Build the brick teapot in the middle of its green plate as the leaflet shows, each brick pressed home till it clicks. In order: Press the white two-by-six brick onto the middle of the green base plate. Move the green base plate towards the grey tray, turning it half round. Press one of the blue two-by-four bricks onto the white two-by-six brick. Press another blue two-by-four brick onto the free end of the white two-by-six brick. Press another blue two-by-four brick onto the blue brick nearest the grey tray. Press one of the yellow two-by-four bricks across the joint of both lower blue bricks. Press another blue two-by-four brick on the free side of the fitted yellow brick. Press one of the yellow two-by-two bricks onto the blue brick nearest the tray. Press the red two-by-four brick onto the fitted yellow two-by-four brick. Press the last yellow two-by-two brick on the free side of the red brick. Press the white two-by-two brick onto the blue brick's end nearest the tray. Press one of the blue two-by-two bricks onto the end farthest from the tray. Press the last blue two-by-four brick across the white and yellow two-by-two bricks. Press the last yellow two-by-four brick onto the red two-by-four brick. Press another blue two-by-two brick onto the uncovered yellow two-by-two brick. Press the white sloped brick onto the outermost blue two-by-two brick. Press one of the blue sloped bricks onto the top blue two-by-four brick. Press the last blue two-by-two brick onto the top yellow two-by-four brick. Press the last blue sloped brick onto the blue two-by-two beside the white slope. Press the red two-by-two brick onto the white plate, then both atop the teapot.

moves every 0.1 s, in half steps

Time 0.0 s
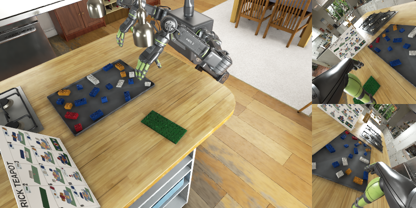C547 R453655525501600500415500448096t515488623i521606624m504606625r487607622l472604602e442624606 L486643433500600500585500552096t515512623i521394624m504394625r487393622l472396602e567639436

R501498504 L501498504
R501494504 L501492504
R500480502e500484500 L501480504e500482500
R500464502e500466500 L500464502e500466500
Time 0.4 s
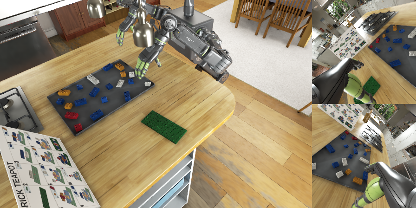C547 R453652525501600500415501448096t515488623i521606624m504606625r487607622l472604602e442623606 L486640433500600501585500552096t515512623i521394624m504394625r487393622l472396602e567638437

R503450504e500454500 L500450502e498456500
R501448504e500454500 L503446504e496454501
R500448502e500454500 L503448504e498454500
R500452502e500456498 L501450504e498454500
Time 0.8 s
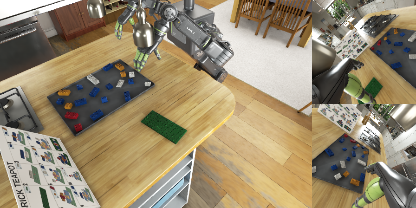C547 R453642524501600500415500448096t515488623i521606624m504606625r487607622l472604602e443612606 L486630433501600501585499552096t515512623i521394624m504394625r487393622l472396602e567628437

R503456504e500458500 L501454504e498456500
R501458504e500460500 L500440502e494452503
R501460508e498462500 L501426504e486446504
R503502510e498498498 L503494510500500500500e502498500
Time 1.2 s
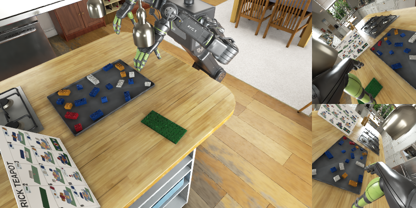C547 R453633524501600500415500448096t515488623i521606624m504606625r487607622l472604602e443604607 L486630433497600500585502553096t515512623i521394624m504394625r487393622l472396602e570623436

Re499518496 Le490508501
hold
hold
hold
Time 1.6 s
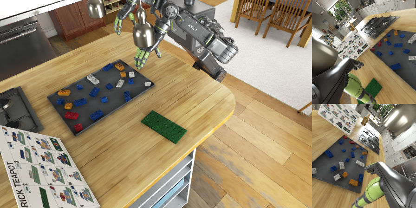C547 R454636525501600500415500448096t515488623i521606624m504606625r487607622l472604602e443606607 L486629434498600500585502553096t515512623i521394624m504394625r487393622l472396602e570624436

hold
Rr500499500
Ri501500500m501500500r500482501l500495503 L501498504500500498500
Ri502500500r501452490l503467506 L501496504
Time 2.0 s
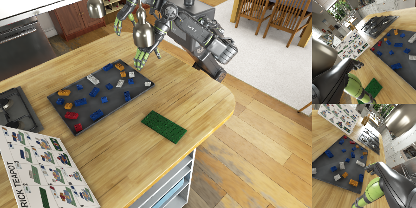C547 R454637524501600500415501448096t515488623i522606624m504606625r487597623l472602604e443606606 L486630434499600500585501553096t515512623i521394624m504394625r487393622l472396602e570624436

Rm502500500r502437461l507440489
Ri502500500r502454449l507441461
Rr502480458l502468454
Rr501497482l501493468
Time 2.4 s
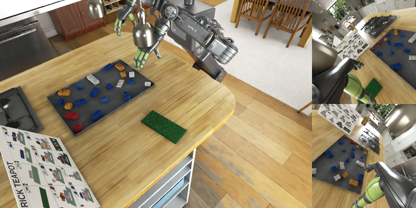C547 R454637524501600500415500448096t515488623i524605624m506606625r490540572l478538567e443606606 L486630434499600500585501553096t515512623i521394624m504394625r487393622l472396602e570624436

Rl501501490
R498498502t500504501i500494501m500495500r500500495l501501495 L503498504
R483506496500498500500t500512501i500485501m500488500 L516508512
R466518487500496500500t500511501i500486501m500488500 L531522520
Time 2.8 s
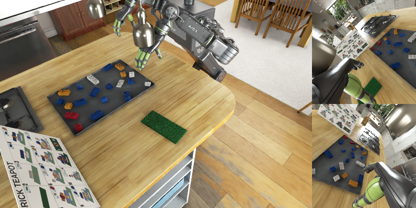C547 R451638523501600500415501447086t515495624i524595626m506599625r490540566l479539560e442606606 L488631435499600500585501553096t515512623i521394624m504394625r487393622l472396602e571625436

R446532477500494500500t500513500i500489500m500488500 L548534527500502498500
R431546471500494500500t500512500i500489500m500488500 L557540532
R425554468500492500500t500513500i500489500m500488500 L562544536
R425556468498492502500t500513500i500489500m500488500 L562544536
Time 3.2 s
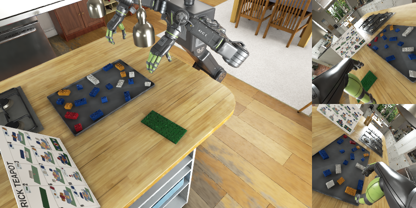C547 R436648516501600501418501442058t515510624i524581626m506584625r490540566l479540559e439614605 L500641441499600500585501552096t515512623i521394624m504394625r487393622l472396602e583630436

R425558468498492502500t500504500i500499500m500499500 L562544536500500498500
R427558468498492502500t500513499i499495499m500495499r500501498l500500499 L562544536
R427558468498492500500t500503500i500498500m500496500r500501500l500499500 L562544536
R427560468500492500500 L562544536502502498500
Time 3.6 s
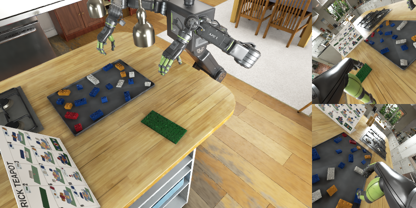C547 R420661509501600500422501438043t515519624i523576625m506578625r490540565l479539559e437623602 L513651448500600499585500552096t515512623i521394624m504394625r487393622l472396602e598635439

R427560468500492502500t500504500i500497500m500497500r500500501 L553538531
R427560468498492502500t500499500i500499500 L542530526
R429560468498492500500i500501500 L524516515
R427562468498492500500i500501500 L509504507
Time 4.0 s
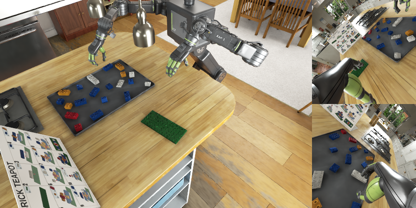C547 R405674501501600501426501433042t515519624i524576625m506576625r490540566l479539559e436631595 L521656452500600500586500552096t515512623i521394624m504394625r487393622l472396602e609637444

R429562468498494502500t500498500i500501500
R433562469498494502500
R446554475498494502500
R461542483498496500500
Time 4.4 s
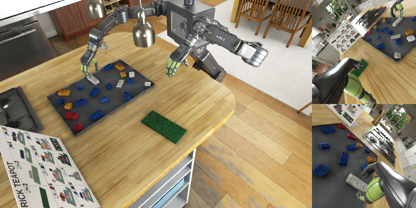C547 R391687495500600501429500430044t515517624i524576625m506576625r490540566l479539559e438639584 L520657452501600500586499551096t515512623i521394624m504394625r487393622l472396602e609638444

R481520493498498500500
R494504499
hold
hold
hold
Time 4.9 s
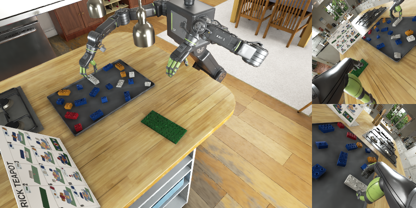C547 R389689494500600500429500430044t515517624i524576625m506576625r490540566l479539559e439641581 L520656452501600500586499551096t515512623i521394624m504394625r487393622l472396602e609637444

hold
L501498504
R503494504 L501496506
hold
hold
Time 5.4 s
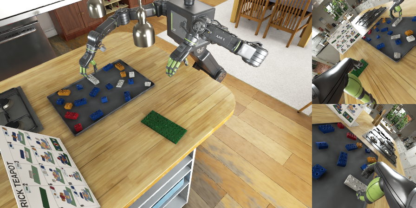C547 R390689494500600500429500430044t515517624i524576625m506576625r490540566l479539559e439641582 L520656452501600500586499551096t515512623i521394624m504394625r487393622l472396602e609637444

hold
R499514504
R496530503
R496534503
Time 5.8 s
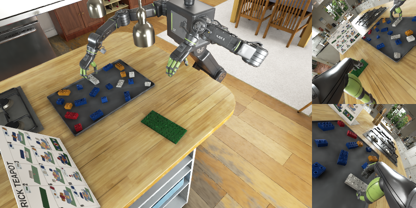C547 R389692494500600500429500430044t515517624i524576625m506576625r490540566l479539559e439642581 L520656452501600500586499551096t515512623i521394624m504394625r487393622l472396602e609637444

R498526502t500505500i500495500m500496500
R499518504
R501512504i500495500m500496500
R501510504t500504500i500495500m500496500
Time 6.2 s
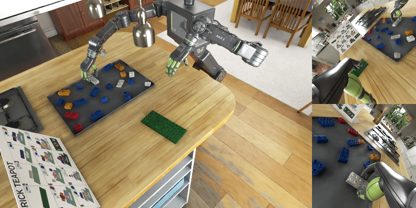C547 R389697494500600500429500430034t515522624i524571625m506572625r490540566l479539559e440645581 L520656452501600500586499551096t515512623i521394624m504394625r487393622l472396602e609637444

R501508504t500503500i500495500m500496500
Rt500504500i500495500m500496500
R502500502t500504500i500499500m500496500
Rt500499500m500496500
R503498504t500506499i500496499m500498499
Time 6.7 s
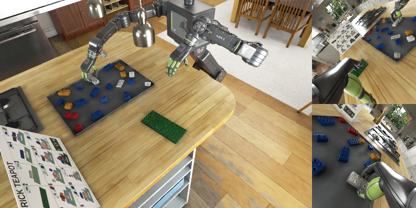C547 R389698494500600500429500430029t515523625i524568626m506568625r490540566l479539559e440646581 L520656452501600500586499551096t515512623i521394624m504394625r487393622l472396602e609637444

R503480504t502518495i499489497m500493497r500500498l500501498
R505462505t503530490i498484495m500488495r500500497l501500497
R529450516500498500500t504532488i498484495m500486495l501501497
R559452528500496500500i498483495r500500497l501501497
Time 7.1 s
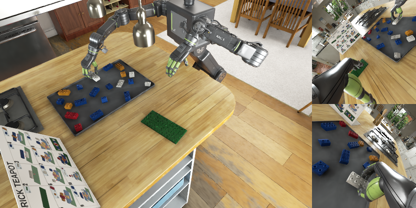C547 R393691496500600500430500429025t515526624i524567625m507567625r490540563l479539556e438642584 L520656452501600500586499551096t515512623i521394624m504394625r487393622l472396602e609637444

R580462539500496500500r500500497
R595472543500494500500m499485494l500500498
R600480546500494500500r500500497l500500498
R597482543500494500500
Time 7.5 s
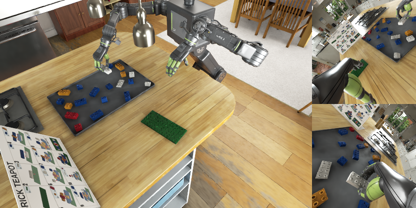C547 R410686504499600500432499427025t515526624i524567626m507567625r490540560l479540554e435638599 L520656452501600500586499551096t515512623i521394624m504394625r487393622l472396602e609637444

R582490537502494498500r500501497l500501498
R563496529
R535498517500498498500
Rr499501498l500501499
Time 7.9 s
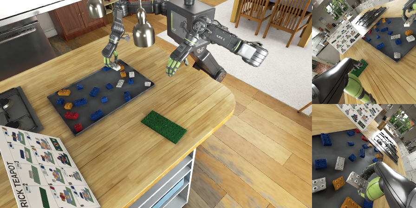C547 R423684509500600500434500425025t515526624i524567626m507567625r490541558l479541552e435637606 L521656452501600500586499551096t515512623i521394624m504394625r487393622l472396602e609637444

hold
hold
B500501500
Ri497482494r500501499 B500506500
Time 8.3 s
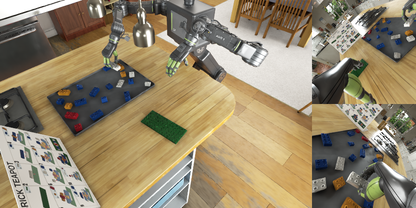C547 R423685509500600500434500424025t515526624i524567626m507567625r490542556l478542551e435637606 L520656452501600500586499551096t515512623i521394624m504394625r487393622l472396602e609637444

B500513500
B501520500
B501526500
B501532500
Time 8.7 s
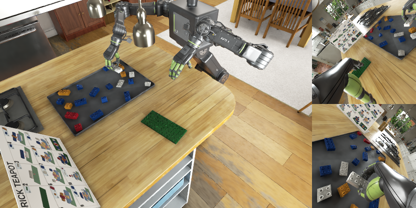C547 R427685503500600500434500425025t515526624i524567625m506567625r490543556l478542551e439637599 L524656446501600500586499551096t515512623i521394624m504394625r487393622l472396602e612637437

B502537500
B502543500
B502548499
B502552499
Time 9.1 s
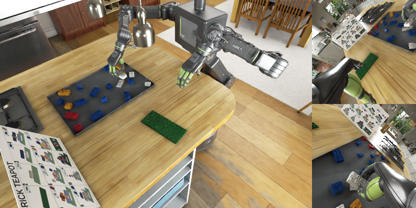C547 R437685485500600500434500425025t515526624i524567625m506567625r490543556l478542551e447637583 L534656428501600500586499551096t515512623i521394624m504394625r487393622l472396602e621637421

B502556500
B502559500
B503561500
B503563499
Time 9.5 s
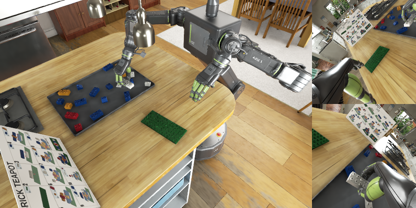C547 R449684462500600500434500425025t515526624i524567625m506567625r490543556l478542551e460637562 L546656405501600500586499551096t515512623i521394624m504394625r487393622l472396602e633637399

B503564499
B503564499
B503564500
B502563500
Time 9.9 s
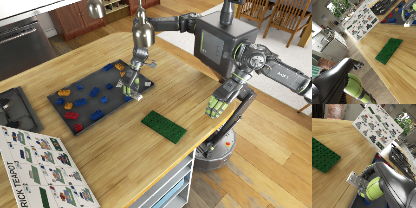C547 R462685438500600500434500425025t515526624i524567625m506567625r490543556l478542551e473637538 L559656381501600500586499551096t515512623i521394624m504394625r487393622l472396602e646637375

B502561500
B502559500
B502555499
B502551499
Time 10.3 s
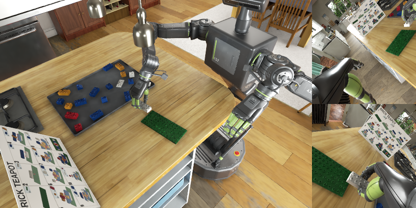C547 R475684417500600500434500425025t515526624i524567625m506567625r490543556l478542551e485637516 L571656359501600500586499551096t515512623i521394624m504394625r487393622l472396602e658637352

B503547500
B502543500
Rt505530489 B502537500
B501532500
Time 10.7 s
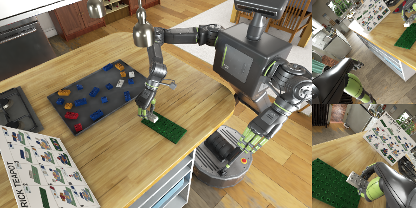C547 R483685401500600500434500425025t516526624i524567625m506567625r490543556l478542551e494637499 L580656343501600500586499551096t515512623i521394624m504394625r487393622l472396602e666637336

B501525500
B501519499
B501512500
hold
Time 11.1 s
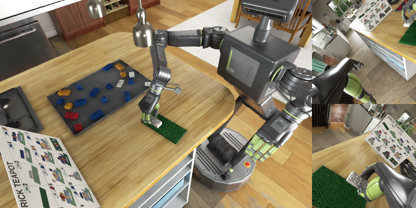C547 R486684395500600500434500425025t517526624i524567625m506567625r490543556l478542551e498637492 L583656337501600500586499551096t515512623i521394624m504394625r487393622l472396602e670637328

hold
hold
hold
hold
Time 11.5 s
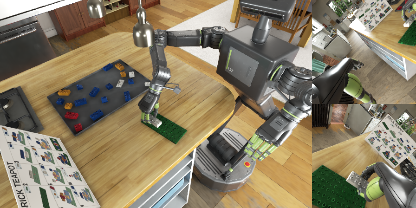C547 R486685396500600500434500425025t517526624i524567625m506567625r490543556l478542551e498637492 L583656338501600500586499551096t515512623i521394624m504394625r487393622l472396602e671637328

hold
hold
hold
hold
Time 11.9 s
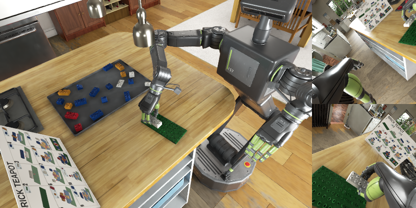C547 R486685395500600500434500425025t517526624i524567625m506567625r490543556l478542551e498637491 L583656337501600500586499551096t515512623i521394624m504394625r487393622l472396602e671637328

R525506509500498500500t502531489
R548514513500496500500
R559522514500496500500
R552526513500496500500
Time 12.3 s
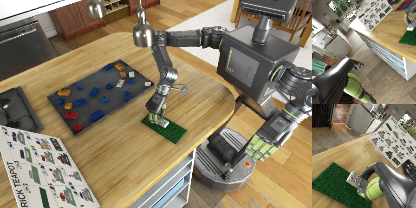C547 R495688397500600500436500423025t516526624i524566625m506567625r490543556l478542551e498638492 L583656337501600500586499551096t515512623i521394624m504394625r487393622l472396602e671637328

R532518510
L500498502
hold
R500498502
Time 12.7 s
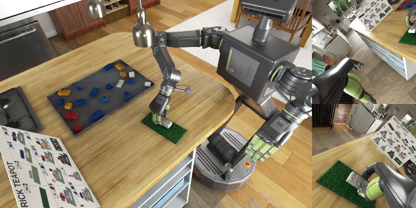C547 R498690398500600500436500423025t516526624i524566625m506567625r490543556l478542551e498639493 L583656337501600500586499551096t515512623i521394624m504394625r487393622l472396602e671637328

R502500502
R504508501496500499500
R506516499
R504522499
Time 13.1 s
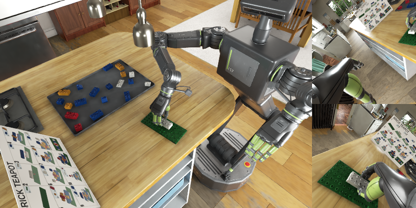C547 R499693397501600499436499423025t516526624i524566625m506567625r490543556l478542551e498641493 L583656337501600500586499551096t515512623i521394624m504394625r487393622l472396602e671637328

R502522502498500500500
R502514502
R502508502
R500504502
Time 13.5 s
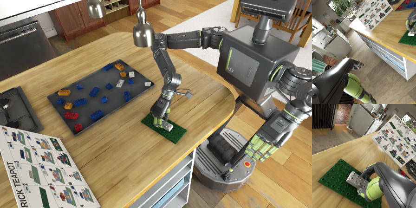C547 R499696397501600498436499423025t516526624i524566625m506567625r490543556l478542551e498643493 L583656337501600500586499551096t515512623i521394624m504394625r487393622l472396602e671637328

R501504504
R501508504
R501512504
R501516504
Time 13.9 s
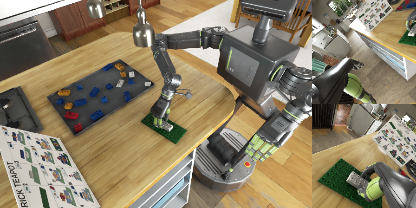C547 R499697397500600497436498423025t515526624i524566625m506566625r490543556l478542551e498643493 L583656337501600500586499551096t515512623i521394624m504394625r487393622l472396602e671637328

R501522504
R501522504502500500500
R501522504
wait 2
R501506504
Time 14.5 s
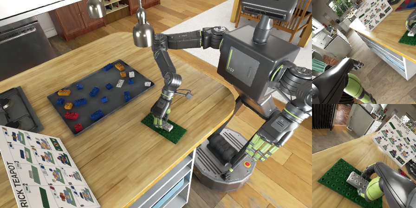C547 R499697397500600497436498423025t515526624i524566625m506566624r490543556l478542551e498644493 L583656337501600500586499551096t515512623i521394624m504394625r487393622l472396602e671637328

R501492504
R501492504
R499492504
R501498506
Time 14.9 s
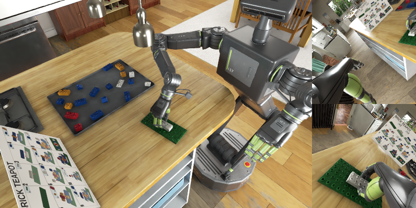C547 R498696397501600498436499423025t515526624i524566625m506566625r490543556l478542551e498643493 L583656337501600500586499551096t515512623i521394624m504394625r487393622l472396602e671637328

hold
R501502504
hold
R500500502
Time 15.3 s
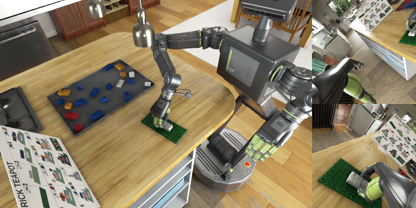C547 R499697397500600498436499423025t515526624i524566625m506566625r490543556l478542551e498643493 L583656337501600500586499551096t515512623i521394624m504394625r487393622l472396602e671637328

R500502502
R500506502
R501512504
R501516504
R501520504
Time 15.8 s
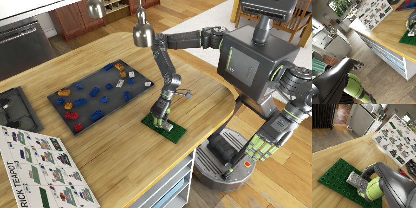C547 R499697397500600497436498423025t515526624i524566625m506566624r490543556l478542551e498644493 L583656337501600500586499551096t515512623i521394624m504394625r487393622l472396602e671637328

hold
R501520504
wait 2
R501522504
R501524504
R501530504
R501538504
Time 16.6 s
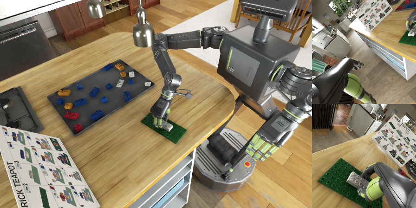C547 R499697397500600497436497423025t515526624i524566625m506566624r490543556l478542551e498644493 L583656338501600500586499551096t515512623i521394624m504394625r487393622l472396602e671637328

R501544504
R501546504
R501544504
hold
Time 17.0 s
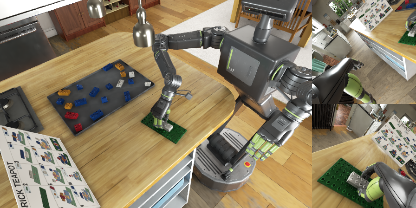C547 R499698397499600496436497423025t515525624i524565625m506566624r490543556l478542551e498645493 L584656338500600500586500551096t515512623i521394624m504394625r487393622l472396602e671637328

hold
R501520504t503525492i498488497m500491497
R501498504t501509498i499496499m500497499
R501496504t500499500i500501500m500501500
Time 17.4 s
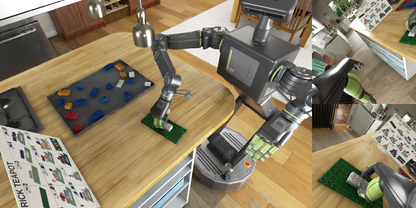C547 R499697397501600498436499423027t515524624i523566625m506567624r490543556l478542551e498644493 L583656337501600500586499551096t515512623i521394624m504394625r487393622l472396602e671638328

R501494504500500500500t500497500i500503500m500502500
R503484504t500496500i500505500m500505500
R503472504t500495500i500507500m500507500r500500503l501498502
R503468504t500496500m500505501r500499504l500499503
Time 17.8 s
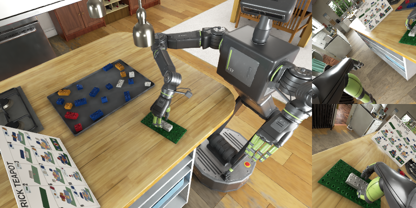C547 R499694397500600498436499423038t515519624i524572625m506572624r490542557l478541552e498642493 L583656337501600500586499551096t515512623i521394624m504394625r487393622l472396602e671637328

R503472504504498501500t500499500m500503501r500498507l501498506
R502482502r500499504
Rr500500504l500500503
Rr500500502l500500502
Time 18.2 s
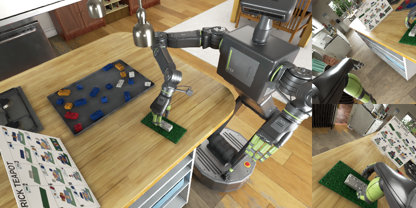C547 R499691397500600500437500423040t515519624i524574625m506574625r490541563l478540557e498640492 L583656337501600500586499551096t515512623i521394624m504394625r487393622l472396602e671637328

Rt500506500i500495500m500494500r500499504l500500502
R503498504t500512500i500489500m500488500r500499503
Ri500489500m500488500
Rt500510500i500488500m500488500
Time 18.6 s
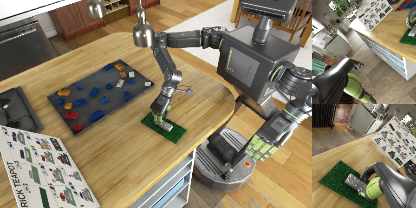C547 R499691397500600500437500423018t515530624i524564625m506563625r490540566l478539559e498640492 L583656337501600500586499551096t515512623i521394624m504394625r487393622l472396602e671637328

Rt500508500i500495500m500495500
Rt500502500i500495500m500496500
Rt500503500i500497500m500498500
Rt500501499i500498499m500498499
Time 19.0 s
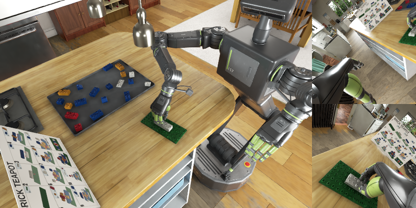C547 R499691397500600500437500423008t515534624i524558625m506557625r490540566l478539559e498640492 L583656337501600500586499551096t515512623i521394624m504394625r487393622l472396602e671637328

Rt501508498i499496499m500495498r500500498l501500499
Rt500502500i500499500m500498500r500500499l501500500
Rt501506498i499496499m500497499r500500498l500500499
Rt501510496i499494498m499496498r500500497l500500497
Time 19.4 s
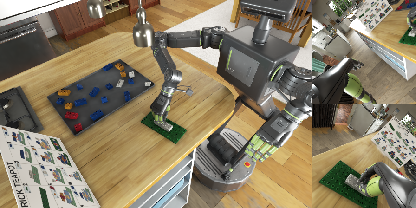C547 R499691397500600500437500423000t516540623i523555624m506554624r490540565l479539558e498640492 L583656337501600500586499551096t515512623i521394624m504394625r487393622l472396602e671637328

Rt500498501i500501501m500502501r500500501l500500501
hold
Ri501503501r500500502l500500502
Rr500500501l500500501
hold
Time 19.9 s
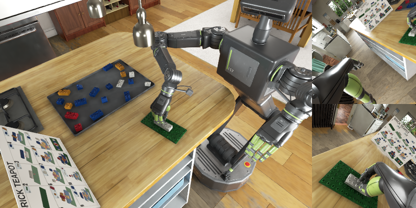C547 R499691397500600500437500422004t515537624i524556625m506556626r490540566l478539560e498640492 L583656337501600500586499551096t515512623i521394624m504394625r487393622l472396602e671637328

hold
hold
R498498502
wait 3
R501502504
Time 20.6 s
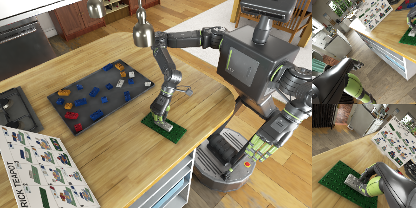C547 R499691397500600500437500422004t515537624i524556625m506556626r490540566l478539560e498640492 L583656337501600500586499551096t515512623i521394624m504394625r487393622l472396602e671637328

R501506504
R501510504
R501510504
R500510502
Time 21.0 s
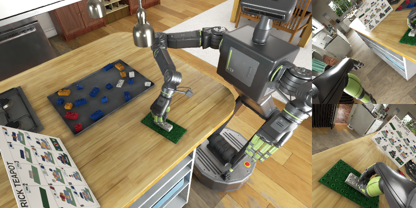C547 R499693397500600500437500422004t515537624i524556625m506556625r490540566l478539560e498641493 L583656337501600500586499551096t515512623i521394624m504394625r487393622l472396602e671637328

R502514502
R503518504m500501500
R503524506i500502501m500502500
R503530506i500503501m500503501
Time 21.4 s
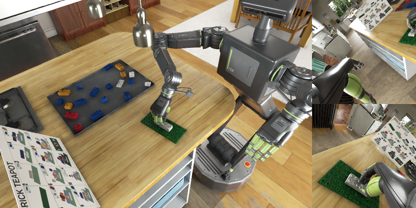C547 R499693397499600499437498423003t515537624i523555624m506555625r490540566l478539560e498642493 L583656337501600500586499551096t515512623i521394624m504394625r487393622l472396602e671637328

R503536506i501504502
R501542506
R501548506i501504502m500502501
R501554506i501505502
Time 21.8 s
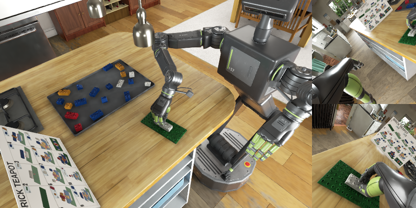C547 R499693397498600498437497423003t514537624i523554625m506557625r490540566l478539560e498642492 L584656338500600500586500551096t515512623i521394624m504394625r487393622l472396602e671637328

R501560508
Rt501500501i502506502
Ri502507502
R493504497500500500500t502499501i503508502m500503501
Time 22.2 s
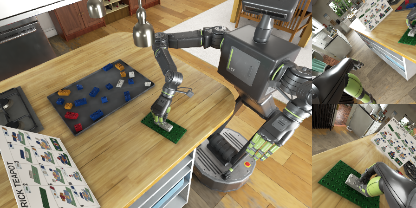C547 R499693397498600498437497423003t514538624i523555625m506557625r490540566l478539560e498642492 L584656338500600500586500551096t515512623i521394624m504394625r487393622l472396602e671637328

hold
R493504497i502507502m500501501
Ri499498500m500499500
Rt500501500i498496499
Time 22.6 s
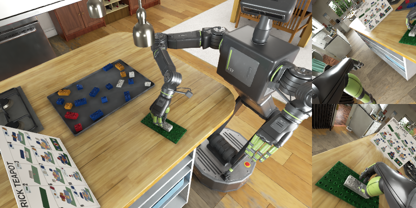C547 R498693396498600497437496423010t515536625i525562627m506559626r490540566l478539560e498642492 L583656337501600500586499551096t515512623i521394624m504394625r487393622l472396602e671638328

R501504506m500498499
hold
R501502504t500499500
R501496504i500499500e500496500 L500494502e500494500
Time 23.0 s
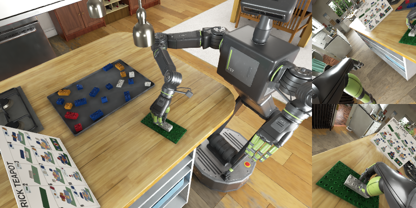C547 R498693396498600497437497423005t516537625i524558626m506557625r490540566l478539560e498642493 L583656337501600500586499551096t515512623i521394624m504394625r487393622l472396602e671637328

R501484504e500482500 L501480504e500482500
R500468502e500470500 L501468504e500468500
R500464502e500468500 L501468504e502468500
R501478504e500480500 L503480504e502480502
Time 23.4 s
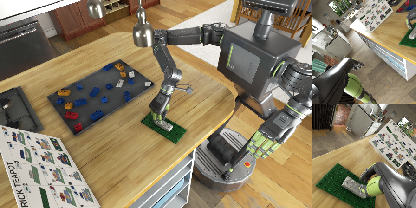C547 R498688396498600497437496423006t515536625i524557626m506557625r490540566l478539560e498637493 L583651337501600500586499551096t515512623i521394624m504394625r487393622l472396602e671632328

hold
hold
hold
hold
R505508505502500498500t500493500i500507500m500507500
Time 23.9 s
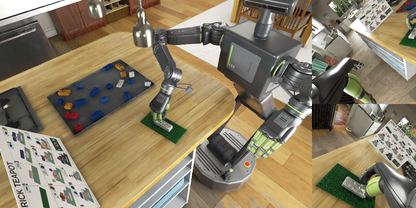C547 R498687396498600497437497423006t515536625i524557626m506557625r490540566l478539560e498636493 L583650337501600500586499551096t515512623i521394624m504394625r487393622l472396602e671632328

R507516509503500495500t500482500i500517500m500517500
R505512507t500482500i500517500m500518500
R501502506500500498500i500513499
hold
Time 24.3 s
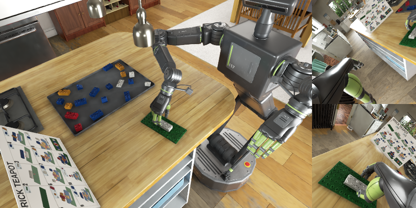C547 R499690397500600499437499423040t515519625i524574626m506575625r490540566l478539560e498637493 L583650337501600500586499551096t515512623i521394624m504394625r487393622l472396602e671632328

Ri500502500
R502498502
R502500502
R500510502
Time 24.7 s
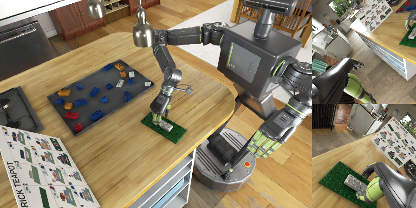C547 R499690397500600499437499423044t515517625i524576626m506576625r490540566l478539560e498637493 L583650337501600500586499551096t515512623i521394624m504394625r487393622l472396602e671632328

R500520502502498498500
R500522502
R500520502t500506500i500494500m500495500
R500516502
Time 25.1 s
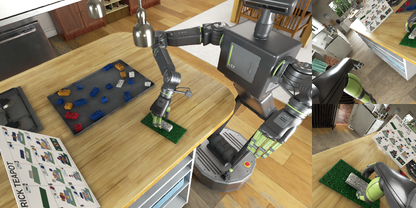C547 R499694397501600500437501422044t515517625i524576626m506576625r490540566l478539560e498639493 L583650337501600500586499551096t515512623i521394624m504394625r487393622l472396602e671632328

R500512502t500506500i500494500m500495500
R500508502t500505500i500494500m500495500
R500506502t500505500i500494500m500495500
R500504502t500505500i500494500m500495500
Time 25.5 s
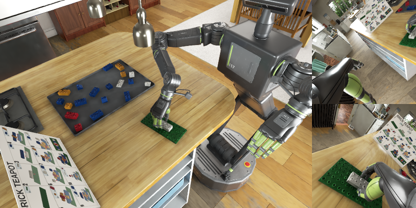C547 R499697397501600500437500422029t515524625i524568626m506569625r490540566l478539560e498641492 L583650337501600500586499551096t515512623i521394624m504394625r487393622l472396602e671632328

R503504504t500500499i500499499m500498500
R503504504t501513497i499493498m500495498r500500499l500500499
Rt502525492i498487496m500490496r500500497l501500497
Rt503534488i498482495m499486494
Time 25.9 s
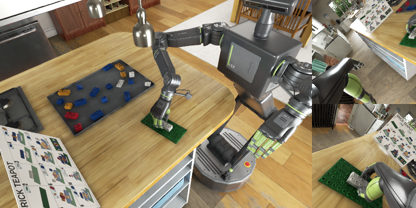C547 R499697397501600499437500422027t515525624i524567625m506567625r490540565l478539559e498641492 L583650337501600500586499551096t515512623i521394624m504394625r487393622l472396602e671632328

R501500504r500500497
R501484504r500500497l501500498
R501468504500504500500i497482494m500486494l501500498
R499460510498522500500r500500497l500500498
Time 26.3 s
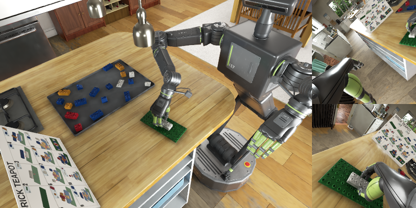C547 R499693397501600499435500424025t515526624i524566626m506567625r490540561l479539555e498639493 L583650337501600500586499551096t515512623i521394624m504394625r487393622l472396602e671632328

R501464518498542500500r500500497l500500498 L501496504
R499474524500554500500
R498484527500560502500r500501497l500501498
R498490527500560502500
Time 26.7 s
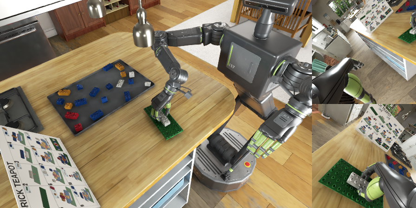C547 R498689401501600499413500451025t515526624i523566626m506567625r490540559l479540553e498637489 L583650337501600500586499551096t515512623i521394624m504394625r487393622l472396602e671631328

R498492527500562500500
R498492527500562500500r500501499l500501499
R500496526502562500500
R500496528502562500500e503476463
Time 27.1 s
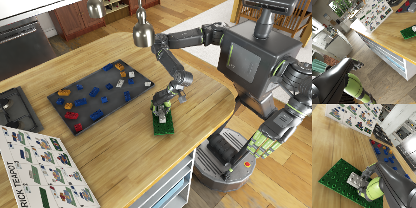C547 R498688407500600499400500494025t515526624i523566626m506567625r490541557l478541552e499638482 L583650337501600500586499551096t515512623i521394624m504394625r487393622l472396602e671631328

R500496526500560500500t504532487r499501499l500501499e505452463 Le500500502
R498494527500562502500e507446465
R498496527500562500500e511446464
R498498527500562500500e512446470
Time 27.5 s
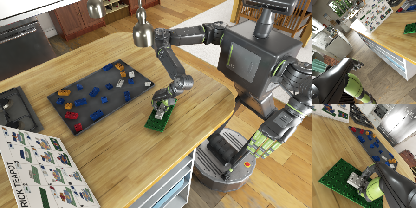C547 R497688413500600499410500545025t515526624i523566626m506567625r490542556l478542551e500627475 L583651337501600500586499551096t515512623i521394624m504394625r487393622l472396602e671631328

R498498529500562500500e514448472
R498496529500560500500e516450471
R498498529500560500500e517454475
R498498527500562500500e517462475
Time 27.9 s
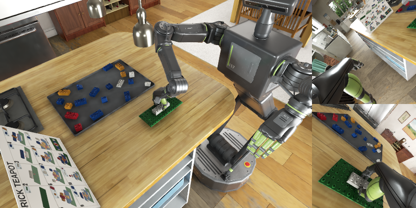C547 R497688418499600499439500579025t515526624i523566626m506567625r490542556l478542551e504617470 L583650337501600500586499551096t515512623i521394624m504394625r487393622l472396602e671631328

R498498527500562500500e515470478
R498498527500562498500e510482486
R498498529500562498500e502498498
R498500529500562500500
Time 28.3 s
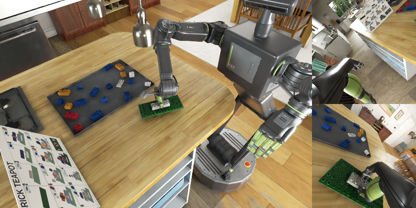C547 R496688423500600500482500598025t515526624i523566626m506567625r490542556l478542551e505612467 L583650337501600500586499551096t515512623i521394624m504394625r487393622l472396602e671632328

R498502529500560500500
R498502529500560500500
R498502527500562500500
R500504526500562500500
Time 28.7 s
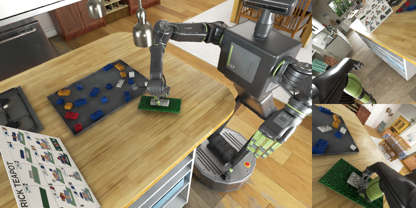C547 R495689428500600500527500596025t515526624i523566626m506567625r490542556l478542551e503616471 L583650337501600500586499551096t515512623i521394624m504394625r487393622l472396602e671632328

R498504529500560500500
R498504529500560500500
R498506527500558500500t505532488r500501499e491510536
R499510522498550500500e492508529
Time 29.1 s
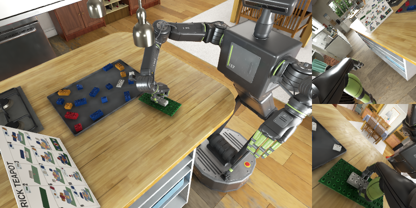C547 R495691434500600500565500576025t515526624i523567626m506567625r490542556l478542551e501619478 L583650337501600500586499551096t515512623i521394624m504394625r487393622l472396602e671631328

R501510518498538500500e493508523
R502506512500520498500e498504512
hold
R500498502
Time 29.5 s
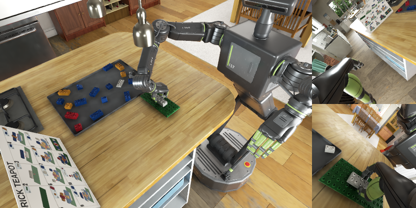C547 R495692435501600500575499566025t516526624i523567626m506567625r490543556l478542551e500619481 L583650337501600500586499551096t515512623i521394624m504394625r487393622l472396602e671632328

hold
hold
hold
R501504504500500502500
R501508504
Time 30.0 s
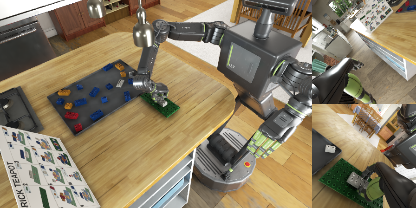C547 R495693435500600500575500566025t516526624i523567626m506567625r490543556l478542551e500619481 L583650337501600500586499551096t515512623i521394624m504394625r487393622l472396602e671632328

R501510504502500502500
R501508504502500502500
R503508504502500502500
R503510504502500502500
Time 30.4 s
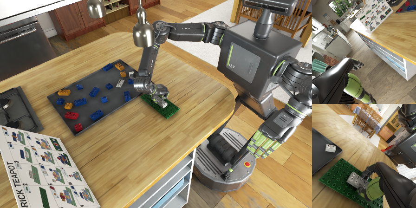C547 R495695435499600502575499566025t516526624i523567626m506567625r490543556l478542551e500620480 L583650337501600500586499551096t515512623i521394624m504394625r487393622l472396602e671632328

R501510504
R500510502
R500508502
R501506504
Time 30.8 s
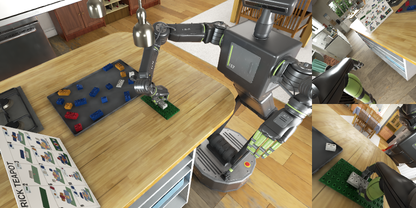C547 R495697435499600503575499566025t516526624i523567626m506567625r490543556l478542551e500622479 L583650337501600500586499551096t515512623i521394624m504394625r487393622l472396602e671631328

R501498504
hold
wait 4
Rt502521494i499488497m499491497
R500498502t500505499i500497499m500498499
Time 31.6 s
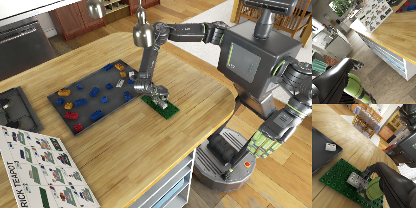C547 R495697436498600503575499566025t516526624i523567626m506567625r490543556l478542551e500622480 L583650337501600500586499551096t515512623i521394624m504394625r487393622l472396602e671631328

R500496502t500498500i500502500m500501500
R500494502t500497500i500504500m500504500
R500478502t500494500i499507500m500506500r500500501l500500501
R497464507498498500500t500493500i500507500m500508500r500500503l501498503
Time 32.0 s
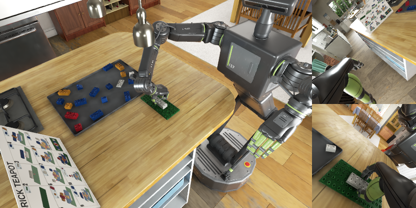C547 R494694435498600502575500567036t516521624i523572626m506572625r490542556l478542551e500621480 L583650337501600500586499551096t515512623i521394624m504394625r487393622l472396602e671632328

R480460527498486500500t500496500i500504499m500504500r500497505l501498506
R459464552500470500500t500497500i501503499m500503500r500498506l500499503
R441476571500458498500r500499503l501498503
R433488580500452498500i500501500r500500502l501499503
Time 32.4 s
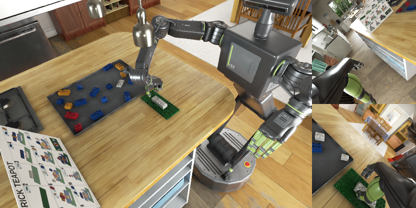C547 R487689444498600501561500580043t515517624i524576625m506576625r490540562l478540556e500617487 L583650337501600500586499551096t515512623i521394624m504394625r487393622l472396602e671631328

R429496583500450500500r500500502
R429496583500450500500l500500502e503488546
R429496583500450500500r500500502l500500502
R429498585500450500500r500500502
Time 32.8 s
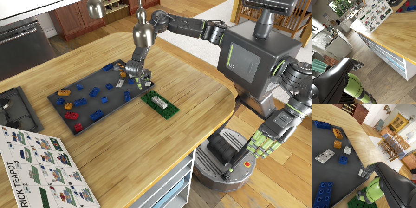C547 R469688464499600500523500597044t515517624i523576625m506576625r490540564l479539559e501615498 L583650337501600500586499551096t515512623i521394624m504394625r487393622l472396602e671632328

R429500585502450500500r500500502
R429500583502450500500
R429500583500450500500r500500501
R429502583500450500500e514516569
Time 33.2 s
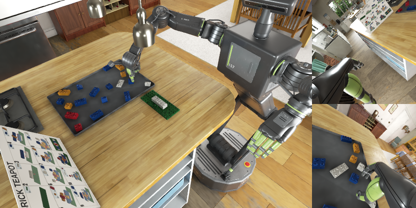C547 R454688481500600500487500599044t515517624i523576625m506576625r490540566l479539560e503615510 L583650337501600500586499551096t515512623i521394624m504394625r487393622l472396602e671632328

R429502583500448500500e514532573
R429504581500448500500e518538572
R429506583500450500500e519534562
R433506580500452502500
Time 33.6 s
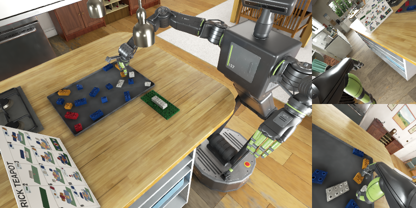C547 R438689499501600500451501587044t515517624i523576625m506576625r490540566l479539560e506622525 L583650338501600500586499551096t515512623i521394624m504394625r487393622l472396602e671632328

R443508567500460502500
R456510549500470502500
R477506525500484502500
R493502509498494502500
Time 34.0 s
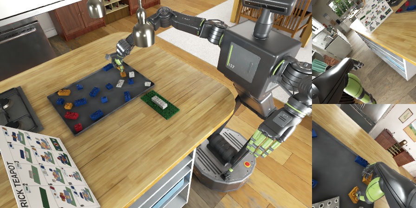C547 R431691507500600500436500577044t515517624i523576625m506576625r490540566l479539560e509624531 L583650338501600500586499551096t515512623i521394624m504394625r487393622l472396602e671632328

hold
hold
hold
hold
R502498498
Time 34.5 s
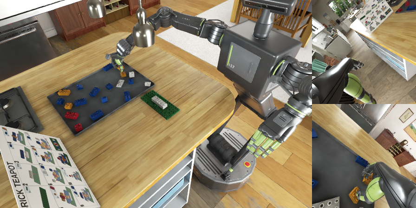C547 R431691507500600499436500577044t515517624i523576625m506576625r490540566l479539560e509625531 L583650338501600500586499551096t515512623i521394624m504394625r487393622l472396602e671632328

R504498497
hold
hold
hold
B499497503
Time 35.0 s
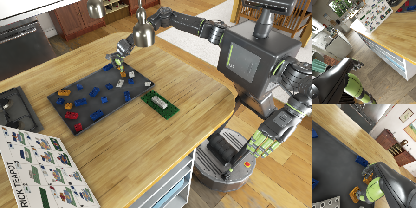C547 R431691507500600499436500577044t515517624i523576625m506576625r490540566l479539560e509625531 L583650338501600500586499551096t515512623i521394624m504394625r487393622l472396602e671632328

B497490513
B494478527
B491467541
B488456553
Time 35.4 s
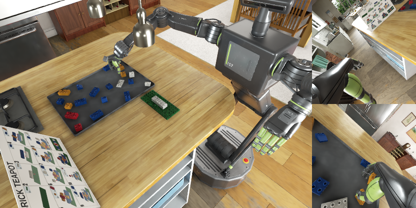C547 R425691501499600500431500572044t515517624i523576625m506576625r490540566l479539560e501625532 L589651342501600501582499557096t515512623i521394624m504394625r487393622l472396602e677632341

B487449563
B486443570
R500498498 B486440574
B486440574
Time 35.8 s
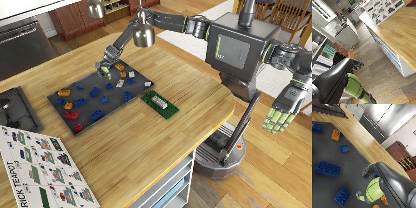C547 R412691488500600499419500559044t515517624i523576625m506576625r490540566l479539560e479625530 L601650361501600500571499570096t515512623i521394624m504394625r487393622l472396602e690632379

B486442571
B487446567
B488452559
B490461548
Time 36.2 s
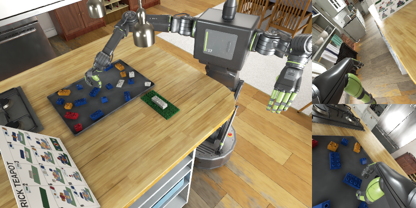C547 R399691467500600499408500539044t515517624i523576625m506576625r490540566l479539560e458625524 L612650387501600500553499585096t515512623i521394624m504394625r487393622l472396602e695632418

B492470536
B495482523
hold
hold
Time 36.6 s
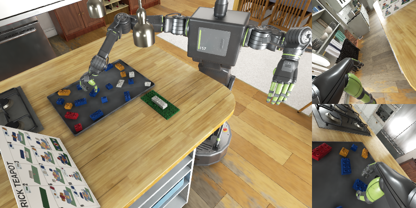C547 R396692460500600499405500532044t515517624i523576625m506576625r490540566l479539560e450624521 L614650395501600500547499589096t515512623i521394624m504394625r487393622l472396602e695632434

hold
hold
hold
hold
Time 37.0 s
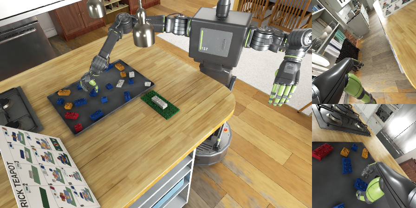C547 R397691459500600500405500532044t515517624i523576625m506576625r490540566l479539560e451625521 L615650394501600501547499588096t515512623i521394624m504394625r487393622l472396602e695632432

hold
hold
hold
hold
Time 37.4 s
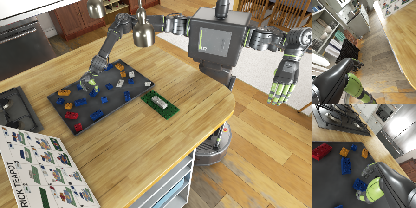C547 R396691459500600499405500532044t515517624i523576625m506576625r490540566l479539560e450625521 L614650394501600501547499588096t515512623i521394624m504394625r487393622l472396602e695632432

R504506512500502500500
R503516522502504500500e498518514
R503522520
R501522510t500505500i500496500m500496500
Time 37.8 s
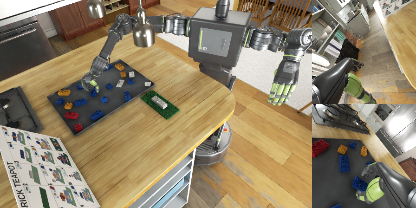C547 R397694462500600500406500534044t515517624i523576625m506576625r490540566l479539560e450627523 L615650394501600501547499588096t515512623i521394624m504394625r487393622l472396602e695632432

R500516502
R500514500i500496500m500496500
R502508500t499504500i500496500m500496500
R502506502t499504500i500496500m500496500
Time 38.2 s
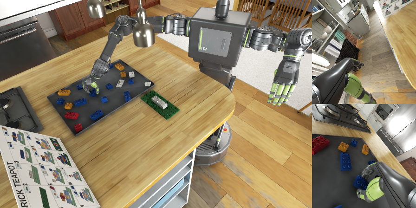C547 R397698462500600500406500534034t515522624i523571625m506571625r490540566l479539560e450628522 L615650394501600501547499588096t515512623i521394624m504394625r487393622l472396602e695632432

Rt500504500i500496500m500496500
Rt500504500i500496500m500496500
R502500502t500499500i500499500m500501500
R502498502t501512497i500496499m500496498r500500499l500500499
R502480502t502524492i499490497m499490496r500500497l501500497
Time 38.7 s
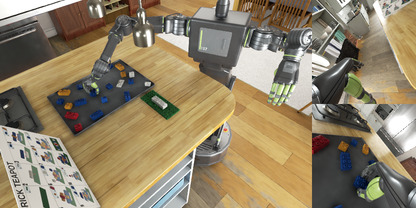C547 R397699462500600500406500534029t515524624i524568625m506569625r490540566l479539560e450629522 L615650394501600501547499588096t515512623i521394624m504394625r487393622l472396602e695632432

R506460501500498500500t503533488i498485496m499485495
R533452493500490500500t503530489m499485495r500500497
R566456484500480500500t503530489i498484495m500484494r500500497l501500497
R590466477500472500500
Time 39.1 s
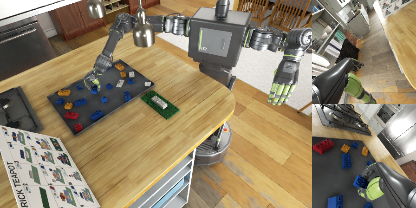C547 R404690461500600500404500527025t515527624i523568625m506568625r490540562l479539556e450626527 L614650394501600501547499588096t515512623i521394624m504394625r487393622l472396602e695632432

R602476475500468500500r500500497
R606484475500466498500m499485494r500500497l500500498
R607486475500466498500
R607486475500466498500e502488500
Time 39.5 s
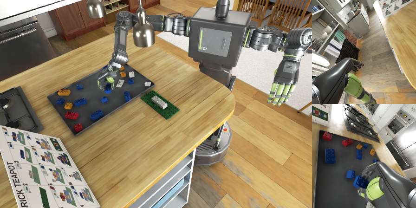C547 R426687455500600500400500502025t515527624i524567625m506568625r490540559l479539553e451626531 L615650394501600501547499588096t515512623i521394624m504394625r487393622l472396602e695632432

R607486473500466498500r500501498l500501498
R607488473500466498500
R607490475500466498500
R607490475500466498500
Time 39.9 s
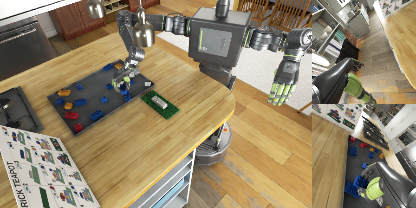C547 R449684450500600500403500477025t515527624i524567625m506568625r490541557l479540552e451623528 L615650394501600501547499588096t515512623i521394624m504394625r487393622l472396602e695632432

R607492475500464500500r499501499l500501499
R606494475500466500500e502480455
R606494475500466498500e505478449
R607496475500466498500r500502499l500501500e508480440
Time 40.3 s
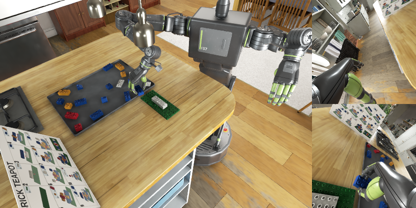C547 R471683444500600500412500453025t515527624i524567625m506568625r490541556l478541551e451620518 L615650394501600501547499588096t515512623i521394624m504394625r487393622l472396602e695632432

R604502475500466498500e513482434
R586510480500472498500e512492440
R561514487500480498500e511500452
R532510495
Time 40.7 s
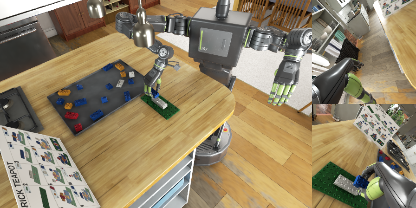C547 R489685440500600501422500437025t515527624i524567625m506568625r490543556l478542551e454618506 L615650394501600501547499588096t515512623i521394624m504394625r487393622l472396602e695632432

R510502501498496500500
hold
hold
hold
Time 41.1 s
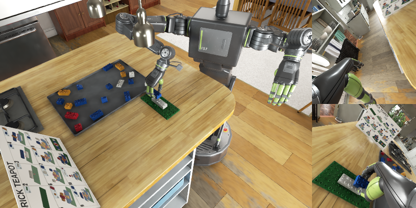C547 R491686439500600500424500435025t515527624i524567625m506568625r490543556l478542551e454618505 L615650394501600501547499588096t515512623i521394624m504394625r487393622l472396602e695632432

hold
R496500503
hold
hold
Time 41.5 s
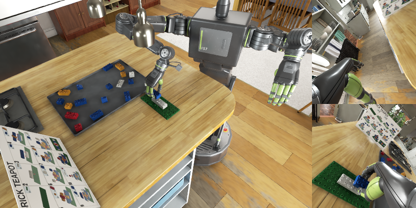C547 R491686439500600500424500435025t515527624i524567625m506568625r490543556l478542551e454618505 L615650394501600501547499588096t515512623i521394624m504394625r487393622l472396602e695632432

hold
R501502508
R502506512498500502500
R501510510
R499514506
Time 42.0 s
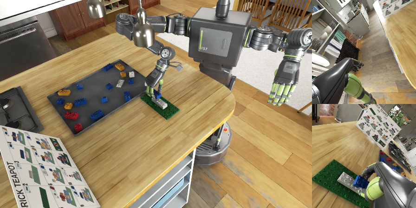C547 R491687440499600499424499435025t515527624i524567625m506568625r490543556l478542551e454619505 L615650394501600501547499588096t515512623i521394624m504394625r487393622l472396602e695632432

R499518504
R500520502
R500514502
R500508502
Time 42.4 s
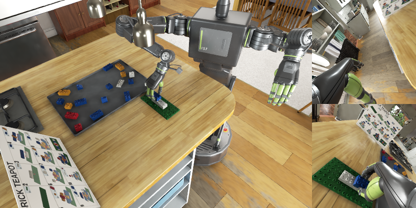C547 R491691440499600499424499435025t515527624i524567625m506568625r490543556l478542551e453621504 L615650394501600501547499588096t515512623i521394624m504394625r487393622l472396602e695632432

R500504502
R500504502
R500508502
R500512502
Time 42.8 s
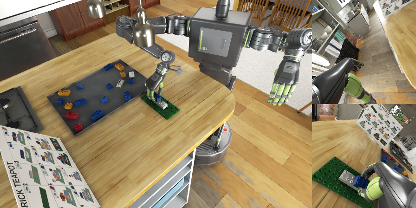C547 R491693440499600499424499435025t515527624i523567625m506567625r490543556l478542551e453622504 L615650394501600501547499588096t515512623i521394624m504394625r487393622l472396602e695632432

R501514504
R499520504502500500500
R499524504
R499524504
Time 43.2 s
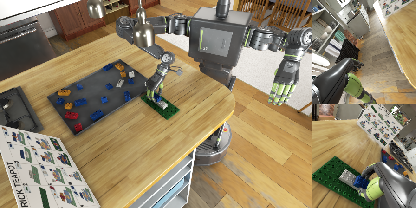C547 R491694440498600499424498435025t514527624i523567625m506567624r490543556l478542551e453622503 L615650395500600500547499588096t515512623i521394624m504394625r487393622l472396602e695632432

R499524504
hold
hold
R499510504t503524492i499489497m500489496
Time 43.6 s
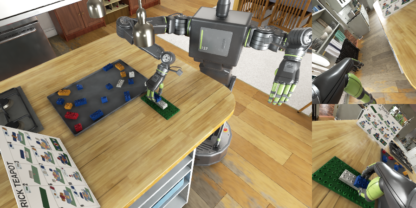C547 R491694440498600498424498435025t514527624i523567625m506567624r490543556l478542551e453623503 L615650395500600500547499588096t515512623i521394624m504394625r487393622l472396602e695632432

R499498504t501508498i500496499m500496499
R501496504t500499500i500501500m500501500
R501492504t499497500i500503500m500503500
R501478504t500495500i500505500m500505500
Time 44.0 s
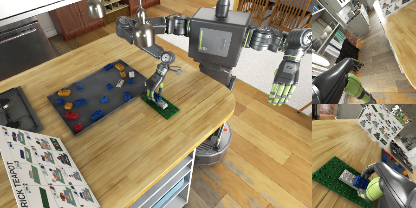C547 R491693440499600500424499435031t514524624i524570625m506570625r490543556l478542551e453622503 L615650394501600501547499588096t515512623i521394624m504394625r487393622l472396602e695632432

R494462501t500494500i500506500m500506500r500498504l501498504
R467456493496498503500i500504500m500504500l500499503
R435462483495496505500t500507501i500495501m500495501r500498510l501498508
R410474478493494507500t500513501i500489501m500489501
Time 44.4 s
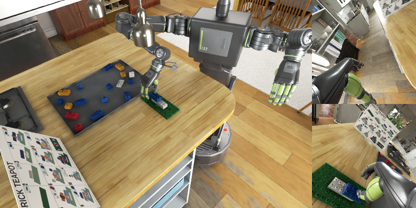C547 R482685437496600497426496433034t514522625i524571626m506572625r490540563l478540556e452620510 L615650394500600501547499588096t515512623i521394624m504394625r487393622l472396602e695632432

R398486476491492509500t500513500i500489500m500489500e492506560
R393492475491492509500t501509500i500490500m500488500
R395494474491494509500t501509497i499495498m500496498r500500499
R395498474489494510500t500504500i500495500m500496500r500499500
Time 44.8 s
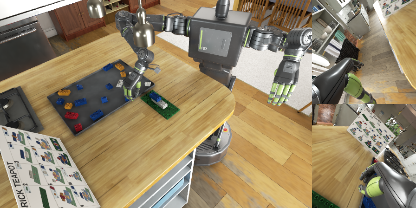C547 R459683431490599491430487430008t515536624i523560625m506560624r490541566l479539559e451622522 L615650394501600501547499588096t515512623i521394624m504394625r487393622l472396602e695631432

R397498472489492510500t501508497i499495498m500497498r500500499
R395498472489492510500t502516494i499491497m499492497r500500497l500500497
R397500472489492510500t500501500i500499500m500499500r500500501l500499500
R395502474489494508500t500505499i500498500m500498500r500500499l500500499
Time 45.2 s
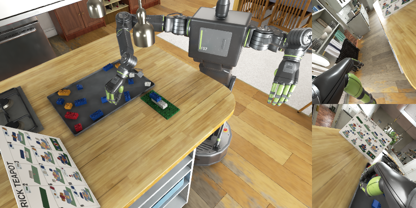C547 R436683424485597483435477427000t516543622i523556624m506555623r490540565l479539558e450625526 L615650394501600501547499588096t515512623i521394624m504394625r487393622l472396602e695632432

R395504472489494508500t499492502i500504501m500504502r500500502l500500502
R397508472489492510500t500502500i500499500m500498500r500500499l500501499e499504482
R401512474491492509500t499493502i501502501m500502501r500500501l500500501e500502470
R422516479491494505500m500501501r500500501
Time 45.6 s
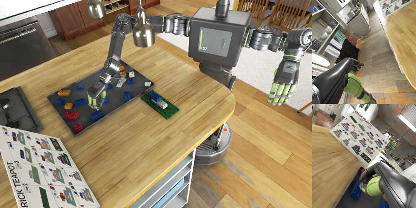C547 R416685419481595477440470426000t515541623i523556625m506556624r490540565l478539558e450626522 L615650394501600501547499588096t515512623i521394624m504394625r487393622l472396602e695631432

R445520484492496503500
R472514490
R492502497498500502500
hold
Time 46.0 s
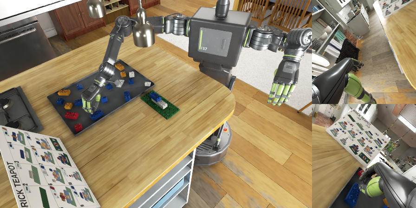C547 R408688416479594473442466426006t515536624i524557625m506558625r490540566l478539559e450628519 L615650394501600501547499588096t515512623i521394624m504394625r487393622l472396602e695631433

hold
hold
hold
R502498500
R504498499
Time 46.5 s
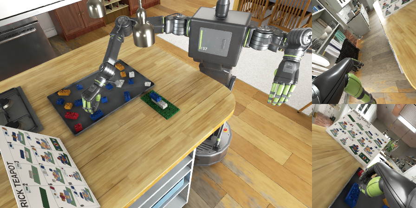C547 R408688416479594473442466426006t515536624i524557625m506558625r490540566l478539559e450628519 L615650394501600501547499588096t515512623i521394624m504394625r487393622l472396602e695631433

hold
hold
hold
R501514506
R501530508
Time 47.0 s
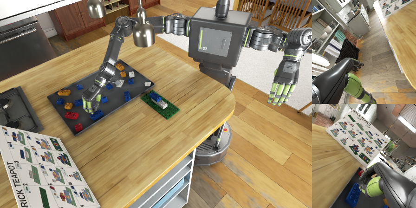C547 R409688416479594473442466426006t515536624i524557625m506558625r490540566l478539559e450628519 L615650394501600501547499588096t515512623i521394624m504394625r487393622l472396602e695631433

R501530508
R501522506
R508510513
R516504526
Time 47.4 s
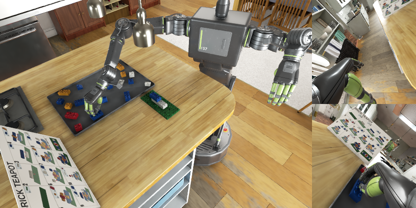C547 R409694418479594473442466426004t515538623i524557625m506558625r490540566l478539559e450631519 L615650394501600501547499588096t515512623i521394624m504394625r487393622l472396602e695631433

R521502537t500497501
R526500543
R526500539t500495502
R521500531
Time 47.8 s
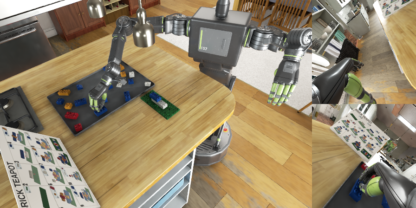C547 R413694425479594473442466426003t515539623i524557625m506558625r490540566l478539559e450632528 L615650394501600501547499588096t515512623i521394624m504394625r487393622l472396602e695631433

R513494518t500495502
R505486507
R500474502t500496501
R500466502t500500499
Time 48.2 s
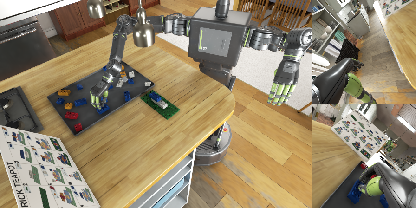C547 R415692428479594473442466426008t515534625i524557625m506558625r490540566l478539559e450632531 L615650394501600501547499588096t515512623i521394624m504394625r487393622l472396602e695631432

R502476502t500502499
hold
R502496502
hold
hold
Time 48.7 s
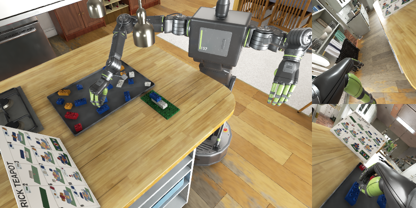C547 R415689428479594473442466426006t515536624i524557625m506558625r490540566l478539559e450631532 L615650394501600501547499588096t515512623i521394624m504394625r487393622l472396602e695631433

R500486502
R502478502
R502488500
R500506500
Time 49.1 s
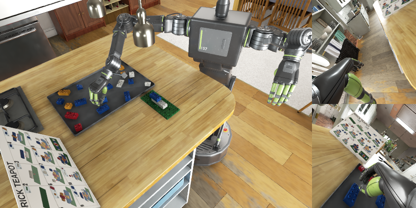C547 R415686428479594473442466426006t515536624i524557625m506558625r490540566l478539559e450630533 L615650394501600501547499588096t515512623i521394624m504394625r487393622l472396602e695631433

hold
hold
R502498502
hold
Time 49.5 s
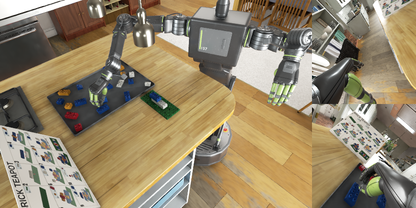C547 R415688427479594473442466426006t515536624i524557625m506558625r490540566l478539559e450631532 L615650394501600501547499588096t515512623i521394624m504394625r487393622l472396602e695631433

R502500502
R500514502
R500530502
R500532502
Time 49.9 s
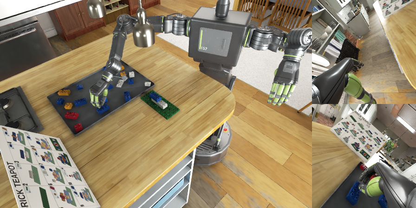C547 R415691428479594473442466426006t515536624i524557625m506558625r490540566l478539559e450632531 L615650394501600501547499588096t515512623i521394624m504394625r487393622l472396602e695631433

R502522502
R512510510
R525504519
R534502527
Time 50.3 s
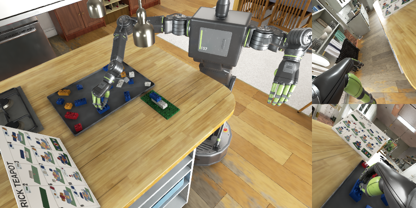C547 R417694429479594473442466426003t515540623i524557625m506558625r490540566l478539559e450633533 L615650394501600501547499588096t515512623i521394624m504394625r487393622l472396602e695631432

R539500531t500496501
R536500529t500495501
R530500524500500500500
R518494514t501494502
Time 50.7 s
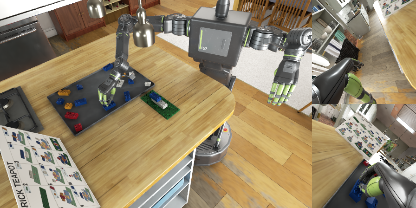C547 R424694434479594473442465426004t515538623i524557625m506558625r490540566l478539559e451634539 L615650394501600501547499588096t515512623i521394624m504394625r487393622l472396602e695631433

R507484507
R502472502
R500466502t500501500
R502476502t499503499
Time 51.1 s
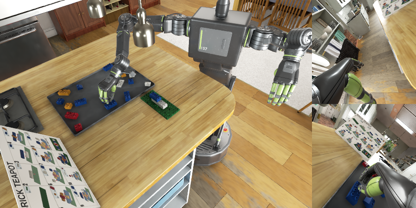C547 R425690435479594473442466426009t516533625i524557625m506558625r490540566l478539559e452633541 L615650394501600501547499588096t515512623i521394624m504394625r487393622l472396602e695631432

R502490502
hold
hold
R500482502500502500500e502490500
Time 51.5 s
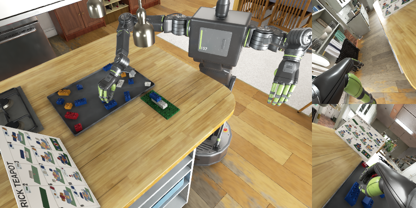C547 R425688435479594473442466426006t515536624i524557625m506558625r490540566l478539559e452633541 L615650394501600501547499588096t515512623i521394624m504394625r487393622l472396602e695631432

R500470502500508500500
R502476502503528495500
R506494501507548493500
R506500499507560493500
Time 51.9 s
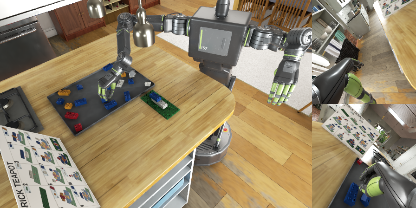C547 R426685436477596481424470442006t515536624i524557625m506558625r490540566l478539559e451631536 L615650395501600501547499588096t515512623i521394624m504394625r487393622l472396602e695631433

R504502499507564491500e493482422
R504502501507564489500
R502502502505564489500
R503504504503564490500
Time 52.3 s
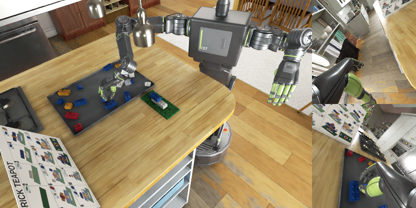C547 R426686436479598494405478476006t515536624i524557625m506558625r490540566l478539559e450628520 L615650394501600501547499588096t515512623i521394624m504394625r487393622l472396602e695631433

R503504504502564488500e509492424
R503506504500564488500
R503504504498564488500
R503506506496564488500
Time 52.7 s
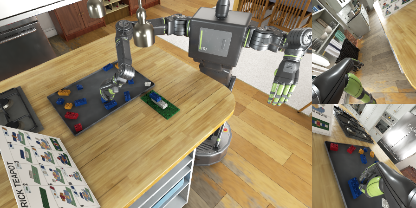C547 R427688437489599503405489529006t515536624i524557625m506558625r490540566l478539559e452627505 L615650394501600501547499588096t515512623i521394624m504394625r487393622l472396602e695632432

R501506506496562488500
R501508506495564491500
R501508506495562491500t500494500i500507500m500506500
R503506506495550493500t500482500i500518500m500518500
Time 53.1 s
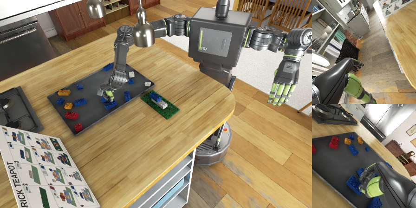C547 R427690437497600502424496565008t515535624i524558625m506559625r490540566l478539559e455630495 L615650394501600501547499588096t515512623i521394624m504394625r487393622l472396602e695632433

R503506506495538495500e509502479
R501502504495522497500
hold
R501500504500500500500
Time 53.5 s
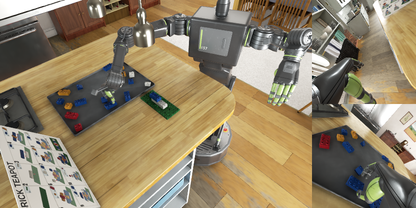C547 R428691438500600500437500578041t515519624i524575625m506575625r490540566l478539559e456630492 L615650394501600501547499588096t515512623i521394624m504394625r487393622l472396602e695631433

hold
R500500502i500501500
R500510500
R500522500
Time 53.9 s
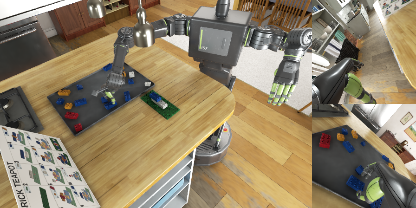C547 R428692438500600500437500578042t515518624i524576625m506575625r490540566l478539559e456631492 L615650394501600501547499588096t515512623i521394624m504394625r487393622l472396602e695631433

R500524500
R500520500t500505500i500495500m500495500
R500516502
R501514504t500505500
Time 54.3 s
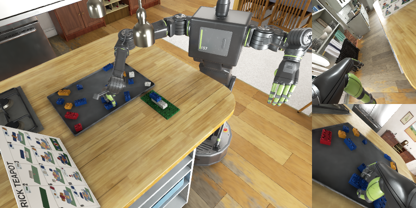C547 R428697437500600500437500578034t515522624i524572625m506571625r490540566l478539559e457633491 L615650394501600501547499588096t515512623i521394624m504394625r487393622l472396602e695631433

R500510502t500504500i500495500m500495500
R500506502t500504500m500495500
R500504502t500504500i500495500m500495500
Rt501505499i499498499m500498499
Rt502517495i498493498m500493497r500500498l501500498
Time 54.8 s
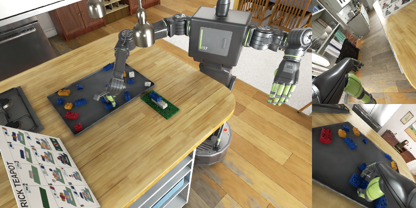C547 R428698437500600500437500578028t515525624i524568625m506568625r490540566l478539559e457634491 L615650394501600501547499588096t515512623i521394624m504394625r487393622l472396602e695631433

R502500502t503529490i498487496m500488495r500500497
R500484502t503531488i498485495m499486494l501501497
R504466501500498500500i498484495m499485494r500500497
R526452500500484500500t503530489m499484494r500500497l501500498
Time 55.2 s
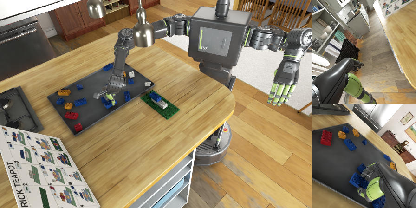C547 R429694437500600500435500576025t515527624i523568625m506568625r490540562l479540556e457633492 L615650394501600501547499588096t515512623i521394624m504394625r487393622l472396602e695631433

R552452499500468500500l500500498e493458523
R574464496498452500500r500500497l500500498e493456525
R588476494500444500500e495468523
R594480493500440500500m500485494r500501497l500501498e497476519
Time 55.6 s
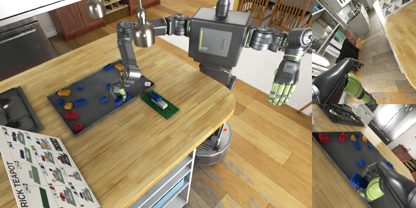C547 R445687436499600500412499548025t515527624i523568625m506567625r490540560l479540554e455625497 L615650394501600501547499588096t515512623i521394624m504394625r487393622l472396602e695632433

R592484493500440498500
R592486493500440498500
R592488493500440498500r500501498l500501498
R592488493500440500500
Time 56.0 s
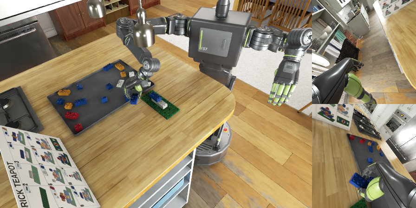C547 R463685434500600499401500511025t515527624i523568625m507567625r490541558l478541552e455622499 L615650394501600501547499588096t515512623i521394624m504394625r487393622l472396602e695632432

R592488493500440500500
R592490493502440498500t502530489i499484496r499501499
R592494493502440498500
R592498493500440498500
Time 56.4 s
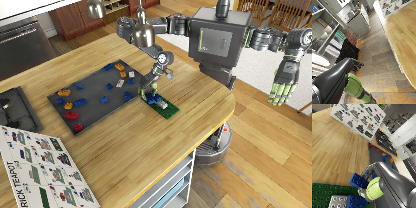C547 R485684432500600500408500461025t514527624i524567625m507567625r490542556l478542551e456620497 L615650394501600501547499588096t515512623i521394624m504394625r487393622l472396602e695632432

R588502496500442498500
R570510496500452498500
R550516499500466498500
R526512500500482498500
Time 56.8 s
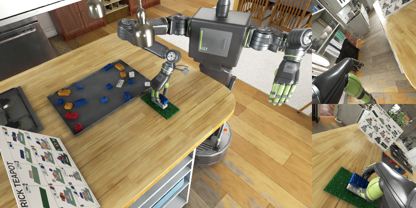C547 R499686431500600500425500434025t514527624i524567625m507567625r490542556l478542551e457620493 L615650394501600501547499588096t515512623i521394624m504394625r487393622l472396602e695632432

hold
hold
R499498504
Re504494497
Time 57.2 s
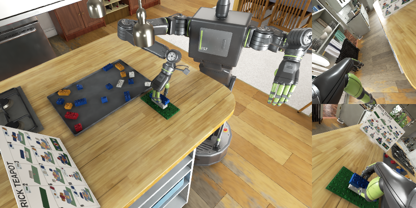C547 R499686431501600500425501434025t514527624i524567625m507567625r490542556l478542551e457621493 L615650394501600501547499588096t515512623i521394624m504394625r487393622l472396602e695632432

R501506504496502501500t504530488r500501500
R502514502494504501500
R501520504
R497522505
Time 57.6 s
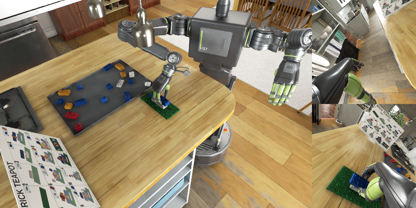C547 R499690431500600498424499435025t514527624i524567625m507567625r490543556l478542551e458622492 L615650394501600501547499588096t515512623i521394624m504394625r487393622l472396602e695632433

R497516505
R499510504
hold
R500504502
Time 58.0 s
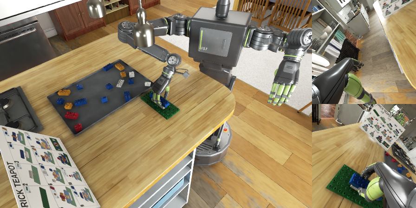C547 R499692432500600497424499435025t514527624i524567625m507567625r490543556l478542551e457623492 L615650394501600501547499588096t515512623i521394624m504394625r487393622l472396602e695632432

R500506502
R498510502
R499514504
R499520504
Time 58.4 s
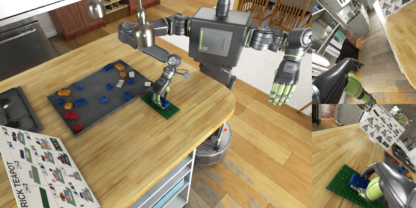C547 R499693431500600497424498435025t514527624i524567625m507567625r490543556l478542551e457624492 L615650394500600501547499588096t515512623i521394624m504394625r487393622l472396602e695631432

R499524504t505530489
R498524502
hold
R499522504
hold
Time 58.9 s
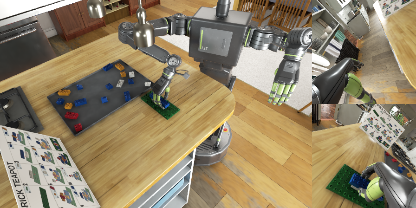C547 R499694431500600496424497435025t514527624i524567625m507567624r490543556l478542551e457625491 L615650395500600500547499588096t515512623i521394624m504394625r487393622l472396602e695631432

hold
R499510504t502516496i499493498m499492498
R499498504t500501500i500499500m500499500
R498496502t500498500i500502500m500502500
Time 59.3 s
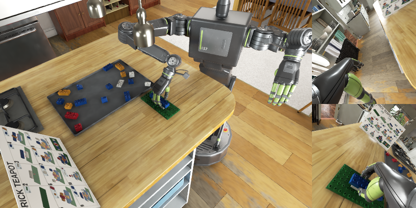C547 R499693431500600497424499435028t514525624i524568625m507568625r490543556l478542551e457624492 L615650394501600501547499588096t515512623i521394624m504394625r487393622l472396602e695632432

R498494502t500496500i500504500m500504500
R501480504t500494500i500507500m500507500r500499502l500499501
R497466505t501494500m500506500r500498504l500499504
R477456511500506500500t501497500m500503500r500499503l500499503
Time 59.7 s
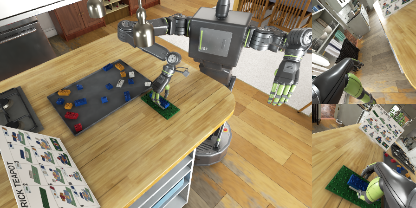C547 R498689432500600497424499435040t514519624i524574625m507575625r490541559l478541553e457622493 L615650394501600501547499588096t515512623i521394624m504394625r487393622l472396602e695632432

R454456519500512500500t501497500i499503500m500502500r500499506l501499505
R429470528500518500500t500499500l500500503
R412488535502522500500r500499505l500500503e482496571
R404498538502526500500l500500502e482506573
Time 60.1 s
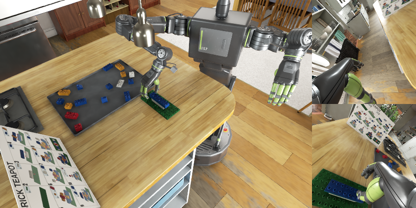C547 R485684436500600498416499445043t515518624i524576625m507576625r490541564l478540557e453620506 L615650394501600501547499588096t515512623i521394624m504394625r487393622l472396602e695632432

R406502538502526500500r500500502e486512571
R406508538502526500500
R408512537502524502500r500500501l501500501
R410514535500524502500
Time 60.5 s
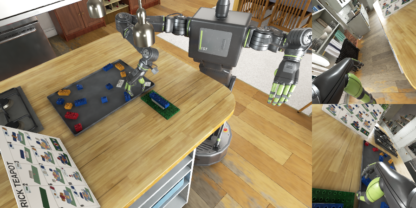C547 R463686445500600500407500464043t515517624i523576625m507576625r490540566l478540559e451624520 L615650394501600501547499588096t515512623i521394624m504394625r487393622l472396602e695632432

R414520534500524500500l501499501
R431526528502518500500
R452526521502512502500
R477514509500506502500
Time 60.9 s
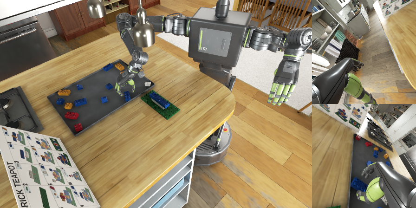C547 R449691450500600500403500475043t515517624i523576625m507576625r490540566l479539559e450627528 L615650394501600501547499588096t515512623i521394624m504394625r487393622l472396602e695632432

hold
R500498502
hold
R500500502
R500510502
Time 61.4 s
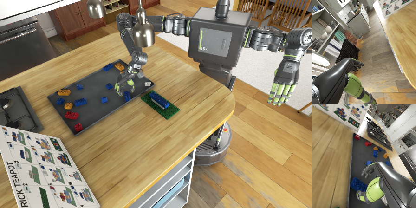C547 R449691450500600500403500475043t515517624i523576625m507576625r490540566l479539559e450628528 L615650394501600501547499588096t515512623i521394624m504394625r487393622l472396602e695632432

R501520504
R501522504
R500520502t500505500i500495500m500496500
R500516502
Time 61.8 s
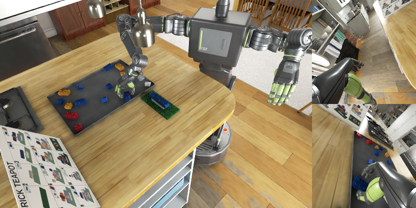C547 R449696450500600500403500475042t515518624i523576625m507575625r490540566l479539559e450629528 L615650394501600501547499588096t515512623i521394624m504394625r487393622l472396602e695632432

R500512502i500495500m500496500
R502510502t500503500i500495500m500496500
R502506502t500503500i500495500m500496500
R500504502i500495500m500496500e501494494
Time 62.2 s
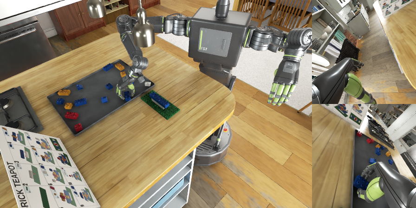C547 R449699450500600500403500476032t515523624i523570625m507570625r490540566l479539559e450630527 L615650394501600501547499588096t515512623i521394624m504394625r487393622l472396602e695632432

Rt500503500i500495500m500496500
R500500502t500499500i500501500m500496500
R500498502t501504499i500497499m500499499
R502482502500502500500t502517496i499491497m499494497r500500498l500500498
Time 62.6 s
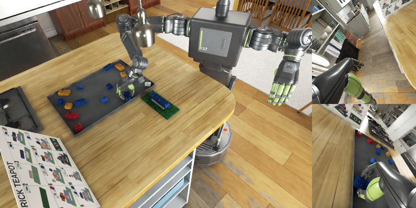C547 R449699450500600500403500475029t515523624i524568625m507567625r490540566l479539559e450629527 L615650394501600501547499588096t515512623i521394624m504394625r487393622l472396602e695632432

R506462499500500500500t503529491i498485495m499488495r500500497
R528452484498494500500t503531489i498484495m499486495l501500497
R554454466500490500500i498483495r500500497
R574464451500486500500t503530489r500500497l501501497
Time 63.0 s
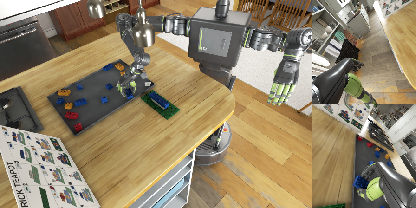C547 R454691447500600500404500472025t515526624i524566625m506567625r490540563l479539557e450626524 L615650395501600501547499588096t515512623i521394624m504394625r487393622l472396602e695632432

R585472443500482500500m499486495
R589480441500482500500r500500497l500500498
R589482441500482498500r500500497l500500498e518474415
R589482443500482498500
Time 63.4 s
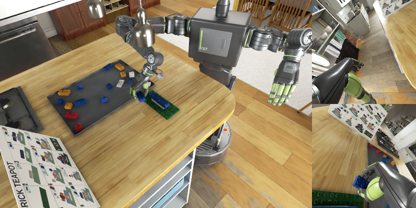C547 R471686435500600500408500462025t515526624i524566625m506567625r490540560l479540554e453622506 L615650394501600501547499588096t515512623i521394624m504394625r487393622l472396602e695632432

R589482443498482500500
R589486443500482500500m500486494r500501498l500501498
R589486443500482498500
R589486443498482498500
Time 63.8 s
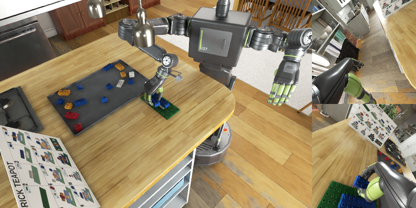C547 R492683421500600500415500448025t515526624i524566625m506567625r490541557l479541552e460618488 L615650394501600501547499588096t515512623i521394624m504394625r487393622l472396602e695632432

R589486441498480500500r500501499l500501499
R589488443500480500500
R585492445500482498500
R572496453498486498500r499501499
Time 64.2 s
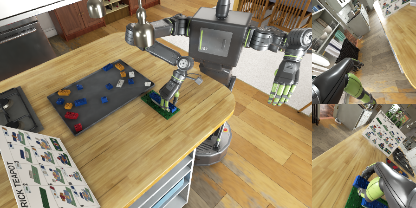C547 R512681408500600500423501437025t515526624i524566625m506567625r490541557l478542551e472617472 L615650394501600501547499588096t515512623i521394624m504394625r487393622l472396602e695632432

R554502466498490500500
R528502484498494500500
hold
hold
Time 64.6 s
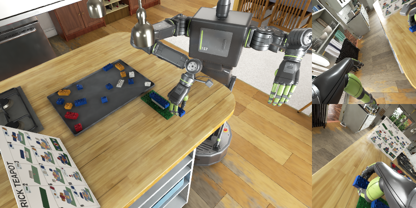C547 R519682403500600500426500433025t515526624i524566625m506567625r490542556l478542551e477618466 L615650394501600501547499588096t515512623i521394624m504394625r487393622l472396602e695632432

hold
hold
hold
hold
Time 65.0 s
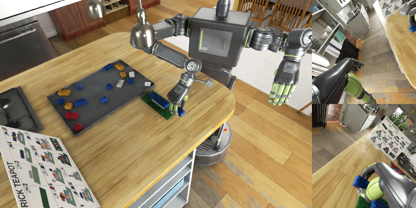C547 R519682404500600499426500433025t515526624i524566625m506567625r490542556l478542551e477618466 L615650394501600501547499588096t515512623i521394624m504394625r487393622l472396602e695632432

hold
hold
B499497500
B494488500
R497496505 B488475499
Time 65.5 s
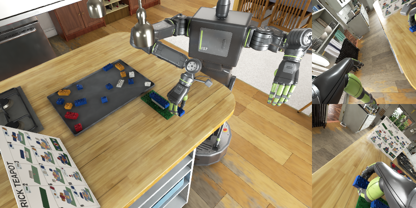C547 R519682404500600500426500433025t515526624i524566625m506567625r490542556l478542551e475618468 L615651394500600501547499588096t515512623i521394624m504394625r487393622l472396602e693631434

B482462499
B478452499
B476447499
B475445498
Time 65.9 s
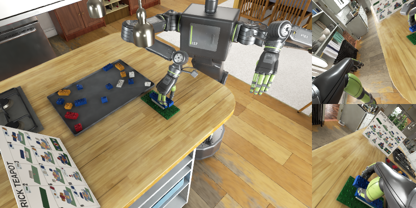C547 R506681420500600499426500433025t515526624i524566625m506567625r490542556l478542551e462618486 L602650410501600500547499588096t515512623i521394624m504394625r487393622l472396602e680631449

B475447498
B478452499
B482461499
B488473499
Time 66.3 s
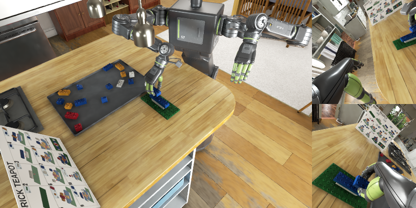C547 R490681441501600499425500433025t515526624i524566625m506567625r490542556l478542551e449618503 L586650431501600500547499588096t515512623i521394624m504394625r487393622l472396602e666632468

B494486499
hold
hold
R504500497
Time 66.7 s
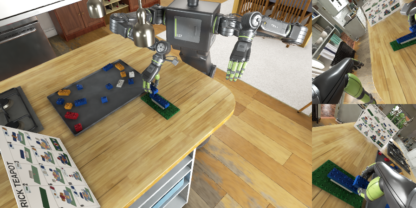C547 R488681443500600499425500434025t515526624i524566625m506567625r490542556l478542551e446618506 L584650433501600501547499588096t515512623i521394624m504394625r487393622l472396602e664632471

hold
hold
hold
hold
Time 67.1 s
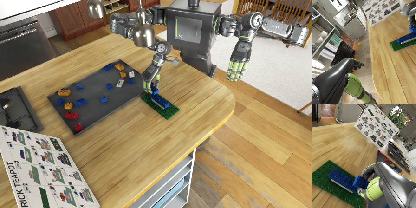C547 R488681443500600499425500434025t515526624i524566625m506567625r490542556l478542551e446618507 L584650433501600501548499588096t515512623i521394624m504394625r487393622l472396602e664631470

hold
hold
R500500502
R501506506500502500500
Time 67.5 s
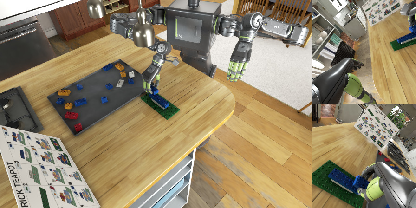C547 R488682443500600500425500434025t515526624i524566625m506567625r490542556l478542551e446618507 L584650433500600501548499588096t515512623i521394624m504394625r487393622l472396602e664632471

R503516506498504498500
R505522505498504498500
R503522504
R500514502
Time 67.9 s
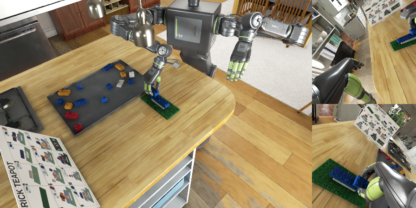C547 R489685444501600499424500435025t515526624i524566625m506567625r490542556l478542551e446621506 L584650433501600501548499588096t515512623i521394624m504394625r487393622l472396602e664632471

R498508502
R498506502
R499504504
R499506504
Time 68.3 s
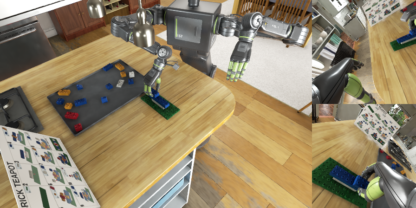C547 R488688444501600499424500435025t515526624i524566625m506567625r490542556l478542551e446622505 L584650433501600501548499588096t515512623i521394624m504394625r487393622l472396602e664632471

R498510502
R498514502
R499518504
R499522504
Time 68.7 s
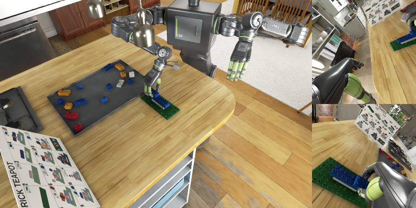C547 R488689444501600498424499435025t515526624i524566625m506566624r490542556l478542551e446622505 L584650433500600501548499588096t515512623i521394624m504394625r487393622l472396602e664631470

R498522502
R499522504
hold
hold
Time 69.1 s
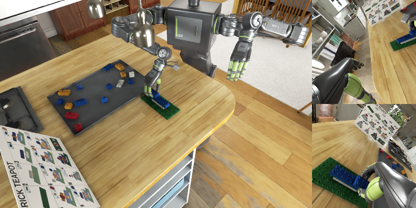C547 R488689443501600497424499435025t514525624i524566625m506566624r490542556l478542551e446623505 L584650434500600500548499588096t515512623i521394624m504394625r487393622l472396602e664631470

R499508504t503523493i498488497m499490497r500501500
R499498504t501508498i499496499m500496499
R500496502t500499500i500501500m500501500r500499500
R499494504t500497500i500503500m500503500r500499500
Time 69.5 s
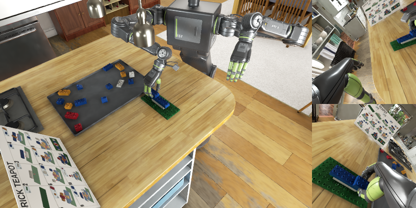C547 R488689443501600499424500435029t514523624i523567625m506567625r490542556l478542551e446622505 L584650433501600501548499588096t515512623i521394624m504394625r487393622l472396602e664632470

R501478504t500496500i500505500m500505500
R495462505t500495500i500508500m500507500r500500503l500499504
R469454508498500502500i500506500m500505500r500499504l500499503
R437460513499500504500t501506501i500493500m500495501r500499509l501498508
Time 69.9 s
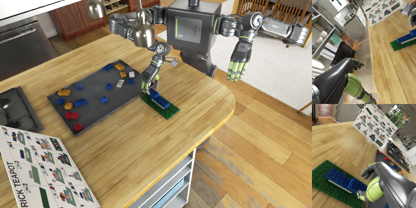C547 R484681444500600498424499435040t514519624i524574625m506574625r490541559l478541554e445619508 L584650433500600501548499588096t515512623i521394624m504394625r487393622l472396602e664632471

R411474517497500505500t501512501i500488500m500489501
R398488521495500505500i500488500m500489501
R392496521495500507500t500512500m500489500r500500502
R394498521495498507500t500505500i500494500m500494500
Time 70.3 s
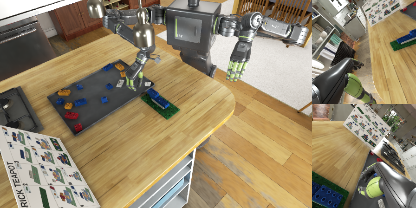C547 R465679447497600495424494435016t515531625i524562626m506562626r490540566l479539559e434618521 L583650433501600501548499588096t515512623i521394624m504394625r487393622l472396602e664632470

R396500521495498507500t500505500m500495500
R398500521495500507500t500503499i500497499m500497499
R396500521495500507500t501509497i499495498m500495498r500500498l500500498
R394502519495500507500t500501500i500499500m500500499r500500501l500500501
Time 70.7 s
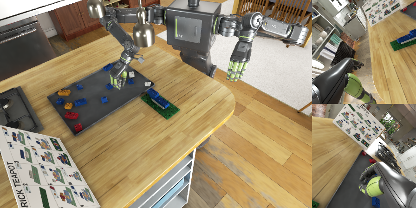C547 R440680451491599491425488435001t516539623i523556624m506555625r490540565l479539558e426620537 L584650433500600501548499588096t515512623i521394624m504394625r487393622l472396602e664632471

R394502519495500505500r500500501l500500501
R394504521495500505500m500502501r500500501
R394504521495500507500i500501500e487510552
R394506521495500507500e491506548
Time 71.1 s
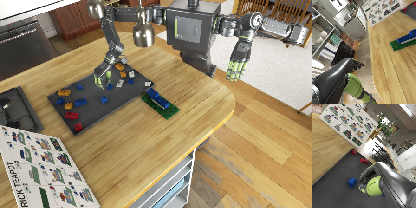C547 R420681454488599488426483435006t515536625i524557625m506557625r490540566l479539560e422623549 L583650433501600501548499588096t515512623i521394624m504394625r487393622l472396602e664632471

R396504519495500507500
R396504519495500507500
R396506521495498507500
R396506521495498507500
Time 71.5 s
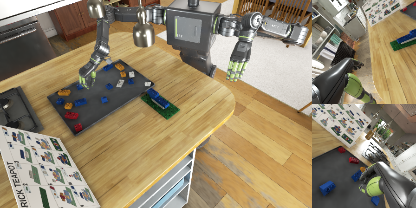C547 R397682458483597485427477435006t515536625i523557625m506557625r490540566l479539560e420626557 L583650433501600501548499588096t515512623i521394624m504394625r487393622l472396602e664632471

R396506521495500507500
R398506519495500507500
R396508519495500507500
R398508519495500507500
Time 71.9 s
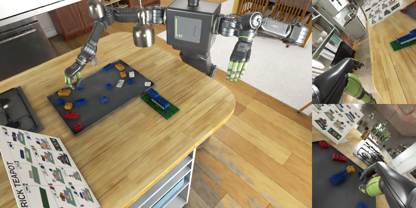C547 R371684462479596481429471436006t515536625i523557625m506557625r490540566l479539560e420629559 L583650433501600501548499588096t515512623i521394624m504394625r487393622l472396602e664632471

R398510521495500507500
R402510518495500505500
R415512516495500505500e503506465
R439510511497500505500e503508467
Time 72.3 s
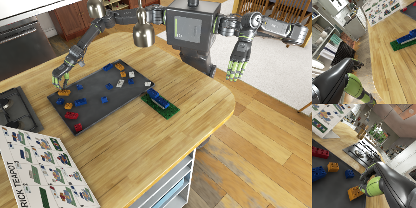C547 R351687465475594478430467437006t515536625i523557625m506557625r490540566l479539560e420631554 L583650433501600501548499588096t515512623i521394624m504394625r487393622l472396602e664631471

R468504505499500504500
hold
R502496502
hold
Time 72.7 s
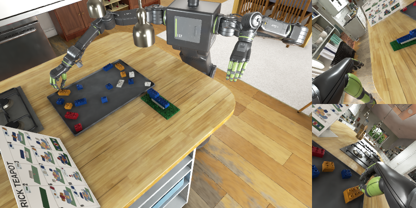C547 R348688465474594477430466437006t515536625i523557625m506557625r490540566l479539560e421632552 L583650433501600501548499588096t515512623i521394624m504394625r487393622l472396602e664631471

hold
hold
R504498499
hold
R504498499
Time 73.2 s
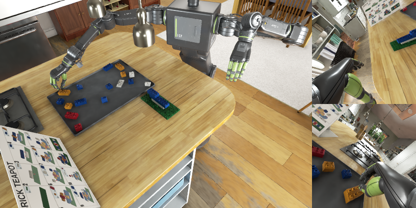C547 R348688465474594477430466437006t515536625i523557625m506557625r490540566l479539560e421632552 L583650433501600501548499588096t515512623i521394624m504394625r487393622l472396602e664631471

hold
R502498502
hold
R501508504
R499524506
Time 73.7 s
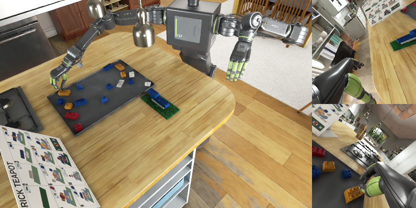C547 R349689465474594477430466437006t515536625i523557625m506557625r490540566l479539560e421632552 L583650433501600501548499588096t515512623i521394624m504394625r487393622l472396602e664631471

R497530507
R498526502
R508516501
R524506499
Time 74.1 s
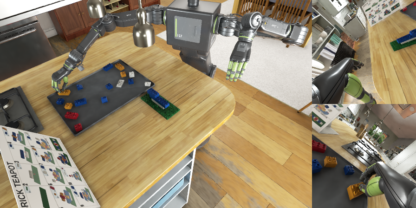C547 R348694466474594477430466437005t515537624i523557625m506557625r490540566l479539560e421635551 L583650433501600501548499588096t515512623i521394624m504394625r487393622l472396602e664631471

R540504496
R552502495t501496501
R559502492t501494501
R560500494
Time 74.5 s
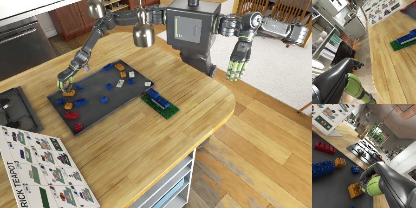C547 R356694465474594477430466437002t515540623i523557625m506557625r490540566l479539560e420635556 L583650433501600501548499588096t515512623i521394624m504394625r487393622l472396602e664631471

R556500494t501493501
R546502496t501493502
R532498497
R516490500 L500498502
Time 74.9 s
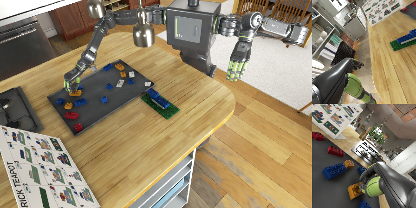C547 R367694463474594477430466437005t515537624i523557625m506557625r490540566l479539560e420635559 L583650433501600501548499588096t515512623i521394624m504394625r487393622l472396602e664631471

R504480501
R502468502t500498501
R502468502498500500500t500502499
Rt499504499
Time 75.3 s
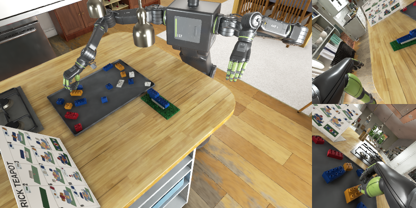C547 R368689463474594477430466437009t516533625i523557625m506557625r490540566l479539560e420633561 L583650433501600501548499588096t515512623i521394624m504394625r487393622l472396602e664631471

hold
hold
Rt500501500
hold
R501496504
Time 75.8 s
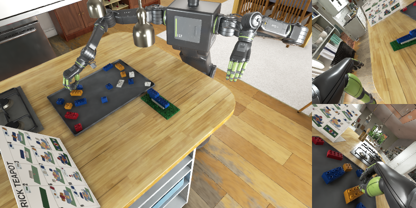C547 R368689463474594477430466437006t515536624i523557625m506557625r490540566l479539560e420633561 L583650433501600501548499588096t515512623i521394624m504394625r487393622l472396602e664631471

hold
R500496502
hold
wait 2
R502482502500502498500
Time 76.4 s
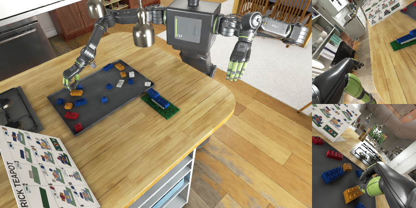C547 R368689463474594477430466437006t515536624i523557625m506557625r490540566l479539560e420633561 L583650433501600501548499588096t515512623i521394624m504394625r487393622l472396602e664631471

R502470502502508498500
R502478502507526491500
R504498501512544484500
R504508501513556480500e508486428
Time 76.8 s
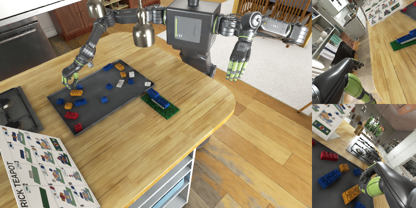C547 R368685464477596483421471446006t515536624i523557625m506557625r490540566l479539560e420631556 L583650434501600500548499588096t515512623i521394624m504394625r487393622l472396602e664631471

R503510504511560476500e511490424
R503510506507560475500e516492425
R503516508505558475500t500494500i500506500m500506500e518504425
R501512506503550481500t500482500i500516500m500517500
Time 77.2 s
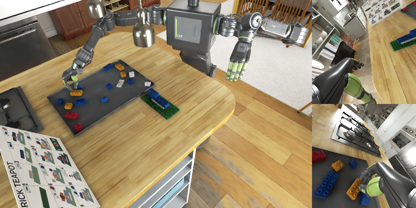C547 R369689465493600498401493489007t515536624i523558625m506558625r490540566l479539560e423630541 L583650433501600501548499588096t515512623i521394624m504394625r487393622l472396602e664632471

R501512506502538486500t500471500i500523501m500527500
R501508504501520492500t500470500i500528500m500529500
Ri500521500
hold
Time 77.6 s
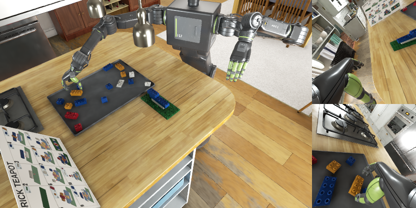C547 R369691465500600500400500507069t515504625i524588626m506589626r490540566l479539560e425631534 L583650433501600501548499588096t515512623i521394624m504394625r487393622l472396602e664631471

R501498504500500500500
R500500502m500501500
R502510500
R504518497
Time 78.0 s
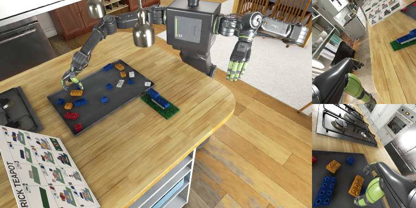C547 R369692465500600500400500507076t515501625i524592626m506592625r490540566l479539560e425631534 L583650433501600501548499588096t515512623i521394624m504394625r487393622l472396602e664631471

R502522500
R502520502t500504500i500496500m500495500
R500516502
R500512502t500504500i500496500m500495500
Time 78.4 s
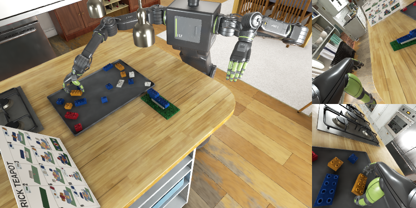C547 R369697465500600500400500507070t515503625i524589626m506589625r490540566l479539560e426634533 L583650433501600501548499588096t515512623i521394624m504394625r487393622l472396602e664631471

R500510502t500504500i500496500m500495500
R502506502t500504500i500496500m500495500
R502502502t500504500i500496500m500495500
R500500502t500504500i500496500m500495500
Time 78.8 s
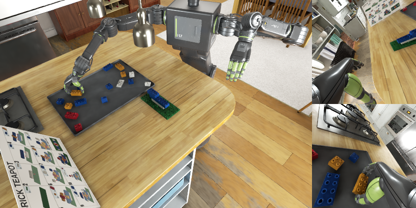C547 R369699465500600500400500507062t515507625i523584626m506583625r490540566l479539560e426634533 L583650433501600501548499588096t515512623i521394624m504394625r487393622l472396602e664631471

R501500504t500499500i500496500m500500499
R500496502i500496500m500501500
R500480502t500506500i500498500m500496500l500500499
R506462501500498500500t501521498i499493499m500490498r500500497l500500498
R534454495500494500500t502534495i499487499m499484497l501500497
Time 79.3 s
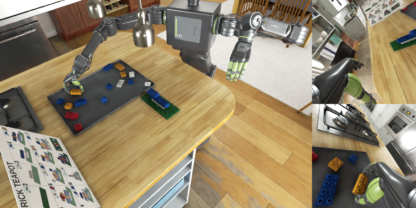C547 R369696465500600500400500507060t515507624i524582626m506582625r490540566l479539560e426633534 L583650433501600501548499588096t515512623i521394624m504394625r487393622l472396602e664631471

R563456487500488500500t502535494i499484498m499484496r500500497
R586464482500486500500t502535493i499482497m499482495r500500497l501501497
R600472480500482500500r500500497
R604478477500482498500r500500497l500500498
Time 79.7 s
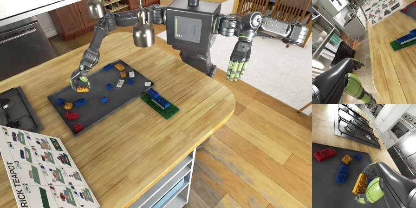C547 R384688462500600500400500498057t515509624i523582625m506582625r490540562l479540556e424628538 L583650433501600501548499588096t515512623i521394624m504394625r487393622l472396602e664631471

R604482477500482498500i499483498m500482496r500500497l500500498
R606482477500480498500
R606482477500480498500r500501497l500501498e508482485
R604482477500482498500
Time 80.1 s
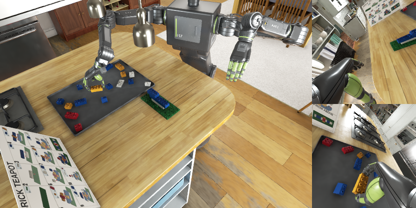C547 R409684456500600500402500482057t515509624i524582625m506582625r490540559l479540553e425624537 L583650433501600501548499588096t515512623i521394624m504394625r487393622l472396602e664631471

R604484477500482500500
R606484477500480500500r500501498l500501498
R606486477500480498500
R604486477500482498500
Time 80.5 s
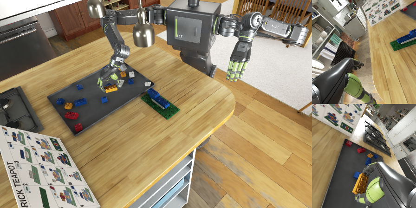C547 R429681451500600500405500470057t515509624i524582625m506582625r490541557l478541552e428622531 L583650433501600501548499588096t515512623i521394624m504394625r487393622l472396602e664632471

R604486477500480498500r499502499
R604488479500480498500
R604488477500482498500
R604490477500482500500
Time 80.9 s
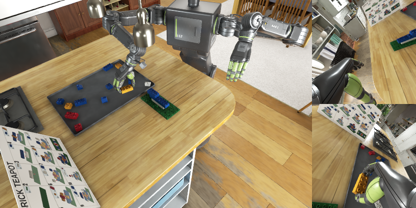C547 R454679446501600500411501455057t515509624i524582625m506582625r490543556l478542551e434620521 L584650433501600501548499588096t515512623i521394624m504394625r487393622l472396602e664632470

R604492479500480500500
R604492479500480498500e545488447
R602494479500482498500
R602498477500482500500
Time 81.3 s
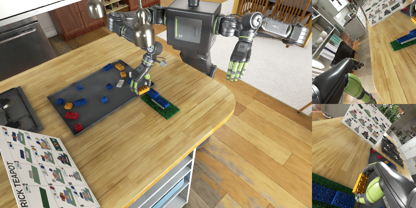C547 R477677440501600500418501443057t515509624i524582625m506582625r490543556l478542551e443618510 L584650433501600501548499588096t515512623i521394624m504394625r487393622l472396602e664631471

R598506478500482500500
R583512484500484498500
R557518490498488498500
R528514496
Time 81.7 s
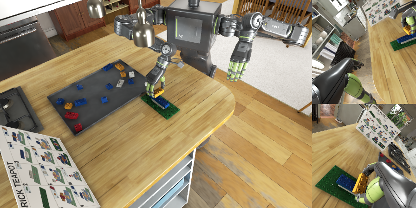C547 R495680436501600500425501434057t515509624i524582625m506582625r490543556l478542551e453619501 L584650433501600501548499588096t515512623i521394624m504394625r487393622l472396602e664631470

hold
hold
hold
hold
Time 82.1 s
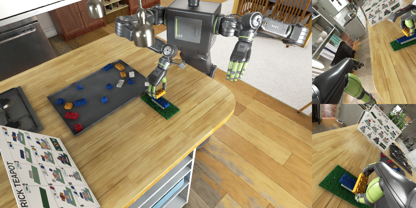C547 R495681436501600500425501434057t515509624i524582625m507582625r490543556l478542551e453619500 L583650433501600501548499588096t515512623i521394624m504394625r487393622l472396602e664631470

hold
hold
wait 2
R498506502505500503500
R500516500509500507500
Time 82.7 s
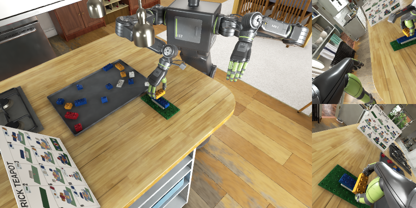C547 R495682436500600502425501434057t515509624i524582625m507582625r490543556l478542551e454620500 L584650433501600501548499588096t515512623i521394624m504394625r487393622l472396602e664631470

R502522502
R501522504
R497516505
R497508505
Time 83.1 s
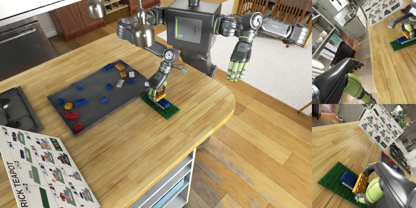C547 R495687436498600504425501434057t515509624i524582625m507582625r490543556l478542551e455622498 L584650433501600501548499588096t515512623i521394624m504394625r487393622l472396602e664631470

R499504504
R498504502
R498508502
R498512502
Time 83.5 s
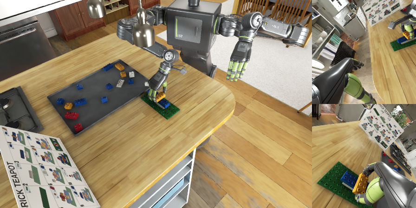C547 R495688436498600503425501434057t515509624i524582625m507582625r490543556l478542551e455622498 L584650433500600501548499588096t515512623i521394624m504394625r487393622l472396602e664631470

R499516504
R499518504
R499514504
hold
hold
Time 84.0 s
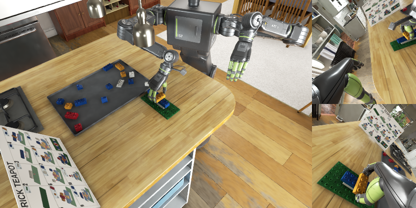C547 R495689436498600503425500434057t514509624i524582625m507581625r490543556l478542551e455623498 L584650433500600501548499588096t515512623i521394624m504394625r487393622l472396602e664631470

R499504504t502518498i499491499m500491498
R499496504t500501500i500500501m500500501
R499496504t500498500i500502500m500502500
R501492504t500496500i500504500m500504500
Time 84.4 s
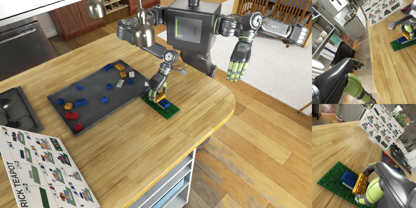C547 R495688436498600504425501434060t515507624i524582626m507582625r490543556l478542551e455623498 L584650433501600501548499588096t515512623i521394624m504394625r487393622l472396602e664632470

R501478504t500493500i500509500m500509500r500499502l500499501
R495464505t500495500i500508500r501496503l501497503
R470456504498498502500t500498500i500504500m500504500r500499505l501498505
R442458506496494503500t500507500i500495500m500493500r500499509l501499508
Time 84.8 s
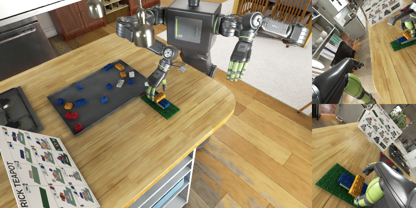C547 R493682436497600503425500433074t515501624i524591626m507591626r490540559l479539553e454619500 L584650433500600501548499588096t515512623i521394624m504394625r487393622l472396602e664631470

R417472510495492505500t500513500i500490500m500488500
R398486510493492505500t500512500i500490500m500488500r500499505l500500504
R394496511493490505500t500511500i500490500m500488500
R396498511493490507500t500510500i500489500m500488500
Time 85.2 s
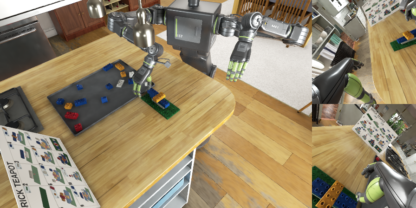C547 R473679437494600498430495429049t515514624i524580626m507577626r490540566l478539560e441618512 L583650433501600501548499588096t515512623i521394624m504394625r487393622l472396602e664631470

R396502511493490507500t500510500i500488500m500488500
R396502511493490505500t500509500i500487500m500487500
R394504511493490505500t500510500i500486500m500488500
R394504511491492505500t500510500i500493500m500494500
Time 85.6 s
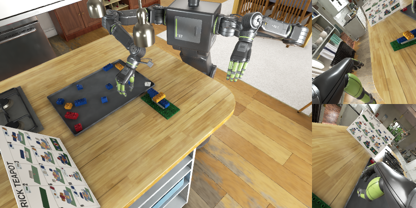C547 R451680439490599492436488424023t515525624i524565626m507562626r490540566l478539560e430620526 L584650433500600501548499588096t515512623i521394624m504394625r487393622l472396602e664632471

R396506511491492505500t500511500i500493499m500495499
R396506511491490505500t501506498i499494498m499495498r500500499l501500499
R396506511493490505500t500503500i500497500m500498500r500501500l501500500
R394508511493490505500t501507498i499496499m500496499r500500499l500500499
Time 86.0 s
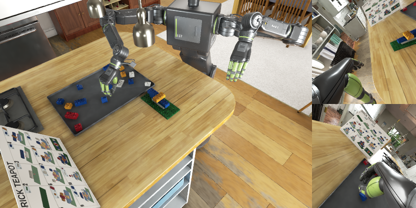C547 R428681440487598486442481421006t515535624i523557625m506556625r490540566l479539559e424624539 L583650433501600501548499588096t515512623i521394624m504394625r487393622l472396602e664632471

R396508511491490505500t501515495i499494498m500494497r500500497l500500498
R394508511491492505500t500501500i500499500m500500499r500500501l500500501e489512538
R394510511491492505500t499496502i501503501m500504501r500500501l500500501e492512529
R396510509490490503500e495512519
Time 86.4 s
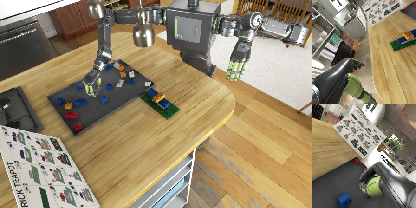C547 R405683441485596479448474419000t515540623i523555625m506555624r490540566l479539559e422627547 L583650433501600501548499588096t515512623i521394624m504394625r487393622l472396602e664631471

R398512510490490503500e497510508
R402512510490490503500e498512498
R418512508492492503500
R440512506494494503500
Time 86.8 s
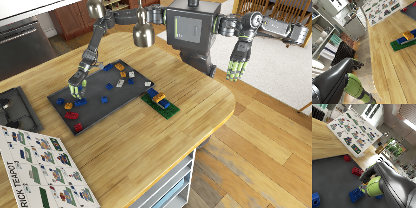C547 R385686443485595471455468417006t515536624i524557625m506558625r490540566l478539560e421629548 L583650433501600500548499588096t515512623i521394624m504394625r487393622l472396602e664631471

R468510505
R490500501498500502500
hold
hold
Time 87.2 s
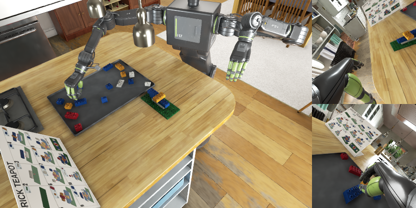C547 R380688443484594470456466417006t515536624i524557625m506558625r490540566l478539560e421630547 L583650433501600501548499588096t515512623i521394624m504394625r487393622l472396602e664631471

hold
hold
R502498502
hold
hold
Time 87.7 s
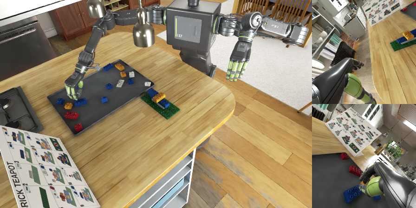C547 R380688443484594470456466417006t515536624i524557625m506558625r490540566l478539560e421630547 L583650433501600501548499588096t515512623i521394624m504394625r487393622l472396602e664631471

hold
R501514504
R499530504
R501532504
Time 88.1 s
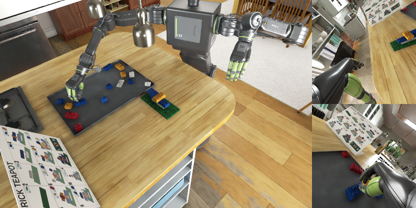C547 R380692443484594470456466417006t515536624i524557625m506558625r490540566l478539560e421632547 L583650433501600501548499588096t515512623i521394624m504394625r487393622l472396602e664631471

R503522504
R512510512
R524504525
R534502538
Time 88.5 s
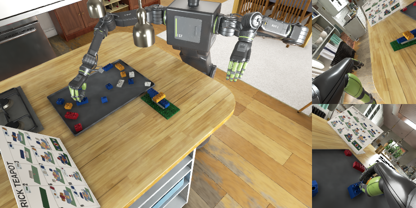C547 R383694445484594470456466417003t515539624i524557625m506558625r490540566l478539560e421634550 L583650433501600501548499588096t515512623i521394624m504394625r487393622l472396602e664631471

R543502544t501496501
R550500552
R555500557t501495501
R554500555
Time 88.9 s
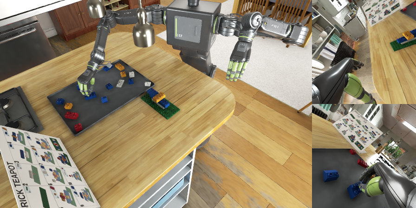C547 R394694457483594470456466417004t515538624i524557625m506558625r490540566l478539560e420636563 L583650433501600501548499588096t515512623i521394624m504394625r487393622l472396602e664631471

R549500550t500495501
R540500539
R531500530
R517494518t500496501
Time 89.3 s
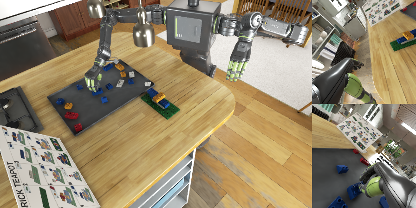C547 R401694464484594470456466417006t515536624i524557625m506558625r490540566l478539560e420636573 L583650433501600501548499588096t515512623i521394624m504394625r487393622l472396602e664631471

R507486507
R500472502t500498500
R500466502t500502499
R500474502t500503499
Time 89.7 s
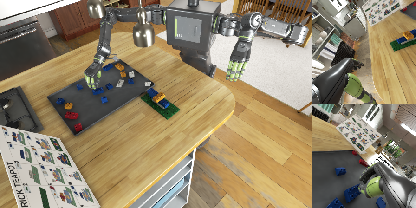C547 R401689464484594470456466417008t515534624i524557625m506558625r490540566l478539560e421635574 L583650433501600501548499588096t515512623i521394624m504394625r487393622l472396602e664631471

hold
hold
hold
R502482502500502500500
R501468504500508500500
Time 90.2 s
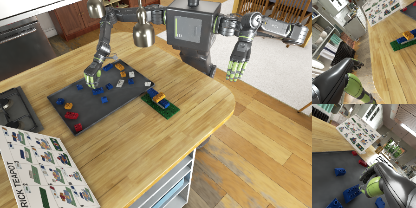C547 R401687465484594471455466417007t515536624i524557625m506558625r490540566l478539560e421635575 L583650433501600501548499588096t515512623i521394624m504394625r487393622l472396602e664631471

R494472515502526498500
R490484528503546495500
R486492532505558495500e497492478 Le500502500
R485496534505564495500e497486466
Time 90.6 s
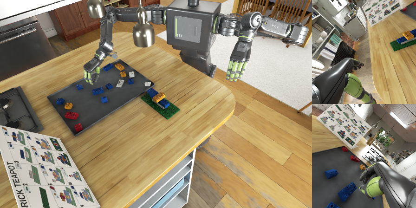C547 R399684469479595478432470433007t515536624i524557625m506558625r490540566l478539560e420633573 L583650433501600501548499588096t515512623i521394624m504394625r487393622l472396602e664631471

R483498535505564493500e497490462
R483498535505564493500
R483498535505564493500
R483500537503564492500
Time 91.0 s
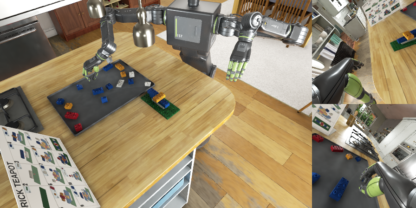C547 R395684477477597492408476470007t515536624i524557625m506558625r490540566l478539560e420632565 L583650433501600501548499588096t515512623i521394624m504394625r487393622l472396602e664632470

R483502537503564492500
R481502537503564492500
R481500535501564492500
R483500537499564492500
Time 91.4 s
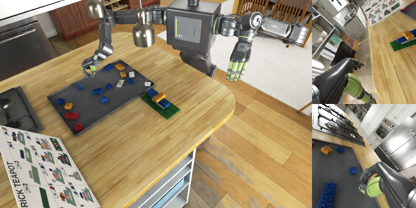C547 R391684485483598503403483516007t515536624i524557625m506558625r490540566l478539560e420632556 L583650433501600501548499588096t515512623i521394624m504394625r487393622l472396602e664632471

R483502537497564492500
R481502537497562492500
R481502539495562493500
R481502539495562493500e505494477
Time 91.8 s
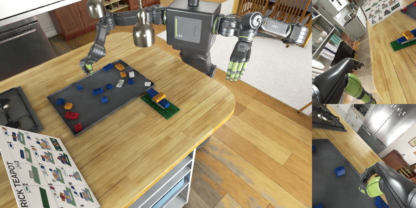C547 R387685492491599506420490559007t515536624i524557625m506558625r490540566l478539560e421633551 L583650433501600501548499588096t515512623i521394624m504394625r487393622l472396602e664632471

R481504539495562495500e505480479
R481502537493562495500e505476479
R481504539491564495500e506472485
R483506539492560497500t500493500i500507500m500507500e504480487
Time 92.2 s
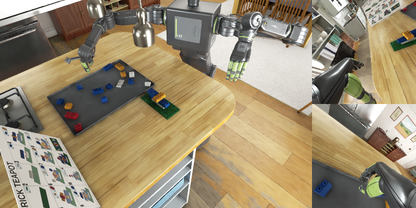C547 R384687500498600503455496589007t515536624i524557625m506558625r490540566l478539560e422629547 L583650433501600501548499588096t515512623i521394624m504394625r487393622l472396602e664632471

R486506532494550499500t500482500i500519500m500518500e502494488
R490508526496538499500i500516500m500518500e501506492
R496504515498522498500i500512500e502506498
R499500506t500495500
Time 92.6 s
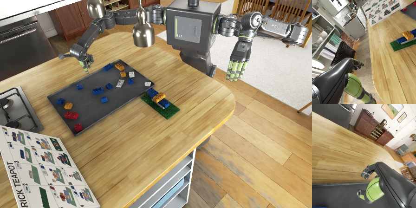C547 R381688505500600500483500599040t515519624i524574625m507575625r490540566l478539560e422628546 L583650433501600501548499588096t515512623i521394624m504394625r487393622l472396602e664631471

hold
R502498502
hold
B500501501
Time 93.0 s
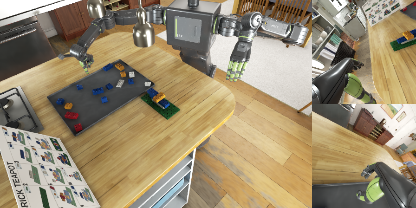C547 R381688505500600500483500599044t515517624i524576625m507577625r490540566l478539560e422628546 L583650433501600501548499588096t515512623i521394624m504394625r487393622l472396602e664631471

B501507511
B502517528
B504527545
B504532552
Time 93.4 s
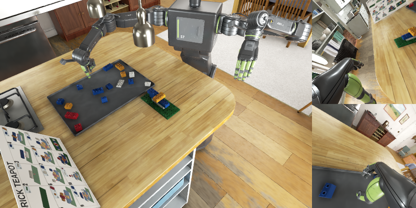C547 R389689490501600500476501597044t515517624i524576625m507577625r490540566l478539560e427628533 L595650433501600500541499591096t515512623i521394624m504394625r487393622l472396602e674632476

B504530549
B503522535
B502510516
hold
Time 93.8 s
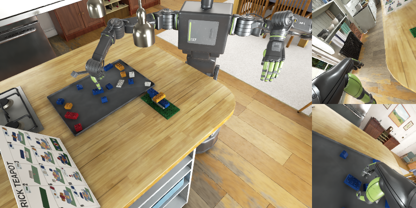C547 R407687465499600500465499594044t515517624i524576625m507577625r490540566l478539560e438628514 L619651431500600501531499595096t515512623i521394624m504394625r487393622l472396602e689631483

hold
hold
hold
hold
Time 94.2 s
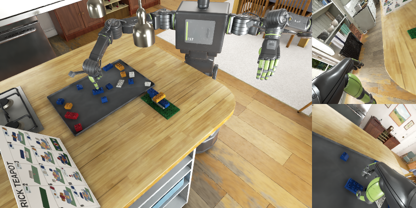C547 R403689468501600500466500594044t515517624i524576625m507577625r490540566l478539560e437628514 L615650433501600501531499595096t515512623i521394624m504394625r487393622l472396602e688631483

hold
hold
hold
hold
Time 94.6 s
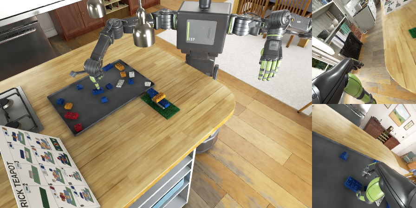C547 R404688467500600500466500594044t515517624i524576625m507577625r490540566l478539560e437628514 L616650432500600501531499595096t515512623i521394624m504394625r487393622l472396602e689632483

R498518500
R500534498
R502538498
R502530500t500506500i500495500m500496500
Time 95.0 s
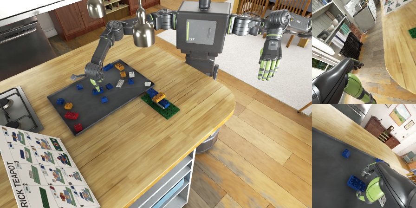C547 R404694467500600500466500594044t515517624i524576625m507577625r490540566l478539560e438631513 L616650432501600501531499595096t515512623i521394624m504394625r487393622l472396602e689631483

R500522502
R500514502t500506500i500495500m500496500
R500510502t500504500i500495500m500496500
R500506502t500504500i500495500m500496500
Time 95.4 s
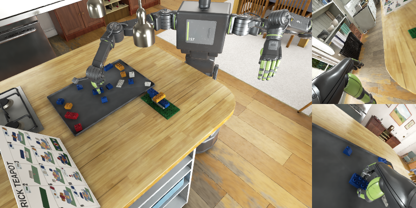C547 R404698467500600500466500594032t515524624i524570625m506572625r490540566l478539560e438633512 L616650432501600501531499595096t515512623i521394624m504394625r487393622l472396602e689631483

R500504502i500495500m500496500
Rt500499500i499500500m500496500
Rm500496500
R500498502t500506499i499495499m500498500
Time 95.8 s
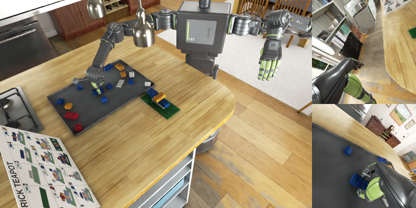C547 R404699467500600500466500594030t515523624i523569626m507568625r490540566l478539560e438633512 L616650432500600501531499595096t515512623i521394624m504394625r487393622l472396602e689631483

R500482500t502520495i499489497m499494497r500500498l501500498
R506462499500498500500t503531489i499484495m499489495r500500497
R529448492500484500500t504533488i498483495m499486494l501500497
R556444480500468500500r500500497e498456514
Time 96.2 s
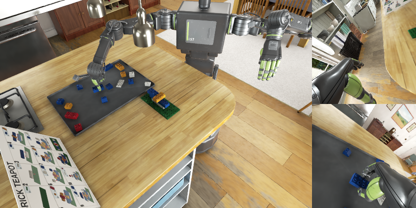C547 R406693466500600500461500592026t515527624i524567625m506568625r490540563l479539558e437630514 L616650432501600501531499595096t515512623i521394624m504394625r487393622l472396602e689631483

R579452471500456500500r500500497l501500497e501456508
R594464464500448498500e504466499
R600474462500444498500r500500497l500500498e505478495
R600478462500444500500i498482494l500500498e512466486
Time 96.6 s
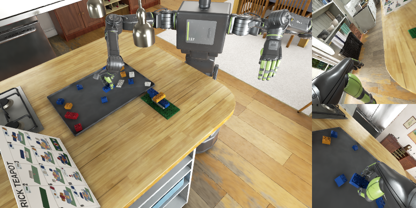C547 R428684457500600500427500568025t515527624i524567626m506567625r490540560l479539554e438622514 L616650432501600501531499595096t515512623i521394624m504394625r487393622l472396602e689632483

R600480462500444500500e517462479
R600480462500444498500r500501498l500501498
R600482464500444498500
R600482462500442498500
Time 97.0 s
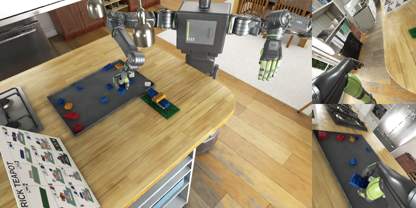C547 R449680449500600500405500532025t515527624i524567625m506567624r490541558l479540552e442616509 L616650432500600501531499595096t515512623i521394624m504394625r487393622l472396602e689632483

R600484462500442498500r499501498l500501499
R600486462498442498500
R600488462498442498500
R600490462500444498500r500502499l500501499
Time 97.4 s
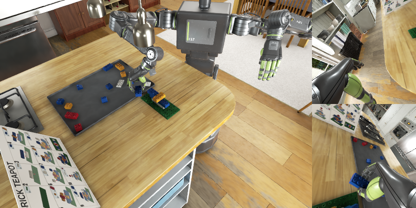C547 R471678440501600500401501490025t515527624i524567625m506567624r490541556l478541552e447613502 L616650432500600501531499595096t515512623i521394624m504394625r487393622l472396602e689632483

R600492462500444498500e535484461
R600496462500442498500
R598500464498442498500
R594506466500444498500
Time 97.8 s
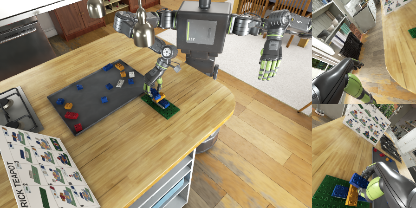C547 R493678432501600500414501449025t515527624i524567625m506567624r490543556l478542551e455611493 L616650432500600501531499595096t515512623i521394624m504394625r487393622l472396602e689631483

R575514471500456498500
R552522481498470498500
R525516492498484498500
hold
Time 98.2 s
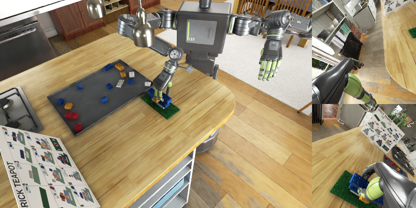C547 R503681428502600500426501433025t515527624i524567625m506567624r490543556l478542551e459613488 L616650432500600501531499595096t515512623i521394624m504394625r487393622l472396602e689631483

R498498502
hold
hold
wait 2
R496498503
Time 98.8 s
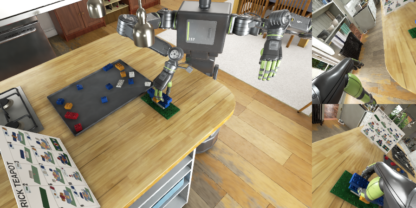C547 R503681428502600500425501433025t515527624i524567625m506567624r490543556l478542551e459613488 L616650432500600501531499595096t515512623i521394624m504394625r487393622l472396602e689631483

hold
hold
hold
R501508504498502502500
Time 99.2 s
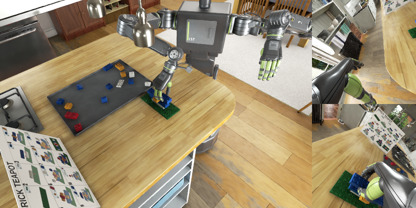C547 R502681428502600500425501434025t515527624i524567625m506567624r490543556l478542551e459613488 L616650432500600501531499595096t515512623i521394624m504394625r487393622l472396602e689631483

R501516506496504503500
R501522508
R497520507
R497516505
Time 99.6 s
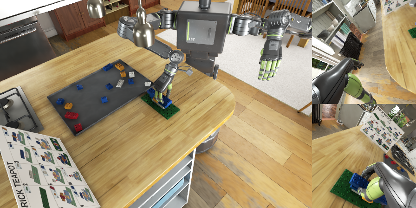C547 R502686429501600498424499435025t515527624i524567625m506567624r490543556l478542551e460615487 L616650432500600501531499595096t515512623i521394624m504394625r487393622l472396602e689631483

R497510505
R499506504
R498504502
R498506502
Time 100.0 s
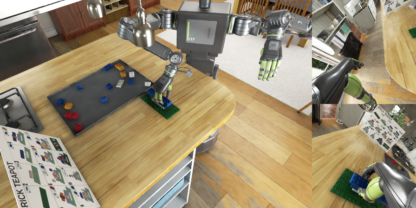C547 R502688429501600498424500435025t515527624i524567625m506567624r490543556l478542551e459616487 L616650432500600501531499595096t515512623i521394624m504394625r487393622l472396602e689631483

R498510502
R498514502
R498520502500500500500
R498520502
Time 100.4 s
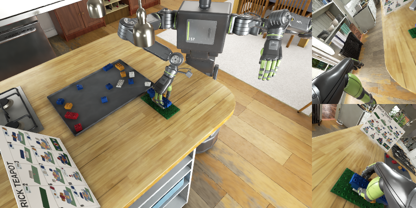C547 R502689429501600497424499435025t515526624i524567625m506567624r490543556l478542551e459617486 L616650432500600501531499595096t515512623i521394624m504394625r487393622l472396602e688631483

R498524502
R498524502
R498524502
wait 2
R498510502t502516496i499491498m500493498
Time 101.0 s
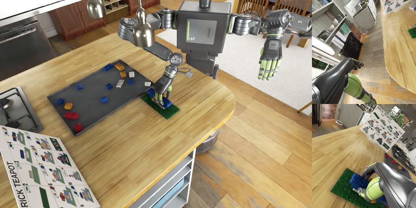C547 R502689429501600497424498435025t514526624i524566625m506567624r490543556l478542551e459617486 L616650433500600500531499595096t515512623i521394624m504394625r487393622l472396602e688631483

R498498502t501500500i500499500m500499500
R498496502t500498500i500502500m500502500
R500492502t500496500i500504500m500504500
R501478504t500494500i500507500m500507500r500499502l500499501
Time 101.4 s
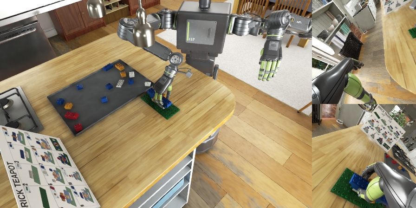C547 R502688428501600498424499435031t514523624i524569625m506569624r490543556l478542551e459617487 L616650432500600501531499595096t515512623i521394624m504394625r487393622l472396602e688631483

R495462505t500494500i500506500m500507501r500497503l501497503
R469456506498500502500t500497500m500503501r500498506l500499504
R438460507496500503500t501508500i500493500m500495501r500499509l501498508
R414474508497500505500t501513500i500488500m500488500r500500507e455486553
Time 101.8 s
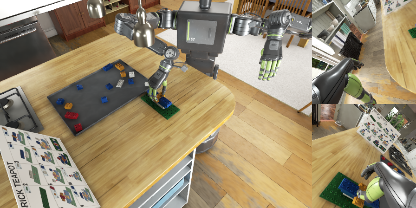C547 R494680429499600496424497435034t515522624i524571626m506572626r490540563l478539557e455613492 L616650432500600501531499595096t515512623i521394624m504394625r487393622l472396602e689631483

R400488508497500505500t500513500i500487500m500488500e452494559
R394496509495500507500t500511500i500491500m500488500
R394498509495500507500t500503500i500494500m500495500
R396500511495500507500t500503500i500496500m500495500
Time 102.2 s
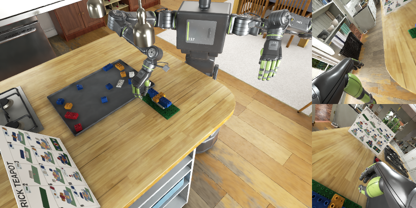C547 R471679430495600493425492435011t515534624i524559626m506560626r490540566l479539560e445613505 L616650432500600501531499595096t515512623i521394624m504394625r487393622l472396602e689631483

R394500509495500507500i499498499m500498499
R394502509495500507500t501507498i499496498m500495498r500500499l500501499
R394504509495500505500t500502499i499498499m500498499r500499500l500501500
R396504511495500505500t500506498i500497499m500497499r500500499l500500499
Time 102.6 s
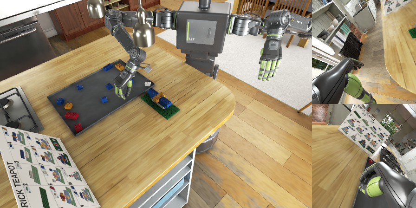C547 R448680431491599490425486435003t516538623i523556624m506556624r490540566l479539559e437617519 L616650432500600501531499595096t515512623i521394624m504394625r487393622l472396602e689631483

R396504511495498507500t501508497i499495499m500496498r500500497l501500497e481514551
R396504509495498507500t501509497l501500497e486512542
R396504509495500507500r500500497
R396506509495500507500t499494502i501503501m500503502r500500503l500500502
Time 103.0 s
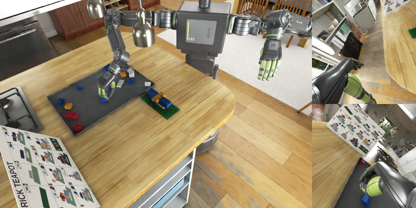C547 R428681433487598487426481435000t516543621i523553624m506553623r490540563l479539556e434621528 L616650432500600501531499595096t515512623i521394624m504394625r487393622l472396602e689631483

R396506509495500507500t499493503i501504502m500505503r500500502l500500502
R394506509495500507500i501504501r500500502
R398506508495500507500r500500501l500500501
R398506508495500507500
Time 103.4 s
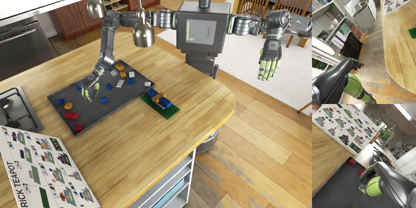C547 R403683434482597483428475435006t515536624i524557625m506557626r490540565l479539559e432624533 L616650432501600501531499595096t515512623i521394624m504394625r487393622l472396602e689631483

R396506509495500507500r500500501l500500501
R398506508495500507500
R398508508495500507500
R398510508495500507500
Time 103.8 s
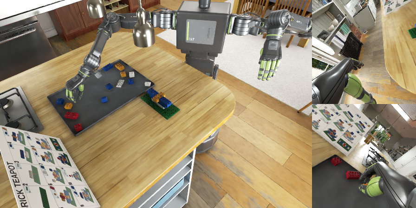C547 R380685435478595480429470436006t515536624i524557625m506558626r490540566l479539559e432627532 L616650432501600501531499595096t515512623i521394624m504394625r487393622l472396602e689631483

R400510508495500505500
R418510506495500505500
R442510504497500505500
R470506502
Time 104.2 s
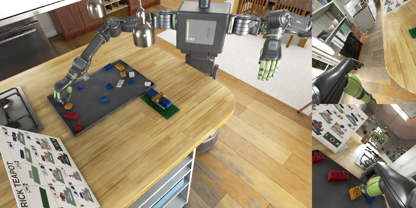C547 R364688436475594477430466437006t515536624i524557625m506558626r490540566l479539559e433631525 L616650432501600501531499595096t515512623i521394624m504394625r487393622l472396602e689631483

R490498501498500502500
hold
hold
hold
hold
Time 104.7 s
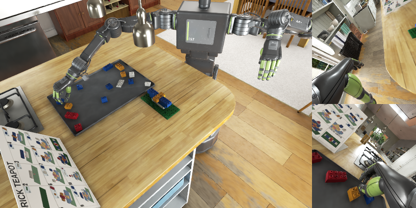C547 R363688436474594477430465437006t515536624i524557625m506558626r490540566l479539559e434632524 L616650432501600501531499595096t515512623i521394624m504394625r487393622l472396602e689631483

R506500499
hold
R504498501
hold
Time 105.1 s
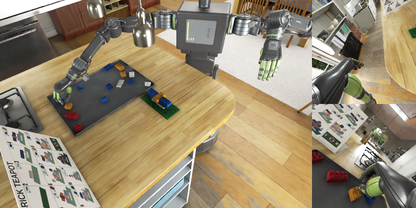C547 R364688436474594477430465437006t515536624i524557625m506558626r490540566l479539559e434632524 L616650432501600501531499595096t515512623i521394624m504394625r487393622l472396602e689631483

R502496502
hold
R501506504
R499522506
R499532508
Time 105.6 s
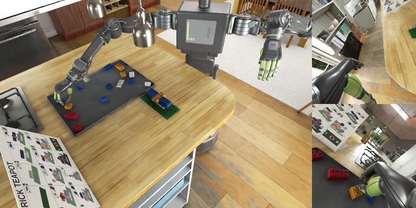C547 R364691437474594477430465437006t515536624i524557625m506558626r490540566l479539559e434633524 L616650432501600501531499595096t515512623i521394624m504394625r487393622l472396602e689631483

R501526504
R507516507
R518506516
R530504526502500500500
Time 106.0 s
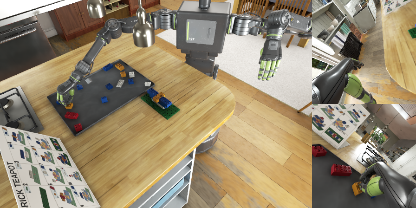C547 R365694438474594477430465437002t515540623i524557625m506558626r490540566l479539559e433634526 L616650432501600501531499595096t515512623i521394624m504394625r487393622l472396602e689631483

R540502537t500495501
R544502540t500494502
R546500542t500493502
R544500538t500492502
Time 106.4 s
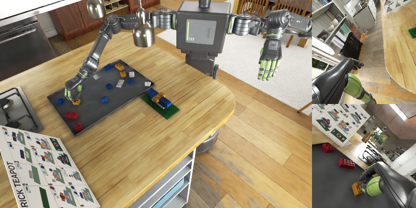C547 R375694446474594477430466437003t515539624i524557625m506558626r490540566l479539559e431633539 L616650432501600501531499595096t515512623i521394624m504394625r487393622l472396602e689631483

R535502531t500492502
R523498521t500492502
R512492512t500492502
R505482505
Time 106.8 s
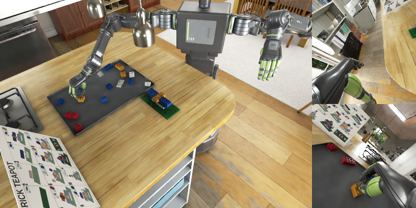C547 R379693450474594478430466437009t515533625i524557625m506558626r490540566l479539559e431633546 L616650432501600501531499595096t515512623i521394624m504394625r487393622l472396602e689631483

R502470502
R502468500t500502499
Rt500504499
Rt500505499
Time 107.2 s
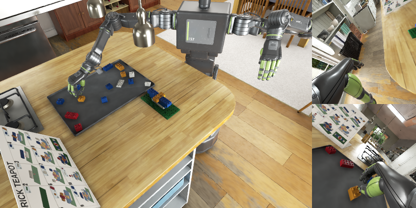C547 R379689450475594478430466437008t515534625i524557625m506558626r490540566l479539559e431632547 L616650432501600501531499595096t515512623i521394624m504394625r487393622l472396602e689631483

R500496502
hold
R500496502498500500500
hold
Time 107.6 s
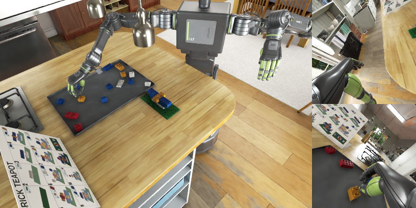C547 R379689450475594477430466437006t515536624i524557625m506558626r490540566l479539559e431632547 L616650432501600501531499595096t515512623i521394624m504394625r487393622l472396602e689631483

hold
R502484502
R502472502502502500500
R504476501505518493500
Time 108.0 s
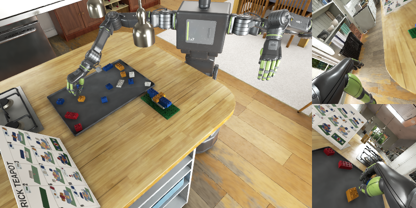C547 R378686450475594477430466437006t515536624i524557625m506558626r490540566l479539559e431632548 L616650432501600501531499595096t515512623i521394624m504394625r487393622l472396602e689631483

R504492501508536489500
R504502501510546484500
R504506501510550482500e505480439
R502506502509550480500
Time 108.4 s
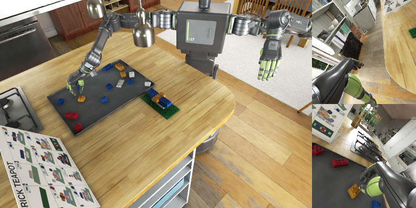C547 R379687451482598492409480464006t515536624i524557625m506558626r490540566l479539559e431629538 L616650432501600501531499595096t515512623i521394624m504394625r487393622l472396602e688632483

R503506504507552481500
R503510508505552481500
R503512508503548481500t500494500i500506500m500506500
R503510506502540484500t500482500i500516500m500517500
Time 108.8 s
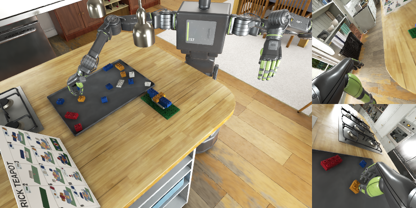C547 R380690452496600500400496499011t515534624i524560625m506560626r490540566l479539559e434628525 L616650432501600501531499595096t515512623i521394624m504394625r487393622l472396602e688632483

R503508504500530488500t500482500i500517500m500517500
R502504502499516494500i500513500m500513500
Ri500506500
Rt500498500
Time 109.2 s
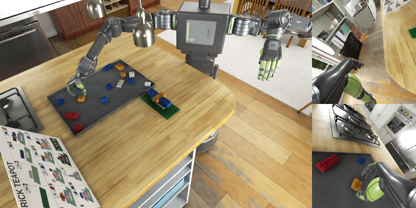C547 R381691452500600500400500510043t515518624i524576625m506576626r490540566l479539559e435629520 L616650432501600501531499595096t515512623i521394624m504394625r487393622l472396602e688632483

hold
hold
hold
R498496502
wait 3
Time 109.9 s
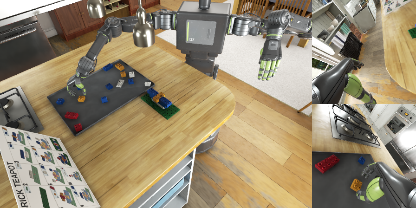C547 R380691452500600500400500509043t515517625i524576625m506576626r490540566l479539559e435629520 L616650432501600501531499595096t515512623i521394624m504394625r487393622l472396602e688632483

R502508502
R504520499
R504522499
R502520500t500506500i500495500m500494500
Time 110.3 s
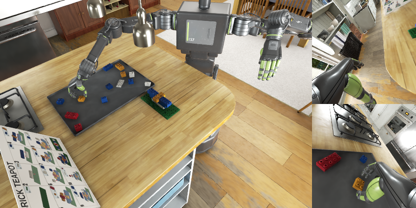C547 R381694452500600500400500509043t515517625i524576625m506576626r490540566l479539559e435630520 L616650432501600501531499595096t515512623i521394624m504394625r487393622l472396602e688632483

R500516502
R500512502t500506500m500494500
R502508502t500505500i500495500m500494500
R502506502t500505500m500494500
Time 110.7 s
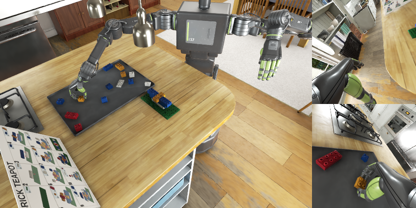C547 R381698452500600500400500510030t515524625i524570625m506569626r490540566l479539559e435631519 L616650432501600501531499595096t515512623i521394624m504394625r487393622l472396602e688632483

Rt500505500i500496500m500497500
R502502502t500505499i499498500m500497499
Rt501518495i499493498m500491496r500500498l500500498
R502500502t503529490i498487496m499485494r500500497
R500482502t503532488i498484495m499483493l501500497
R506462501500498500500t503532488i498484495m499482493r500500497
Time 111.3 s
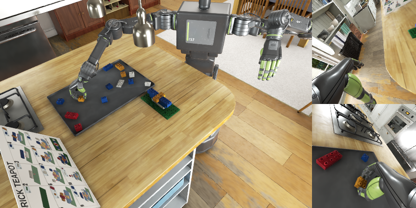C547 R381698452500600500400500509026t515527624i523568625m506568625r490540564l478539558e435631519 L616650432501600501531499595096t515512623i521394624m504394625r487393622l472396602e688632483

R534452499500492500500r500500497l501501498
R568454496500486498500m500483493l500500498
R592464495500482498500r500500497l500500498
R604472493500478500500l500500498
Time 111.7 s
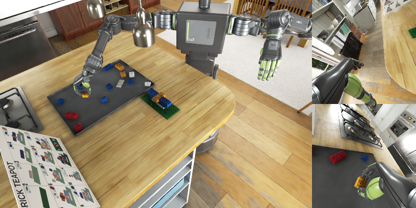C547 R390689451500600500400500502025t515527624i523568625m506567625r490540561l479540555e434627526 L616650432501600501531499595096t515512623i521394624m504394625r487393622l472396602e688632483

R608478491500476500500
R610480490500476498500r500501498l500501498
R610482490500476498500e499488508
R610482492500476498500e502486498
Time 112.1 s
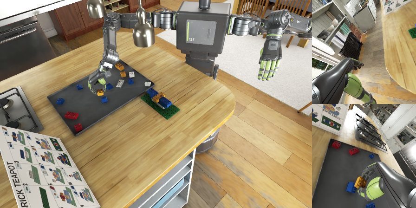C547 R416684449500600500402500483025t515527624i523568625m506567625r490541558l479541553e433625530 L616650432501600501531499595096t515512623i521394624m504394625r487393622l472396602e688632483

R612482492500476498500t503532487r499501498l500501498e503484493
R612484492500476498500
R610482490500476500500
R608482493500476500500r500502499
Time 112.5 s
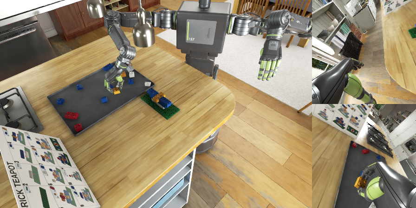C547 R437681447500600499405500468025t515527624i523568625m506567625r490541556l478541551e434622527 L616650432501600501531499595096t515512623i521394624m504394625r487393622l472396602e689631483

R608484493500476498500
R610486492500478498500
R608486493502478498500e521478451
R610486492502476498500e527474446
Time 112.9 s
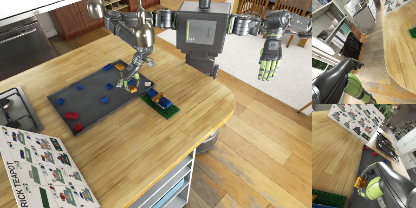C547 R463678445500600499413500450025t515527624i523568625m506567625r490543556l478542551e437619518 L616650432501600501531499595096t515512623i521394624m504394625r487393622l472396602e689631483

R608488491500476500500
R606490493500476500500
R590496495500480498500
R568500496500486498500
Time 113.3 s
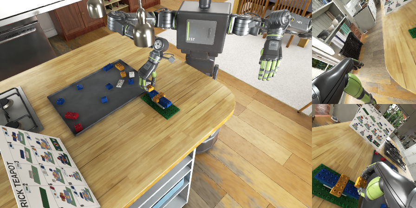C547 R485676443500600500423500436025t515527624i523568625m506567625r490543556l478542551e444615506 L616650432500600501531499595096t515512623i521394624m504394625r487393622l472396602e689631483

R536502499500492498500
hold
hold
hold
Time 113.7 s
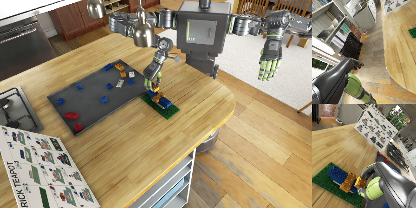C547 R490677443501600500425501434025t515527624i523568625m506567625r490543556l478542551e446615503 L616650432500600501531499595096t515512623i521394624m504394625r487393622l472396602e689631483

hold
L500498502
R500500502500500502500
R500506500501498504500
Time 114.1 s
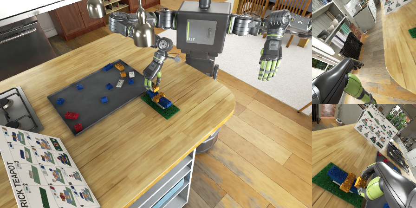C547 R490677443500600500425500434025t515527624i523568625m506567625r490543556l478542551e446615503 L616650432500600501531499595096t515512623i521394624m504394625r487393622l472396602e689631483

R500514500501498504500
R500520502
R501518504
R499512504
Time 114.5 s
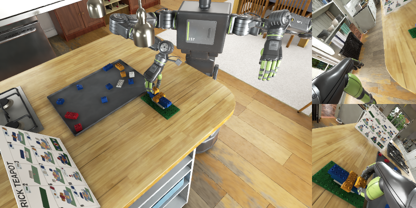C547 R490681442499600500426499433025t515527624i523568625m506567625r490543556l478542551e446616501 L616650432500600501531499595096t515512623i521394624m504394625r487393622l472396602e689631483

R498506502
R498504502
R498506502
R498510502
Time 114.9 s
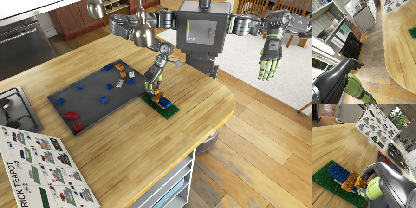C547 R490682442499600500426499433025t515527624i523568625m506567625r490543556l478542551e446617501 L616650432500600501531499595096t515512623i521394624m504394625r487393622l472396602e689631483

R498514502
R499518504
R499520504
hold
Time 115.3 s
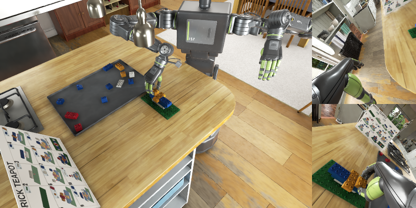C547 R490683442498600499426498433025t515527624i523567625m506567625r490543556l478542551e446618501 L616650432500600501531499595096t515512623i521394624m504394625r487393622l472396602e689631483

hold
R498506502t501516495i499492498m500491497
R498498502t500500501i500499500m500499500
R500496502t500498500i500502500m500502500
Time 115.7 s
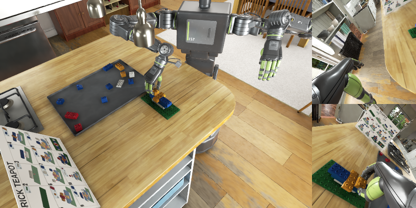C547 R490683442499600500426499433028t515525625i523568625m506568625r490543556l478542551e446618501 L616650432500600501531499595096t515512623i521394624m504394625r487393622l472396602e689631483

R501492504t500497500i500504500m500504500
R501478504t500493499i500508500m500507500r500499502l500499501
R494462503i500507500m500506500r500496503l501498505
R467458497498500502500t500496500i500503500m500503500r500498506l500499504
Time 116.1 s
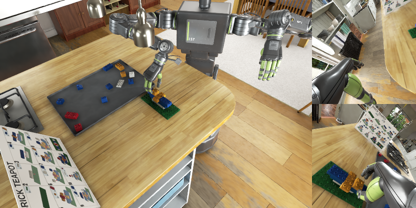C547 R489678442498600500426499433041t515519624i523576625m506575625r490541558l478540553e446616502 L616650432500600501531499595096t515512623i521394624m504394625r487393622l472396602e689631483

R436464491497500505500t500508500i500494500m500493500r500499509l501499508e476488544
R411478484495500505500t500513501i500489501m500488500r500500507e469496555
R396494482493500505500t500512500i500489500m500488500
R393502483493500507500t500511500i500488500m500489500
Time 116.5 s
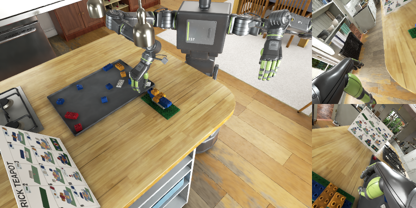C547 R470675438495600496426493433019t515530625i523565626m506563626r490540566l479539560e440616512 L616650432500600501531499595096t515512623i521394624m504394625r487393622l472396602e689632483

R395506483495500507500t501504499i500497499m500497499
R396506480493500507500t501513496i499493498m499493497r500500498l500500498
R396508482493500507500t500501500i500499500m500498500r500501500l500499500
R395508483493500507500t501510497i499493499m500493498r500500499l500500499
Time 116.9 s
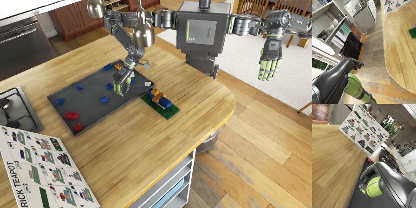C547 R447676433490599492427487433005t515538623i523559625m506557624r490540565l479539559e436620522 L616650432500600501531499595096t515512623i521394624m504394625r487393622l472396602e689632483

R395510483493500507500t502517493i499490497m500490496r500500497l500500497
R396510482493500507500t500499500i501500500m500499500r500500501l501500500e493512519
R396510480493500507500t500504499i500498499m500498499r500500499l500500499e496506513
R396510480493500507500t499491503i501504501m500504502r500500503l500500502
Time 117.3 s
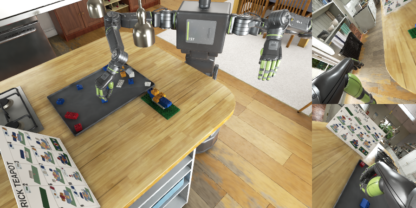C547 R427678429486598488427482434000t516543621i523556624m506553623r490540565l479539558e434623526 L616650432500600501531499595096t515512623i521394624m504394625r487393622l472396602e689631483

R396512480493500507500t500498501i500500501m500501501r499500500l500501500
R396514482493500507500t499493503i501502502m500504502r500500502l500500502
R398514480493500507500t500501500i499500500m500500501r500501500l501500500
R398512480493500507500t499497501i500501500m500502501r500500501l500500501
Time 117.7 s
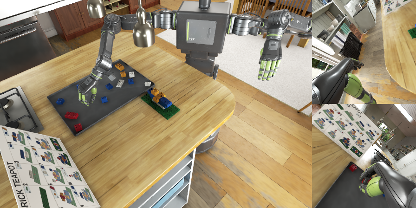C547 R401682424481597483429475435002t515539623i523557625m506556625r490540566l479539559e434626525 L616650432500600501531499595096t515512623i521394624m504394625r487393622l472396602e689631483

R398514480493500507500t500498501
R400516480493500507500i501500500
R404518479493500507500m500501500
R419516481493500505500
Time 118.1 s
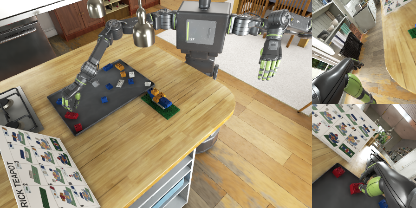C547 R379686420476595479430469436006t515536625i524557625m506557625r490540566l478539560e436631516 L616650432501600501531499595096t515512623i521394624m504394625r487393622l472396602e689631483

R441514486493500505500
R471508492
hold
R502496500
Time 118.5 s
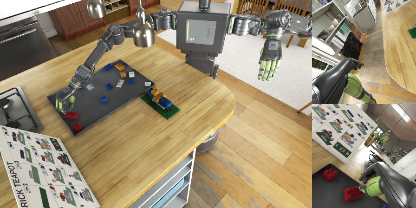C547 R373688418475594477431466437006t515536625i524557625m506557625r490540566l478539560e439635511 L616650432501600501531499595096t515512623i521394624m504394625r487393622l472396602e689632483

hold
hold
hold
hold
R502500502
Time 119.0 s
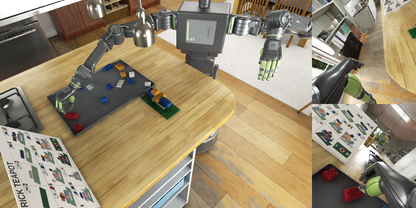C547 R373688418475594477430466437006t515536625i524557625m506557625r490540566l478539560e439635510 L616650432501600501531499595096t515512623i521394624m504394625r487393622l472396602e689631483

R504500501
hold
hold
hold
R499514504
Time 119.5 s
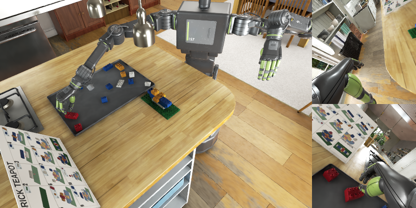C547 R374688418475594477431466437006t515536625i524557625m506557625r490540566l478539560e439635510 L616650432501600501531499595096t515512623i521394624m504394625r487393622l472396602e689631483

R499530506
R501532506
R503522506
R512510512
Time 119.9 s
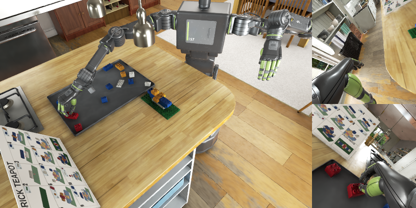C547 R373694418475594477430465437005t515537624i524557625m506557625r490540566l478539560e439638510 L616650432501600501531499595096t515512623i521394624m504394625r487393622l472396602e689631483

R523506523
R535504533
R545504544t500495501e476480560 Le500500498
R554502551t499494501
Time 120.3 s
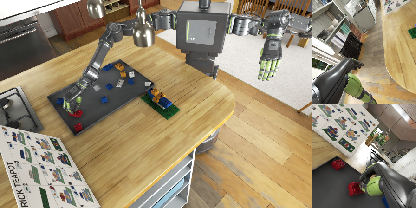C547 R380694424474594477431465437001t516541623i524557625m506557625r490540566l478539560e435635520 L616650432500600501531499595096t515512623i521394624m504394625r487393622l472396602e689632483

R560502554t499493502
R558502552t499492502
R551502547t499492502
R542502538t500492502
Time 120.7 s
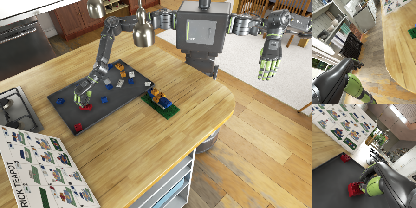C547 R391694435474594477431465437003t515539624i524557625m506557625r490540566l478539560e431633534 L616650432500600501531499595096t515512623i521394624m504394625r487393622l472396602e689632483

R532502528t500492502
R519496518t500492502
R507488509t500492502
R503476504
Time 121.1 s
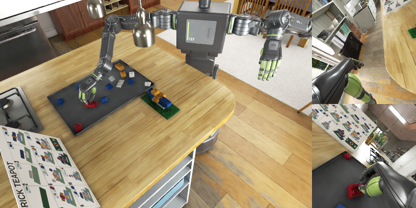C547 R396693439474594477431466437009t515533625i524557625m506557625r490540566l478539560e431633539 L616650432501600501531499595096t515512623i521394624m504394625r487393622l472396602e689632483

R502466502t500498500
R502474502t500504499
Rt500505499
R500496502t500505499
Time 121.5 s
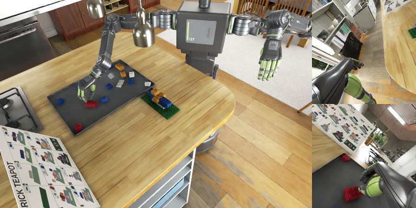C547 R396689439475594477431466437009t515533625i524557625m506557625r490540566l478539560e431632540 L616650432501600501531499595096t515512623i521394624m504394625r487393622l472396602e689632483

hold
R502494500
R502482502500502500500
R502472502502506498500
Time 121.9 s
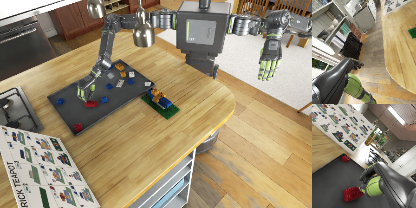C547 R396688438474594477430466437006t515536624i524557625m506557625r490540566l478539560e431632540 L616650432501600501531499595096t515512623i521394624m504394625r487393622l472396602e689632483

R502478502505522493500
R502494502508540489500
R504504501510550484500
R502508502510554482500
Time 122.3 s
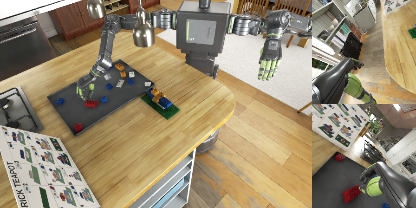C547 R396686439477596486417473451006t515536624i524557625m506557625r490540566l478539560e432630532 L616650432501600501531499595096t515512623i521394624m504394625r487393622l472396602e689632483

R503508504507556481500e517486433
R503508504505556481500
R501508506503556481500
R501512506501552482500t500494500i500506500m500506500
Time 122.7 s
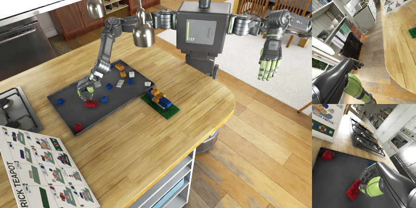C547 R397689440491600499401490493006t515536624i524557625m506557625r490540566l478539560e436629518 L616650432501600501531499595096t515512623i521394624m504394625r487393622l472396602e689631483

R501512506500544484500t500482500i499516500m500517500
R503508504498534488500t500471500i500523501m500527500
R501504504499518494500t500471500i500529501m500529500
Ri500521500
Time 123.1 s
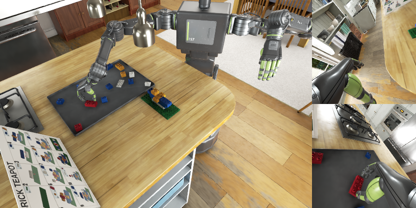C547 R397691440500600500402500518055t515511625i524580626m506582626r490540566l478539560e439630511 L616650432501600501531499595096t515512623i521394624m504394625r487393622l472396602e689631483

hold
hold
hold
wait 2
R498498502
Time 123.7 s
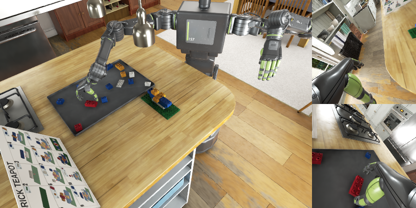C547 R397691440500600500402500518075t515502625i524592625m506592625r490540566l478539560e439630511 L616650432501600501531499595096t515512623i521394624m504394625r487393622l472396602e689631483

hold
hold
hold
R502508502
R504518499
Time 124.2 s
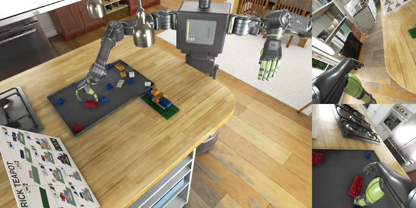C547 R397692441500600500402500518075t515502625i524592625m506592625r490540566l478539560e439630511 L616650432501600501531499595096t515512623i521394624m504394625r487393622l472396602e689631483

R504522499
R502520500t500504500i500495500m500495500
R500516502
R500512502t500504500i500495500m500495500
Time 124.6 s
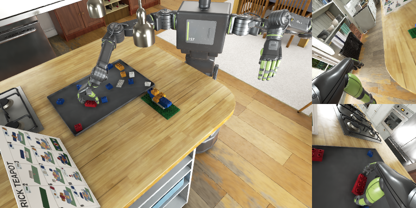C547 R397697440500600500402500518069t515504625i524588625m506589625r490540566l478539560e439632510 L616650432501600501531499595096t515512623i521394624m504394625r487393622l472396602e689631483

R500508502t500504500i500495500m500495500
R500506502t500504500i500495500m500495500
R502504502t500504500i500495500m500495500
R502502502t500499500i500499500m500495500
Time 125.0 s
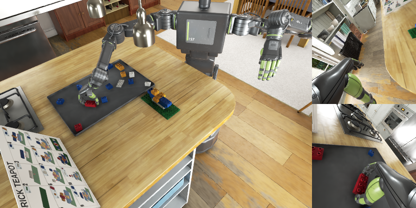C547 R397698440500600500402500518062t515507625i524584625m506584625r490540566l478539560e439633510 L616650432501600501531499595096t515512623i521394624m504394625r487393622l472396602e689631483

Rt500506500i500497500m500497500
R500498502t501519498i499491499m500492498r500500497l501500498
R500480502t502533495i499485499m500487497
R506460501500498498500t502534494i499484498m499485496r500500497l501500497
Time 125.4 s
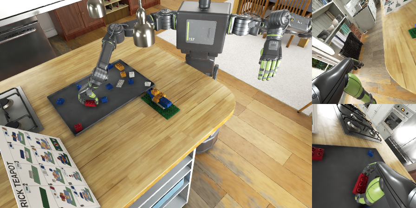C547 R397696440500600500402500518058t515510624i524583625m507583625r490540564l479539558e439633510 L616650432501600501531499595096t515512623i521394624m504394625r487393622l472396602e689631483

R531446494500492498500t502535493i499481498m499482496r500500497
R563446485500484500500r500500497l501500498
R588456477500478500500r500500497l501500498
R599468472500474500500r500500497l500500498
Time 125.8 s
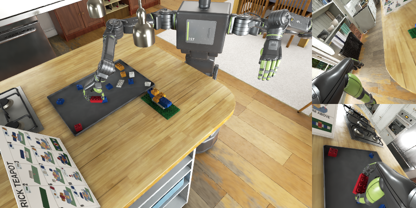C547 R409687437500600500400500508057t515509625i524582625m506582625r490540561l479540556e438628512 L616650432501600501531499595096t515512623i521394624m504394625r487393622l472396602e689631483

R605474471500472500500
R605478471500472498500r500501497l500500498
R605478471500472498500
R607480471500472498500r500501498l500501498
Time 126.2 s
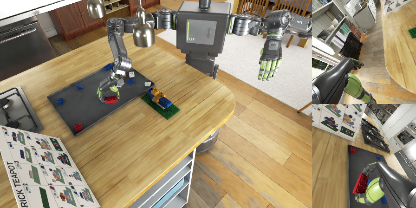C547 R434682430500600500401500484057t515509625i524582626m506582625r490541558l479540553e440625509 L616650432501600501531499595096t515512623i521394624m504394625r487393622l472396602e689631483

R607480471500472498500e520482469
R605482471500472498500
R605482471500472500500r500501499l500501499
R607484473500472500500
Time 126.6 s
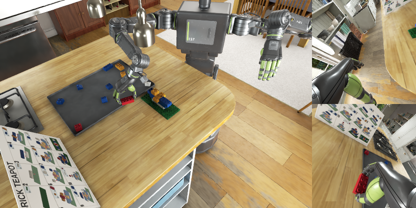C547 R457678423500600500407500464057t515509625i524582626m506582625r490541557l478541552e445622502 L616650432501600501531499595096t515512623i521394624m504394625r487393622l472396602e689631483

R605484473500472498500
R605484473500472498500r499502499l500501499
R605486471500472498500
R605486471498472498500
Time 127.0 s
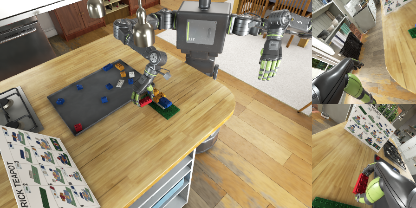C547 R480675417501600500416501446057t515509625i524582626m506582625r490543556l478542551e452620493 L616650432500600501531499595096t515512623i521394624m504394625r487393622l472396602e689631483

R603486471498472498500
R605488471500470500500
R605490473500472500500
R601492473500474498500
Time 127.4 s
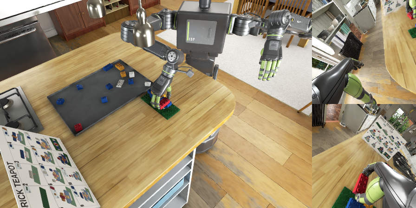C547 R503674410501600500429501429057t515509625i524582626m506582625r490543556l478542551e463618483 L616650432500600501531499595096t515512623i521394624m504394625r487393622l472396602e689631483

R586496478500476498500
R564500483500482500500
R533500493498490500500
R510498501
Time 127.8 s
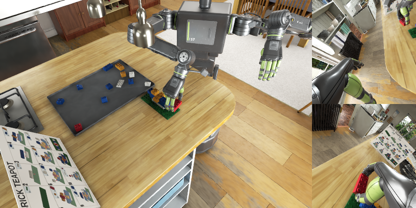C547 R515674407501600500438501422057t515509625i524582626m506582625r490543556l478542551e472619478 L616650432500600501531499595096t515512623i521394624m504394625r487393622l472396602e689631483

hold
hold
hold
hold
R498498502 B496499495
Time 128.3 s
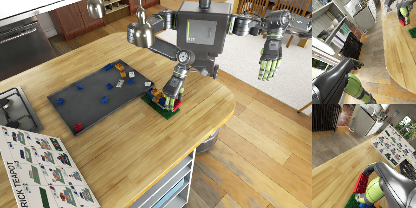C547 R515674407501600500438501422057t515509625i524582626m506582625r490543556l478542551e471619478 L616650432500600501531499595096t515512623i521394624m504394625r487393622l472396602e689631483

B486496481
B472493463
B462491451
B461491450
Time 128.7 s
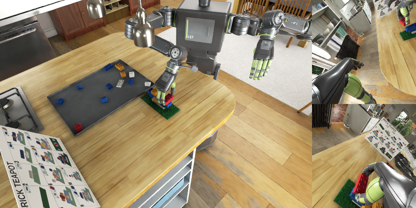C547 R504674422501600500431501428057t515509625i524582626m506582625r490543556l478542551e466618498 L607651437500600501540499592096t515512623i521394624m504394625r487393622l472396602e684631482

B470492460
B484496478
hold
hold
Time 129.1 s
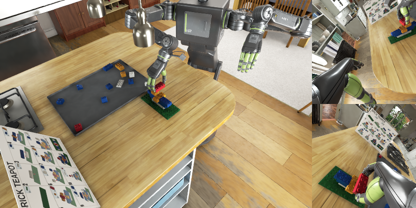C547 R496673438501600499425500433057t515509625i524582626m506582625r490543556l478542551e465619514 L600650446501600500547500588096t515512623i521394624m504394625r487393622l472396602e680631482

hold
hold
hold
hold
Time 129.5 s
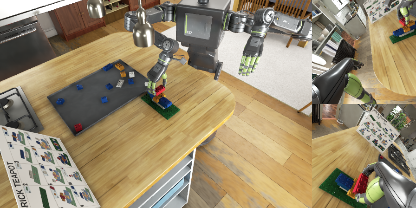C547 R496674435501600500425501433057t515509625i524582626m506582625r490543556l478542551e465619513 L600651442501600501547499588096t515512623i521394624m504394625r487393622l472396602e680631481

hold
hold
hold
R500518498
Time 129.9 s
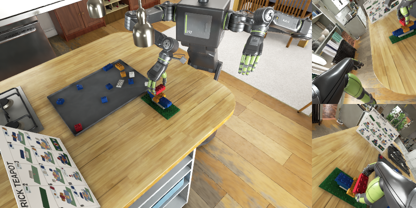C547 R496674436501600500425501433057t515509625i524582626m506582625r490543556l478542551e465619513 L600650443501600501547499588096t515512623i521394624m504394625r487393622l472396602e680631482

R502532500500502500500
R500534502
R498526502
R499516504498500500500
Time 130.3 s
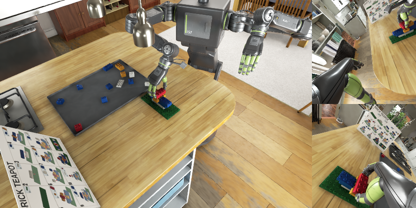C547 R496681435501600500425501434057t515509625i524582626m506582625r490543556l478542551e465622512 L600650444501600501547499588096t515512623i521394624m504394625r487393622l472396602e680631482

R499508504
R499504504
R498504502
R498506502
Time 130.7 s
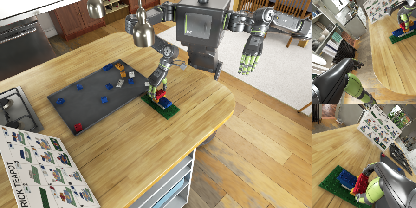C547 R496682435501600499425500434057t515509625i524582626m506582625r490543556l478542551e465623512 L600650443501600501547499588096t515512623i521394624m504394625r487393622l472396602e680631482

R499508504
R499512504
R499516504
hold
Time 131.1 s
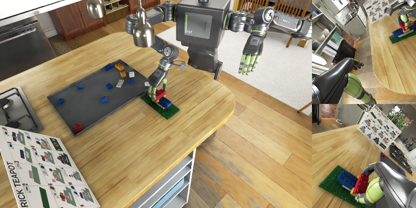C547 R496683435501600498425499434057t515509624i524582625m506582625r490543556l478542551e465623512 L600650444500600501547499588096t515512623i521394624m504394625r487393622l472396602e680631482

hold
R499502504
R499492504
R499492504
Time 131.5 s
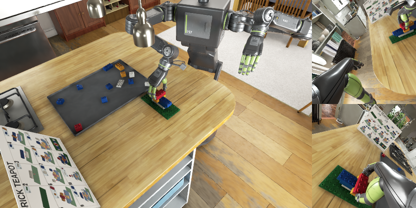C547 R496682435501600499425500434057t515509624i524582626m506582625r490543556l478542551e465623512 L600650443501600501547499588096t515512623i521394624m504394625r487393622l472396602e680631481

R499494506
R499498508
R499500506
hold
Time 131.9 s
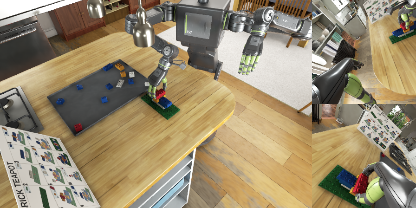C547 R496682436501600499425500434057t515509624i524582626m506582625r490543556l478542551e465623512 L600650444501600501547499588096t515512623i521394624m504394625r487393622l472396602e680631482

R498502502
hold
R498504502
R498510502
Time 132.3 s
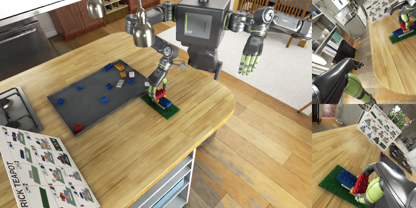C547 R496682436501600499425500434057t515509624i524582626m506582625r490543556l478542551e465623512 L600650443500600501547499588096t515512623i521394624m504394625r487393622l472396602e680631482

R498514502
R498516502t504535493i498482497m500484497
hold
hold
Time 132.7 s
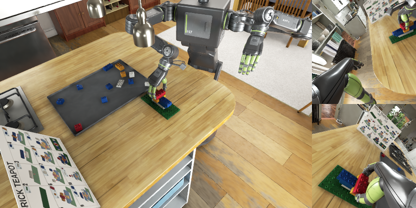C547 R496683436501600498425499434057t515509624i523581625m506581625r490543556l478542551e465623512 L600650444500600501547499588096t515512623i521394624m504394625r487393622l472396602e680631481

R499502504
R499492504
R498492502
R498494502
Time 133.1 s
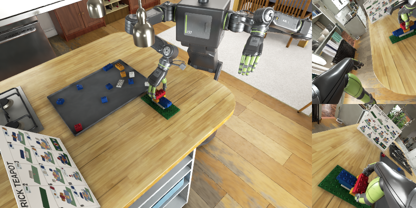C547 R495682436501600500425500434057t516509624i523581625m506581625r490543556l478542551e465623512 L600650443501600501547499588096t515512623i521394624m504394625r487393622l472396602e680631481

R499498504
R501500504
R498502502
Rt502536493
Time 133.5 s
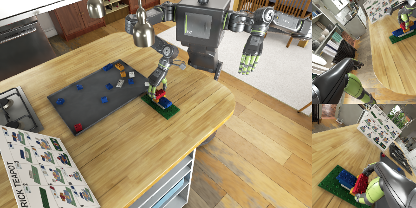C547 R495682436501600499425500434057t516509624i523581625m506581625r490543556l478542551e465623512 L600650444500600501547499588096t515512623i521394624m504394625r487393622l472396602e680631482

R498502502
hold
R501508504
R501514504
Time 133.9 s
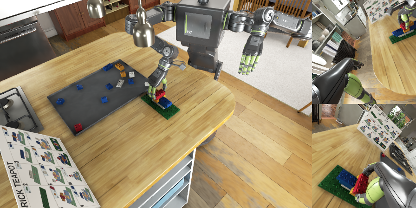C547 R495683436501600499425500434057t515509624i523581625m506581625r490543556l478542551e465623512 L600650444501600501547499588096t515512623i521394624m504394625r487393622l472396602e680631482

R499514504
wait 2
R499516504
R499518504
R499522504
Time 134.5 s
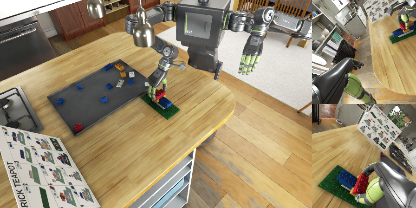C547 R495683436501600498425499434057t515509624i523581625m506581625r490543556l478542551e465624512 L600650444500600501547499588096t515512623i521394624m504394625r487393622l472396602e680631481

R499526504
R499532504
R499530504
R499530504
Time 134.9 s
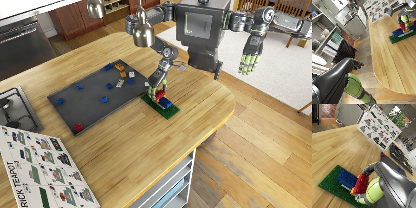C547 R495684436501600498425499434057t515509624i523581625m506581625r490543556l478542551e465624512 L600650444500600500547499588096t515512623i521394624m504394625r487393622l472396602e680631481

hold
hold
R499514504t501518498i500491499m500492498
R499498504t501500500i500499500m500499500
R498496502t500498500i500502500m500502500
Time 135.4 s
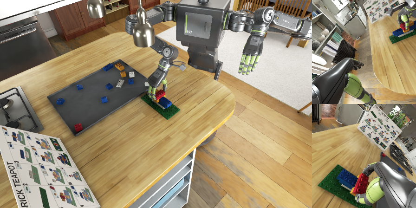C547 R495684436501600499425500434059t515508624i524582625m507582625r490543556l478542551e465624512 L600650444501600501547499588096t515512623i521394624m504394625r487393622l472396602e680632481

R501492504t500496500i499504500m500504500
R501478506t500494500i500509500m500509500r500499502l500499501
R497464508t500495500r501496504l501497503
R481458523500504500500t500498500r500499505l501498506
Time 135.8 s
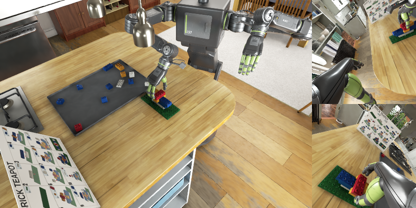C547 R495680436501600499425500434072t515501624i523589625m507589625r490542557l478541552e464622513 L600650443501600501547499588096t515512623i521394624m504394625r487393622l472396602e680631482

R464462544500508500500t500508500i500493500m500493500r500498509l501498508
R446478564500510500500t500513500i500487500m500488500r500500507
R438496575500512500500t500513500i500487500m500488500
R433508580500514500500t500510500i500495500m500495500
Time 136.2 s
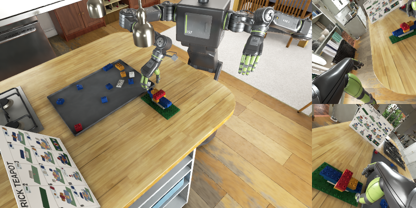C547 R485675448501600499420500440053t515512624i523579625m507580625r490540566l478539560e455619523 L600650443500600501547499588096t515512623i521394624m504394625r487393622l472396602e680631482

R433512580500514500500t500503500i500497500m500496500
R435512580502514500500t500503500
R434514578502512500500t500501500m500499500
R434516578502512500500t500509499i500495499m500496499r500500498l500500498
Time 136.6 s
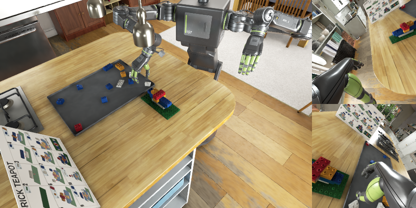C547 R471678464501600499415500448045t515516624i523576625m507576625r490540566l478539560e444620538 L600650443500600501547499588096t515512623i521394624m504394625r487393622l472396602e680632482

R433518580502514500500t500502500i500499500m500499500r499500500l501500500
R433518580500514502500t500508499i500496500m500495500r500500498l501500498
R434518578500512502500t500497501i500502501m500501501r500500501l500500501
R436520578502512500500t500497500
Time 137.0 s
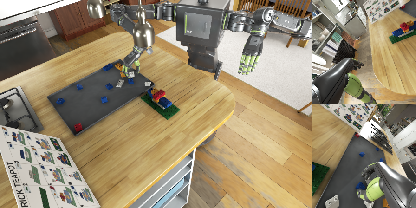C547 R456682481500600499410500456036t515522624i523573625m506573625r490540565l479539558e437624557 L600650444500600501547499588096t515512623i521394624m504394625r487393622l472396602e680632482

R436522578502514500500l500500501
R434524578500514500500
R438526575500512500500t500499500
R450524562500510500500
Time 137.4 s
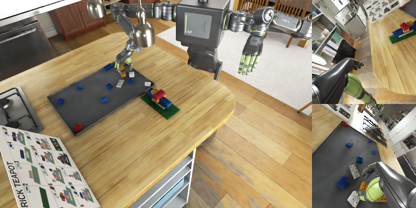C547 R444687495500600500407500464042t515518624i523575626m507575625r490540566l479539560e435629576 L600650444501600501547499588096t515512623i521394624m504394625r487393622l472396602e680631482

R464520546500508502500
R481512525
hold
hold
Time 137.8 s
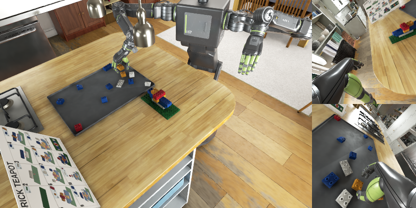C547 R437691503500600500405500469043t515518624i523576626m507575625r490540566l479539560e436631583 L600650444501600501547499588096t515512623i521394624m504394625r487393622l472396602e680631482

hold
R500508500
R498518502500500498500
R498522502
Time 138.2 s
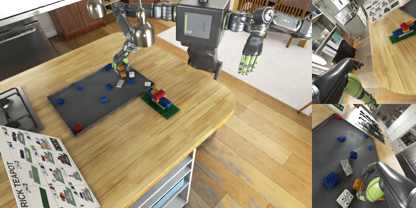C547 R437693503500600500405500469043t515518624i523576626m507575625r490540566l479539559e436631583 L600650444501600501547499588096t515512623i521394624m504394625r487393622l472396602e680631482

R500520502t500505500i500494500m500495500e499498496
R502516502
R500512502t500505500i500494500m500495500
R500512502t500504500i500494500m500495500
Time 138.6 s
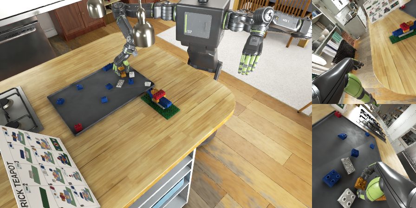C547 R437697503500600500405500469033t515522624i523570626m506571625r490540566l479539559e436632582 L600650444501600501547499588096t515512623i521394624m504394625r487393622l472396602e680631482

R500508502t500504500i500494500m500495500
Rt500504500i500494500m500495500
R502502502t500501500i500498500m500499500
Rt501512497i499493497m499494497r500500499l500500499
R502500502t502525492i498487495m499489495r500500497l501500497
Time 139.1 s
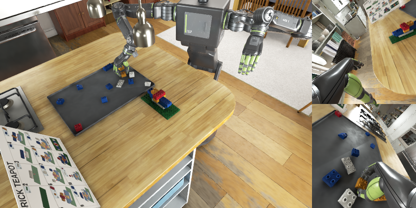C547 R437698503500600500405500469029t515523625i524567626m507567626r490540566l479539559e436632582 L600650444501600501547499588096t515512623i521394624m504394625r487393622l472396602e680631482

R502486502t503532488i498483494m499485493
R504466499r500500497
R516448484500496500500t504531489i498483495r500500497l501501497
R531442465500494500500m500485494
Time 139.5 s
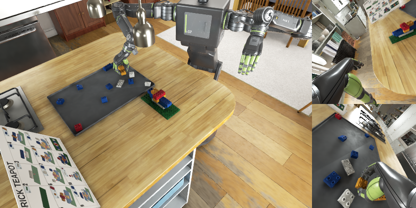C547 R438694502500600500405500468025t515526624i524566625m506566625r490540563l479539557e436630581 L600650444501600501547499588096t515512623i521394624m504394625r487393622l472396602e680631482

R549450445500492500500i498482494r500500497
R559460431500490500500r500500497l500500498e502468417
R564466426500488500500e507472410
R564470426500488500500r500501497l500500498e513476409
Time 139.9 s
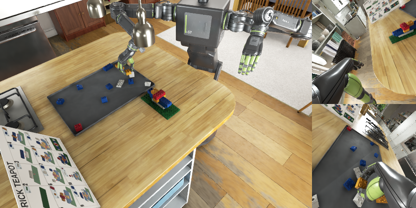C547 R450683488500600500408500461025t515525624i525565625m507566625r490540559l479540553e436625565 L600650444501600501547499588096t515512623i521394624m504394625r487393622l472396602e680632482

R565474428500488500500
R565476428500488500500 L501498504
R567476428500488498500r499501499l500501499
R566478426498488498500
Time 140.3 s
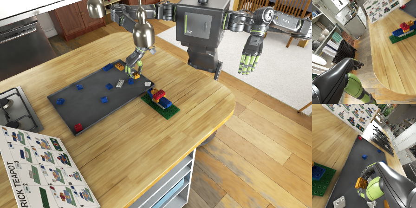C547 R464678472501600501412501453025t515525624i525565625m507566625r490541557l479540552e441621546 L600650444501600501547499588096t515512623i521394624m504394625r487393622l472396602e680631482

R566480426498488500500
R564482426500488500500r500502499l500501499
R564482426500488500500
R566484426498488500500
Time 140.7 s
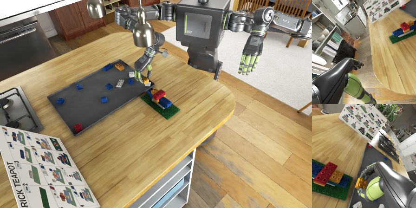C547 R479675455501600501416501445025t515525624i525565625m507566625r490543556l478542551e451619528 L600650443501600501547499588096t515512623i521394624m504394625r487393622l472396602e680631482

R565486428498488498500
R564488426498488498500
R564494426498488500500
R563502430498488500500
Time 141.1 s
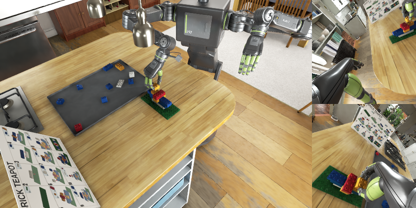C547 R493673439501600501422501438025t515525624i525565625m507566625r490543556l478542551e463618514 L600650443501600501547499588096t515512623i521394624m504394625r487393622l472396602e680631482

R551512444500490500500t505532488
R533518463498494500500
R514514484
hold
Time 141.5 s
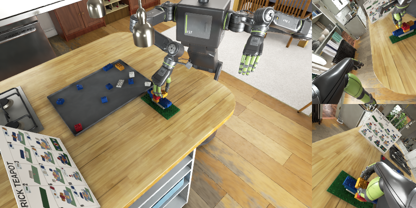C547 R501676429501600501425501434025t515525624i525565625m507566625r490543556l478542551e472621507 L600650443501600501547499588096t515512623i521394624m504394625r487393622l472396602e680631482

R499498504
hold
hold
hold
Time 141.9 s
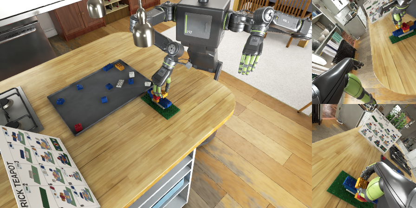C547 R501676430501600500425501434025t515525624i525565625m507566625r490543556l478542551e472621507 L600650444501600501547499588096t515512623i521394624m504394625r487393622l472396602e680631482

hold
hold
hold
R499506504498502500500
R498514502498504500500
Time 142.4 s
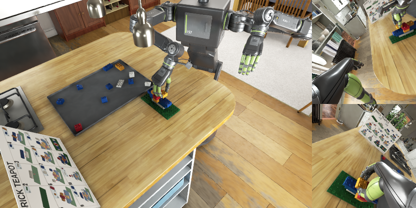C547 R501677430501600500424500435025t515525624i525565625m507566625r490543556l478542551e472621507 L600650444501600501547499588096t515512623i521394624m504394625r487393622l472396602e680631482

R498520502498504500500
R499520504
R499516504
R497508505
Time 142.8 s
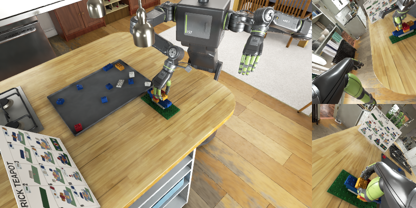C547 R501681430501600499423500436025t515525624i525565625m507566625r490543556l478542551e472623507 L600650443501600501547499588096t515512623i521394624m504394625r487393622l472396602e680631482

R499504504
R499504504
R500506502
R500510502
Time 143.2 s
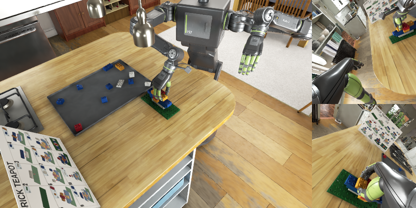C547 R501682430501600499423500436025t515525624i525565625m507566625r490543556l478542551e472624507 L600650444501600501547499588096t515512623i521394624m504394625r487393622l472396602e680631482

R498516502
R498520502
Rt506532488i496483494m498486495
hold
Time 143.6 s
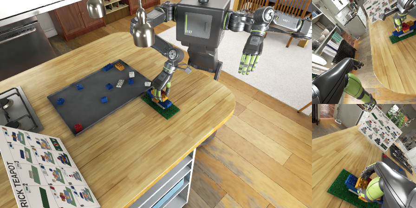C547 R501683430501600498423499436025t515525624i524565625m507566625r490543556l478542551e472625507 L600650444500600500547499588096t515512623i521394624m504394625r487393622l472396602e680631482

hold
hold
R497506505t505524492i499487496m500489496
R497498505t502509498i500495499m500496499
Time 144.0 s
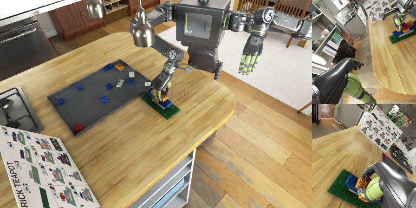C547 R501683430501600499423500436026t515525624i523566625m506566625r490543556l478542551e472625507 L600650444501600501547499588096t515512623i521394624m504394625r487393622l472396602e680631481

R499496504t500499500i500501500m500501500
R499492504t500497500i499503500m500503500
R499480504t500496500i499505500m500505500
R497464508500502500500t500494500i500508500m500508500r500498504l500499504
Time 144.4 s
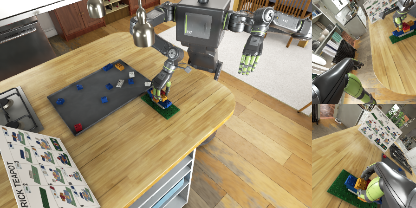C547 R501681430501600499423500436033t515521624i522570625m506570625r490543556l478542551e472624507 L600650443501600501547499588096t515512623i521394624m504394625r487393622l472396602e680631482

R486456526500506500500t500496500i501506500m500505500l500499503
R470460547500510500500t500496500i501505500m500505500r500498507l501498506
R453476565500514500500t500499500r500500504l500499503
R445492581500518500500r500500504
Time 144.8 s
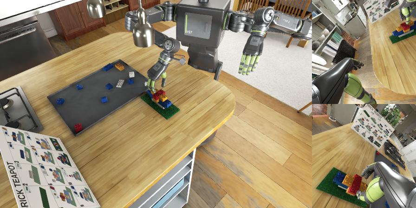C547 R495674438500600499419500441043t514517624i523575625m506576625r490541562l478540556e465619513 L600650443500600501547499588096t515512623i521394624m504394625r487393622l472396602e680631482

R442504587500520500500r500500502l500500502
R442508587500520500500r500500502
R441510585502520500500r500500502
R443512585502520500500l501500502
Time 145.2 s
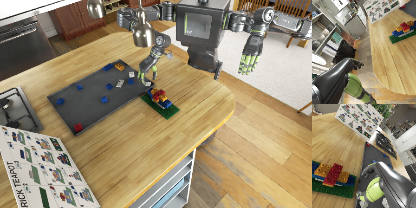C547 R481676458500600499410500456044t514517624i523576626m506577625r490541565l478540558e453619525 L600650444500600501547499588096t515512623i521394624m504394625r487393622l472396602e680631482

R443514585502520500500r500499501
R441516585502520500500r500499501
R441518585502518500500
R443520585502518500500e466508572
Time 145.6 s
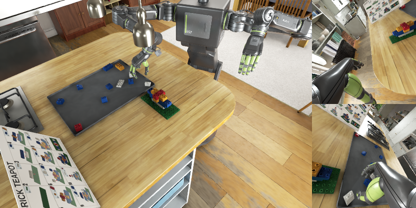C547 R469680476500600499405500468044t514517624i523576626m506577625r490540566l479540559e443621540 L600650444500600501547499588096t515512623i521394624m504394625r487393622l472396602e680631482

R443520585500520500500e470508575
R443520583500520500500
R445524583502518502500
R446528578502518502500
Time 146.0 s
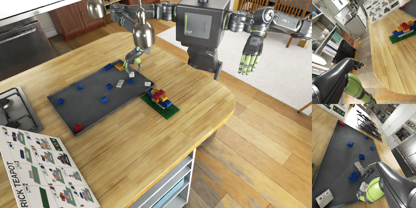C547 R458685491500600500402500481044t514517624i523576626m506577625r490540566l479540559e437624557 L600650444501600501547499588096t515512623i521394624m504394625r487393622l472396602e680632482

R458532562500514500500
R472530544500510500500
R485518524
hold
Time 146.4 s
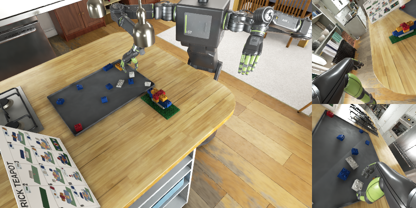C547 R451691501500600499401500488044t514517624i523576626m506577625r490540566l479540559e436628567 L600650444501600501547499588096t515512623i521394624m504394625r487393622l472396602e680632482

hold
hold
hold
hold
R500510502
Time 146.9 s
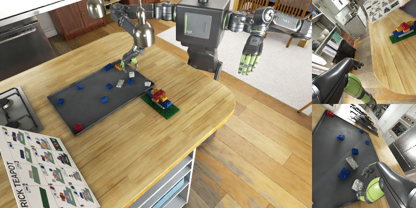C547 R451691501500600500401500488044t514517624i523576626m506577625r490540566l479540559e436628567 L600650444501600501547499588096t515512623i521394624m504394625r487393622l472396602e680632482

R500522502
R500524502
R500520502t501505500i500495500m500495500
R500516502
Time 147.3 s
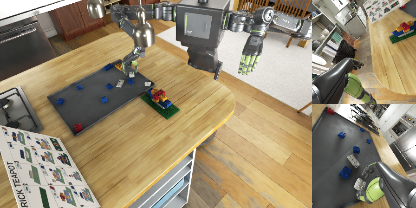C547 R451696501500600500401500488042t515518624i523575626m506576625r490540566l479540559e435630566 L600650444501600501547499588096t515512623i521394624m504394625r487393622l472396602e680632482

R500514502i500495500m500495500
R500510502t500504500i500495500m500495500
R500506502t500503500i500495500m500495500
R500504502t500503500i500495500m500495500
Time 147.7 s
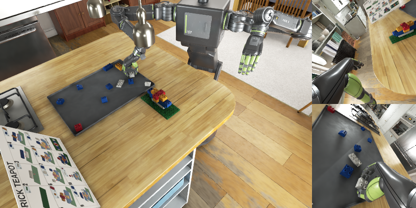C547 R451698501500600500401500488030t515523624i523568626m506569625r490540566l479540559e435631566 L600650444501600501547499588096t515512623i521394624m504394625r487393622l472396602e680632482

Rt500501500i500499500m500495500
Rt500506499i500497499m500498499
R501498504t501518495i499491497m500493497r500500497l500500498
R501482504t503530490i498485495m500488494
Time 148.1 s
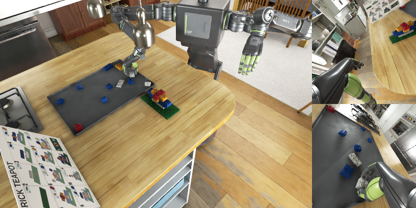C547 R451698501500600500401500488027t515525624i524566625m506567625r490540565l479540558e435631566 L600650444501600501547499588096t515512623i521394624m504394625r487393622l472396602e680632482

R504462497t503531489i498484495m499486494r500500497l501500497
R517448475500492500500t503531489i498484495m499485494r500500497
R531446451500482500500r500500497l501501498e508468456
R544454429500474500500r500500497l500500498
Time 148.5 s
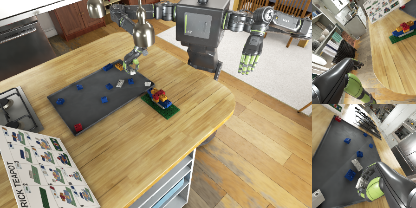C547 R455689496500600500402500482025t515526624i523566625m506566625r490540562l479540556e436627562 L600650444501600501547499588096t515512623i521394624m504394625r487393622l472396602e680631482

R553462416500470498500i498484495r500500497l500500498
R556468413500470498500
R556468413498470500500r500501497l500501498
R555470415498468500500
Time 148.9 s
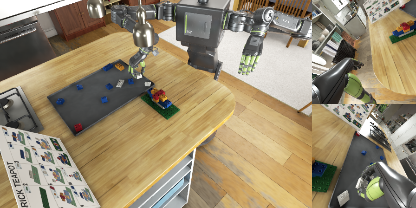C547 R468681475500600500409500458025t515526624i523566625m506566625r490540558l479540553e441622546 L600650443501600501547499588096t515512623i521394624m504394625r487393622l472396602e680631482

R554472413498468498500
R554476413500470498500r499501498l500501498
R553478416500470500500
R545486431498474500500
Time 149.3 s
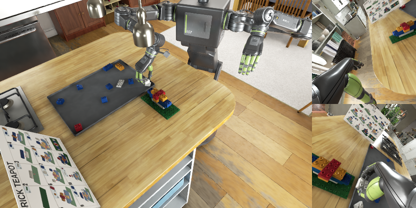C547 R480677456501600500421501439025t515526624i523566625m506566625r490541556l478542551e448620531 L600650443501600501547499588096t515512623i521394624m504394625r487393622l472396602e680631482

R533494449498480498500r500502499
R516500473
hold
R497498505498500500500
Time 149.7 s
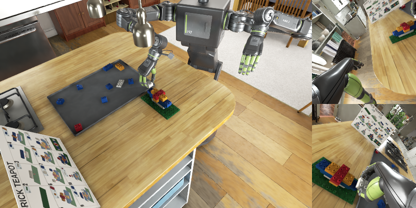C547 R483677450501600500425501434025t515526624i523566625m506566625r490543556l478542551e452620527 L600650443501600501547499588096t515512623i521394624m504394625r487393622l472396602e680631482

hold
hold
R500504502500502502500
R500512500503506506500
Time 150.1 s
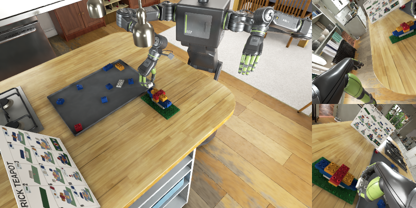C547 R483677450500600500424500435025t515526624i523566625m506566625r490543556l478542551e452620526 L600650444501600501547499588096t515512623i521394624m504394625r487393622l472396602e680631482

R500518502
R500520502
R498516502
R499510504
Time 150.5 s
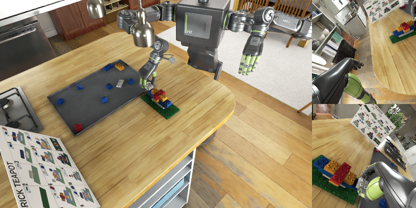C547 R483682450499600501423500436025t515526624i523566625m506566625r490543556l478542551e453622525 L600650443501600501547499588096t515512623i521394624m504394625r487393622l472396602e680631482

R499504504
R498504502
R498506502
R500508502e502500498
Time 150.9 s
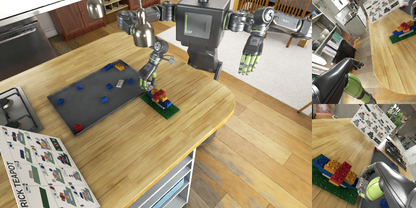C547 R483683450499600501423500436025t515526624i523566625m506566625r490543556l478542551e453622524 L600650444501600501547499588096t515512623i521394624m504394625r487393622l472396602e680631482

R501510504e502500498
R499510504e502502498
R500508502
hold
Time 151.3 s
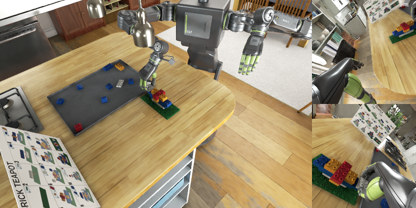C547 R483684450499600501423499436025t514526624i523566625m506566625r490543556l478542551e453622524 L600650444501600501547499588096t515512623i521394624m504394625r487393622l472396602e680631482

Rt505531489
hold
Rt504524492i499488496m500489496
R501502504t501508498i500496499m500496499
R501498504t500499500i500501500m500501500
R500496502t500497500i500503500m500503500
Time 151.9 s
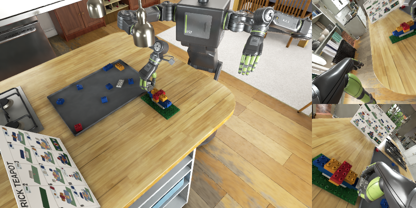C547 R483683450499600501423500436028t515524624i524567625m506567625r490543556l478542551e453622524 L600650443501600501547499588096t515512623i521394624m504394625r487393622l472396602e680631482

R500492502t500495500i500505500m500505500
R501476504t500494500i500507500m500507500r500498504l500498504
R497462508500502500500t500496500m500505500l500499503
R478460527500510500500t500499500i500503500r500498507l501498506
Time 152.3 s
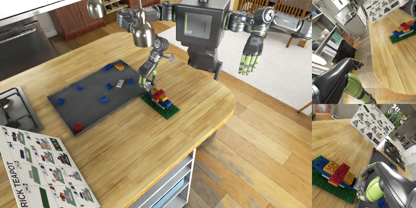C547 R483679451499600501423500436040t514519624i524574625m506574625r490541559l478540554e453620525 L600650443501600501547499588096t515512623i521394624m504394625r487393622l472396602e680631482

R456468549500520500500t501499500i500503500m500502500
R439492569500528498500l500500503
R432516578498532498500r500500502l500500502
R431532581498534500500r500500502l500500502
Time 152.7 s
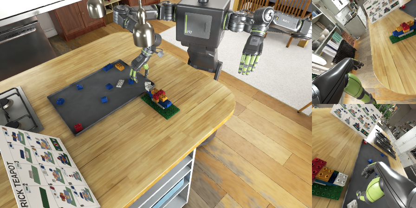C547 R469678465500600500411500454043t515518624i524576625m506576625r490541564l478540558e446619536 L600650444501600501547499588096t515512623i521394624m504394625r487393622l472396602e680631482

R430536579500534500500r500500502
R432538578500532500500r500500502
R436540576500530500500
R446540562500526500500
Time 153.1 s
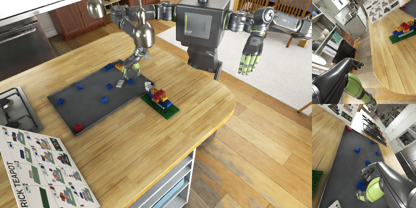C547 R457686479500600500403500474043t515518624i524576625m506576625r490540566l478539559e439624550 L600650444500600501547499588096t515512623i521394624m504394625r487393622l472396602e680631482

R460534546500518500500
R479518525500510500500
R495504509
hold
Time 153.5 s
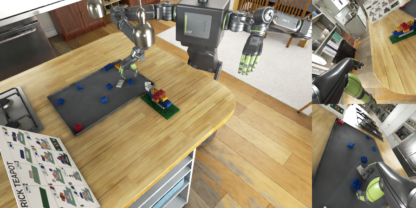C547 R451691485500600500401500483043t515518624i524576625m506576625r490540566l478539559e437627555 L600650444501600501547499588096t515512623i521394624m504394625r487393622l472396602e680631482

hold
R500498502
hold
R498504502
R500514502
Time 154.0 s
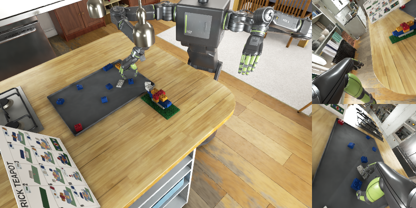C547 R451691485500600500401500483043t515518624i524576625m506576625r490540566l478539559e438627555 L600650444501600501547499588096t515512623i521394624m504394625r487393622l472396602e680631482

R500522502
R500522502
R498518502500502500500t500504500i500496500m500496500
R500514502
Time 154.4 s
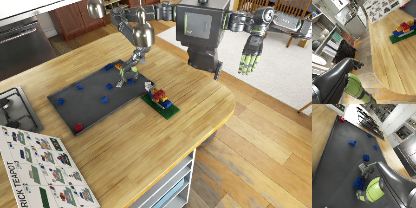C547 R451696485500600500401500483042t515518624i524576625m506575625r490540566l478539559e438629554 L600650444501600501547499588096t515512623i521394624m504394625r487393622l472396602e680631482

R500512502i500496500m500496500e503498492
R500508502t500503500i500496500m500496500
R498504502t500503500i500496500m500496500
R498504502i500496500m500496500
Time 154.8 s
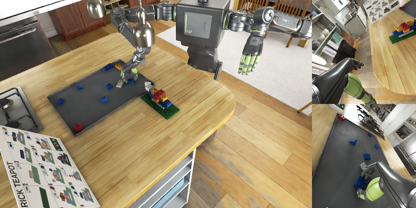C547 R451698485500600500401500484032t515523624i524570625m506570625r490540566l478539559e438629553 L600650444501600501547499588096t515512623i521394624m504394625r487393622l472396602e680631482

Rt500503500i500496500m500496500
Rt499500500i500496500m500496500
R500488502t500499500i500501500m500501500
R502470502t501511498i499496499m500496499r500500499l501500499
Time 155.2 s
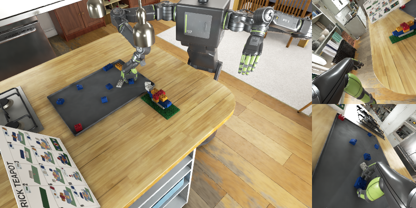C547 R451698485500600500401500484029t515523624i524567625m506567625r490540566l478539559e438629553 L600650444501600501547499588096t515512623i521394624m504394625r487393622l472396602e680631482

R507448495500498500500t502525493i499491497m500491496r500500497l501500497
R520432481500494500500t503532489i498485495m499485494
R535428463500490500500t503529490i498484495r500500497
R551436444500486500500t503529489i498483495m499484493r500500497l500500498
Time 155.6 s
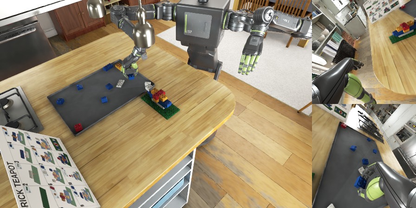C547 R454687482500600500402500481026t515526624i523567625m506567625r490540563l479539557e439624550 L600650444501600501547499588096t515512623i521394624m504394625r487393622l472396602e680631482

R561446433500484500500l501500498
R565456428500482500500m500484494r500500497l501501498
R567462428500480500500r500500497l500501498
R567466428498480500500
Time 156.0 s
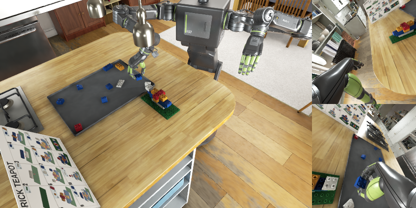C547 R469676466500600501406500467025t515526624i524567625m507567625r490540560l479540554e446619535 L600650443501600501547499588096t515512623i521394624m504394625r487393622l472396602e680631482

R568470426498480500500t503530489i498484495r500501497l500500498
R568474426498480498500
R568478424498480498500l500501498
R568482426500482498500
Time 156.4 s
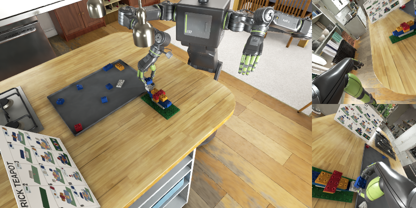C547 R484670449500600500411500454025t515526624i524567625m507566625r490541557l479540552e457616521 L600650443501600501547499588096t515512623i521394624m504394625r487393622l472396602e680631482

R570486423500480500500r499501499
R568490424498480500500
R568500426498480498500
R566510426498480498500
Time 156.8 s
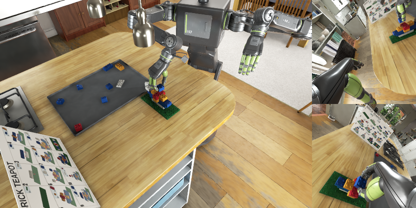C547 R499669432501600501419501441025t515526624i524567625m507566625r490542556l478541551e471617509 L600650443501600501547499588096t515512623i521394624m504394625r487393622l472396602e680631482

R556524438498484500500
R537538460498490500500
R518534481498494500500
R503516495
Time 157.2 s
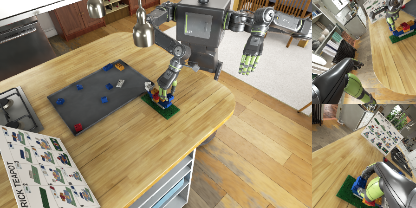C547 R508675422501600501425501434025t515526624i524567625m507566625r490542556l478541551e481621502 L600650443501600501547499588096t515512623i521394624m504394625r487393622l472396602e680631482

hold
hold
hold
R498510502496500501500
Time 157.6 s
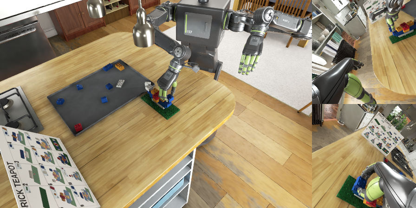C547 R508676422501600500425501434025t515526624i524567625m507566625r490542556l478541551e481622502 L600650444501600501547499588096t515512623i521394624m504394625r487393622l472396602e680631482

R498520502
R499524504496498501500
R499520504
R499514504500500500500
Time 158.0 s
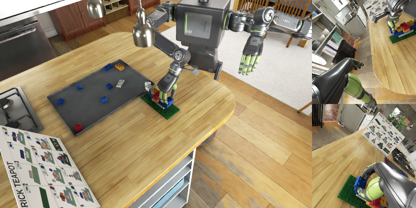C547 R508680422500600497425499433025t515526624i524567625m507566625r490542556l478541551e480624502 L600650443501600501547499588096t515512623i521394624m504394625r487393622l472396602e680631482

R500508502
R500504502
R498504502
R499506504
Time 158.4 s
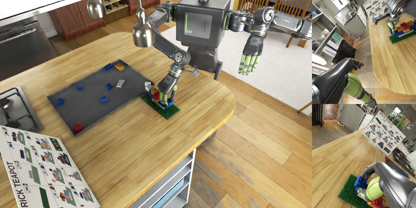C547 R508682422500600498425499434025t515526624i524567625m507566625r490542556l478541551e480625502 L600650443501600501547499588096t515512623i521394624m504394625r487393622l472396602e680631482

R499508504
R499512504
R499516504
hold
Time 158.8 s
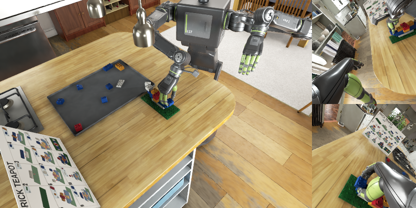C547 R508683421500600497425498434025t516526624i524567625m507566625r490542556l478541551e481625502 L600650444500600501547499588096t515512623i521394624m504394625r487393622l472396602e680631482

hold
R499508504
hold
Rt502523493i498488497m499488496r500501500
R499502504t501508498i499496499m500496499
R499498504t500499500i500501500m500501500r500499500
R499496504t500497500i500503500m500503500r500499500
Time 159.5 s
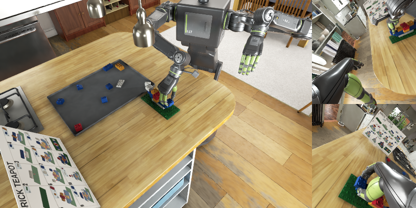C547 R508684422500600498425499434028t516525624i524567625m507567625r490542556l478541551e481625502 L600650443501600501547499588096t515512623i521394624m504394625r487393622l472396602e680631482

R499492504t500495500i500505500m500505500
R499478504t500494500i500507500m500507500r500500503l500500503
R495462509t499496500i500505500r500499504l500499503
R478456527498500502500i500502500m499503500r500499508l501498506
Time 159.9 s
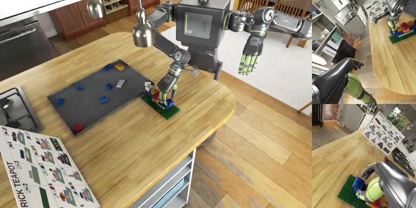C547 R508680422500600498425499434040t515519624i524574625m507574625r490541559l478541553e480623502 L600650443501600501547499588096t515512623i521394624m504394625r487393622l472396602e680631482

R454460549496498503500t500507500i500494500m499493500r500499507l501498506
R435474568496496503500t500513500i500488500m499488500
R426488577497496505500i500488500m500488500
R425498581495496507500t500510500i500488500m500489500r500500501l500500501
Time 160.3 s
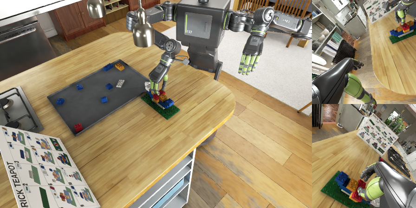C547 R495674434498600495427495432020t515529624i524565625m506564625r490540565l479539559e465618513 L600650444500600501547499588096t515512623i521394624m504394625r487393622l472396602e680631482

R425500581495496507500t500507500i500495500m500495500
R426502579497496505500t500502500i500496500m500496500
R424502579497496505500t500502500i500498500m500498500
R423502582497496505500i500498499m500498499
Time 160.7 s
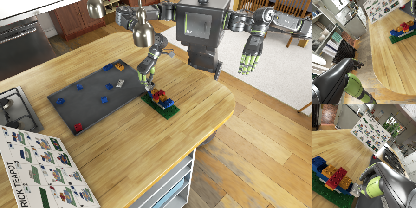C547 R481675449494599491429490430009t515534624i524559626m506559625r490540566l479539559e449618531 L600650444500600501547499588096t515512623i521394624m504394625r487393622l472396602e680631482

R425504581497496505500t500507498i499495498m500496498r500500498l500500499
R425506581497496507500t500501500i500498500m500499500r500501500l501500500
R425506581495496507500t500505498i499497499m500497499r500500499l501500499
R425508581495496505500t501508497i499496499m500496498r500500497l501500497
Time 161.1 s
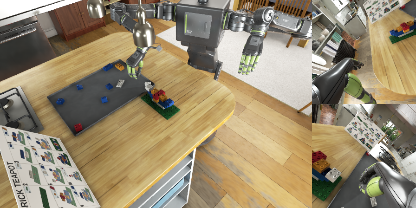C547 R462676468489599487432483429003t515538623i523555625m506556625r490541565l479539559e439621554 L600650444500600501547499588096t515512623i521394624m504394625r487393622l472396602e680631482

R424508579497496505500t500499501i500502501m500502501r500500501l500500501
R424508579497496505500
R424508579495496505500i501504501m500504502r500500502l500500502
R424510579495498505500r500500501
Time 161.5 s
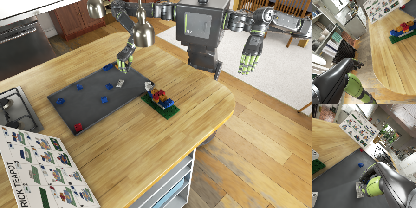C547 R448678482487598484435479427004t515538624i523556626m506557625r490540566l479539560e436627580 L600650444500600501547499588096t515512623i521394624m504394625r487393622l472396602e680631482

R427510581495498507500
R427512581495496507500
R426512579497496505500
R424514579497496505500e549536602
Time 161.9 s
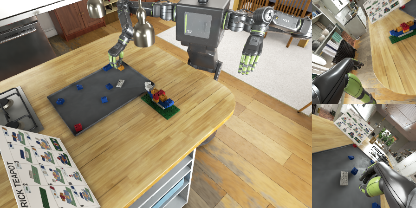C547 R430681501483596479438473427006t515537624i524557625m506557625r490540566l479539560e442634606 L600650444501600501547499588096t515512623i521394624m504394625r487393622l472396602e680631482

R426514579495496505500e553540591
R426518579495496505500
R430518573495496505500
R440524561497498505500
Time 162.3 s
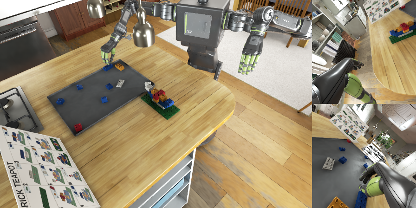C547 R414684517480595475441468426006t515537624i524557625m506557625r490540566l479539560e453641623 L600650444501600500547499588096t515512623i521394624m504394625r487393622l472396602e680631482

R458522544496498503500
R479514523
R493504507
hold
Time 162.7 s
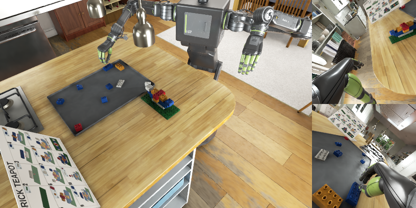C547 R408688523479594473442466426006t515537624i524557625m506557625r490540566l479539560e456641626 L600650444501600500547499588096t515512623i521394624m504394625r487393622l472396602e680631482

hold
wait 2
R502498498
R503498495
hold
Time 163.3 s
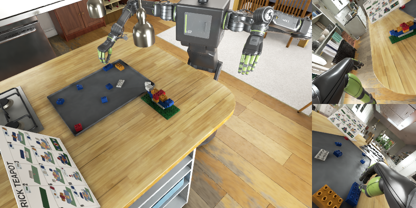C547 R408688523479594473442466426006t515537624i524557625m506557625r490540566l479539560e456641626 L600650444501600500547499588096t515512623i521394624m504394625r487393622l472396602e680631482

hold
hold
R498516502
R496534503
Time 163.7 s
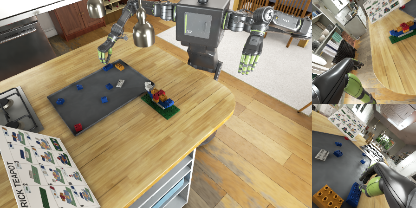C547 R408688523479594473442466426006t515537624i524557625m506557625r490540566l479539560e456641626 L600650444501600500547499588096t515512623i521394624m504394625r487393622l472396602e680631482

R496534503
R500522500
R505510495
R511504490500500502500
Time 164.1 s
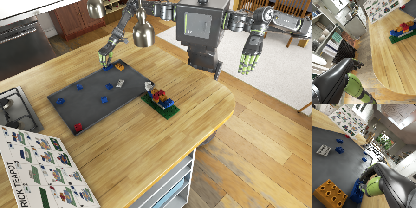C547 R408694523479594473442466426004t514538624i524557625m506557625r490540566l479539560e455641625 L600650444501600500547499588096t515512623i521394624m504394625r487393622l472396602e680631482

R512504486t501498501
R512502484t501497501
R509496491t502496501
R503488495t502495501e503506504
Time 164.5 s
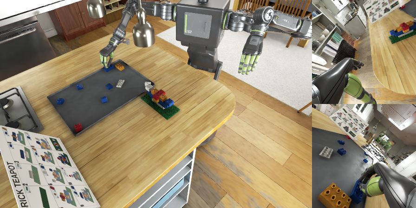C547 R410694521478594473442465426004t514538624i524557625m506557625r490540566l479539560e454642624 L600650444501600500547499588096t515512623i521394624m504394625r487393622l472396602e680631482

R500474500
R500466500t500499500
R502476500t500501500
R502490500
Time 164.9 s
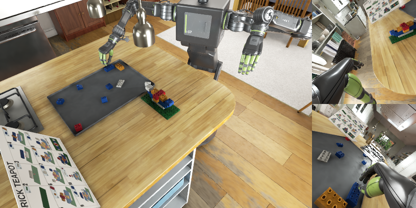C547 R410689520478594473442465426008t515535625i524557625m506557625r490540566l479539560e455642625 L600650444501600500547499588096t515512623i521394624m504394625r487393622l472396602e680631482

Rt500502500
hold
hold
hold
R500484500500502500500
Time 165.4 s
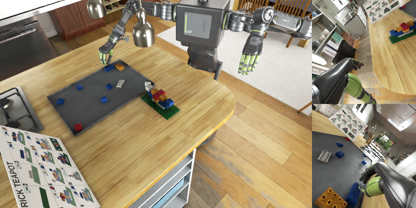C547 R410688521478594473442465426006t516537625i524557625m506557625r490540566l479539560e455642625 L600650444501600500547499588096t515512623i521394624m504394625r487393622l472396602e680631482

R500472500502508498500
R502478500503526495500
R504492497507544493500
R501498496507556493500
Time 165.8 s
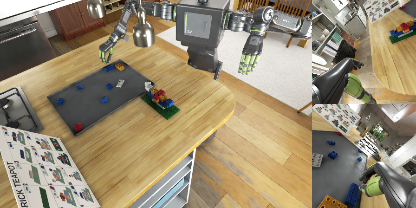C547 R410685521477596481425471440006t516537625i524557625m506557625r490540566l479539560e452641622 L600650444501600500547499588096t515512623i521394624m504394625r487393622l472396602e680631482

R501500496507562491500
R500504498507562491500
R500504500505562489500
R500506500504562487500
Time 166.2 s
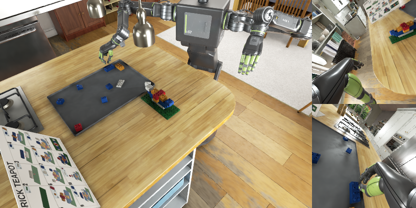C547 R410686521480598495404479479006t516537625i524557625m506557625r490540566l479539560e443636608 L600650444501600500547499588096t515512623i521394624m504394625r487393622l472396602e680631482

R500504500502562488500
R502506500502562488500
R500506502500562488500e481472424
R500506502498560488500
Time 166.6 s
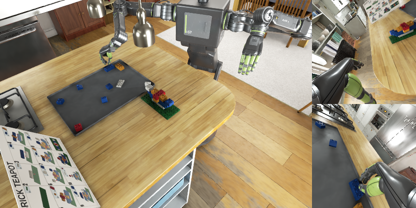C547 R410688521488599502402487518006t516537625i524557625m506557625r490540566l479539560e437630592 L600650444501600501547499588096t515512623i521394624m504394625r487393622l472396602e680632482

R499504504496560488500
R501506504494560489500
R501506504495560491500t499494500i500506500m500506500
R501508504495550493500t499483500i500516500m500517500
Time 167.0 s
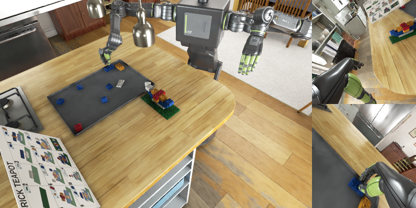C547 R410690522497600502420496559007t515536625i524558625m506558625r490540566l479539560e436628581 L600650444501600501547499588096t515512623i521394624m504394625r487393622l472396602e680632482

R500506502495538495500i500516500
R500502502497522496500
hold
hold
hold
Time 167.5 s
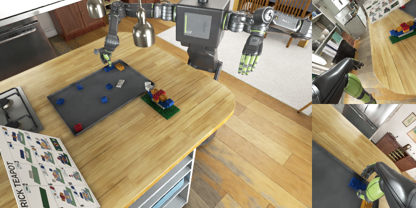C547 R410691522500600500432500573039t514520625i524574625m506574625r490540566l479539560e435628578 L600650444501600501547499588096t515512623i521394624m504394625r487393622l472396602e680632482

hold
hold
R501498504
hold
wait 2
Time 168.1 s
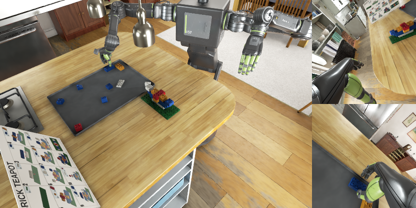C547 R410691522500600500431500573039t514520625i524574625m506574625r490540566l479539560e435628578 L600650444501600501547499588096t515512623i521394624m504394625r487393622l472396602e680632482

R502512500
R504526499
R504530499
R502524500498498500500t501507500i500495500m500495500
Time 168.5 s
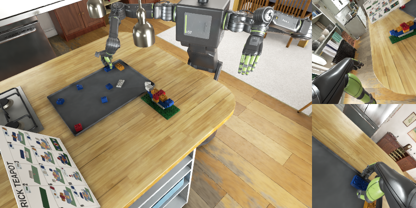C547 R411695522500600500431500573039t514520625i524574625m506574625r490540566l479539560e435629577 L600650444501600501547499588096t515512623i521394624m504394625r487393622l472396602e680632482

R500518502
R500512502m500495500
R500506502t500505500i500495500m500495500
R502504502t500501500i499500500m500499500
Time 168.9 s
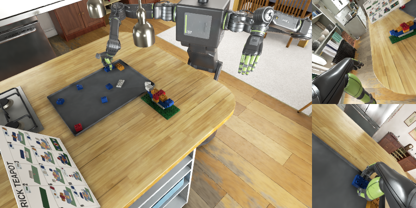C547 R411698522500600500431500572028t515525625i524569625m506569626r490540566l479539560e435630577 L600650444501600501547499588096t515512623i521394624m504394625r487393622l472396602e680632482

Rt501512497i499495499m500495498r500500498l500500499
R502500502t502524492i499489497m500489496r500500497l500500497
R500484502t503532487i499484495m499485494l501500497
R504462499500498500500r500500497
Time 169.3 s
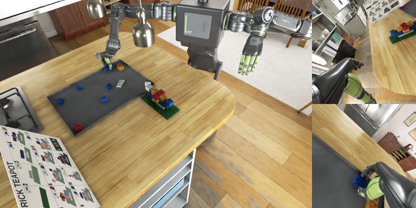C547 R411696522500600500431500572025t515528624i524569625m506569625r490540563l479539557e435630577 L600650444501600501547499588096t515512623i521394624m504394625r487393622l472396602e680632482

R523448479500488500500i498483495m499483494r500500497l501501497
R546442457500476500500t503530488
R564452438500466500500r500500497e501474465
R573462429500458500500r500500497l500500498e503472453
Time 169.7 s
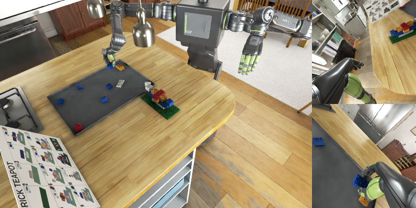C547 R421686511500600500418500557025t515528624i524568625m506569625r490540560l479540554e435626573 L600650444501600501547499588096t515512623i521394624m504394625r487393622l472396602e680631482

R578472424500456500500
R578476424500456500500r500501497l500500498
R576474425498456500500
R576476425498456498500
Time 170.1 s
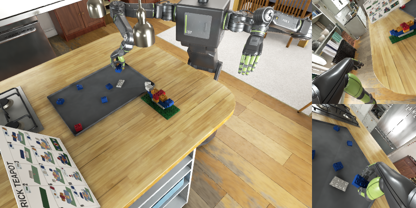C547 R437681495499600499404500527025t515528624i524568625m506569625r490541557l479540552e437622561 L600650444501600501547499588096t515512623i521394624m504394625r487393622l472396602e680632482

R578478426500456498500r499501499l500501499
R578478424500456498500
R578478424498456500500
R576480425498456500500r500502499l500501499e526478440
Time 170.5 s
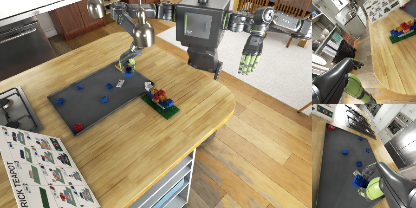C547 R452677480500600500400500499025t515528624i524568625m506569625r490542557l478541551e441618548 L600650444501600501547499588096t515512623i521394624m504394625r487393622l472396602e680632482

R576482425500456498500
R576482425500456498500
R576484425498456498500
R576484425498456498500
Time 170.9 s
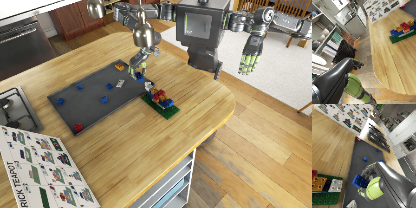C547 R471673461501600500407501462025t515528624i524568625m506569625r490543556l478542551e448615534 L600650443501600501547499588096t515512623i521394624m504394625r487393622l472396602e680631482

R576486427498456498500
R575488429498456500500
R564494438498462500500
R546498455500472500500
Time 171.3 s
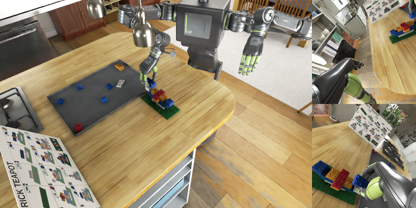C547 R486672447501600500422501437025t515528624i524568625m506569625r490543556l478542551e456614523 L600650443501600501547499588096t515512623i521394624m504394625r487393622l472396602e680631482

R523500479500486498500
R505498495498496498500
hold
hold
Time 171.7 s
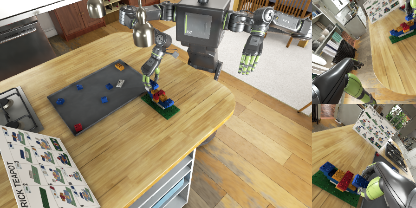C547 R488672445501600500425501434025t515528624i524568625m506569625r490543556l478542551e457615521 L600650444501600501547499588096t515512623i521394624m504394625r487393622l472396602e680631482

hold
hold
R503506504501500504500
R505512503499502506500
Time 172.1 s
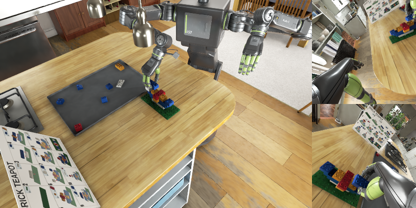C547 R488672445501600500425500434025t515528624i524568625m506569625r490543556l478542551e458615521 L600650443501600501547499588096t515512623i521394624m504394625r487393622l472396602e680631482

R503518504
R498520502
R499516504500500502500
R499508504
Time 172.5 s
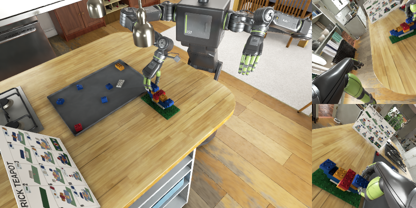C547 R489677445498600499424498435025t515528624i524568625m506569625r490543556l478542551e458617520 L600650443501600501547499588096t515512623i521394624m504394625r487393622l472396602e680631482

R500504502500500500500
R500504502
R500508502
R499512504
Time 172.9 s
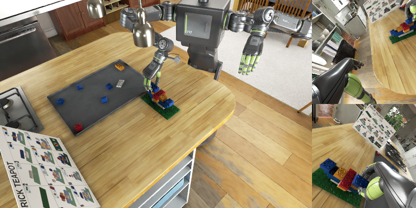C547 R489678445498600499424498435025t515528624i524568625m506568625r490543556l478542551e458617519 L600650444501600501547499588096t515512623i521394624m504394625r487393622l472396602e680631482

R499518504
R498524502
R498528502
R499534504
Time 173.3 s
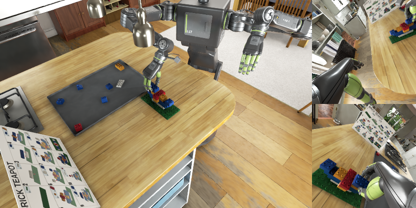C547 R489678444498600498424497435025t515528624i524568625m506568625r490543556l478542551e458618519 L600650444500600500547499588096t515512623i521394624m504394625r487393622l472396602e680631482

hold
hold
R498510502
R499492504
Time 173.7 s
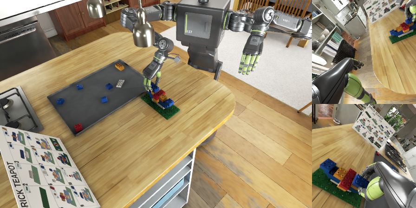C547 R489678444498600499424498435025t515528624i524568625m506568625r490543556l478542551e458618519 L600650444500600501547499588096t515512623i521394624m504394625r487393622l472396602e680631482

R497490505
hold
R499498506
R499500506
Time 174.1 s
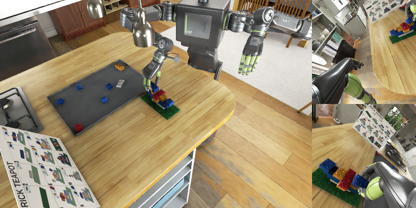C547 R489677445498600499424498435025t515528624i524568625m506568625r490543556l478542551e458617520 L600650444501600501547499588096t515512623i521394624m504394625r487393622l472396602e680631482

R499502504
hold
R498502502
R498502502
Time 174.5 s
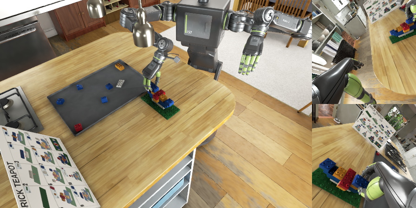C547 R488678445498600499424498435025t515528624i524568625m506568625r490543556l478542551e458617520 L600650443501600501547499588096t515512623i521394624m504394625r487393622l472396602e680631482

R498506502
R499512504
R499516504
R499522504
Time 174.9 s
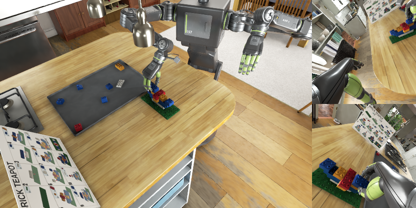C547 R488678445498600498424497435025t515528624i524568625m506568625r490543556l478542551e458618520 L600650444500600501547499588096t515512623i521394624m504394625r487393622l472396602e680631482

R498526502
R499526504
R499526504
hold
hold
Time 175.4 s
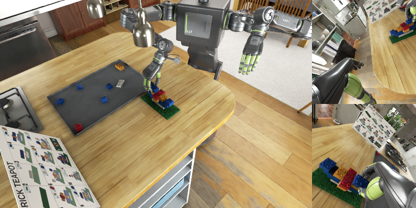C547 R488679445498600498424497435025t515528624i524568625m506568625r490543556l478542551e458619520 L600650444500600500547499588096t515512623i521394624m504394625r487393622l472396602e680631482

R499510504t502516495i499492498m500492497
R499498504t501500500i500499500m500499500
R498496502t500498500i500502500m500502500
R501492504t500496500i500504500m500504500
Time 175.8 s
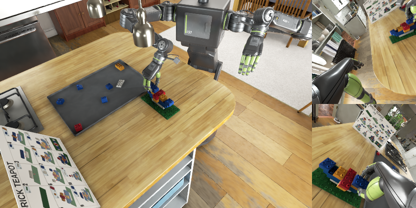C547 R488679445498600499424498435029t515525624i524569625m506569625r490543556l478542551e458618520 L600650443501600501547499588096t515512623i521394624m504394625r487393622l472396602e680631482

R501478504t500494500i500507500m500507500r500499502l500499501
R497466508500504500500t500493500i500506500r500500504l501498505
R482464527500514500500t500496500i500502500m500502500r500499504l500499504
R465474549500526500500t500494500i500505500m500505500r500497504l501498504
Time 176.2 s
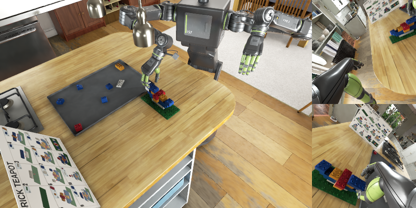C547 R487673447498600500422498438041t515519624i524575625m506575625r490543559l478540554e457615521 L600650443500600501547499588096t515512623i521394624m504394625r487393622l472396602e680631482

R449490568500536500500t500484500i500516500m500516500r500497504l500499504e475486536
R441506579500542500500t500483500i500517500m500517500r500500503l501499504
R439512583500546498500t500487500r500501504l500501503
R439514583500546498500r500500502l501500502
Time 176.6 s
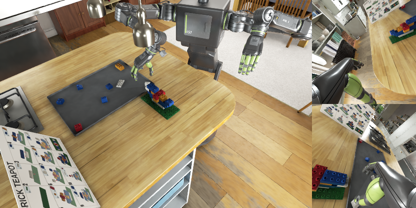C547 R474674464499600499405499468074t515502624i524592625m506592625r490541564l478539559e451614530 L600650444501600501547499588096t515512623i521394624m504394625r487393622l472396602e680632482

R439516583500546500500r500500502l500500501
R439518583502546500500r500499501e475498548
R441518583502544500500e479488549
R439516583500544500500e481486553
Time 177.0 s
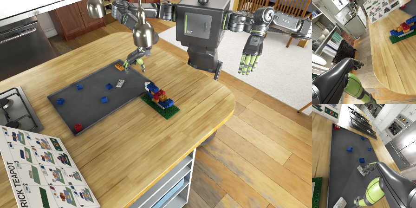C547 R461678482499600500400499501076t515501624i524592625m506592625r490540566l478539559e444614542 L600650443500600501547499588096t515512623i521394624m504394625r487393622l472396602e680632482

R439518583500546500500e482490555
R439520583500546500500e480502557
R439518581502546500500
R441520581502544500500
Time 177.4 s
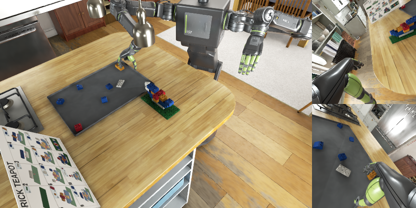C547 R448682499500600500406500535076t515501624i524592625m506592625r490540566l478539559e440614554 L600650444500600501547499588096t515512623i521394624m504394625r487393622l472396602e680631482

R441522581500544500500
R441522583500544500500
R441522583500544500500
R443524579500544500500
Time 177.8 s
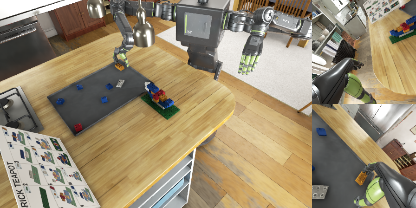C547 R435687516500600500422500563076t515501624i524592625m506592625r490540566l478539559e436620569 L600650444501600501547499588096t515512623i521394624m504394625r487393622l472396602e680632482

R454524563500536500500
R466520547500526500500
R484512527500514502500
hold
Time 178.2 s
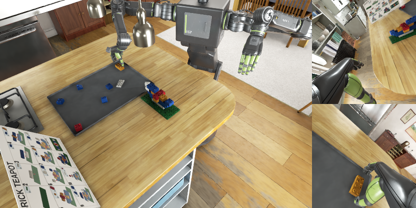C547 R429691525500600500434500575076t515501624i524592625m506592625r490540566l478539559e436624578 L600650444501600501547499588096t515512623i521394624m504394625r487393622l472396602e680632482

hold
hold
hold
hold
R500508500
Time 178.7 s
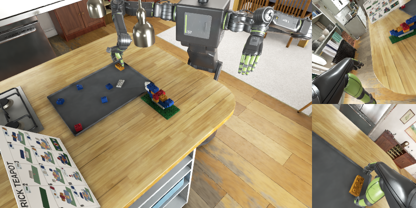C547 R429691524500600500434500575076t515501624i524592625m506592625r490540566l478539559e436624578 L600650444501600501547499588096t515512623i521394624m504394625r487393622l472396602e680631482

R500520500
R500524502
R500520502t500506500i499494500m500495500
R500516502e499500496
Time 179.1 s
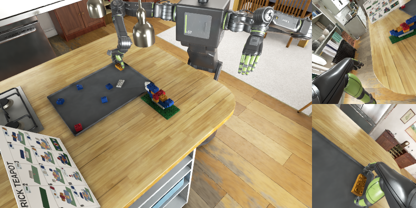C547 R429696524500600500434500575074t515502624i524591625m506592625r490540566l478539559e436626576 L600650444501600501547499588096t515512623i521394624m504394625r487393622l472396602e680631482

R500512502t500506500i500494500m500495500e501494492
R500508500t500505500i500494500m500495500e500496498
R502506500t500505500i500494500m500495500
R502504502t500505500i500494500m500495500
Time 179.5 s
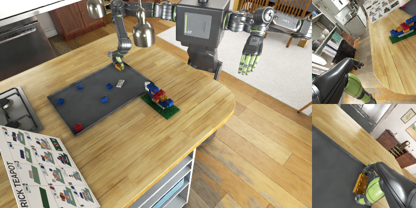C547 R429698524500600500434500575061t515508624i524584625m506585625r490540566l478539559e436625575 L600650444501600501547499588096t515512623i521394624m504394625r487393622l472396602e680632482

Rt500501500i500499500m500499500
R500502502t501513499i499494500m500495499r500500499l501500499
R500500502t502526497i499487499m500489498r500500497l501500497
R502484502t502535494i499482499m500484497
R504466499500498498500i499483498r500500497
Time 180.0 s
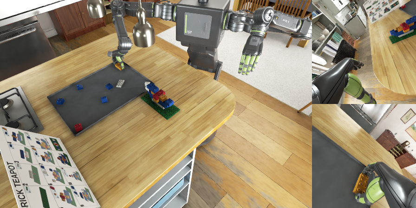C547 R429697524500600500434500575058t515511624i524583625m507584625r490540563l479539557e436625576 L600650444501600501547499588096t515512623i521394624m504394625r487393622l472396602e680632482

R517452479500488500500t502535493i498481498m499483497r500500497l501501497
R534446457500476500500
R550452436500468500500t503535492r500500497
R558460425500462500500r500500497l500500498
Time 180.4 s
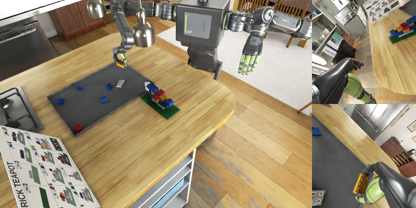C547 R437687514500600500421500561057t515511624i523583625m506583625r490540560l479540554e436621570 L600650444501600501547499588096t515512623i521394624m504394625r487393622l472396602e680631482

R559466421500460500500
R560468423500460498500e518468429
R562468423498458498500r500501498l500501498
R560470423498458500500
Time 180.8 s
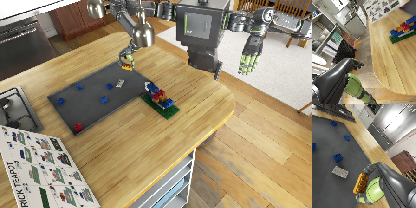C547 R450680496500600500406500534057t515511624i523583625m506584625r491540557l479540552e440614556 L600650443501600501547499588096t515512623i521394624m504394625r487393622l472396602e680631482

R561472421498458500500
R561472421500460498500r499501499l500501499
R559472421500460498500
R560474423498458500500
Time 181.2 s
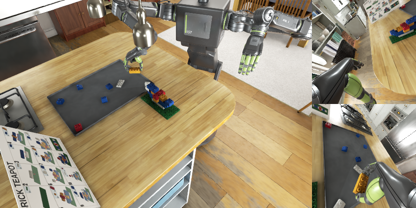C547 R463674479501600500400501504057t515511624i523583625m506584625r490541556l478542551e446610542 L600650443501600501547499588096t515512623i521394624m504394625r487393622l472396602e680631482

R560476423498458500500r500502500
R561476421498458498500e537482448
R559478421498458498500
R561480421498458500500
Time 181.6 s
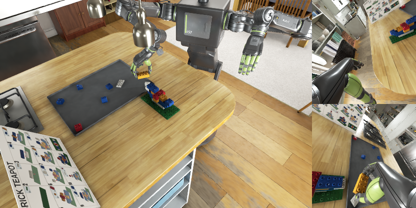C547 R476670461501600500404501473057t515511624i523583625m506584625r490543556l478542551e453607530 L600650443501600501547499588096t515512623i521394624m504394625r487393622l472396602e680631482

R561484421498458500500
R559486421500458498500
R559490421500458498500
R558498425498460498500
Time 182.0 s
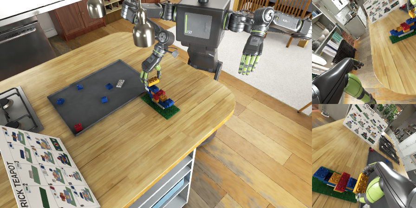C547 R490668444501600501417502445057t515511624i523583625m506584625r490543556l478542551e462607520 L600650443501600501547499588096t515512623i521394624m504394625r487393622l472396602e680631482

R546512441498468500500
R529524462498478500500
R512518484
hold
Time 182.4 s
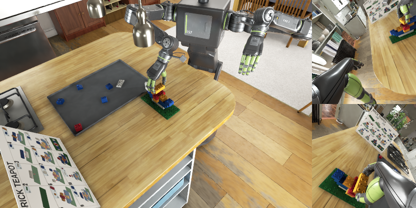C547 R496672436501600500425501434057t515511624i523583625m506584625r490543556l478542551e467611514 L600650443501600501547499588096t515512623i521394624m504394625r487393622l472396602e680631482

R499498504
hold
hold
hold
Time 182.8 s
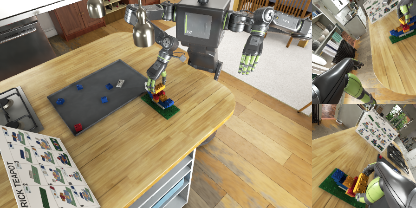C547 R496672436501600500425501434057t515511624i523583625m506584625r490543556l478542551e467611514 L600650444501600501547499588096t515512623i521394624m504394625r487393622l472396602e680631482

R502506500
R504514499498502498500
R502520502
R499520506
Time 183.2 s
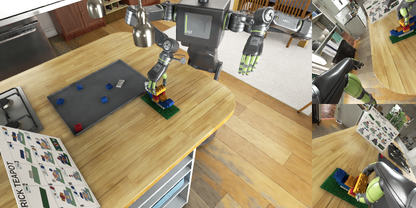C547 R496674436502600499424501435057t515511624i523583625m506584625r490543556l478542551e467612513 L600650443501600501547499588096t515512623i521394624m504394625r487393622l472396602e680631482

R497514507
R499508504
R498504502
R500504502
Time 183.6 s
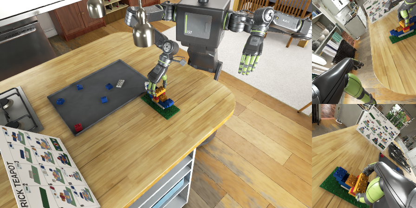C547 R496677436502600499424501435057t515511624i523583625m506584625r490543556l478542551e467613513 L600650444501600501547499588096t515512623i521394624m504394625r487393622l472396602e680631482

R499506504
R499508504
R499512504
R499516504
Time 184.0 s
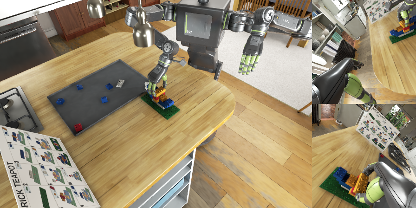C547 R496678436502600498424500435057t515511624i523583625m506583625r490543556l478542551e467614513 L600650444500600501547499588096t515512623i521394624m504394625r487393622l472396602e680631482

R499516504
R499516504
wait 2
R499518504
R499520504
R499526504
R499532504
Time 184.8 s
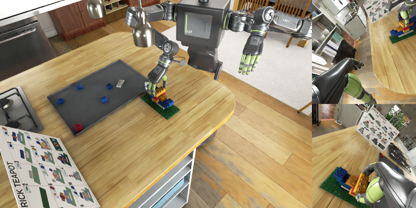C547 R496678436502600497424499435057t514511624i523583625m506583625r490543556l478542551e467614513 L600650444500600500547499588096t515512623i521394624m504394625r487393622l472396602e680631481

R499538504
R499542504
R499542504
hold
hold
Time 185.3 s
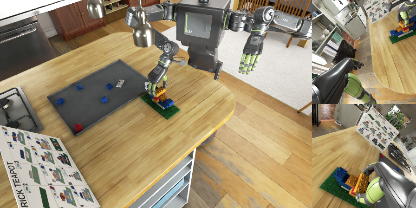C547 R496678436502600497424499435057t514510624i523583625m506583625r490543556l478542551e467615513 L600650444500600500547500588096t515512623i521394624m504394625r487393622l472396602e680631482

R499514504
R499490504
R499488504
R499492506
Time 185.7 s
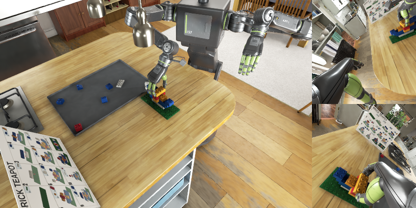C547 R496677436502600499424501435057t515510624i523583625m506583625r490543556l478542551e467614513 L600650443501600501547499588096t515512623i521394624m504394625r487393622l472396602e680631481

R499498508
R499500506
hold
R498502502
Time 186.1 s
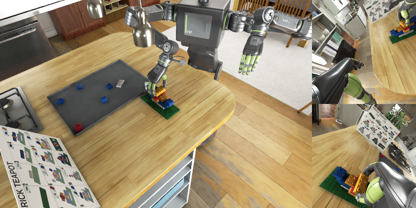C547 R496677436502600499424501435057t515510624i523583625m506583625r490543556l478542551e466614513 L600650444500600500547499588096t515512623i521394624m504394625r487393622l472396602e680631482

R498502502
R498502502
R498506502
R499510504
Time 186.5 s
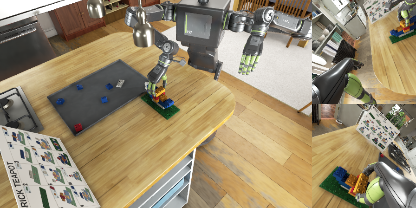C547 R496678436502600499424501435057t515510624i523583625m506583625r490543556l478542551e467614513 L600650444500600501547499588096t515512623i521394624m504394625r487393622l472396602e680631482

R499512504
R499516504
hold
hold
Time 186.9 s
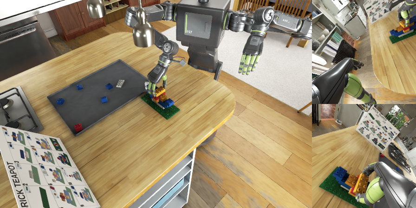C547 R496678436502600498424500435057t515510624i523583625m506583625r490543556l478542551e466614513 L600650444500600501547499588096t515512623i521394624m504394625r487393622l472396602e680631481

R498502502
R498490502
R498490502
R498494502
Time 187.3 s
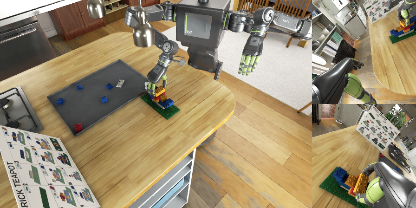C547 R496677436502600499424501435057t515510624i523583625m506583625r490543556l478542551e467614513 L600650443501600501547499588096t515512623i521394624m504394625r487393622l472396602e680631481

R499500504
R499502504
hold
R498500502
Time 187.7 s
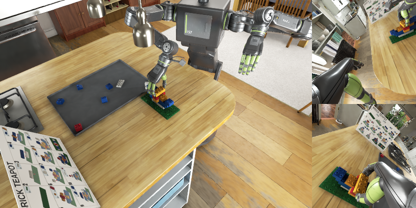C547 R496677436502600499424501435057t515510624i523583625m506583625r490543556l478542551e466614513 L600650444500600501547499588096t515512623i521394624m504394625r487393622l472396602e680631482

R498502502
hold
R498506502
R498510502
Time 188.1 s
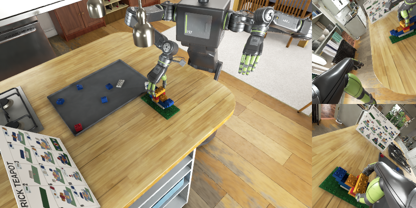C547 R496678436502600499424501435057t515510624i523583625m506583625r490543556l478542551e466614513 L600650444500600501547499588096t515512623i521394624m504394625r487393622l472396602e680631482

R499512504
R499514504
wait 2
R499516504
R499518504
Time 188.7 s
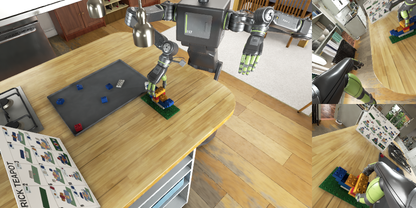C547 R496678436502600498424500435057t515510624i523583625m506583625r490543556l478542551e466614513 L600650444500600501547499588096t515512623i521394624m504394625r487393622l472396602e680631481

R499524504
R499530504
R499534504
R499534504
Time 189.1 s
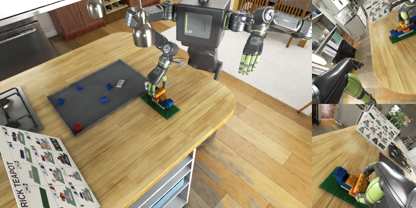C547 R496679436502600497424500435057t514510624i523582625m506583625r490543556l478542551e466615513 L600650444500600500547499588096t515512623i521394624m504394625r487393622l472396602e680631481

R499536504
hold
hold
R499514504t502527496i500487499m500488498
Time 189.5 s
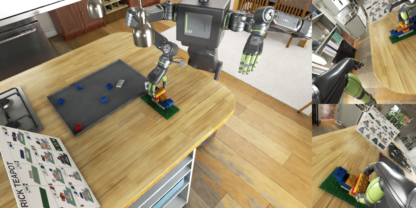C547 R496679436502600497424500435057t514510624i523583625m506583625r490543556l478542551e466615513 L600650444500600500547500588096t515512623i521394624m504394625r487393622l472396602e680631481

R499496504t501509500i500495500m500496500
R498494502t500499500i500501500m500501500
R500492502t500497500i499503500m500503500
R501478504t500496500i500506500m500505500
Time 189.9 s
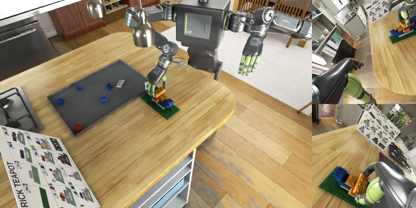C547 R496678436502600499424501435063t514507624i523585625m506585625r490543556l478542551e466614513 L600650443501600501547499588096t515512623i521394624m504394625r487393622l472396602e680631481

R497462507t500492500i500509500m500509500r500499502l500499504
R478452515t500494500i501505500m500505500r500498506l500499503
R455454527t501508500i501493500m500493500r500497509l501498508
R429472538500498500500t501513500i500488500m500488500
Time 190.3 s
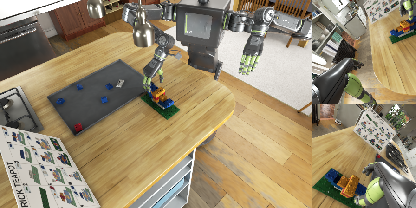C547 R489669439502600499424501435066t515506624i524586626m506587625r490540563l479540556e463610517 L600650443500600501547499588096t515512623i521394624m504394625r487393622l472396602e680631482

R411494545t500513500i500489500m500488500e446492560
R406508550502498502500t500503500i500499500m500498500e446500564
R410512549t500513499i500494500m500494499r500501499l500500499
R412516549500498500500t500503500i500497500m500497500r500500501l500500501
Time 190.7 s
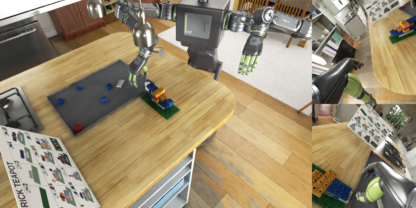C547 R472671448501600500425501434050t515515624i524580626m506579625r490540565l479539559e451610531 L600650444501600501547499588096t515512623i521394624m504394625r487393622l472396602e680632482

R410520547500498500500t500501500i500499500m500499500
R410524549t501510498i499493499m500493499r500500499l500500499
R412524549500498500500t500499500i500499500m501500500r500501500l500499500
R412524547500498502500l500499500
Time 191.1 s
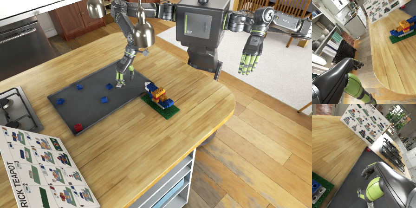C547 R451676459501600500426501432036t516522624i523574625m506574625r490540565l479539559e442615546 L600650444500600501547499588096t515512623i521394624m504394625r487393622l472396602e680632482

R410528547502498502500m500503501r500500501l500500501
R412530547
R414532547500498500500e484518557
R416534546
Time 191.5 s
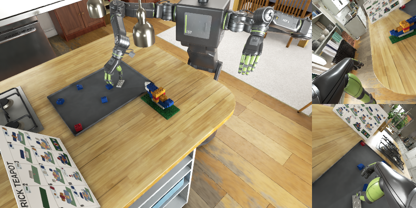C547 R432683468501600500427501431043t515518624i524576626m506576625r490540566l478539560e438620559 L600650444501600501547499588096t515512623i521394624m504394625r487393622l472396602e680631482

R419534544500498502500
R436536535500498502500
R457532524
R480520513
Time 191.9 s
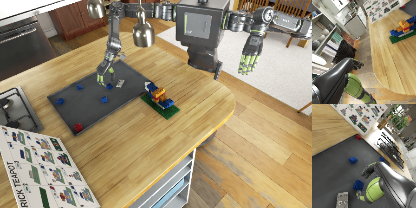C547 R419691474500600500428500431043t515518624i524576626m506576625r490540566l478539560e436625567 L600650444501600501547499588096t515512623i521394624m504394625r487393622l472396602e680631482

hold
hold
R502496502
hold
hold
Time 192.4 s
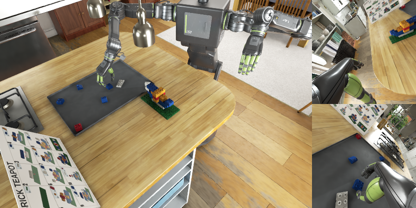C547 R419691475500600500428500431043t515518624i524576626m506576625r490540566l478539560e436625567 L600650444501600501547499588096t515512623i521394624m504394625r487393622l472396602e680631482

R500508502
R498518502
R499522504
R501520504t500505500i500495500m500495500
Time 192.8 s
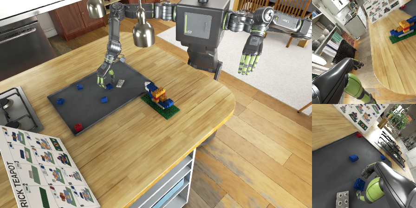C547 R419695475500600500428500431043t515518624i524576626m506576625r490540566l478539560e436626567 L600650444501600501547499588096t515512623i521394624m504394625r487393622l472396602e680631482

R502516502
R502514502t500505500i500495500m500495500
R500510502t500504500i500494500m500495500
R500506502t500504500i500494500m500495500
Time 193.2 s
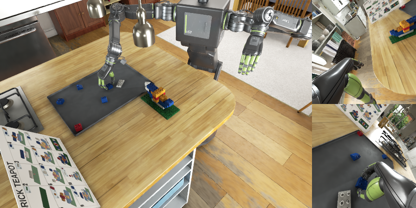C547 R419698475500600500428500431030t515523624i524569626m506569625r490540566l478539560e436628566 L600650444501600501547499588096t515512623i521394624m504394625r487393622l472396602e680631482

Ri500494500m500495500
R502502502t500499500i500499500m500499500
Rt501512497i499494498m500495498r500500499l500500499
R500498502t502524493i498488496m500490496r500500497l501500497
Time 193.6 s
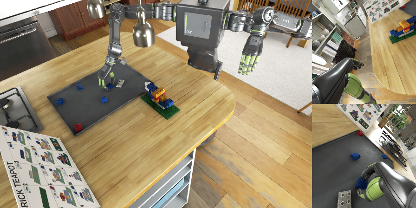C547 R419698475500600500428500431027t515524624i524567625m506567625r490540566l478539559e436628566 L600650444501600501547499588096t515512623i521394624m504394625r487393622l472396602e680631482

R500482502t503533489i498484495m500485494
R504460499t503531489i498484495r500500497
R527440488t504531489i498483495m499485494r500500497l501501497
R553436474
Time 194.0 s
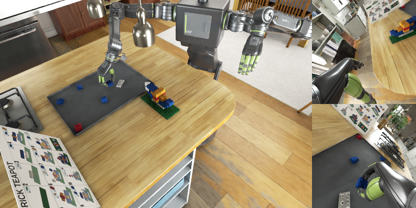C547 R422690473500600500428500431025t515526624i524566625m507567625r490540562l479540556e436625566 L600650444501600501547499588096t515512623i521394624m504394625r487393622l472396602e680631482

R575440459500502500500r500500497e510464458
R586450451r500500497l500500498
R592458451
R594460450500502498500r500501497l500500498
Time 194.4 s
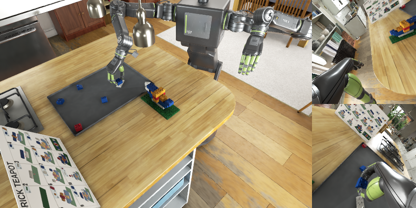C547 R441680463500600501427500431025t515526624i524566626m506567625r490540559l479540553e439619556 L600650443501600501547499588096t515512623i521394624m504394625r487393622l472396602e680632482

R594464450
R592466451
R592468451t503531488i498483494r499501499l500501499
R594470450500502500500e546470425
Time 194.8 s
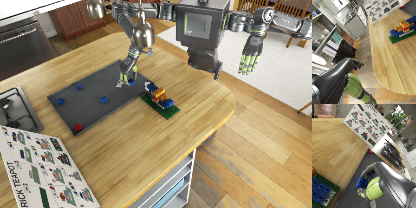C547 R461673452501600501427501432025t515526624i524566626m506567625r490541557l479540552e445614540 L600650444501600501547499588096t515512623i521394624m504394625r487393622l472396602e680632482

R596472450
R596474450r500501499l500501499
R596478450498502498500
R594482450
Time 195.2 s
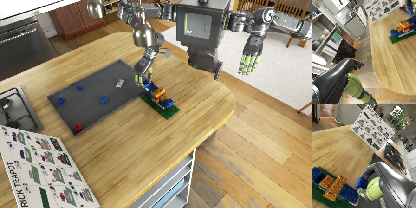C547 R482668440501600500426501433025t515526624i524566625m506567625r490542556l478542551e457609524 L600650443501600501547499588096t515512623i521394624m504394625r487393622l472396602e680632482

R594488450
R592496453
R574514463500502500500
R549526475
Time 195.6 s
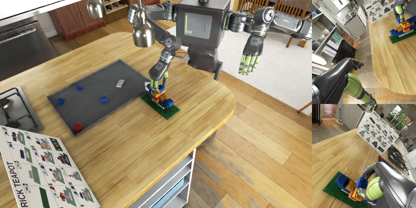C547 R500670431501600501425501434025t515526624i524566625m506567625r490542556l478542551e471610511 L600650443500600501547499588096t515512623i521394624m504394625r487393622l472396602e680632482

R523518489
hold
R497498505
hold
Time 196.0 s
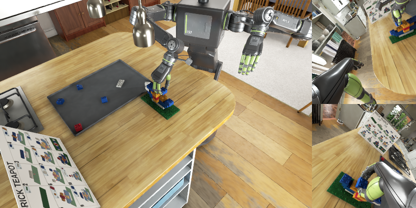C547 R501671430501600500425501434025t515526624i524566625m506567625r490542556l478542551e474612509 L600650444501600501547499588096t515512623i521394624m504394625r487393622l472396602e680631481

hold
hold
R498508500498504500500
R498516500498506500500
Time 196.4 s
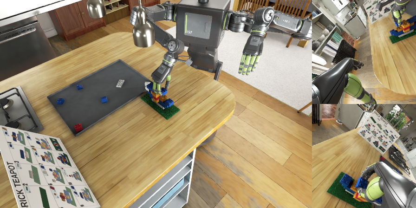C547 R501673429501600500424501435025t515526624i524566625m506567625r490542556l478542551e474612508 L600650443500600501547499588096t515512623i521394624m504394625r487393622l472396602e680631482

R498522502
R499520504
R499516504
R497508505
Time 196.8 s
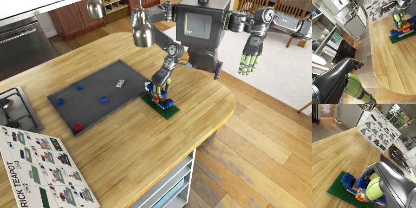C547 R501677429501600500423501436025t515526624i524566625m506567625r490542556l478542551e474614508 L600650443501600501547499588096t515512623i521394624m504394625r487393622l472396602e680631482

R499504504
R499504504
R498508502
R498512502
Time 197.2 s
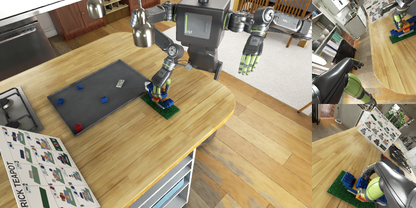C547 R501678430501600499423500436025t515526624i524566625m506567625r490542556l478542551e474615508 L600650444500600501547499588096t515512623i521394624m504394625r487393622l472396602e680631482

R499518504
R499522504t505532488r500501500
R499518504502500500500
hold
hold
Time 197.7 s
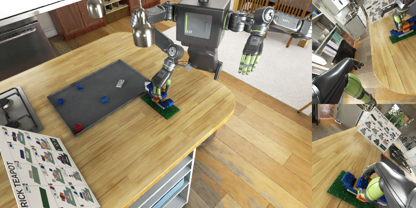C547 R501679430501600499423500436025t515526624i524566625m506566625r490543556l478542551e474616507 L600650444500600501547499588096t515512623i521394624m504394625r487393622l472396602e680631481

R499508504t502517496i499492498m500493498
R499498504t500501500i500500501m500499500
R500496502t500498500i500502500m500502500
R501494504t500496500i500504500m500504500
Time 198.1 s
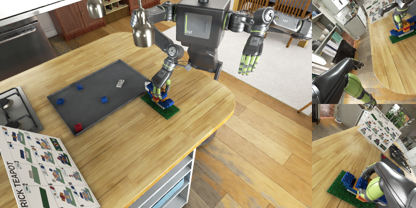C547 R501679429501600500423501436029t515523624i524567626m506567625r490543556l478542551e474615507 L600650443501600501547499588096t515512623i521394624m504394625r487393622l472396602e680632481

R501480504t500494500i500508500m500508500r500499502l500499501
R499464506500502500500i500507500m500507500r500500504l500498505
R492444517500508500500t500497500i500504500m500503500r500499505l500499504
R484438533500516500500t501500500r500499503l501498504
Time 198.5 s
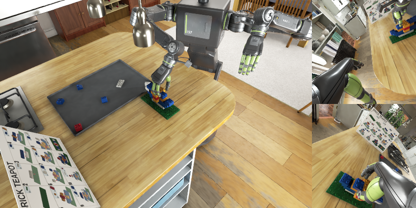C547 R501672431501600500422501438041t515518624i524575626m506575625r490543560l478540554e474612509 L600650443500600501547499588096t515512623i521394624m504394625r487393622l472396602e680632482

R470456559498530500500t500501500r500497504l501499504
R461484582500540500500t500501500l501499504
R456506591500544502500r500498503
R456520589500546502500r500500502
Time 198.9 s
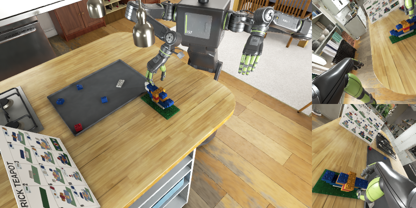C547 R494667443501600499410500457040t515519624i524575626m506574625r490540563l479539558e467607515 L600650444500600501547499588096t515512623i521394624m504394625r487393622l472396602e680631482

R458530587502546500500r500500502l500500501e469500527
R460538587502544500500
R459544585502542500500r500501501e473500526
R461552582502542500500e477500523
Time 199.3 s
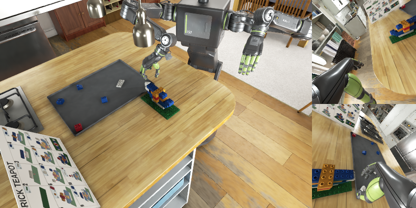C547 R485675463500600500400500492040t515519624i524575626m506574625r490540566l479539559e461607521 L600650443500600501547499588096t515512623i521394624m504394625r487393622l472396602e680631482

R464558574500538500500e478512517
R469564565502532502500
R478560546502522500500
R488550526500512500500
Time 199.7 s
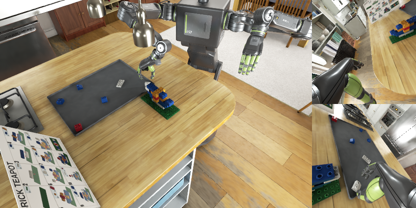C547 R479687476500600500401500514040t515519624i524575626m506574625r490540566l479539559e456611524 L600650444501600501547499588096t515512623i521394624m504394625r487393622l472396602e680631482

R494528513500506500500
R499508506
hold
hold
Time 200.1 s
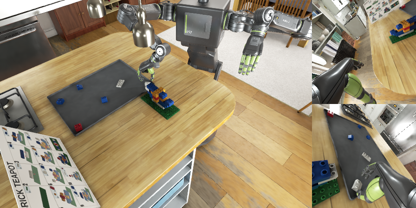C547 R478692478500600500402500518040t515519624i524575626m506574625r490540566l479539559e455614524 L600650443501600501547499588096t515512623i521394624m504394625r487393622l472396602e680631482

hold
hold
R498498502
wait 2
R499512504
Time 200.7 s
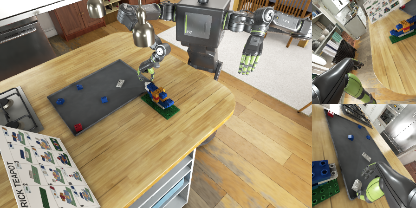C547 R477692478500600500402500518040t515519624i524575626m506574625r490540566l479539559e455614524 L600650443501600501547499588096t515512623i521394624m504394625r487393622l472396602e680631482

R499526504
R501530504
R500524502t500505500i500494500m500495500
R500518502
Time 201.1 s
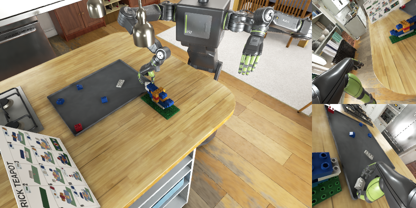C547 R478698478500600500402500518036t515521624i524572626m506572625r490540566l479539559e456617523 L600650443501600501547499588096t515512623i521394624m504394625r487393622l472396602e680631482

R498512502t500505500i500494500
R499508504t500504500i500494500m500495500
R499506504t500499500i500494500
Ri500499499m500495500
R501500504t501511497i499494498m500496498r500500499l500500499
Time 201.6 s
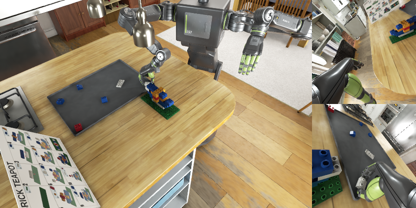C547 R477700478500600500402500518029t515522624i524566626m506567625r490540566l479539559e456618522 L600650444501600501547499588096t515512623i521394624m504394625r487393622l472396602e680631482

R501484504t502525493i498489497m500492497r500500497l501500498
R500462502t504535488i498484495m499488494l501500497
R503434493500496500500t503532489r500500497
R510416482500492500500t504532488i498482494m499486494r500500497l501500497
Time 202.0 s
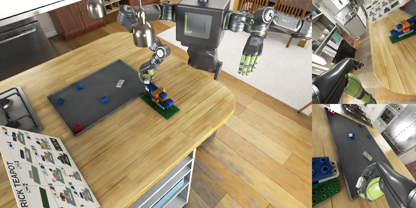C547 R478693477500600500401500517025t515526624i524566626m506567625r490540563l479539557e455614524 L600650443501600501547499588096t515512623i521394624m504394625r487393622l472396602e680631482

R521414465500484500500
R531420447500474500500r500500497l500500498
R537428432500468500500r500500497l500500498
R540438426500466500500
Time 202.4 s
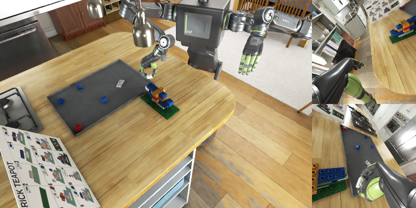C547 R484676466500600500400500500025t515526624i525566625m506567625r491540560l479539554e461606521 L600650444501600501547499588096t515512623i521394624m504394625r487393622l472396602e680631482

R543448421498464498500r499501497l500501498
R543456419498462498500
R545462417498460500500
R546470415498458500500r500501499l500501499
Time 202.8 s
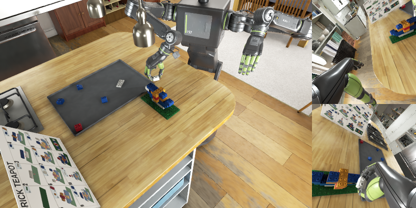C547 R494666448500600500404500472025t515526624i525566625m506567625r490541557l479540552e470603515 L600650443501600501547499588096t515512623i521394624m504394625r487393622l472396602e680631482

R548480412498458498500
R548490412500458498500
R548508412498458498500r500502499l500501499
R543526421498462498500
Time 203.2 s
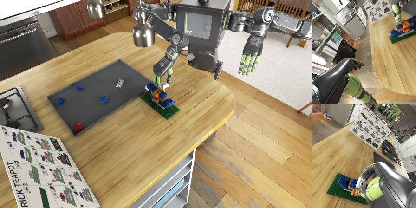C547 R504664429501600501417501444025t515526624i525566625m506567625r490542556l478541551e480607507 L600650443501600501547499588096t515512623i521394624m504394625r487393622l472396602e680631482

R529544445498474500500
R514548474498486500500
R505532493
hold
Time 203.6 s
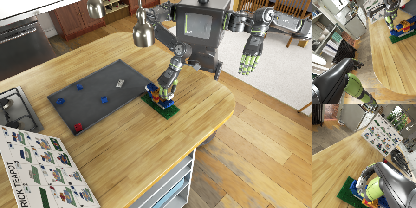C547 R509672421501600501425501434025t515526624i525566625m506567625r490543556l478542551e485613502 L600650443501600501547499588096t515512623i521394624m504394625r487393622l472396602e680631481

R499500504
hold
R498500502
R498508502495504497500
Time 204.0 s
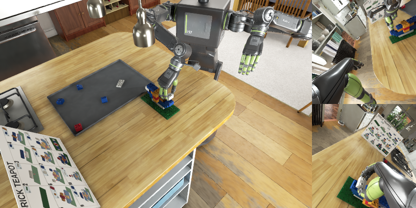C547 R509673421501600500425501434025t515526624i525566625m506567625r490543556l478542551e485613502 L600650444501600501547499588096t515512623i521394624m504394625r487393622l472396602e680631482

R497518505491506495500
R497522505
R499520504498502498500
R501514504
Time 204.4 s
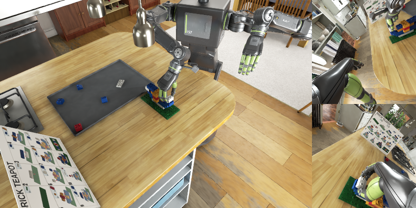C547 R508677421504600496423500436025t515526624i525566625m506567625r490543556l478542551e483615503 L600650444501600501547499588096t515512623i521394624m504394625r487393622l472396602e680631482

R501508504
R500504502
R498504502
R499506504t505532488i496482494
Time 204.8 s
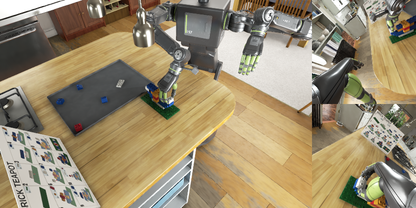C547 R509679421504600496423500436025t515526624i525566625m506567625r490543556l478542551e483616502 L600650443501600501547499588096t515512623i521394624m504394625r487393622l472396602e680631482

R499506504
R498506502
hold
R499506504
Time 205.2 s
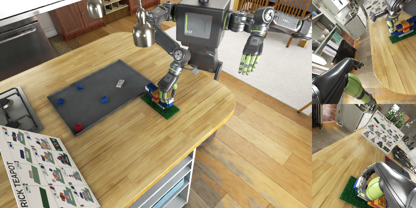C547 R509679421504600496423500436025t515526624i523566625m506566625r490543556l478542551e483617502 L600650444501600501547499588096t515512623i521394624m504394625r487393622l472396602e680631481

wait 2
R499508504
R499510504
R497518505
R497522507
R497518507
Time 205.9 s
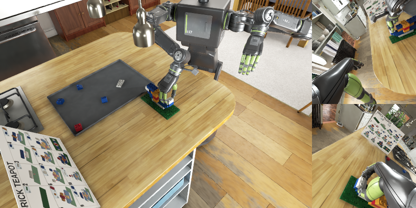C547 R509680421504600495423500436025t515526624i523566625m506566624r490543556l478542551e483617502 L600650444500600501547499588096t515512623i521394624m504394625r487393622l472396602e680631481

hold
hold
R497508505t503517496i499491498m500493498
R499500504t500501500i500499500m500499500
R499498504t500498500i500502500m500502500
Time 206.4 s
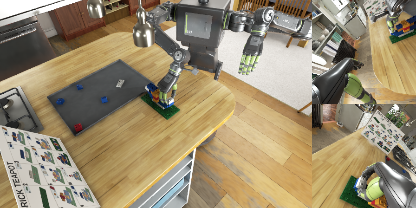C547 R509680421504600496423500436027t515525624i523567626m506567625r490543556l478542551e483617502 L600650443501600501547499588096t515512623i521394624m504394625r487393622l472396602e680631481

R499494504t500496500i500504500m500504500
R499480504t500494500i500508500m500508500r500499502l500499501
R495462507t500494500r500496504l501498505
R474452514498500502500t500497500i500504500m500504501r500499505l500499504
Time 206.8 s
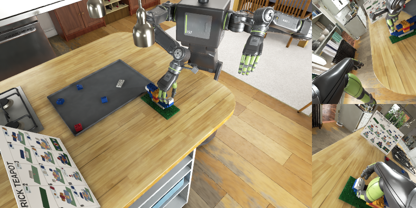C547 R508676421504600496423500436040t515519624i523574626m506574625r490542557l478541552e483615503 L600650443501600501547499588096t515512623i521394624m504394625r487393622l472396602e680631481

R445454524497500505500t500508500i500492500m500494501r500498509l501499508e464464529
R418468534497500505500t500514500i500487500m500489501
R405484542497500505500t500513500i500486500m500488500l501499504
R399496545497500507500t500512500i500493500m500488500
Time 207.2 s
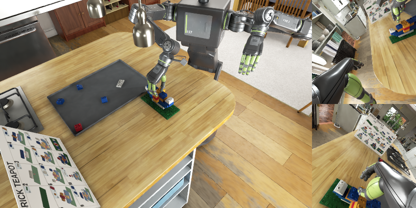C547 R493670427500600494423496436020t515529624i523563626m506565626r490540566l479539560e471609511 L600650444500600501547499588096t515512623i521394624m504394625r487393622l472396602e680631482

R401500542497498507500t500503500i500494499m500494499
R401502542497498507500t500504500m500495500
R403502542497500507500t500501499m500498499
R401504544497500507500t501507498i500496499m500496499r500501498l500500499
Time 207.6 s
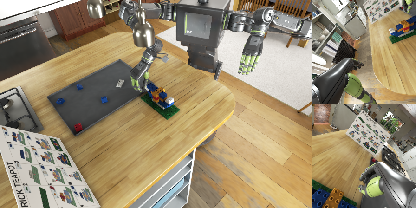C547 R471670435495599491424491436008t515535624i523558625m506558625r490540566l479539560e458609524 L600650444500600501547499588096t515512623i521394624m504394625r487393622l472396602e680631482

R401506544497500507500t500502499i500499500m500499499r500501500l500500499
R401506542497500507500t501506499i500498500m500497499r500501498
R401508542497500507500t501508498i499497499m499496499r500500497l501500497
R403508542495498505500t500498500i500501500m500500501r500500501l500500501
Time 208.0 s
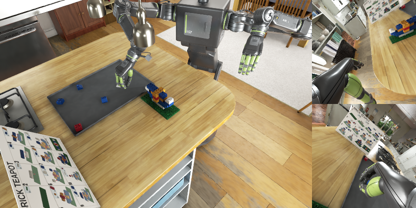C547 R450672444491599489424486436000t516541623i523555625m506555624r490541564l479539558e448611537 L600650444500600501547499588096t515512623i521394624m504394625r487393622l472396602e680631482

R401510542495498505500t499495501m500503501
R401510542497500507500t499494502r500500502l500500502e472516559
R401512542497500507500e478512556
R401510542497500507500
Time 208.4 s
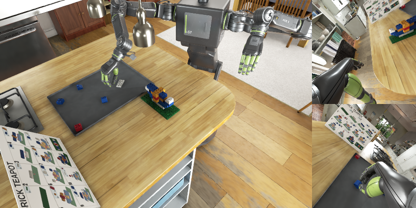C547 R429675452487598485426480436006t515536624i523557625m506557625r490540566l479539560e441615550 L600650444501600501547499588096t515512623i521394624m504394625r487393622l472396602e680632482

R401510542497500507500
R403512542495500507500
R403514542495500507500
R403516542497498507500
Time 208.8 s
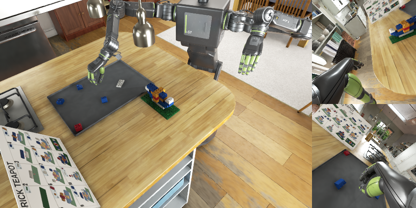C547 R410677459483597483427476436006t515536624i524557625m506557625r490540566l479539560e438619560 L600650444501600501547499588096t515512623i521394624m504394625r487393622l472396602e680632482

R403514542497498507500
R403516542495500507500
R405516542495500507500
R407520542495500507500
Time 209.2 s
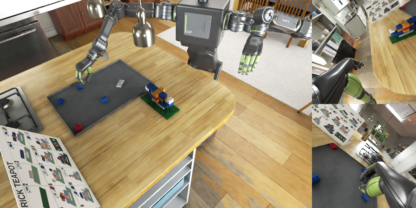C547 R386681469478595480429470437006t515536624i524557625m506557625r490540566l479539560e436624566 L600650444501600501547499588096t515512623i521394624m504394625r487393622l472396602e680632482

R409522539
R426524533497500505500
R447520522
R473512512499500504500
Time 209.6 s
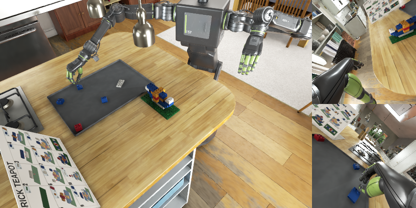C547 R369687475475594478430467437006t515536624i524557625m506557625r490540566l479539560e436628565 L600650444501600501547499588096t515512623i521394624m504394625r487393622l472396602e680632482

R493502505
hold
R502496502500500500500
hold
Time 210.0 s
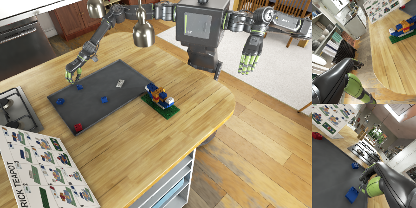C547 R368687476474594477430466437006t515536624i524557625m506557625r490540566l479539560e436629565 L600650444501600501547499588096t515512623i521394624m504394625r487393622l472396602e680632482

hold
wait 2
R504498499
R506498499
hold
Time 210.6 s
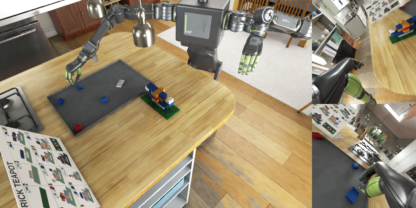C547 R368687476474594477430466437006t515536624i524557625m506557625r490540566l479539560e436629565 L600650444501600501547499588096t515512623i521394624m504394625r487393622l472396602e680632482

hold
hold
R499514504
R497530505
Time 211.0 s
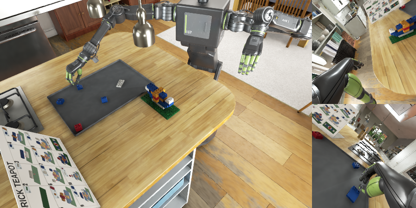C547 R368690476474594477430466437006t515536624i524557625m506557625r490540566l479539560e436629565 L600650444501600501547499588096t515512623i521394624m504394625r487393622l472396602e680631482

R496532503
R500520502
R513510508
R525504519
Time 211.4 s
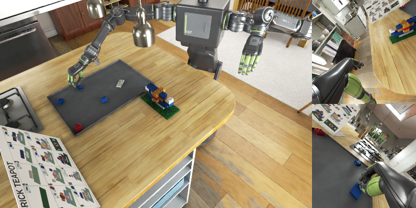C547 R369694477474594477430466437002t515540623i524557625m506557625r490540566l479539560e436632564 L600650444501600501547499588096t515512623i521394624m504394625r487393622l472396602e680631482

R536502525t500496501
R540500527t500495501
R538500525t500494502
R531500520t500494502
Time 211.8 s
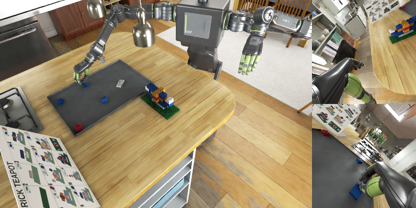C547 R377693481474594477430465437003t515539623i524557625m506557625r490540566l479539560e435632574 L600650444501600501547499588096t515512623i521394624m504394625r487393622l472396602e680632482

R520494513t501494502
R509486507t501494502
R501474504t501495501
R500466502t500501500
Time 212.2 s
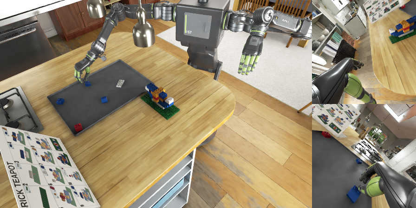C547 R378691483474594477430466437009t515533625i524557625m506557625r490540566l479539560e435631577 L600650444501600501547499588096t515512623i521394624m504394625r487393622l472396602e680632482

R502474502
Rt500503499
hold
hold
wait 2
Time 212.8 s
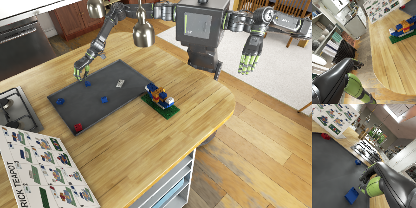C547 R378688483474594477430466437006t516536624i524557625m506557625r490540566l479539560e435630578 L600650444501600501547499588096t515512623i521394624m504394625r487393622l472396602e680631482

R502482502
R503468504500506498500
R504472516501524496500
R508486527503542495500
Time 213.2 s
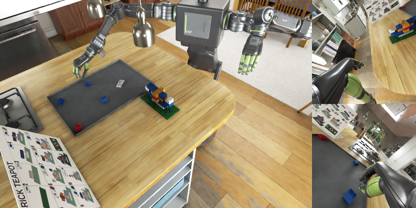C547 R378684484475595480425467442006t516536624i524557625m506557625r490540566l479539560e435629578 L600650444501600501547499588096t515512623i521394624m504394625r487393622l472396602e680631482

R507494535505554493500
R507496537505558491500
R507498537503560492500
R507500537503560492500e501488464
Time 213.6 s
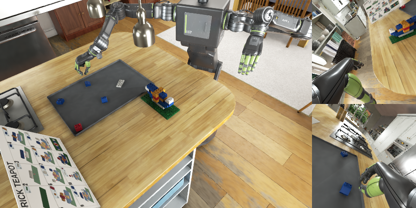C547 R380684492475597493406474477006t516536624i524557625m506557625r490540566l479539560e435628575 L600650444501600501547499588096t515512623i521394624m504394625r487393622l472396602e680631482

R507502537503560492500e503486463
R508500539501560492500
R506502540499560490500
R506502540499560490500
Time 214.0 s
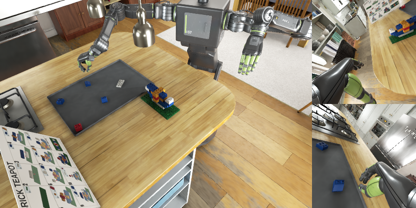C547 R381685500481598503404481520006t516536624i524557625m506557625r490540566l479539560e436627567 L600650444501600501547499588096t515512623i521394624m504394625r487393622l472396602e680632482

R506502540499558490500
R506502540497558490500
R506502542495560493500
R506504542495560493500
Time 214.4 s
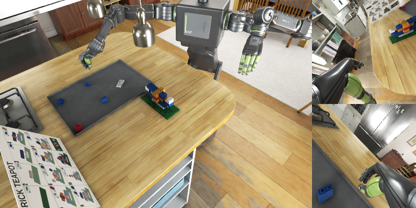C547 R382686509490599506421488560006t516536624i524557625m506557625r490540566l479539560e436627561 L600650444501600501547499588096t515512623i521394624m504394625r487393622l472396602e680632482

R506506542495558493500
R506504542493558493500
R506506542491558495500
R506506542492556497500t499494500i500507500m500507500
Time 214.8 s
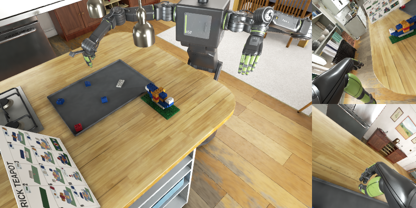C547 R384688517498600504453496588006t516536624i524557625m506557625r490540566l479539560e437630558 L600650444501600501547499588096t515512623i521394624m504394625r487393622l472396602e680632482

R507508535493548497500t499482500i500519500m500518500
R506508527496536499500t500482500i500517500m500518500
R504504514498520498500t500487500i500513500
hold
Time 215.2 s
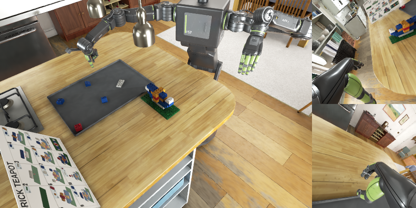C547 R384690523500600500479500598041t515519624i524574625m506575625r490540566l479539560e437631557 L600650444501600501547499588096t515512623i521394624m504394625r487393622l472396602e680632482

hold
hold
B500499501
B505497511
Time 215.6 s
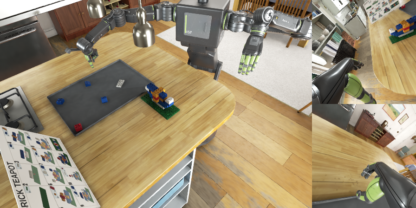C547 R385689522501600500479500598044t515517624i524576625m506576625r490540566l479539560e437631557 L600650444501600501547499588096t515512623i521394624m504394625r487393622l472396602e680632482

B514492529
B522488545
B525486550
R493504497500500500500 B523487545
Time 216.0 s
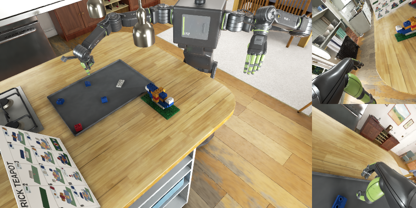C547 R382689497500600500468500595044t515517624i524576625m506577625r490540566l479539560e430631537 L605650443500600500537499593096t515512623i521394624m504394625r487393622l472396602e680632490

B515491530
hold
hold
hold
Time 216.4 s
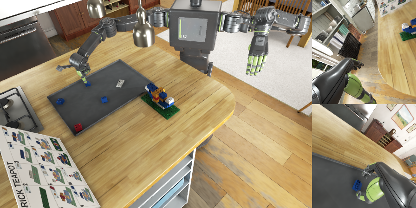C547 R381690484500600500463500593044t515517624i524576625m506577625r490540566l479539560e427631529 L606650442501600501532499595096t515512623i521394624m504394625r487393622l472396602e680632494

hold
hold
hold
hold
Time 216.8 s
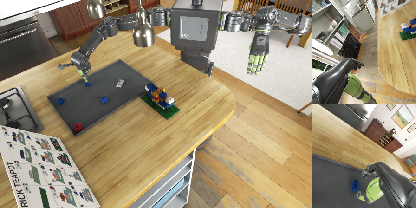C547 R382689486500600500463500593044t515517624i524576625m506577625r490540566l479539560e428631528 L607650443500600501532499595096t515512623i521394624m504394625r487393622l472396602e680632493

hold
hold
hold
R502516500
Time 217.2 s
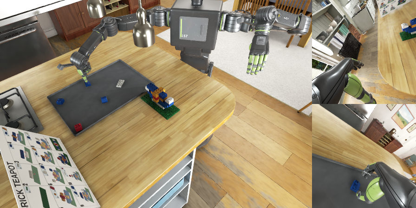C547 R382689486500600500463500593044t515517624i524576625m506577625r490540566l479539560e427631529 L607650443501600501532499595096t515512623i521394624m504394625r487393622l472396602e680632494

R502534498
R502538498502500500500
R502528500t500507500i500496500m500495500
R502520502
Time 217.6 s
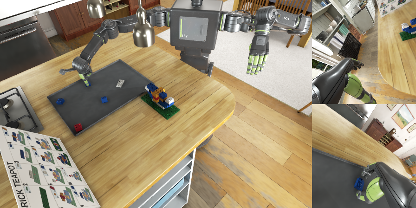C547 R382696485500600501463500593044t515517624i524576625m506576625r490540566l479539560e428635526 L607650443501600501532499595096t515512623i521394624m504394625r487393622l472396602e680632493

R503514504i500496500
R502508502t500505500i500496500m500495500
R500506502t500504500i500496500m500495500
Rt500504500i500496500
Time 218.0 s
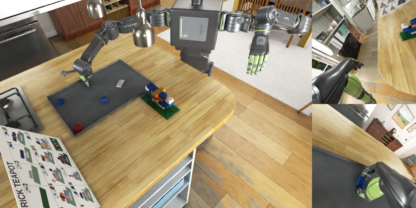C547 R382699485500600501463500593030t515525625i524570625m506570625r490540566l479539560e428636526 L607650443501600501532499595096t515512623i521394624m504394625r487393622l472396602e680632494

R502502502t500499500i500496500m500501500
Rt501505499i500499500m500498499
R500498502t502518495i499493498m500491497r500500498l500500498
R500482502t503529490i498488497m499486495r500500497
R506464499500498500500t503532487i498485495m499484494l501500497
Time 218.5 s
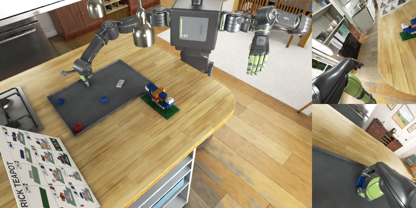C547 R382698485500600501463500593026t515527624i523569625m506569625r490540564l479539558e428635526 L607650443501600501532499595096t515512623i521394624m504394625r487393622l472396602e680632494

R531452490500484500500t503531488r500500497
R558450480500470500500r500500497l501501497
R583456470498460500500
R594466464498454500500r499500497l500500498
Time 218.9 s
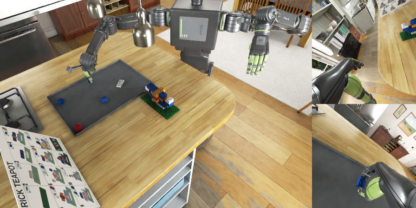C547 R393689481500600500446500584025t515528624i523569625m506568625r491540561l479540555e426630532 L607650443501600501532499595096t515512623i521394624m504394625r487393622l472396602e680632494

R597472460500452500500l500500498e501472506
R599474460500450498500t502530488r500501497l500500498e507456491
R599474460500450498500e510458484
R600474462500450498500r500501498l500501498e510474482
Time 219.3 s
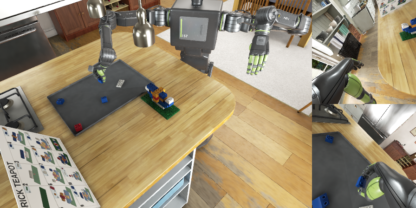C547 R414683472499600500419500559025t515528624i523569625m506568625r490541558l479540553e427623532 L607650443501600501532499595096t515512623i521394624m504394625r487393622l472396602e680632493

R598474464500452498500e511480478
R598474462500452498500
R596476462500452498500r500501499l500501499
R596476462500450498500
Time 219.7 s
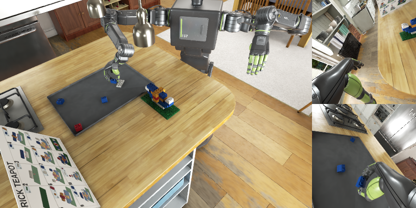C547 R435678464500600500404500526025t515528624i523569625m506569625r490541557l478541551e430619527 L607650443501600501532499595096t515512623i521394624m504394625r487393622l472396602e680632494

R598476462500450498500e527460464
R600476462500450498500e531458461
R600476462500450498500e529472462 L500498502
R598478462500450498500e531480459
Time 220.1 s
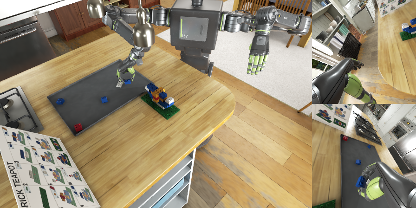C547 R456674455501600500401501489025t515528624i523569625m506569625r490542556l478541551e436612518 L607650443500600501532499595096t515512623i521394624m504394625r487393622l472396602e680632493

R596480462500450498500
R596480462498450498500
R598482462498450498500
R596482464500452498500
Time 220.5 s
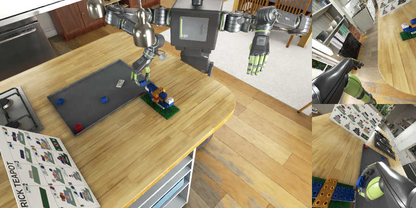C547 R477670447501600500412501453025t515528624i523569625m506569625r490542556l478541551e443608510 L607650443500600501532499595096t515512623i521394624m504394625r487393622l472396602e680631494

R579488471500460498500
R557496478500470498500
R531500490498482500500
R510498499498494500500
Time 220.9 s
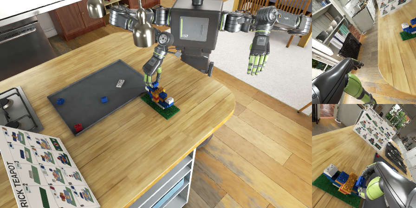C547 R491669441501600500425501434025t515528624i523569625m506569625r490542556l478541551e448608504 L607650443500600501532499595096t515512623i521394624m504394625r487393622l472396602e680631493

hold
hold
hold
hold
R496498503
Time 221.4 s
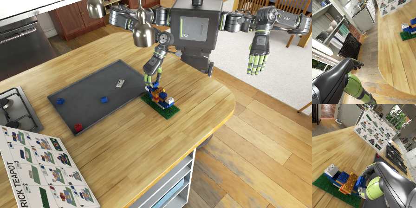C547 R491669441501600500425501434025t515528624i523569625m506569625r490542556l478541551e448608504 L607650443500600501532499595096t515512623i521394624m504394625r487393622l472396602e680631494

R494500503
hold
hold
hold
R499498508498500502500t501530489i499485496r499501500
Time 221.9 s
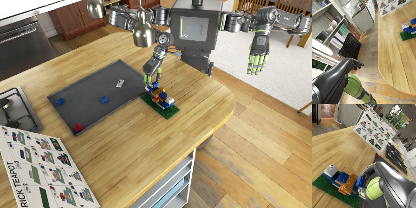C547 R490669441501600500425501434025t515528624i523569625m506569625r490542556l478541551e448608504 L607650443500600501532499595096t515512623i521394624m504394625r487393622l472396602e680631494

R500498512497498505500
R497502510
R497508507
R499516504
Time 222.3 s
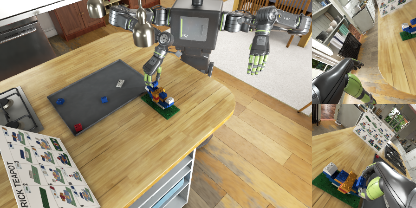C547 R490670443499600499425498433025t513528624i524568625m506569625r490543556l478542551e448608505 L607650443500600501532499595096t515512623i521394624m504394625r487393622l472396602e680631494

R498520502
R500516502t504531488
R500508502
R498504502
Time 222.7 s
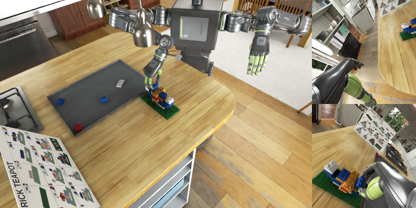C547 R491673443499600499425499433025t513528624i524568625m506569625r490543556l478542551e448610504 L607650443500600501532499595096t515512623i521394624m504394625r487393622l472396602e680631493

R498504502
R498508502
R499512504
R499518504
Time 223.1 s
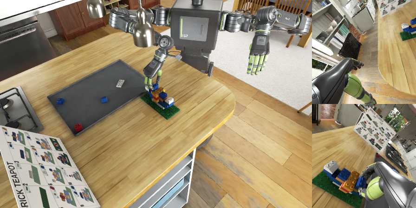C547 R490674443499600498425498433025t513528624i524568625m506569625r490543556l478542551e448610504 L607650443500600501532499595096t515512623i521394624m504394625r487393622l472396602e680631494

R498524502t505530488
R498524502
hold
hold
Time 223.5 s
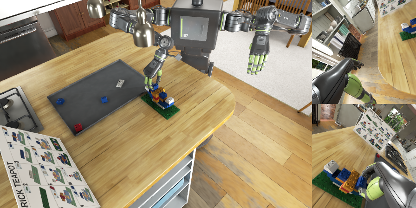C547 R490674443499600497425497434025t513528624i524568625m506569624r490543556l478542551e448611503 L607650443500600501532499595096t515512623i521394624m504394625r487393622l472396602e680631493

R498506502504508499500
R498492502504512499500
R498490502502510500500
R500494502
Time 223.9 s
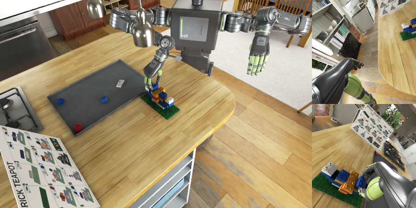C547 R490673442499600499421499438025t514528624i524568625m506569625r490543556l478542551e449610502 L607650442500600501532499595096t515512623i521394624m504394625r487393622l472396602e680632493

R501498504e506496497
R499502504e504494499
R498502502
hold
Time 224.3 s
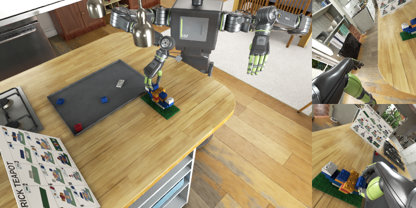C547 R491674442499600499421499439025t514528624i524568625m506569625r490543556l478542551e449609502 L607650443500600501532499595096t515512623i521394624m504394625r487393622l472396602e680632493

hold
R498502502
R498508502
R499512504
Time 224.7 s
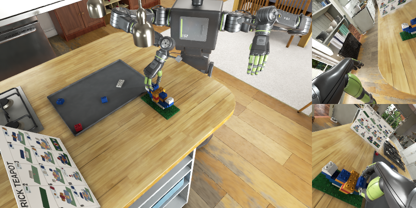C547 R491675442499600499421498439025t513528624i524568625m506569625r490543556l478542551e449609502 L607650443500600501532499595096t515512623i521394624m504394625r487393622l472396602e680632493

R499516504
R498518502
R499516504
hold
hold
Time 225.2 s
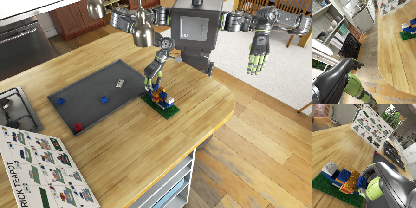C547 R491675442499600498421498439025t513528624i524568625m506569624r490543556l478542551e449610502 L607650443500600501532499595096t515512623i521394624m504394625r487393622l472396602e680632493

R498506502t503524492i498490497m500488496
R498498502t501508498i499496499m500496499
R498496502t500499500i500501500m500501500
R499492504t500497500i501503500m500503500
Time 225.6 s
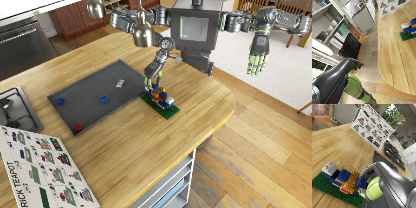C547 R491675442499600499421498439027t513527624i523568625m506569625r490543556l478542551e449610502 L607650443500600501532499595096t515512623i521394624m504394625r487393622l472396602e680632493

R499478504t500496500i501505500m500505500
R494462503t501493500i500507500m500506500r500499502l500499504
R466458505498500502500t502494500i500504500m500503500r500498506l500499503
R434466505497502505500t502506501i499495501m500494501r500498510l501498508
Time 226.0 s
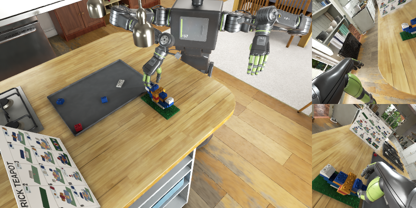C547 R488669442498600498421498439040t514520624i524575625m506575625r490542558l478541553e448607505 L608650443500600501532499595096t515512623i521394624m504394625r487393622l472396602e680632493

R408484507495502507500t501512500i500489500m500489500
R396498507493502509500i500489500m500488500
R392506509493502509500t500511500i500488500m500488500
R392508509493502509500t501506498i499497499m500497499r500500499
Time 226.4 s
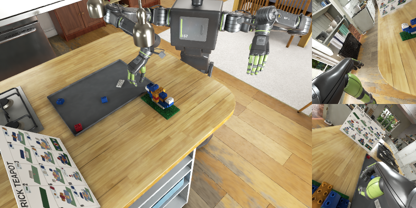C547 R470667443493600495420492440018t515531624i524565625m506564625r490541566l479539559e438609517 L607650443500600501532499595096t515512623i521394624m504394625r487393622l472396602e680632493

R394510507493502509500t500501500i500496500m500496500r500499500
R394512507493502509500t500502499i500497499m500498499
R392514507493502509500t501512496i499492498m499492497r500500498l500500498e471520553
R392512507493502509500t500502501i500497500m500498500r501500500l500500501e475518552
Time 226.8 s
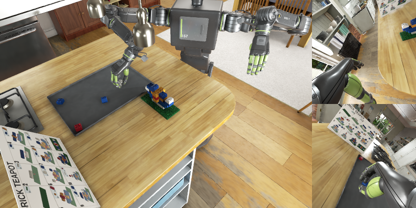C547 R444670444486599490420483442005t515537623i524557624m506558624r490540566l479539559e430614529 L607650443500600501532499595096t515512623i521394624m504394625r487393622l472396602e680632494

R394512507493502509500t501506498i499497499m500497499r500500499l500500499e478520548
R394514509495504509500t499495503i501502502m501502502r500500501l500500501
R394514509495504509500t500504499i500498500m500498500r500500499l500500499
R396514507493502509500t499495502i501503501m500502501r500500501l500500501
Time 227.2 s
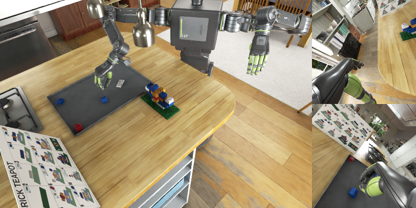C547 R420673445480597487420476444002t515539623i524556625m506556625r490540566l478539559e426619538 L607650443500600501532499595096t515512623i521394624m504394625r487393622l472396602e680632494

R396516507493502509500t500497501i500501500
R396516507493502509500m500502501
R394516507493502509500
R394516507493502509500
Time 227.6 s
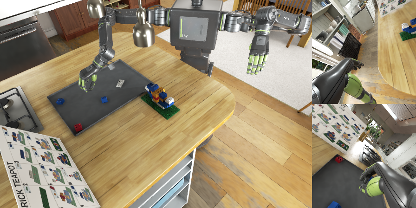C547 R397677445474595483422469447006t515537624i524557625m506558625r490540566l478539560e424624543 L607650443500600501532499595096t515512623i521394624m504394625r487393622l472396602e680632494

R394516507493502509500e498512500
R398516506493502511500e501506490
R398516504493502511500e502510484
R398518504493502509500e503518479
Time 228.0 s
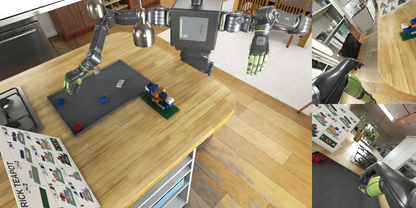C547 R374681446467592479423461449006t515537624i524557625m506557625r490540566l478539560e424626542 L607650443501600501532499595096t515512623i521394624m504394625r487393622l472396602e680632493

R398518504493502509500
R402520504493502509500
R418518504495502507500
R442516502495502507500
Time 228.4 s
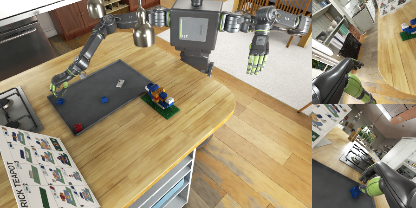C547 R353686447462589477425455452006t515537624i524557625m506557625r490540566l478539560e425631535 L607650443501600501532499595096t515512623i521394624m504394625r487393622l472396602e680632493

R470508500
R492500499
hold
hold
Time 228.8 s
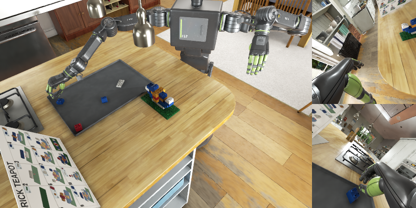C547 R348687447460588475425453453006t515537624i524557625m506557625r490540566l478539560e426634532 L607650443501600501532499595096t515512623i521394624m504394625r487393622l472396602e680632493

hold
hold
hold
R504498501
hold
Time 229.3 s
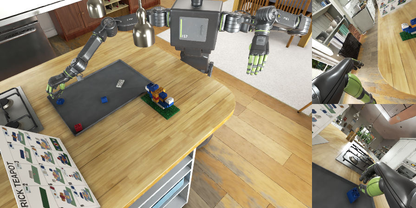C547 R349688447460588475425453453006t515537624i524557625m506557625r490540566l478539560e426634532 L607650443501600501532499595096t515512623i521394624m504394625r487393622l472396602e680632493

R502496502
hold
hold
R501516504
R499532506
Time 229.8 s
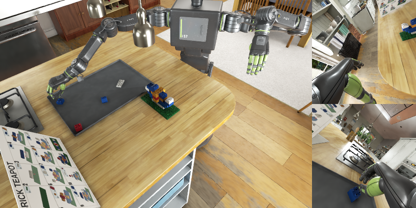C547 R349690447460588475425453453006t515537624i524557625m506557625r490540566l478539560e426634532 L607650443501600501532499595096t515512623i521394624m504394625r487393622l472396602e680632493

R499532504
R503522504
R514510510502500498500
R525502519503500493500
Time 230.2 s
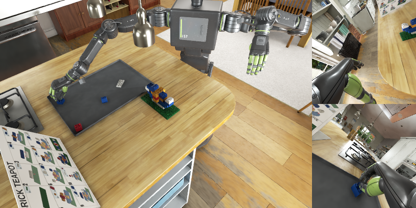C547 R350694448461589476425454453003t515539624i524557625m506557625r490540566l478539560e426637532 L607650443501600501532499595096t515512623i521394624m504394625r487393622l472396602e680632493

R536500527505500491500
R543500532505500491500t500496501
R545500534507500491500t499495501
R545500534507500489500t499494501
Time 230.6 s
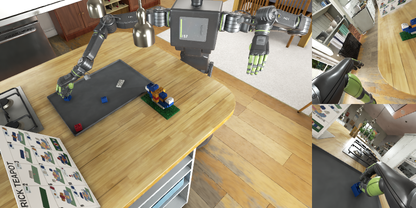C547 R359694455467592480422461451003t515539624i524557625m506557625r490540566l478539560e424633542 L607650443501600501532499595096t515512623i521394624m504394625r487393622l472396602e680632493

R540502529507500491500
R532500524505500493500t499494502
R518494514t500494502
R505484507t500493502
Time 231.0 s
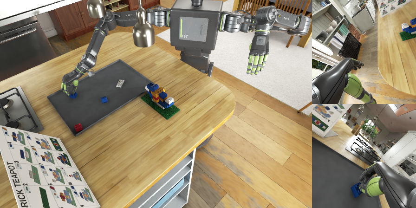C547 R365693459470594482421465450007t515535625i524557625m506557625r490540566l478539560e423632548 L607650443501600501532499595096t515512623i521394624m504394625r487393622l472396602e680632493

R500474502t500495501
R500466500t500501500
R502474502t500503499
R502488502t500504499
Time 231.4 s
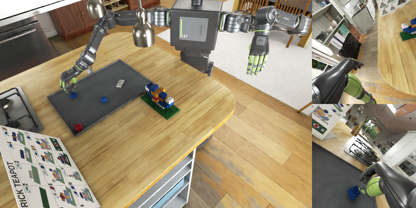C547 R364689459470594482420466450008t515534625i524557625m506557625r490540566l478539560e423630550 L607650443501600501532499595096t515512623i521394624m504394625r487393622l472396602e680632493

hold
hold
R502482502500500498500
R502470502502506498500
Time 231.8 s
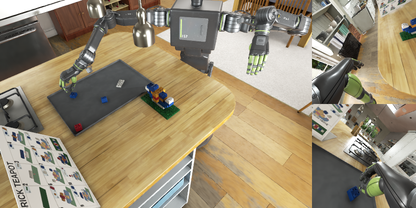C547 R364687459471594482420466451006t515536624i524557625m506557625r490540566l478539560e423630550 L607650443501600501532499595096t515512623i521394624m504394625r487393622l472396602e680632493

R502478502505522491500
R504494501508538483500
R504506501509548477500
R502510502509554475500
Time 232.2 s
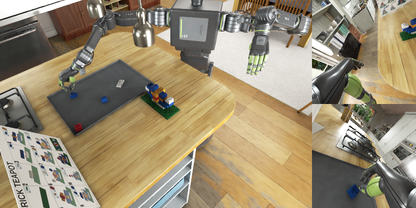C547 R365687459481598494405480474006t515536624i524557625m506557625r490540566l478539560e424628542 L607650443501600501532499595096t515512623i521394624m504394625r487393622l472396602e680632493

R502510502507554475500
R503510504503552475500t500494500i500506500m500506500
R503512506501544480500t500482500i500516500m500517500
R503510506500534484500t500482500i500516500m500518500
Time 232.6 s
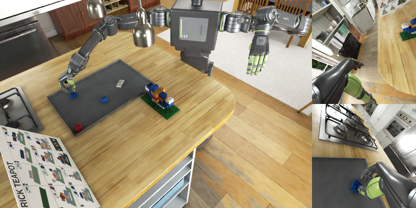C547 R366689460496600500400496506017t515530625i524563625m506563625r490540566l478539560e428629526 L607650443501600501532499595096t515512623i521394624m504394625r487393622l472396602e680632493

R503504504499518492500i500513500
hold
R500498502i500503500
hold
R500500502
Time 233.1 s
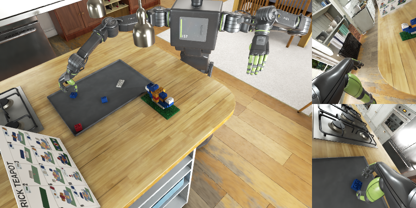C547 R366690460500600500401500514044t515517624i524576625m506576625r490540566l478539560e430630523 L607650443501600501532499595096t515512623i521394624m504394625r487393622l472396602e680632493

R502510502
R502520500
R502522500
R502518500t500506500i500495500m500495500
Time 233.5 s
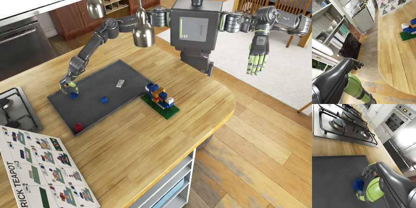C547 R366694460500600500401500513044t515517624i524576625m506576625r490540566l478539560e430632522 L607650443501600501532499595096t515512623i521394624m504394625r487393622l472396602e680632493

R502514502
R501512504m500495500
R501508504t500505500i500495500m500495500
R500506502t500504500m500495500
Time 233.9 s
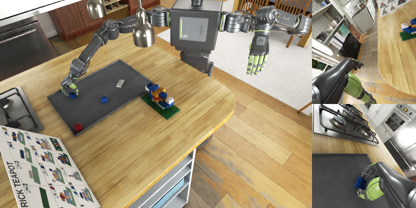C547 R366697460500600500401500513032t515523624i524571625m506570625r490540566l478539560e430633522 L607650443501600501532499595096t515512623i521394624m504394625r487393622l472396602e680632493

R502504502t500504500i500495500m500495500
R502502502t501500500i501500500m500499500
Rt501512497i499495499m500494498r500500498l501500499
R502498502t502524492i498489497m499489495r500500497l501500497
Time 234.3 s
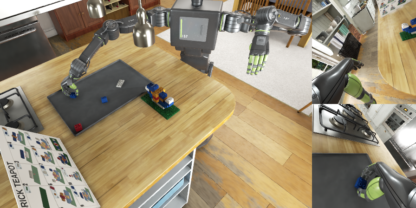C547 R366698460500600500401500514029t515524625i524569625m506568626r490540566l478539560e430634522 L607650443500600501532499595096t515512623i521394624m504394625r487393622l472396602e680632493

R502482502t503533487i498484495m499485493
R504462497500498500500t503531488r500500497
R523452475500494500500i498483495m500484494r500500497l501500498
R548452451500490500500l501501498
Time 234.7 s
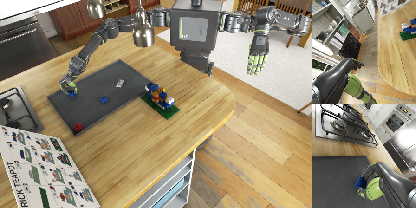C547 R368692458500600500401500512025t515527624i524568625m506568625r490540562l479539556e430631522 L607650443501600501532499595096t515512623i521394624m504394625r487393622l472396602e680632493

R567460432500486500500r500500497l501501498
R576468425500484500500r500500497l500500498
R581474428500482500500
R585474431500482500500r500501497l500500498
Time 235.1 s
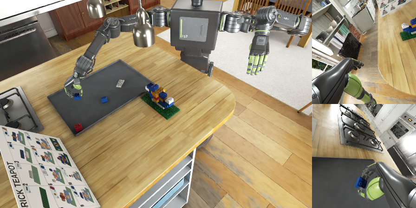C547 R383685442500600500400500500025t515527624i523568625m507568625r490540559l479540554e434627515 L607650443501600501532499595096t515512623i521394624m504394625r487393622l472396602e680632493

R588474437500482498500
R591474441498482498500
R593474446498482500500r500501499l500501499
R598474452500480500500
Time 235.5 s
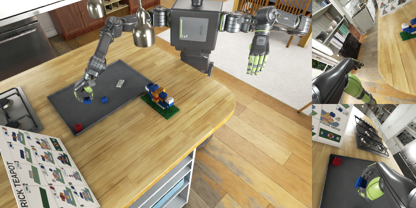C547 R403680429500600500401500487025t515527624i523568625m507568625r490541557l479540552e439623509 L607650443501600501532499595096t515512623i521394624m504394625r487393622l472396602e680632493

R599474460500480498500
R600476468500480498500r499501499l500501499
R603476473500480498500
R604474481500480500500
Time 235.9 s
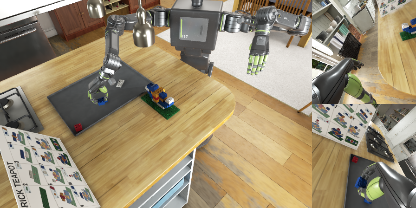C547 R425675421501600500404500472025t515527624i523568625m507568625r490542556l478542551e442619506 L607650443500600501532499595096t515512623i521394624m504394625r487393622l472396602e680632493

R608476491500480500500
R609478499500480498500
R608478505500480498500
R607478511500480498500
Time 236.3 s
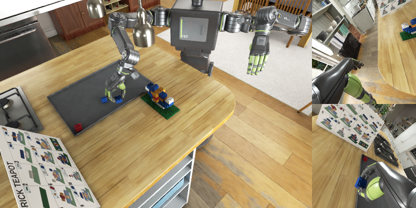C547 R448671420500600500409500458025t515527624i523568625m507568625r490542556l478542551e445615504 L607650443500600501532499595096t515512623i521394624m504394625r487393622l472396602e680632493

R606480519500480498500e513476494
R607482525500480498500e515474494
R605482531500482498500
R602486538502482500500
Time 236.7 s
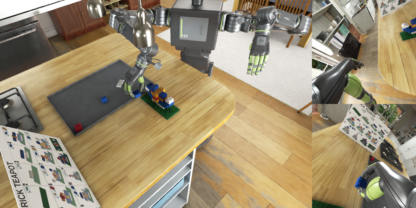C547 R471667425501600500416501445025t515527624i523568625m507568625r490542556l478542551e448610503 L607650443500600501532499595096t515512623i521394624m504394625r487393622l472396602e680632494

R601488544500482500500
R596492547500484498500
R579498541500486498500
R557504532502490498500
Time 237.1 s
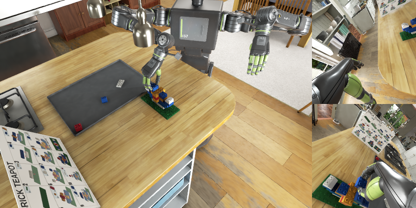C547 R490665433501600499423500437025t515527624i523568625m507568625r490542556l478542551e452607501 L607650443500600501532499595096t515512623i521394624m504394625r487393622l472396602e680632493

R531504520
hold
R498500502500500500500
hold
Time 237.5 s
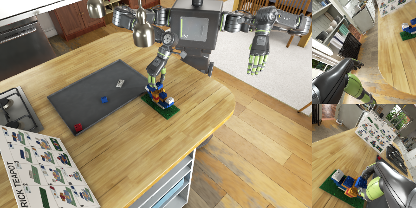C547 R496666436501600500425501434025t515527624i523568625m507568625r490542556l478542551e453607500 L607650443500600501532499595096t515512623i521394624m504394625r487393622l472396602e680632493

hold
R501504504498498502500
R503512504499498506500
R503518504
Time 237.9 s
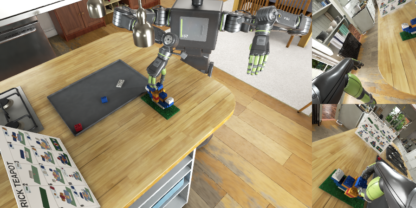C547 R496668436499600500425499434025t515527624i523568625m507568625r490542556l478542551e454607499 L607650443500600501532499595096t515512623i521394624m504394625r487393622l472396602e680632493

R499520504498500502500
R497516505
R497510505
R498504502
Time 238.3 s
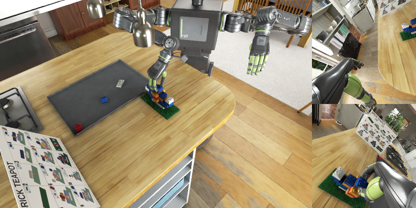C547 R496671436498600499425498434025t515527624i523568625m507568625r490542556l478542551e454609498 L607650443500600501532499595096t515512623i521394624m504394625r487393622l472396602e680632493

R498504502
R498508502
R498512502
R499518504
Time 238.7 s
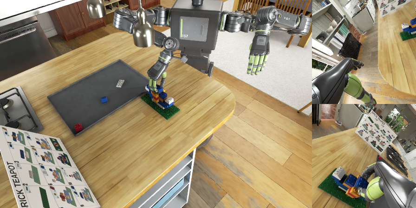C547 R496673436498600498425498434025t515527624i523568625m507568625r490542556l478542551e454609498 L607650443500600501532499595096t515512623i521394624m504394625r487393622l472396602e680632493

R499522504
R498522502
R498522502
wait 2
R499504504
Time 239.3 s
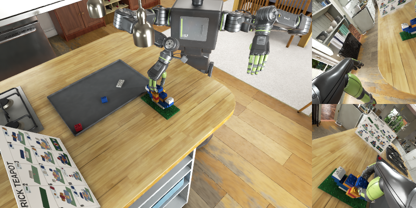C547 R496673436498600498425497434025t514527624i523568625m507568625r490542556l478542551e454610498 L607650443500600501532499595096t515512623i521394624m504394625r487393622l472396602e680632493

R499490504504502499500
R498490502502502500500
R498492502
R499498506
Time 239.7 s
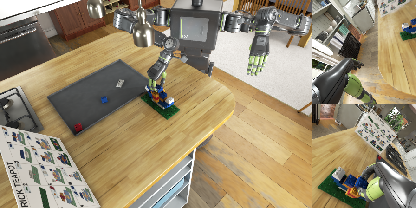C547 R496672436498600499425498434025t515527624i523568625m507568625r490542556l478542551e454609498 L607650442500600501532499595096t515512623i521394624m504394625r487393622l472396602e680632493

R499500506
R497502505
hold
R498502502
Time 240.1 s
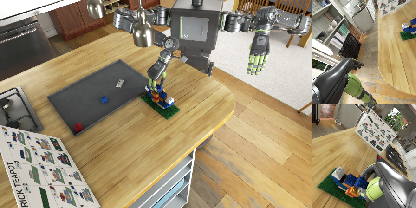C547 R496672437498600499425498434025t515527624i523568625m507568625r490542556l478542551e454609498 L607650443500600501532499595096t515512623i521394624m504394625r487393622l472396602e680632493

R498502502
R498508502
R498512502
R498516502
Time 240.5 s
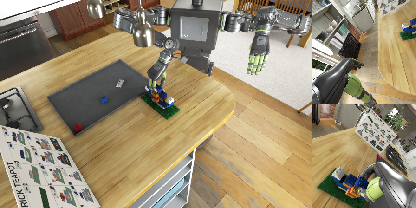C547 R496673436498600499425498434025t515527624i523568625m507568625r490542556l478542551e454610498 L607650443500600501532499595096t515512623i521394624m504394625r487393622l472396602e680632493

R499520504
R498518502
hold
hold
R498504502t502516496i499492498m499492497
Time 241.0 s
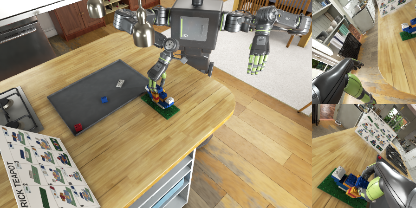C547 R496674436498600498425497434025t515527624i523567625m507568625r490542556l478542551e454610498 L607650443500600501532499595096t515512623i521394624m504394625r487393622l472396602e680632493

R499496504t501500500i500499500m500499500
R498496502t500498500i500502500m500502500
R501492504t500496500i500504500m500504500
R501478504t500494500i500507500m500507500r500499502l500499501
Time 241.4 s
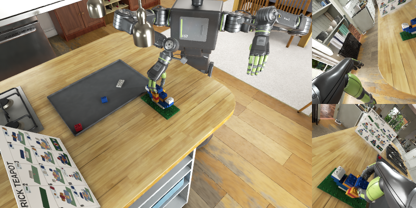C547 R495673436498600499425498434031t515524624i523570625m507570625r490542556l478542551e454610498 L607650442500600501532499595096t515512623i521394624m504394625r487393622l472396602e680632493

R496462501t500494500i500506500r501497503l500500503
R475460481500502500500t500496500i500503500m500503500r500499506l500499503
R454468460500506500500t500497500i500502500m500502500l501498506
R434486445500508498500r500500504
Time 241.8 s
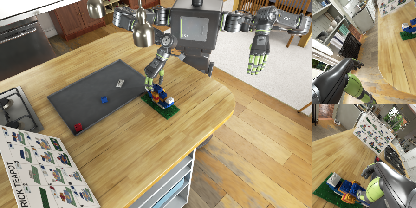C547 R491666432498600499423498436041t515518624i523575625m507575625r490540561l478540555e453608499 L607650443500600501532499595096t515512623i521394624m504394625r487393622l472396602e680632493

R421502439500508500500r500500502l500500503
R411512442500510500500r500500502l500500502
R410516450498510500500r500500502
R406520461498512500500r500500502
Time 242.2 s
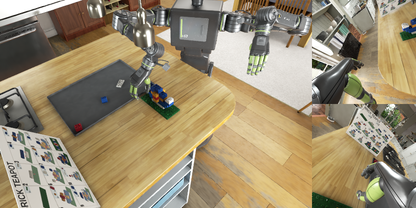C547 R476667420499600500420499441044t515517624i523576625m507576625r490540564l478540558e452612499 L607650442500600501532499595096t515512623i521394624m504394625r487393622l472396602e680632493

R403522471498512500500r500500502l501500501
R399526486500512500500
R397530500500512500500
R400532518498514500500e469518525
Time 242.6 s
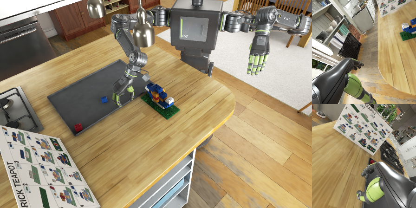C547 R455673415499600501415500448044t515517624i523576625m507576625r490540566l479539560e448617501 L607650443500600501532499595096t515512623i521394624m504394625r487393622l472396602e680632494

R404530536498514500500e464510533
R412530551500512500500
R418530560500510500500
R425532569500510500500
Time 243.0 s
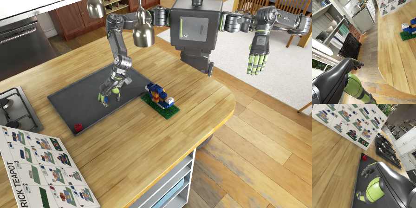C547 R435680422499600500410500456044t515517624i523576625m507576625r490540566l479539560e439620510 L607650443500600501532499595096t515512623i521394624m504394625r487393622l472396602e680632494

R432532576500510500500
R439532581500510500500
R445532583500510500500
R457532569
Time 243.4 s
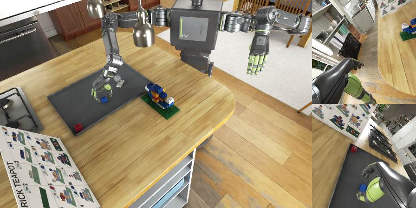C547 R419688440499600500407499464044t515517624i523576625m507576625r490540566l479539560e430623524 L607650443500600501532499595096t515512623i521394624m504394625r487393622l472396602e680632494

R471528551500504498500
R488516526
R497506508
R500498502
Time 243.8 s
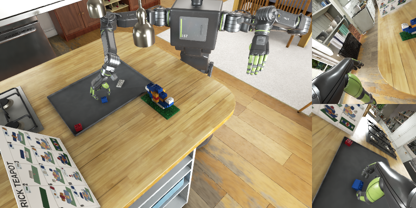C547 R415692447500600500406500465044t515517624i523576625m507576625r490540566l479539560e427625530 L607650443501600501532499595096t515512623i521394624m504394625r487393622l472396602e680632493

hold
R500496502
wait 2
R498498502
hold
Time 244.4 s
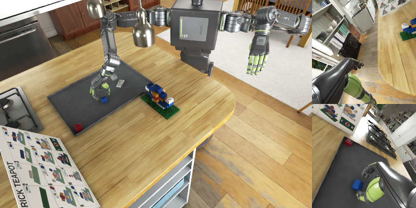C547 R415692447500600500406500465044t515517624i523576625m507576625r490540566l479539560e427625530 L607650443501600501532499595096t515512623i521394624m504394625r487393622l472396602e680632493

hold
hold
R503508504
R503518504500502502500
R501522504
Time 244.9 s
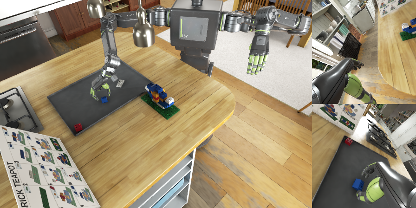C547 R415694447500600500406500466044t515517624i523576625m507576625r490540566l479539560e427626530 L607650443500600501532499595096t515512623i521394624m504394625r487393622l472396602e680632493

R500520502t500505500i500495500m500495500
R500516502
R500512502i500495500m500495500
R500510502t500504500i500495500m500495500
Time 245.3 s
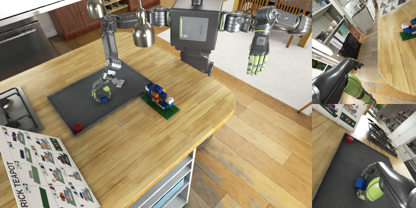C547 R415698447499600500406500466035t515521624i523571625m507571625r490540566l479539560e427627529 L607650443500600501532499595096t515512623i521394624m504394625r487393622l472396602e680632493

R502506502i500495500m500495500
R502504502t500503500i500495500m500495500
Rt500500501i500495500m500495500
Rt501506499i500497499m500497499
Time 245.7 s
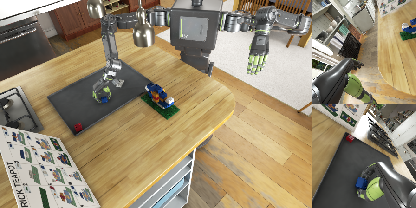C547 R415700447499600500406499466029t515523624i524567626m507567626r490540566l479539560e427628529 L607650443500600501532499595096t515512623i521394624m504394625r487393622l472396602e680632493

R500498502t502519495i499492497m499492496r500500497l500500498
R500482502t503531489i498488495m499488494
R504460499t503532488i498486495m499486494r500500497l500500497
R524446482500496500500i498484495m499485494r500500497
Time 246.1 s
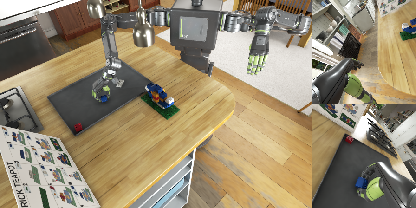C547 R415697447499600500406500466026t515525624i523566625m506566625r490540564l479540558e427626529 L607650443501600501532499595096t515512623i521394624m504394625r487393622l472396602e680632493

R548442465500492500500t503530489r500500497l501501498
R568444450500490500500r500500497l501501498e524470454
R579450446500490500500r500500497l501501498e531470445
R588456449500488498500
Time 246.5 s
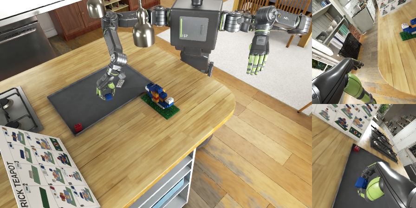C547 R429685437500600500408500460025t515526624i523566625m506566625r490540560l479540555e432621521 L607650443501600501532499595096t515512623i521394624m504394625r487393622l472396602e680631493

R591458455500488498500r500501497l500500498
R591458461500488500500
R596458466500488500500l500500498
R597458474498488498500
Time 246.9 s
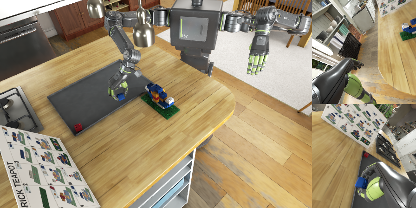C547 R449676428500600500412500452025t515526624i523566625m506566625r490541557l479541553e439616511 L607650443501600501532499595096t515512623i521394624m504394625r487393622l472396602e680632494

R600462482500488498500r499501499l500501498
R602464490500486498500
R602466496500486500500
R604468503500488500500t502530489r500502499
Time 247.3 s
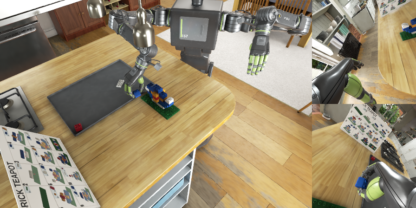C547 R468670425501600500417501445025t515526624i523566625m506566625r490542557l478541551e447612503 L607650443500600501532499595096t515512623i521394624m504394625r487393622l472396602e680632494

R605474511500488498500e542474472
R605480517500488498500
R600490522500488498500
R578508523500490500500
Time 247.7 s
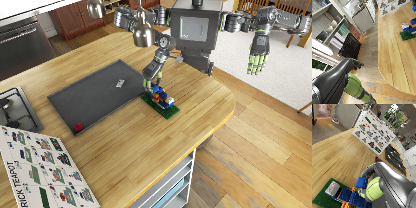C547 R493665428501600500423501437025t514526624i523566625m506566625r490543556l478542551e456607497 L607650443500600501532499595096t515512623i521394624m504394625r487393622l472396602e680632493

R553520519500494500500
R524518511500496498500
hold
hold
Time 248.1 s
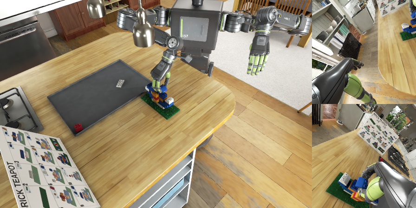C547 R501668431501600500425501434025t514526624i523566625m506566625r490543556l478542551e459608495 L607650443500600501532499595096t515512623i521394624m504394625r487393622l472396602e680632493

hold
R500504502500500502500
R500512500498500502500
R500520500
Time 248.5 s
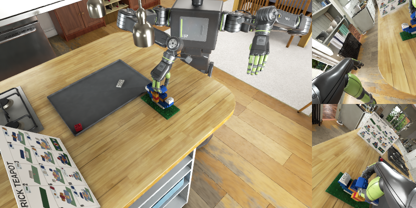C547 R501669430500600500425500434025t514526624i523566625m506566625r490543556l478542551e459609494 L607650443500600501532499595096t515512623i521394624m504394625r487393622l472396602e680632493

R496522503
R497516505
R497508505
R499504504
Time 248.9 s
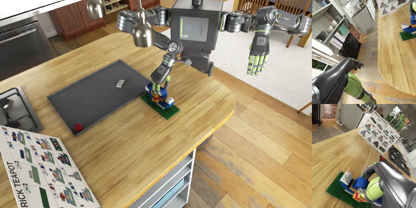C547 R500673430500600499425500434025t514526624i523566625m506566625r490543556l478542551e459610494 L607650443500600501532499595096t515512623i521394624m504394625r487393622l472396602e680632493

R499504504
R498508502
R498512502
R498516502
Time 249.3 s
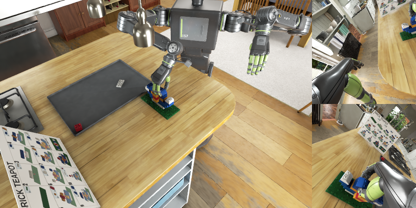C547 R500675430500600499425499434025t514526624i523566625m506566625r490543556l478542551e459611494 L607650443500600501532499595096t515512623i521394624m504394625r487393622l472396602e680632493

R498520502
R498516502
R498516502502500500500
hold
hold
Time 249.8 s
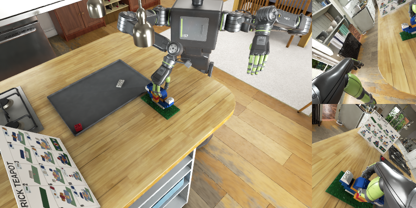C547 R500675430500600499425499434025t514526624i523566625m506566625r490543556l478542551e459612493 L607650443500600501532499595096t515512623i521394624m504394625r487393622l472396602e680632493

R498506502t501516496i499492498m500492498
R498496502t501500500i500499500m500499500
R498496502t500498500i500502500m500502500
R499492504t500496500i500504500m500504500
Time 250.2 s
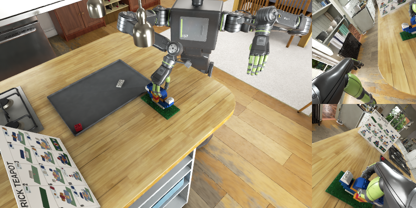C547 R500675430500600500425500434029t514523624i523567625m506567625r490543556l478542551e459611494 L607650442500600501532499595096t515512623i521394624m504394625r487393622l472396602e680632493

R501476504t500495500i500508500m500507500r500499502l500499501
R494460501t501495500m500506500r500496504l500498505
R466458491498500502500t501498500i501504500r500499505l500499504
R434468477498502502500t501508500i501494500m501494500r500498509l501499508
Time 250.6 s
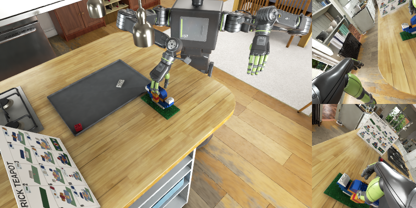C547 R498669429499600499425499434041t514518624i523574625m506574625r490540559l478540554e458609495 L608650443500600501532499595096t515512623i521394624m504394625r487393622l472396602e680632493

R411482468496502503500t501513500i501489500m501489500l501499505
R398496466497502505500t500512500i500489500m500489500
R393504469495502505500t500511500i500489500m500489500r500500501
R393506473495500505500t500502500i499499500m500498500
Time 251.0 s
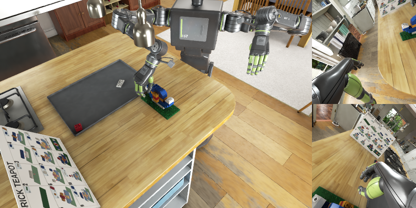C547 R477667422497600497424496435016t515531624i524562625m506562625r490540566l479539559e450610501 L607650443500600501532499595096t515512623i521394624m504394625r487393622l472396602e680632493

R394506477495500507500t501512496i499494498m500494497r500501498l500501498
R392508481495502507500t500502500i500498500m500499500r500501500l500500501
R391508485495502505500t501510497i499493498m499494498r500500499l500500499
R389510489495502505500t502516494i498490497m499491497r500500497l500500498
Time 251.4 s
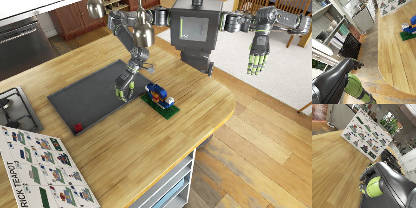C547 R454669416493600494424491436004t515538623i523558625m506558624r490540565l479539559e444614506 L607650443500600501532499595096t515512623i521394624m504394625r487393622l472396602e680632494

R390510495495502505500t500499500i499500500m500500501r500500501l501500500
R391512501495502507500t500505499i500498500m500498500r500500499l501500499
R390512508495502507500t499491503i501504501m501504502r500500502l500500502
R391512512495502505500t500499501i501500500m500499500r500500499l500501500e478512527
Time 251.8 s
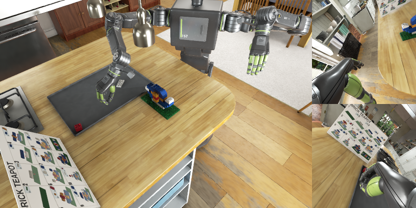C547 R430672415489599491423485437000t516543622i523555624m506554624r490540565l479539558e438619511 L607650443500600501532499595096t515512623i521394624m504394625r487393622l472396602e680632494

R391512517495500505500t500496502i501502501m500501501r500500501l500500501
R392512523495500507500t501505499i500498500m500497499r500500499l500500499
R395516529495502507500t500496501i500503501m500502501r500500501l500499501
R396514533495502505500i500501501m500503501r500500501
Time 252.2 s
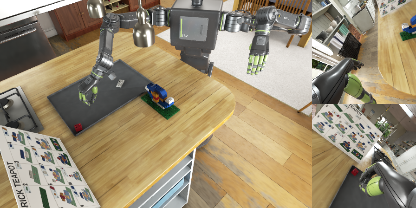C547 R410675419485598488424481438000t516541623i523556625m506554624r490540565l479539558e433622518 L607650443500600501532499595096t515512623i521394624m504394625r487393622l472396602e680631494

R398514539495502505500
R399512545495502507500
R402514548495502507500
R404514552495502505500
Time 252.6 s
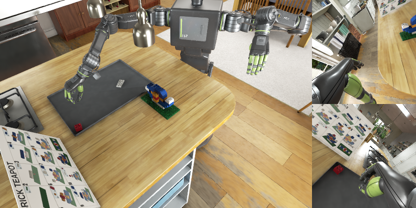C547 R385679428481597484424475440006t515536624i524558626m506557625r490540566l478539559e429626525 L607650443500600501532499595096t515512623i521394624m504394625r487393622l472396602e680631494

R407516558497502505500
R408514562497502507500
R412514565495500507500
R415516567495500505500
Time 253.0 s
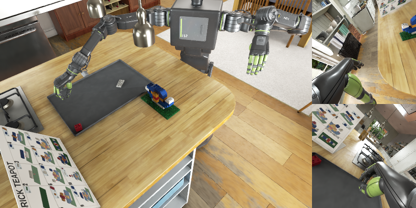C547 R367682439477596482424471442006t515536624i524558626m506557625r490540566l478539559e426630532 L607650443501600501532499595096t515512623i521394624m504394625r487393622l472396602e680631494

R415516571497502505500
R423516570497502505500
R436516562497502505500
R452514549
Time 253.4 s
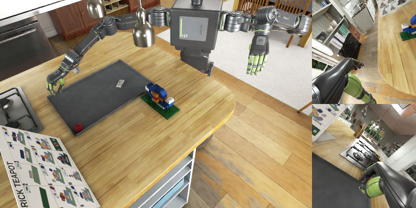C547 R347687454474594480425467443006t515536624i524558626m506557625r490540566l478539559e425634537 L607650443501600501532499595096t515512623i521394624m504394625r487393622l472396602e680631494

R475508526498500502500
R493500509
hold
hold
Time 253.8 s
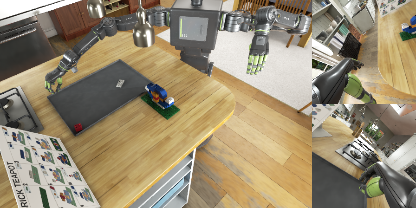C547 R344688457473594479425466444006t515536624i524558626m506557625r490540566l478539559e424636538 L607650443501600501532499595096t515512623i521394624m504394625r487393622l472396602e680631494

hold
hold
R506498501
hold
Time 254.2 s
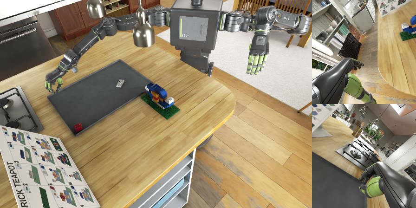C547 R344688457473594479425466444006t515536624i524558626m506557625r490540566l478539559e424636538 L607650443501600501532499595096t515512623i521394624m504394625r487393622l472396602e680631494

hold
hold
B501502505
B503507518
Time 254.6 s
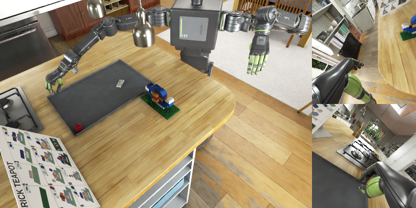C547 R345688455473594479425466443006t515536624i524558626m506557625r490540566l478539559e425636538 L608650443501600501531499595096t515512623i521394624m504394625r487393622l472396602e680631494

B505514536
B506521552
B507525560
B508525561
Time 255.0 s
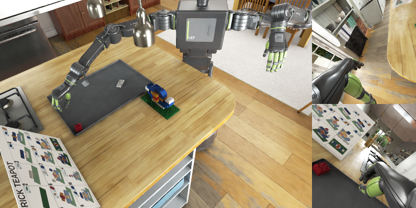C547 R371688418477594475435466432006t515536624i524558626m506557625r490540566l478539559e434635515 L632650447500600501516499599096t515512623i521394624m504394625r487393622l472396602e694632507

B507521553
B505515538
B502508519
hold
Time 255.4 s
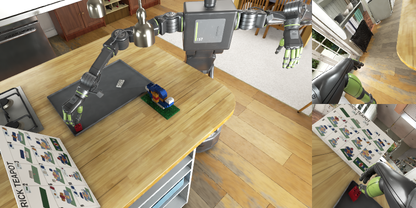C547 R390687397479594473442466426006t515536624i524558626m506557625r490540566l478539559e445635496 L647651451500600501506499600096t515512623i521394624m504394625r487393622l472396602e704631519

hold
hold
hold
hold
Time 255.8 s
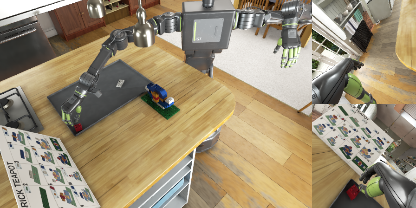C547 R388688398479594473442466426006t515536624i524558626m506557625r490540566l478539559e445636497 L645650451501600501506499600096t515512623i521394624m504394625r487393622l472396602e703631519

hold
hold
hold
hold
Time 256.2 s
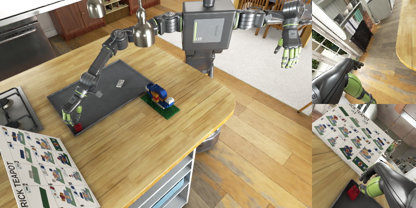C547 R389688398479594473442466426006t515536624i524558626m506557625r490540566l478539559e445636497 L646650451500600501506499600096t515512623i521394624m504394625r487393622l472396602e703631519

R500516500
R502532498502498500500
R504532499
R504522501
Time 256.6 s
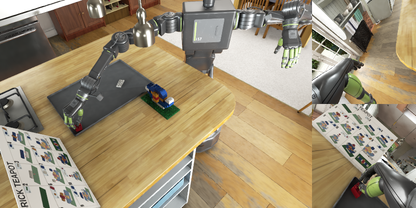C547 R389694397480594473442466425006t515536624i524558626m506557625r490540566l478539559e446638495 L646650451500600501506499600096t515512623i521394624m504394625r487393622l472396602e703631519

R510510513
R520504525t500499501
R529502536
R538502543t499495502
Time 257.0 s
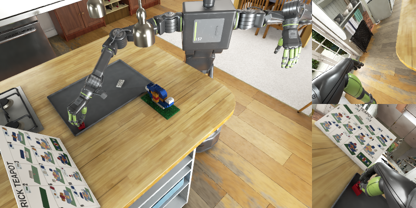C547 R393694403479594473443466425001t516541623i524558626m506557625r490540566l478539559e443636501 L646650451500600501506499600096t515512623i521394624m504394625r487393622l472396602e703631519

R543502546t499493502
R541500547500500500500
R536500539t499491503
R529500530500500500500t499491503
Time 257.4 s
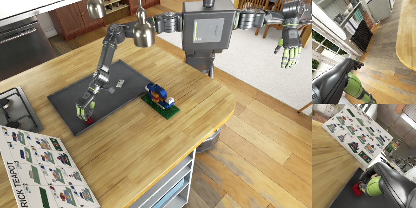C547 R401694411479594473443466426003t515539624i524558626m506557625r490540566l478539559e438635514 L646650451500600501506499600096t515512623i521394624m504394625r487393622l472396602e703631519

R517494518t499491503
R505488507t499491502
R502476502t500493501
R500468502t500498500
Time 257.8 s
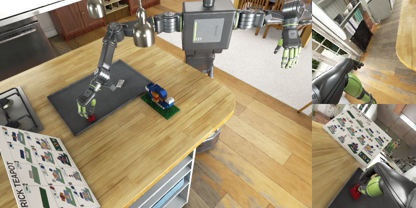C547 R402691412479594473443466425012t514531626i524558626m506557625r490540566l478539559e437635517 L646650451500600501506499600096t515512623i521394624m504394625r487393622l472396602e703631519

R502474502t501504499
Rt501505499
Rt501505499
hold
R500496502
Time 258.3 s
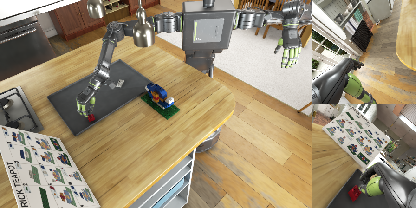C547 R402689412479594473442466426007t515536625i524558626m506557625r490540566l478539559e437634518 L646650451500600501506499600096t515512623i521394624m504394625r487393622l472396602e703631519

R500482502500502500500
R500470502504506497500
R503480504511522490500
R505500503520540481500
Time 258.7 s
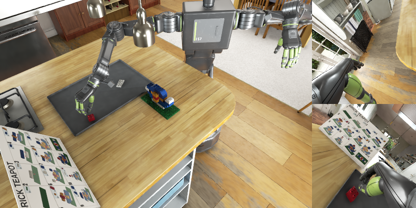C547 R402686413481596478436471429006t515536625i524558626m506557625r490540566l478539559e438633516 L646650451500600501506499600096t515512623i521394624m504394625r487393622l472396602e703631519

R503512504523550475500
R501514504520550473500t500495500i500505500m500505500
R501516506517544475500t500483500i500517500m500517500
R503514506512534482500t500482500i500518500m500518500
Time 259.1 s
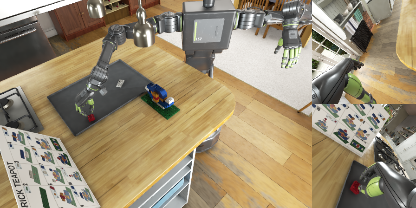C547 R403689414496600497412495453016t515531625i524563626m506563625r490540566l478539559e442632503 L646650451500600501506499600096t515512623i521394624m504394625r487393622l472396602e703631519

R501506506505518491500
R501500504502506498500
hold
hold
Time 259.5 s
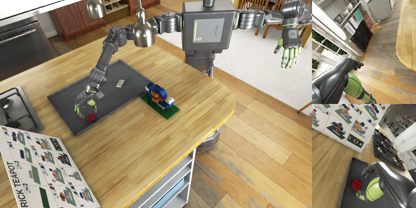C547 R403691415500600500408500461043t515518625i524576626m506576625r490540566l478539559e444632499 L646650451500600501506499600096t515512623i521394624m504394625r487393622l472396602e703631519

R502508500
R502520500
R502524500
R500520502t500508500i500494500m500495500e503502495
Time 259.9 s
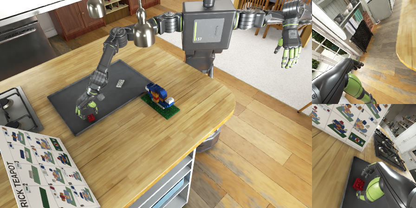C547 R403695414500600500408500460043t515518625i524576626m506576625r490540566l478539559e444634499 L646650451500600501506499600096t515512623i521394624m504394625r487393622l472396602e703631519

R500516502e501500496
R500512502i500494500m500495500
R502510502t500506500i500494500m500495500
R502504502t500505500i500494500m500495500
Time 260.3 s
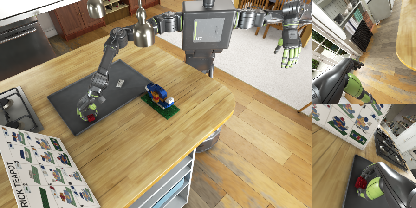C547 R403698414500600500408500460030t515525625i524570626m506571625r490540566l478539559e444634498 L646650451500600501506499600096t515512623i521394624m504394625r487393622l472396602e703631519

R502502502t500500499i500499500m500495500
R502504502t501512497i499493498m500495498r500500499l500501499
Rt502524492i498487496m500490496r500500497l501501498
R502500502t504534487i498483495m499486494l501501497
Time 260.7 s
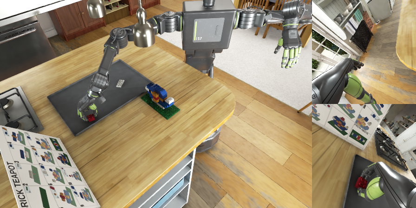C547 R403698414500600500408500460027t515526624i524568626m506568625r490540565l478539559e444634498 L646650451500600501506499600096t515512623i521394624m504394625r487393622l472396602e703631519

R502484502r500500497
R505468505r500500497l500500498
R523456517500506500500i498483494r500500497l500500498
R545458532500514500500m500486494r500500497l500500498
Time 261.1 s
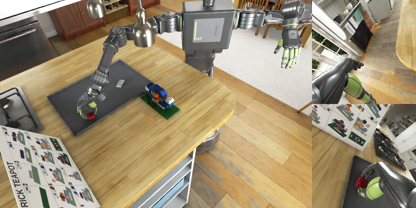C547 R405693415500600500408500462025t515528624i524568626m506568625r490540561l479540556e443632500 L646650451500600501506499600096t515512623i521394624m504394625r487393622l472396602e703631519

R567468545500518500500
R580482553500522500500i498483495r500501497l500501498
R585490555500524500500
R587494554500524500500
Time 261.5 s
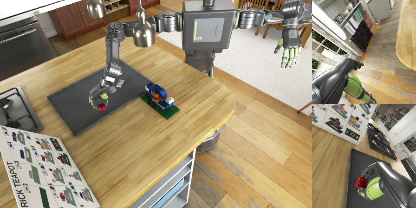C547 R421689426499600500403499476025t515528624i523568625m506568625r490541558l479541553e440630508 L646650451500600501506499600096t515512623i521394624m504394625r487393622l472396602e703631519

R585496557500524498500r499501498l500501498
R583498555500524498500
R569502547502520500500
R551506535502514500500t503532488r500502499
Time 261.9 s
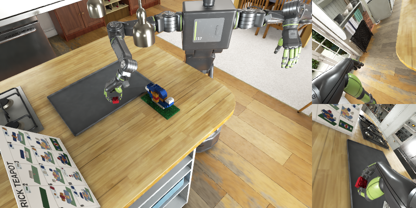C547 R436689435499600499400499491025t515528624i523568625m506568625r490542556l478542551e439631511 L646650451500600501506499600096t515512623i521394624m504394625r487393622l472396602e703631519

R529506518502508498500
R509502507
hold
hold
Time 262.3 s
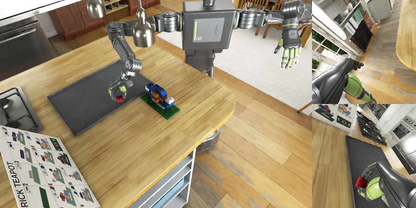C547 R441690439500600500400500496025t515528624i523568625m506568625r490543556l478542551e439631511 L646650451500600501506499600096t515512623i521394624m504394625r487393622l472396602e703631519

hold
hold
B499502495
B495506482
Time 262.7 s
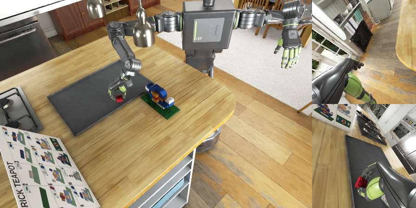C547 R440690440500600500400500497025t515528624i523568625m506568625r490543556l478542551e439631512 L645650451500600501507499600096t515512623i521394624m504394625r487393622l472396602e704631519

B490512464
B486518448
B484522439
B484522438
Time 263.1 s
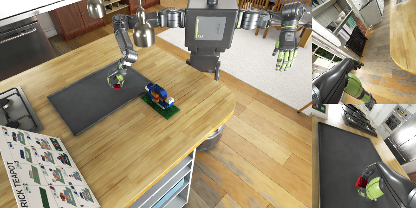C547 R435690467500600500401500513025t515528624i523568625m506568625r490543556l478542551e444631535 L639650446500600500523499597096t515512623i521394624m504394625r487393622l472396602e707631506

B485520446
B489515459
B494508477
hold
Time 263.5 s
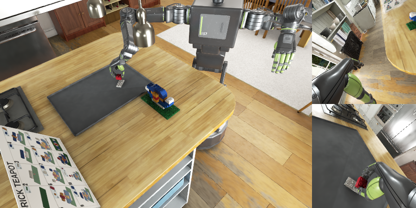C547 R434689486500600500403500523025t515528624i523568625m506568625r490543556l478542551e451631555 L635650443500600501533499594096t515512623i521394624m504394625r487393622l472396602e708631493

hold
hold
hold
hold
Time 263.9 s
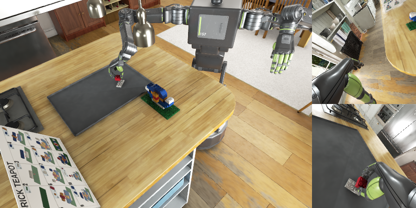C547 R433690485500600500403500523025t515528624i523568625m506568625r490543556l478542551e451631555 L634650442501600501533499595096t515512623i521394624m504394625r487393622l472396602e708631493

hold
R507498495
R510502486500502500500
R508508489
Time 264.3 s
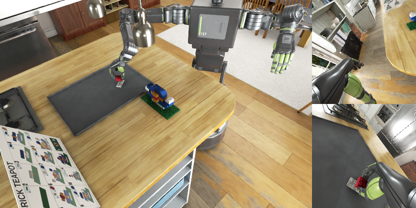C547 R435690483500600500403500523025t515528624i523568625m506568625r490543556l478542551e451631553 L634650443501600501532499595096t515512623i521394624m504394625r487393622l472396602e708631493

R503512495
R500518502
R501518504
R501514504
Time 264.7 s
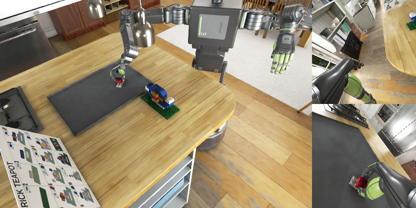C547 R435694483500600500403500523025t515528624i523568625m506568625r490543556l478542551e451632552 L634650442501600501533499595096t515512623i521394624m504394625r487393622l472396602e708631493

R500508502
R500506502
R500504502
R500508502
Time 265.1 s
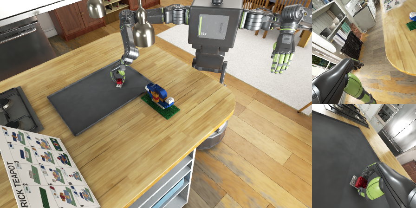C547 R435696483500600500403500524025t515528624i523568625m506568625r490543556l478542551e451632552 L634650442501600501533499595096t515512623i521394624m504394625r487393622l472396602e708631493

R500512502
R502518502
R500524502500500500500
R500524502
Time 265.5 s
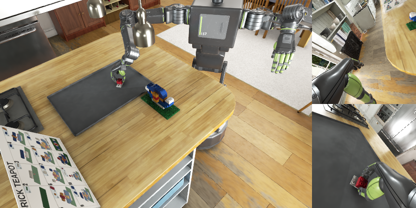C547 R435696483499600499403499524025t514528624i523568625m506568624r490543556l478542551e451633552 L635650443500600500533499595096t515512623i521394624m504394625r487393622l472396602e708631493

hold
hold
R500506502
R500490502
R498490500
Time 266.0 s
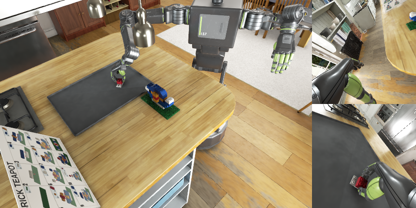C547 R435696483500600500403500524025t514528624i523568625m506569624r490543556l478542551e451633552 L635650443500600501532499595096t515512623i521394624m504394625r487393622l472396602e708631493

R496494501
R500500502
R502502502
R502508502
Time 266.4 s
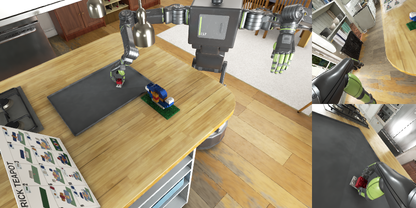C547 R434696482500600500403500524025t514528624i523568625m506569624r490543556l478542551e451633552 L634650442501600501532499595096t515512623i521394624m504394625r487393622l472396602e708631493

R500512502
R500516502
R500520502
hold
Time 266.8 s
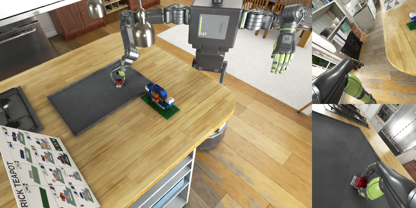C547 R434697482499600499403499524025t514528624i523568625m506569624r490543556l478542551e451633551 L635650443500600501533499595096t515512623i521394624m504394625r487393622l472396602e708631493

R500516502
hold
hold
R500504502
R500492502
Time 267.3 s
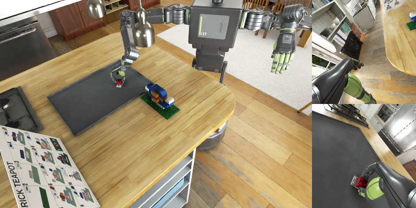C547 R435697482499600499403500524025t514528624i523568625m506569624r490543556l478542551e451633551 L635650443500600501533499595096t515512623i521394624m504394625r487393622l472396602e708631493

R500476502
R504458499500498500500
R524444484500490500500
R548434467500482500500
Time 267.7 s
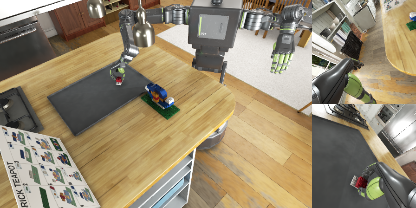C547 R435691482500600500403500523025t514528624i523568625m506569625r490543556l478542551e451631552 L634650442501600501533499595096t515512623i521394624m504394625r487393622l472396602e708631493

R566434454500474500500
R573442447500468500500e507474461
R577446443500466500500e508472456
R577450445500466500500e511472452
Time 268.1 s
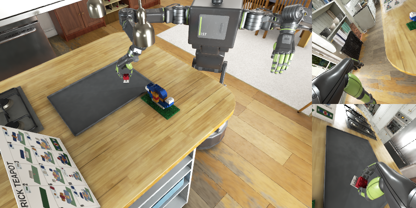C547 R451677470500600500400500499025t514528624i523568625m506569624r490543556l478542551e452626544 L634650442501600501533499595096t515512623i521394624m504394625r487393622l472396602e708631493

R579452444500466500500
R579454444500466500500
R581454442498466500500
R578458440498466498500
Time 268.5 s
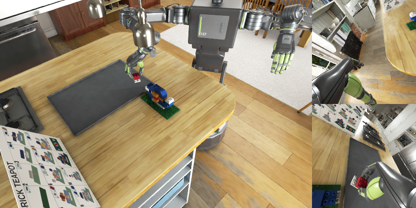C547 R468667457499600500404499474025t514528624i523568625m506569624r490543556l478542551e456621532 L634650442501600501533499595096t515512623i521394624m504394625r487393622l472396602e708631493

R580460440500464498500
R580462440500464500500
R581468442498464500500
R581476442498464500500
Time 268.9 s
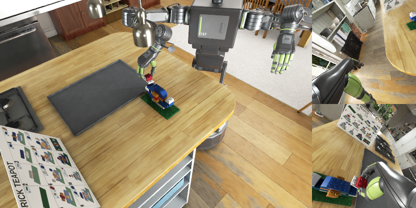C547 R486660444499600499414499449025t514528624i523568625m506569624r490543556l478542551e462617520 L635650442501600501533499595096t515512623i521394624m504394625r487393622l472396602e708631493

R566492452498470500500
R546508467498480498500
R522510487500490498500
R506504499
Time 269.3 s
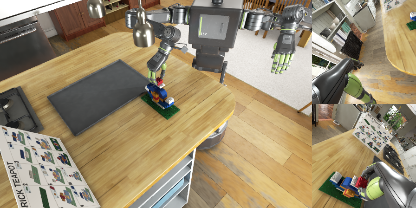C547 R496660436500600499423499436025t514528624i523568625m506569624r490543556l478542551e466616513 L635650442500600501533499595096t515512623i521394624m504394625r487393622l472396602e708631493

hold
R498498502498500500500
R498498502
hold
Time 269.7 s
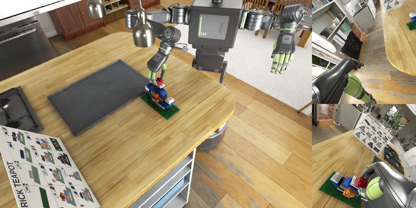C547 R497660436500600499423499436025t514528624i523568625m506569624r490543556l478542551e466616513 L635650442500600501533499595096t515512623i521394624m504394625r487393622l472396602e708631493

hold
hold
R496498503
R495498505t505532488
hold
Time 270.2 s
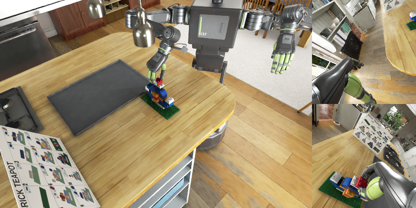C547 R496660436500600499423499436025t514528624i523568625m506569624r490543556l478542551e466617513 L635650442500600501533499595096t515512623i521394624m504394625r487393622l472396602e708631493

hold
R498498502
hold
R498502502
R498508502500498498500
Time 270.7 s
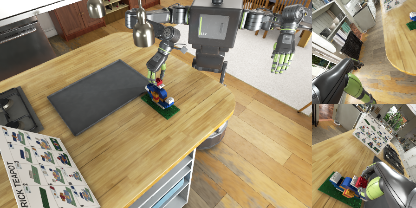C547 R496661436500600499423499436025t515528624i523568626m506569624r490543556l478542551e466617513 L635650442500600501533499595096t515512623i521394624m504394625r487393622l472396602e708631493

R500514502501496496500
R500520502
R498520502
R498514502
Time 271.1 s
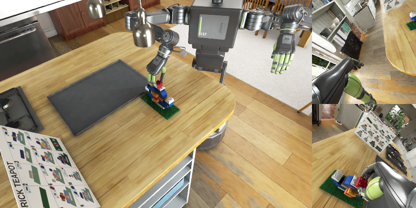C547 R496665436501600499424501434025t515528624i523568626m506569624r490543556l478542551e465619513 L635650442500600501533499595096t515512623i521394624m504394625r487393622l472396602e708631493

R498506502
R498504502
R499504504
R499506504
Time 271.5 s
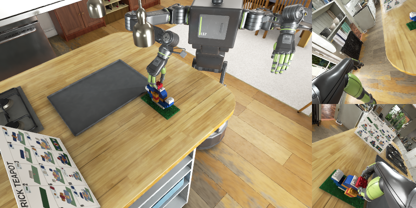C547 R496666436501600499424501434025t515528624i523568625m506569624r490543556l478542551e465620514 L635650442500600501533499595096t515512623i521394624m504394625r487393622l472396602e708631493

R498510502
R498514502
R498516502
hold
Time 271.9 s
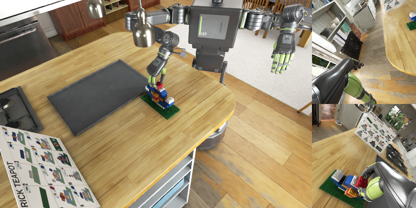C547 R496667436501600498424500434025t515528624i523568625m506568624r490543556l478542551e465620513 L635650443500600501533499595096t515512623i521394624m504394625r487393622l472396602e708631493

hold
R498516502
R498518502
R498522502
R499526504
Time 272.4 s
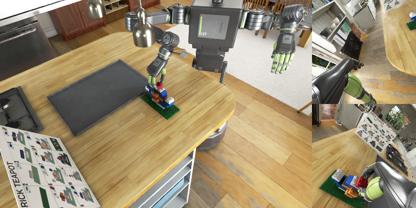C547 R496667436501600498424500435025t515528624i523568625m506568624r490543556l478542551e465620513 L635650443500600501533499595096t515512623i521394624m504394625r487393622l472396602e708631493

R499528504
R498532502
R498532502
hold
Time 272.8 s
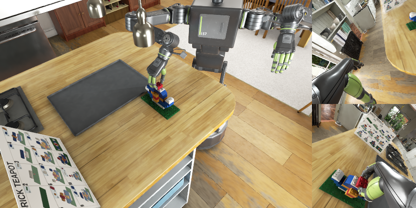C547 R496668436501600497424499435025t515528624i523568625m506568624r490543556l478542551e465621513 L635650443500600500533499595096t515512623i521394624m504394625r487393622l472396602e708631493

R498532502
hold
R498528502t503524492i499487497m500489497
R498514502t501508498i500495499m500496499
R498498502t500499500i500501500m500501500
R498494502t500497500i500503500m500503500
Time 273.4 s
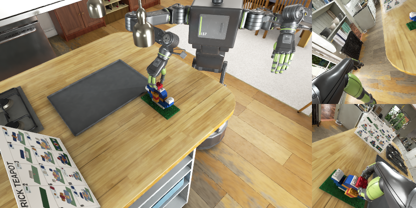C547 R496667436501600499424500435027t515526624i524569626m506569624r490543556l478542551e465620513 L635650443500600501532499595096t515512623i521394624m504394625r487393622l472396602e708631493

R500492502t500496500i499505500m500505500
R501480504t500493500i500506500m500507501r500498504l500499501
R503466508t501493500i500503500m500503501l501498505
R513458522t500496500r500498507l500499504
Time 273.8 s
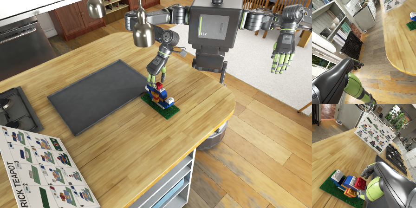C547 R496664436501600499424501435040t515520624i523575626m506576625r490541559l478540553e465619514 L635650442500600501532499595096t515512623i521394624m504394625r487393622l472396602e708631493

R528456540t500494500i500505500m500504500r500500504l500499503e501470510
R543466559t500486500i500515500m500514500r500500502l500500502
R555476573500500502500r500500502
R560482578r500500502l501500502e507470505
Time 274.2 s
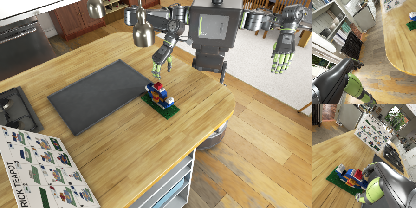C547 R505657448501600499425500434063t515508624i524586626m506586625r490541563l478540556e465613516 L635650442500600501533499595096t515512623i521394624m504394625r487393622l472396602e708631493

R559486574e513458504
R547494562502500500500r500500502l500500502e515456504
R535500548e515462504
R518500526502500500500
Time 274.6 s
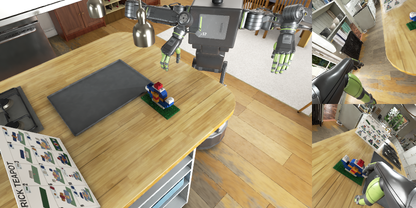C547 R515655461500600499425499434070t515504624i524589626m506589625r490541565l478540558e468605517 L635650442500600501533499595096t515512623i521394624m504394625r487393622l472396602e708631493

Rr500499501l501500501
R499498504
Rl501499501
hold
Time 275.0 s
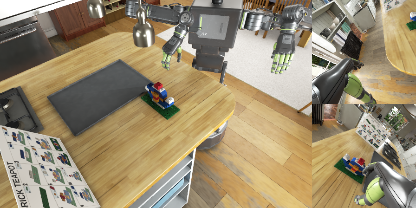C547 R516656462500600500424500434070t515504624i524589626m506589625r490540566l479539559e468604517 L635650442500600501533499595096t515512623i521394624m504394625r487393622l472396602e708631493

hold
hold
hold
hold
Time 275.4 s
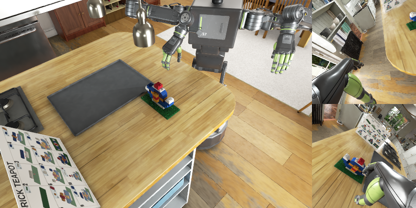C547 R516655462500600500425500434070t515504624i524589626m506589625r490540566l479539560e468604517 L635650442500600501533499595096t515512623i521394624m504394625r487393622l472396602e708631493

hold
hold
hold
hold
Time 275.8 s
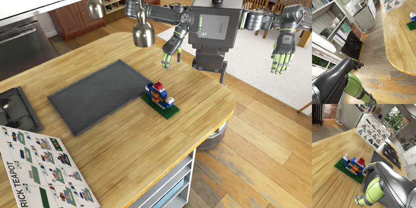C547 R516655462500600500425500434070t515504624i524589626m506589625r490540566l479539560e468604517 L635650442500600501533499595096t515512623i521394624m504394625r487393622l472396602e708631493

done
